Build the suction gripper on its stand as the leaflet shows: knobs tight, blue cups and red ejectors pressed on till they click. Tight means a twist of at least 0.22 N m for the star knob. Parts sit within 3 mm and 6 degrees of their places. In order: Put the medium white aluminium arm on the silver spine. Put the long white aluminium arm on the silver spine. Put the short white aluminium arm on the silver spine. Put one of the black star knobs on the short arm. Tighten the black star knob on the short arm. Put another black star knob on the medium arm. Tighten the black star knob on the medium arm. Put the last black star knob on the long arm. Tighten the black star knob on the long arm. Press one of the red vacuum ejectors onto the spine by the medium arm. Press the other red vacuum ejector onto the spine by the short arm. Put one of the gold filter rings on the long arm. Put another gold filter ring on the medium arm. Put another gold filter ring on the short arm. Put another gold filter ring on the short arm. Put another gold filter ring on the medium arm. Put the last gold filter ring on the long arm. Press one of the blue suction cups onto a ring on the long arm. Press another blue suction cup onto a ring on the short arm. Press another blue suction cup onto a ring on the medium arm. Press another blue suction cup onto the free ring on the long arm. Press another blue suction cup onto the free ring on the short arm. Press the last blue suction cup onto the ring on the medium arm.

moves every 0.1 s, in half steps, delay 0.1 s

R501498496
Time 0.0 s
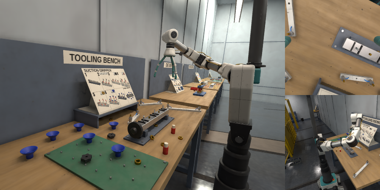C511 R548517533500600500441500419175t500404700i583548700m417548700e621483566

R501494496
R501482496e504488499
R501466496e507472497
R503450495e510454494
R504438493e508448493
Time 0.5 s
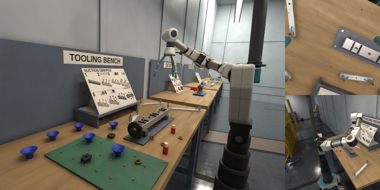C511 R548514533500600500441500419175t500404700i583548700m417548700e621479566

R501434494502500500500e504444493
R498434498e506444493
R498440498e507446495
R500442498e507446495
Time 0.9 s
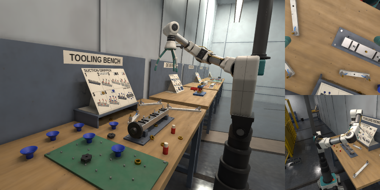C511 R549504533500600500441500419175t500404700i583548700m417548700e621471564

R500448498e507452497
R500448498e507452497
R500450498e506454499
R499448496e506452499
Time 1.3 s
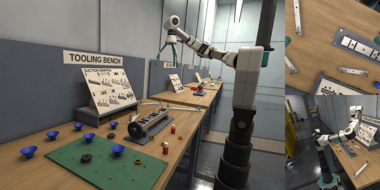C511 R549494533500600500441500419175t500404700i583548700m417548700e622460563

R499446496e504450499
R499446496e504450499
R501448496e506452499
R501454496e506458501
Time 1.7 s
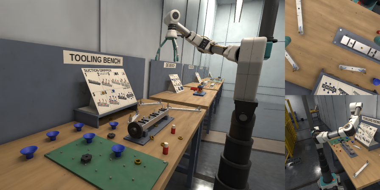C511 R548486533500600500441500419175t500404700i583548700m417548700e622453563

R501464496e507462504
R501478496
hold
R500496498
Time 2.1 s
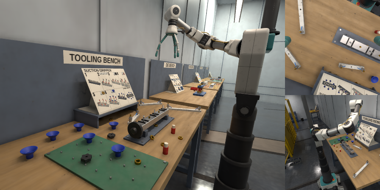C511 R548479533500600500441500419175t500404700i583548700m417548700e622445563

hold
hold
hold
hold
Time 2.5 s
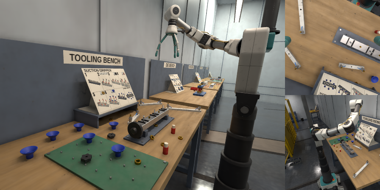C511 R548479533500600500441500419175t500404700i583548700m417548700e622445563

R499498494498500500500
R496502491498498502500
R487510483497494503500
R481518475495492505500e498508502
R471526465492488509500e496510501
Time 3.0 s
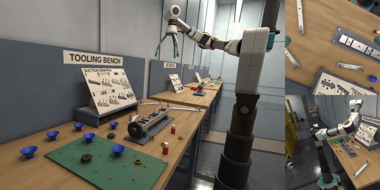C511 R547480532499600499443498418175t500404700i583548700m417548700e622446563

R463534455490486510500e495518503
R457540446487482514500e491522502
R450546436484480515500e489526502
R447550423482476519500e491528502
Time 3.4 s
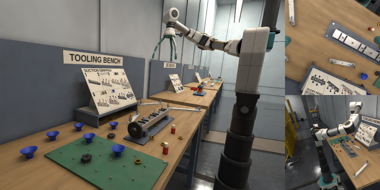C511 R540487524493599492451490413175t500404700i583548700m417548700e619449562

R443556412479474520500e489532502
R444558400476474524500e489536502
R445560388472474525500e487542501
R445558378469474528500e487546501
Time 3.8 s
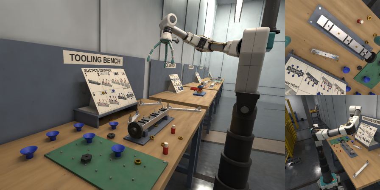C511 R530497508484596478467474409175t500404700i583548700m417548700e616454562

R447554368467472530500e484546499
R450550360465474531500e486550499
R456546351460476532500e486556499
R464538347456480533500e486560497
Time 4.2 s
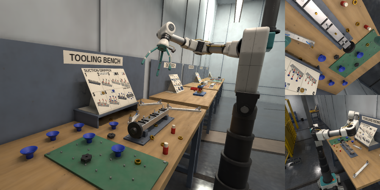C511 R521505488475588460485456412175t500404700i583548700m417548700e613459561

R469528348454484535500e487566495
R475520349453488537500e487566493
R480512355451492536500e488568491
R485504362452498535500e488568489
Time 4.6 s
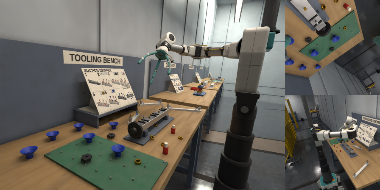C511 R514510457464566434507431428175t500404700i583548700m417548700e609471559

R486496374452504533500e490576488
R489490389452512531500e493576486
R492488404453518529500e495578485
R492488423456524525500e498578483
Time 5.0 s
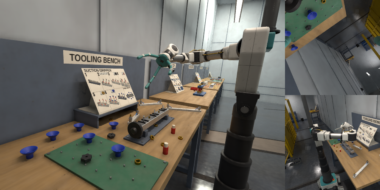C511 R511508437454541421519418446175t500404700i583548700m417548700e606479557

R493492439460528524500e498578481
R491494457463534521500e500578480
R493502474468538516500e503576478
R494510490473542511500e503574476
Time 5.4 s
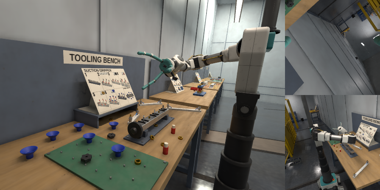C511 R508505426438514423524410464175t500404700i583548700m417548700e605490554

R497518503480546508500e503570476
R499526516487548505500e503564476
R505534526491548502500e505560477
R509542533496548499500e503554476
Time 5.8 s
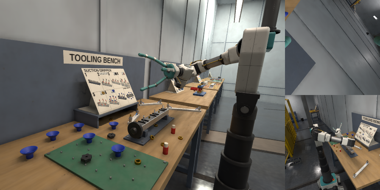C511 R506507428418500443520406471175t500404700i583548700m417548700e604504549

R516548538499548494500e503550476
R522550542504546493500e503546476
R528554543506544489500e503542476
R533556544509542488500e505540478
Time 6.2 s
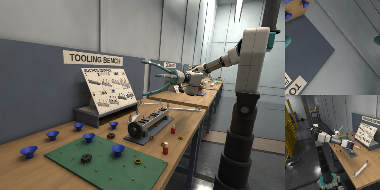C511 R508516437406503467509406467175t500404700i583548700m417548700e605512544

R538554543511538486500e505538478
R543554540512534484500e505534478
R543550538514532485500e504530480
R543546536514528485500e504526480
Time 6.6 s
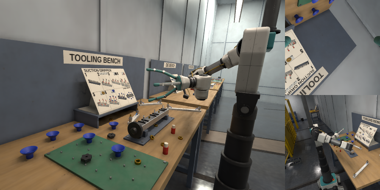C511 R514526446401512489493408461175t500404700i583548700m417548700e605518541

R542540532514526485500e504526482
R541534527512522484500e503524484
R536530522511518486500e503520486
R533524519509516488500e504516491
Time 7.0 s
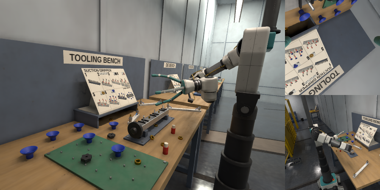C511 R521534453402521504479413456175t500404700i583548700m417548700e606522538

R527520516508512491500e504510493
R520514511506510493500
R513508505
R506504501503504497500
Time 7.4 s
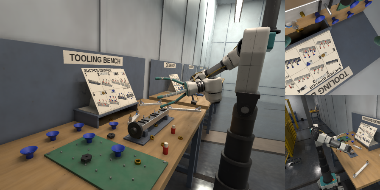C511 R526537457404526511472416454175t500404700i583548700m417548700e606523537

R502500498
hold
R501498496
hold
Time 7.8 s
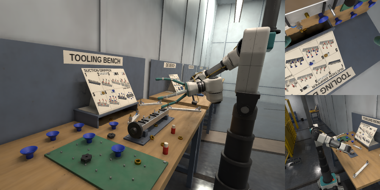C511 R526538457405527513470417454175t500404700i583548700m417548700e606524536

hold
hold
R501498496
R501496494
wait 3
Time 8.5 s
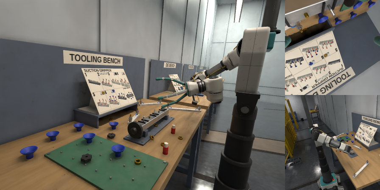C511 R526538457405527513470417454175t500404700i583548700m417548700e606524536

R503502497496502501500
R508510500489502502500
R525534506483504502500
R542560515481504504500e561524519
R542582515479506504500e566530518
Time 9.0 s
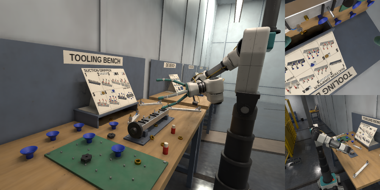C511 R528540457405527513470414459175t500404700i583548700m417548700e609526536

R528590510478506506500e557528510
R512586501479506504500e545528500
R504576499481504502500e535522497
R501558496487504501500e525516497
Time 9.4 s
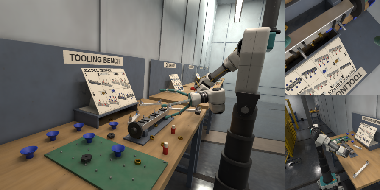C511 R533556460404526513471408473175t500404700i583548700m417548700e620533537

R501540496492502500500e516510499
R500520498
hold
hold
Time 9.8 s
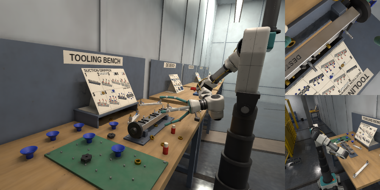C511 R533563460404526513471407478175t500404700i583548700m417548700e622534537

hold
hold
R491502504
R481504512
R468506524
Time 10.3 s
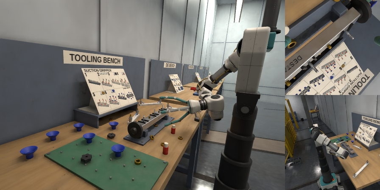C511 R533563460404527513471407478175t500404700i583548700m417548700e622534537

R459506530e495474523
R452506533e491472523
R451502528e488472520
R458500522e493480515
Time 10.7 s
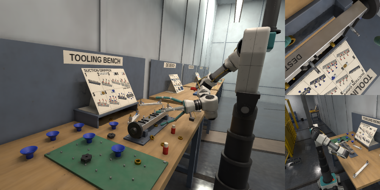C511 R526565466404527513471407478175t500404700i583548700m417548700e620530540

R470500516e496484511
R482506508e498490508
R489510506
R494508501
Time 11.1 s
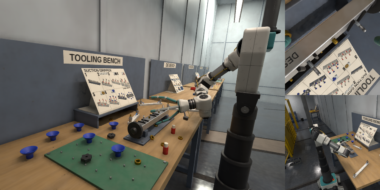C511 R520566469404527513471407478175t500404700i583548700m417548700e619528541

hold
R497500493499500496500
R495500487498500489500t500498499
R492500480498500481500t500497499
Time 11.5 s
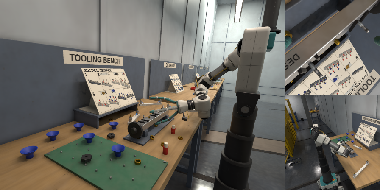C511 R520566469405528513470407478175t500406700i583548700m417548700e619528541

R489502473497500475500
R488504471496500471500t500496499
R486506468495500468500e462488488
R487506466493500466500t500495498e458486485
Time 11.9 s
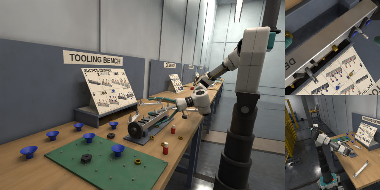C511 R518568466409540512459411479175t500406700i583548700m417548700e615527540

R487508466493500466500e457484482
R489508465493500466500t500494498
R491510465494500470500t500494498
R497512465496500479500
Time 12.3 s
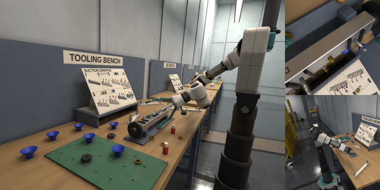C511 R517570461419557511442421482175t500405700i583548700m417548700e607525536

R506514464t500495498
R511512468
R513510466t500502501
R513506466t500503501e491514477
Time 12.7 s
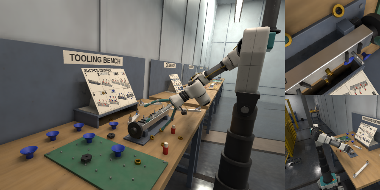C511 R517573455425565510434427483175t500400698i583548700m417548700e603526532

R514502462e489512477
R514500462t500502501e487510475
R514498462
R514498462t500501500
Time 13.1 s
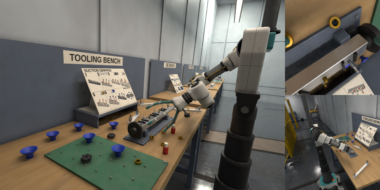C511 R520574448425565510434426483175t500403700i583548700m417548700e601529526

R514498464
R513500470
R511498476
R510494484
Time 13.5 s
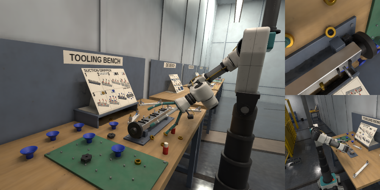C511 R522574443425565509434426483175t500404699i583548700m417548700e600531523

R512490490t500499500
R516486493
R520482494
R520480494e498496502
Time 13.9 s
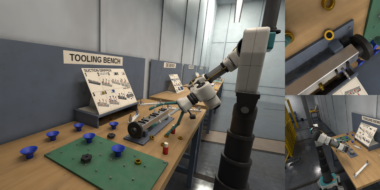C511 R524572441425565510435426483175t500403699i583548700m417548700e600532522

R520480494
R513486495
hold
hold
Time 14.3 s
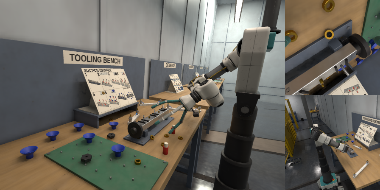C511 R527570441425565510434426483175t500403699i583548700m417548700e600532522

hold
R501478496
R501458496
R501446496e484486499
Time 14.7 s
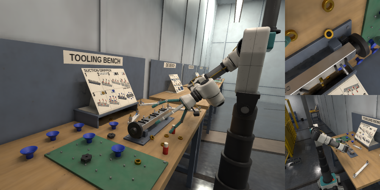C511 R528567441425565509434426483175t500403699i583548700m417548700e599531521

R500450498e484484499
R500466498
R500482498
hold
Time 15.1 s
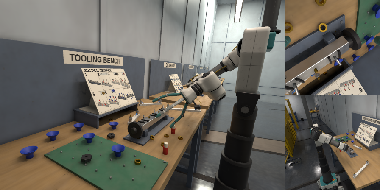C511 R528560441425565509434426483175t500403699i583548700m417548700e597529521

hold
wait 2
B497504500
B492512499
B487522498
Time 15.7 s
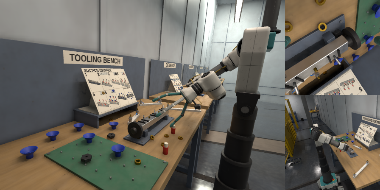C511 R528560440425565509435426483175t500403699i583548700m417548700e597529519

B482531497
B477539497
B472545496
B469550496
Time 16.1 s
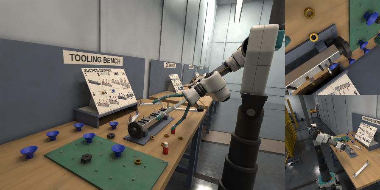C511 R527560428425565510434426484175t500403699i583548700m417548700e596529506

B467554496
B465557495
B463559495
B463560495
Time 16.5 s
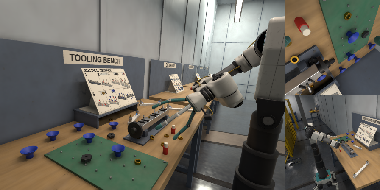C511 R524560399425565511434426485175t500403699i583548700m417548700e595529473

B464559495
B466556495
B468552496
B471546496
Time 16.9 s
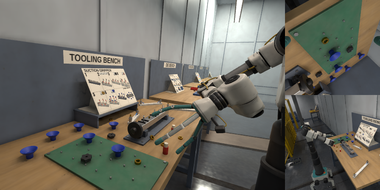C511 R521560374425565512434426485175t500403699i583548700m417548700e594529452

B475540497
B480533497
B485525498
B490516499
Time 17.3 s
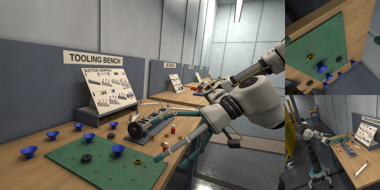C511 R519560355425565513434427486175t500403699i583548700m417548700e593529433

B495507500
hold
hold
hold
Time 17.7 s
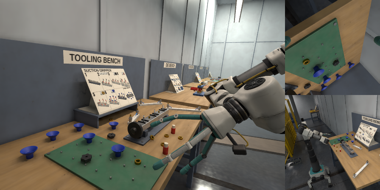C511 R519560351425565513434426486175t500403699i583548700m417548700e593529428

hold
hold
hold
hold
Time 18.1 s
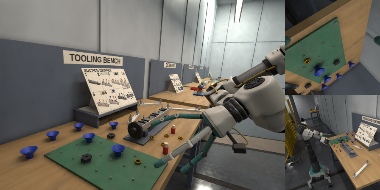C511 R519560351425565513434426486175t500403699i583548700m417548700e592529428

hold
hold
R498488498502502502500
R495478503501504504500
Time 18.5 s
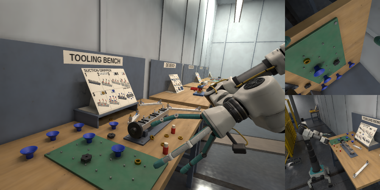C511 R519560351425565513434426486175t500403699i583548700m417548700e592529428

R486468519502510511500
R479464540502514517500
R474472574503520523500e519486537
R476482601504524528500e535484555
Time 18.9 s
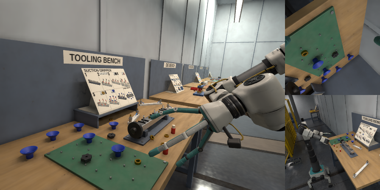C511 R516555356422560518438422489175t500403699i583548700m417548700e592529428

R484492621503526531500e553486567
R495498628505524534500e568488572
R507502628503522533500e578488572
R515504628503520533500e585486570
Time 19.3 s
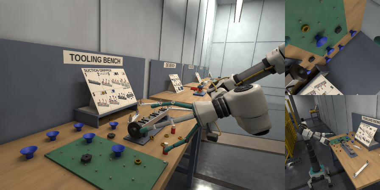C511 R513552378416544531452412496175t500403699i583548700m417548700e600527438

R518506627503520535500e588486566
R516510626502518537500e586484557
R508516624502516537500e579484550
R500524623502516537500e571486540
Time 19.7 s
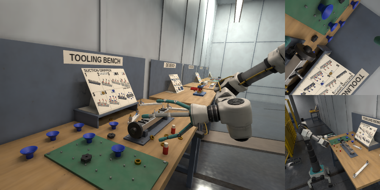C511 R516553404413523543474403500175t500403699i583548700m417548700e618523452

R494534611503514535500e556494524
R494542593503510533500e541502511
R497546563502506527500e525512499
R498542536502504521500e512516492
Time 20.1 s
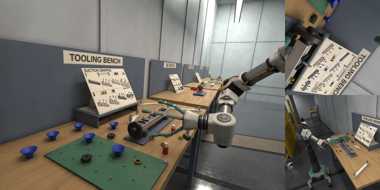C511 R515558420413507549492400500175t500403699i583548700m417548700e624523455

R499534516499504512500
R499524504
R500514500500502502500
hold
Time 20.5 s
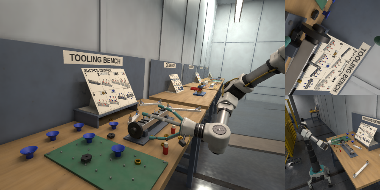C511 R515563424414500550500400500175t500403699i583548700m417548700e626526453

hold
hold
R489500502
R480502506
R468504516
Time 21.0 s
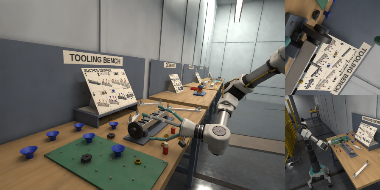C511 R514564425414500551500400500175t500403699i583548700m417548700e625526452

R461506518e484492501
R460506522e481490502
R463504519e481490502
R468500516
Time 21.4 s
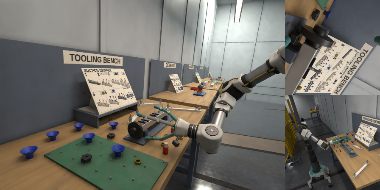C511 R509565428414500551500400500175t500403699i583548700m417548700e623526452

R470498514
R473498513
R473498513
R472498514
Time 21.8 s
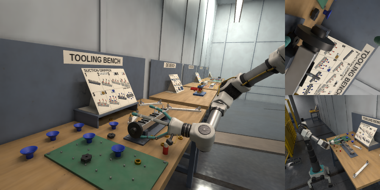C511 R502566431414500551500400500175t500403699i583548700m417548700e620525452

R470496514
R470496514e485488501
R472496514e485488501
R477498511e487490501
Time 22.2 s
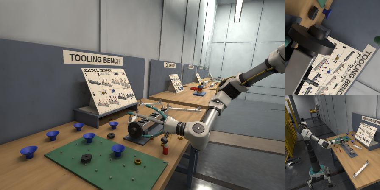C511 R498565434414500551500400500175t500403699i583548700m417548700e618524451

R481500510
R487498505
R489498504
hold
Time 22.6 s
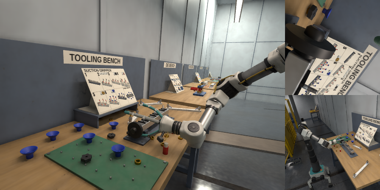C511 R494565436414500551500400500175t500403699i583548700m417548700e616523451

R498498498
R510496492
R522496484
R540498474
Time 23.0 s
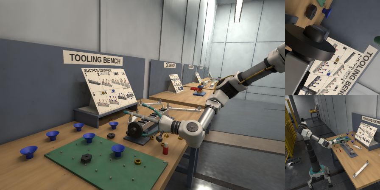C511 R494565436414500551500400500175t500403699i583548700m417548700e616523451

R557498465e527508506
R566498461e529508506
R566494459e529508506
R557490463e527508506
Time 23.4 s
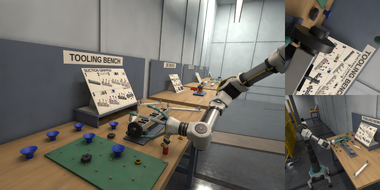C511 R504565431414501550499400500175t500403699i583548700m417548700e621525452

R546486469e523506505
R529488482e516502503
hold
hold
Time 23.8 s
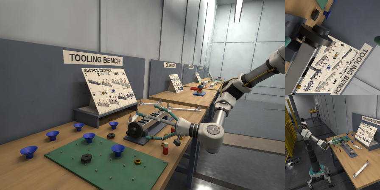C511 R511564426414501550499400501175t500403699i583548700m417548700e624526453

R501498496
hold
hold
hold
R492496498494498490500
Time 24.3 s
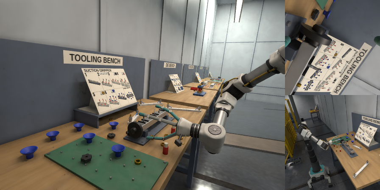C511 R511564426414500551500400500175t500403699i583548700m417548700e624526453

R484492497486496481500
R472486498471492463500e506450538
R462484496462488451500e500428547
R453482498452484438500e492406554
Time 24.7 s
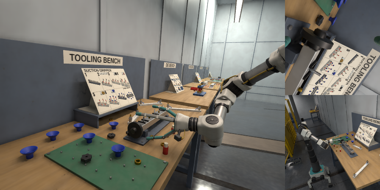C511 R507564426414523546482403514175t500403699i583548700m417548700e624519457

R448482495448482436500e480392553
R448482495447480435500e471384547
R448484495448480438500e459378536
R451488498450480440500e453374527
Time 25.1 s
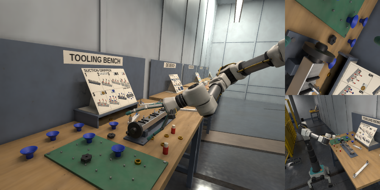C511 R500564425424559527450420534175t500403699i583548700m417548700e621506464

R453492498451482444500
R455496500452484447500e441402499
R454504502452484447500e434446482
R457510501450484446500e426486465
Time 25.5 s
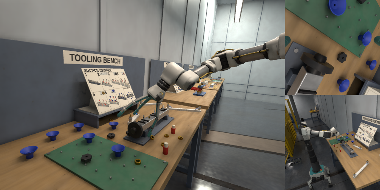C511 R492566424450586496422457546175t500403699i583548700m417548700e609484465

R466518497453484451500e423508457
R477520493458484458500e426514453
R489518494469488471500e441514461
R495512495480492481500e459510471
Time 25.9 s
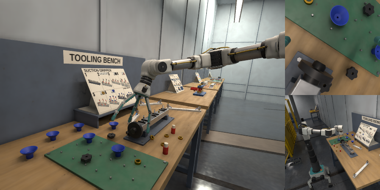C511 R488569423473592472412488545175t500403699i583548700m417548700e599485460

R501508496490496490500
hold
hold
hold
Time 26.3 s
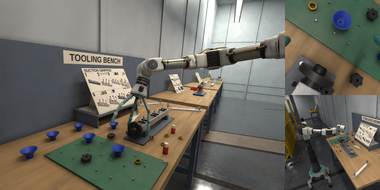C511 R488571422479591465410496544175t500403699i583548700m417548700e594486456

R507514487
R513528478
R516534475
R511526480500500500500
R507518487
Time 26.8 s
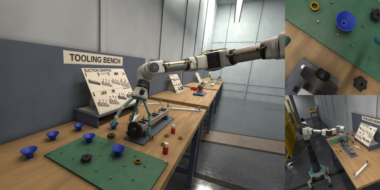C511 R490575420479591465410496544175t500403699i583548700m417548700e594488456

R504514493
R501510496
hold
R496506499
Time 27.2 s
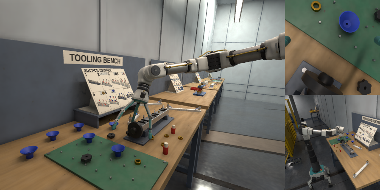C511 R491577418479592466410496544175t500403699i583548700m417548700e595490456

R492506500
R489510504
R487514503m498502499
R487520503m497503499
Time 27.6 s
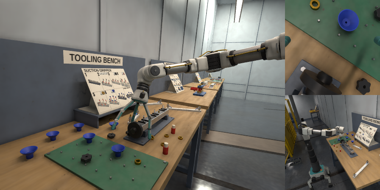C511 R490577419479592467410495544175t500403699i583548700m418546700e594490455

R489522504
R489522504
R487512505m498494501
R483504504m499493502
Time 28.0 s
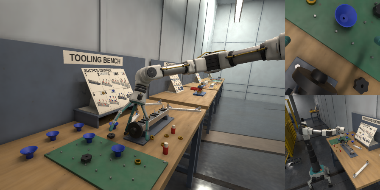C511 R486580421479592467410495543175t500403699i583548700m416555698e591492453

R476500505m499492502
R472500508m500492501
R466500507
R466498507m502498500
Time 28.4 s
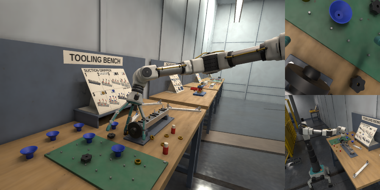C511 R483580422479592465410496543175t500403699i583548700m414547700e588492450

R467496503m501502500
R475498503m501503500
R479496502
R487490501
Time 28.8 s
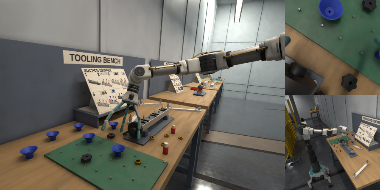C511 R477581423480591465410497544175t500403699i583548700m416547700e582493444

R494482501
R498470498e497480503
R501462496
R500468498
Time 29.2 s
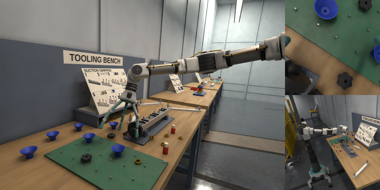C511 R475578424479591465410497544175t500403699i583548700m416548700e581491443

hold
hold
hold
hold
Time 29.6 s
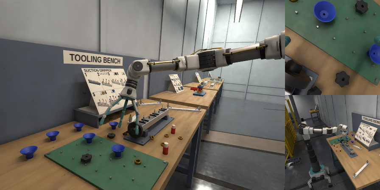C511 R475575424479591465410496544175t500403699i583548700m416548700e581489444

R503476497498508508500
R505452495496516518500
R512422490491530533500
R516408481486538544500
R521410461481542549500
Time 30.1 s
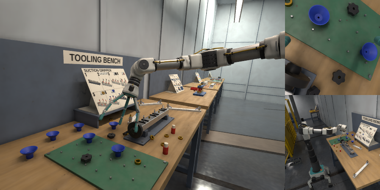C511 R475566423465587466417487554175t500403699i583548700m416548700e595487457

R521426441477540550500
R520454418473536549500
R519480402471532549500
R516496405472526543500
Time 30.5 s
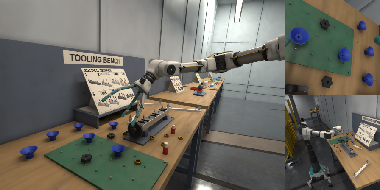C511 R476554417437571468435475572175t500403699i583548700m416548700e610492464

R515502423476520534500
R508500453485512523500e539588470
hold
hold
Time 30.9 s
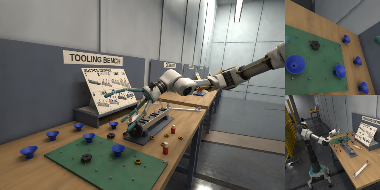C511 R478552403420551469451474583175t500403699i583548700m416548700e621515459

hold
hold
hold
B502497501
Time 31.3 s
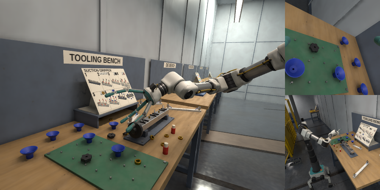C511 R478552403419550469452474584175t500403699i583548700m416548700e621516458

B505491504
B509482507
B514473510
B518465512
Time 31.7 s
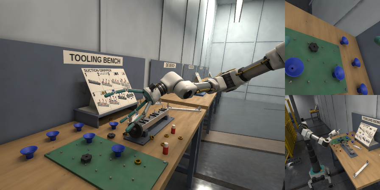C511 R477553404419550468451474583175t500403699i583548700m416548700e621516462

B522458515
B525452517
B528447519
B530444520
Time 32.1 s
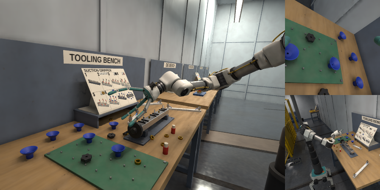C511 R478552420421550464447474581175t500403699i583548700m416548700e619516488

B532441522
B534438523
B534437523
B534437523
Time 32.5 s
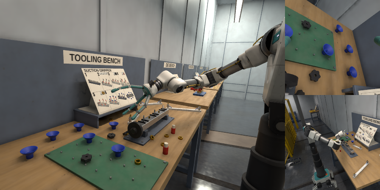C511 R478552436423550460443474578175t500403699i583548700m416548700e615516508

B533438523
B532440522
B530444520
B527448518
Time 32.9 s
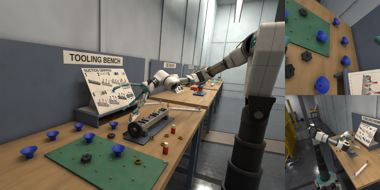C511 R477552456426550455438474574175t500403699i583548700m416548700e608516537

B524454517
B521461515
B517468512
B513475509
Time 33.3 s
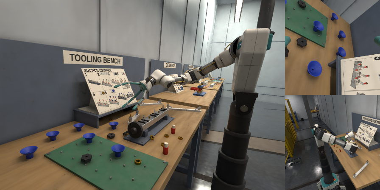C511 R475552472428549451434474570175t500403699i583548700m416548700e600516561

B509483506
B505492503
hold
hold
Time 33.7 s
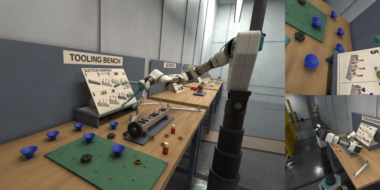C511 R474552476429550450433474569175t500403699i583548700m416548700e598516565

hold
hold
hold
hold
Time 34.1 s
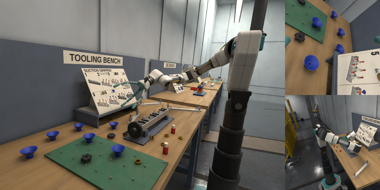C511 R474553475429550450433474569175t500403699i583548700m416548700e599516565

hold
hold
R501498496
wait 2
R499498496
R495504495
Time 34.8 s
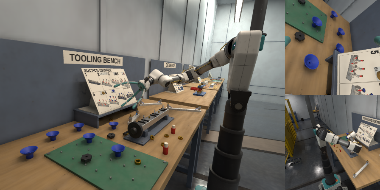C511 R474552476429550450433474569175t500403699i583548700m416548700e599516566

R493526494
R495554495
R497574495
R501580496500502500500
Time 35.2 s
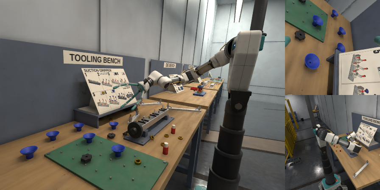C511 R473556475429550450433474569175t500403699i583548700m416548700e599518564

R501572496
R501562496
R500544498
R500530498
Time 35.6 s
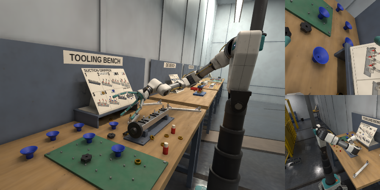C511 R473570475429550450433474570175t500403699i583548700m416548700e601525560

hold
hold
hold
hold
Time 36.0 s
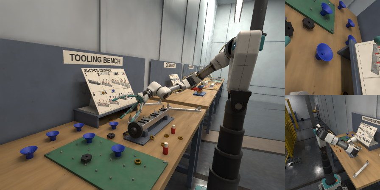C511 R473574475429550450433474570175t500403699i583548700m416548700e602527558

hold
R488500497500506502500
R474500498497512503500e497524475
R458502497497518505500
R447500499497522505500
R443502498497524505500
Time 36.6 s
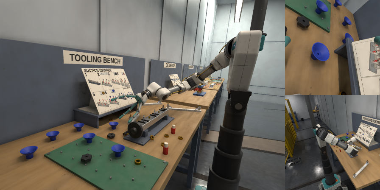C511 R467574476425547455439474574175t500403699i583548700m416548700e601533552

R443502500497522505500
R451504500497516505500
R459502501497510503500
R469500501
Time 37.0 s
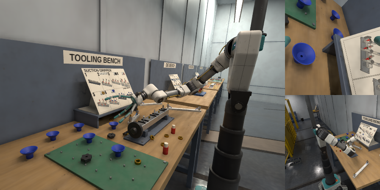C511 R457574476419545462448474581175t500403699i583548700m416548700e598539542

R479502502
R485508501
R491512502
R496510501
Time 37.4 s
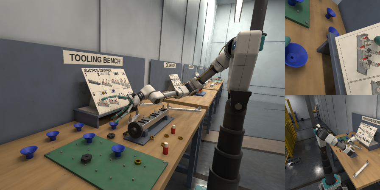C511 R454575477418544463449475582175t500403699i583548700m416548700e596538540

hold
R505502495m498500499
R510500490m497500499
R517500485
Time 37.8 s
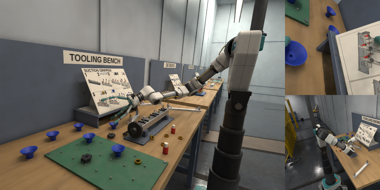C511 R453577477418544463449474582175t500403699i583548700m419548700e596539539

R525500481m496500499
R529500478500496498500m496499499
R534500477502492498500e507492522
R536500477503488497500m496498499
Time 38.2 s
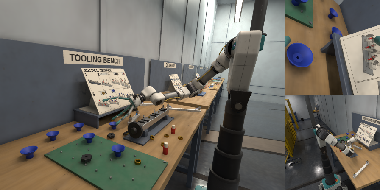C511 R456577475418544463449474582175t500403699i583548700m418550700e599540539

R538502477503486497500m496498499
R538502476501486496500
R538502476501486496500
R536500477501486494500m496497499
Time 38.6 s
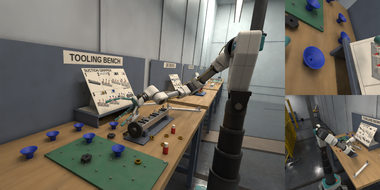C511 R463577471422546458443473577175t500403699i583548700m417550699e599538544

R534500477501486494500
R533500479501486496500
R531502478501488496500m496497500
R527502481
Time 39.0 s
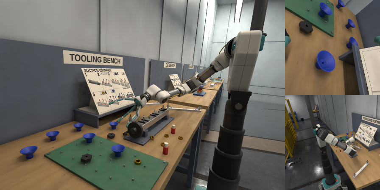C511 R469577467427549453436473572175t500403699i583548700m417549699e599534549

R520500484m496496500
R513500488
Rm495496499
R503500495498500500500
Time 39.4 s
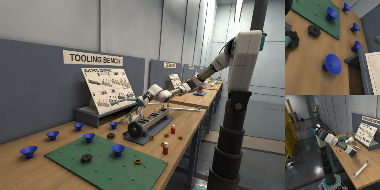C511 R473577465429550451433473570175t500403699i583548700m417549700e600534550

hold
hold
hold
R501484496500498498500t500501500i499500500m498498499
R501466496503496497500t500503500i498499500m501498499
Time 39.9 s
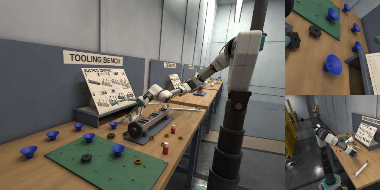C511 R473577464429550451433473569175t500403699i583548700m417548700e600534550

R503438495507494495500t500505502i495497502m506497502e466440536
R508422490512490492500t500512503i485491504m517493505e456422542
R518410481514488491500t500501500i499499500m503500500e452410543
R533410472517484489500t500501500i498499500m503499500
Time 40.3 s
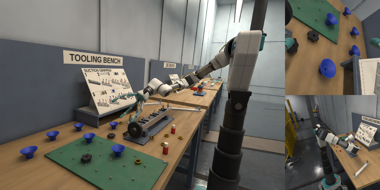C511 R475566463433555450429472564157t500413702i572542703m428542703e594523557

R547418463517482489500t500511502i486492502m515492502
R559428455519482490500t500502498i500500498m500500498
R568444449517482489500i503502497m497502497
R572454442517482489500t500497497i506503496m493504496e466442505
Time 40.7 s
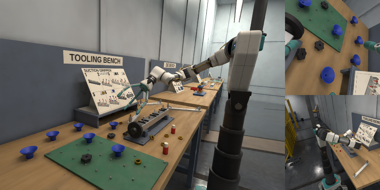C511 R484554457441564450421470554155t500414700i572542701m428541701e587510560

R576468441517482489500t500503501i497498500m503498500
R579476437515480489500t500514503i483490503m517490503
R579486437515480489500t500504500i498499500m502499500
R579492437515480489500t500506500i492496501m508496501
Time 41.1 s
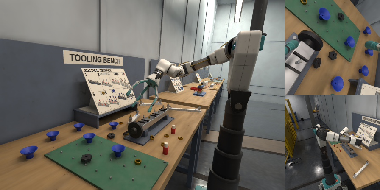C511 R496550448450571450415470544136t500422701i563536702m437536701e583505560

R579500437515480489500t500496498i505503498m495503498e467472481
R579506437513480488500t500502499i500500499m500500499
R579516439513480488500t500503500i498499500m502498500
R576522441511478488500t500513501i484491501m516491501
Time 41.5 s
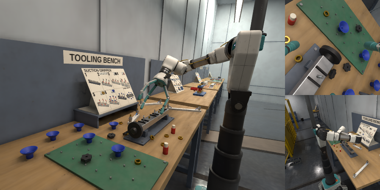C511 R512551436461578451408473529137t500424700i564537700m436537700e576500555

R572536444511478488500t500503500i498499499m501499499
R567548447511478488500t500506500i495497500m506497500e476502468
R557564453511478488500t500499499i506503499m494503499e479508467
R547574461508478490500i501500499m499500499e484514468
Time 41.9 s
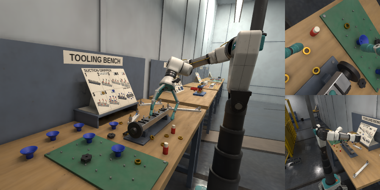C511 R525559428473584452404478515121t500431700i557533700m443533700e572501549

R533578470508480490500t500501500i498499500m502499500
R523576480506482491500t500507500i490494500m511494500
R513568488506484491500t500502500i498499500m502499500
R506558493504486493500t500501500i502502500m497502500
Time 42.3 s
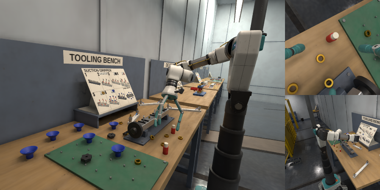C511 R530573424484587453401483503110t500435700i552530700m448530700e571504544

R503542497t500498500
R500530498502496498500
R502516498
R500508498
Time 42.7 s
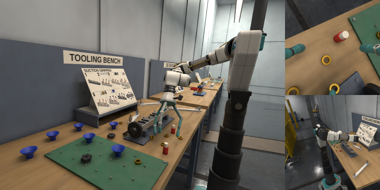C511 R531579424487588454401485499120t500433700i557533700m443533700e570506543

R500502498500500500500
hold
hold
hold
hold
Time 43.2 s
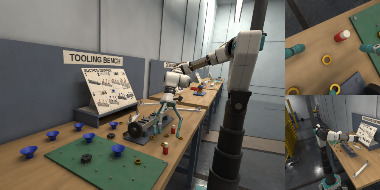C511 R530580424487588454401485499120t500433700i557533700m443533700e571506543

R497506495
R491512494
R488516491
R486516491
R490516492
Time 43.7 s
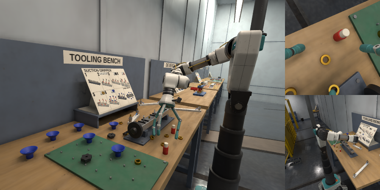C511 R528582423487588454401485499120t500433700i557533700m443533700e570508541

R493516492
R497512495
R499508496e498498498
R504508493m495503499
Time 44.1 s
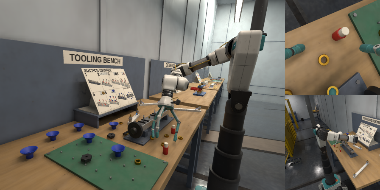C511 R528584422487588454401485499117t500433700i557533700m447531700e570508540

R506510489m494503499
R512510482m493504499
R513506476m495502500
R513506468
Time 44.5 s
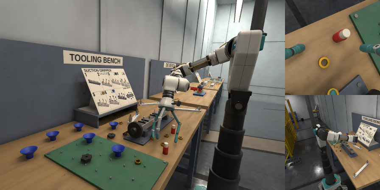C511 R529585420487588454401485499121t500433700i557533700m442536699e570509538

R509504459
R504504454m499497501
R496504452m500496501
R492504451
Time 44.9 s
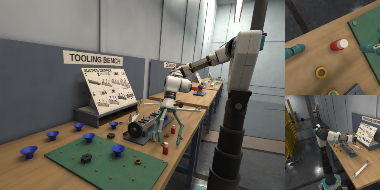C511 R529585414486588455401484499122t500433700i557533700m440536699e568511533

R490504453m501496501
R491504455m502496501e485502464
R490504459
R491502467m502497501
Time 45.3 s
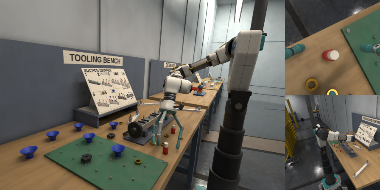C511 R527585407487588455401485499120t500433700i557533700m441532699e565511526

R495500476
R496494489
R501488496m500500501
R500488500m500501500
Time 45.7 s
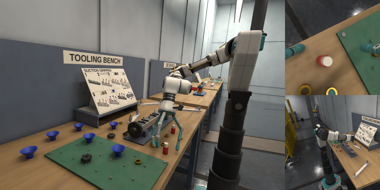C511 R526585404487588454401485499119t500433700i557533700m443531700e564511524

hold
Rm500502499
hold
hold
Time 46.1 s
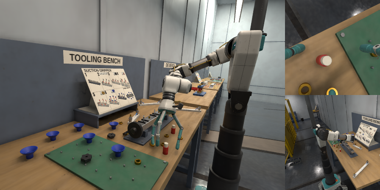C511 R526584404487588454401485499120t500433700i557533700m443533700e564511524

Rm500501500
hold
R502496500
R501492504
R499486512
R499480516t500501500
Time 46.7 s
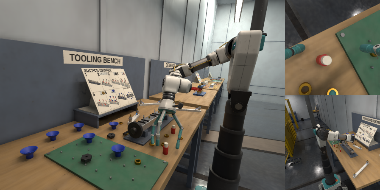C511 R526583405487588454401485499120t500433700i557533700m442534700e564510525

R498468518t500503500i497498500m504497500
R499454516502504498500t500508500i491494500m510494500
R498436526503508495500e490456527
R499420543504512491500t500501500i501500500m499501500
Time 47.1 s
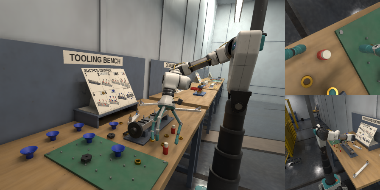C511 R526577408487588454401486500106t500439700i551530700m449529700e563506529

R499414571506514491500t500497500m495503500
R500418594506516489500t500499500i502501499m498501500
R502432613506518489500i500500499m500500499
R502446623507520487500t500501500m501500500e535448592
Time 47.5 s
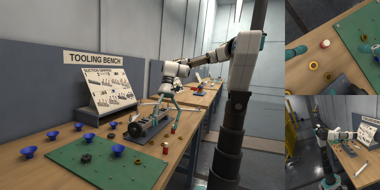C511 R526565419488590457401490507110t500438700i553531700m447531700e564499537

R501458629507520487500t500502500i497498500m503498500
R500468633507518487500t500507500i490495500m509495500
R500476633506518489500t500503500i498499500m502499500
R501482635508518490500t500506500i493496500m507496500
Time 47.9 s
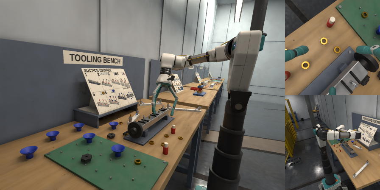C511 R526557445490592462402497520097t500444700i546527699m453527699e574490557

R501488635508520490500t500501500i502501500m498501500e567468578
R501492635508520490500i500499500m500499500e568468572
R499494635508520490500t500500499i502501500m498501500e570470566
R499496635508520490500t500501500i499499500m501499500e572474563
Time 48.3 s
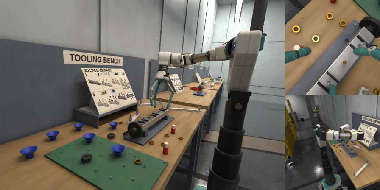C511 R526555466491594466405501530095t500446700i546527699m453527699e583486567

R499498635508520490500t500503500i495498500m504498500e572476556
R501498637508520491500t500501500i499500500m501500500e571478550
R501498637508520491500t500503500i497499500m503499500e570478546
R501498635508520491500t500509499i490494499m510494499
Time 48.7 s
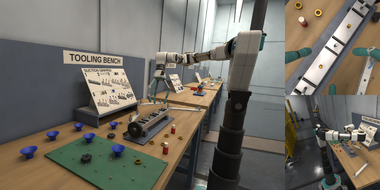C511 R526555494492596472410505543090t500448699i544526699m455526699e598480579

R501498635510520492500t500503500i498499500m502499500
R501496635510520492500t500507500i493495500m508496500
R501496637510520494500t500499501i503502501m498501501
R501496637508522493500t500501500i501500500m500500501
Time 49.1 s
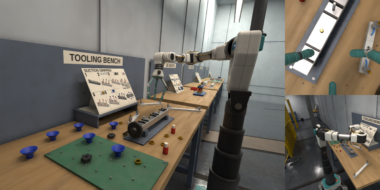C511 R526555515494597477415507553078t500453699i539523699m461523699e606478583

R501498635508522493500t500499500m498501500e549482521
R501498635510520494500t500501500i499499500m501499500
R501498635510520494500t500503500i496498500m504497499
R501496637510520494500t500501500i499500500m501500500
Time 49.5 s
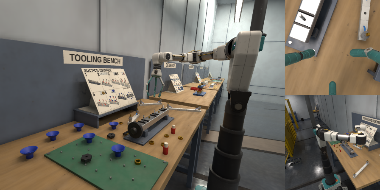C511 R526555540495598481423508563078t500455699i539522699m461523700e615476587

R501496637510522494500t500502500i498499500m502499500
R501496635510522494500t500509499i489494499m510494499
R501498635510522494500t500503500i497498500m502499500e512494503
R501500635509520496500t500506499i493496499m507496499e506494501
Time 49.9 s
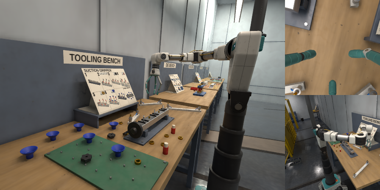C511 R526555567497599487433507574061t500462699i531518699m469518699e620475589

R501504635511520496500t500499501i503502501m497501501e498494500
R501510635511522496500i500500501m500500501e488502497
R500516633511522496500t500500501e483508494
R500528631511522496500i499499500m501499500e475512491
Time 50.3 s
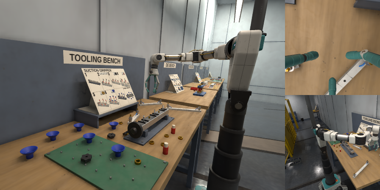C511 R526556589498600492442505581062t500462700i532519700m468518700e619474589

R501542617509520498500t500503499i496498499m504498499e468516489
R501554598509518498500t500501500i499499500m501499500
R501558570509514498500t500503499i497498499m504498499
R501558541508512500500t500501500i501500500m500501500
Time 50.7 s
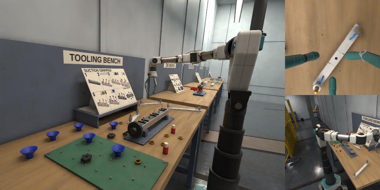C511 R526563610499600496452503588056t500464699i529517699m470517699e614476587

R502548519506508499500
R503536507504506501500m499501500
R502520500m499500500
hold
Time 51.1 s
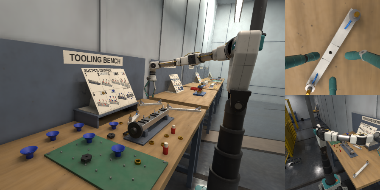C511 R526573617500600499458501591056t500465699i530517699m471518699e611481585

R501500496502500500500
hold
hold
R500508498
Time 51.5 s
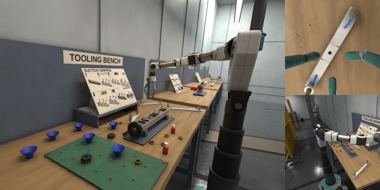C511 R526574617500600500458500591056t500465699i530517699m470517699e611481585

R500520498
R500536500
R500546500
R500552500
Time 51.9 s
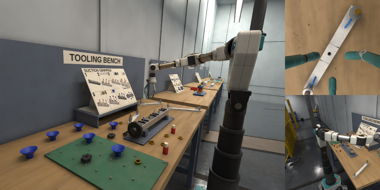C511 R526577617500600500458500591056t500465699i530517699m470517699e610483585

R500552498
R500546498
R501538496
R503526497
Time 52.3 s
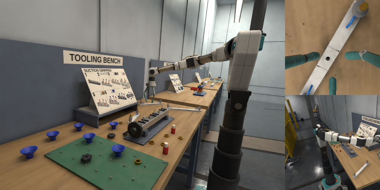C511 R525587618500600500458500591056t500465699i530517699m470517699e607488582

R503518497t500502500i498499500m502499500
R503510497t500504500i496498500m504498500
R501504496t500504500i496498500
R501500496t500504500i496498500m504498500
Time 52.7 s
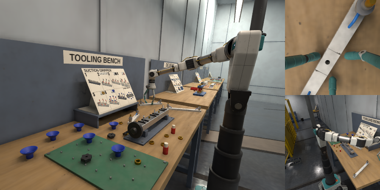C511 R526591618500600500458500591051t500468699i527516699m473516699e607490581

Rt500504500i496498500m504497500e493498496
Rt500499500i496498500
Rt500499500i496498500m504498500
Ri496498500m504498500
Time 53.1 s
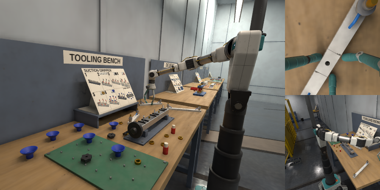C511 R525591618500600500458500591043t500469699i523513699m477513699e607489582

Ri496498500m504498500
Ri496498500m504498500
Ri496498500m504498500
Ri496498500m504498500
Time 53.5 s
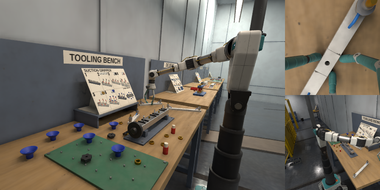C511 R525591618500600500458500591036t500469699i518511699m482511699e607489582

Ri496498500m504498500
Ri496498500m504498500
Ri496497500m503497500
Ri496497500m504497500
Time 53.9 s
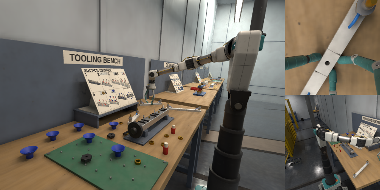C511 R525591618500600500458500591028t500469699i513508700m487508699e607489582

Ri496497500m499500500
Ri496497500
Ri495496500
Ri495496499
Ri494495499
Ri494495499
hold
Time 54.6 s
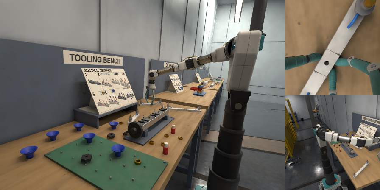C511 R525591618500600500458500591026t500468699i507507700m486508699e607489582

Rt500505499i494494497m505497498
Rt500513497i485489492m515491494
Rt500521495i477484487m523486490
R503494497t500522494i478483487m520487491
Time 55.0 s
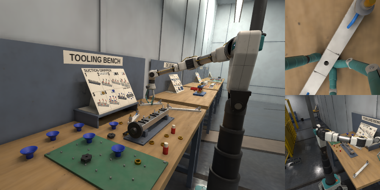C511 R525592617500600500458500591018t500469699i502505699m493506697e607489582

Rt500522494i479483488m520487491
Rm519487491
R502494498
Ri480482488
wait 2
R503472495500494500500
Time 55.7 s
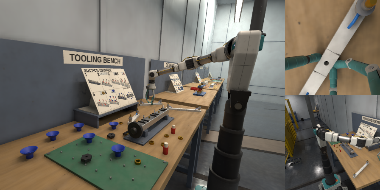C511 R526592618500600500458500591016t500470699i502505699m494505697e607489582

R502446492500484500500
R502412482500468500500
R505388466500452500500
R509378439500440500500e542444525
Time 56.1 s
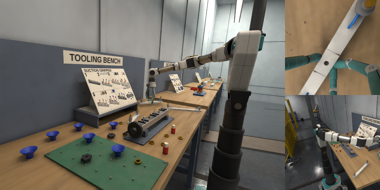C511 R526583616500600500447500585016t500470699i502505699m494505697e611484585

R512382415500432500500
R514400386500428498500
R516418370498428498500i481481489
R516438358498428498500
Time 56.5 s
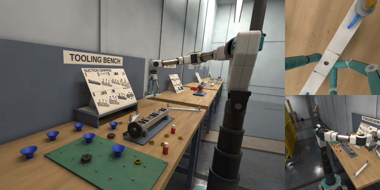C511 R527564602499600501418499558016t500470699i502505699m494505697e619476589

R517454354498428498500e513482505
R518468350498428498500
R519478347498428500500
R519486347498428500500
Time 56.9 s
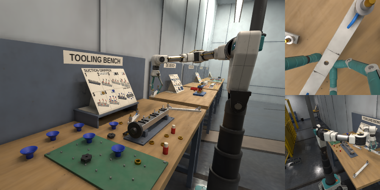C511 R530557577500600501402500518016t500470699i502505699m494505697e621473589

R519490347498428500500
R519494347498430498500e467498491
R517494346498430498500
R517496346500428498500
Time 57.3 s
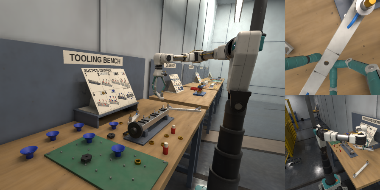C511 R533556554500600500402500480016t500470699i502505699m494505697e618474588

R519496347500428500500i482480488
R519496347498428500500
R520496349498430498500e428502466
R518500361498434498500
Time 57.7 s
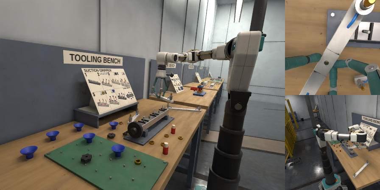C511 R536556528500600501419500441016t500470699i502505699m495505697e607475584

R516506379500442500500
R513512413500458500500
R508514446500474500500
R504510474498486500500
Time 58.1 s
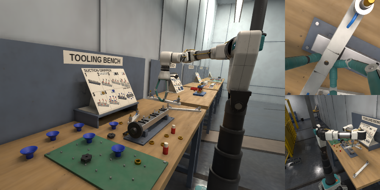C511 R539558505500600501447501415016t500470699i503505699m495505697e593476577

R503508488498492500500
hold
R502500498
hold
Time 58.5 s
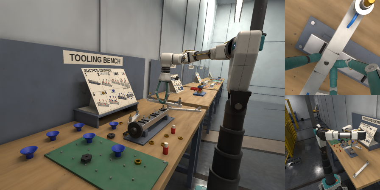C511 R539560503500600500451500413016t500470699i502505699m495505697e593477576

hold
hold
R501496496i483480489
R501496496502500500500
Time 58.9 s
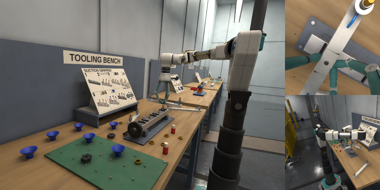C511 R539560504500600500451500413016t500470699i503505699m495505697e593478576

hold
R500496498
R500496498
hold
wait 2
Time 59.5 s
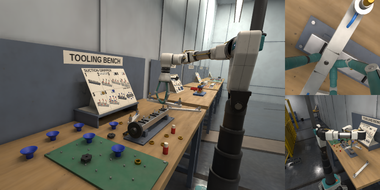C511 R539560504500600500451500413016t500470699i503505699m495505697e593478576

R501500496500502498500
R500504498498502498500
R498508498498502498500
R498508500498502498500
R500508498
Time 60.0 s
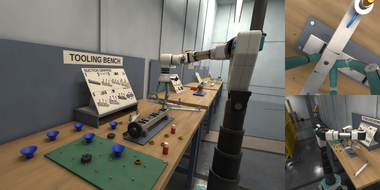C511 R539562504502600499450500413016t500470699i503505699m495505697e593479576

R500508498
R501508496i484479489m518486490
R501510496
R503510497
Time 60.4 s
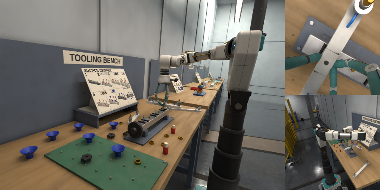C511 R538564504502600499450500414016t500469699i503504699m495505697e593480576

R502510498
R500510498
R500510498
R501510496
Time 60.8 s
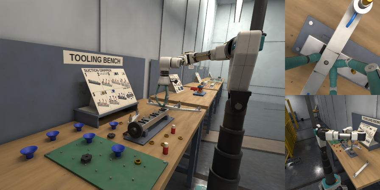C511 R539566504502600499450500414015t500469699i503504699m495505697e593481576

R501508496
R501508496
R500510498
R500510498t499523494i484480490m517486491
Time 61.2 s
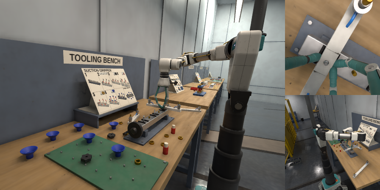C511 R539569504502600499450500414015t500469699i503504699m495505697e593483575

R502510498
hold
R503500497
hold
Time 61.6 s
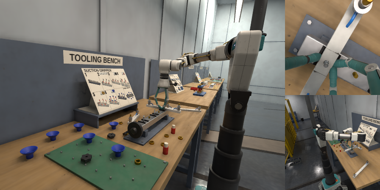C511 R539570504502600499450500414015t500469699i503504699m495505697e593483575

hold
R501502496t500512498i492490496m509493496
Rt500501500i500500501m501500500
Rt500499500i501501500m499501500
Rt500499500i502501500m499501500
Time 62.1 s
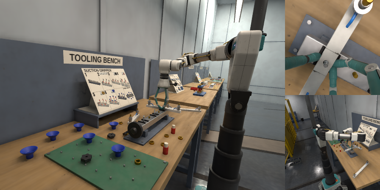C511 R539570504502600499450500414019t500467699i503504699m493505698e593484575

Rt500499499i503501500m499501499
R502500498t500498500i504502501m499501500
Rt500492500i514507501m488506501
Rt500492500i523510501m484509502
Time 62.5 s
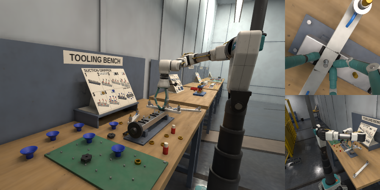C511 R539570504502600499450500414026t500463699i506506698m489508698e593484575

Rt500496500i529513500m485508501
Rt500501501i525511500m489505502
Rt500503500i507504500m495502501
R501494496t500504500i495498501
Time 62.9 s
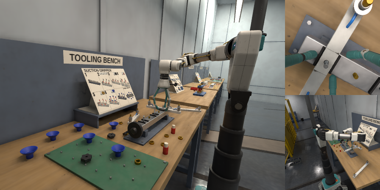C511 R539571504502600499450500414061t500460700i535519699m474515699e593484575

R500486498t500504500i491496501
R502476500500498500500t500504500
R507466516500496500500t500504500
R517458536500494500500t500504500e537464528
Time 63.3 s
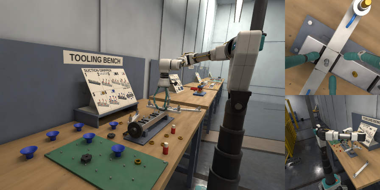C511 R539568504502600499451500413052t500465699i527516700m473516700e594482576

R527458563500490500500t500504499i495497499m505497499e564466543
R540464590500488500500t500502500i501500500m499500500e591466552
R548478609500486500500i501501500m499501500
R555486616500484500500
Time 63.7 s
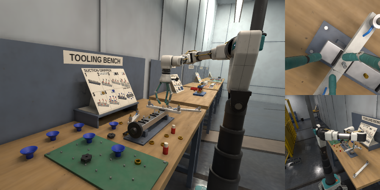C511 R543562516502600499455500411047t500469699i525515699m475515699e602477581

R561494616500484500500t500499500i502501500m498501500
R566496612502484500500
R571498607502484500500
R578498603502484500500
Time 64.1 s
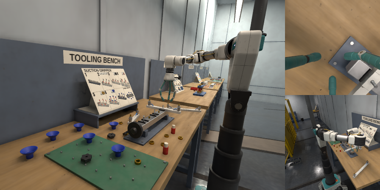C511 R554561537501600499464499407052t500468699i528516699m472516699e623475590

R585498600502484500500t500499500
R590496595502484500500
R595498588502484500500
R601500583502484500500
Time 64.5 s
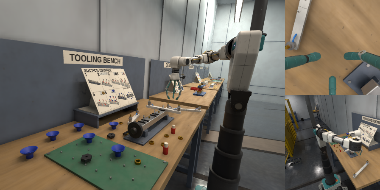C511 R568561554501600499473499404052t500467699i528516699m472516699e647474592

R604506578502486500500t500499500i501501500m499501500
R607514574502486500500
R601526565500486500500
R589536554500486500500
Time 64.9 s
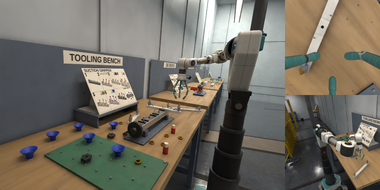C511 R586563568500600500482500402054t500466699i529517699m471517699e671472589

R567542539502488498500i501500500m499500500
R544542524502492498500
R524538511502494500500
R511530504
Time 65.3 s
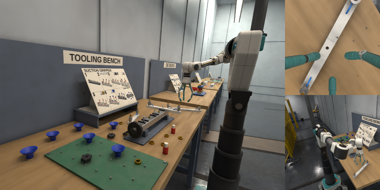C511 R598571576500600500489500401055t500466699i530517699m470517699e684470585

R504518501
R502508498
hold
hold
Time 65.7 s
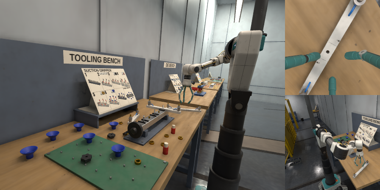C511 R598574576500600500490500401055t500466699i530517699m470517699e684470585

hold
R500508498
R500522500
R500538502
R500546502
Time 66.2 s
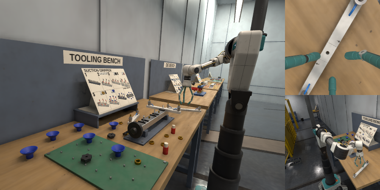C511 R598577576500600500490500401055t500466699i530517699m470517699e683471585

R502552500
R502552500
R500546498
R500538498500500500500
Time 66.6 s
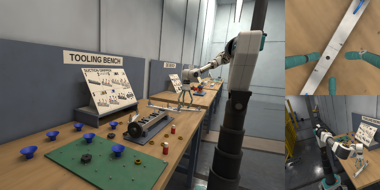C511 R598586577500600500490500401055t500466699i530517699m470517699e680472586

R501528496
R501518496t500503500i497499500m502499500
R501510496t500505500i496498500m504498500
Ri496498500m504498500
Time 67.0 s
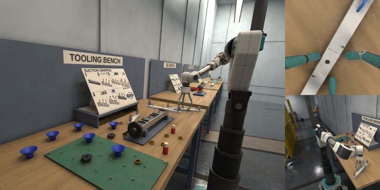C511 R598591577500600500490500401052t500468699i528516699m471516699e678474587

R500502498t500500501i496498500m504498500
Rt500499500i496498500m504498500
Ri496498500m504498500
Ri496497500m504498500
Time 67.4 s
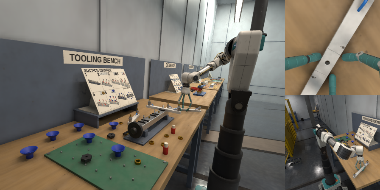C511 R598591577500600500490500401044t500468700i523514699m476514699e677474587

Ri496497500m504498500
Ri496498500m504498500
Ri496498500m504498500
Ri496498500m504498500
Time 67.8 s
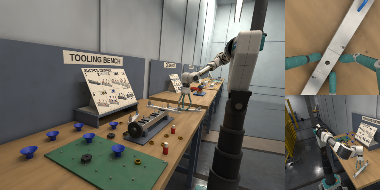C511 R598591577500600500490500401036t500468700i518510699m482511699e677474587

Ri496498500m504498500
Ri496498500m504497500
Ri496498500m504497500
Ri496497500m504497500
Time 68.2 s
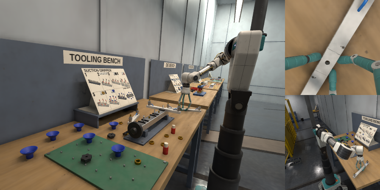C511 R598591577500600500490500401029t500468700i513508700m486508699e677474587

Ri500499500m504497500
Rm504497500
Rm505497500
Rm505496500
Rm506495499
Rm506495499
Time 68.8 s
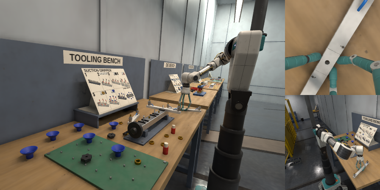C511 R598591577500600500490500401026t500468700i513508700m491507701e677474587

Rt500501500i499499500m503497499
Rt500509498i489494496m511492494
Rt500517495i480489491m520486489
R502494498t500522494i476486489m525483486
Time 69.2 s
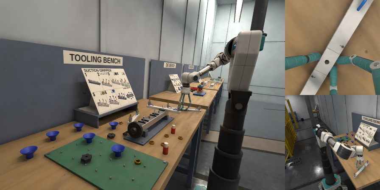C511 R598591577500600500490500401019t500469699i508506698m497506699e677474587

R503480497t500522494m521483488
R501460496
R499432496
R499408496m519482489
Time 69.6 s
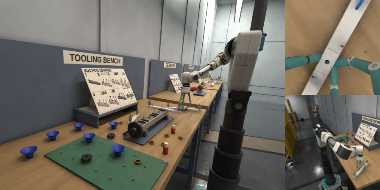C511 R598589577500600500490500401016t500470699i506505697m498505698e679473587

R501392496
R501384496
R501382496
R501382496
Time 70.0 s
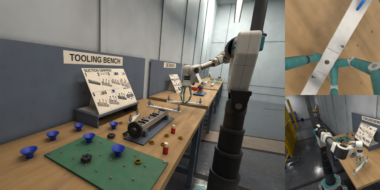C511 R598573577500600500490500401016t500470699i506505697m498505698e685470584

R501388496
R499398496
R501422496
R501446496i481487490m519481489
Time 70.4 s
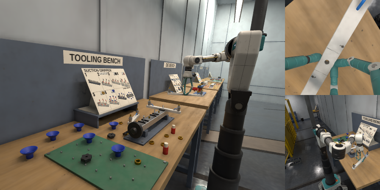C511 R598553577500600500490500401016t500470699i506505697m498505699e689467582

R500468498
hold
hold
hold
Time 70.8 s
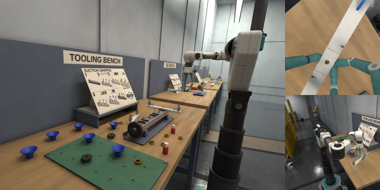C511 R598548577500600500490500401016t500470699i506505697m498505699e689467582

B500500501
Rm518480489 B499503507
B498508519
B497515533
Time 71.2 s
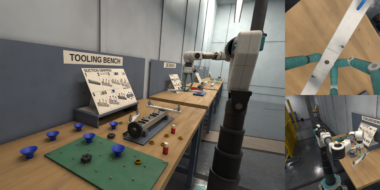C511 R597548576500600499491499400016t500470699i506505697m498505699e686467582

B495521546
B493526557
B492529566
R502494492 B492532572
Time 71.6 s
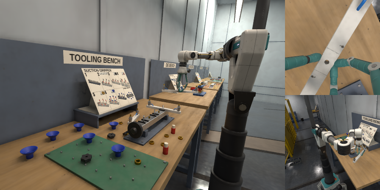C511 R577548560500600500505500400016t500470699i505505697m497505699e662467579

B491533576
Rm517479489 B491533578
B491532577
B491531572
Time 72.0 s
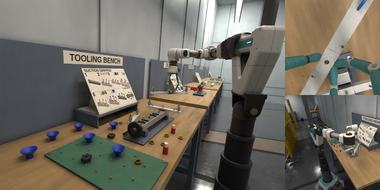C511 R555548535500600500525500403016t500470699i505505697m497505699e638467572

B492528565
B494524555
B495519544
B496514531
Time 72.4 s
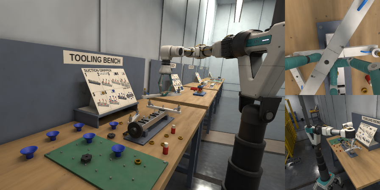C511 R538548506500600500543500410016t500470699i505505697m497504699e613467559

B498508517
hold
hold
Ri482486490m516479489
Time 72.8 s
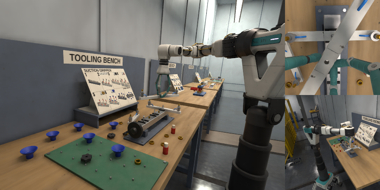C511 R534548497500600500548500412016t500470699i505505697m497504699e606467553

hold
hold
hold
R496494483502512500500
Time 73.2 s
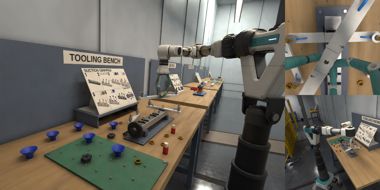C511 R534548498500600500548500412015t500469699i505504697m497504699e606467554

R488494469500528500500
R475494447500550500500
R464496429500568500500
R457500413502582500500i482486490m515479490
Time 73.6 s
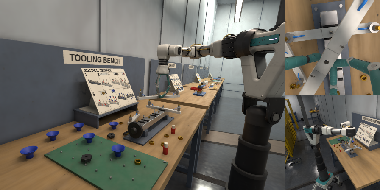C511 R532548494500600500535500406015t500469699i505504697m497504699e601468553

R455508406502590500500
R459520415502586502500
R469532434500576502500
R483542457500564502500
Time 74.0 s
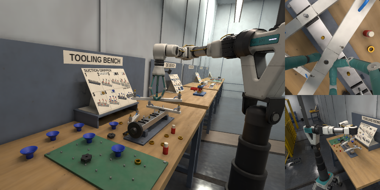C511 R524550479500600501486501401015t500469699i504504697m496504699e583471547

R491542476500552502500
R497536487500538502500
R501526494500524500500i484485490
R503512497500512500500
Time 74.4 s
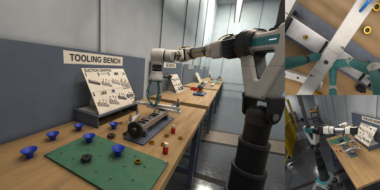C511 R521558473500600500454500411015t500469699i504504697m496503699e577475545

R502502498
hold
hold
R502496498
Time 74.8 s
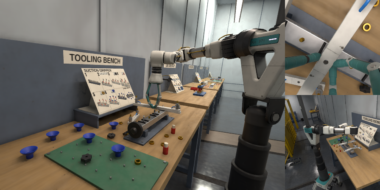C511 R521560473500600500449500414015t500468699i504504697m496503699e577476544

R502500498502496502500
R504504499503494505500
R505506497505494505500
R505506497505494505500i485485490m515481490
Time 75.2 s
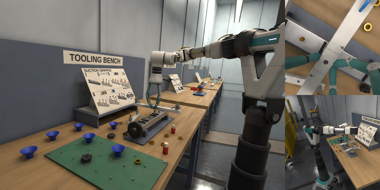C511 R521561473499600501451500413015t500468699i504504697m496503699e577476544

R505508497
R505508497
R505508497500500500500
R502508498
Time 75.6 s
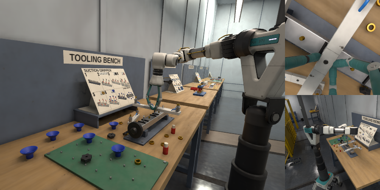C511 R521563473497600503453501412015t500468699i504504697m496503699e577477544

R500508498
R502510498
R502510498
R504510499e503494503
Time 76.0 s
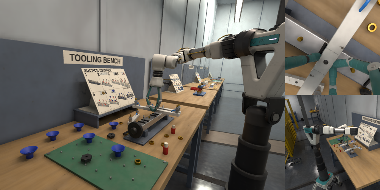C511 R521566473497600502453500412015t500468699i504504697m496503699e577477544

R502508498
R503508497i486484490m514481491
R503508497
R502508498
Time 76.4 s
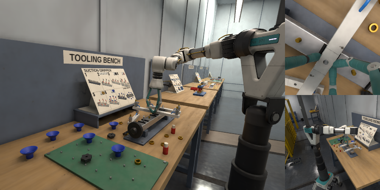C511 R521568473497600502453500412015t500468699i504503697m496503699e576477544

R502508498
R502506498
hold
hold
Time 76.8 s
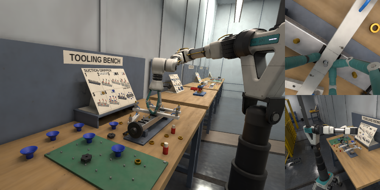C511 R521570473497600502453501412015t500468699i504503696m496503699e576478544

hold
R502500498t500512497i493492496m507491496
Rt500499500i500500501m500500501
Ri501501500m499501500
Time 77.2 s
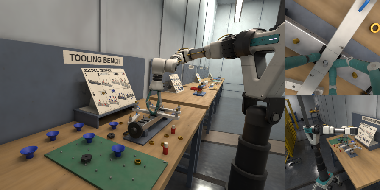C511 R521570473497600502453500412015t500468699i504503696m496503699e576478544

Rt500499500m498501500
Rt500499500i501500499m497501500
Rt500498500i502500499m497501500
Rt500492500i513506501m487506501
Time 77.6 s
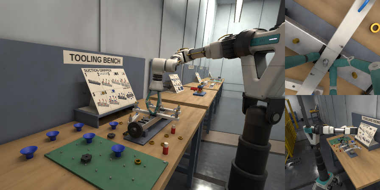C511 R521570473497600502453500412020t500465699i506505697m495505699e576478544

R502498498t500493500i520511502m479510500
Rt500496500i518509502m473514500
Rt500502500i511506502m479511500
R503496497t500503500i503502501m495503500
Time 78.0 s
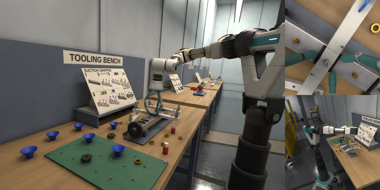C511 R521570473497600502453501412053t500458699i524514698m475514699e576478544

R503492497t500504501i500500501m505498501
R502480498500506500500t500504500
R500460500500518500500t500505500m504498500
R494436507498534500500t500505500
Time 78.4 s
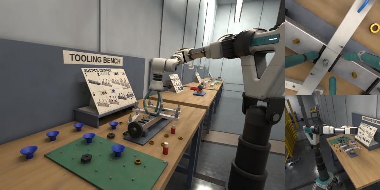C511 R521569473497600502451501413054t500463700i527516700m472516700e576477544

R482416517498550502500t500504500m501499500
R464412535496566499500t500503499i496497498m505497499
R439420556496576499500t500501500i501500500m499500500
R425440572496580499500i501501500
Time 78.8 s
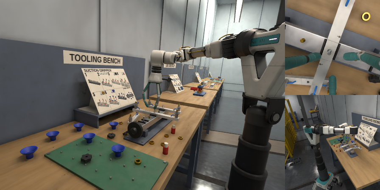C511 R517556477497600502427499432046t500469699i525514699m476514699e578473545

R420464575498576500500
R420484577498574500500i501501500
R415500582498576498500
R412516583500578498500
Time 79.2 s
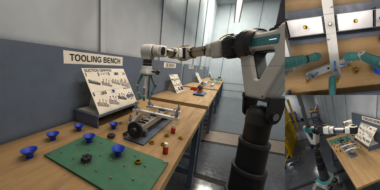C511 R504550489498600501406499466050t500468700i527516699m473516699e578473545

R420536577500576500500e472506486
R438556558500566500500
R463572537500552502500
R484580517502534502500
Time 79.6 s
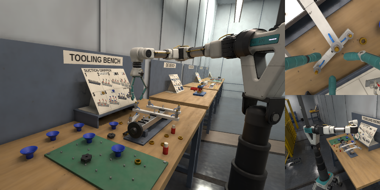C511 R489557503501600500401501515050t500468700i527516699m473516699e572475542

R497580505
R502568498
R502550498
R503530497
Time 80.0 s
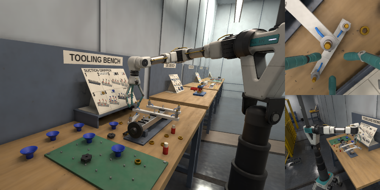C511 R488569505500600500403500525050t500468700i527516699m473516699e570477541

hold
R503502497
R502498498500500500500
R502498498
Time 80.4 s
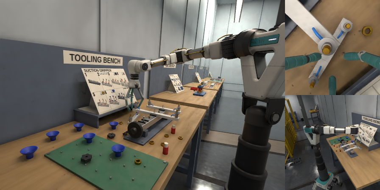C511 R488574504500600500403500525050t500468700i527516699m473516699e570479540

hold
R502504498
R502514498
R502528498
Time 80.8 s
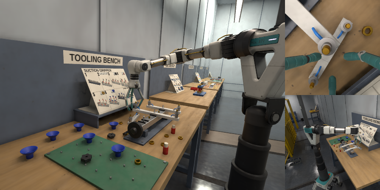C511 R488574504500600500403500525050t500468700i527516699m473516699e570479540

R502542498
R502550500
R502554500
R502550500
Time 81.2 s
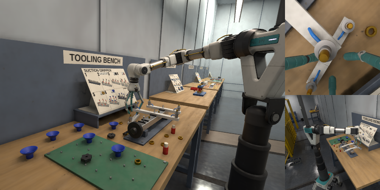C511 R488581505500600500403500525050t500468700i527516699m473516699e569481539

R502542498
R502532498
R502522498
R502514498t500505500i496498500m504498500
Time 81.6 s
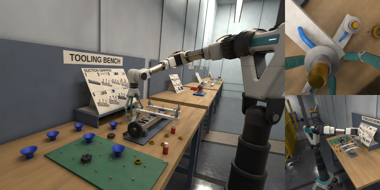C511 R487590505500600500403500525050t500468700i527516699m473516699e567484538

R502508498
Rt500501500i496498500
Rt500499500i496497500m504498500
Ri496497500
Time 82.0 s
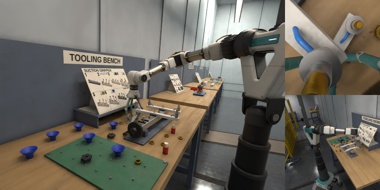C511 R488591505500600500403500525043t500471700i524514699m476514699e567485538

Ri496498500m504498500
Ri496498500m503498500
Ri496498500m503498500
Ri496498500m503498500
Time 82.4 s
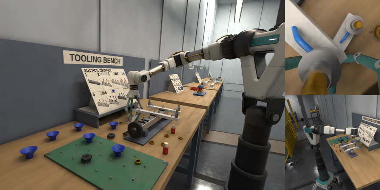C511 R487591505500600500403500525036t500470700i518511699m481511699e567485538

Ri496498500m503498500
Ri496497500m503498500
Ri501500500m504498500
Rm504498500
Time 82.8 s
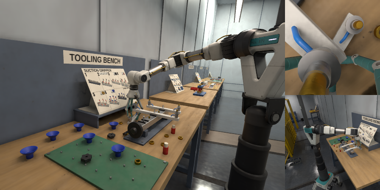C511 R487591505500600500403500525031t500470700i514509700m484509699e567485538

Rm504497500
Rm504497500
Rm504496500
Rt500502499i498499499m502498499
Rt500510497i489493496m510493495
Rt500518495i480488492m519488491
Rt500522494i477486490m524484488
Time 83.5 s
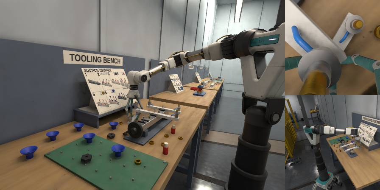C511 R487591505500600500403500525026t500471699i514509698m489508699e567485538

Rt500522494i485486493m516484492
Rt500524493i488486494m513483492
Rt500522494i489486494m512483493
Ri489485494m512482493
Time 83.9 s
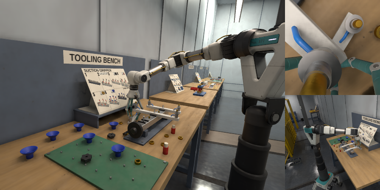C511 R487592505500600500403500525017t500472699i506507697m496507697e567485538

hold
Ri490484494m511481493
hold
R503494497i490484493m510480492
hold
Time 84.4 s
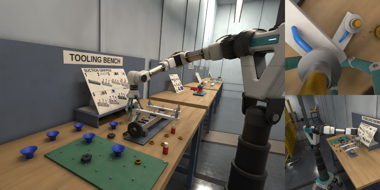C511 R487592505500600500403500525017t500471699i506506697m497506697e567485538

Ri491484494m508480493
R502496498500502500500
Ri492484494
R500492500
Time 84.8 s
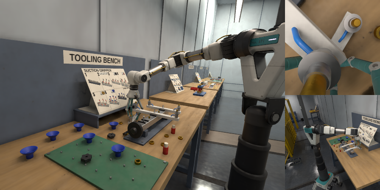C511 R487591505500600500403500525017t500470699i506505697m496505697e567485538

R495476503t500524493i493484494m507480493
R486456507e494486499
R477428513i494484495m505480493e496474501
R470406518
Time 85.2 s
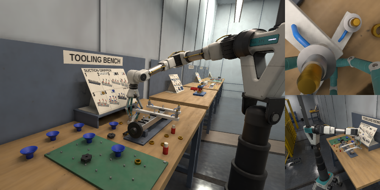C511 R486589505500600500403500526017t500470699i506505697m496505697e567484538

R463388521500498500500
R460380522500494500500i495484495m505481494
R465382511500482500500
R475390494500470500500
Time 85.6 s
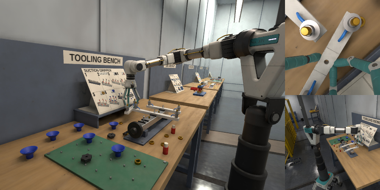C511 R479569509500600500403500524017t500469699i506504697m496504697e566478538

R491404467502460500500
R507418440502456498500
R522436419502454498500
R531452406500454498500e486486491
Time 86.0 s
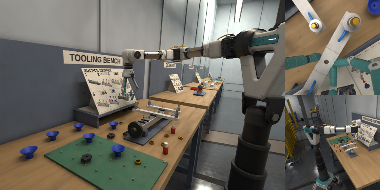C511 R477555506499600500400499505017t500469699i506504697m496504697e564475537

R540468400500454498500
R544478399500454500500i496484495m505482494
R547486398500454500500
R546492400500454500500
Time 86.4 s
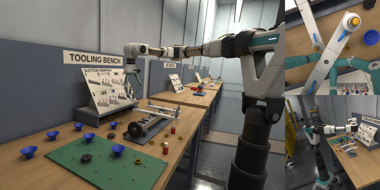C511 R482549489500600501403500477017t500469699i506504697m496504697e562473535

R547494398500454498500
R549496398500454498500
R549498398500454498500e472500478
R548500400500454498500
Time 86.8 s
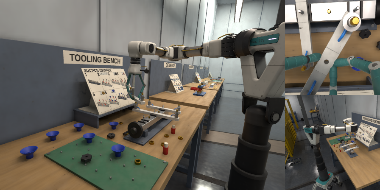C511 R491549470499600501415500448017t500469699i507504697m496504697e557475532

R548506400500454500500
R546512401500456498500
R542524411500458498500t500526492
R537530424500462498500
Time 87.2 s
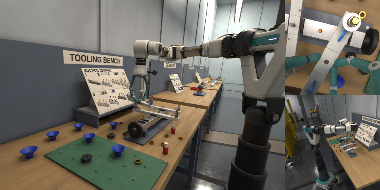C511 R499551453500600502432501427017t500469699i507504697m496504697e551476526

R528536447500470500500
R520534465498476500500
R510530484500484500500
R506522493500490500500
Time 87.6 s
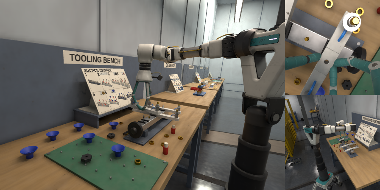C511 R503556444500600502445501417017t500469699i507504697m496504697e548479522

R503510497
R502502498
hold
hold
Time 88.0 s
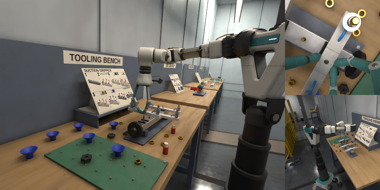C511 R503560443500600502449501414017t500469699i507504697m496504697e548481522

hold
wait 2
R503500497500500498500t500527492i496484496m504482495
R503504497498500498500
R501506494497500495500
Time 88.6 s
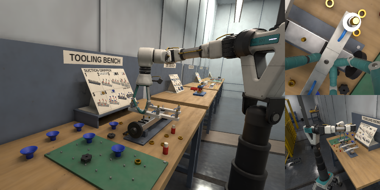C511 R503561443500600501449501414017t500469699i507504697m496504697e548481522

R501508496497500495500
R500508498
R502510498
R502508498
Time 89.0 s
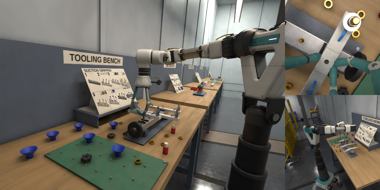C511 R503563443503600500449501414017t500469699i507504697m496504697e548482522

R503508497
R502508498e502498502
R502510498
R502510498
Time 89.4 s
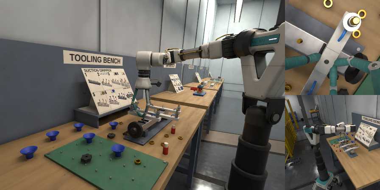C511 R503565443503600500449501414017t500469699i507504697m496504697e548482521

R502510498
R503510497
R503510497
R502510498
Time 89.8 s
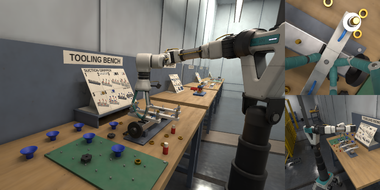C511 R503568443503600500449501414017t500469699i507504697m496504697e548483521

R502510498
R502510498
R502508498
R502504498
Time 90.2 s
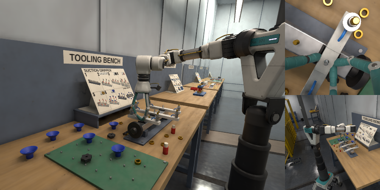C511 R503570443503600500449501414017t500469699i507504697m496504697e548484521

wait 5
R502498498
hold
hold
R502500498t500514497i497493498m503493498
Rt500499500i500499500m500499500
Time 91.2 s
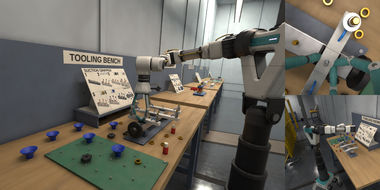C511 R503570443503600500449501414017t500469699i507504697m496504697e548484521

Ri501500500m499500500
Rt500498500i502500500m498500500
R504500499t500498500i502501500m498500500
Rt500498500i503501500m497501500
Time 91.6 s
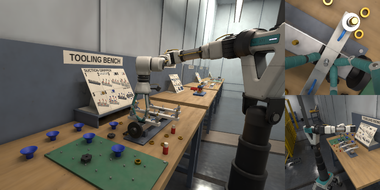C511 R503571443503600500449501414022t500466699i508506698m495506697e548484521

Rt500493500i513507501m486506501
Rt500494500i521511501m477511501
Rt500497501i522512502m473512502
Rt500501501m478511502
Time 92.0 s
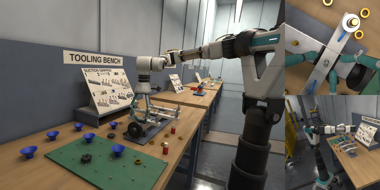C511 R503571443503600500449501414055t500460699i528516699m474515698e548484521

R500496498t500503501i501500501m494503501
R502492498t500504500i495497500m505498500
R502480498m508496500
R502462498
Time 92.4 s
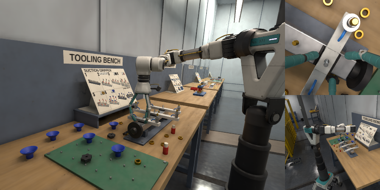C511 R503570443503600500449501414057t500464700i529516700m470517699e548484521

R501444496500498500500t500502500
R498432491500494500500t500503500
R483440476500486500500t500504500
R459456452500472500500
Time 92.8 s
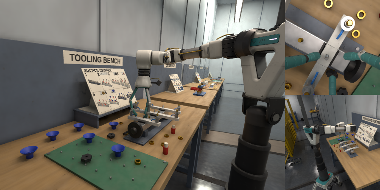C511 R502560442502600500451501413051t500467700i527515699m473516699e547481521

R438476429500460500500e447492433
R426488416500454502500e440494417
R425496412500452502500e442498410
R425498412499452504500e447502407
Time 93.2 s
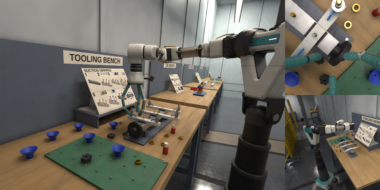C511 R492558431503600500471501404050t500469700i527515699m473516699e540480511

R423500412499452504500e451502404
R423502414499452504500
R424508414499452504500
R426516416499452504500
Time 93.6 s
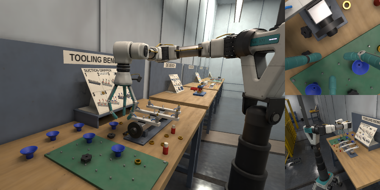C511 R478558416502600500500500400050t500469700i527515699m473516699e530480494

R433530424499454504500
R444544437499458504500
R463550455500466502500
R481548473500474502500
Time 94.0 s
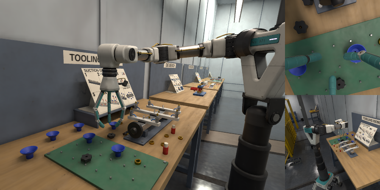C511 R466565403501600500529500404050t500469700i527515699m473516699e525483473

R492534488500484502500
R499518496
hold
hold
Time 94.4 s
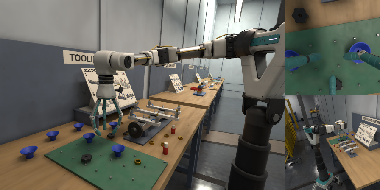C511 R464570402501600500536500407050t500469700i527515699m473516699e525485470

hold
hold
B506507500
B516518498
B527530497
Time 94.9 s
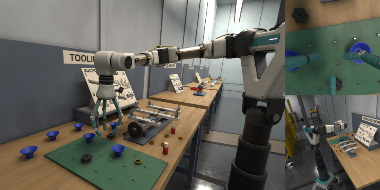C511 R464570401500600500536499407050t500469700i527515699m473516699e524486469

R499500484502500500500 B532537497
B532538497
B526531497
B517518498
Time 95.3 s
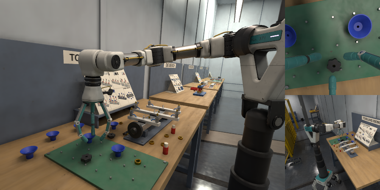C511 R453570383500600500535500406050t500469700i527515699m473516699e514486450

hold
hold
hold
hold
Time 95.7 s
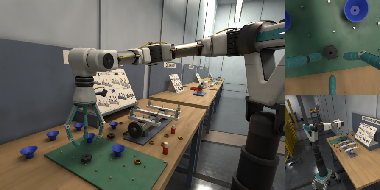C511 R451570380500600501534501406050t500469700i527515699m473516699e513486450

hold
hold
hold
hold
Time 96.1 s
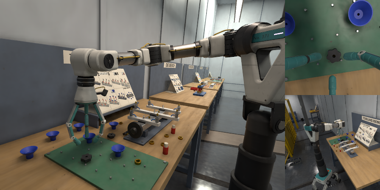C511 R451570382500600500534500406050t500469700i527515699m473516699e512486450

hold
hold
R502502500
R502508500
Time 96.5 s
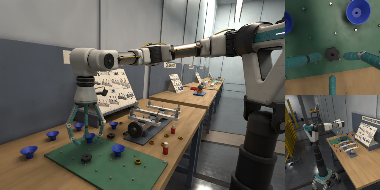C511 R451570381500600500534500406050t500469700i527515699m473516699e513486449

R502524498
R502538498
R502540498
R500530500
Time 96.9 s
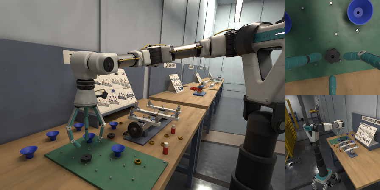C511 R451574381500600500534500406050t500469700i527515699m473516699e513488449

R502516498
hold
hold
hold
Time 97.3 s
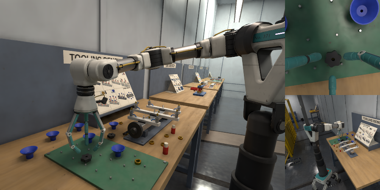C511 R451578382500600500534500406050t500469700i527515699m473516699e513490448

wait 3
R503496497
hold
hold
R501512496500508500500
R501526496500514500500
R501540496500514500500
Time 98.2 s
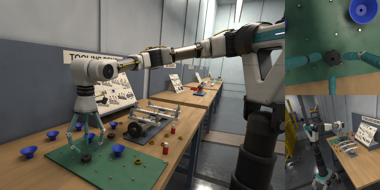C511 R451579381500600500532500405050t500469700i527515699m473516699e513491447

R503540497
R502536498
R502526498t500503500i498499500m502499500
R502516498t500506500i496498500m504498500
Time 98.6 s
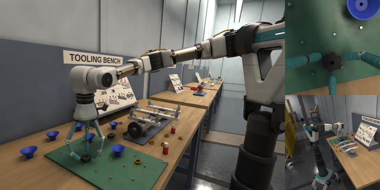C511 R451585381500600500528500404050t500469700i527515699m473516699e514494446

Ri496498500m504498500
Rt500506500i496498500m504498500
Rt500506500i496498500m504498500
R502498498t500506500i496498500m504498500
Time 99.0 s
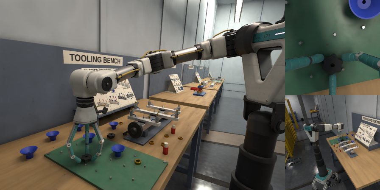C511 R451588381500600500528500404039t500475700i523513699m477513699e514495445

Rt500503499i497498499m502498499
Rt500507497i491494497m509494497
R502494498t500512496i484490495m515490495
R504476499500492500500t500514495i482489494m518489494
R506452501500480500500
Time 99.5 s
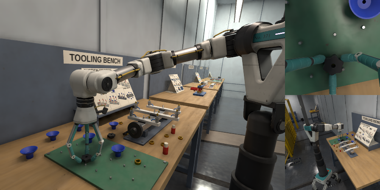C511 R451588381500600500528500404035t500478699i521512699m479513699e514495445

R510420508500462500500t500513496i483490494m517490494e492454529
R519398518500444500500
R534384540502430500500
R553388557500422500500
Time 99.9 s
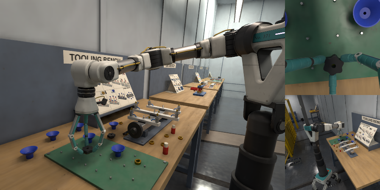C511 R452577382500600500545500411034t500479698i521512699m479513699e513489450

R569404578500420500500
R581426591500418498500
R589448601502418498500e546466627
R594464606502418498500e555472624
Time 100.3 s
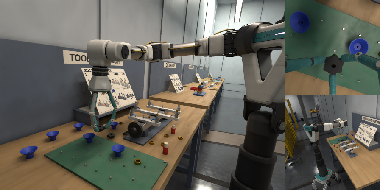C511 R464559396499600500585501447034t500479698i521512699m479513699e519479474

R595478609500418498500e567480625
R597488609500416498500e576490621
R597494609500416498500e584490614
R597498609502418498500e592488612
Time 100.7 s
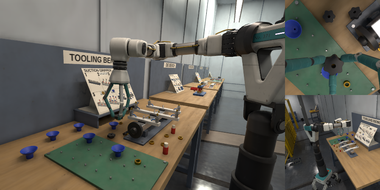C511 R479555415499600499600501494034t500479698i521512699m479513699e531476496

R597498609502418498500
R595498609502418498500t500512497i482490494m518490494
R587502599500424498500
R576508584500434498500
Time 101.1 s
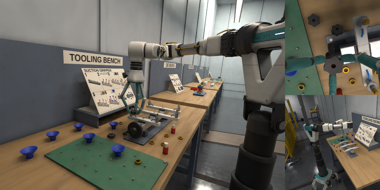C511 R496555435499600500591501542034t500479699i521512699m479513699e549474513

R555512559500452498500
R534514534502468498500
R515512514502484498500
R507510504502492498500
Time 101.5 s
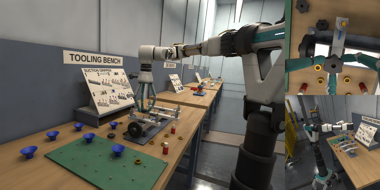C511 R505558445500600500576500565034t500479699i521512699m479513699e558474519

hold
R502502498500498500500
hold
R502498498
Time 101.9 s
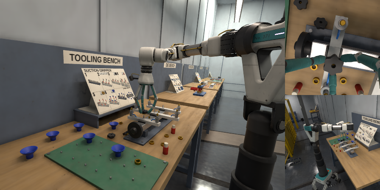C511 R505559446500600500574500567034t500479699i521512699m479513699e558474519

hold
hold
R500500498i481491493m518491494
R500504498500500498500
R498508498501500496500
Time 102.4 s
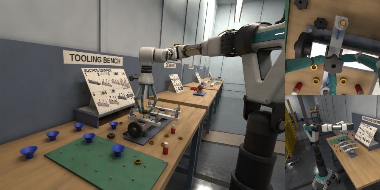C511 R505560446500600500574500567034t500479699i521513699m479513699e558474519

R500508498501500494500
R500508498
R502508498
R502508498
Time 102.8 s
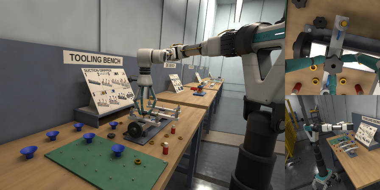C511 R505562446503600501574497567034t500479699i521513699m479513699e556475518

R502510498
R502510498
R502510498
R502508498
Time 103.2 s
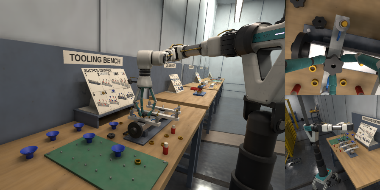C511 R505563446503600501574497567034t500479699i521513699m479513699e556475518

R503508497
R503506497
hold
Rt500511498i482491494m519491494
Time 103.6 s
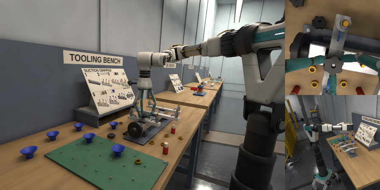C511 R505565446503600501574497567034t500479699i521513699m479513699e556476518

hold
hold
R502496498502548500500
R502498498504594501500
R502498498504630501500e503496503
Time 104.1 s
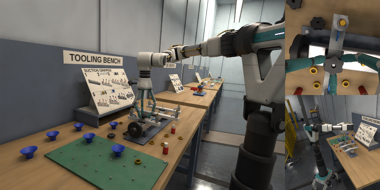C511 R505565446503600501587497549034t500479699i521512699m480514699e556476518

R502498498504640501500
R502498498504642501500
R503498497504642501500t500511497i480492494m517489494
R503498497504642501500
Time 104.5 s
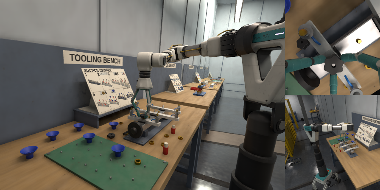C511 R505565446503600501595498468034t500479699i522512699m481514699e556476518

R503496497504642501500
R503496495504644501500i479493494e503498503
R503498495504644501500
R503498495504642501500
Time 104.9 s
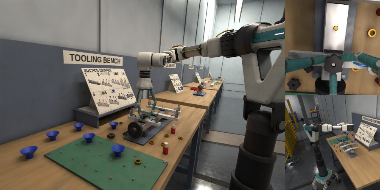C511 R505565446503600501547499412034t500478699i522512699m480513699e556477518

R501498494504642501500
R501498494504642501500m516490495
R501498494504642501500i479494494
R501498494504642501500e503498503
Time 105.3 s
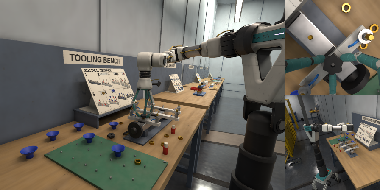C511 R505565446503600501456502410034t500477700i521511699m480512699e556478518

R499498494503642503500
R499496494503644503500
R499498496503644503500
R499498496504642501500i482495494m518493494
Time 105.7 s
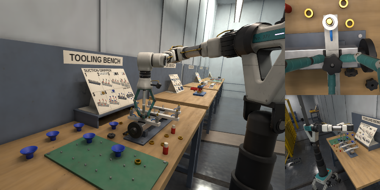C511 R505565446503600501403503475034t500477700i520512699m478511699e556478518

R499498496504642501500
R499498496504642501500e503496503
R498496498503644503500
R498496498503644503500t500513496i484493495m520493494
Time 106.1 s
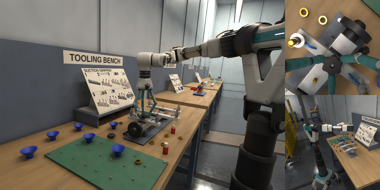C511 R505565446503600501411503546034t500477700i519512698m478511699e556479518

R500498498503642503500t500510497i488494496m515495496
R500498498503642503500t500503499i496498499m505498499
R500496498504634501500t500499500i500501500m499499500
R500498498504596501500t500498500i500501500m499500500
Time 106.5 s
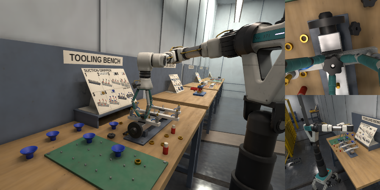C511 R505565446503600500476500597036t500477699i520513699m477512699e557479518

R500498498502550500500t500498500i501501500m498500500
Rt500497500i501501500m498500500
Rt500494500i504503500m496502500
Ri504502500m497503500
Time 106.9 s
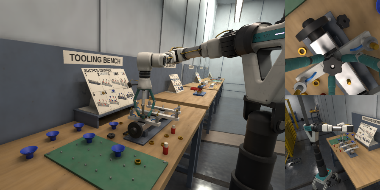C511 R505565446503600501508499600041t500474699i522514699m475513699e557480518

Rm499502500
R502498498500486500500m501500500
R502498498500442500500i501500501m501500500
R502496498498396500500m501500500e502490502
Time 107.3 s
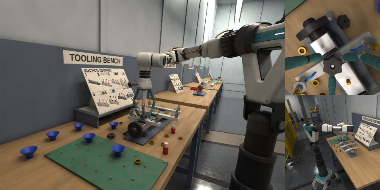C511 R505566446503600501498499600048t500470699i526516699m473515700e557480518

R502496498496366499500
R502496498496356499500
R504498499496354499500
R504498499496352499500
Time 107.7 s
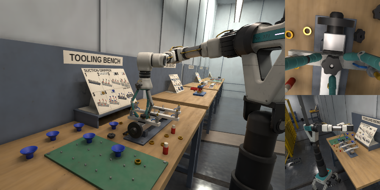C511 R505565446502600501425501567048t500470699i526516700m473515700e557479518

R502498498496352499500e503492503
R502498498497352497500
R502496498496352499500
R503498497496352499500
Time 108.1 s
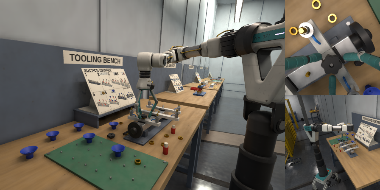C511 R505566446503600501401503484048t500470699i526516700m473515700e556478518

R502498498496352499500
R502498498496352499500
R502498498496352499500e503494503
R502498498496352499500
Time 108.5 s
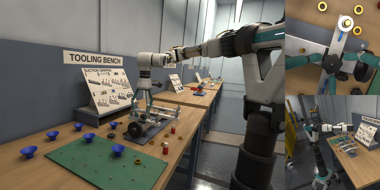C511 R505566446503600500449502414048t500470699i526516700m473515700e557478518

R502496498498354500500
R502496498498354500500
R503498497496352499500e502492502
R504498499496352499500
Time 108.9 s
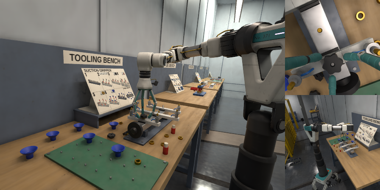C511 R505565446503600501534500406048t500470699i526516700m473515700e556477518

R502498498496352499500
R502496498496352499500
R502498498496352499500
R502498498496352499500e503492503
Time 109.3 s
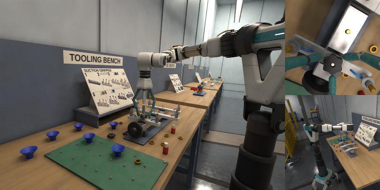C511 R505565446503600501590498457048t500470699i526516700m473515700e556477518

R504498499496352499500
R502496498496352499500t500504500i496497500m503498500
R502498498496352499500t500505500i495497500m504498500
R502498498496368499500i495497500m504498500
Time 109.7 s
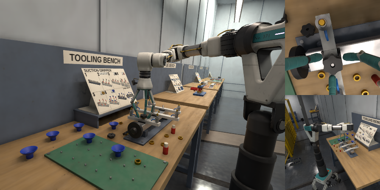C511 R505565446503600501585497552042t500473699i523514700m476514699e556476518

R502498498498412500500t500505500i495497500m504498500
Rt500505500i499499500m504498500
Rt500499500m504498500
Rt500504498i493495497m506497498
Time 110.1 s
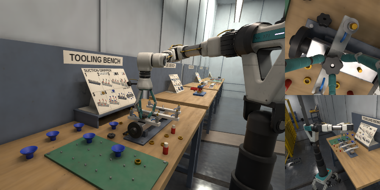C511 R505566446503600501560497580037t500476700i522514700m478512700e556476518

Rt500509497i486491495m512494496
R502496498500514500500t500510497m513493495
R502496498502558502500t500509498
R502496498503604503500i486493496m512494496e505498503
R502496498503634503500
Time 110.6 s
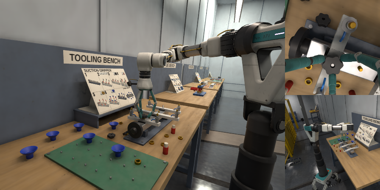C511 R505566446503600501567497574035t500477699i521512699m479512699e556476518

R502496498504644501500m511493497
R502496498504646501500
R502496498504648501500e503498503
R502496498504648501500
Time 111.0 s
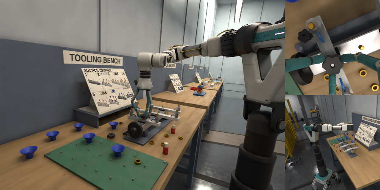C511 R505566446503600501599497490035t500477699i521512700m479512699e556477518

R502496498504648501500
R502496498504648501500t500509498i484493495m512493496
R503496497506648501500t500510498i483493495m513492496
R503496497506648501500t500511497m514492495
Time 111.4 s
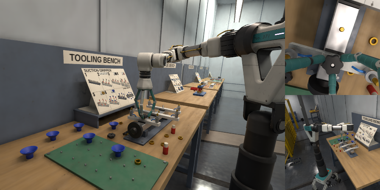C511 R505566446503600500564499423035t500477699i521512700m479512699e557477518

R503496497504648501500i482492494m515491495e502498500
R503496497504648501500i481492494
R502496498504648501500t500512496m516491495
R503496497504648501500
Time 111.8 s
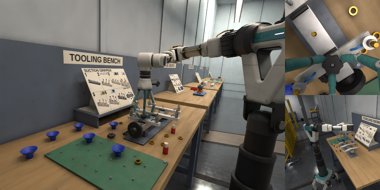C511 R505566446503600501482501402034t500477699i521512700m479511699e556477518

R502496498504648501500t500511497i483493495m514493496
R502496498504646501500t500509498i485494496m512494497e505502503
R502496498504646501500
R503496497504648501500
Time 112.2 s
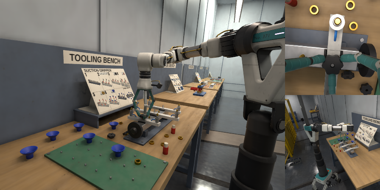C511 R505566446503600501408503461035t500477699i521512700m479511699e557478518

R502496498504648501500e505500503
R502498498504648501500t500510497i484494495m514493496
R502498498506648501500t500511496i482492494m516492495
R502496498506648501500t500512497
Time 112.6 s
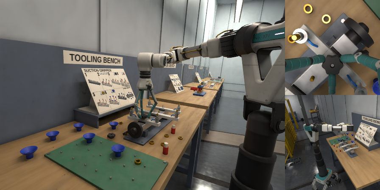C511 R505566446503600500407502536035t500477699i521512700m479511699e557479518

R502496498504648501500t500508498i488495497m511494497e502498500
R502496498504648501500t500502500i497499500m503499500
R502496498504634501500t500499500i501500500m499500500
R502496498502590500500t500498500i501501500m499501500
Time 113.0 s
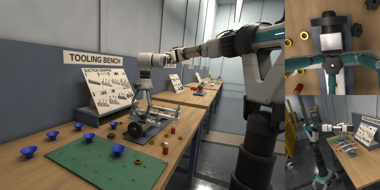C511 R505566446503600501469500595035t500476699i521513700m478512700e557479518

R502498498t500498500i501501500m498501500
Rt500498500i501502500m498501500
Rt500496500i504502500m497502500
hold
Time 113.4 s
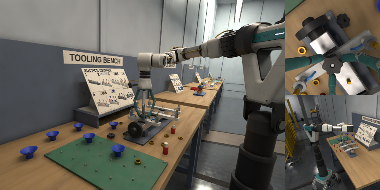C511 R505566446503600500508499600041t500473699i523514700m476513700e557480518

hold
R502498498500452500500
R502498498498402500500
R503498497496364499500
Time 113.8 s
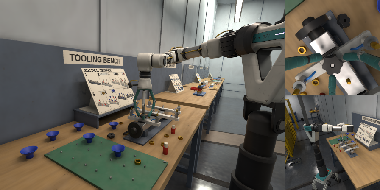C511 R505566446503600501502499600047t500470699i526515700m474515700e557480518

R503496497496354499500e505492505
R502496498496354499500
R502496498496354499500
R502498498496354499500
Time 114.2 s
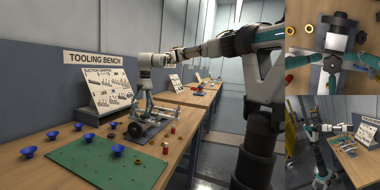C511 R505566446503600501421502561047t500470699i526515700m474515700e557479518

R502498498496352499500e503492503
R502498498496352499500
R502496498496352499500
R502498498496352499500
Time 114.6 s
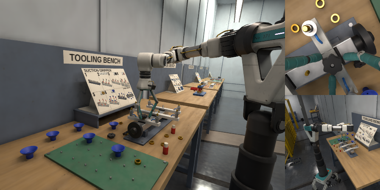C511 R505566446503600501403503478047t500470699i526515700m474515700e557478518

R502498498496352499500
R502498498496352499500
R502498498496354499500e500492500
R502498498498354500500
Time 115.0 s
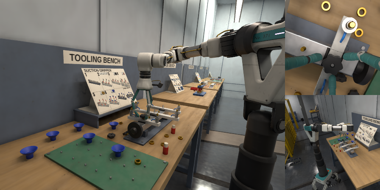C511 R505566446503600500446502416047t500470699i526515700m474515700e557478518

R502496498498352500500
R503496497496352499500
R503496497496352499500
R502498498496352499500e503494503
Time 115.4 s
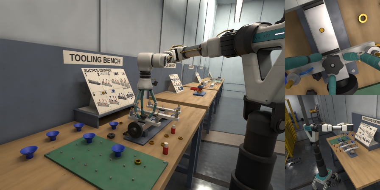C511 R505566446503600501541499409047t500470699i526515700m474515700e557477518

R502498498496352499500
R502498498496352499500
R502498498496354499500
R502498498496354499500
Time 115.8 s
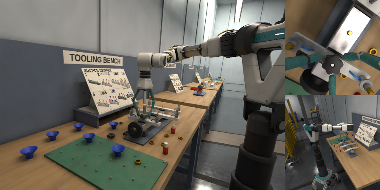C511 R505566446503600500596497473047t500470699i526515700m474515700e556477518

R502498498496352499500t500502501i497498500m503499500e503494503
R502496498496352499500t500504501i495497500m505497500
R502496498496360499500t500505500i495497500
R502496498498402502500t500506500i495497500m505497500
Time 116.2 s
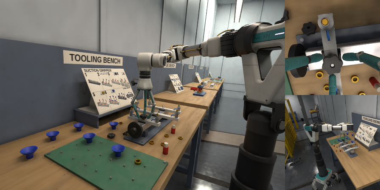C511 R505566446503600501582497557040t500473700i523513700m477513700e556476518

R502498498500448502500t500502500i495497500m505497500
Rt500503499i496497499m504498499
R502498498500496500500t500508497i490492496m511495496
Rt500514496i484489494m518492494
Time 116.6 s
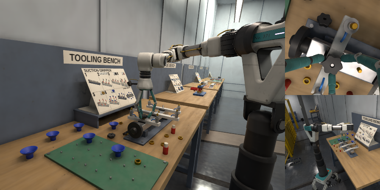C511 R505566446502600501559498581036t500475700i521513700m478511700e556476518

Rt500515495i482488493m519491493
R502496498500508500500t500514496
R502496498502550500500i483487493
R502496498502596500500e502496500
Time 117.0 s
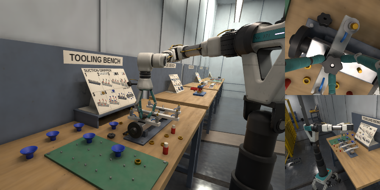C511 R505566446503600501560498580034t500476699i520513700m480511699e556476518

R502498498504632501500
R502496498504644501500
R502496498506648501500
R502496498506648501500
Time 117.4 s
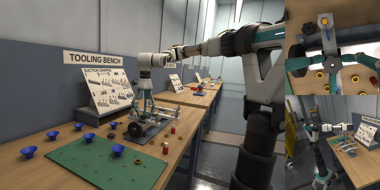C511 R505566446503600501596497527034t500476699i521512700m481512699e556476518

R502498498506648501500e503500503
R504496501503648503500
R504496501503648503500
R504496501504648501500
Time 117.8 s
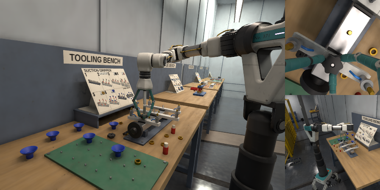C511 R505566446503600501582498443034t500476699i521512700m481512699e556477518

R504496499504648501500
R504496499504648501500i482489493m516489494e502500500
R504496499504648501500
R504496499504648501500
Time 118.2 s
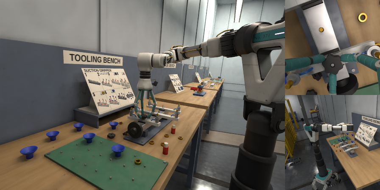C511 R505566446502600500497501400034t500476699i521512700m481511699e557477518

R504496499504648499500
R504496499504648499500
R504496499504648501500e502500500
R505496497504648501500
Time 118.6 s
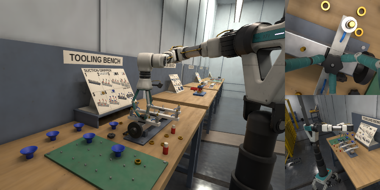C511 R505566446503600501421502439034t500476699i521512700m481512699e557478518

R505496497504648501500
R503496497504648501500
R503496497504648501500
R503496497504648501500e502500500
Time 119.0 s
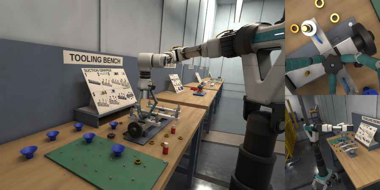C511 R505566446502600501403502522034t500476699i521512699m481511699e557479518

R503496497504648501500
R503496497504646501500t500510497i486491495m512492496
R502496498504646501500t500503499i495497499m504497499
R502496498504640501500t500499500i501500500m499500500e503496503
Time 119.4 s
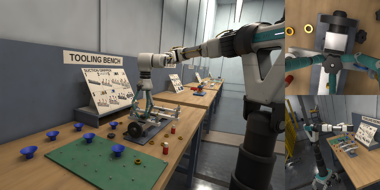C511 R505566446503600501455500589034t500476699i521512699m480512699e557480518

R502496498502600500500t500499500i501501500m499501500
R503496497502552500500t500499500i501501500m498501500
R502498498t500498500i501501500m498501500
Rt500496500i503502500m497501500
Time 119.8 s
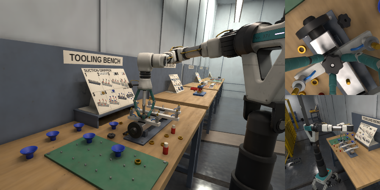C511 R505566446503600501507499600039t500474699i523513700m479513699e557479518

Ri503502500m497502500
R502498498500500500500m497501500
R502498498500486500500m498501500
R502498498498442500500
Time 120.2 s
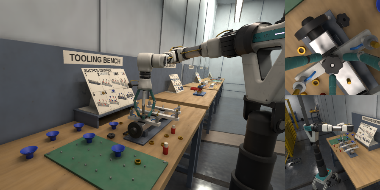C511 R505566446503600501508499600047t500470699i526515700m475515699e557479518

R502498498498396500500
R503496497496366499500
R503496497496356499500
R502496498496352499500
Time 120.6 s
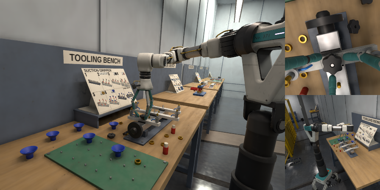C511 R505566446503600501451501587047t500470699i526515700m474515699e557479518

R502498498496352499500e503494503
R502498498496352499500
R502498498496352499500
R502498498496352499500
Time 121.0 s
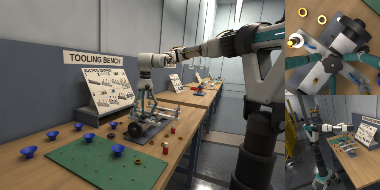C511 R505566446503600501404502528047t500470699i526515700m474515699e557479518

R502498498496352499500e503494503
R502496498496352499500
R502496498496352499500
R502498498497352497500
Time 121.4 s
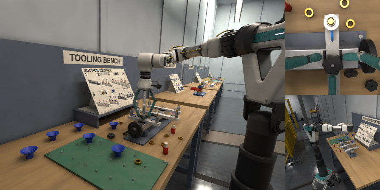C511 R505566446502600500424502435047t500470699i526515700m474515699e557478518

R502498498498352500500e500494500
R503498497498352500500
R503496497496352499500
R503498497496354499500
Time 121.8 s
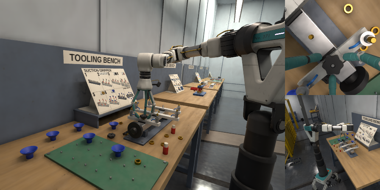C511 R505566446502600501502501400047t500470699i526515700m474515699e556477518

R502498498496354499500
R502498498496352499500e503494503
R502496498496352499500
R502496498496352499500
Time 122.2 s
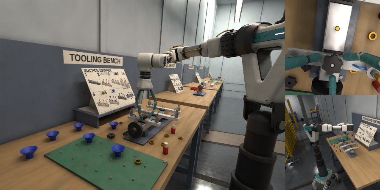C511 R505566446503600501571498430047t500470699i526515700m474515699e557477518

R502498498496352499500
R502498498496352499500e502492502
R502498498496352499500t500503500i496498500m503498500
R500496498496352499500t500504500i496497500m504497500
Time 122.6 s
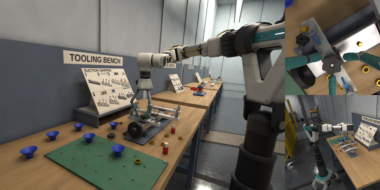C511 R505566446503600501598497521047t500470699i526515700m474515699e556476518

R503496497496368499500t500504500i496497500m504498500
R502498498498412500500t500504500i496497500m504498500
R502498498500456500500t500504500i495497500m505498500
Rt500499500i499500500
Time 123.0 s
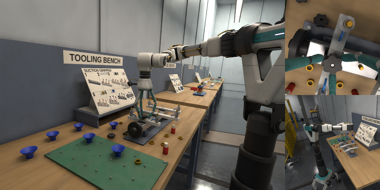C511 R505566446503600501561497579038t500474699i521513700m478512700e556476518

Rt500504499i495496498m505497498
Rt500509498i489492496m512494496
R502498498500516502500t500511497i487491495
R502498498502560502500m512494496
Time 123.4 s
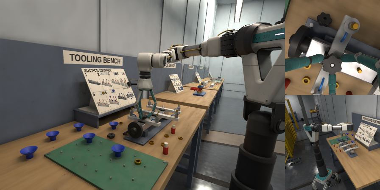C511 R505566446503600501559497581036t500475699i520512700m479511699e556476518

R502498498502604502500i488492496e507500504
R502498498504634501500m511492496
R502498498504644501500i486493496
R502498498504648501500m511491496
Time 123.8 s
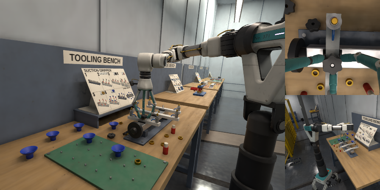C511 R505566446503600501590497544035t500475699i521511699m480513699e556476518

R502498498504648501500t500510497i485492495m512490496e507498506
R502498498504648501500t500511497i484492495m513490495
R502498498506648501500t500512497i484491495m514489495
R502498498506648501500t500513497i482490494m515489495
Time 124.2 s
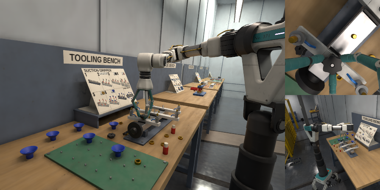C511 R505566446503600500591498459035t500475699i520512699m480512699e556477518

R502496498506648501500
R502496498504648501500e505500503
R502498498504648501500m515488495
R502498498504648501500
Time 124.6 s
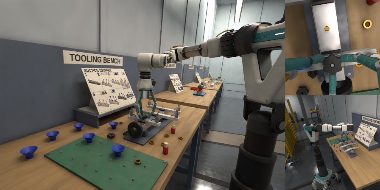C511 R505566446503600501526500403034t500475699i520511699m480512699e556478518

R502498498504648501500
R502498498506648501500e503502503
R504498499506648501500
R504498499504648501500
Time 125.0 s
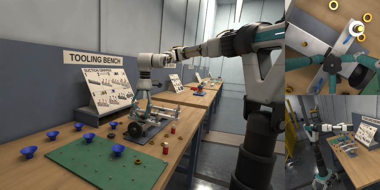C511 R505566446503600501433502426034t500475699i520512699m480511699e556478518

R504498499504648501500
R504498499504648501500e503498503
R504498499504648501500
R502498498504648501500
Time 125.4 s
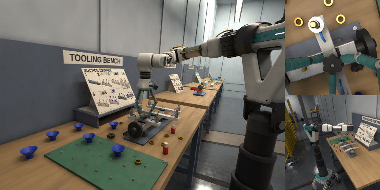C511 R505566446503600501400503493034t500475699i520512699m480512699e557479518

R504498499504648501500
R504498499504648501500
R503498497504648501500t500509498i489493497m510492497
R503498497504648501500t500502499i497498499m502498499e503498503
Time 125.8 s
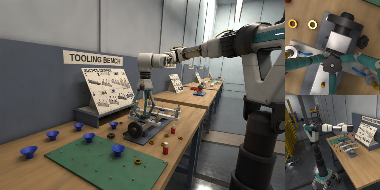C511 R505566446503600501432501573034t500475699i520512699m480512699e557479518

R503496497504634501500t500499500i501500500m499500500
R503496497502590500500t500498500i501501500m499500500
Rt500498500i501501500m498500500
R502498498t500497500i501502500m498500500
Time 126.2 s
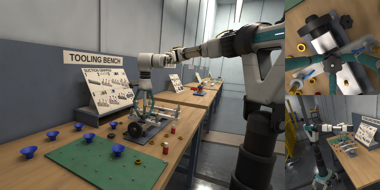C511 R505566446503600501503499600038t500474699i522512700m478513699e557480518

Rt500497500i502502500m497501500
Rt500499500
R502498498500486500500t500499500i503502500m498501500
R502498498500442500500i502501500
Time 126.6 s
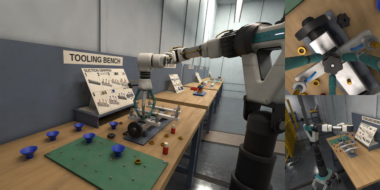C511 R505566446503600501508499600045t500471699i524514700m475514699e557480518

R502498498498396500500m499501500
R502496498496364499500
R502496498496354499500
R502498498496352499500e505490505
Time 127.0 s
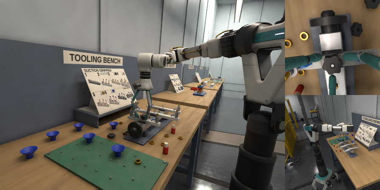C511 R505566446503600501441501581047t500470699i526515700m474515700e557480518

R502498498496354499500
R502498498496354499500
R503498497496352499500
R503498497496352499500
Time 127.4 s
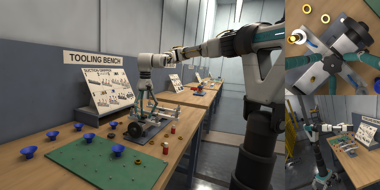C511 R505566446503600501400503506047t500470699i526515700m474515700e557479518

R502496498496352499500e503494503
R502496498496352499500
R502496498496352499500
R502498498496352499500
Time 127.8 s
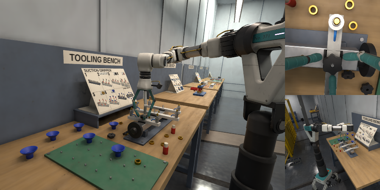C511 R505566446503600500432502427047t500470699i526515700m474515700e557478518

R502498498498352500500e500494500
R502498498498352500500
R503498497498352500500
R503498497497354497500
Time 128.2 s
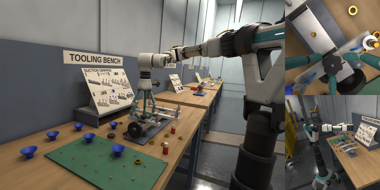C511 R505566446502600501502501400047t500470699i526515700m474515700e557478518

R502498498497354497500
R502498498496352499500e503492503
R502498498496352499500
R502498498496352499500
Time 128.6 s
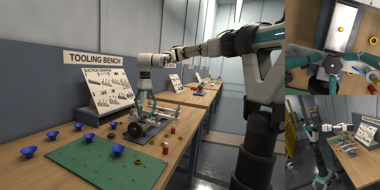C511 R505566446503600501585498447047t500470699i526515700m474515700e556477518

R502498498496352499500
R502498498496352499500
R502498498496352499500t500503501i496498500m503498500e503494503
R502496498496352499500t500504501i495497500m504497500
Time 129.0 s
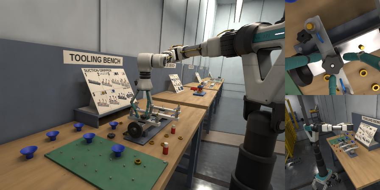C511 R505566446503600501595497532046t500471699i525515700m475515700e556477518

R503498497496368499500t500504500m504497500
R503496497498412500500t500506500i496497500m504497500
R502498498498456500500t500506500i500499500m504498500
Rt500502499i497498499m503499499
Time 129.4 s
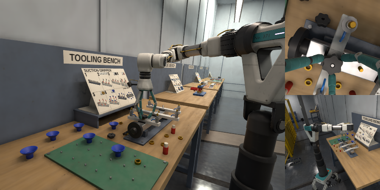C511 R505566446503600501560497580037t500476700i522513700m478512700e556476518

R502498498t500506497i490494497m510496497
Rt500510496i486492495m514493495
R502496498502514500500t500513496i483490494m518491494
R502496498502556500500t500519494i476486491m525487491
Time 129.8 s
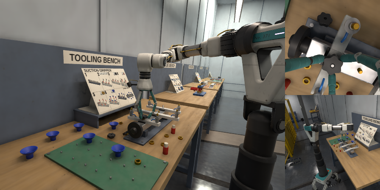C511 R505567446503600501560497580035t500476699i521512699m479511699e556476518

R502496498503600503500t500520494i475486490m526487490
R502496498503630503500i473486490m526486490e505498503
R502496498503640503500t500520494i472486489m526485490
R502496498504642501500i471486489m527485490
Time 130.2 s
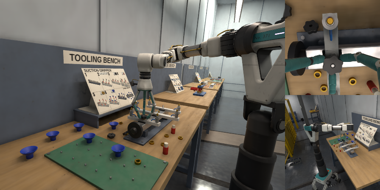C511 R505567446503600501597497526034t500477698i521511699m480511699e556476518

R502496498504642501500t500521493i470486488m527484489
R504496499504642501500m528484488
R504496499504642501500t500522493i469485488m529484488e505500503
R504496499504642501500i468485487m530484488
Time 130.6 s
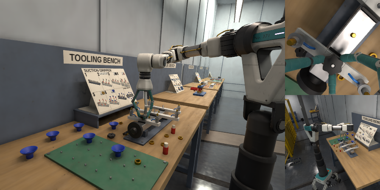C511 R505567446503600500583498445033t500477698i521511699m480511699e557477518

R504496499506642501500t500523492i467484486m531483487
R505496497506642501500t500526491i464483484m534481485
R505496497506642501500e500500500
R505496497504642501500
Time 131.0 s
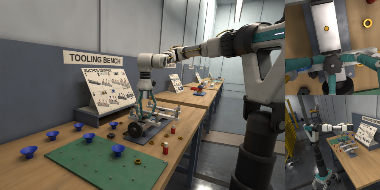C511 R505567446502600501514501401033t500478698i520512699m479511699e557478518

R503496497504642501500
R503496497504642501500
R503496497504642501500
R503496497504642501500e502500500
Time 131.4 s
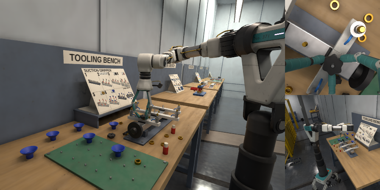C511 R505567446502600501443502418033t500478698i520512699m479511699e557478518

R503496497504642501500
R503496497504642501500
R503496497504642501500m535483485
R502496498504642501500
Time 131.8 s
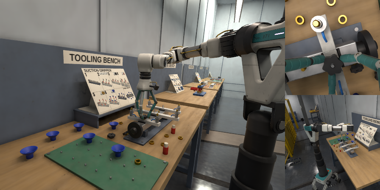C511 R505567446502600501400502499033t500478698i521511699m480512699e557479518

R502496498504634501500e503498503
R501496496502610500500t500525492i463486485m533480485
R501496496502586500500i460489485m530477486
R499496496502570500500t500524492i458492485m527473486
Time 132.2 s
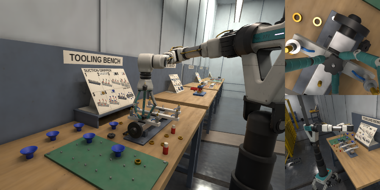C511 R506567446503600501419502558033t500479698i524507699m484517698e557479518

R498496498502564500500i457494485m526471486
R498496498502562500500i457495485m525470486
R498496498502558500500i456496484m525468485
R502498498500484500500i455498484m524467485
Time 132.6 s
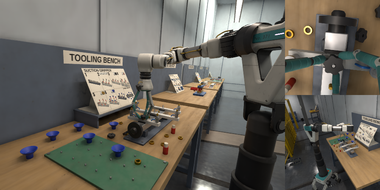C511 R506567446503600501445501584033t500479698i524506699m485518698e557480518

Ri454499484m524465485
Rt501523492i454499484m524464485
hold
hold
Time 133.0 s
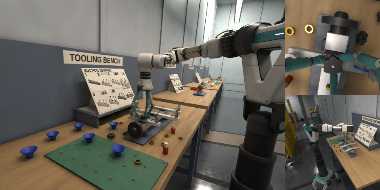C511 R505567446503600501435501576033t500479698i521510699m480514699e557480518

R504496501t500513496i476496493m517484493
Rt500501500i498500500m502499500
R504492501t500499500i501500500m500501500
R504488501t500498500i501501500m499500500
R500474500498498498500t500498500i500502500m498500500
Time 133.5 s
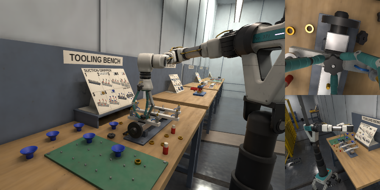C511 R505566446503600501435501576037t500477698i524510699m480516700e557480518

R496458501495492493500t500498500i500502500m498501500
R478440507492486488500t500497500i502502500m497502500
R459430512487480483500t500497500i502502500m497501500
R428432521484476480500t500497501i502502500m497500500
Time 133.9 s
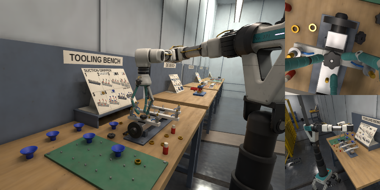C511 R504559447507600498432506573043t500473698i525512700m477517700e557478518

R406442527480472477500t500498501i500502500m498499500e451484469
R393462530478470479500t500498501m499499500
R389478531478472479500
R393494530480474481500m500499500
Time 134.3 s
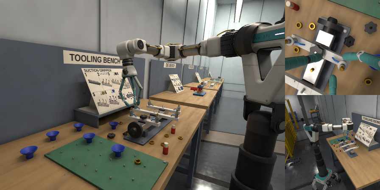C511 R488550451521597489423524559047t500471700i526514700m474516700e549475514

R398506529479474483500
R409524521481476486500
R426546513480476488500
R457574499478476487500
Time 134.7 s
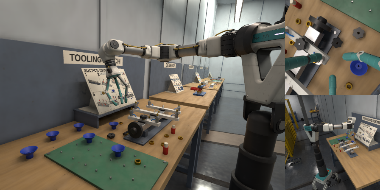C511 R470553455536591479418541541047t500470700i526514700m474515700e533479497

R486594487476476487500
R515600479474476486500
R530592474476478487500e475550444
R537576473478482489500
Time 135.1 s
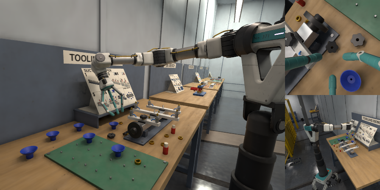C511 R469568453546585473418552524047t500470700i526514700m474515700e527486488

R536560477483486492500
R530544482489490496500
R523530487
hold
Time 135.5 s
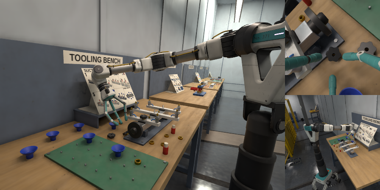C511 R475578449552579469419558512047t500470700i526514700m474515700e525493483

hold
hold
R510504494503500505500t500499500i501501500m499500500
R515514487507500508500t500498500m498501500
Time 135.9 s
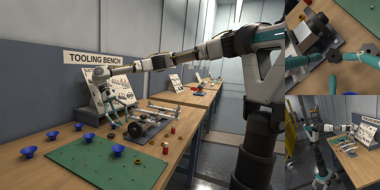C511 R476580448552579469419558511047t500470700i526515700m474515700e526494483

R525526481507500508500
R529532480507502506500
R529534480
R524530485502500502500
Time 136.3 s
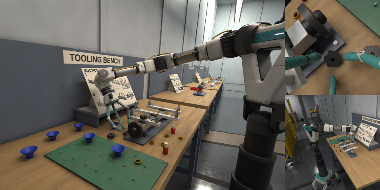C511 R479585446549582472417554514050t500468700i527515700m472516700e529495487

R519522490
R514516493t500503500i497499500m503498500
R510510494t500505500i495498500m505497500
Rt500505500i495497500
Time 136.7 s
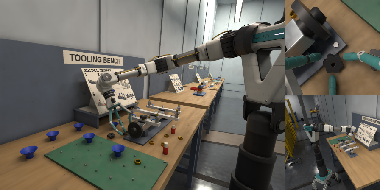C511 R482589444549583472417554514044t500471700i524514700m475514700e531497488

Rt500505500i496497500m505498500
Rt500505500i496497500m505498500
Rt500505500i499500500m501500500
Rt500505498i494496498m506497498
Rt500510497i487492496m513493496
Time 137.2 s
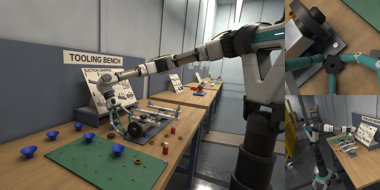C511 R482589444549583472417554513037t500476700i522513700m478512700e531497488

R502496498t500514495i481488493m519489493
R493478505t500513496
R479456514i482490494
R462426523497492505500
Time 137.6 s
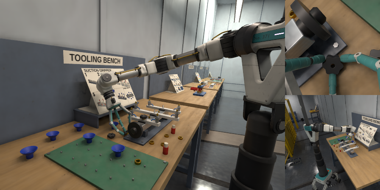C511 R481588444549583472417554513034t500477699i520512699m479512699e531497488

R453408529490478510500m517489494e482458488
R457396538479454522500e485452501
R467392546470430532500
R490396555465414539500
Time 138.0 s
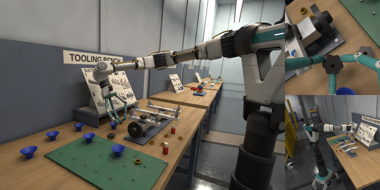C511 R473573450547584473412547495034t500477699i520512699m479512699e528491488

R515402565464408541500
R542416572464404541500
R564432575467402540500
R584450575472402537500
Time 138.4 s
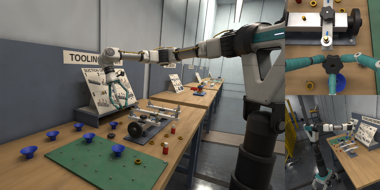C511 R475558462538590478422518440034t500477699i520512699m479512699e535484499

R593462571474400535500e607466593
R600474567474400533500
R605482564477398532500
R607488562479398530500
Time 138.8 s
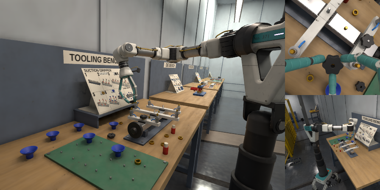C511 R492552476528595484476491403034t500477699i520512699m479512699e559477520

R608492560481396529500
R608494558484394527500
R610494559486394526500
R610496559490394527500
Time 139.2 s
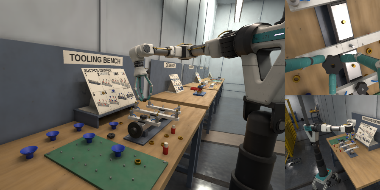C511 R508551486520597489532483407034t500477699i520512699m479512699e576472528

R610496559493394525500
R610498559495394523500e645446513
R609502556496394520500e641448502
R599512552498400518500
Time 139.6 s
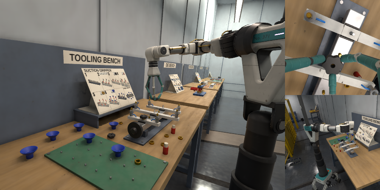C511 R526551497511599494583488445034t500477699i520512699m479512699e600462532

R586522545501410515500
R563524532501430513500
R541526519502448509500
R521524509503466505500i482491494m517488494
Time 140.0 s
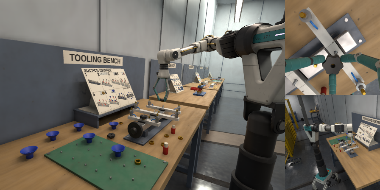C511 R540556506503600498600497495034t500477699i520512699m479512699e622453530

R510520502502480502500
R502510500502490502500
hold
hold
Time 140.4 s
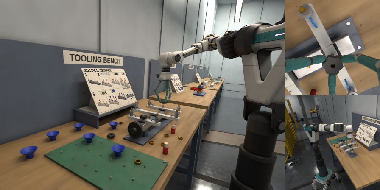C511 R541559506502600499600498505035t500477699i520513699m478511699e622452530

R503498497
hold
R500498498
R498502500498500498500
R494506501499500496500
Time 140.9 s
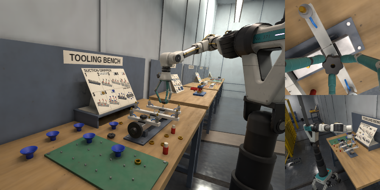C511 R541559506501600499600499505035t500477699i520513699m478511699e622452530

R494508501497500493500t500512497i483489494m518490494
R496510501497500493500
R498510500499500496500
R500510498
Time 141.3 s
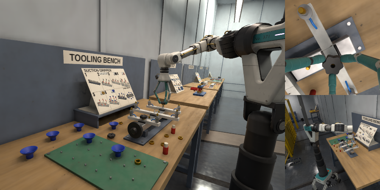C511 R540561507505600498600495505034t500477699i520512699m479512699e619454531

R501510496
R501508496
R500508498
R500510498
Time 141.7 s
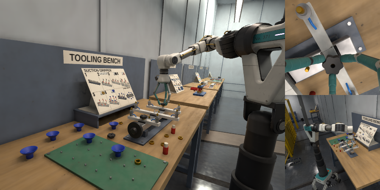C511 R540563507506600498600495505034t500477699i520512699m479512699e618454531

R500510498e498510502
R500510498
hold
hold
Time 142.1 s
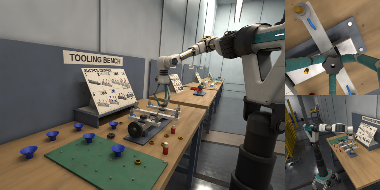C511 R540565507506600498600494505034t500477699i520512699m479512699e617455531

hold
R500498498t500509498i486493496m513491496
Rt500503499i495498499m504497499
Rt500499500i501500500m499500500
Rt500499500i501500500m499501500
Rt500498500i502501500m499501500
Rt500498500i502501500m499501500
Rt500495500i505503500m496502500
Rt500495500i504502500
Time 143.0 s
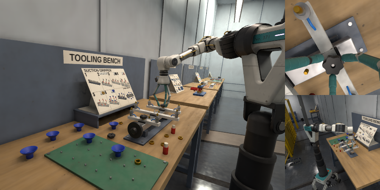C511 R540565507506600498600495505041t500474699i523514699m476514700e617455531

Ri503501500
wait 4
R503498497
R503498497501500504500
R505498495503500505500
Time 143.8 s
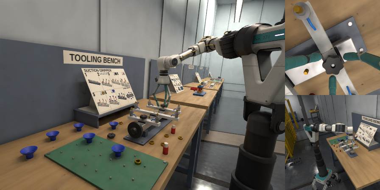C511 R540565507505600498600495505049t500469699i527515700m473516700e617455531

R505500495503500507500
R505500495503500507500
R505500497503500507500
hold
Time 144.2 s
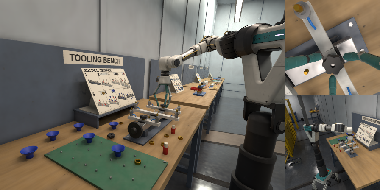C511 R540565506502600499600498505049t500469699i527515700m473516700e619454531

hold
hold
Rt500502501i498499500m503498500
Rt500504501i496497500m504497500
Rt500504500i496497500m504497500
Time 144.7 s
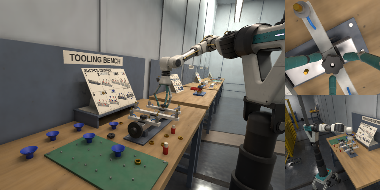C511 R540566506500600500600500505048t500469699i526515700m473516700e620454530

Rt500506500i496497500m504497500
Rt500506500i495498500m505498500
Rt500501500i495498500m505498500
Rt500503499i498499499m502499499
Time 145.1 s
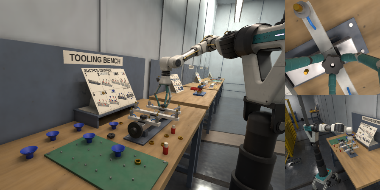C511 R540565506500600500600500505037t500475700i522513700m479512700e620454530

Rt500508497i492495497m508495497
Rt500514496i485491495m514491495
Rt500516495i482489494m518490494
Rt500515496
Rm517490494
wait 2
R502498498500546500500
R502498498500594500500e504506501
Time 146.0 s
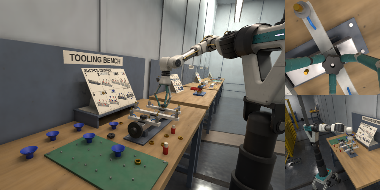C511 R540566506500600500600500504034t500476699i521512699m480512699e620454530

R502498498500628500500i482490494m516488494
R502498498502638500500e503512503
R502498498502640500500
R503498497500642500500
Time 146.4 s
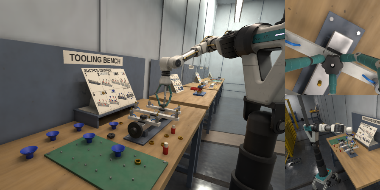C511 R540566506500600500577500437034t500476699i521511699m480512699e621455531

R503498497500642500500e502510500
R503498497500642500500
R503498497500640500500e506516501
R503498497500640500500
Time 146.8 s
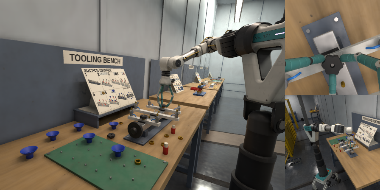C511 R540566507500600500494500400034t500476699i520511699m480512699e621456531

R503498497500640500500
R503498497500640500500e500508500
R503498497500640500500
R503498497500642500500i483491494m516487494e508516500
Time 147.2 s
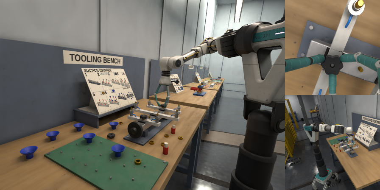C511 R540566507500600500422500438034t500476699i520511699m480512699e622458531

R503498497500642500500
R503498497500642500500
R503498497500640500500e504508501
R501498496500640500500
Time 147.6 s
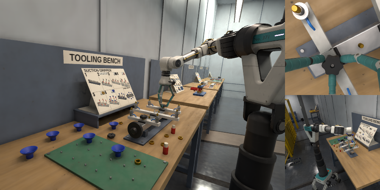C511 R540566507500600500400500507034t500476699i520512699m479512699e622459531

R501498496500640500500e506514501
R503498497500642500500
R503498497500642500500i484489494
R503498497500642500500e502508500
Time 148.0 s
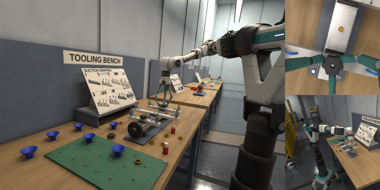C511 R540566506500600500438500579034t500476699i520513699m479512699e623461531

R501498496500640500500
R501498496500640500500t500510498i487491496m513490496e504514501
R503498497500640500500t500503499i496497499m504496499
R503498497502634500500t500499500i500501500m499500500e510516500
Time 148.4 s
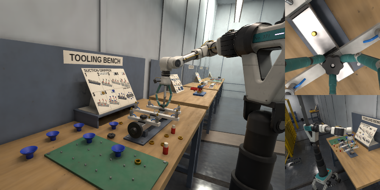C511 R540566506500600500528500596035t500476699i521512699m480512699e624463531

R501498496502594500500t500499500i500501500m498500500
R500498498500550500500t500499500i500502500m497501500
R500498498500516500500t500498500i501502500
Rt500496500i502503500m497502500
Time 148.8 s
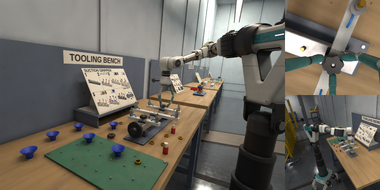C511 R540566506500600500564500577040t500474699i523514700m477513699e624464531

hold
Ri502501500m497501500
R500498498500484500500t500499500
R500496498500442500500t500499500
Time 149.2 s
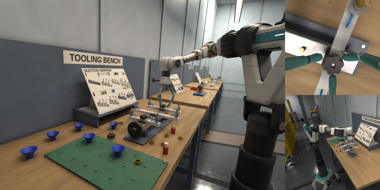C511 R540566506500600500563500578047t500471699i526516700m474515699e624464531

R500496498500396500500
R500496498500366500500e496490501
R500498498500356500500
R500498498500354500500e498496500
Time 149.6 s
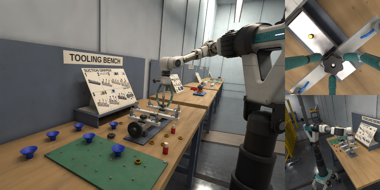C511 R540566506500600500499500600047t500470699i526516700m474515699e623462531

R502500498500352500500
R502498498500352500500
R502496498500352500500e500490500
R500496498500352500500
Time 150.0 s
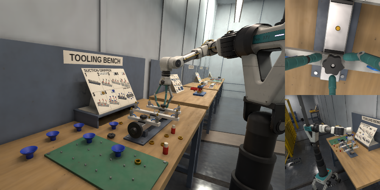C511 R540566507500600500430500571047t500470699i526516700m474515699e623461531

R500496498500352500500e500494500
R500498498500352500500
R500498498500354500500
R500498498500354500500e496492501
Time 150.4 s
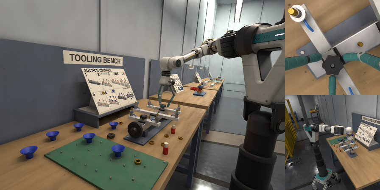C511 R540566507500600500400500491047t500470699i526516700m474515699e623459531

R500498498500354500500
R500498498500352500500e494494501
R503498497500352500500
R503498497502352500500e494496499
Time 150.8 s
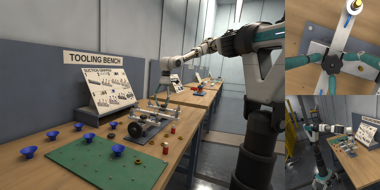C511 R540566507500600500453500412047t500470699i526516700m474515699e622457531

R503496497502352500500
R500496498500352500500e496496499
R500498498500352500500
R500498498500354500500e496496499
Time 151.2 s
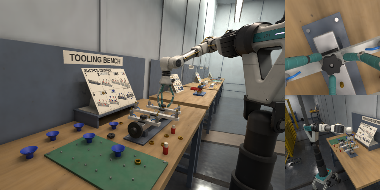C511 R540566506500600500528500404047t500470699i526516700m474515699e621456531

R500496498502352500500
R500496498500352500500
R500498498500352500500t500504500i497497500m503498500e496492499
R500498498500354500500t500505500i496497500m504498500
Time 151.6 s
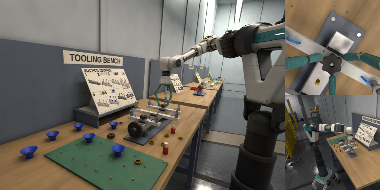C511 R540566506500600500596500470046t500471699i525515700m474515699e620454531

R502498498500368500500i496497500m504498500
R502496498500410500500t500505500i495498500m504498500
Rt500500501i495497500m504498500e500502500
Rt500499500i499500500m501500500
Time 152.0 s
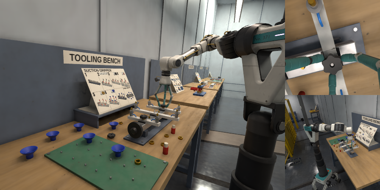C511 R540565507500600500595500530037t500474700i521513700m478512700e620452530

Rt500505498i495496498m506497498
Rt500512497i488492496m513493496
R501498496500514500500t500516495i483489493m518490494
R501498496500558500500i483489494
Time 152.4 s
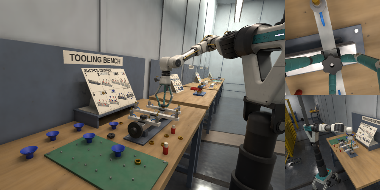C511 R540566507500600500595500530035t500475699i520512700m479512699e620453530

R501498496500604500500t500514496m516489494e502508502
R501498496500636500500
R500498498502646500500e505512503
R502498498502648500500
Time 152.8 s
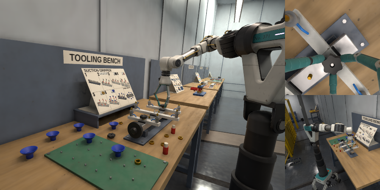C511 R540566507500600500592500461034t500476699i520511699m480513699e620454531

R500498498502648500500m514488495
R502498498500648500500e508510500
R502498498500648500500
R502498498500648500500
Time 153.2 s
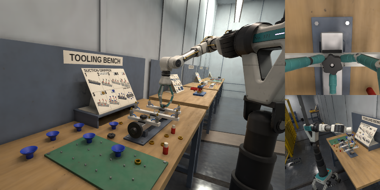C511 R540566506500600500539500408034t500476699i520512699m480512699e621455531

R502498498500646500500e504510501
R502498498500646500500m516487494
R502498498500648500500e506514501
R502498498500648500500
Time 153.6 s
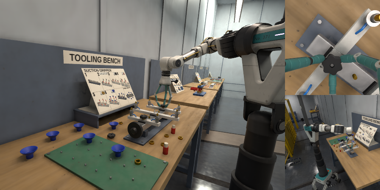C511 R540566506500600500445500417034t500476699i519512699m479512699e622457531

R502498498500648500500e502512500
R502498498500648500500
R502498498500648500500e504512501
R502498498500648500500
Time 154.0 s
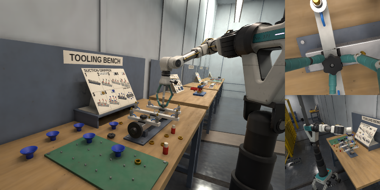C511 R540566507500600500402500479034t500476699i520512699m480512699e622458531

R502498498500648500500e504512501
R505498497500648500500
R503498497500648500500e504514501
R503498497500648500500
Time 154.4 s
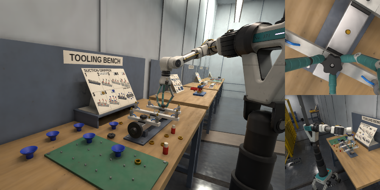C511 R540566507500600500429500570034t500476699i520512699m480512699e623460531

R503498497500648500500m515486494e504512501
R503498497500648500500
R503498497500648500500t500509498i489493497m510491497e508516500
R503498497500648500500t500502499i497498499m502498499
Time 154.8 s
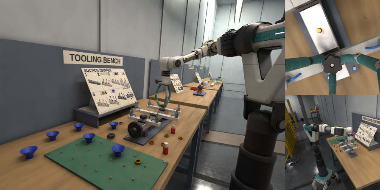C511 R540566507500600500498500600034t500476699i520512699m480512699e623462531

R503498497500632500500t500499500i501500500m500501500
R501498496500588500500t500499500i501501500m498501500
R501498496500544500500t500499500i501501500
Rt500498500i501502500m497500500
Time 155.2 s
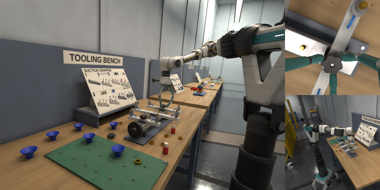C511 R540566507500600500564500577039t500474699i523512700m478514699e624463531

Rt500496500i502503500m497501500
Rt500498500
R500498498500484500500t500499500i502502500m498501500
R500498498500440500500e504502501
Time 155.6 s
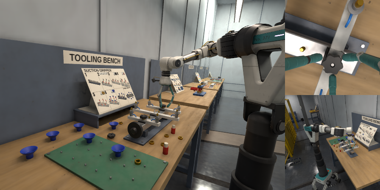C511 R540566507500600500563500577045t500471699i525515700m475515699e624463531

R500498498500396500500t500499500i501500500
R500498498500366500500m499500500
R500498498500356500500e498488502
R501498496500352500500i501500500
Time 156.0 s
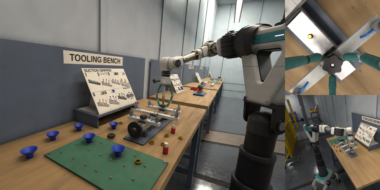C511 R540566507500600500510500599047t500470699i526515700m474515699e624463531

R500496498500352500500e502496500
R502498498500352500500
R500498498500352500500
R500496498500352500500e498492500
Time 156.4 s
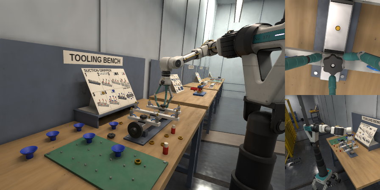C511 R540566507500600500422500563048t500470699i526515700m474515699e623461531

R501498496500352500500
R500498498500352500500
R500498498500354500500e494488501
R500498498500354500500
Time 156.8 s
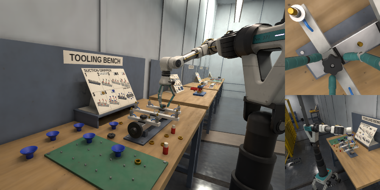C511 R540566507500600500402500480048t500470699i526515700m474515699e622458531

R501498496500352500500e496494501
R503498497500352500500
R502498498502352500500e496496499
R500498498502352500500
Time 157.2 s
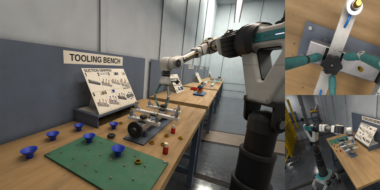C511 R540566506500600500443500418048t500470699i526515700m474515699e622457531

R500498498502352500500e496496499
R501498496500352500500
R501498496500352500500
R500496498500352500500e496492499
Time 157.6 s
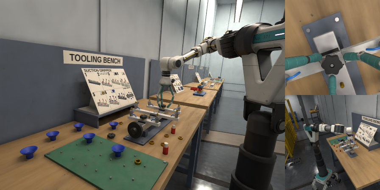C511 R540566506500600500538500408048t500470699i526515700m474515699e621455531

R500496498500354500500
R500498498500354500500e496496501
R502498498500352500500t500503501i496498500m503498500
R500498498502352500500t500504501i495497500m504498500e496496501
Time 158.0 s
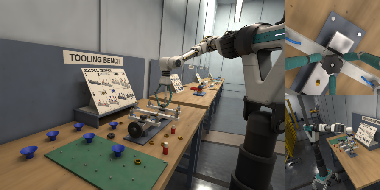C511 R540566506500600500595500470046t500471699i526515700m474515699e620454531

R500498498502366500500t500504500m504498500
R501498496500412500500t500506500i495497500m504498500
R501498496500456500500t500506500i499499500m504498500
Rt500501500m504498500
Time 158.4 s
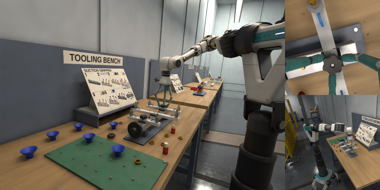C511 R540566506500600500596500528037t500476700i522513700m478512699e620453531

Rt500504498i493495497m506497498
R502498498t500509496i486491495m511494496
R502498498500516500500t500510497i485491495m512494496
R502498498500560500500
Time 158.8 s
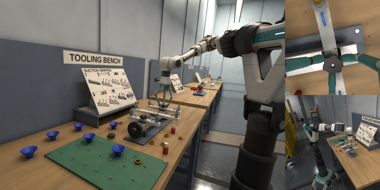C511 R540566506500600500595500531035t500477699i521513699m479511699e619453531

R502496498500604500500i486492496e506508499
R502496498500634500500i486493496
R502496498500644500500e508516502
R502496498500648500500
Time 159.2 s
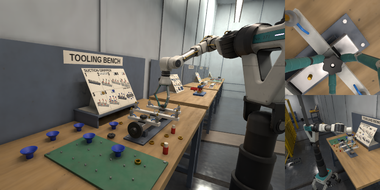C511 R540566506500600500596500472035t500476699i522512699m480511699e620454531

R502498498500648500500
R503498497502648500500t500510497i485493496m512494496e502510500
R503498497502646500500t500511497m513494496
R503496497500648500500
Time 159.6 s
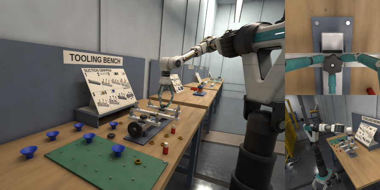C511 R540566507500600500530500404035t500476699i521512699m479511699e621456531

R503496497500648500500e504510501
R503496497500648500500t500512497i483492495m515493495
R503498497500646500500t500514496i482490494m518491494e504514501
R503498497500646500500
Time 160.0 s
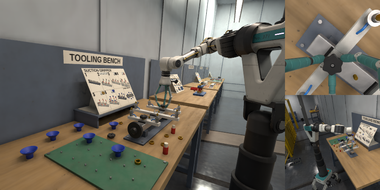C511 R540566507500600500445500416034t500477699i521512699m479511699e621457531

R501496496500648500500i482490494e504514501
R501496496500648500500
R501496496500648500500i481490494e506512501
R501496496500648500500
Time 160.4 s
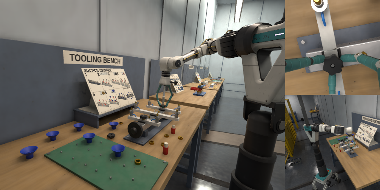C511 R540566507500600500402500478034t500477699i521512699m479511699e622459531

R501496496500648500500e504512501
R501498496500648500500
R501498496500648500500t500511497i483491495m516493495e504512501
R501496496502648500500t500513497i482490494m518492494
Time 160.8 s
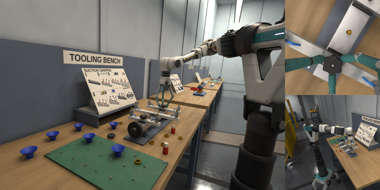C511 R540566507500600500421500561034t500477699i521513699m479511699e623460531

R501496496502646500500i481490494m518491494e508516500
R501498496502646500500t500511497i483491494m516492495
R500496498500648502500t500507498i489494497m511494497
R500496498500648500500t500501499i497498499m503499499e504510501
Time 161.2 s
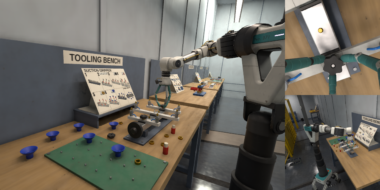C511 R540566506500600500507500600035t500478699i521513700m480512699e623463531

R500498498500634500500t500499500i501500500m499500500
R500498498500590500500t500499500i501501500m498501500
Rt500498500m498500500
Rt500498500i501502500m498501500
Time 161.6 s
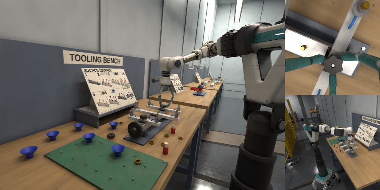C511 R540566506500600500563500578039t500475699i524513700m478513699e624464531

Rt500495500i503503500m496502500
Ri503502500
hold
hold
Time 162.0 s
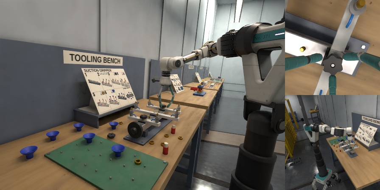C511 R540566506500600500564500577048t500470699i527516700m474515699e624464531

R500498498
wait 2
R500498498500452500500
R500498498500402500500e498498500
R500498498500366500500
R500498498500356500500
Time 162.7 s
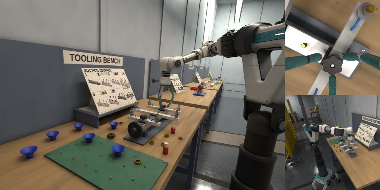C511 R540566506500600500534500594048t500470699i527516700m474515699e623463531

R500496498500354500500e496492501
R500498498500352500500
R500498498500352500500e496492501
R502500498500352500500
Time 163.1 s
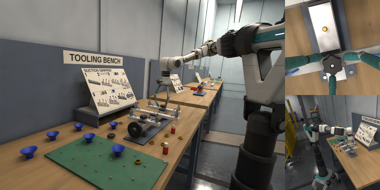C511 R540566507500600500450500587048t500470699i527516700m474515699e623461531

R500498498500352500500e500496500
R500496498500354500500
R500496498500354500500
R502496498500354500500e496490499
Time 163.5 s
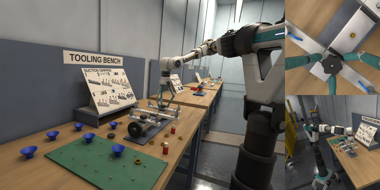C511 R540566507500600500401500517048t500470699i527516700m474515699e622459531

R503498497500352500500
R501498496500352500500e494494501
R500498498500352500500
R500498498500354500500e498494500
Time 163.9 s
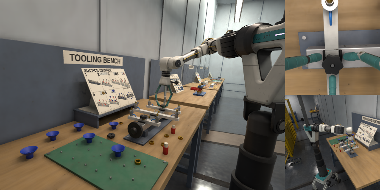C511 R540566507500600500417500444048t500470699i527516700m474515699e622458531

R502498498500354500500
R502498498500352500500
R500496498502352500500e496494501
R500498498500352500500
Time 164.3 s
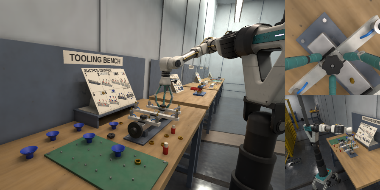C511 R540566507500600500490500400048t500470699i527516700m474515699e621456531

R501498496500354500500
R502498498500354500500e496492499
R500498498500354500500
R500496498500352500500t500502500i497498499m502499500e500496500
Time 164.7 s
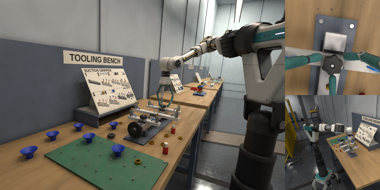C511 R540566507500600500578500437048t500470699i527516700m474515699e620455531

R502498498500352500500t500504500i495497499m504498500
R500498498500360502500i495497500
R500498498500402502500t500504500m504498500
R501498496500448500500t500504500i497498500m504498500
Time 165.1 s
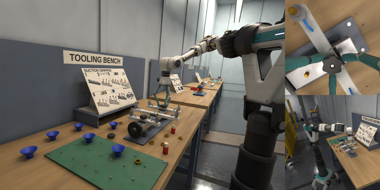C511 R540566507500600500598500517039t500474699i522513699m478513699e619453531

Ri500499500m504498500
Rt500502500i495496499m504498499
Rt500507498i488492496m510495497
R502498498500508500500t500512496i482489494m517491494
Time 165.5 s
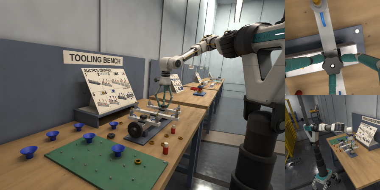C511 R540566507500600500595500531037t500476699i522513700m478512700e619453531

R502498498500550500500t500513496i482489493m517491494e504508501
R500496498500596500500t500510497i485490495m514493495
R500496498500630500500m513493496e508514502
R500496498502644500500
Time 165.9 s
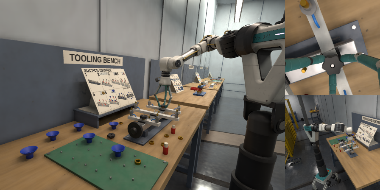C511 R540566507500600500600500497035t500476699i521512699m480512699e620454531

R500496498502646500500i484490495m514492496e506512501
R500496498502648500500t500511497i483490494m515491495
R502496498500648500500t500512497i482489494e506510501
R502498498500648500500
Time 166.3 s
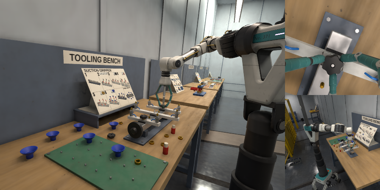C511 R540566507500600500570500429035t500477699i521512699m480512699e620455531

R502498498500648500500e504512501
R502496498500648500500
R502496498500648500500e508512500
R502496498500648500500
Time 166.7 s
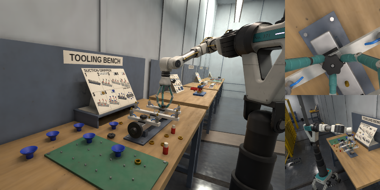C511 R540566507500600500479500402034t500477699i521512699m480512699e621457531

R502496498500646500500e506512499
R500496498500646500500
R500496498500648500500e504512501
R500496498502648500500
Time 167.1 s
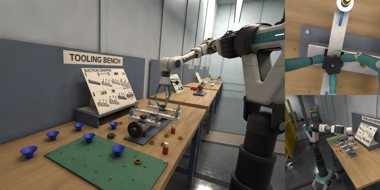C511 R540567507500600500412500453034t500477699i521512699m480512699e622459531

R501498496502648500500e506514501
R501498496500648500500i481491494m514490495
R500496498500648500500
R500496498500648500500e506512501
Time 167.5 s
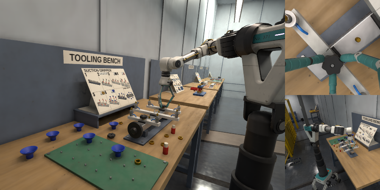C511 R540567507500600500404500528034t500476699i521512699m480512699e622460531

R500496498500646500500
R500498498500646500500
R500498498500648500500e504508501
R500496498502648500500t500509498i487492496m512494497
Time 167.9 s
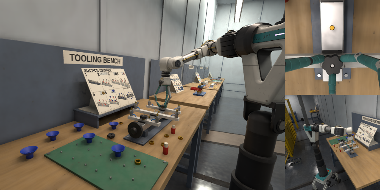C511 R540567507500600500460500592034t500476699i521512699m480511699e623462531

R500496498502648500500t500503499i496497499m504498499e508516500
R500496498502640500500t500499500i501500500m499500500
R500498498500598500500t500499500i501501500m499500500
R500498498500552500500t500499500i501501500m499501500
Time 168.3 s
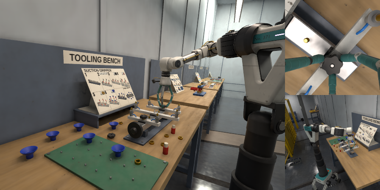C511 R540567507500600500545500589037t500475699i522512700m479512699e624464531

R500498498t500498500i502502500m498501500
Rt500497500i503502500m497501500
hold
R501498496500492500500i502501500m498501500
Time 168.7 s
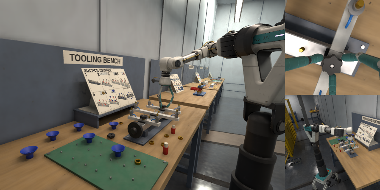C511 R540567507500600500564500577042t500472699i524514700m477513699e624464531

R501498496500450500500t500499500m498501500
R501498496500404500500e500494502
R502498498500370500500i501500500m499501500
R502498498500358500500e502496500
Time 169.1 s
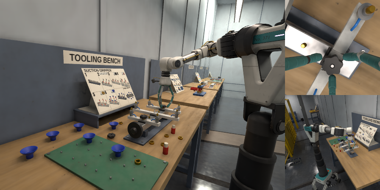C511 R540567507500600500544500590047t500470699i526515700m474515700e623463531

R502498498500354500500
R500498498500352500500
R500496498500352500500e498492500
R501498496500352500500
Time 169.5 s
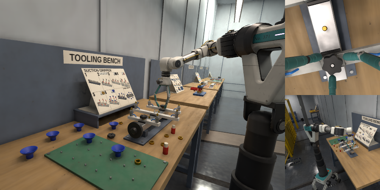C511 R540566507500600500461500592047t500470699i526515700m474515700e623462531

R501496496500352500500
R502496498500352500500e496492499
R500498498500354500500
R500498498500354500500
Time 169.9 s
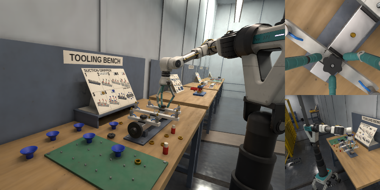C511 R540566507500600500401500517047t500470699i526515700m474515700e623459531

R500498498500354500500e494490501
R501498496500352500500
R502498498500352500500e498496500
R502498498502352500500
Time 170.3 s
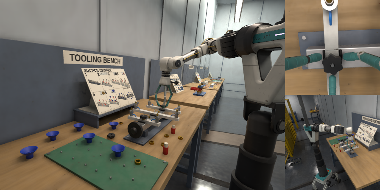C511 R540566507500600500417500444047t500470699i526515700m474515700e622458531

R500498498502354500500
R501496496500354500500e492492500
R501498496500352500500
R500498498500352500500e498498500
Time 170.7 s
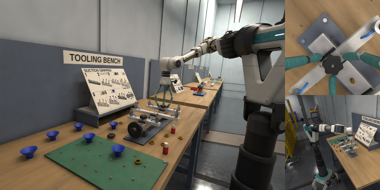C511 R540566507500600500490500400047t500470699i526515700m474515700e621456531

R502498498500352500500
R502496498500354500500
R500496498500354500500e496492501
R500498498502352500500t500502500i497499500m503499500
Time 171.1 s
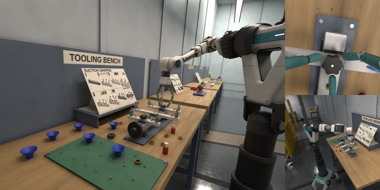C511 R540566507500600500570500429047t500470699i526515700m474515700e620455531

R500498498500352500500t500504500i495498500m504497500e496494501
R502498498500360500500m504497500
R501498496500402500500t500504500i496497500m504497500
R500496498500448502500t500504500i496497500m505498500
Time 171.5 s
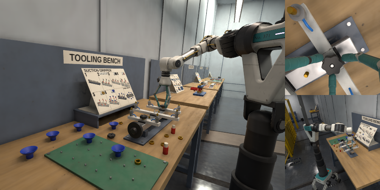C511 R540566507501600500600499508040t500474699i522513700m477513700e619453531

Rt500499500i496497500m501500500
R502498498t500503499i495496498m505498498
Rt500508498i489492496m512494496
R501498496500508500500t500515496i484489494m518490494
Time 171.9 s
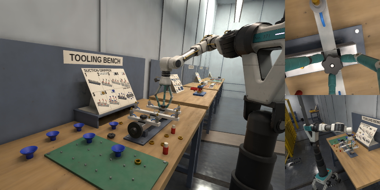C511 R540566507500600500595500531036t500474699i520513700m479512699e620453530

R501498496500548500500t500519494i478486491m523488491e500508500
R500498498500594500500t500519494i476485490m524487491
R500498498500630500500m523486491e506512501
R502496498500642500500
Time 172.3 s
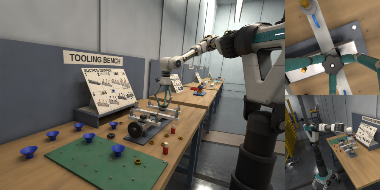C511 R540567507500600500600500498034t500476698i520512699m481512699e620454530

R500496498500644500500i476484490e504512501
R500496498500644500500t500520494i474483489m524485490
R500496498500646500500t500518495i477484491m523486492e502512500
R502496498500646500500t500519494i475483489m524485490
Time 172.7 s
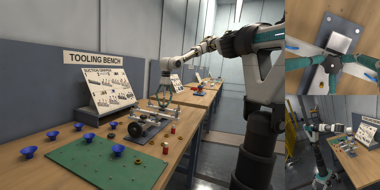C511 R540567507500600500564500423034t500476698i520512699m480511699e621455531

R502496498500646500500t500521494i473482489m526484490e502512500
R502496498500646500500t500523492i470480486m529482487
R502496498500646500500t500526491i467478484m532480485e504514501
R502498498500646500500
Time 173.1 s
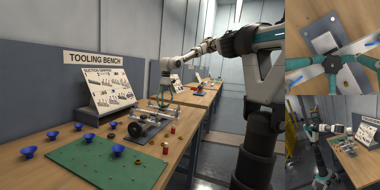C511 R540567507500600500493500400033t500476698i520512699m480511699e621456531

R502496498500644500500
R502496498500644500500e504510501
R502496498500644500500
R502496498500646500500e504512501
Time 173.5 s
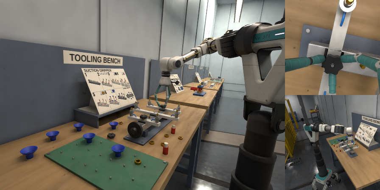C511 R540567507500600500414500450033t500476698i519512699m481511699e622458531

R502496498500646500500
R502496498500646500500e506514499
R503496497500646500500
R503496497500646500500
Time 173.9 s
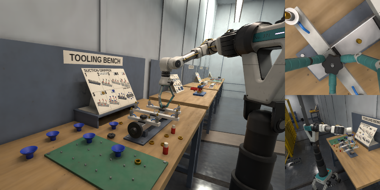C511 R540567507500600500406500533033t500476698i520512699m481511699e623460531

R503496497500644500500e504510501
R501496496500640500500
R501496496500616500500i464482484m528476486
R501496496500586500500i461488484m524471487e502508500
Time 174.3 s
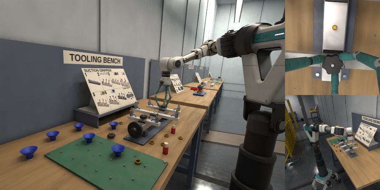C511 R540567507500600500454500589033t500477698i523506699m485516698e623461531

R500496498500564500500i459491484m521468487
R500496498502556500500i458493484m520466487
R500496498502556500500i457494484m519465487
R500496498502554500500t501525492i457496484m518463486e500506500
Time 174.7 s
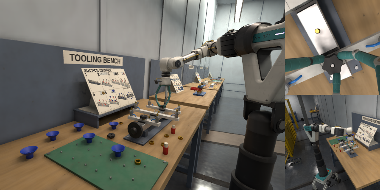C511 R540567507500600500497500600033t500477698i523504699m487517698e623462531

R500496498500544500500t501525492i457498484m518461486
R502498498500486500500t501525492i457499484m518460485
Rt501525492i457501485m517458485
Rt501525492i457502485
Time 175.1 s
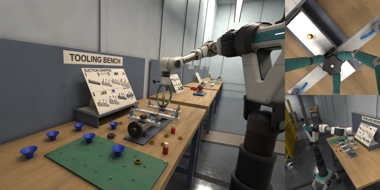C511 R540567507500600500517500598033t500477698i522504699m486518698e623463531

hold
hold
R507496497t501514496i477498493m513477493
Rt500501500i498500500m501498500
R507492497t500499500i501500500m499500500
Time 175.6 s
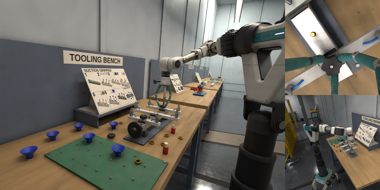C511 R540567507500600500505500600033t500476698i520506699m482516699e623462531

R505488497t500499500i500502500m498500500
R503470497500500500500t500499500i500502500m497500500
R499450496500494500500t500498500i500502499m498501500
R491434486500480500500t500496500i501502499m497502500
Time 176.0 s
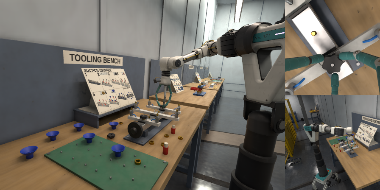C511 R540565507500600500506500600038t500474698i524508700m480517699e624462531

R475430472500462500500t500497500i504504500m496500500
R444438445500442500500i503505501m496499500e441516510
R415448420500424500500t500499501i502504501m497498500e395524512
R395464399500412498500i501503500m498498500e362530513
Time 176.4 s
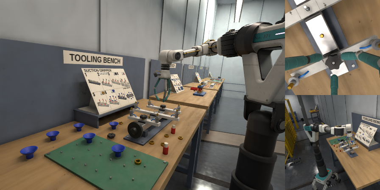C511 R535553501500600500482500598046t500471699i526513699m476517699e617463532

R386478391500408498500i500502500
R383488387500406500500
R383496387500408500500t500499500i500501500m499500500
R383498387500408500500
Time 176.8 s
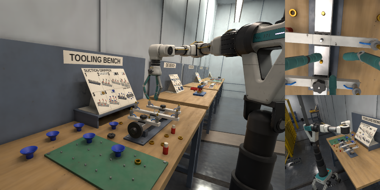C511 R515549483500600500433500574048t500470699i526515699m474516699e588468531

R385500387500408500500
R385502387500406502500
R387508388498406502500
R389518390500406502500e371522425
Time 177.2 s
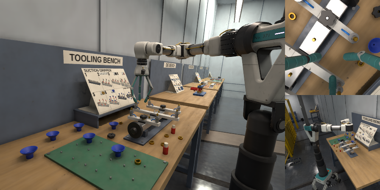C511 R497550466501600500406501534049t500469699i526515699m473516699e567471524

R390530392500406502500e377520416
R394548395500406502500
R402566403500408502500i501500500
R421586420500414502500
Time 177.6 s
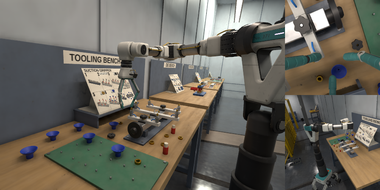C511 R477555448501600500402501478049t500469699i526515699m473516699e544475509

R441596440500420502500
R465594464499432504500
R482584480499446504500
R496564491499464504500
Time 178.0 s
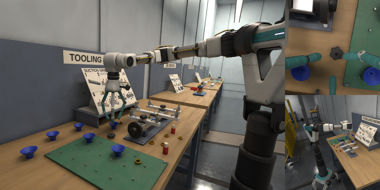C511 R465571436501600500424501435049t500469699i527515699m473516699e532483496

R501542496500480502500e496514491
R502522498
hold
hold
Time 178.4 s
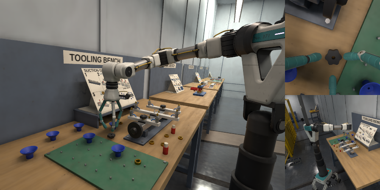C511 R464580435500600500436500423049t500469699i527515699m473516699e531486494

hold
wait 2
R502496498500498500500
hold
hold
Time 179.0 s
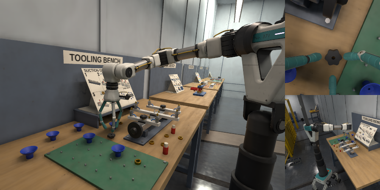C511 R464581435500600500436500423049t500469699i527515699m473516699e531486494

hold
R503512497
R503528495
R503540495
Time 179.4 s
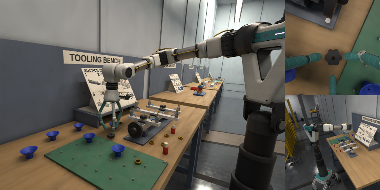C511 R464583435500600500437500423049t500469699i527515699m473516699e531487493

R503540497
R503534497
R502526498t500503500i498499500m502498500
R502516498t500505500i496498500m504497500
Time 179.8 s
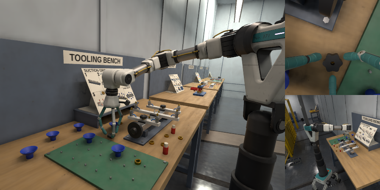C511 R464589434500600500437500423049t500469699i527515699m473516699e531489492

Rt500505500i496498500
Rt500505500i496498500m504498500
R502498498t500505500i496498500m504498500
Rt500505500i496498500m504498500
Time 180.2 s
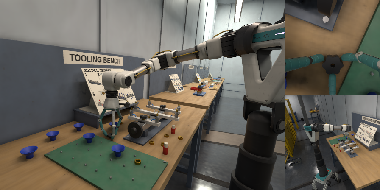C511 R464590434500600500437500423037t500476700i522513700m478513700e531490492

Rt500502499i497498499m503498499
Rt500507498i490494497m510494497
R502496498t500512496i484490494m516491494
R502480498t500514496i482489494m517490494
R502460498
R502434498
R504416499e501460515
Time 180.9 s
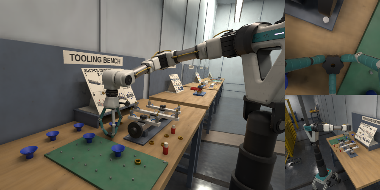C511 R464587434500600500436500423034t500477699i521513699m480512699e531489493

R502400498i483489494
R502392498
R502386498
R503386497
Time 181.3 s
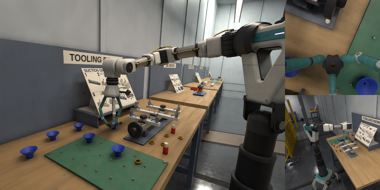C511 R464573434500600500437500423034t500477699i521513699m480512699e531482495

R503392497
R502404498
R502426498
R502448498
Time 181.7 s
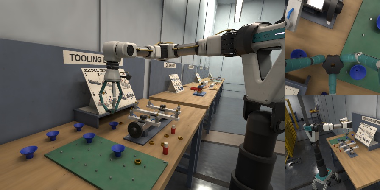C511 R464553434500600500437500423034t500477699i521513699m480512699e532475497

R502472498
R502486498
hold
hold
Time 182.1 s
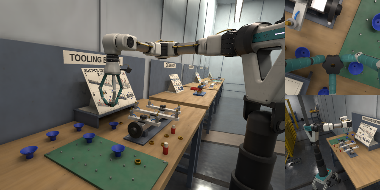C511 R464548435500600500437500423034t500477699i521513699m480512699e532474497

B499500499
B492502490
B480505474
B466509457
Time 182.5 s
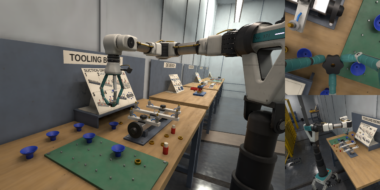C511 R466549437501600500435500424034t500477699i521513699m480512699e534474498

B456512444
B450514437
B449514436
B453513441
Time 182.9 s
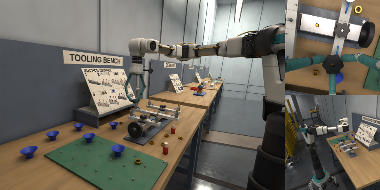C511 R501548462500600500422500437034t500477699i521513699m480512699e580474509

B463510453
B477506470
hold
hold
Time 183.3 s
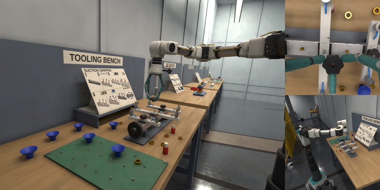C511 R520548471500600500416500445034t500477699i521513699m480512699e603474511

Ri484488494
hold
hold
hold
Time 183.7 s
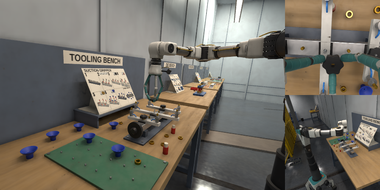C511 R519548472500600500416500445034t500477699i521512699m480512699e603474512

hold
R504496499500486500500
R506496501500468500500
R509496506500444500500
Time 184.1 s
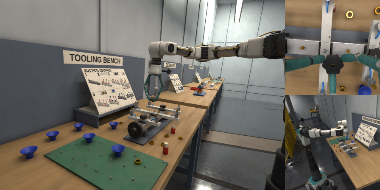C511 R519548472500600500421500439034t500477699i521512699m480512699e603474512

R510498508500424500500
R512500509500408500500
R512502509500400500500e514496509
R509506508500396500500
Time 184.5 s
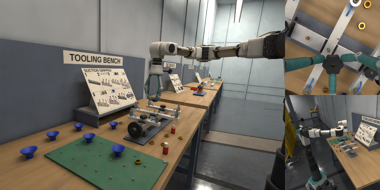C511 R521548474500600500460500408034t500477699i522512699m480512699e604474513

R507510506500394500500
R505514503500394500500
R506514501500394502500
R504514501502394502500e505500503
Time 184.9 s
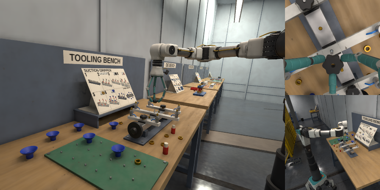C511 R522551475501600500522499402034t500477699i522512699m480512699e605475513

R504514499502394502500
R502514498502394500500
R504516499500394500500
R502516498500392500500
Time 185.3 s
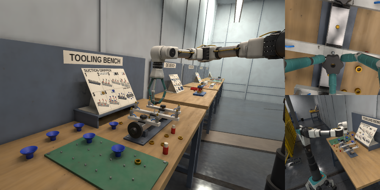C511 R522554476500600500575500434034t500477699i522512699m480512699e606475514

R502514498500394500500
R502514498500400500500
R502512498500410500500e500500500
R502510498500424502500
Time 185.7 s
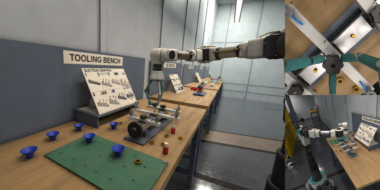C511 R522557476500600500599500489034t500477699i522512699m480512699e606476513

R502508498500438502500
R503508497500454502500
R503506497502470500500
hold
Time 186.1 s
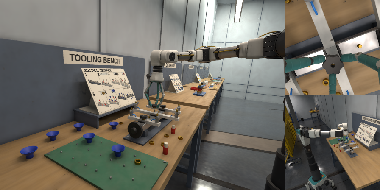C511 R522559476500600499598501518034t500477699i522512699m480512699e606476514

R503500497500494500500
R502498498500498500500
hold
hold
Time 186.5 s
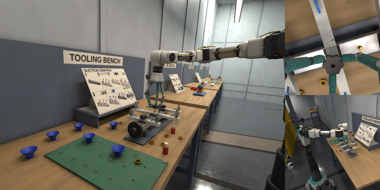C511 R522559476500600500597500523034t500477699i522512699m480512699e606476514

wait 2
R503498497
R503502497
R503506497500500498500
R502508498
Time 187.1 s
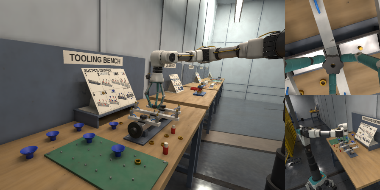C511 R522560476500600500597500523034t500477699i522512699m480512699e606477513

R502508498i483489494m515490495
R502508498
R502508498500500500500
R500508498
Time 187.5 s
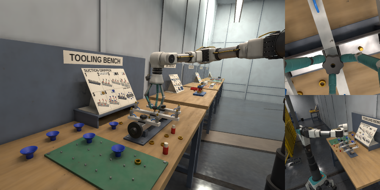C511 R523562476501600500597499523034t500477699i521512699m480511699e606477513

R501510496
R501510496
R503510497
R502508498
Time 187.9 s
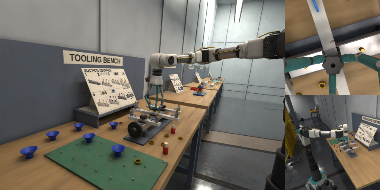C511 R522564476501600500597499523034t500477699i521512699m480511699e605478513

R502506498
hold
hold
hold
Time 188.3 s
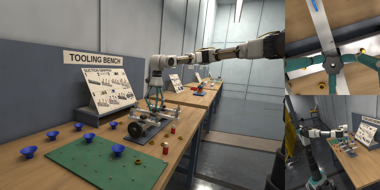C511 R522565476501600500597499523034t500477699i521512699m480512699e605479513

R501496496500548500500
R501498496500594500500e500500500
R501498496500630500500
R503496497502640498500
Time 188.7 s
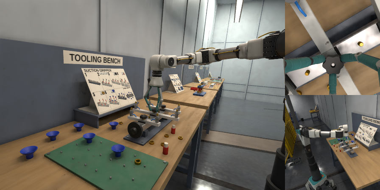C511 R522565476501600500598499480034t500477699i522512699m481512699e605479513

R503498497502644498500
R503498497502644498500e502504500
R503498497502644500500
R503496497502642500500
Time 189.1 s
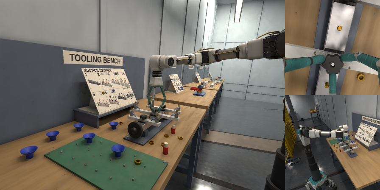C511 R522565476501600500558499419034t500476699i522511699m481511699e605480513

R503496497500642500500t501513496i482491494m514490495
R503496497500642500500e502506500
R503496497500644500500
R501496496502644498500
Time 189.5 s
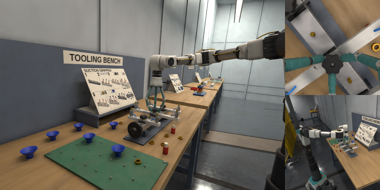C511 R522565476501600500478500403034t500476699i521511699m480511699e606481513

R501498496502644498500
R501498496502642498500e502502500
R503496497502642500500
R503496497502642500500
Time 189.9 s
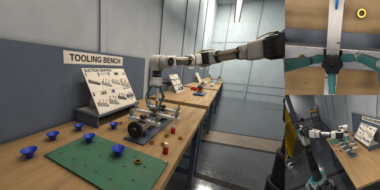C511 R522565476501600500412501453034t500476699i521512699m480510699e605482512

R501496496502644500500
R501496496500644500500
R501496496502644500500e504504501
R501496496502644500500i485490495
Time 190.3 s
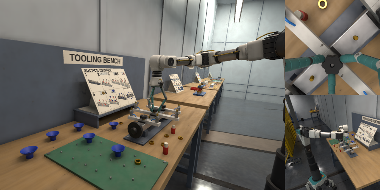C511 R523566476501600500411501545034t500476699i520512699m479510699e606484512

R501496496502642500500
R501496496502642500500
R501496496502642500500e504506501
R501498496502644500500t500510497i488491496m512493496
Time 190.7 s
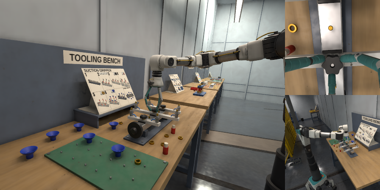C511 R523566476501600500465501594034t500476699i520512699m479511699e606484512

R501496496502644500500t500503499i496497499m504498499
R501496496502636500500t500499500i501500500m499500500
R501496496500596500500t500498500i501500500
R501498496500550500500t500498500i501501500m498500500
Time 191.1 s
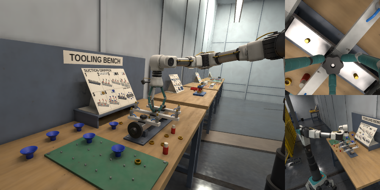C511 R522565476501600500551500586038t500475699i523513699m478513699e606486512

R502498498t500497500i501501500m498500500
Rt500497500i502502500m497500500
hold
Rm498501500
Rt500499501i501501500m499502500
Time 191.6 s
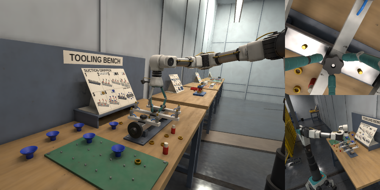C511 R522565476501600500557500582045t500471699i525515699m474514700e606486512

Rt500498501
R504498499i501500500
hold
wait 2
R500498498500452500500e502492502
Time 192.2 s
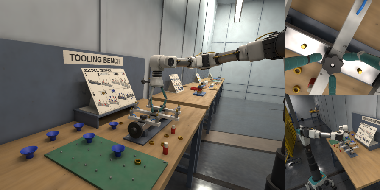C511 R523566476501600500557500582047t500470700i526515699m474515700e607486512

R500498498500402500500
R500496498500366500500
R502496498498356500500
R502496498498354502500e500490502
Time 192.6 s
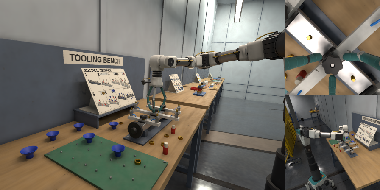C511 R523566476501600500516500599047t500470700i526515699m474515700e606485512

R502498498498352502500
R502496498498352502500
R503498497498352500500
R503496497498354500500e500488502
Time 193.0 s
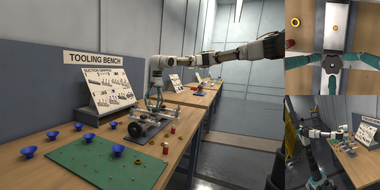C511 R523566476501600500426501567047t500470700i526515699m474515700e606484513

R503498497500354500500
R500496498500352502500
R502498498498352500500
R500496498498352500500e498494500
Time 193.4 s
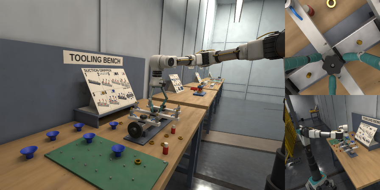C511 R523566476501600500401501486047t500470700i526515699m474515700e606482513

R500498498498352500500
R501496496498352502500
R503498497498354502500e502492502
R504498499500354502500
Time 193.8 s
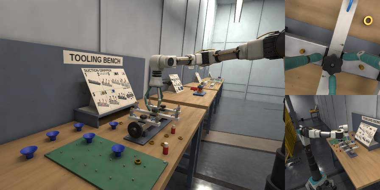C511 R523566476501600499448500415047t500470700i526515699m474515700e606481513

R502498498500352500500
R502496498500352500500
R501496496498352500500e498492500
R502496498498354502500
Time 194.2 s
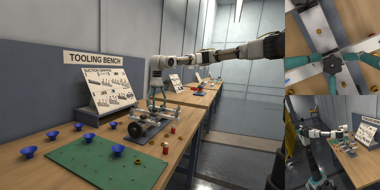C511 R523566476501600500532499405047t500470700i526515699m474515700e605480513

R502496498498352502500
R502498498500352502500
R503498497500352502500t500503500i498499500m503499500e498496500
R503498497500354500500t500505500i496498500m505498500
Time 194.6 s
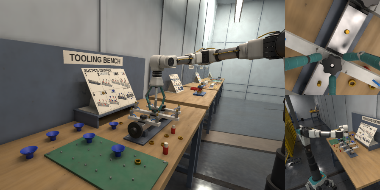C511 R523566477501600500594499465047t500470700i526515699m474515700e606479513

R503496497498362500500t500505500
R503496497498402500500t500505500i496498500m504497500
R500498498500448502500t500501500i496498500m504497500
R502498498i496498500m504497500
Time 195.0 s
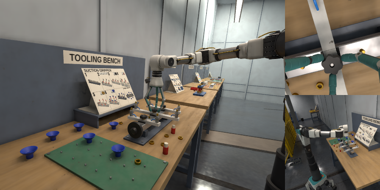C511 R523566476502600500593499536038t500474700i522513699m478513700e605479513

R503498497500496500500t500504499i498498499m504498499
Rt500510497i492494497m510495496
Rt500516496i486491495m517491494
R502496498500508500500t500516495i483490494m518490493
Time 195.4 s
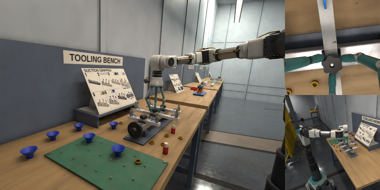C511 R523566476501600500592499539035t500475699i520512699m480512699e605479513

R502496498502548500500t500515496m517489494e503494503
R502496498502596500500
R502496498502630500500t500512497i486493496m513489496
R502496498502644500500t500510498i488494497m511491497
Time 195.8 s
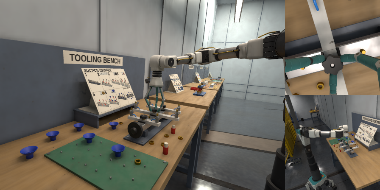C511 R523566476501600500599499517034t500476699i520511699m480513699e605478513

R502496498502648500500e502506500
R502496498502648500500t500511497m513490495
R502498498502648500500i487493496
R502498498502648498500t500512497i486492496m514489495e498506498
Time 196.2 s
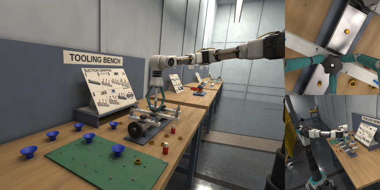C511 R523566476501600500569499428035t500476699i520512699m480513699e606480513

R502498498500648498500t500513497i485491495m515488495
R502496498502648500500t500514496i484490494m517487494
R502496498502648500500e502506500
R502496498502648500500
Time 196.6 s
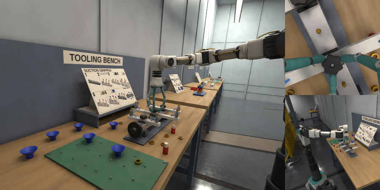C511 R523566476501600500488500401034t500476699i520512699m480513699e606481513

R502496498502648498500
R502496498502648498500e502504500
R502498498502648498500
R502496498502648500500
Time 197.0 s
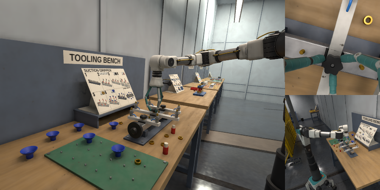C511 R523566476501600500416501446034t500476699i520512699m480513699e606482513

R502496498502648500500
R502496498502648500500e504506501
R502498498502648500500
R502496498502648500500i482491494m515486494
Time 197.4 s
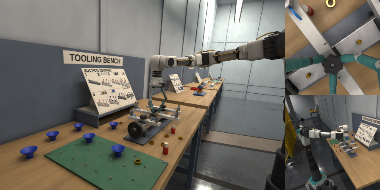C511 R523566476501600500402501520034t500476699i520512699m480513699e606483513

R504498499500646500500e502506500
R502496498500646500500
R504496499500648498500
R503496497502648498500t500511497i487494496m512490496
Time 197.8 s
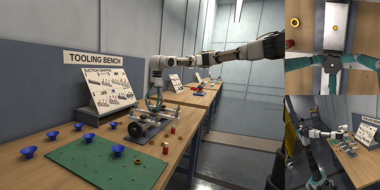C511 R523566476501600499463501593034t500476699i520512699m480512699e607485513

R503498497502648498500t500504499i496498499m504497499e500508498
R503496497502640500500t500499500i501500500m499500500
R505496497502600500500t500499500i501501500m499501500
Rt500498500i501501500m498500500
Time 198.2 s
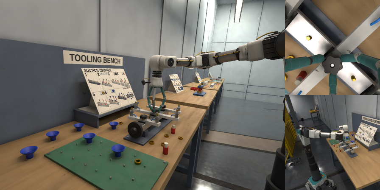C511 R523566476501600500537500593036t500475699i521512699m479513700e606486512

R502498498t500498500i501502500m498501500
Rt500496500i503503500m496502500
R500498498500500500500i504503500m496502500
hold
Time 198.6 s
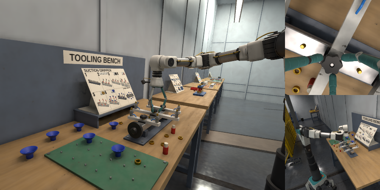C511 R523566477501600500557499582044t500471699i524514699m476515700e607486512

R501496496500486500500i501500500
R503496497500442500500
R503496497498396500500e500492502
R503498497498366502500
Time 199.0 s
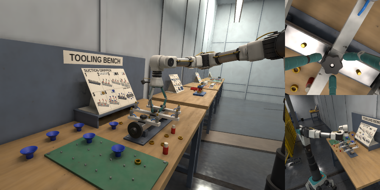C511 R523566476501600500548499587048t500470699i526515699m474515700e606486512

R500498498498356502500
R500496498498354502500e500490502
R500496498500352500500
R502496498500352500500
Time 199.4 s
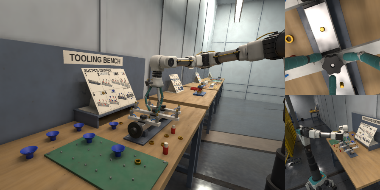C511 R523566476501600499469501595048t500470699i526515699m474515700e606485513

R503498497498352500500
R502496498498352500500e502490502
R502496498498352502500
R502496498498352502500
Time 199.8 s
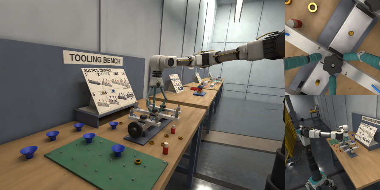C511 R523566476501600500403501526048t500470699i526515699m474515700e606483513

R503498497498352500500
R501498496500352500500e498492500
R501498496500352500500
R501496496498354502500
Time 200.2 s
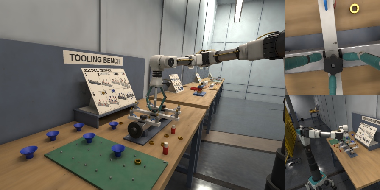C511 R523566476501600500413501451048t500470699i526515699m474515700e606482513

R503498497498354500500
R502498498498354500500e498494500
R502498498500352500500
R500496498500352502500
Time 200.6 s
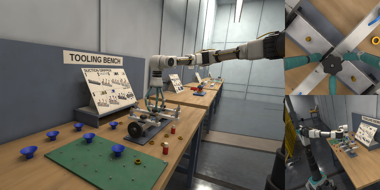C511 R523566476502600499482500402048t500470699i526515699m474515700e606481513

R502496498498352502500e502490502
R502496498498352502500
R500496498498352502500
R503498497500352500500
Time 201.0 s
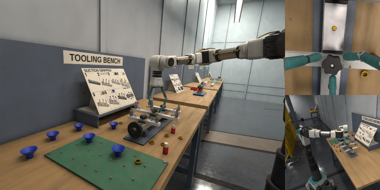C511 R523566476501600499573499431048t500470699i526515699m474515700e606479513

R503498497500352500500t500504500i497498500m504498500
R503498497500352500500t500505500i496498500m504497500e498492500
R501498496498368502500t500505500i496498500m504497500
R500496498498412502500t500501500i496498500m504497500
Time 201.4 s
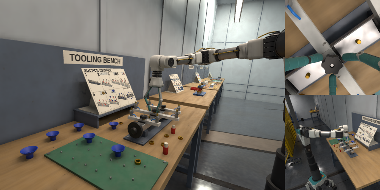C511 R523566476502600500600498501042t500473699i524514699m477514700e605479513

Rt500499500i496498500m505497500
R502498498500488500500t500501500i499499500m502499500
Rt500508498i493495497m509497497
Rt500513496i486491495m516493494
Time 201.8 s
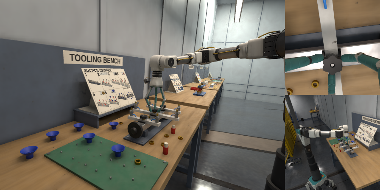C511 R523566476501600499592499539038t500474699i522513700m478511700e605478513

R502498498500514500500t500514496i483489494m519491493
R502496498502558500500t500510498i487492496m515493496
R502496498502604500500t500508498i488493496m513494496
R502496498502634500500i487494496m512494496e500504500
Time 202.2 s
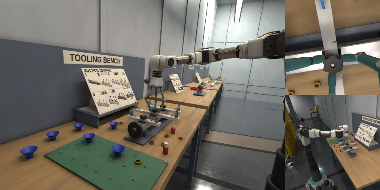C511 R523566476501600499595499530034t500477699i521512699m479511699e605478513

R502496498502644500500i487495496
R502496498502646498500
R502496498502648498500
R502496498502648498500t500509498i486494496m514493496e502502500
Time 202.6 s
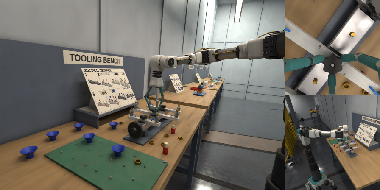C511 R523566476501600500587499450035t500476699i521512699m479511699e606479513

R504496499502648500500t500511497i484493495m515492495
R504496499502648500500t500512496i482492494m517491494
R505496497502648500500m518490494
R503496497502648500500t500512497e502504500
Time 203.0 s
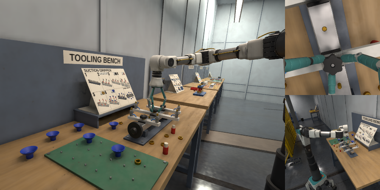C511 R522566476501600500517500401034t500477698i521513699m479511699e606480513

R503496497502648500500
R503496497500648498500
R503496497500648498500t500511498i483492495m517491495
R503496497500648498500t500509498i485493496m515493496
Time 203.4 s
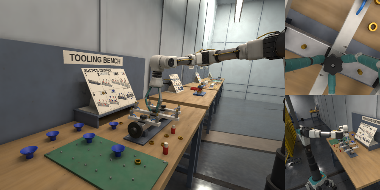C511 R523566477501600500427501432034t500477699i520513699m479511699e606482513

R503496497502648500500m515493495e502504500
R503496497502648500500t500511497i483492495m517491495
R501496496502646500500i482491494m518490494
R501496496502646500500
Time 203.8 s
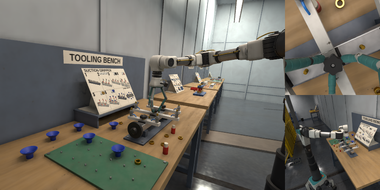C511 R523566476501600500400501502035t500477699i521513699m479511699e606483513

R501496496502648500500i483492495m517491495e498508498
R501496496502648500500t500508498i487494496m514494496
R500496498502648500500t500509497i485493495m516493495
R502496498502648500500t500511497i483492495m518492495e502506500
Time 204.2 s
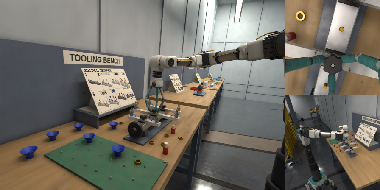C511 R523566476501600500438501578035t500477699i521513699m479511699e606484512

R502496498502648500500t500507498i489495497m512494497
R502496498500648500500t500502500i497499500m502499500
R502496498500634500500t500499500i500501500m499500500
R502498498500590500500t500499500i501501500m498501500
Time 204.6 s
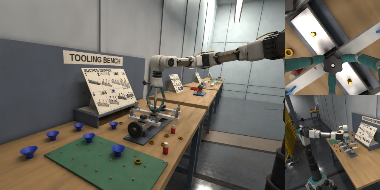C511 R523566476501600500521500598035t500477699i521513699m479511700e607486512

R502498498t500498500i501501500
Rt500498500i501502500m498501500
Rt500496500i503502500m497502500
Rm497502500
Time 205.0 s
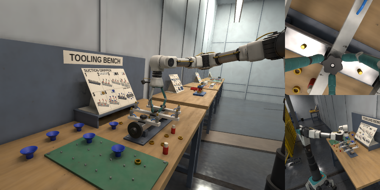C511 R523566476501600499557500582041t500474699i523515700m476513700e607487512

hold
R500498498500474500500t500499500m499501500e496494499
R500498498500428500500
R501496496500384500500i500499500
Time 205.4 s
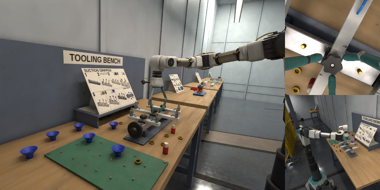C511 R523566476501600499550500586047t500471699i526516700m474514700e607486512

R503496497500360500500e500490502
R503496497498354500500
R502498498498354500500
R502498498498354500500e502490502
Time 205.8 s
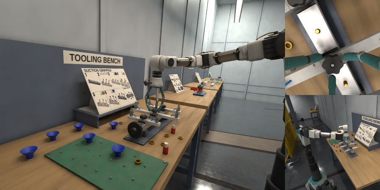C511 R523566476501600500472500596047t500470699i526515700m474515700e606485512

R502498498498352502500
R502496498498352502500
R500496498498352502500
R501498496500352500500e496492499
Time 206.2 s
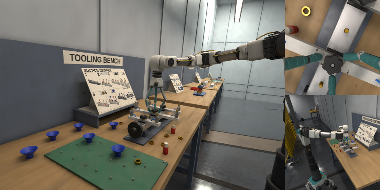C511 R523566476501600500413501550047t500470699i526515700m474515700e606483513

R501498496500352500500
R503496497500352500500
R503496497498354500500
R502496498498354500500e502490502
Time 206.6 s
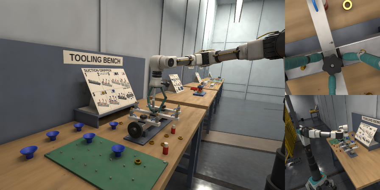C511 R523566476501600500411501455047t500470699i526515700m474515700e606482513

R502498498498354500500
R500498498498352502500
R502498498498352502500
R502496498500352502500e498496500
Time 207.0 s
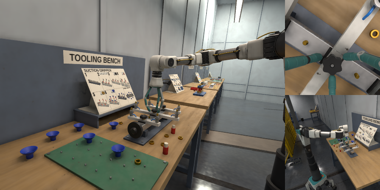C511 R523566476501600499478500403047t500470699i526515700m474515700e606481513

R502496498500352500500
R501496496500352500500
R501498496498352500500e498492500
R502498498498352502500
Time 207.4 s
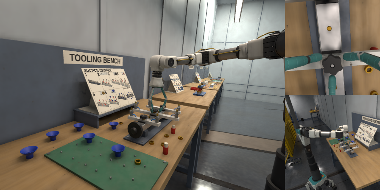C511 R523566476502600500561499421047t500470699i526515700m474515700e605480513

R502496498498354502500
R503498497498354502500t500504501i495497500m505498500
R503496497500352502500e502492502
R501498496500378500500t500505500i495497500m505498500
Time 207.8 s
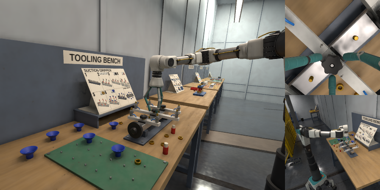C511 R523566476501600499599499485045t500471699i525514700m474514700e605479513

R502496498500426500500t500506500i495497500m505497500
Rt500506500i500499500m505497500
R502498498500492500500t500503499i496496499m504498499
R502498498t500508497i489492496m511495496
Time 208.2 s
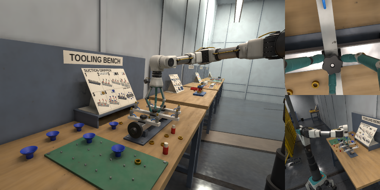C511 R523566476501600500592499539037t500476701i522514700m479512701e605478513

Rt500510496i486490495m513493495
hold
R500496498500526500500i488491496
R500496498500572500500
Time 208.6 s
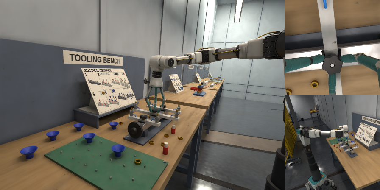C511 R523566476502600500592499539035t500476699i520513700m480511700e605478513

R502496498502616500500m512494496
R502496498502640500500e502506500
R502496498502646500500
R502496498502648500500t500511497i486491495m512492496
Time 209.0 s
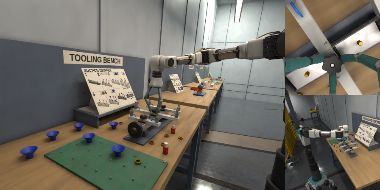C511 R523566476501600500599499485035t500476699i521512700m481512699e605479513

R502496498502648500500t500510497i487492495m511492496e500504500
R502496498502648498500t500511497i486491495m512492496
R502496498502648498500t500512497i485490495m514491495
R502496498502648498500t500511498i486491496m512492496
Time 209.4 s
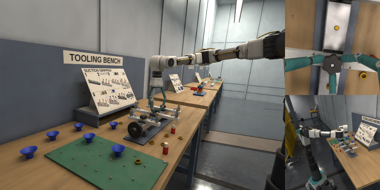C511 R523566476501600500552499414035t500476699i521513699m480512699e606480513

R502496498502648500500t500512497i485490495m514491495e502504500
R504496499502648500500t500513496i483489494m516490494
R504496499502648500500t500512497i484490495m514491495
R505496497502648498500t500513497i482489494m515490495
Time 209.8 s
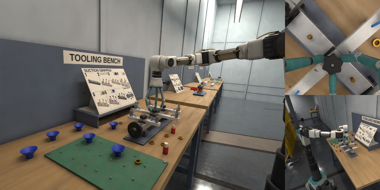C511 R522566476501600500456500410034t500477699i521513700m481512699e606481513

R503496497502646498500t500513496i481488493m516489494e498506498
R503496497502646498500
R503496497502648500500
R503496497502648500500t500511497i485489495m513490495e502506500
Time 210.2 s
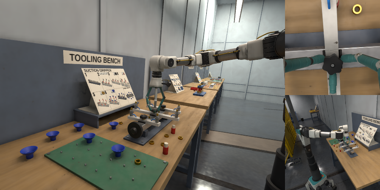C511 R523566476501600500403501476034t500477699i521513699m481512699e606483513

R503496497502648500500t500510498i487491496m512492496
R503496497500648500500t500511497i484489495m513491495
R503496497500648500500t500513497i482489494m515490495
R503496497502648500500t500514496m516489494e504506501
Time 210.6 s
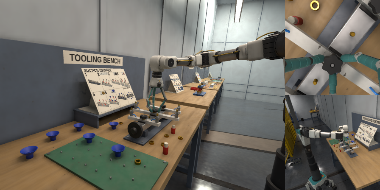C511 R523566476501600500414501550035t500476699i521513699m481512699e606484513

R503496497502648498500
R501496496502648498500
R501496496502648500500t500507498i491494497m508494497e500508498
R501496496502648500500t500499500i500499500m501500500
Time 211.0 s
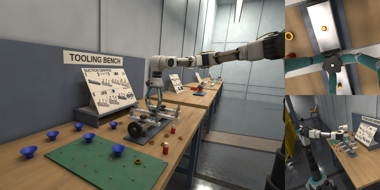C511 R523566476501600500484500599034t500476699i521513699m481512699e606485512

R501496496502620500500i501500500m499501500
R500496498500574500500t500498500i501501500m499501500
R502498498t500498500i501502500m498500500
Rt500497500i502502500m498500500
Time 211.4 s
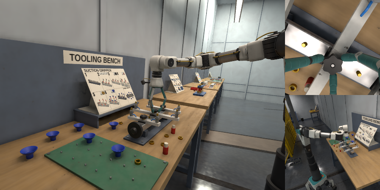C511 R523566476501600500554500584039t500474699i523513700m479514700e606486512

Rt500496500i504502500m495501500
Ri503501500
hold
R502496498500466500500
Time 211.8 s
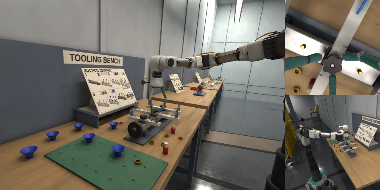C511 R523566476501600499557500582047t500470699i526515700m475515700e607487512

R502496498500418500500e500490502
R502496498500376500500
R501496496498358502500
R501498496498354500500
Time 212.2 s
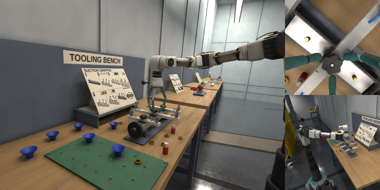C511 R523566476501600500512500599048t500470699i526515700m474515700e606485512

R501498496498354502500e500490502
R502498498498352500500
R502496498498352502500
R502496498500352500500
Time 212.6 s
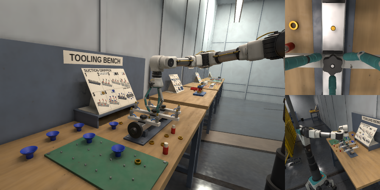C511 R523566476501600500439501580048t500470699i526515700m474515700e606484512

R502496498500354502500e500492502
R501498496500354500500
R501498496498352500500
R503498497498352500500
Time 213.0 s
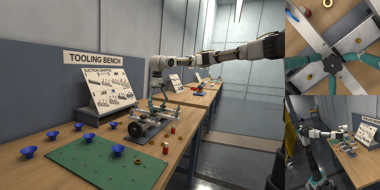C511 R523566476501600500400501504048t500470699i526515700m474515700e606483513

R502496498498352500500e502488502
R502496498498352502500
R502496498498352500500
R503498497500354500500
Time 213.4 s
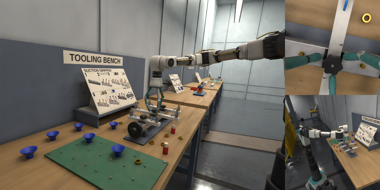C511 R523566476501600500433500425048t500470699i526515700m474515700e606481513

R500498498500354500500
R500498498500352502500e500490502
R502498498498352502500
R502496498498352502500
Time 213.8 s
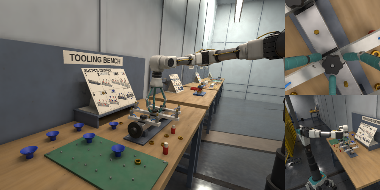C511 R523567476501600500526500403048t500470699i526515700m474515700e606480513

R503496497498354500500
R503496497500352500500
R501498496500352500500t500501500i499499500m501499500e500492500
R503498497498352502500t500505500i495497500m505497500
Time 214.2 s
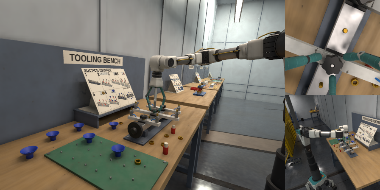C511 R523566476501600500591499458048t500470699i526515700m474515700e605480513

R502496498498354502500
R502496498498388500500t500505500i495497500m505497500
R502498498500436500500t500505500i495497500m505497500
Rt500501500i495497500m501500500
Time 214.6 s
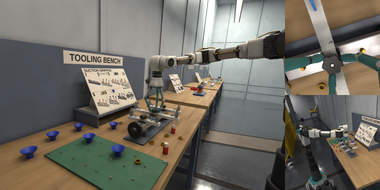C511 R523566476501600500594499534038t500474700i521513700m478512700e605479513

R503498497t500504499i495497498m506497498
Rt500509497i489492496m513493496
Rt500513496i485491494m516491494
R503498497500532500500t500518494i478487491m523487491
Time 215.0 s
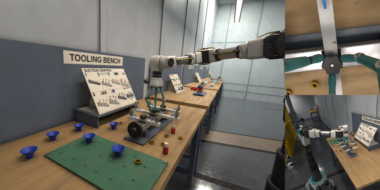C511 R523566476501600500592499539035t500475699i520512700m479512700e605479513

R503496497502578500500t500520494i475485490m525485490e500500500
R503496497502618500500t500520494i474485490m525484490
R500496498502636500500m524483490
R502496498502642500500i473486490e500504500
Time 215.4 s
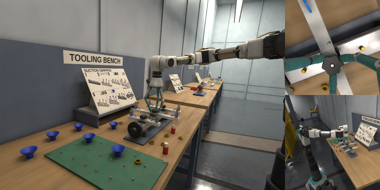C511 R523566476501600500600499494034t500476699i520511699m481513699e605479513

R502496498502642500500
R502496498502642500500t500521493i472486488m525482489
R500496498502642500500t500522493i471485488m527481488
R500496498502642500500t500523493i470484488m528480488e502502500
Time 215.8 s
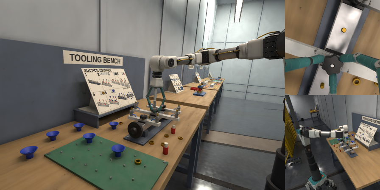C511 R523567476501600500569499428033t500476699i520511699m480512699e606480513

R500496498502642500500i470484487
R500496498502642500500t500524492i468483486m530479486
R502496498500644498500t500525492i467482486m531478486
R502496498500644498500t500526491i465481485m532477485
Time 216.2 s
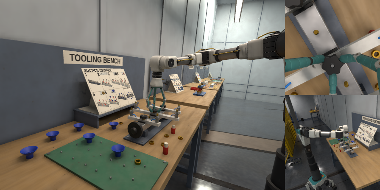C511 R523567476501600500482500402033t500476699i519511699m480512699e606481513

R502496498502642498500e502502500
R502496498502642498500
R502496498502642500500
R502496498502642500500
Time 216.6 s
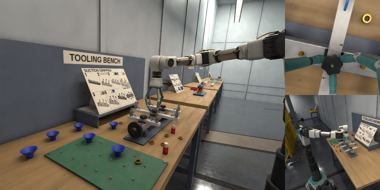C511 R523567476501600500420501440033t500476699i519511699m480512699e606482513

R502496498502642498500
R502496498502642498500e498506498
R502496498502642498500
R504496499502642500500i465482485m532476485
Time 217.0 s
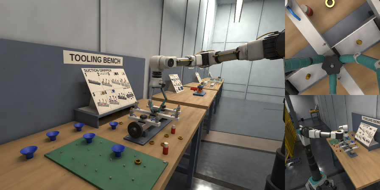C511 R522567476501600500402501521033t500476699i519511699m480512699e606484512

R504496499502642500500e502506500
R505496497500624500500
R503496497500596500500
R503496497500574500500i463485484m529473485
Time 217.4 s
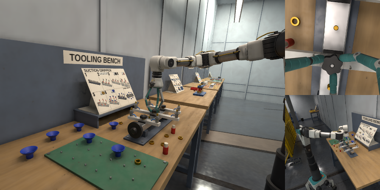C511 R523567477501600500455501589033t500476699i521509699m483514699e607485513

R501496496500564500500i461488484m526471485
R501496496500560498500i460490484m525469485
R501496496500560498500i459492484m524468485
R501496496502560500500m524466485e500498500
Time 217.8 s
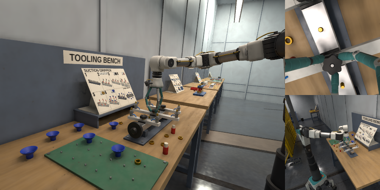C511 R523567476501600499491501600033t500477698i522506699m484516699e606486512

R503496497502562500500i458494484m523464484
R503496497500498500500i458496484m522463484
Rt501526491i458498484m521461484
Rt501526491i457499484m521460484
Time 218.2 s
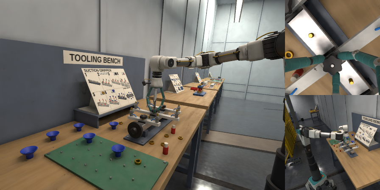C511 R523567476501600500509500600033t500477698i522506699m484516699e606485512

hold
R505496497
Rt501524493i465492487m526467485
Rt500511497i484497496m510484495
R505494497t500499500i500501500m499500500
R505492497i500501500m499500500
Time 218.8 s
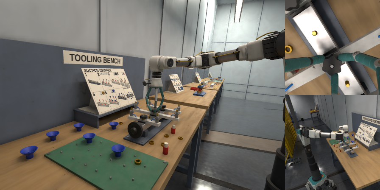C511 R522567476501600500502500600035t500476698i522507699m482516699e606485512

R505490497t500498500i500502500m498500500
R503476497502498500500t500498500i500502500m498500500
R503460497502492500500t500499500i499501499m499499500
R509448486504474501500t500498500i501501499m498501500
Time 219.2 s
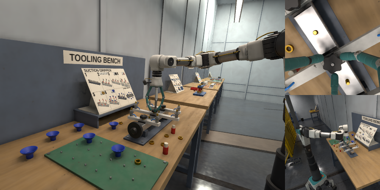C511 R523565476501600500502500600039t500474699i524510699m480517699e606485512

R520444472508452502500t500501500i502502500m498500500
R538450449512428501500t500499501i503504501m496499500
R550458431515410499500i501503501m497498500
R561472415517400496500i500502500m498498500
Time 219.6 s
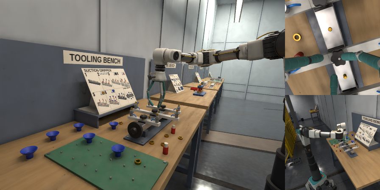C511 R526556471500600505472495596043t500473699i525513699m477516699e607482513

R565484410518398494500i499501500
R567492406520398492500m500499500e475494484
R567496408521398488500
R569502409521396486500m501499500
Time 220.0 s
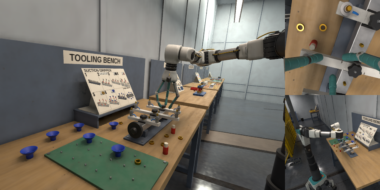C511 R538553455496599517417487555043t500472700i524514699m475514699e602481511

R569510410520398482500
R566524420521402480500
R561540434521406478500t500501500i499500500e461518465
R548558459521412478500t500504499i496498499m504497499e473516476
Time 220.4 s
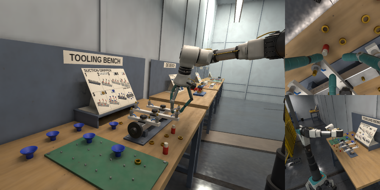C511 R548556443494597525400493504043t500472700i524514699m476514699e597482506

R533568489521418478500t500501500i499500500m500499500
R516566510519430480500
R506556522516440483500i501500501m499501501
R502542521511456486500
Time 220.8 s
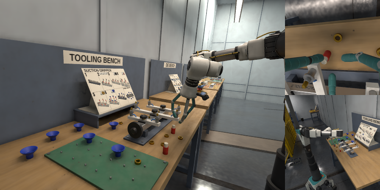C511 R553568442492594534412509454040t500474699i523514699m477513699e592486501

R500530518506472491500
R500518510503486497500
hold
hold
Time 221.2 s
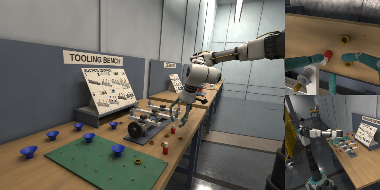C511 R553572445491593536419514443040t500474699i523513700m477513700e593487502

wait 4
R501498496
hold
hold
hold
R499504506492500498500
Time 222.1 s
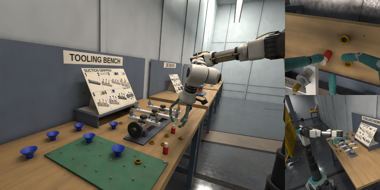C511 R553572445491593536419514443040t500474699i523513700m477513700e593487502

R499512516485500495500
R496526530481500494500
R496536538482500496500
R494544538
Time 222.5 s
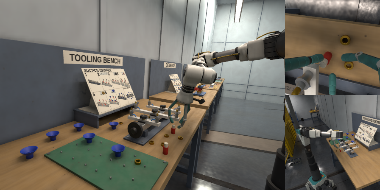C511 R552577449493596527419511442040t500474699i523513700m477513700e599487507

R494546536
R494542529
R494536525
R496524518500500500500
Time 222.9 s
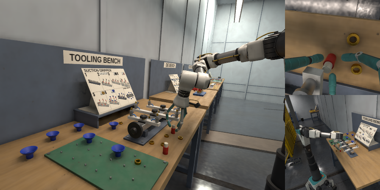C511 R551585455494597525419510442040t500474699i523513700m477513700e604490510

R497516512t500503500i497498500m503498500
R499510506t500505500i495497500m505497500
Rt500505500i495497500m505497500
R502502500t500505500i495497500m505497500
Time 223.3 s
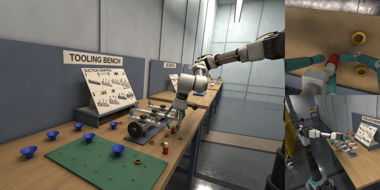C511 R550587457494597525419510442030t500478699i519510700m482511700e605490510

Rt500505500i495497500m505497500
Rt500505500i495497500m505497500
Rt500505500i495497500m505497500
Rt500503499i495498498m505497498
R501496494t500508497i489494495m511494495
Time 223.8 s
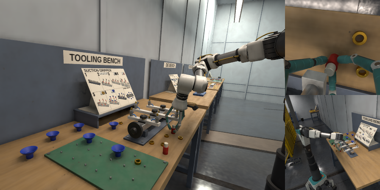C511 R550587457494597525419510442022t500483700i515508700m485508701e605490510

R504484482t500513495i483490492m518490492e494490499
R509468467t500514495i482490492m518490492
R513446448i482490493
R517430432t500512496m517490493
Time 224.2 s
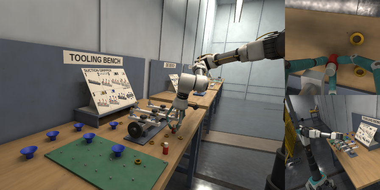C511 R550585455494597525419510442019t500484699i514508699m487508699e603489509

R519414422500502500500
R517404420i483489493
R512396433500502498500e460458479
R506394452e468452485
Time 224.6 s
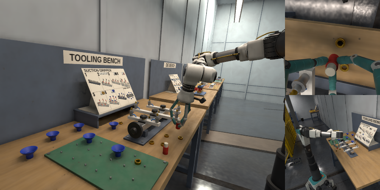C511 R553570441493597525419509443019t500484699i514508699m487508699e595485504

R492404488498502498500e491448502
R480420524
R469442567
R459460595500502498500
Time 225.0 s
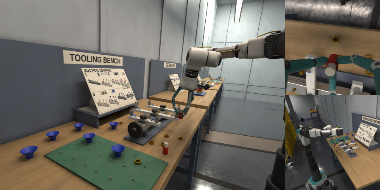C511 R552556439495597524418510443019t500484699i514508699m487508699e594478504

R455478613
R454488619
R453496621
R455500621500502500500e552488532
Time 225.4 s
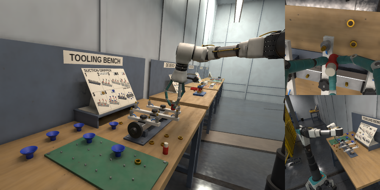C511 R544551459496597524418511444019t500484699i514508699m487508699e606474513

R454506619
R456514617
R461524604
R469534585502500500500
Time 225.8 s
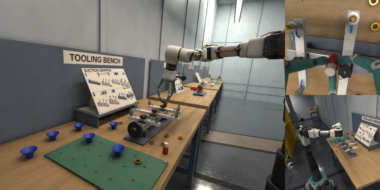C511 R537552478497597524418511444019t500484699i514508699m487508699e611473517

R479538557
R487536532
R495530513500500500500
R499522504
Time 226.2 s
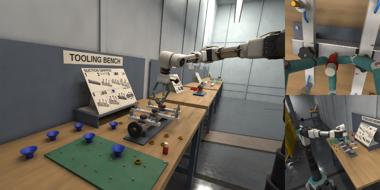C511 R532559490497597524418511445019t500484699i514508699m487508699e613476518

hold
hold
R501498496
hold
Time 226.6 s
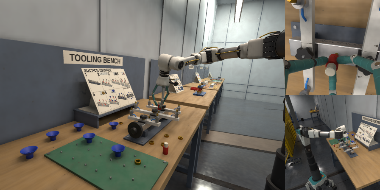C511 R532562491497597524418511445019t500484699i514508699m487508699e613477517

hold
R502500498
R500502498496502501500
R500506500491502502500
R500506500489500502500
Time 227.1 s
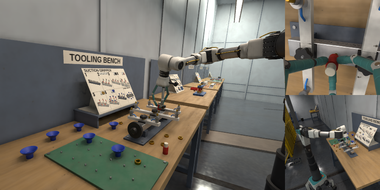C511 R531563491497598522417510445019t500484699i514508699m487508699e614477518

R502508500
R502508498
R502510498498500500500m516489494
R502510498
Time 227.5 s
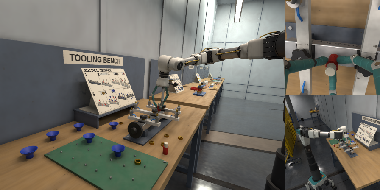C511 R531565491497598518417508444019t500484699i514508699m487508699e615478518

R502510498
R501508496
R501508496
R501508496
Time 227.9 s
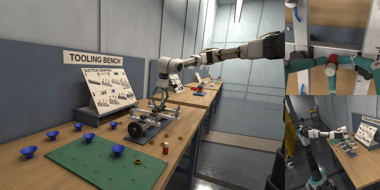C511 R531567491497598518417507444019t500484699i514508699m487508699e615478518

R502510498
R502512498
R502510498
R502504498
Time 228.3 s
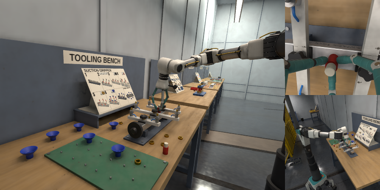C511 R531568491496598518417507444018t500483699i514507699m487507699e615479518

R500498498500500500500
hold
hold
R502500498
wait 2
R502498498t500509497i489494496m511494496
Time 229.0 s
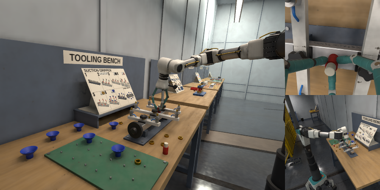C511 R531568491496598518417507444019t500483699i514507699m487507699e615479518

Rt500502499i497498499m503499499
R502494498t500499500i501500500m499500500
R502490498t500499500i501500500m499500500
R503472497t500498500i501501500m498501500
R503452497t500497500i502501500m498501500
R502432492t500495500i504503500m495503500
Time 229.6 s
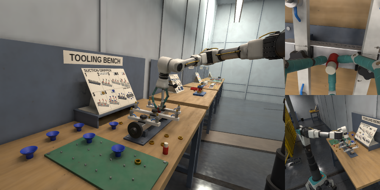C511 R531566491496598518417507444024t500481699i516509699m484508699e615478518

R502426482498500500500t500497500
R500434451
R499444418496500499500t500500501m499501500
R500464385495500497500e450490475
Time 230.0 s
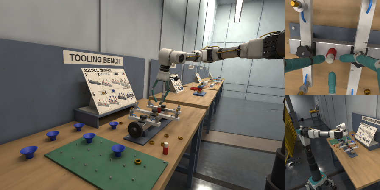C511 R531554487496598517417506444033t500477699i520511699m480511700e615475518

R500478369493500496500e443496469
R499490365492500498500e438498464
R499496363492500498500t500499500i501501500
R499498363492500498500
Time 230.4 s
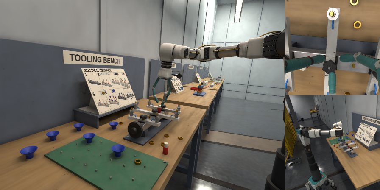C511 R531551465497599513417505444033t500477700i520511699m480511700e605474513

R501498361492500498500
R501502361492500498500
R501506363492500498500e437512443
R499512365492500498500e436512437
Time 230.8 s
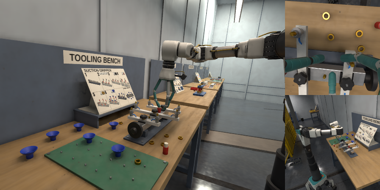C511 R531551441498600509417504444035t500476700i521512700m480511700e593476505

R498520367492500498500
R500536369492500500500
R500550377492500500500m499501500
R502566398
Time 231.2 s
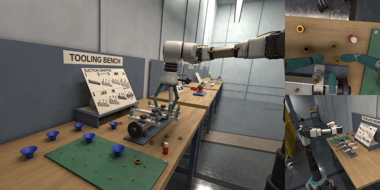C511 R530557415499600504417502444035t500476700i521512700m480511700e580481489

R501576420494500499500
R503578449494500499500
R502570472494500501500e501536488
R503554488
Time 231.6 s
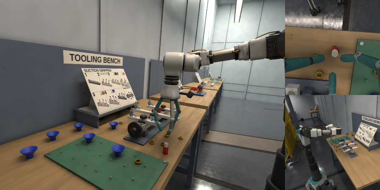C511 R530570405501600501417501444036t500476700i521512700m479512700e576489482

R501536494
R501518496
hold
hold
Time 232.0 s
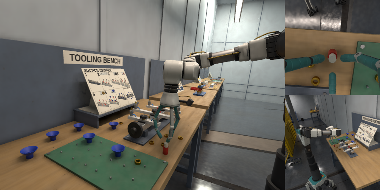C511 R530575404500600500417500444036t500476700i521512700m479512700e577491482

hold
R504510499
R505522497
R504536499
R503542497
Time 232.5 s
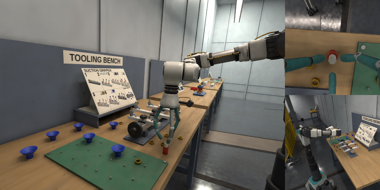C511 R530578404500600500417500444036t500476700i521512700m479512700e577493482

R500542498
R503538497
R502528498
R502518498t500504500i498498500m503499500
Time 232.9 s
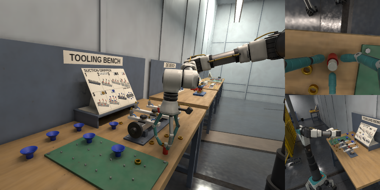C511 R530585404500600500417500444036t500476700i521512700m479512700e578496481

R502510498t500506500i496497500m505497500
R500506498t500506500i496497500
Rt500506500i495498500m504497500
Rt500506500i495498500m505497500
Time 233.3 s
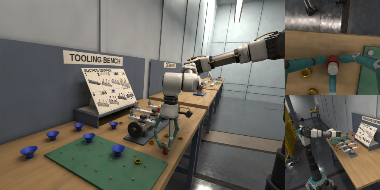C511 R530587404500600500417500444025t500482700i517509700m483509700e578497480

Rt500506500i495498500
Rt500503499i497498499m503498499
Rt500508497i491494496m510494496
R500494498t500513495i484490493m516490493
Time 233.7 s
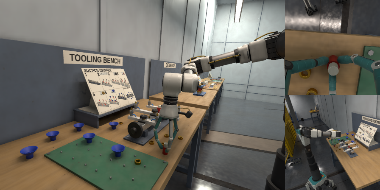C511 R530587404500600500417500444020t500485700i515509700m485509700e578497480

R502478498t500514494i482490492m518489492
R502454498500502500500
R502424500t500513495i483490493
R501400504500504498500e494446517
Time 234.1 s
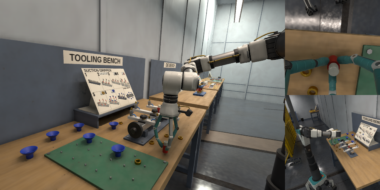C511 R530583404500600500417500444018t500487699i514508699m486508699e578495481

R497380516
R494372525500504498500
R489372543500504500500
R485380558500506498500
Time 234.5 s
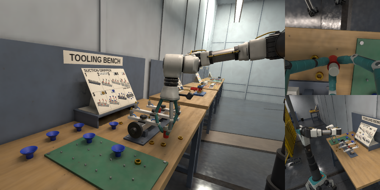C511 R529563407500600500416500446018t500487699i514508699m486508699e578483486

R478398581
R475418597500506498500
R471444606e540466552
R472466609500504500500e542474550
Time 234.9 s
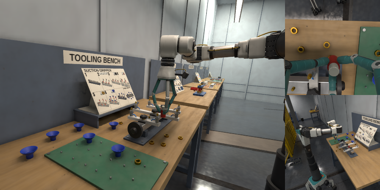C511 R525547422501600500414500449018t500487699i514508699m486508699e583476495

R470484610500504498500
R470500610502504498500
R469516616502504498500
R469530616502504500500
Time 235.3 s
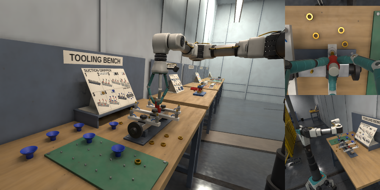C511 R520544441502600500413501451018t500487699i514508699m486508699e590474501

R474548603502506500500
R478560581
R489566553502504500500
R492562529e509522504
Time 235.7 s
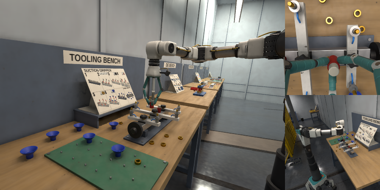C511 R515553459502600500412502453018t500487699i514508699m486508699e594478505

R497550512t500512496i482491493m518490493
R500534502
R502518498
hold
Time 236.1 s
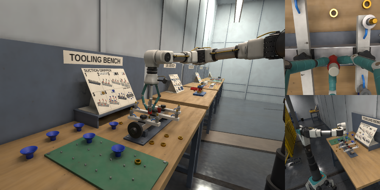C511 R514561462502600500411502454018t500487699i514508699m486508699e594480504

hold
hold
hold
R501500496498500502500
R503504497497500503500
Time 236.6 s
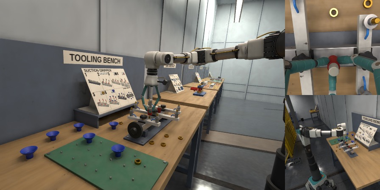C511 R514562462502600500411501454018t500487699i514508699m486508699e594481505

R502508498497500505500
R504510499499500506500
R502510498499500506500
R502510498
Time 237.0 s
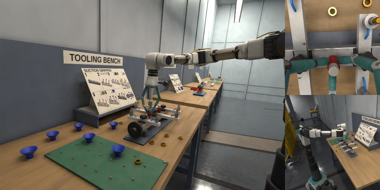C511 R514564461499600499411498453018t500487699i514508699m486508699e596482506

R502508498
R501508496
R501508496
R503510497
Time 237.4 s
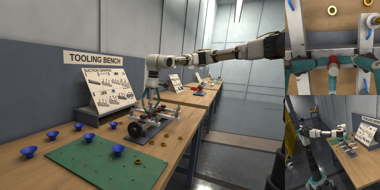C511 R514566461498600498412497454018t500487699i514508699m486508699e597483506

R502510498
R502510498
R502510498
R502512498
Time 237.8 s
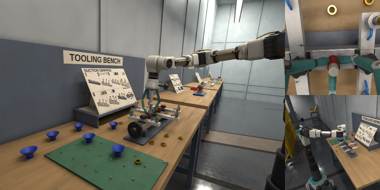C511 R514568461497600498412497454018t500486699i514508699m486508699e596484506

R502508498
R500498498t500512497m519491493
hold
hold
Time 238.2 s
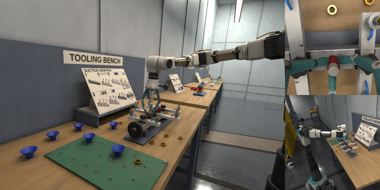C511 R514568461497600498411497454018t500486699i514508699m486508699e597484506

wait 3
R503498497t500510497i484493494m516492494
Rt500504499i493497498m507497498
R503496497t500499500i501500500m500501500
R502490498t500499500i501500500m499501500
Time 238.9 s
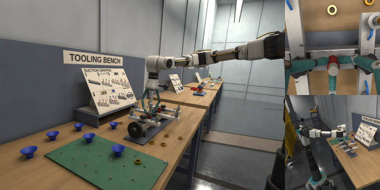C511 R514568461498600498411497454020t500485699i515508699m485509699e596484506

R502472498t500498500i501501500m499501500
R503454497t500498500i502501500m499501500
R505436495500502500500t500495500i504502500m497502500
R512434490500504500500t500494500i505503500m496502500
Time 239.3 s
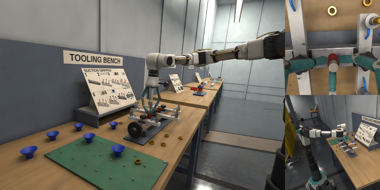C511 R514563461498600498411497454024t500483699i517510699m484510700e597482506

R539446472500508498500t500495500i502502500
R569466454500512498500
R589488437500516498500t500498500i500501500e526494520
R596510437500518498500t500499500i501500500m499500500
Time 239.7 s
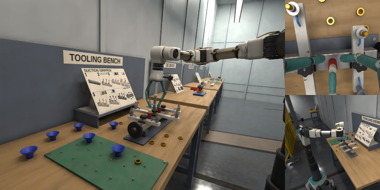C511 R524555455498600499409497460034t500477699i520512699m480512700e600479509

R584542443501520496500
R570572452501520496500t500499500i501500500m499501500
R548592465501518496500
R532598476500516498500
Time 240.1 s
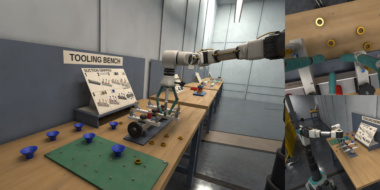C511 R536565447499600500404499470036t500475699i521512699m479512700e602484510

R519590488500514498500
R510574492500512500500
R505554497500508500500
R503536497
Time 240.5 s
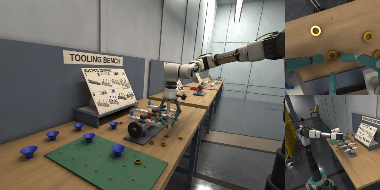C511 R539579445500600500403500478036t500475699i521512699m479512700e603491509

R500518498
hold
R502500498
hold
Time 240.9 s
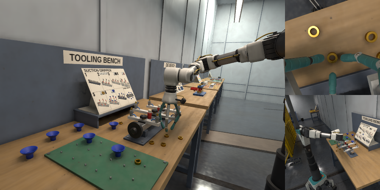C511 R538582445500600500402500478036t500475699i521512699m479512700e603492508

hold
R502512498
R500528498
R502540498e499512496
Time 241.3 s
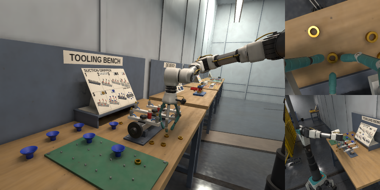C511 R539583445500600500402500478036t500475699i521512699m479512700e603492508

R500540498
R502534498
R503524497t500503500i498499500m503498500
R502514498t500505500i496498500m504497500
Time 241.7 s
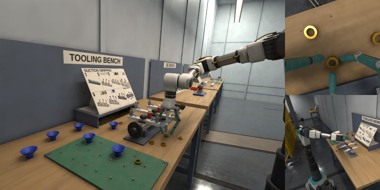C511 R539590445500600500402500478036t500475699i521512699m479512700e602494507

R500506498t500505500i496498500m504497500
R500502498t500505500i496498500m504497500
Rt500505500i496498500m505498500
Rt500505500i496498500m505498500
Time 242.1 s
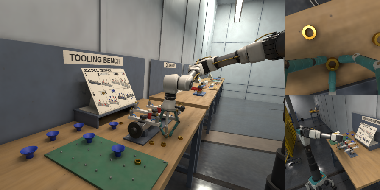C511 R538592445500600500402500478025t500482700i517510699m484509700e602495507

Rt500499500i496497500m501500500
Rt500504498i496497498m505497498
R502496498t500509497i490494496m511493496
R502478498500498500500t500514495i485492494m517490493
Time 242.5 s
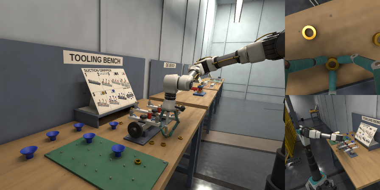C511 R538592445500600500402500478021t500483699i515508699m485509700e602496507

R502454498500496500500t500513496
R502422498500490500500
R504398499500486500500m516489494
R506378501500482500500e508444520
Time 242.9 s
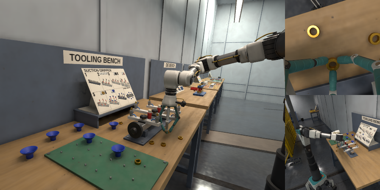C511 R539584446500600500403500475020t500484699i514508699m486509699e603493508

R511368506500480498500e508434520
R516364512500478498500
R525370518500478498500m515488494
R533396526500482498500
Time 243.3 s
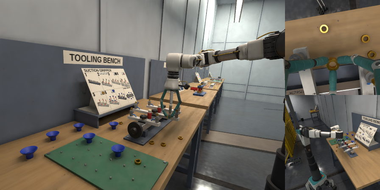C511 R541559448500600500408500462020t500484699i514508699m486509699e605480513

R544428534500484498500
R552466544500486498500
R555490547500486498500
R547508539500490498500
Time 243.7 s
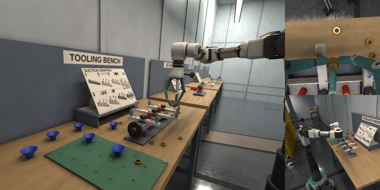C511 R549550455500600500412500453020t500484699i514508699m485509699e615476518

R533514526500492498500
R518514512
R507512504500498498500
hold
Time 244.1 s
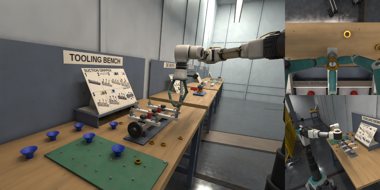C511 R553553459501600500413501450020t500484699i514508699m485509699e620476520

hold
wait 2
R502500498500500502500
R503502497501500504500
R503504497501500506500
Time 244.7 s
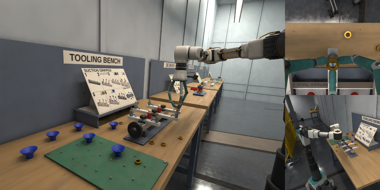C511 R553553459501600499413501450020t500484699i514508699m485509699e620477520

R505506495502500509500
R503508497
R505510497t500511497i485493494m515488493
R502510498
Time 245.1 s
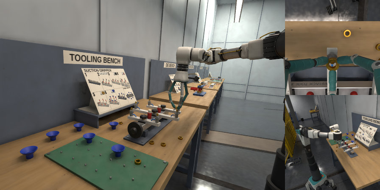C511 R553555459497600500413498450020t500484699i514508699m485509699e621478521

R502510498
R500510498
R500512498i488492495
R501512496
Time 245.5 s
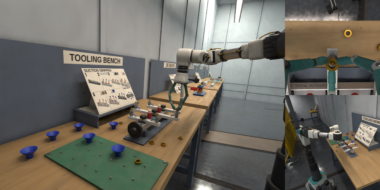C511 R553557459497600500413498450020t500484699i513509698m484508699e621479521

R503512497
R503510497
R502510498
R502508498
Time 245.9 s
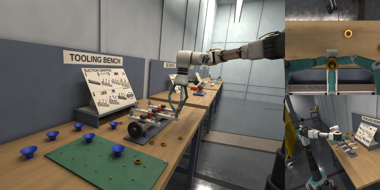C511 R553560459497600500413498450020t500483699i513508698m484507699e621479521

hold
hold
hold
Rt500509497i491494497m513492495
R502496498t500503499i497498499m504497499
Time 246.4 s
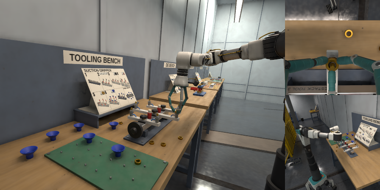C511 R553561459497600500413498450020t500484699i513508698m484508699e621480521

R502494498t500499500i501500500m499500500
R501488496t500499500i501501500m499500500
R501476494t500498500i501501500m499500500
R502464490t500498500i502501500m498501500
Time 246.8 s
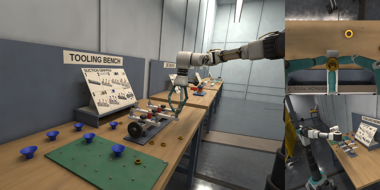C511 R553560459497600500413498450024t500482699i515509699m483509700e621479521

R504456480t500496500i503501500m497502500
R507454467t500497500m498501500e488482497
R511464451t500497500i503501500m498502499e475486491
R513480439500500498500i503501500
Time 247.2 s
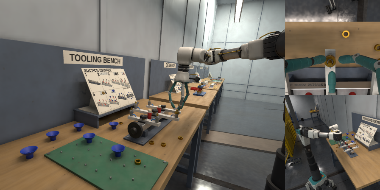C511 R554554456497600500413498450030t500478699i517511699m480510700e620478520

R514508435m499502500
R513534439t500499500
R513568452498500498500i501501500
R510592463t500499500
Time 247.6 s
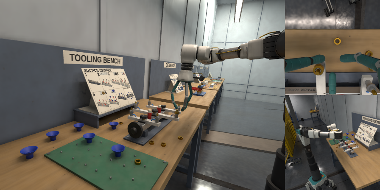C511 R556555445498600501413499450035t500476699i520512699m479512699e612480516

R506602475498500498500
R503598484
R502584490e498532491
R503568495
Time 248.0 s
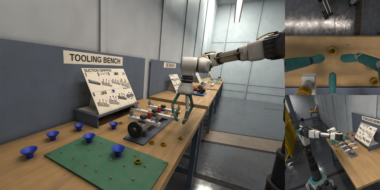C511 R557572441500600500413500450036t500476699i521512699m479512699e610488514

R502550498
R502534498500500500500
hold
R501506496
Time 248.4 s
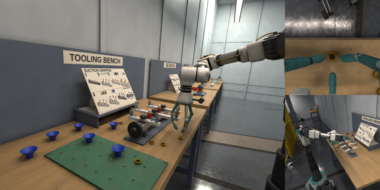C511 R557581441500600500413500450036t500476699i521512699m479512699e610491513

hold
hold
hold
R502512498
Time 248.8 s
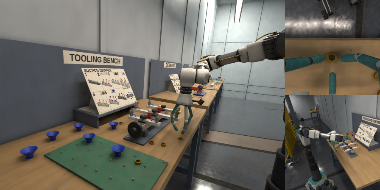C511 R557582441500600500413500450036t500476699i521512699m479512699e610491513

R502526500
R502540500
R502540500
R502534498
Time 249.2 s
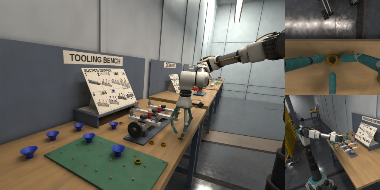C511 R557588441500600500413500450036t500476699i521512699m479512699e610494512

R502526498t500502500i499499500m502499500
R502514498t500504500i497498500m504497500
R500508498t500504500
Rt500504500i497498500m504498500
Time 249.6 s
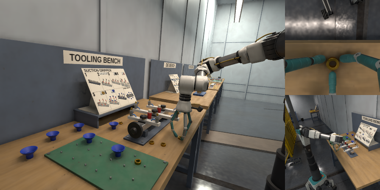C511 R557591441500600500413500450029t500479699i518511699m482510699e610496512

Rt500504500i497498500m504498500
Rt500504500i497498500m504498500
Rt500504500i497498500m504498500
Rt500502500i498499500m503498499
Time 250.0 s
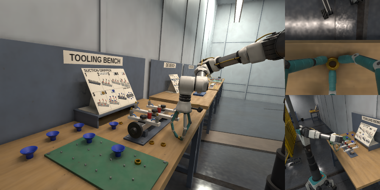C511 R557592441500600500413500450023t500483700i516509699m485509700e610496512

R502494498t500506498i493496498m509495497
R502478498t500510496i487492495m514492494
R502454498t500512496i484491494m516491494
R501422496
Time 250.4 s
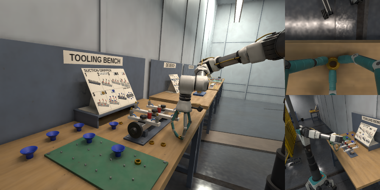C511 R557590441500600500413500450020t500484699i516509699m486508699e610495512

R500398498t500510497
R502378498m515491494e504442517
R503370503i484492494e506436518
R506370522500498498500
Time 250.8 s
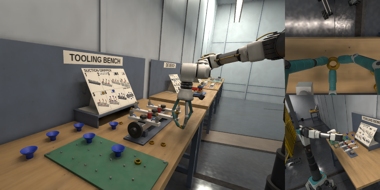C511 R557573441499600500413499450020t500484699i516509699m486508699e611489514

R509380545
R512402576500496498500
R517428602
R519454621
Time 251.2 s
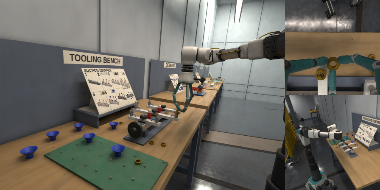C511 R558554450500600500414500449020t500484699i515509699m486508699e616478519

R521474629500498498500
R520488633
R521496631500496498500
R518502623
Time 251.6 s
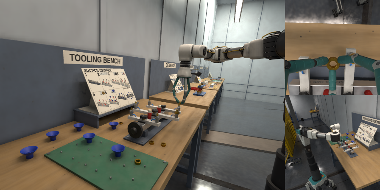C511 R562549476501600499415500448020t500484699i515509699m486508699e638473526

R516506606
R512512576
R508514549
R506512522
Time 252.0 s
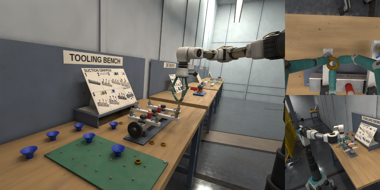C511 R564551491501600499415500447020t500484699i515509699m486508699e647472527

R504510509
hold
hold
R501498496
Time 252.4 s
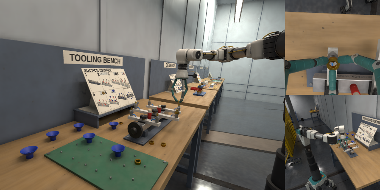C511 R564553493501600499415500447020t500484699i515509699m486508699e648472527

hold
Ri484493494m516493494
hold
R503500497
R502504498498500500500
R502508498
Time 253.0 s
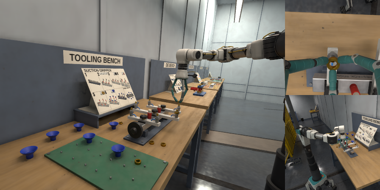C511 R564553493501600500415500447020t500485699i515509699m486508699e648472527

R502508498
R501508496
R501510496500498502500
R501510496
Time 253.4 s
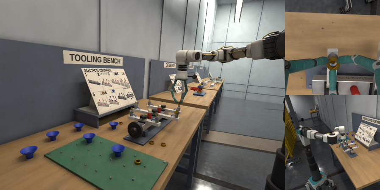C511 R564555493501600499415500447020t500485699i515509699m486508699e648473527

R502512498
R502510498500500500500
R502510498
R501510496
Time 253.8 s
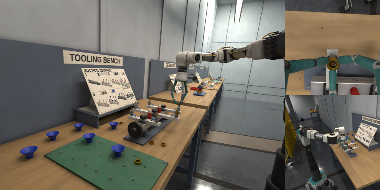C511 R564557493501600498416500446020t500485699i515509699m486508699e648473527

R501510496
R503512497
R502512498
hold
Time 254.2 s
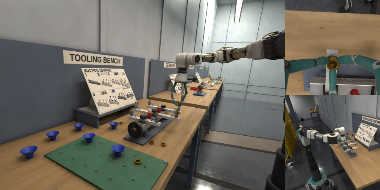C511 R564559493501600498416500446020t500485699i516509699m487508699e648473527

R500496498
hold
hold
hold
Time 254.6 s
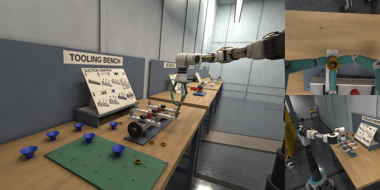C511 R564559493501600498416500446020t500485699i516509699m487508699e648473527

hold
hold
R504498499498500502500
R506498501491500502500
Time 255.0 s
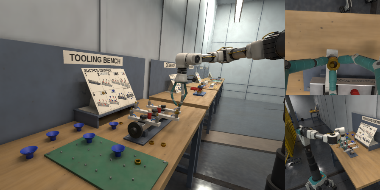C511 R564559493501600498416499446020t500485699i516509699m487508699e648473527

R507498504487500503500
R505498505483500502500
R505500505485500503500
R503502503489500502500t500509498i482493494
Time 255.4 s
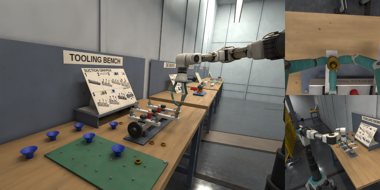C511 R564559493499600490416494446020t500485699i516509699m487508699e651473528

R502506498
R503508497
R501506496
hold
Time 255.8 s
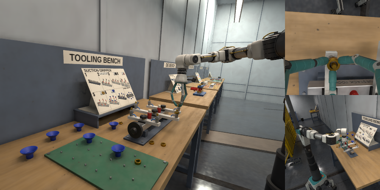C511 R564561493499599487416492447020t500485699i515510699m486508699e652472528

hold
R502498498
hold
Ri483491494m516494495
hold
Rt500504498i491495497m508497497
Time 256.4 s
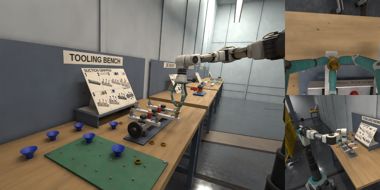C511 R564561493499599487416492447020t500485699i515510699m486509699e652472528

R503496497t500499500i500501500m500499500
R503494497i501501500m499500500
R503492497t500498500i501501500m499500500
R501480496t500498500i502501500m499501500
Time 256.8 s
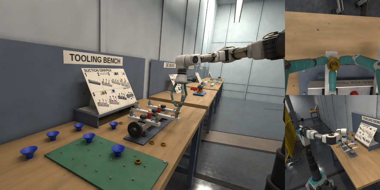C511 R565561493499599487416492447024t500484699i517511699m484510700e653472528

R501464496t500497500i502501500m498501499
R496452489t500495500i504501500m497502499
R491454476502500500500t500495500i502500500m497502500
R478464448
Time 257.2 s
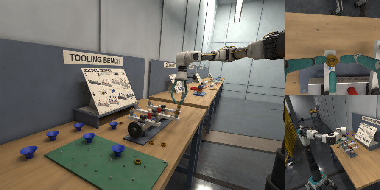C511 R564554492498599487416492447032t500478699i520512699m481511699e652472528

R463474414504500499500
R451484387504500499500t500499500i501500500m499500500
R443492375506500499500
R442496371506500499500e387520475
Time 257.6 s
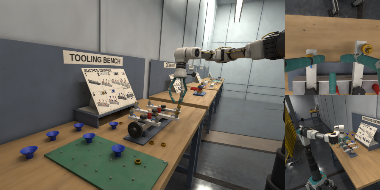C511 R557551479499599489416493447034t500477699i520512699m480512699e643474527

R444498371506500499500e381518466
R444496371506500499500e378514457
R446498372506500499500
R446500374506500501500t500499500m499501500
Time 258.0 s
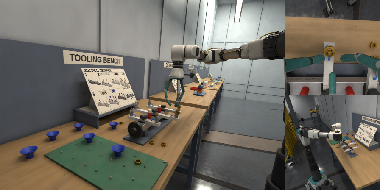C511 R547551457500600493416496447035t500476699i521512699m480512699e621477521

R446506374506500501500
R446514374504500501500
R445526376504500501500
R452542389504500501500
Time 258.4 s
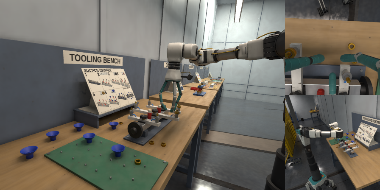C511 R536554433500600497416499446036t500475699i521512699m479512699e595482505

R462562412506500501500e433532430
R478580442e460534450
R488594469
R498594489
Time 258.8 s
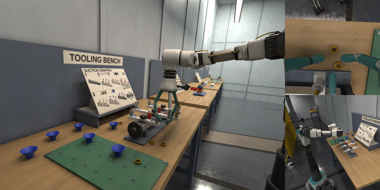C511 R531567421500600500416500446036t500475699i521512699m479513699e585488494

R503586497
R502566498
R502548498
R500528498
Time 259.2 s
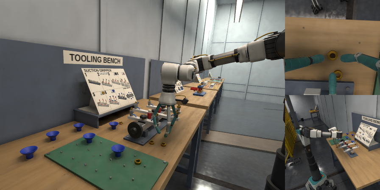C511 R531580421500600500416500446036t500475699i521512699m479513699e586495493

hold
hold
hold
R503514497
R503528497
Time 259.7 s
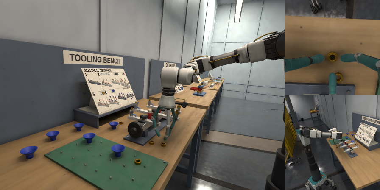C511 R530582421500600500416499446036t500475699i521512699m479513699e587496493

R503542497
R502542498
R502536498
R502526498t500502500i498499500m502499500
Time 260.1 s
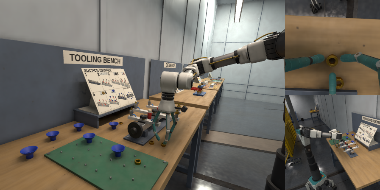C511 R531589421500600500416500446036t500475699i521512699m479513699e587500492

R500514498t500504500i496498500m504498500
R500506498
Rt500504500i496498500m504498500
Rt500504500i496498500m504497500
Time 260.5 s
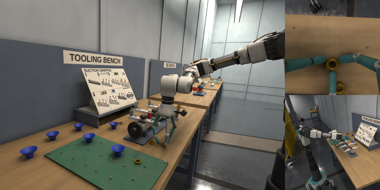C511 R531592421500600500416500446028t500479699i517510699m482511699e587501491

Rt500504500i496498500m504497500
Rt500504500i496498500m504497500
Rt500502500i497498499m503498499
R502496498t500506498i492495497m509495497
R502478498t500511496i486491494m515491494
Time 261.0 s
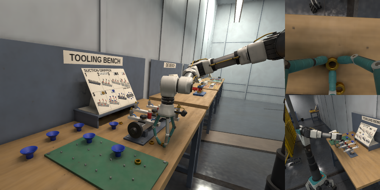C511 R531592421500600500416499446022t500482700i515509700m485509700e587501491

R500456498500498500500t500512496i485491494m516491494
R500424498500494500500t500511496e494462511
R500402500500490498500m515490494e491444514
R500382502500488498500
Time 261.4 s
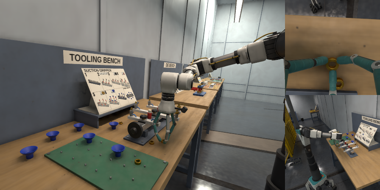C511 R531584421500600499417499445020t500484699i514508699m486509699e587495493

R497370505500488498500t500506498i491495497m510492496
R493366513500488500500
R491370521498486500500m510493496
R485394532498488500500
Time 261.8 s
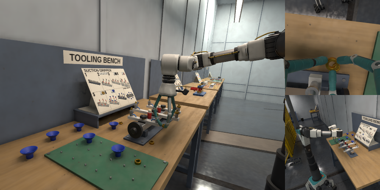C511 R529562423500600499421499439020t500483699i514508699m485508699e586484496

R479424539498490498500
R473460547500492498500
R470488553500492498500
R474506545
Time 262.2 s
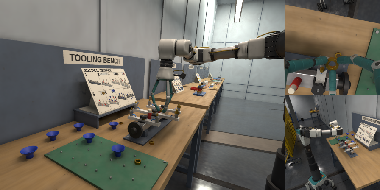C511 R526550430500600498425499434020t500483699i514508699m485509699e588480499

R483514531500496500500
R493514515
R499512506
Rt500508498i490495496m511493495
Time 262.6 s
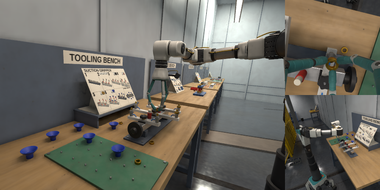C511 R523552436501600498427499432020t500483699i514508699m485509699e589481500

Rm512492495
Ri489494496
hold
Rt500509497
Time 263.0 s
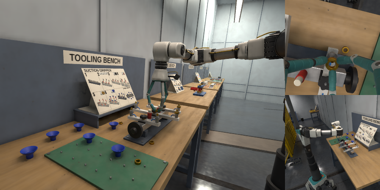C511 R522553436501600498427499432020t500483699i513508699m485508699e589481500

Ri488494496m513492495
R503500497502500502500
R503504495503500505500
R503508495505500507500
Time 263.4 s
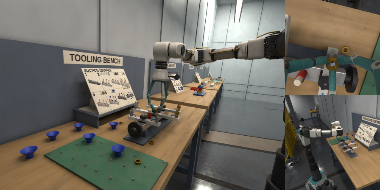C511 R522553436500600499427499432020t500483698i513508699m485508699e589481500

R503508495505500507500
R503510497
R503510497
R503512497t500510497i487493495m514491494
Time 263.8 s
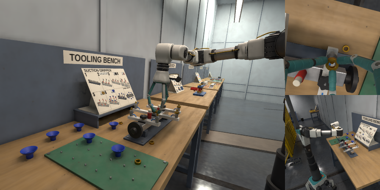C511 R522556436497600501427498432020t500483698i513508699m485508699e590482500

R503512497e500500500
R502512498m515490494
R500510498t500511497i487492495
R502510498
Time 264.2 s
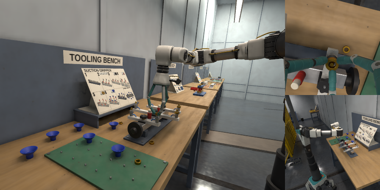C511 R522558436497600501427498432020t500483698i513508699m486508699e589482500

R503510497
R502510498
R500510498
hold
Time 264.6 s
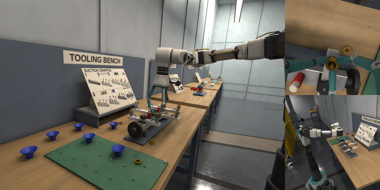C511 R522560436497600501427498432020t500483699i513508699m486508699e590483500

R503502497
hold
hold
Rt500510497i488494496m513491495
R502496498t500504499i494497498m506496498
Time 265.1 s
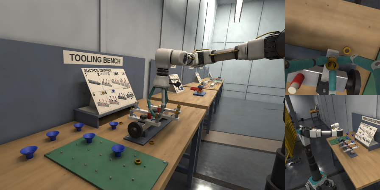C511 R522561436497600501427498432020t500483699i513508699m486508699e590484500

R502492498t500499500i501500500m499500500
R501488496i501500500m499500500
R501474496502504500500t500498500i502501500m499501500
R500460492500512500500t500498500i502501500m499501500
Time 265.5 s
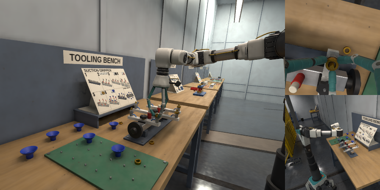C511 R522559436497600501426498432024t500481699i515509699m484509699e590483500

R493450478500526500500t500497500i502501500m498501500
R486454460498538500500i503502500m497502500
R480470442498546500500i503502500
R474492433498552500500t500499500i503502500m498501500
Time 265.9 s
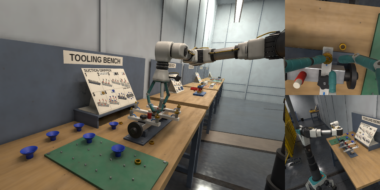C511 R520552430497600501415498448031t500478699i518511699m481511699e585481496

R474532433498562498500
R476570440498574498500e466538448
R483602453498580498500
R490614471498582500500
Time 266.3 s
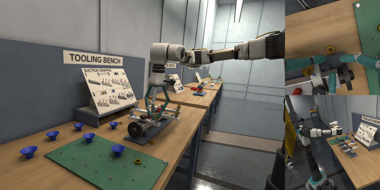C511 R516559421499600501402499480033t500477699i520512699m480511699e580484489

R495606485498574500500
R499590494498562500500
R501566496500542500500
R503546497500524502500
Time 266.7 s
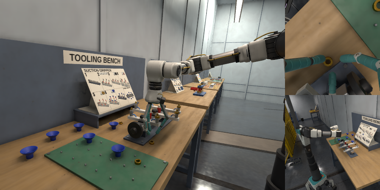C511 R515577418501600500403501522033t500477699i520512699m480511699e579495483

R503524497
hold
hold
R500498498500500500500
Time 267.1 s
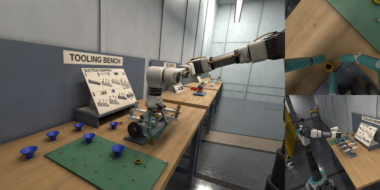C511 R515582418500600500404500529033t500477699i520512699m480511699e580499483

hold
hold
R502492500500496500500
R502488502500490500500
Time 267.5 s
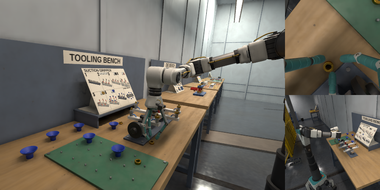C511 R515582418500600500404500529033t500477699i520512699m480511699e580499483

R504486511500484500500
R506488518500478500500
R507494524500474500500e508484520
R507498524500474500500
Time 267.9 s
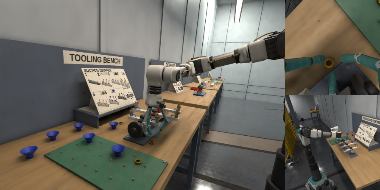C511 R516580420500600500402500520033t500477699i520512699m480511699e581497484

R504502519500478500500
R503504513502482500500
R503504507502486500500
R503504503
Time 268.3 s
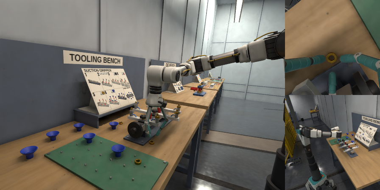C511 R516581424500600500400500506033t500477699i520512699m480511699e582496487

R502502500500496500500
hold
hold
hold
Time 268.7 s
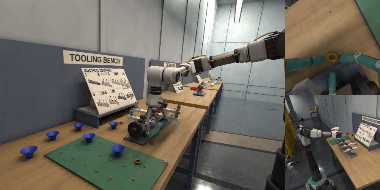C511 R516582424500600500400500504033t500477699i520512699m480511699e582496487

R507508487
R513520478
R517532471
R517536471
R513534478
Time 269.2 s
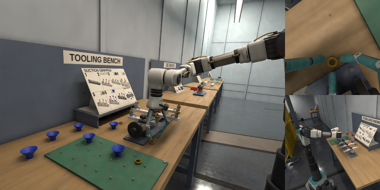C511 R518586421500600500400500504033t500477699i520512699m480511699e582499485

R509528486
R504518493
R503510497
R502504492
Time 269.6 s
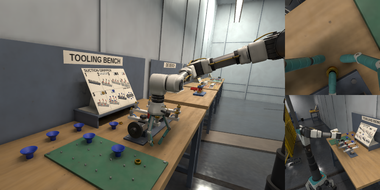C511 R519590419500600500400500504033t500477699i520512699m480511699e582501484

R503500486
R505498477
R506498471
R507498467
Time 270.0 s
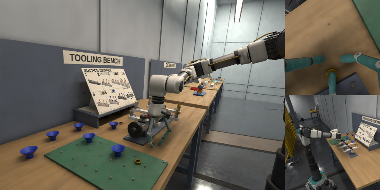C511 R519591417500600500400500504033t500477699i520512699m480511699e581502482

R507498467
R506498473m501500500
R505496478t500500501
R503492488
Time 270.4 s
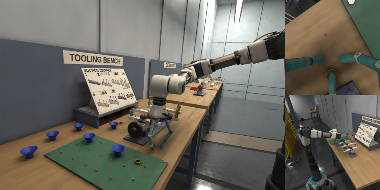C511 R520591412500600500400500504033t500477699i520512699m480511699e580503480

R500484498
R496474509
R494468517
R491470523e501478516
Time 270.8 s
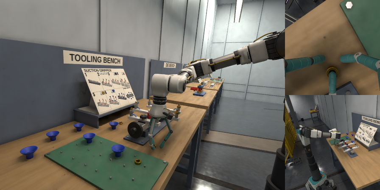C511 R520588412500600500400500504033t500477700i520512699m481511699e580501481

R489476524
R492484519
hold
R500496502
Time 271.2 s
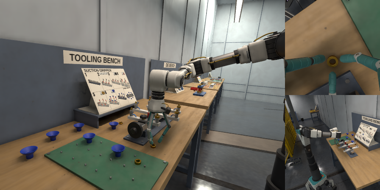C511 R518585416500600500400500504033t500477700i520512699m481511699e580498483

hold
hold
R500500498500506500500t500499499m499500500
R502504498500512500500t500498499i502501500m498501500
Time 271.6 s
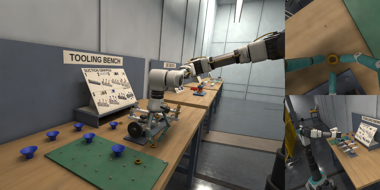C511 R518585416500600500400500505033t500477700i520512699m480511699e580498483

R500512498500518500500t500498500
R500520498500520500500
R500524498500516500500
R502526498
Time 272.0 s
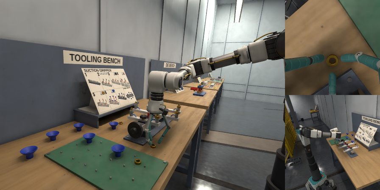C511 R517588416500600500401500515037t500475700i522513699m479512699e580501482

R502520498
R502516498t500503500i499499500m502499500
R500508498t500505500i497498500m504498500
Rt500505500
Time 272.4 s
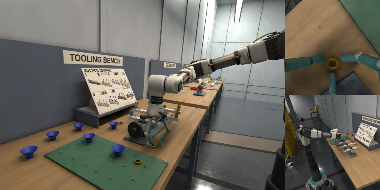C511 R518591416500600500401500516033t500478700i521512699m480511699e581502481

Rt500505500i497498500m504498500
R503500497t500505500i497498500m504498500
Rt500505500i497498500m504498500
Rt500501500i497498501m500499500
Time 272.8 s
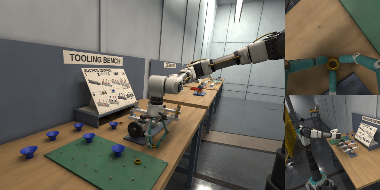C511 R518592416500600500401500516024t500483700i517510699m484510700e581503481

Rt500501500i500500501m501499500
R500494498t500505498i494497498m507496498
R502478498t500510497i489494496m512493496
R500456500500498500500t500508497i491495496m510494496
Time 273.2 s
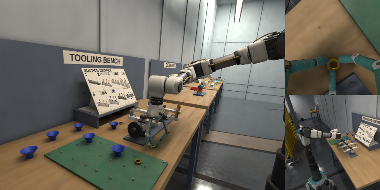C511 R518592416500600500401500516021t500485699i516509700m485509700e581503481

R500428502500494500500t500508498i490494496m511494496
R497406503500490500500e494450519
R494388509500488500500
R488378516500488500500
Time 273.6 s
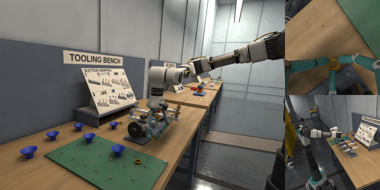C511 R517577417500600500401500512020t500486699i516509699m486509699e580495484

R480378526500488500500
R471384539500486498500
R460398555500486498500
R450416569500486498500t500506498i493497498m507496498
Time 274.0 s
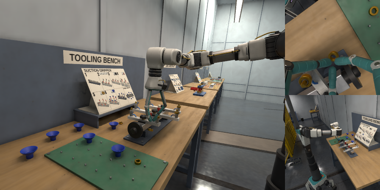C511 R513559422500600499400500505003t500492697i508504696m494504696e579488487

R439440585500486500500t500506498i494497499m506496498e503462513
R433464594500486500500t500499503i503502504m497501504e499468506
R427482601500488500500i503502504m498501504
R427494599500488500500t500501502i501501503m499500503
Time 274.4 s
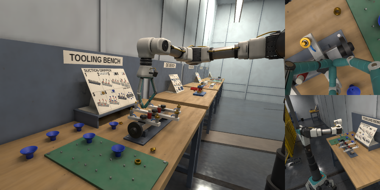C511 R502550437501600499400501496002t500493699i508504698m494504698e579480488

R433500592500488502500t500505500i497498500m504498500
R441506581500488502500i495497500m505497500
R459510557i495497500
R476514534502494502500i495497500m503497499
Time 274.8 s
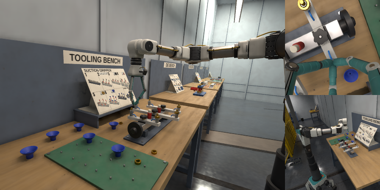C511 R490551454501600498401501489000t500495700i506504700m495504701e577479486

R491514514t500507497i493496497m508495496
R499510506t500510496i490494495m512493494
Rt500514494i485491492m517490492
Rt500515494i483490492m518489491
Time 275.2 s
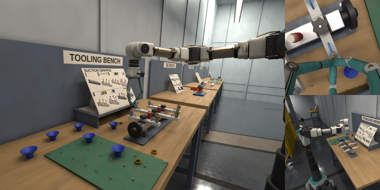C511 R488553457500600498401500487000t500496700i505503700m496503700e576480485

hold
hold
R510498482500496500500t500511496i487492494m514490493
R520498463500490500500t500513495i486491493m516489492
R536498436500484500500t500508497i490494495m511492495
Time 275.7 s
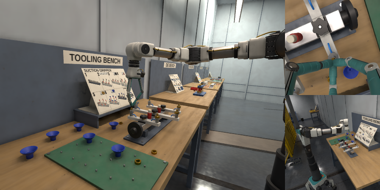C511 R489553455500600498401500486000t500496699i505503700m496504700e577480485

R549496416502478500500t500502499i496497498m504496498e507502508
R559496398502472500500t500492500i505503500m494502499e502502502
R563498387500468500500t500497500i501500500m498500499e497506495
R567500379500466500500t500494500i505503500m494503500e492510488
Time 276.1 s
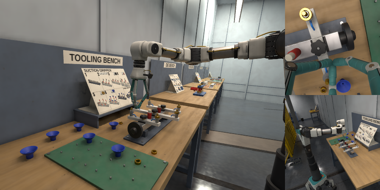C511 R498553439500600499404500471004t500491699i508504699m493504699e577481486

R567504379500468498500t500498500i502501500m497502500e491510484
R567514381500468500500t500492500i507504500m493504500
R563528387500468500500t500498500i502501500m498501500
R559552396500466500500t500494500i506503500m495503500
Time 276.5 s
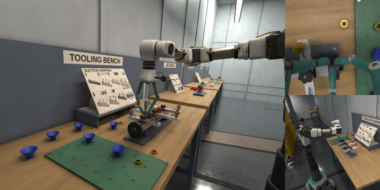C511 R508555421500600500411500455015t500486700i512507700m488507699e576482484

R552572409500468498500t500498500i502501500m498501500
R540590429500470498500t500492500i507504500m493504500
R527594451500472500500t500498500i502501500m498501500
R517588471500476500500t500494500i505504500m494503500e503540484
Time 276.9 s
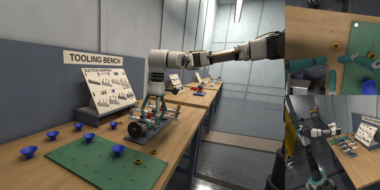C511 R516568406500600500421501439027t500480700i517510700m483510699e574489478

R509572486500480502500e504530491
R506552493i503502500
R505538497500492500500m499501500
R503520497
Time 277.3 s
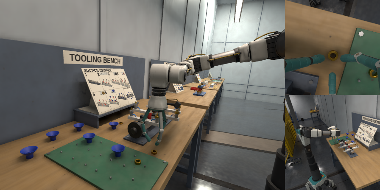C511 R518581404500600500428500430036t500476700i521512700m479512699e574496475

hold
hold
hold
R502512498
R502528498
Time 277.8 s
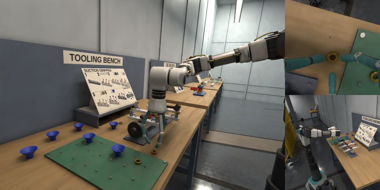C511 R518582404500600500429500430036t500476700i521512700m479512699e574496475

R503540497
R501542496
R500534498
R500526498t500503500i497498500m502499500
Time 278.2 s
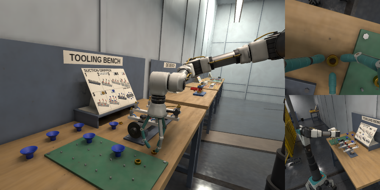C511 R518588404501600500429500430036t500476700i521512700m479512699e575499473

R503514497t500505500i495497500m504498500
R503506497t500505500
Rt500505500i495497500m504498500
Rt500505500i495497500m504497500
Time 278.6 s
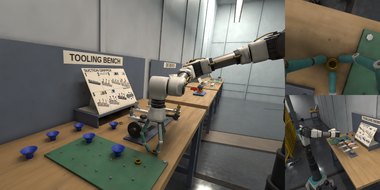C511 R518592404500600500429500430026t500481700i516510700m482510699e575501473

Rt500505500i495497500m504497500
Rt500502499i498499499m502499499
Rt500506497i492495496m507496497
R500496498t500511496i486492494m513492495
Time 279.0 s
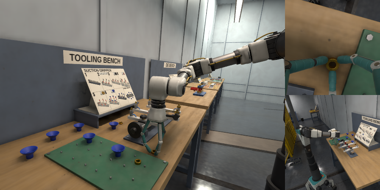C511 R518592404500600500429500430022t500483700i515509700m484510700e575501473

R500480498t500513496i484490494m516490494
R500458498
R500428502500502500500i485491494e495464515
R499408504e495452522
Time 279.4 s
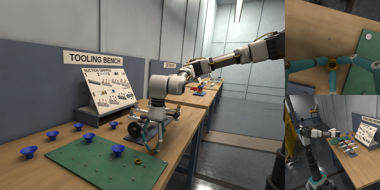C511 R517588404500600500429500430020t500484699i513508699m484509699e575499474

R495390513500504500500e495444523
R491382521500504500500e496440526
R483380531500504500500
R476388546
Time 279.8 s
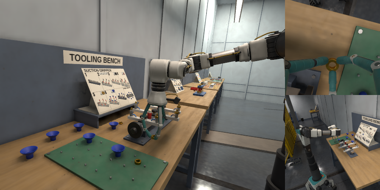C511 R516569406500600500427500431020t500484699i513508699m484509699e574488478

R466400562500504498500
R457416577
R450438589500504500500
R444458598500504500500
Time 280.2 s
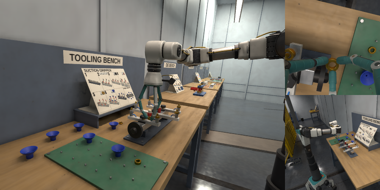C511 R510553418500600500426500433020t500484699i513508699m484509699e575481483

R443478604
R440488606500504500500e507486514
R440494608e506490510
R442498606502504500500e502490502
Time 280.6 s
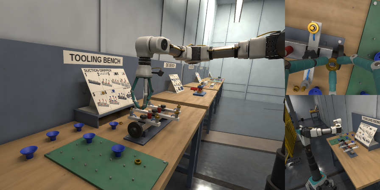C511 R501549433501600499425500434020t500484699i513508699m484509699e577479486

R446502597e499496496
R453508584e496498491
R466512560502502502500
R482512537
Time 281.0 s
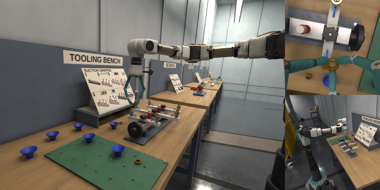C511 R491550451501600499424500435020t500484699i513508699m484509699e576477485

R493512515
R499508504
hold
R502502498
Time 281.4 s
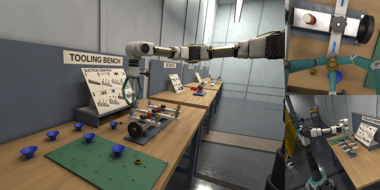C511 R488553456500600499423500436020t500484699i513508699m484509699e576478485

hold
hold
hold
hold
R503500497
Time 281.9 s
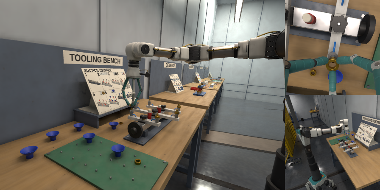C511 R488553456500600500423500436020t500484699i513508699m484509699e576479485

R503502495
R505506495
R505506495
R505508497
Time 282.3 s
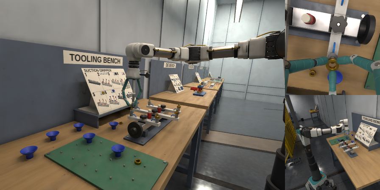C511 R488554456500600500423500436020t500484699i513508699m484509699e576479485

R503508497
R503510497
R501510496t500511497i485492495m516490494
R502510498
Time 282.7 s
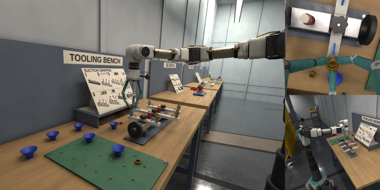C511 R488557456500600500423500436020t500484699i513508699m484509699e576480485

R502510498
R502512498
R503512497
R503512497
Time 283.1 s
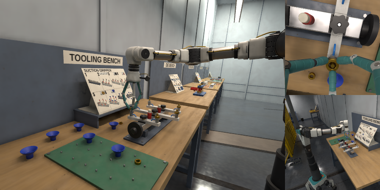C511 R488559456500600500423500436020t500484699i513508699m485509699e576481485

R503510497
R502506498t500507498i490494497m512492496
Rm511492496
Ri490494496m512492495
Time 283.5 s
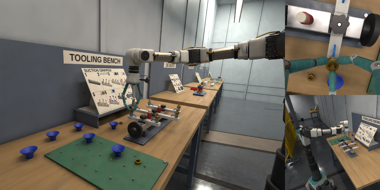C511 R488561456500600500423500436020t500484699i513508700m484509699e576482484

hold
hold
Rt500504499i495497498m506496498
R503494497t500501500i500500501m500500501
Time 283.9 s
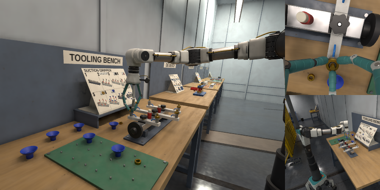C511 R488561456500600500423500436021t500484699i513508700m484509699e576482484

R503492497t500499500i501501500m499500500
R503486497t500498500i501501500m499501500
R503476497t500498499i502501499m499501499
R504464493500502500500t500497500i502501500m498501500
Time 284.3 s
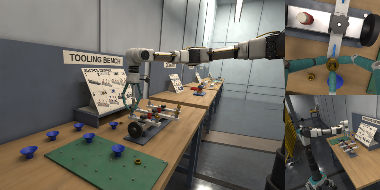C511 R488559456500600500423500436025t500482699i515510700m483510699e576482485

R505458477500504500500t500495500i505503500m496502500
R508458455500506500500i504502500m498501500
R513464421500506500500e484484480
R517472391500508500500t500499500i502500500
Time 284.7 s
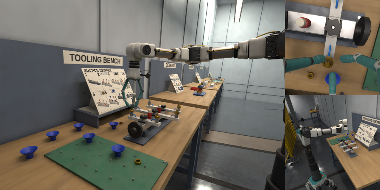C511 R489553450500600500421500438034t500477699i520512700m480512699e575479484

R522484372500510500500i501500500
R523492366500512500500
R523498366500512500500
R523498366500510500500t500499500m499500500e473504445
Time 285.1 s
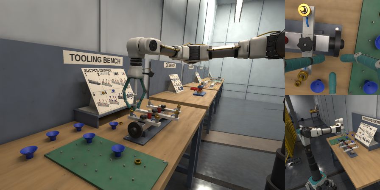C511 R492551428500600500418500443034t500476699i520512700m480512699e571479476

R523502366500510500500e469504436
R523506368500510500500e470504432
R522520370500510500500
R521532374500510500500
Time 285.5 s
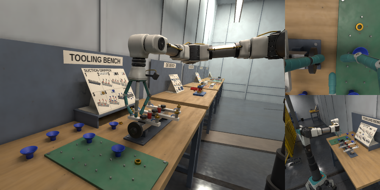C511 R496552405500600500414500448035t500476699i520512700m479512699e566480465

R522550382500512500500
R519566394500512500500
R516582416498510500500
R511590439498508500500i501500500
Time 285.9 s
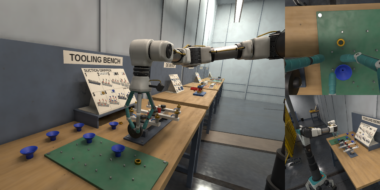C511 R499563386500600500411500454035t500476699i520512700m479512699e563487452

R508584465500508500500e503540466
R504572480500506502500
R502552492
R503536495500502502500
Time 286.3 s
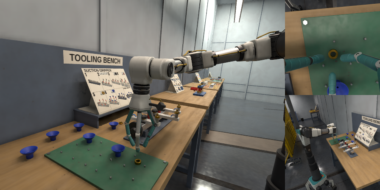C511 R500577382500600500409500458036t500476699i521512700m479512699e564493447

R503518497
hold
hold
hold
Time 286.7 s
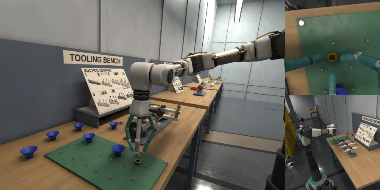C511 R500579381500600500409500458036t500476699i521512700m479512699e564495447

R502514498
R502530498
R502542498
R500542498
R500534498
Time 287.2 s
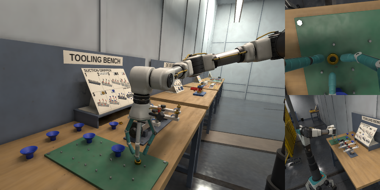C511 R500583381500600500409500458036t500476699i521512700m479512699e565497446

R502526498t500502500i497499500m502499500
R503516497t500504500i495497500m504498500
Rt500504500m504498500
Rt500504500i495497500m504498500
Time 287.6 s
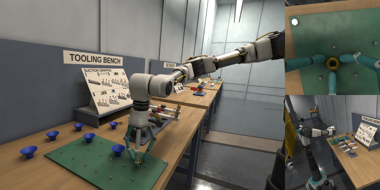C511 R500589381500600500409500458031t500478699i519511700m481511699e565500444

Rt500504500i495497500m504498500
R502498498t500504500i495497500m504498500
Rt500500501i499500499m500501500
Rt500504499i493496497m506497498
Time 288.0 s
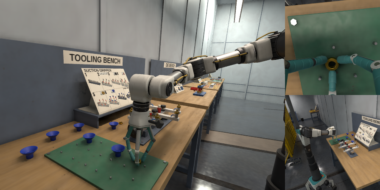C511 R500589381500600500409500458023t500482700i515508700m484509700e565500444

Rt500509497i487493495m512493496
Rt500513495i483491494m517490494
R502488498i484491494
R502468498t500511496i485491494
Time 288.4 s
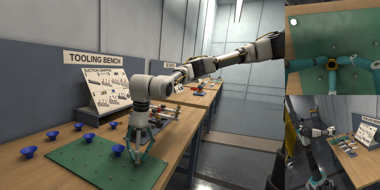C511 R500589381500600500409500458020t500483699i513508699m485509699e565500444

R501438504e492466517
R503410513500502500500t500510497
R505392532
R509386553
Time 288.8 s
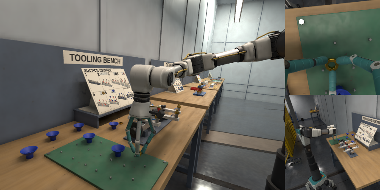C511 R500576384499600500409499459020t500483699i513508699m485509699e564493450

R512392576500502498500
R514404595500502498500e517454590
R515420610e524456595
R517436620500502498500
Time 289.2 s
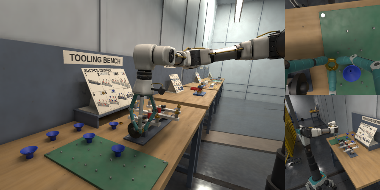C511 R502561396500600500408499460020t500483699i513508699m485509699e566487461

R518448627500504498500
R519458631
R518468633
R520476633500502498500e553484585
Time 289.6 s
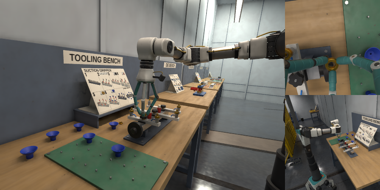C511 R504552419500600500408500461020t500483699i513508699m485509699e572482478

R518482633i486491495m516489494e554482579
R520488635502504498500
R518492635
R517494637
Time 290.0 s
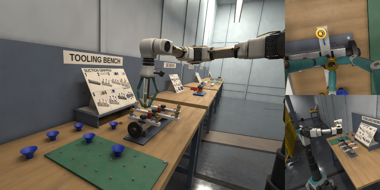C511 R508550446500600500407500463020t500483699i512508699m485508699e585479496

R517496637500502498500
R519496637
R520496635502504500500e555490549
R520496635
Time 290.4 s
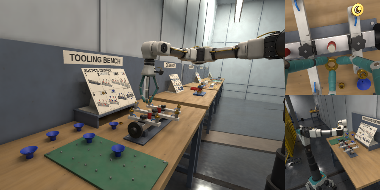C511 R510550470501600500407501464020t500483699i512508699m485508699e595478505

R520496635
R520496635500502500500
R517498637
R517498637500502500500
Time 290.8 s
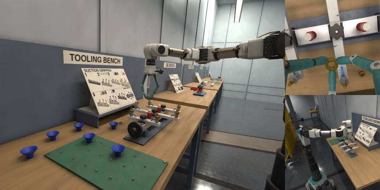C511 R513549494501600500406501466020t500483699i512508699m485508699e604477512

R519500631502502498500e527494516
R517502618502504500500e522494513
R515506593e510496508
R511512564502502500500
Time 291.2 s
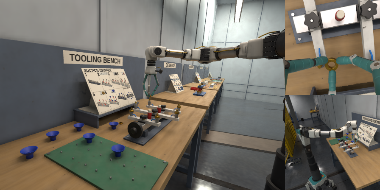C511 R516550515501600500406501467020t500483699i512508699m485508699e608476515

R507514534
R503510515i487491495m516490493
R503506503
R502502498
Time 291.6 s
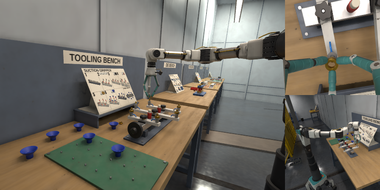C511 R516553520501600500406501467020t500483699i513507699m485508699e608477515

hold
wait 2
R503498497
R503500497
R503504495498500500500
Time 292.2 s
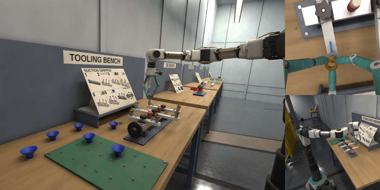C511 R516553520501600500405501467020t500483699i513507699m485508699e608477515

R503506495
R501506494498500502500
R501508496
R503508497
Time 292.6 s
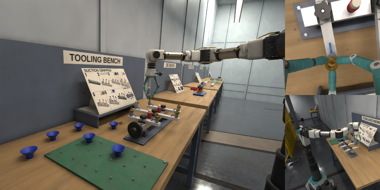C511 R516555520501600499405501467020t500483699i513507699m485508699e609478515

R502510498
R502510498
R502510498
R503510497
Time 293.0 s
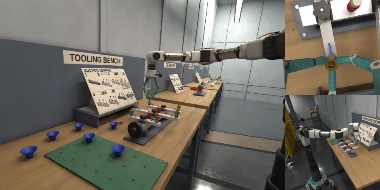C511 R516557520501600499405500467020t500483699i513507699m485508699e609479515

R503510497
R503510497
R501510496
R501510496
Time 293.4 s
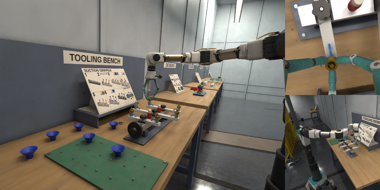C511 R516559520501600499405500467020t500483699i513507699m485508699e609479515

R503506497
hold
hold
hold
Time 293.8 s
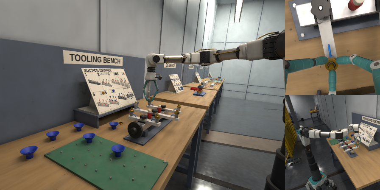C511 R516561520500600499405500467020t500483699i513507699m485508699e608480515

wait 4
R503494497t500506498i494496498m508494497
Rt500499500i500500501m500500501
R503490497i501500500m499500500
R503488497t500498500i501501500m499501500
R503478497t500498500i502501499m499501499
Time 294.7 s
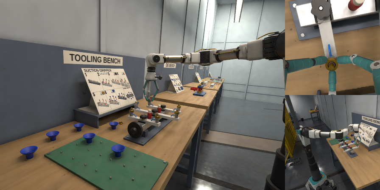C511 R516560520501600499405500467023t500481699i514508700m483509700e609480515

R503466497t500497500m498501499
R503448497i503502500m498501500
R503438497i505503500m498501500
R503444497t500499500
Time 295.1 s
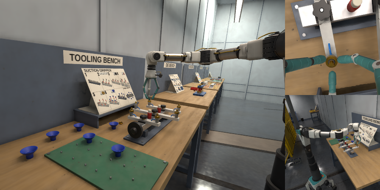C511 R517556520500600499405500467028t500478699i516509699m481510699e609478515

R502456498
hold
R502486498
hold
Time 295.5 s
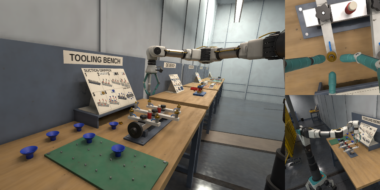C511 R517548520500600499405500467033t500477699i520512699m480511699e609476515

hold
hold
B501501500
B505506500
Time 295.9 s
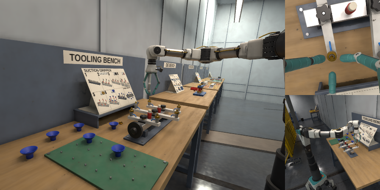C511 R517548520501600499405500467033t500477699i520512699m480511699e609476515

R501498496 B514515500
B524526500
R495496487500500498500 B532535500
B538542499
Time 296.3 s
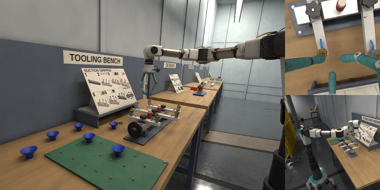C511 R509548515500600498405500467033t500477699i520512699m480511699e603476510

B542545499
B542545500
B539542500
B535536500
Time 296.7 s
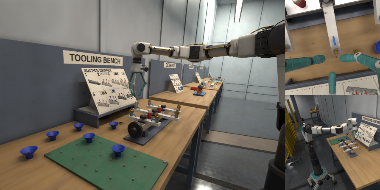C511 R489548496501600499405501467033t500477699i520512699m480511699e583476494

B528529500
B519519500
B508509500
hold
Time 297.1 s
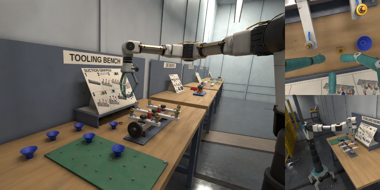C511 R477548487501600499405501468033t500477699i520512699m480511699e570476483

hold
hold
hold
hold
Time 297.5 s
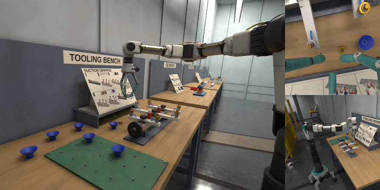C511 R478548489501600498405500468033t500477699i520512699m480511699e570476483

hold
hold
hold
hold
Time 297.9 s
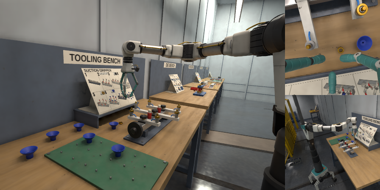C511 R478548487501600499405501468033t500477699i520512699m480511699e570476483

hold
R488496491500510500500
R475498484500522500500
R465506480502530500500
R469524483502536500500t500498500m499501500
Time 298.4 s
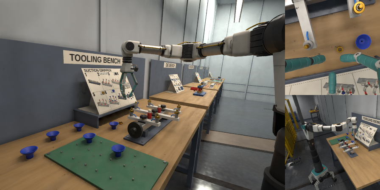C511 R476548487501600498404501472033t500477699i520512699m480511699e568476481

R477562485502554500500
R482598488502576500500
R488620491502586500500
R493618494502584502500i501501500m499501500e484550480
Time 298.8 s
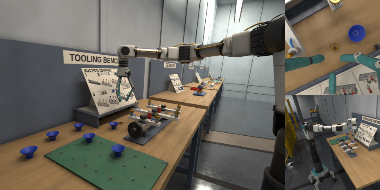C511 R470560484501600499400501509035t500475699i520512699m479512699e562483477

R499602496502572502500e489542483
R503582497502560502500
R503560497502540502500
R502540498502522500500
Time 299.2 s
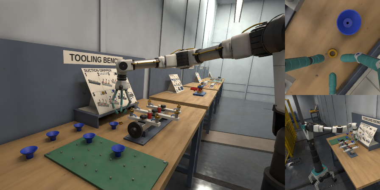C511 R469576484500600499411501546037t500475699i521512699m479513699e560488475

R503520497
hold
hold
R502496498500500502500
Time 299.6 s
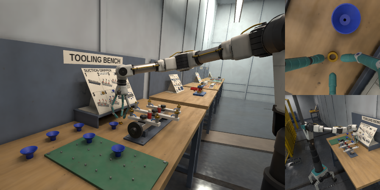C511 R469582484500600500416500555037t500475699i521512699m479513699e560490474

R502496498
hold
R503498497
R501510496
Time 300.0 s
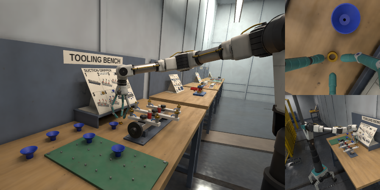C511 R469582484500600500416500555037t500475699i521512699m479513699e560490474

R501526494
R501538494
R503540497
R502532498
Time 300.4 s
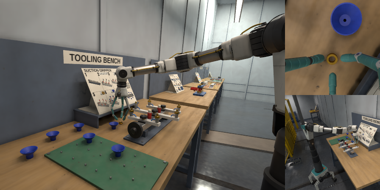C511 R469586483500600500416500555037t500475699i521512699m479513699e560492473

R502524498t500502500i498499500m501499500
R503514497t500504500i496497500m503498500
R503508497
Rt500504500i496498500m503498500
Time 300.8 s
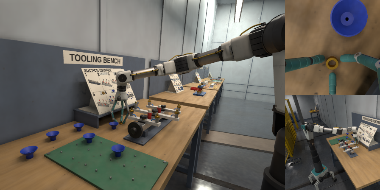C511 R469591484500600500416500555031t500478699i519511699m480511699e559495471

Rt500504500i496498500m503498500
Ri496498500m503498500
Rt500504500i496498500m503498500
Rt500499501i499500500m504498501
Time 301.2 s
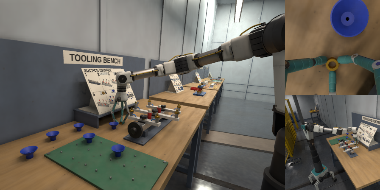C511 R469592484500600500416500555023t500482699i515509700m483510699e559495471

Rt500503499i494497498m505497499
Rt500508497i489493495m510494496
Rt500513495i484490493m515492493
R503496497i485491494
Rt500511497
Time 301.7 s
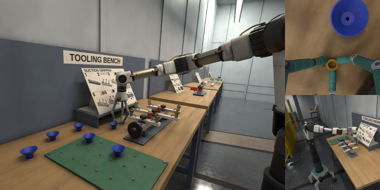C511 R469592484500600500416500555020t500484698i513508699m485509699e559495471

Rt500510497m514491495
hold
hold
R503478497
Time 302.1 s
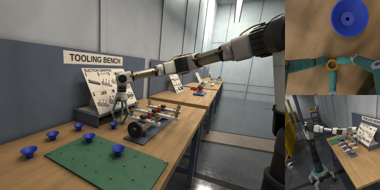C511 R469592484500600500416500555020t500484699i513508699m485509699e559495471

R503456497500496500500
R502426498500492500500
R506406499500488500500e510460519
R508390500500484500500m513490495e511448523
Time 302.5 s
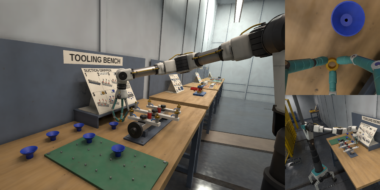C511 R469584484500600500415500552020t500484699i513508699m485509699e561491474

R514380501500482500500
R520378504500482500500
R527378508500482500500
R540390515500484500500
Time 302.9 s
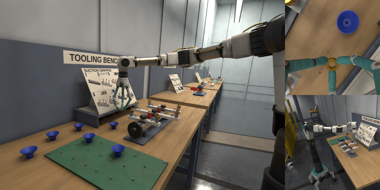C511 R471564484499600500410499543020t500484699i513508699m484508699e565482479

R551408519498484500500
R560438523498486500500
R564466524498488500500
R572490528500488500500
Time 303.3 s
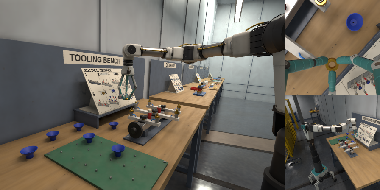C511 R480550488499600499406499535020t500484699i513508699m484508699e575477485

R574504528500488500500i487491495m515491494
R562512524500490500500
R540514515
R520512504498496498500
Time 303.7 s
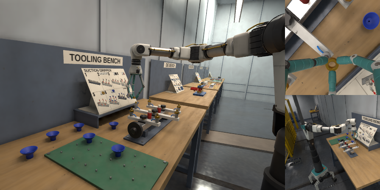C511 R491551493498600499404498529020t500484699i513508699m485509699e585477490

R508508500
R505504497
hold
R502498498502500500500
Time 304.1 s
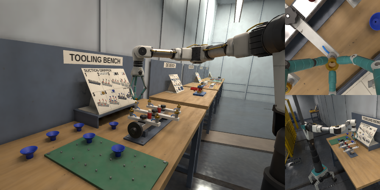C511 R493553494499600499404500527020t500484699i513508699m485509699e586478490

hold
hold
hold
R501500496
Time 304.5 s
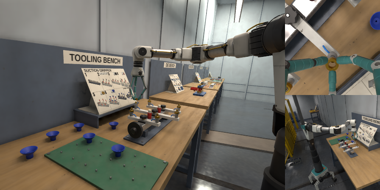C511 R492553494499600499404499527020t500484699i513508699m485509699e586478490

R501504496
R501506496
R500508498
R502508498
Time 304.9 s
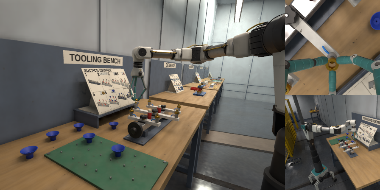C511 R492554494499600499404499527020t500484699i513508699m485509699e586478490

R503510497
R503510497
R503510497
R502510498
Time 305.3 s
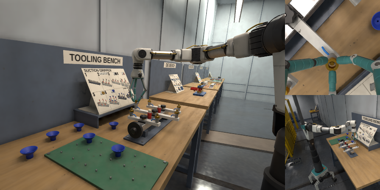C511 R492556494499600499404499527020t500484699i513508699m485509699e585479490

R502510498e496496499
R500510498e500498498
R501508496500500502500
R503510497
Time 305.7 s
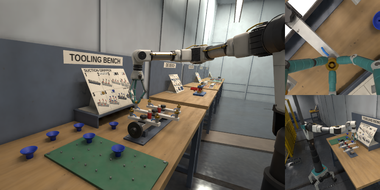C511 R492559494499600499404499527020t500484699i513508699m485509699e585478489

R503510497
R502506498
hold
hold
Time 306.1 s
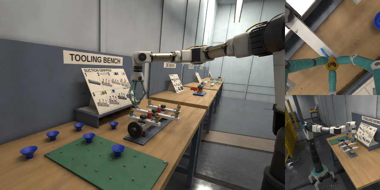C511 R492561494499600499404499527020t500484699i513508699m485509699e586479489

hold
R503496497t500508498i490494497m511492496
R503494497t500503499i497498499m504497499
R501492496t500499500i501500500m499500500
R501488496t500499500i501500500m499501500
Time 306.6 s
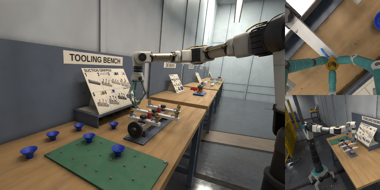C511 R492561494499600499404499527021t500483699i514508699m484509699e586479489

R501474496t500498500i501501500m499501500
R503456497t500498500i502501500m498501500
R502430498t500497500i502502500m498501500
R502412498i504502500
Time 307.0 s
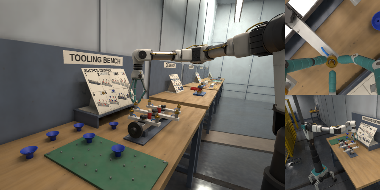C511 R492556494499600499404499527026t500480699i516509699m482510699e586478490

R503402497t500498500i503502500m498501500
R503404497t500498500
R503422497i501501500
R503444497
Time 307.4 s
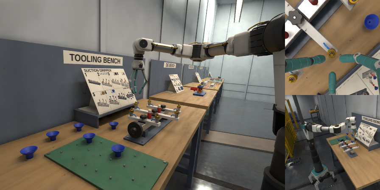C511 R492539494498600499404499527033t500477699i520511699m480511699e586474490

R501468496
hold
hold
hold
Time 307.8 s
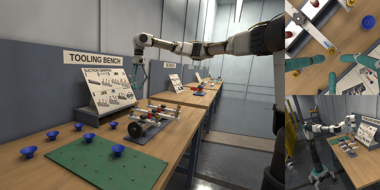C511 R492535494499600499404499527033t500477699i520512699m480511699e585473490

B501501501
B508502509
B522505525
B537508542
B548512554
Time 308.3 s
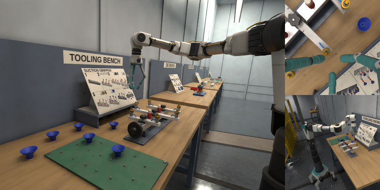C511 R485535490498600499403498524033t500477699i520512699m480511699e577473488

B554513561
B556514563
B552512559
B542510548
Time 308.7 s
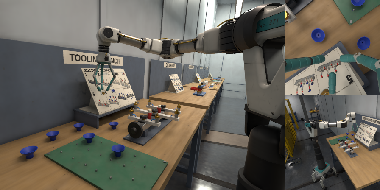C511 R434536458499600499400499505033t500477699i520512699m480511699e521473472

B528506532
B512502515
hold
hold
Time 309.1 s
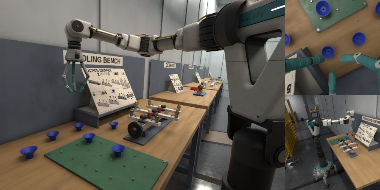C511 R416535441500600499400500497033t500477699i520512699m480511699e506473466

hold
hold
hold
hold
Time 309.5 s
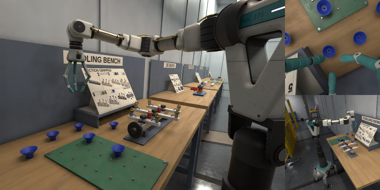C511 R416536443499600498400499498033t500477699i520512699m480511699e507473467

hold
hold
hold
R502496509t500499500i501501500m499501500
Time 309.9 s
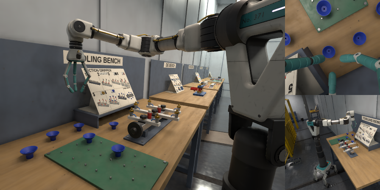C511 R417535442499600499400499498033t500477699i520512699m480511699e507473466

R502498521t500497500i502501500m498502500
R500504531i502501500
R499516533t500497500i503501500m497502500
R498538526t500497501i503502500m497501500
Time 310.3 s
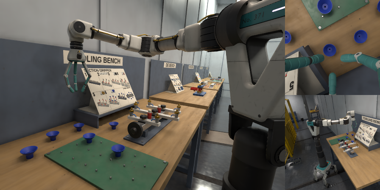C511 R416536446499600499400499498038t500474699i522513700m478513699e507473467

R500560518i503502500m497501500
R499576512502500500500t500496500i504502500m497502500
R502580509t500498500i502501500m498501500
R501582504t500496500i504502500m496502500
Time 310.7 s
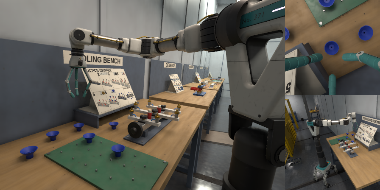C511 R416545450499600499400499498046t500471700i525515700m475515699e508475467

R502582502i502501500m498501500
R502582500502500500500t500495500i505503500m495503500
R502580500t500498500i502501500m498501500
R504576499t500495500i504503500m496503500e488522489
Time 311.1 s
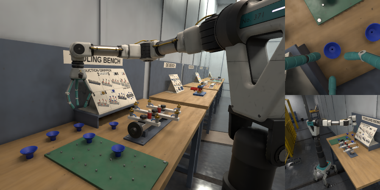C511 R416560451500600499400500497054t500466700i529517700m471517700e507480466

R504570499500498500500t500498500i502501500m498501500e490518490
R504558499t500496500i504502500m496502500
R502548498
R502536498
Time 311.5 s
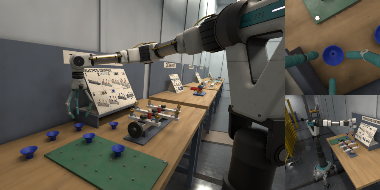C511 R416574451500600500400500497064t500462700i533519700m467519699e506484465

R503526497
R504514499
R502504498
hold
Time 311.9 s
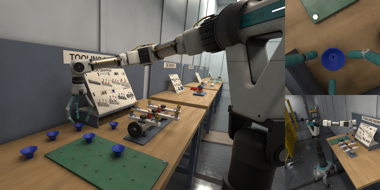C511 R416578451500600500400500497066t500461700i534520700m466520699e506485464

hold
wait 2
R501508496
R501522496
R501538496
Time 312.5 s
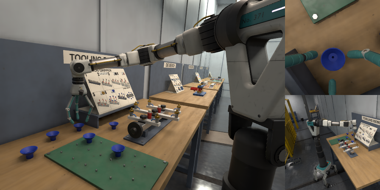C511 R415580451500600500400500497066t500461700i534520700m466520699e505486463

R502546498t500503500i497499500m502499500
R502546498t500509500i493496500m507496500
R502538498t500512500i489494500m510494500
R503528497t500512500i489494500m511494500
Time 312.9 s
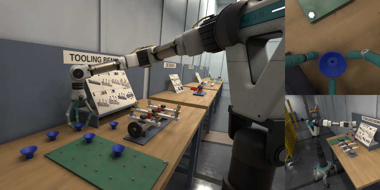C511 R415587451500600500400500497060t500464700i532518700m468518700e504489462

R502518498t500506500i495497500m505498500
R502510498t500506500i495497500m504498500
R504504499t500506500i496497500m504498500
Ri496497500m504497500
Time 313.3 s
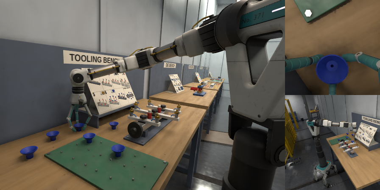C511 R415591451500600500400500497037t500476700i522513700m477513699e504491461

Rt500506500i495497500m504497500
Rt500506500i495498500m504497500
Rt500506500i495498500m504498500
Rt500506500i495497500m504498500
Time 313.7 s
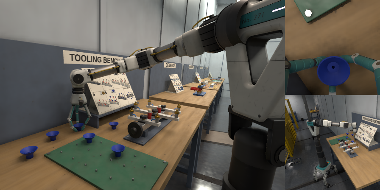C511 R415592451500600500400500497023t500484700i516509700m483510699e504491461

Rt500503499i497498499m503499499
Rt500507497i490494496m510494496
R502494498t500512495i484490493m516490494
R502478498t500513495i482489492m518489493
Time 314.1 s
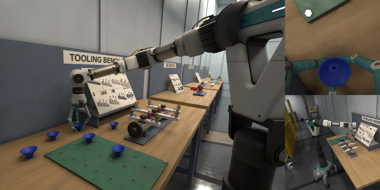C511 R415592451500600500400500497018t500487699i514508700m484509699e504491461

R503452497m518490493
R503422497
R503396497
R502378498e505454515
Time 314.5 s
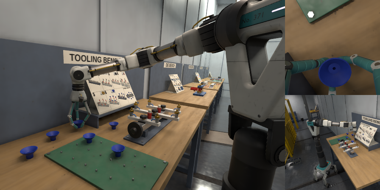C511 R415583451500600500400500496017t500488699i513508699m485508699e506487463

R504366499
R510362502
R521364507
R543374520500500500500
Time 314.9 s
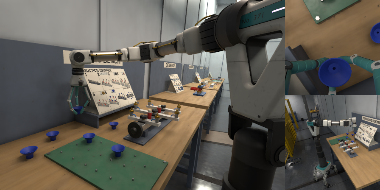C511 R416561451499600500400499496017t500488699i513508699m485509699e508479467

R567390533
R590412546500498500500
R605432555500498500500i482491493m518491493
R614450559500498502500
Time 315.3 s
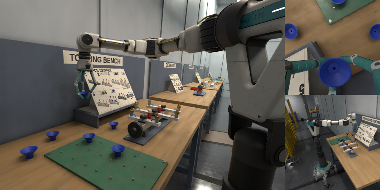C511 R425545456499600500400499496017t500488699i513508699m485509699e517474473

R618466560
R621478563
R623486564500498500500
R623492564
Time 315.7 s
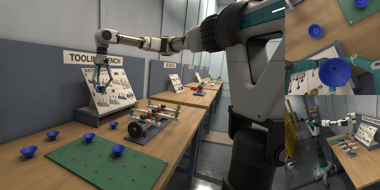C511 R444538467497600500400497496017t500488699i513509699m485509699e538469482

R623496564500498502500e630468516
R623500564e629472508
R623504564e625476500
R621512563500498500500e620474493
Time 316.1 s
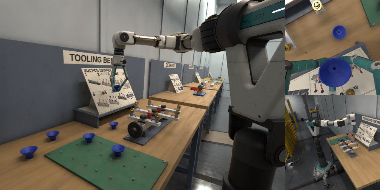C511 R468538480496600500400496494017t500488699i513509699m485509699e566462485

R618522560e613476488
R603536553500498502500e593482485
R587546543e575490486
R559550531
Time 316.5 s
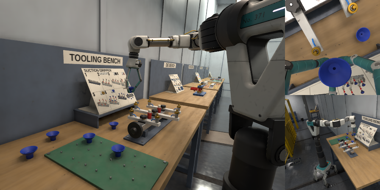C511 R487542490495600500400495493017t500488699i513509699m485509699e584458483

R535548518
R517540506
R506528501
R502516498
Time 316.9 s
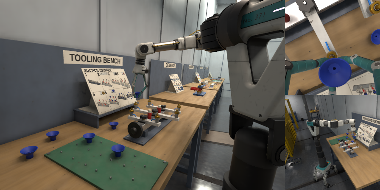C511 R493550494495600499400495493017t500488699i513509699m485509699e587458482

Rt500511497i481491493m519491493
hold
hold
hold
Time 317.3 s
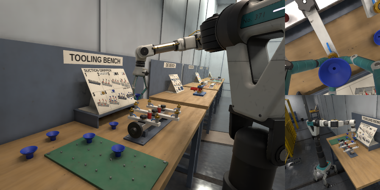C511 R493552494495600500400495493017t500488699i513509699m485509699e587458482

hold
hold
R499498496
R497498497
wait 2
Rm519492493
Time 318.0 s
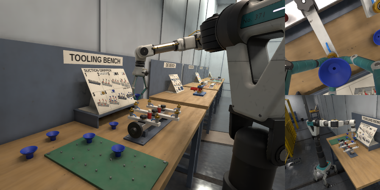C511 R493552494495600500400495493017t500488699i513509699m485509699e586458482

hold
hold
R503502497502500502500
R505506497
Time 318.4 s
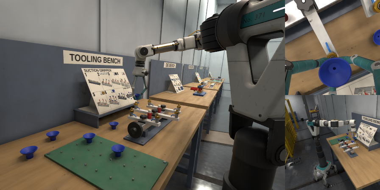C511 R493552494495600500400495493017t500488699i513509699m485509699e586458482

R507510497499500504500
R504510499499500504500
R502510498499500504500
R502510498
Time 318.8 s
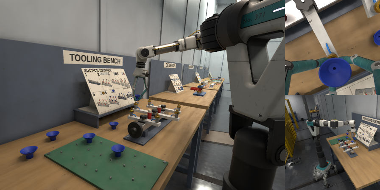C511 R493554494493600500400493493017t500488699i513509699m485509699e588457482

R503512497
R500512498
R500510498
R500510498
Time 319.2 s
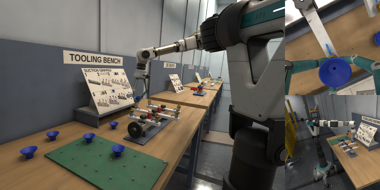C511 R493557494492600500401492493017t500489699i513509699m485509699e587458482

R501510496
R501510496
R500510498
R500510498
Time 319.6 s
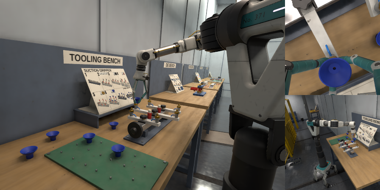C511 R493559494492600500401492493017t500489699i513509699m485509699e587458482

hold
R500502498
R500498498
hold
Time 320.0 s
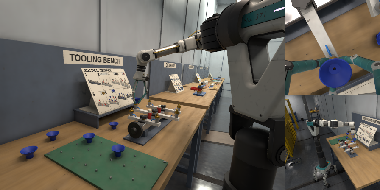C511 R493559494492600500401492493017t500489699i513509699m485509699e587458482

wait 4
Rt500507498i485493495m515494495
R500498498t500502499i495498498m505498498
Rt500499500i501500500m499500500
R501496496t500499500i501501500m499500500
R501494496t500498500i501501500m499501500
R501492496t500498500i501501500m498501500
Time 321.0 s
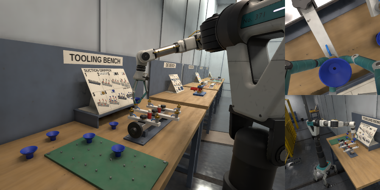C511 R493559494492600500401492493021t500487699i515510700m483510699e587457482

R500490498t500493500i504502500m495503500
R500488498t500487500i509504500m491505500
R500488498t500483500i513507500m487507500
R501488496t500482500i515508500m485508500
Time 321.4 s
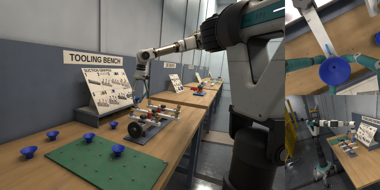C511 R493557494492600500401492493044t500473699i524514700m474516699e587457482

R501486496t500487500
R502486498m496502500
R502484498
R500482498m501499500
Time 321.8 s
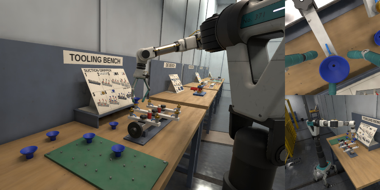C511 R494555494492600500401492493067t500460699i534520700m465520699e588457482

R500466498
R499448496
R492432488
R479426473500502498500e489504504
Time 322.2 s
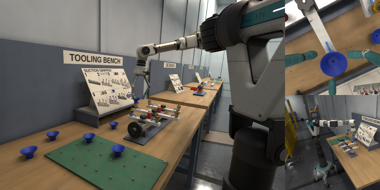C511 R493548493492600500401492493067t500460699i534520700m465520699e589456481

R454430447500504498500e463510510
R427438421498506498500e435516517
R407454400498506498500e404520520
R397470390498506498500e388524519
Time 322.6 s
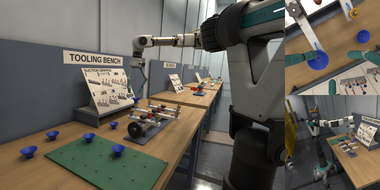C511 R483537482493600500400493496067t500460699i534520700m465520699e580458484

R394484383500506498500e376528514
R394492383500508498500
R394496383500508498500
R396498383498508498500
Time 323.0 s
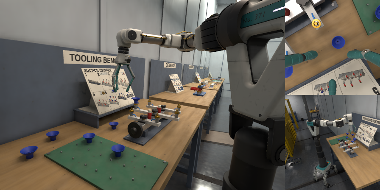C511 R465536463494600500400494501067t500460699i534520700m465520699e558463485

R396498383
R396498383500506500500
R396498383500506500500
R397500381500508498500
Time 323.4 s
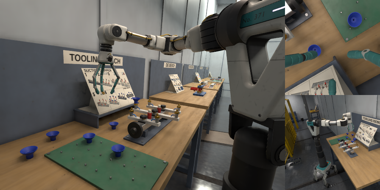C511 R446536443496600500400496504067t500460699i534520700m465520699e533469480

R396502383
R396506383500506500500e370526429
R398512386500506500500
R398518386500508500500
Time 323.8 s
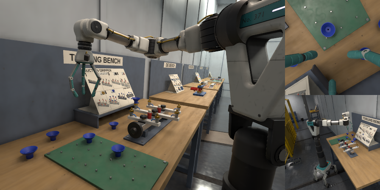C511 R428537423497600500400497508067t500460699i534520700m465520699e509475468

R400528386500508500500
R401538389500508500500
R407550392500506500500
R409564399500506500500
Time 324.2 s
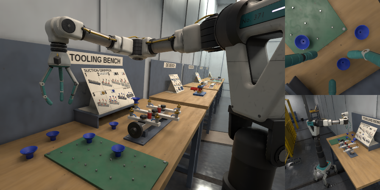C511 R410544404499600500401499513067t500460699i534520700m465520699e490480450

R418584407502506500500e430534389
R428602419502506500500e445538394
R446612437502506502500e458542409
R464612457500506502500
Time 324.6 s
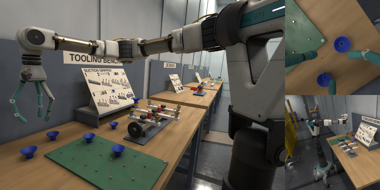C511 R396560389501600500401501516067t500460699i534520700m465520699e479486431

R481600475
R492586488500504502500
R497562495
R500542498
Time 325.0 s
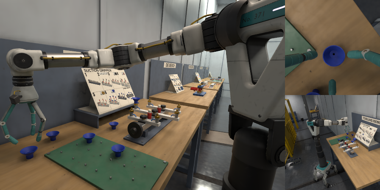C511 R393576386501600500402500519067t500460699i534520700m465520699e477493424

R502522498
hold
hold
hold
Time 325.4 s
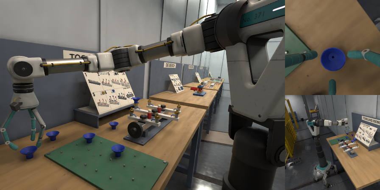C511 R393579386500600500402500519067t500460699i534520700m465520699e477494423

hold
hold
R504496501
R506496501
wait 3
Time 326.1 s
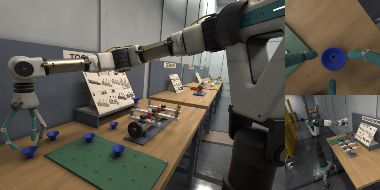C511 R394579386500600500402500519067t500460699i534520700m465520699e478494424

hold
R501506496
R499518494
R500536492
R501546494t500502500i498498500m503499500
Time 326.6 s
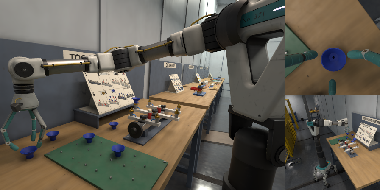C511 R393581386500600500402500519067t500460699i534520700m465520699e478495423

R503544497t500508500i493495500m507496500
R502536498t500512500i489494500m510494500
R502526498t500512500i489494500m510494500
R504520499t500505500i495497500m504498500
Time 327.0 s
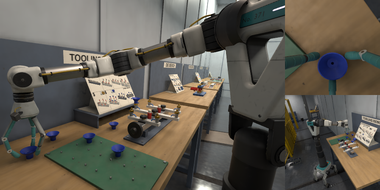C511 R393588386500600500402500519052t500468699i528516700m471517700e478498420

R502510498t500504500i495497500m504498500
R502504498t500504500i495497500m504498500
hold
Rt500504500i495497500m504498500
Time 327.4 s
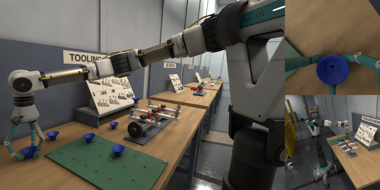C511 R393592386500600500402500519033t500477699i519511700m479512699e478500419

Rt500504500i495497500m504498500
Rt500504500i495497500m504498500
Rt500504500i495497500m504497500
Rt500504500i495497500m504497500
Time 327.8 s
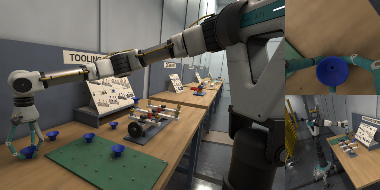C511 R393592386500600500402500519023t500481699i514508700m483510699e478500419

Rt500499500i498499499m501499500
R504494499t500505498i492496496m507496497
R504478499t500510497i486492494m514492495e495486503
R506454501500498500500t500514496i483490493m518490493
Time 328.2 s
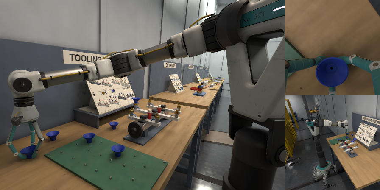C511 R393591386500600500402500519019t500482699i511506699m484509699e478499419

R507424504500496500500t500513496
R517402508500494502500
R527386516500494502500
R543382528500492502500
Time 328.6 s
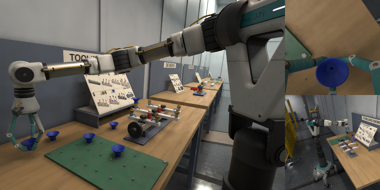C511 R394579387499600500401499517018t500484699i511506699m486509699e479493427

R559386539500492500500m516489493e534452587
R573398549500492500500
R586414557500492500500
R594428565498492500500
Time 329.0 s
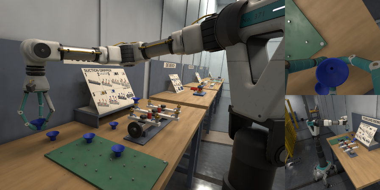C511 R402562392498600500401498513017t500484699i511506699m486509699e484487439

R601444571498492500500
R605456574500492500500
R609468575500492500500i483492493m516488493
R610476577500492500500
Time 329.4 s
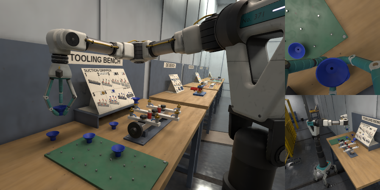C511 R421551406496600499400496507017t500484699i511506699m486509699e501481461

R610482577500492500500
R612488578500492500500
R611492575500492500500
R610496577500492500500
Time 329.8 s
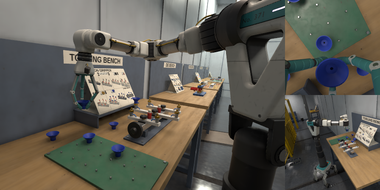C511 R437549418495600499400495503017t500484699i511506699m485509699e516478472

R610496577498492500500
R612498578500492500500
R612496578500492500500
R613498576500492500500e638448526
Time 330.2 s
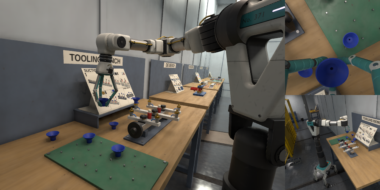C511 R458548434494600499400494498017t500484699i511506699m485509699e544467483

R610496577500492502500
R609498575500492502500
R601502571500492502500
R591508561500494500500
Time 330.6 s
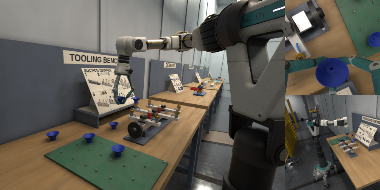C511 R477548447493600498401493493017t500484699i511506699m485509699e568458485

R566512545
R541514527500496498500
R520514512
R507510504
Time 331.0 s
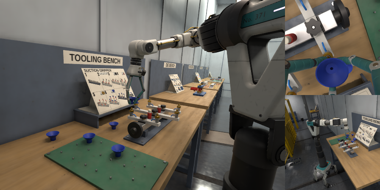C511 R488551455493600498401493490017t500484699i511506699m485509699e578454483

hold
hold
Ri484492494
R500498498
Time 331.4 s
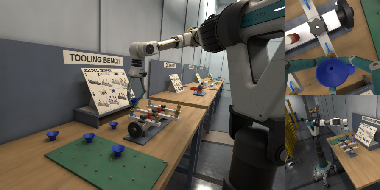C511 R488552456493600498401493489017t500484699i511506699m485509699e578454483

hold
R500498498500500502500
hold
R502500498
R501504496502500502500
R499510496
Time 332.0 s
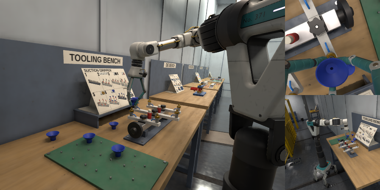C511 R488552456493600498401492489017t500484699i511506699m485509699e578453483

R499512494503500505500
R501512496
R503512497501500504500
R503510497
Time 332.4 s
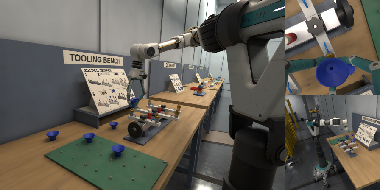C511 R488555455491600499401490489017t500484699i511506699m485509699e578453483

R500510498
R500510498
R500512498
R501512496
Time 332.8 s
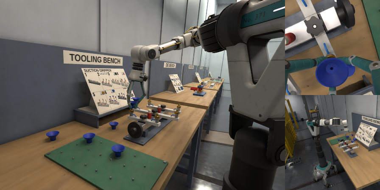C511 R488557455490599499401490489017t500484699i511506699m485509699e577453483

R500510498e496510501
R500510498
R500510498
R502512498
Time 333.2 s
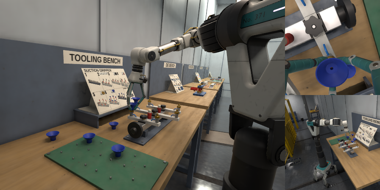C511 R488559455490599499401489489017t500484699i511506699m485509699e577454484

hold
R502504498
R500498498
hold
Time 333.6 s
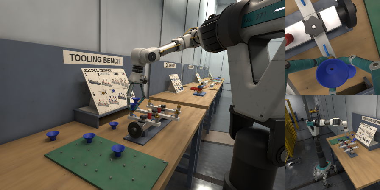C511 R488559455489599499401489489017t500484698i511507699m485509699e577454484

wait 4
Rt500506499i492496498m508493497
R502498498t500501500i500500501m500500501
Rt500499500i501500500m499500500
R500496498t500499500i501501500m499501500
R500494498t500498499i501501499m498501499
R500492498t500497500i502501500
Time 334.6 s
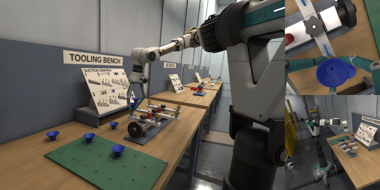C511 R488559455490599499401489489022t500482699i513507700m483510699e577454484

R500490498t500490500i510506500m493504500
R503488497t500486501i515508500m488506500
R503488497t500483501i518510500m485508501
R501488496t500488500i513507500m489506500
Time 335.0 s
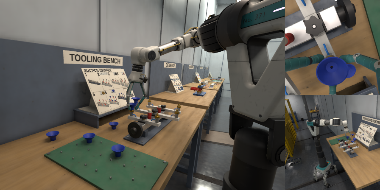C511 R488558455490599499401490489040t500472699i522513700m477514699e577454484

R500488498
R500486498t500498500
R500486498
R501482496
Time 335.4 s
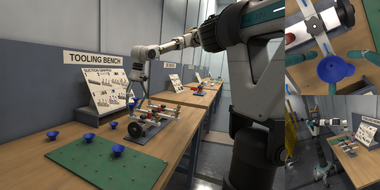C511 R488556455490599499401489489066t500460699i534520700m466520699e578454483

R501470496
R500454498
R497442495
R487442493
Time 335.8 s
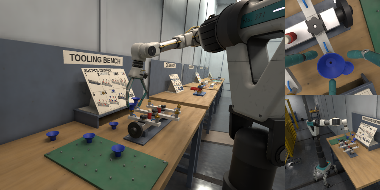C511 R488550455489599499401489489066t500460699i534520700m466520699e580453483

R455454482500500498500
R421472469501500496500e411538515
R392486458
R379494453501500496500
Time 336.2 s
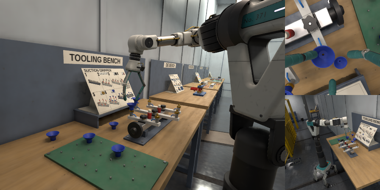C511 R482543453490600499401490489066t500460699i534520700m466520699e574455484

R377496453
R377498453500500498500
R379498453502500498500
R379498453502500498500
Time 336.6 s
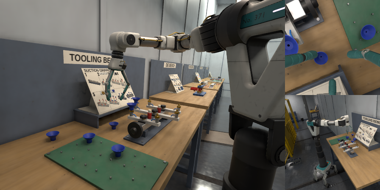C511 R460543446492600499401492489066t500460699i534520700m466520699e549465484

R380498451502500498500
R382500452500500498500e374540450
R381502454500500498500
R381508454
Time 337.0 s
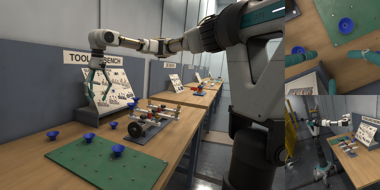C511 R439544438495600499401495489066t500460699i534520700m466520699e526474478

R383518454502500498500
R385528455502500498500
R388540457
R396554459500500498500
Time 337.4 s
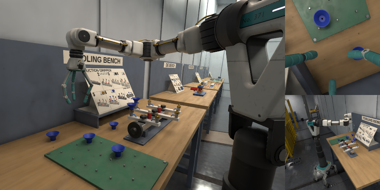C511 R418546430497600499401497489066t500460699i534520700m466520699e506479465

R410572464e422530416
R422588471502500498500e434530416
R441596479
R460596485502500500500
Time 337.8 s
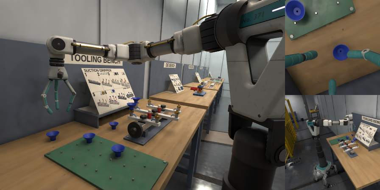C511 R400561423500600500401500489066t500460699i534520700m466520699e488486446

R479586491
R493572496
R498550498
R501534496
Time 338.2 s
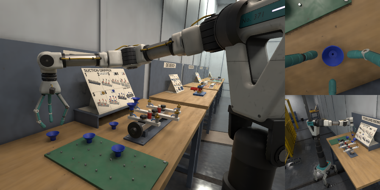C511 R395574422500600500401500489066t500460699i534520700m466520699e486491441

R502516498
hold
hold
hold
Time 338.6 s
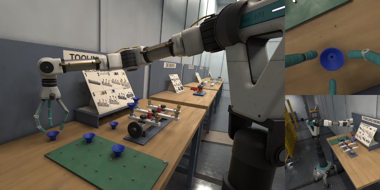C511 R395579422500600500401500489066t500460699i534520700m466520699e486493440

hold
R503508497
R505522497
R505538497500500498500
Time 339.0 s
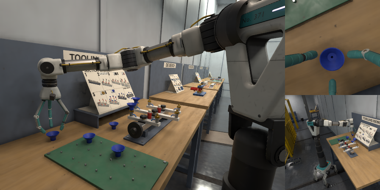C511 R395581422499600500401499489066t500460699i534520700m466520699e486494440

R504546499t500503500i497499500m502499500
R502544498t500508500i493496500m507496500
R502538498t500512500i490494500m510494500
R504526499t500512500i490494500m510494500
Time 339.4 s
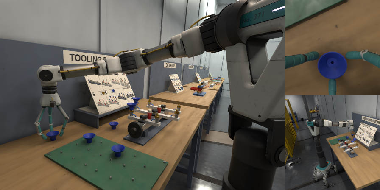C511 R395588422501600500401501489056t500466699i530517700m470517699e485496437

R505518497t500502500i497498500m503499500
R503510497t500506498i491495498m508495498
Rt500504500i496498500m503498500
Rt500504500i496498500m503498500
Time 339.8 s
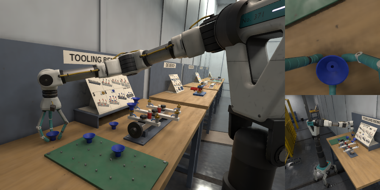C511 R395592422500600500401500489035t500475698i520511699m479512698e485498436

Rt500502501i498499501m502499501
Rt500504500i496498500m503498500
Ri496498500m503498500
Rt500504500i496498500m504498500
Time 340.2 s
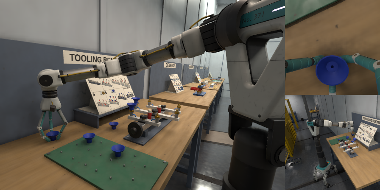C511 R395592422500600500401500489027t500480699i516509699m482510699e485499435

Rt500504500i496498500
Rt500504500i496497500m503498500
Rt500499500i499499500m501500500
Rt500504498i493496497m507496497
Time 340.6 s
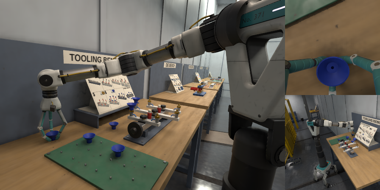C511 R395592422500600500401500489021t500483699i514508700m484509700e485499435

Rt500510496i486492494m514492495
R504498499t500514495i482490492m517490493
Rt500512496i483491493m517491494
hold
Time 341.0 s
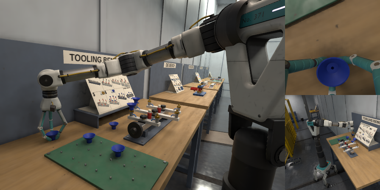C511 R395592422500600500401500489018t500485698i512507699m485508699e485499435

Rt500511497
hold
R502492498
R502476498
R502452498
R502422498e500464518
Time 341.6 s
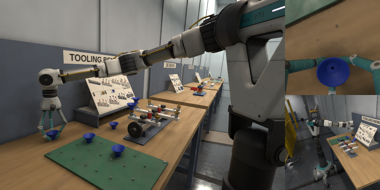C511 R395590422500600500401500489018t500485698i512507699m485508699e485498436

R505396497
R505376497
R505368497m518492494
R502370498
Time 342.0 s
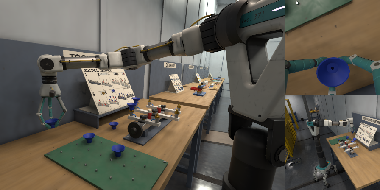C511 R395570422500600500401500489018t500485698i512507699m485508699e486489442

R503382497
R503408497
R505434497
R504464499
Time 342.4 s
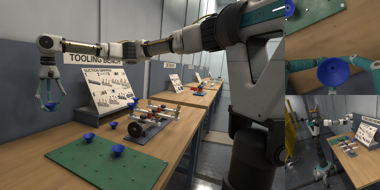C511 R395553422500600500401500489018t500485698i512507699m485508699e486483443

hold
hold
R503496497
hold
hold
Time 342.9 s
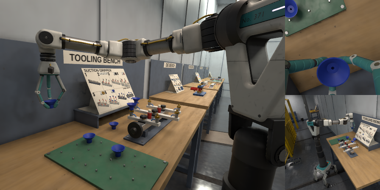C511 R395551422500600500401500489018t500485698i512507699m485508699e486483443

hold
Rt500510497i482492493m518491493 B498502496
B490506483
B481513465
B472520449
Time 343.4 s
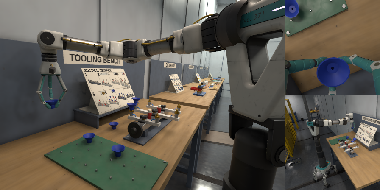C511 R400552427501600500400501492018t500485698i512508699m485508699e495483446

B467524439
B465525435
B467524438
B472520449
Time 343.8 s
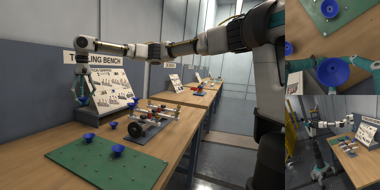C511 R434551448500600500400500510018t500485698i512508699m485508699e531482451

B481513464
B491505483
hold
hold
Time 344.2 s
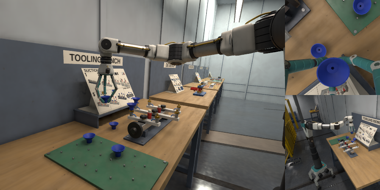C511 R451551456500600500402500518018t500485698i512508699m485508699e543483451

hold
hold
hold
Rm519492492
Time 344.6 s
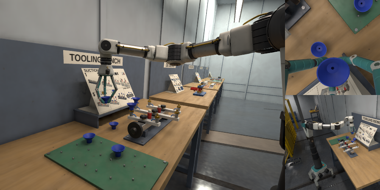C511 R451552458500600500402500519018t500485698i512508699m485508699e543483452

hold
hold
hold
hold
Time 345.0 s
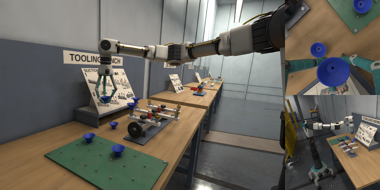C511 R451551457500600500402500518018t500485698i512508699m485508698e543483451

R504486499
R511476504
R528466520
R550464542502502502500
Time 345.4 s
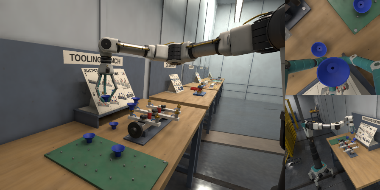C511 R452549458500600500402500518018t500485698i512508699m486508698e545482453

R573472567
R593482582501502504500
R601490591
R605494592499502504500
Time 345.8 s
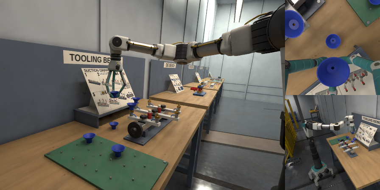C511 R466545471498600501402498519018t500485698i512508699m485508698e559480462

R602494594
R605496592500502502500
R603496592502502502500
R605498592502504502500
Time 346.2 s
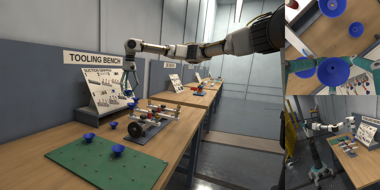C511 R483545488496600501402496520018t500485698i512508699m485508698e577478469

R603496592
R602496594502502502500
R602498594501502504500
R603502592
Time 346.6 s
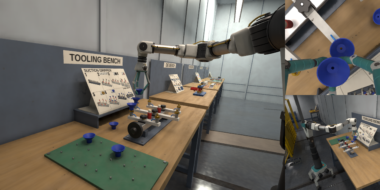C511 R498545503495600502403495522018t500485698i512508699m485508698e589475472

R594510584501502504500
R579518570502502502500
R555526549
R535526528
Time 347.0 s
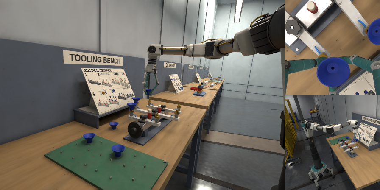C511 R515548518493600502403492523018t500485698i512508699m485508698e602471473

R518524512
R510516502
R504508499
R503502497
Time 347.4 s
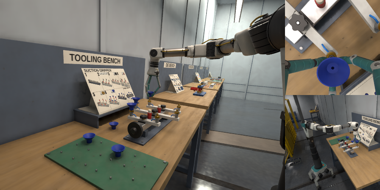C511 R517552520493600502403493523018t500485698i512508699m486508698e603471473

hold
hold
R503496497502500502500t500509498m519493493
hold
hold
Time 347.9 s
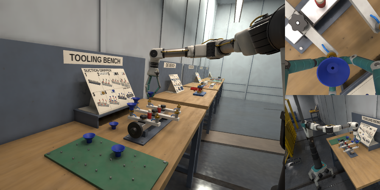C511 R517553520493600502403492523018t500485698i512508699m486508698e603471473

hold
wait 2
R501496496
R499496496i481493493m519492493
hold
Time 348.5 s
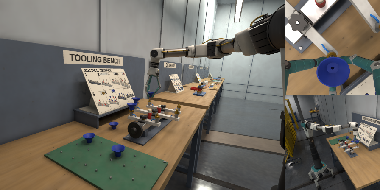C511 R517553520492600503403492523018t500485699i512507699m486509698e604470473

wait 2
R503498497
R503502497498500500500
R503506497
R503510497497500497500
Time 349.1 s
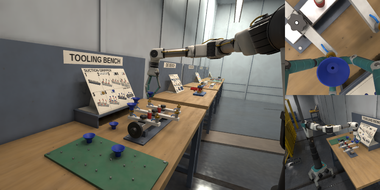C511 R516553520492600503403492523018t500485699i512508699m486509699e604470473

R503510497497500497500
R502510498
R502510498
R503510497
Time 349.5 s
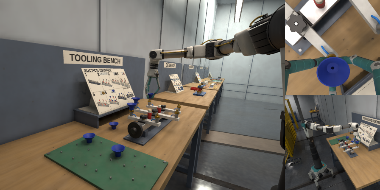C511 R517555520493600500403494523018t500485699i512508699m486509699e602472473

R503510497
R503510497
R503510497
R503510497
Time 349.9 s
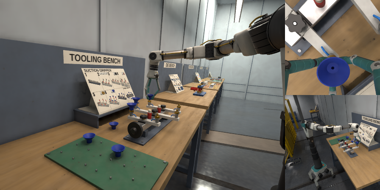C511 R517558520493600500403493523018t500485699i512508699m486509699e602472473

R503510497
R503510497
R503510497
R503508497
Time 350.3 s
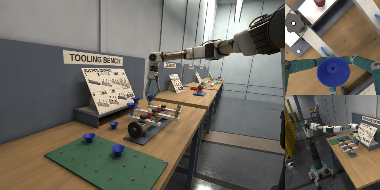C511 R517559520493600501403493523018t500485698i512508699m486509698e601472473

R503502497
hold
hold
R503500497t500507498i484493494m516493495
Rt500503499i493497498m507497498
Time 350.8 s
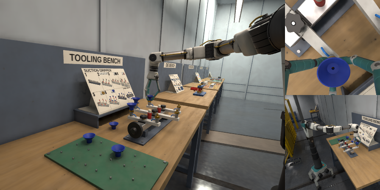C511 R517559520493600500403493523020t500485698i513509699m485510699e601472473

R503498497t500499500i501500500m499500500
hold
R503496497t500498500i501501500m499501500
R501492496t500498500i501501500m499501500
R501488496t500495500i504502500m496502500
R501486496t500489501i510505500m491505500
R503486497t500484501i514507500m487507500
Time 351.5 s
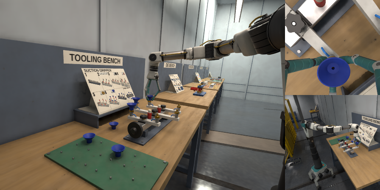C511 R517559520493600500403494523025t500482699i515510699m482511699e601472473

R503486497t500482500i516508500m485508500
R503486497t500488500m491505500
R503486497
R502484498
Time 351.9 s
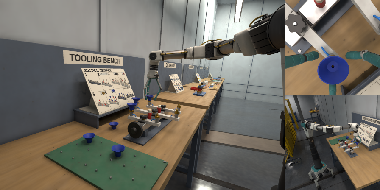C511 R517557520493600500403494523064t500462699i533519699m467520699e602472473

R502480498
R500468498
R501454496
R496446489500502500500
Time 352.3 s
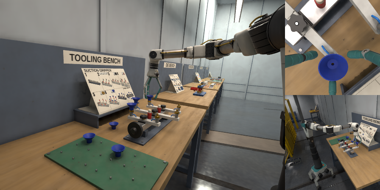C511 R517553520493600500403494523066t500460699i534520699m466520699e602471473

R486446479500506500500
R463456455498510498500
R441468434498512498500e455510500
R420480415498514498500e441514497
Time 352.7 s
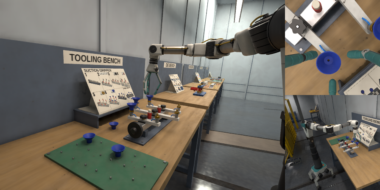C511 R513545516494600500404494527066t500460699i534520699m466520699e599471473

R414488408500516498500
R412492403498516498500
R412496403498516498500
R412498403498516498500
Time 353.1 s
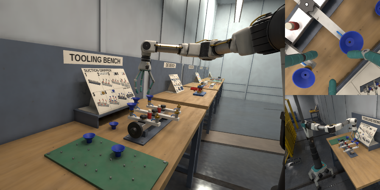C511 R498543501495600500407496536066t500460699i534520699m466520699e588474472

R412498405500516498500
R414500406500516498500
R414506406498516498500
R414514406498516498500
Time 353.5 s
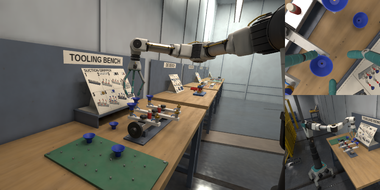C511 R483544485497600500411497545066t500460699i534520699m466520699e574478468

R414522406498516498500e408518464
R421536411500516498500
R429550421500516498500
R448572440500514498500
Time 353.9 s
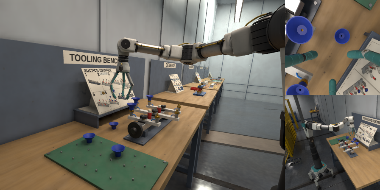C511 R468549469499600500415499553066t500460699i534520699m466520699e560481462

R468590460500512498500
R486600481
R498600491
R503586497
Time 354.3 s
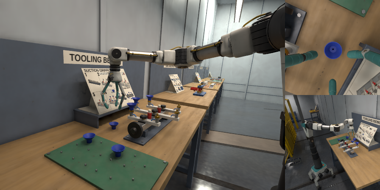C511 R462564463501600500419501559066t500460699i534520699m466520699e554489457

R502572498
R502550498
R503534497
R503516497
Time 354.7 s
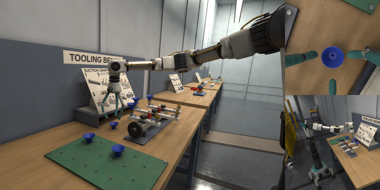C511 R462576463501600500419501558066t500460699i534520699m466520699e554492456

R503506497
hold
hold
R502508498
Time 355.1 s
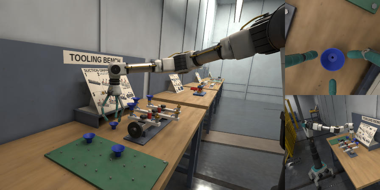C511 R462579463500600500419500558066t500460699i534520699m466520699e554493456

R502520498
R502538498
R500546498t500503500i498499500m502499500e490514488
R503546497t500508500i493496500m507496500
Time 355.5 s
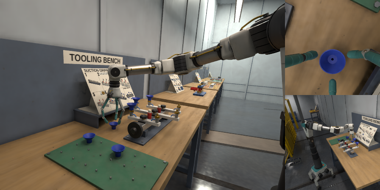C511 R462583463500600500419500559066t500460699i534520699m466520699e553495455

R503538497t500512500i490494500m510494500
R503528497t500512500i490494500m510494500
R502518498t500505500i496498500m504498500
R500510498t500505500i496498500m503498500
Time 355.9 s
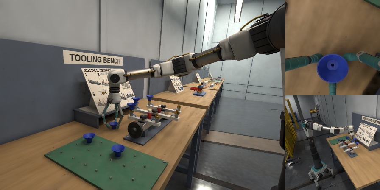C511 R462591463500600500419500558040t500475699i523513699m477514699e552497453

R502504498t500505500i496498500m503498500
hold
Rt500505500i496498500m503498500
Rt500505500i496498500m503498500
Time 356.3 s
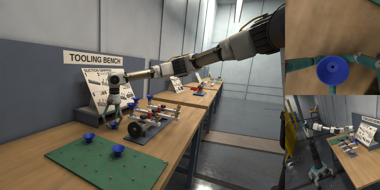C511 R462592463500600500419500558031t500480699i519511699m480512699e552498453

Rt500505500i496498500m503498500
Rt500505500i496498500m503498500
Rt500505500i496498500m503498500
Rt500499500i500499500m503498501
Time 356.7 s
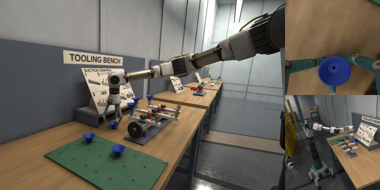C511 R462592463500600500419500558022t500486700i515510700m483510699e552498453

Rt500501500i499499500m500500501
Rt500507498i493495498m506497498
Rt500512496i486492495m512494495
Rm511493495
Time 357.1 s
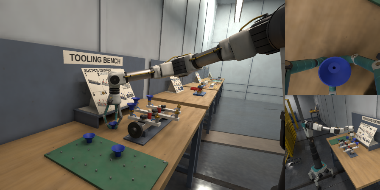C511 R462592463500600500419500559019t500487699i515509700m485509699e552498453

hold
Rt500508497
Rm511493496
Ri488491495m512494496
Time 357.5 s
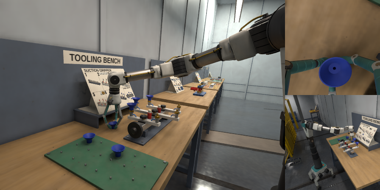C511 R462592463500600500419500559019t500487699i514510699m484508699e552498453

R501494496
R503476497
R503452497
R502422498
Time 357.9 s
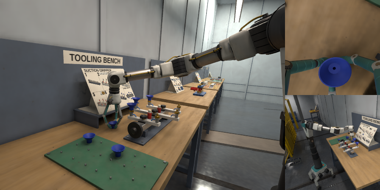C511 R462589463500600500419500559019t500487699i514509699m484508699e553497454

R503398497
R501378496m512496496
R505368497e506448518
R515364497500496500500
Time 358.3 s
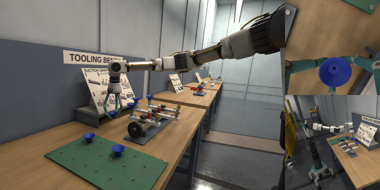C511 R462573463500600500419500559019t500487699i514509699m485509699e554492457

R533370497500492502500
R562384495500490502500
R590402493500488502500t500509497i486492495m514493495
R612426492500488502500t500511497i484491494m516492494
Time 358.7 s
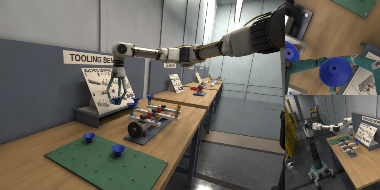C511 R468552462498600500416499555019t500487699i514509699m485509699e560483462

R625444490500486502500t500512496i483490493m517491493
R631462490500486502500
R635474490498486502500i483489493
R637484491498486502500
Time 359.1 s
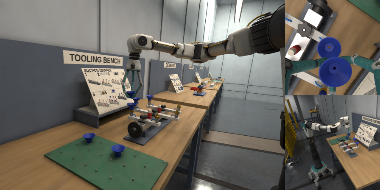C511 R489543461496600501412496548018t500488699i514509699m485508699e580477470

R639490489498488502500
R639494489500488502500
R639496489500488502500
R637498489500486502500t500509497i485491494m515494495e643442482
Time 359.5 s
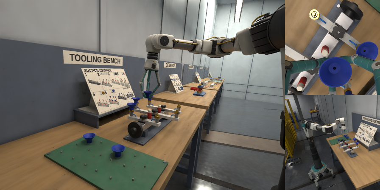C511 R516541460494600500409494540018t500488699i514509699m485508699e611466473

R637500489500486502500t500507498i488493495m512496496
R636506488500486502500
R635514490500486502500i487493495
R621526489500488502500m512495496
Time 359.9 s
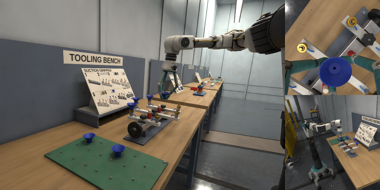C511 R539543459492600500406493532018t500488699i514509699m485509699e635456466

R600534491500490502500
R569538492500492502500e561478466
R542538497
R519532498498496500500
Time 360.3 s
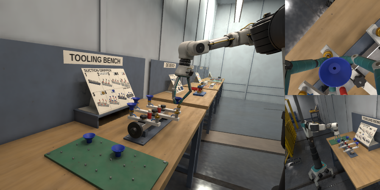C511 R553549458491600499404491527018t500488699i514509699m485509699e648450460

R507526497
R500514498500498500500
R500506498
hold
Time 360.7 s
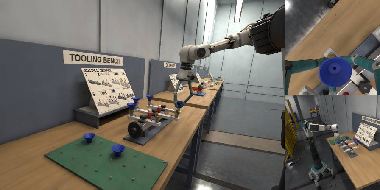C511 R554553458491600499404491526018t500488699i514509699m485509699e648450460

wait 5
R498498498
hold
hold
R498498498
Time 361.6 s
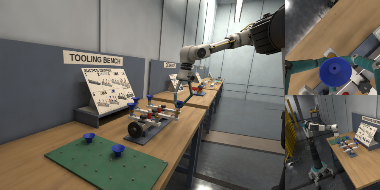C511 R554553458491600499404491526018t500488699i514509699m485509699e648450460

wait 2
R500500498
R500504498
R500510498498500498500
R498512500
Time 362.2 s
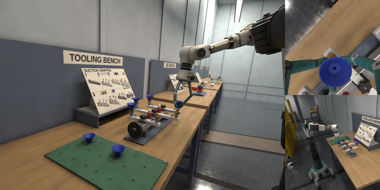C511 R554553458491600499404491526018t500488699i514509699m485509699e647450460

R498512500
R500512498500500498500
R501510496
R501510496t500507498m513495495
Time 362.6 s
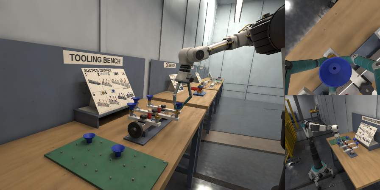C511 R553555458492600498404493526018t500488699i514509699m485509699e646451461

R500510498
R500512498
R500512498
R500510498
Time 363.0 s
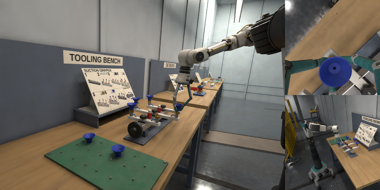C511 R554558458492600498404493526019t500487699i514509699m485509698e644451462

R500510498
R499510496
Rt500508498i485492495m515495496
R498504498t500510497i484491494m517494495
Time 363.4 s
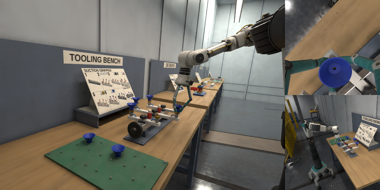C511 R554559458492600499404493526018t500487699i514509699m485509698e644451462

R500498498t500511497i482490494m519493494
hold
hold
Ri481490493m518492494
hold
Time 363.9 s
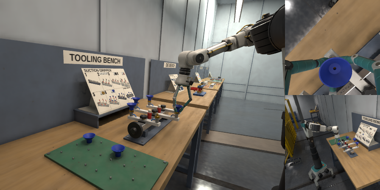C511 R554559458492600498404493526020t500487699i515510699m484510698e644451462

hold
Rt500507498i488493496m512495496
R498498498t500502499i497498499m503499499
Rt500499500i501500500m499500500
R498496498t500499500i501501500m499501500
R498494498t500498500i501501500m499501500
R501492496t500498500i502501500m498502500
R501490496t500490500i506503500m494504500
R501488496t500485500i510505500m489506501
R500488498t500482500i514507500m485508501
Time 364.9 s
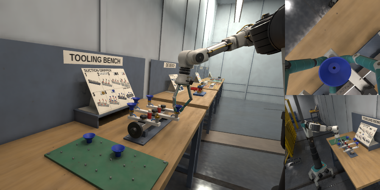C511 R554558458492600498404493526028t500482699i518511699m481512698e644451462

R500488498t500484500i514507500m485508501
R500488498i508505500m491505500
R498486498m498501500
R498486498
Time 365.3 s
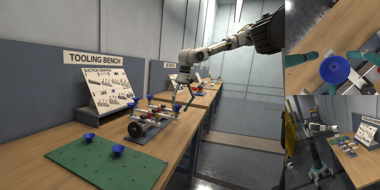C511 R554556458492600498404493526068t500461699i534520699m464521699e645450461

R500482498
R501468496i501500500
R499452496
R490444490500496500500
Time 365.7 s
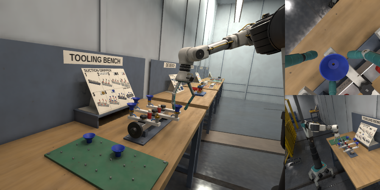C511 R553553458492600498404493526067t500460699i534520699m465520700e646450460

R476448480500492500500
R443460461500484498500
R412472442502480498500
R389484427503476497500
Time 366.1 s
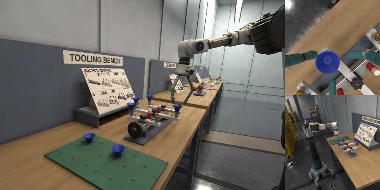C511 R550545456492600498403493522067t500460699i534520699m465520700e644450462

R382492419503474497500
R383496415503474497500
R386498414502474498500
R388498410502474498500
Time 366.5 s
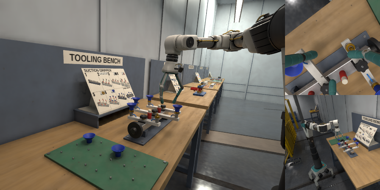C511 R531543443495600499400495507067t500460699i535520699m465520700e621461471

R391498407502472498500
R394498403502472498500e350562492
R399502400500472498500
R401510399502474498500
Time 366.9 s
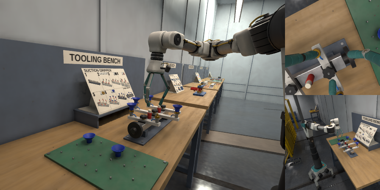C511 R509544426497600499401497489067t500460699i535520699m465520700e587476471

R406518398502474500500
R409532399502474500500
R415544400500474500500
R424564406500474498500
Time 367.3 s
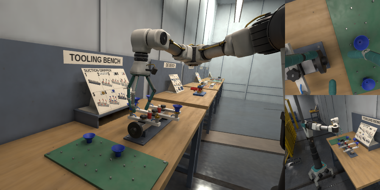C511 R494547411498600500403498475067t500460699i535520699m465520700e568483466

R432578416500474498500
R447592433502474498500
R464594451502478500500
R480590471500480500500
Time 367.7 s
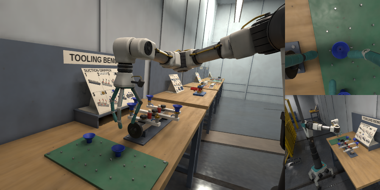C511 R482559396500600500408500460067t500460699i535520699m465520700e551492455

R491576484500484502500
R497556493
R501538496e504510499
R501518496
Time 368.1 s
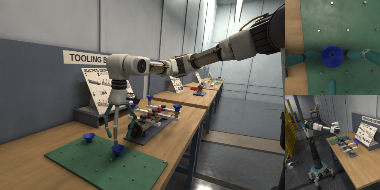C511 R479575392500600500413500451067t500460699i535520699m465520700e549499451

R501506496
hold
hold
hold
hold
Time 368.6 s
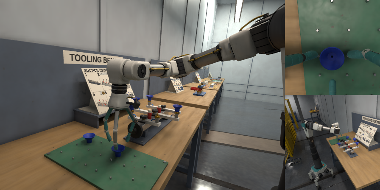C511 R479577392500600500413500451067t500460699i535520699m465520700e549499451

hold
R504498499
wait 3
R503508497
R503520497
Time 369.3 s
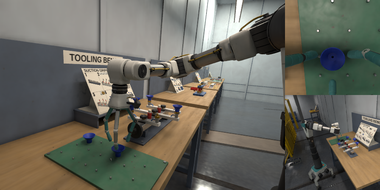C511 R479577392500600500413500451067t500460699i535520699m465520700e549499451

R503536497
R503546497500498500500t500502500i498499500m502498500
R503546497t500508500i493496500m507496500
R502538498t500511500i490494500m510494500
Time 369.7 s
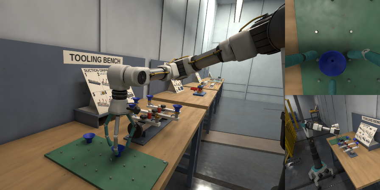C511 R479584392500600500413500450062t500463699i532519699m467519700e550502450

R502528498t500511500i490494500m511494500
R502520498t500504500i496497500m505497500
R500512498t500504500i496498500m505497500
Rt500504500i496498500m505498500
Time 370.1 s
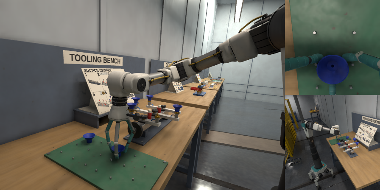C511 R479589392500600500413500450041t500473699i523513699m477513700e550504449

Rm505498500
R503498497t500504500i496498500m505497500
Rt500504500i496498500m504497500
Rt500504500i496498500m504497500
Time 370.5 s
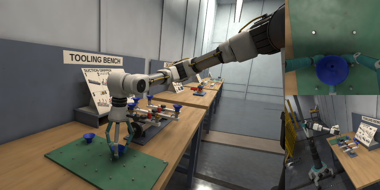C511 R479589392500600500413500450028t500479699i518511699m484510700e550504449

R502498498t500504500i496498500m504497500
Rt500504500i496498500m504497500
Rt500504500i496497500m505497500
Rt500501500i498499499m502499499
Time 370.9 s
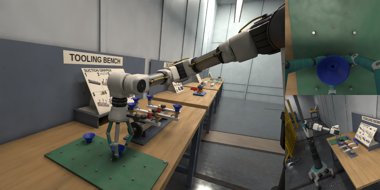C511 R479589392500600500413500450021t500483699i515509700m487507700e550504449

Rt500505498i492495497m509495496
Rt500510496i485491494m515492493
Rt500513495i482490493m518490493
hold
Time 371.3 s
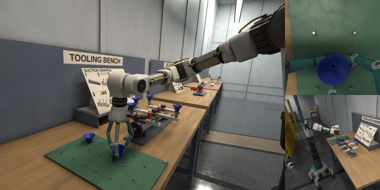C511 R479589392500600500413500450018t500484698i514509699m488507699e550504449

Rm516490494
Rt500511497i483489493
hold
R500494498
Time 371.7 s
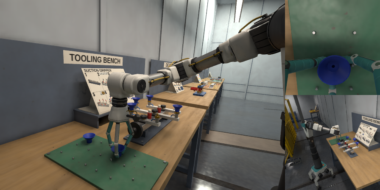C511 R479589392500600500413500450018t500484698i514508699m488506699e550504449

R502478498
R502456498
R504430501500500502500
R507408504
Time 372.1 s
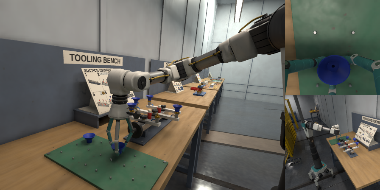C511 R479583392500600500413499450018t500484698i514508699m488506699e550502450

R514392509498498502500e514450530
R522382519498498502500e523444536
R534384532498498502500e538442543
R546392543498498502500e553444548
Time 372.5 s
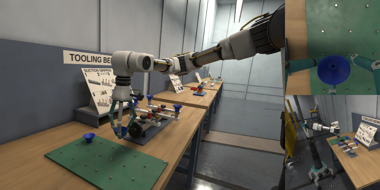C511 R482565395498600498414497449018t500484698i514508699m488506699e554494456

R558408555498498502500
R570424566498498502500
R580446577498498502500
R585464582498498502500
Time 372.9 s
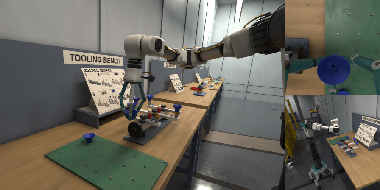C511 R491552404496600497414495448018t500484698i514508699m488506699e563487463

R588480585498498502500
R590490585498498502500
R590494587497498503500
R588498587
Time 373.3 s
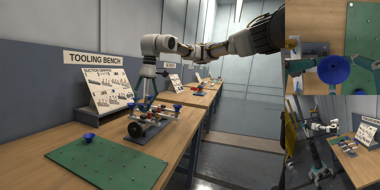C511 R508549421494600495415493447018t500484698i514508699m488506699e591476472

R581502579498498502500
R571508569
R551512548500498502500
R532514530
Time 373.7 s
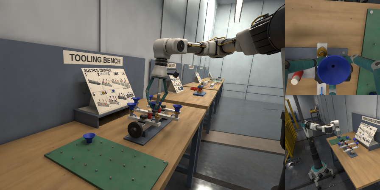C511 R520550434493600494416491447018t500484698i514508699m488506699e610467473

R516512512
R507510504
hold
hold
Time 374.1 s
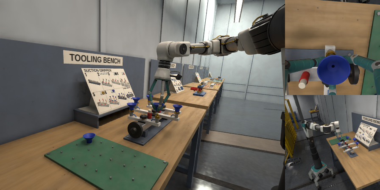C511 R522552436492600494416490446018t500484698i514508699m488506699e612466473

R500498498500500500500
hold
R501498496
hold
hold
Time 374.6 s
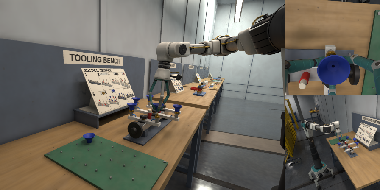C511 R522552436493600494416490446018t500484698i514508699m488506699e612466473

hold
hold
R503498497m516492494
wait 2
R501500496
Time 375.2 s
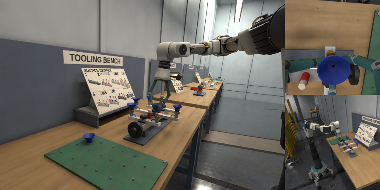C511 R522552436493600494416490446018t500484698i514508699m489507699e612466473

R500504498
R500508498
R500510498
R500510498i482489493m515491494
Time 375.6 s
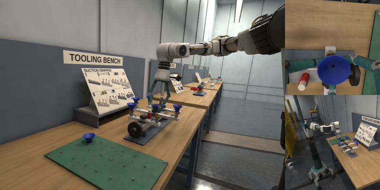C511 R522554436493600494416491446018t500484698i514508699m489507699e612466473

R501510496
R501510496
R501510496
R500512498
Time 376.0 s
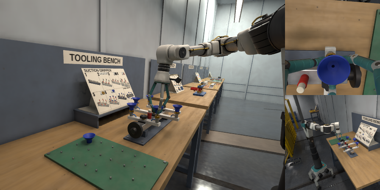C511 R522556436493600494416490446018t500484698i514508699m488506699e612467473

R502512498
R503512497
R503510497
R501510496
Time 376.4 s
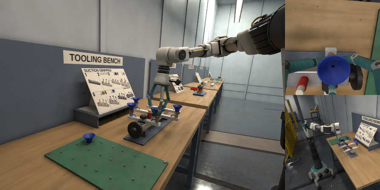C511 R522558436493600494416490446018t500484698i514508699m488506699e611467473

R501510496
R501510496
R503506497
R500498498
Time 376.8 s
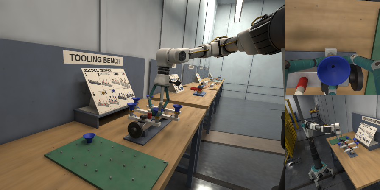C511 R522559436492600494416490446017t500484698i514508699m488506699e611467473

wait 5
R503498497t501509498i487492495m512494496
Rt500503499i495497498m504498498
R503496497t500499500i501500500m499500500
Rt500499500i501501500m499500500
R503494497t500498500i501501500m499501500
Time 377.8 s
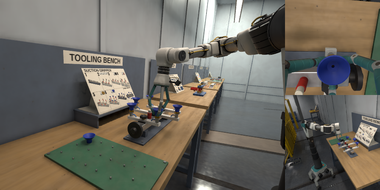C511 R522559436493600494416490446021t500482699i515509699m486507699e611467473

R503492497t500498500i502501500m499501500
R501490496t500494500i505502500m494504500
R500488498t500489500i510505500m488507500
R500488498t500484500i513507500m485509500
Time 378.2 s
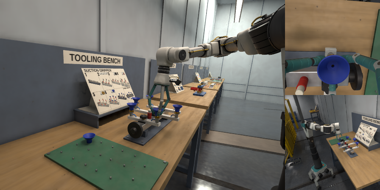C511 R522558436493600494416490446035t500475699i521512699m480511699e611467473

R502486498t500484501i514508500m485509500
R503486497t500491501
R503486497
R501486496
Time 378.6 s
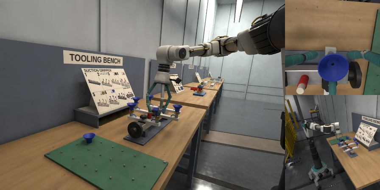C511 R522556436493600494416490446066t500461700i534519699m466520699e612467473

R500482498
R500468498
R501452496
R495442495
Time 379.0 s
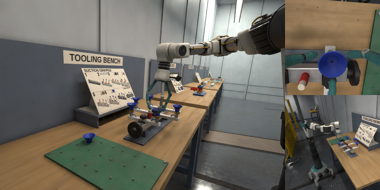C511 R522551436492600494416490446066t500461700i534520699m466520699e612466473

R483440492
R448456485500500498500
R407472476502500498500
R379488466503500497500
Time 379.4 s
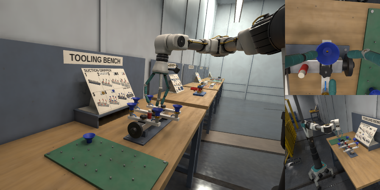C511 R514543434493600494416491446066t500461700i534520699m466520699e604470473

R369494463503500497500
R367496463503500497500e358554475
R369496463
R369498463504500499500
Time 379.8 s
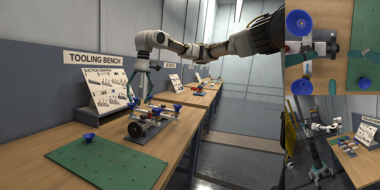C511 R491543429495600495416493446066t500461700i534520699m466520699e578480469

R369502463504500499500
R369508463504500499500
R371516464504500499500
R375530465504500499500
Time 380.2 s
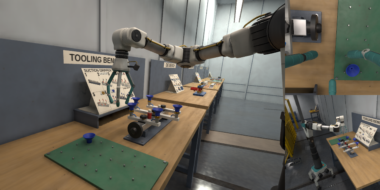C511 R468545423497600497416496446066t500461700i534520699m466520699e555486458

R381544466504500499500
R392566470e410522423
R405584473504500501500e426524427
R429596480504500501500
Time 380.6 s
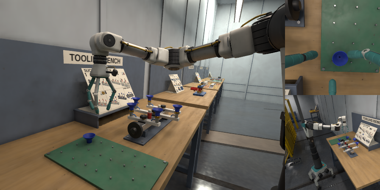C511 R450553418500600498416498446066t500461700i534520699m465520699e541489448

R452598487504500501500
R475590493
R488576497504500501500
R497558497
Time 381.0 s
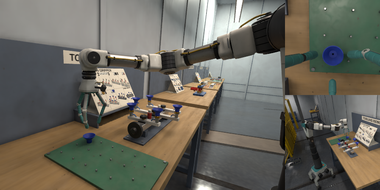C511 R442571416500600499416500446066t500461700i534520699m465520699e532495437

R498538498
R503520497
hold
hold
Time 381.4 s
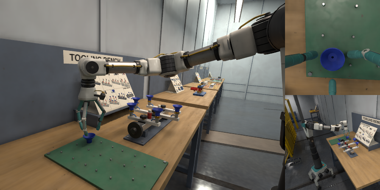C511 R441577416500600500416500446066t500461700i534520699m465520699e532498435

hold
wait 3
R502496500
hold
hold
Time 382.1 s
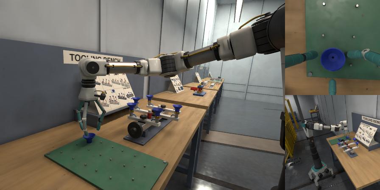C511 R441576417500600500416500446066t500461700i534520699m465520699e532498435

hold
R501508496
R501520494
R501538494
R503546495t500503500i498499500m502499500
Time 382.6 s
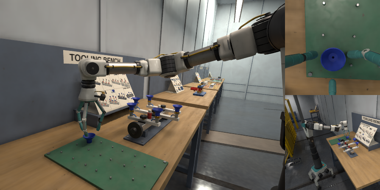C511 R441579416500600500416500446066t500461700i534520699m465520699e532499434

R503546497t500509500i493496500m507496500
R503538497t500513500i490494500m510494500
R503526497t500512500i490494500m510494500
R503520497t500506500i496498500m504498500
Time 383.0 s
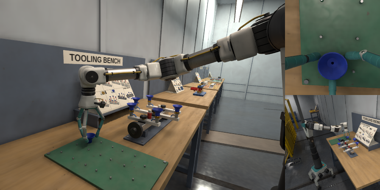C511 R441586416500600500416500446047t500472700i527515699m473515699e531502432

R502512498t500506500i496498500m504498500
Rt500506500i496498500m504498500
R502500498t500506500
Rt500506500i496498500m504498500
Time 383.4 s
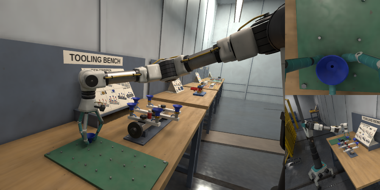C511 R441589416500600500416500446034t500479700i522512699m478513699e532503432

Rt500506500i496498500m504498500
Rt500506500i496498500m504498500
Rt500506500i496498500m504497500
Rt500506499i496498500m504497500
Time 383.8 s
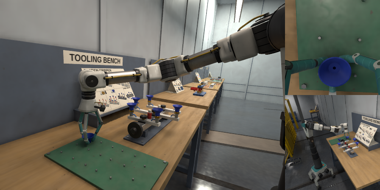C511 R441589416500600500416500446021t500487700i516510699m483510699e532503432

Rt500503499i498498499m503498499
R502494498t500507497i491494497m509494497
R502476498t500512495i484490494m516491494
R504454499500502500500t500514495i482490493m518490493
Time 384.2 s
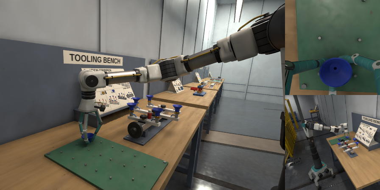C511 R441589416500600500416500446018t500490699i515509699m484509700e532503432

R510422502500504502500e506466528
R519400508
R533386517500506500500t500512496
R549382527498506500500
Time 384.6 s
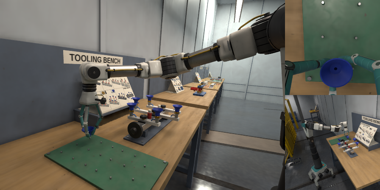C511 R442578417499600501415500447017t500491699i515509699m485509699e533499437

R567390539498506500500
R584400547498506500500
R596418556500506500500
R604430559500506500500
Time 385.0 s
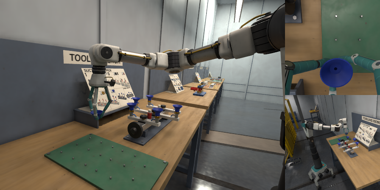C511 R452560423498600500413499450017t500491699i515509699m485509699e542492448

R609444565500506500500e603462573
R615454566500506498500e610460569
R616464568498508498500e616462562
R619472567498508498500
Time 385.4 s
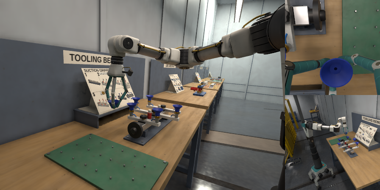C511 R473549436497600500411498454017t500491699i515509699m485509699e565484464

R618478569498506500500
R618484569500506500500
R620488569500506500500
R618492569500506500500t500511496i482491493m518490493
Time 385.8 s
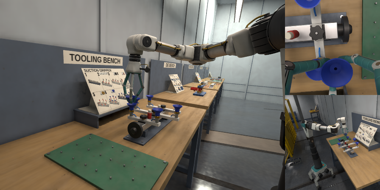C511 R493546448497600500409497458017t500491699i515509699m485509699e587477471

R620494569500506500500
R620496571500506500500
R620498571498506500500
R618498571498506500500
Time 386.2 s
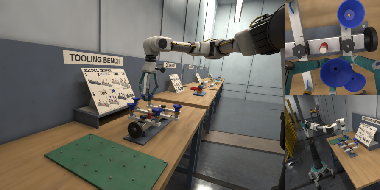C511 R511545459497600500408497461017t500491699i515509699m485509699e605470473

R618498569498508500500
R618496569
R620496569500506500500e606444466
R620496569500506500500e598452462
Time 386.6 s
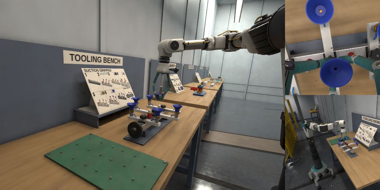C511 R531545472496600499407496465017t500491699i515509699m485509699e625458470

R620498571500508500500m519491492e593458459
R618504569500508500500
R607512562
R591520552502504500500
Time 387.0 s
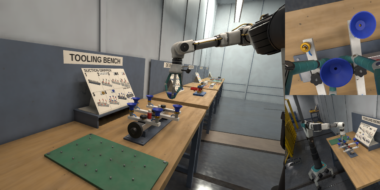C511 R554546486496600499405496469017t500491699i515509699m485510699e645448461

R564526536502504500500
R539528521i481492493m518491493
R518524510
R507518504
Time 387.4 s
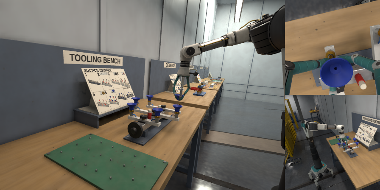C511 R565550492495600500405495471017t500491699i515509699m485510699e649446458

R502510498
hold
hold
hold
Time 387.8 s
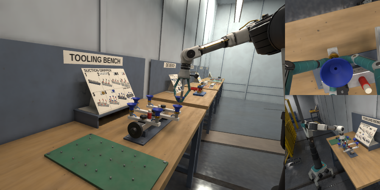C511 R566553493496600500404496471017t500491699i515509699m485510699e648446458

hold
hold
R498498498
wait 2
R498498498
hold
Rt500510497i481492493
hold
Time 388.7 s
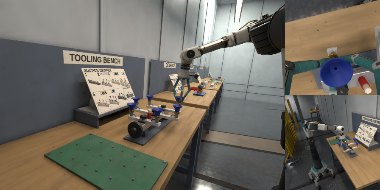C511 R565553493496600500404496471017t500491699i515509699m485510699e648446459

R500500498498500502500
R502504498
R504508499495500503500
R504510499
R504512499497500503500
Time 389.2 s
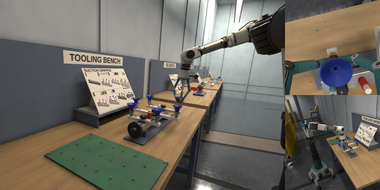C511 R565554493495600498405494471017t500491699i515509699m485509699e648446459

R502512498
R500510498
R498510498i480492492
R500510498
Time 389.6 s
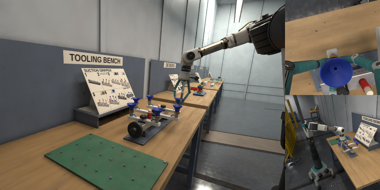C511 R566556493493600497405493471017t500491699i515509699m485509699e648447459

R501510496
R501510496
R501510496
R500512498
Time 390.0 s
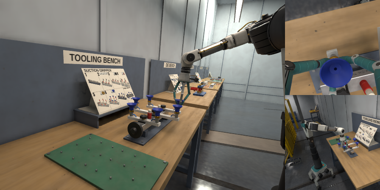C511 R566558493493600497405493471017t500491699i514510699m485509699e647447459

R500510498m520493493
R500510498
R501504496
R500498498500500500500
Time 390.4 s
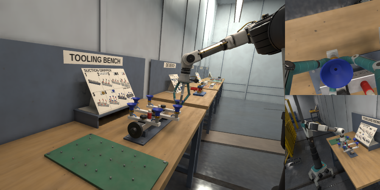C511 R566559493493600497405492471017t500491699i514510699m485510699e647447460

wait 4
Rt500509497i482490493
Rt500508498i483491494m518493494
R501500496498500498500t500503499i492496498m508497498
R501498496t500499500i500501500m499500500
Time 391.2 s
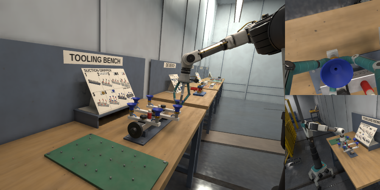C511 R566559493493600497405492471017t500491699i515510699m485510699e647447459

Ri501501500m499501500
R501496496500500500500t500498500i501501500m499501500
Rt500498500i502501500m499501500
R500492498t500496500i503501500m498502500
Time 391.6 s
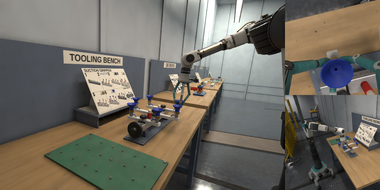C511 R566559493494600497405493471022t500489699i516512699m482511699e647447460

R498490498t500486500i509504500m492504500
R498488498t500481500i513506500m487506500
R501488496t500480500i516508500m485508500
R501488496t500485500i513506500m488507500
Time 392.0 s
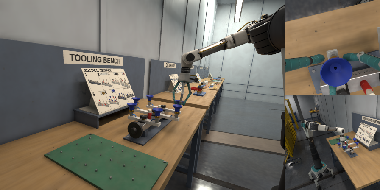C511 R566558493493600497405493471054t500469699i530518699m470518700e647447459

R500486498i507503500m494503500
R500486498i501500500m499500500
R500486498i498499500m502499500
R500484498t500499500i499499500m501499500
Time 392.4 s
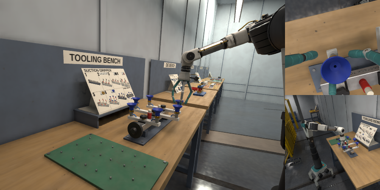C511 R566556493493600497405493471069t500461699i536521699m464521700e648446459

R500474498
R498458498t500498500i501500500m499500500
R499434496500500498500i501501500m499501500
R499410494501500496500
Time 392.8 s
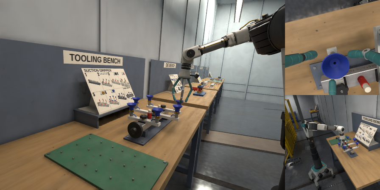C511 R566550493494600497405493471069t500459699i536520699m464520700e649445458

R502388490t500498500i502501500m498501500e517490487
R504376482501500494500i501501500m499501500e517490487
R506376473503500495500t500497500i502501500m498501500
R510384461503500495500t500499500
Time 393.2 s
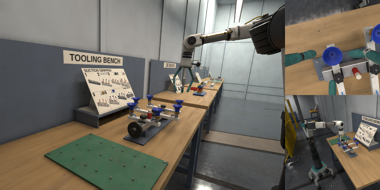C511 R566533492496600498404495471072t500457699i537521699m463521700e652443455

R513414448t500498500i502501500m498501500
R518446436501500496500
R521474433499500496500t500498500i502501500m498501500
R519490432499500496500
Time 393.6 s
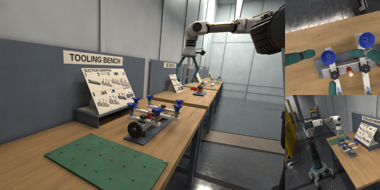C511 R569519483498600500404498471076t500455699i538522699m462522700e656440451

R514496446
R510498461500500498500
R505498478
R502498490
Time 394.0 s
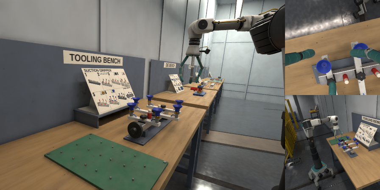C511 R572518475500600500404500471078t500454699i540523699m461523700e660438448

hold
hold
hold
hold
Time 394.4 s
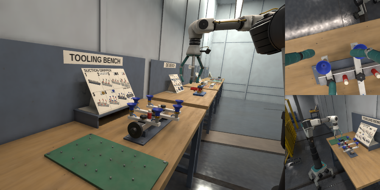C511 R572518474500600500404500471078t500454699i540523699m461523700e660437448

hold
hold
hold
hold
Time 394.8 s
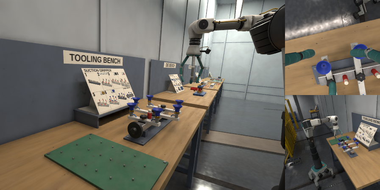C511 R572518474500600500404500471078t500454699i540523699m461523700e660437448

done
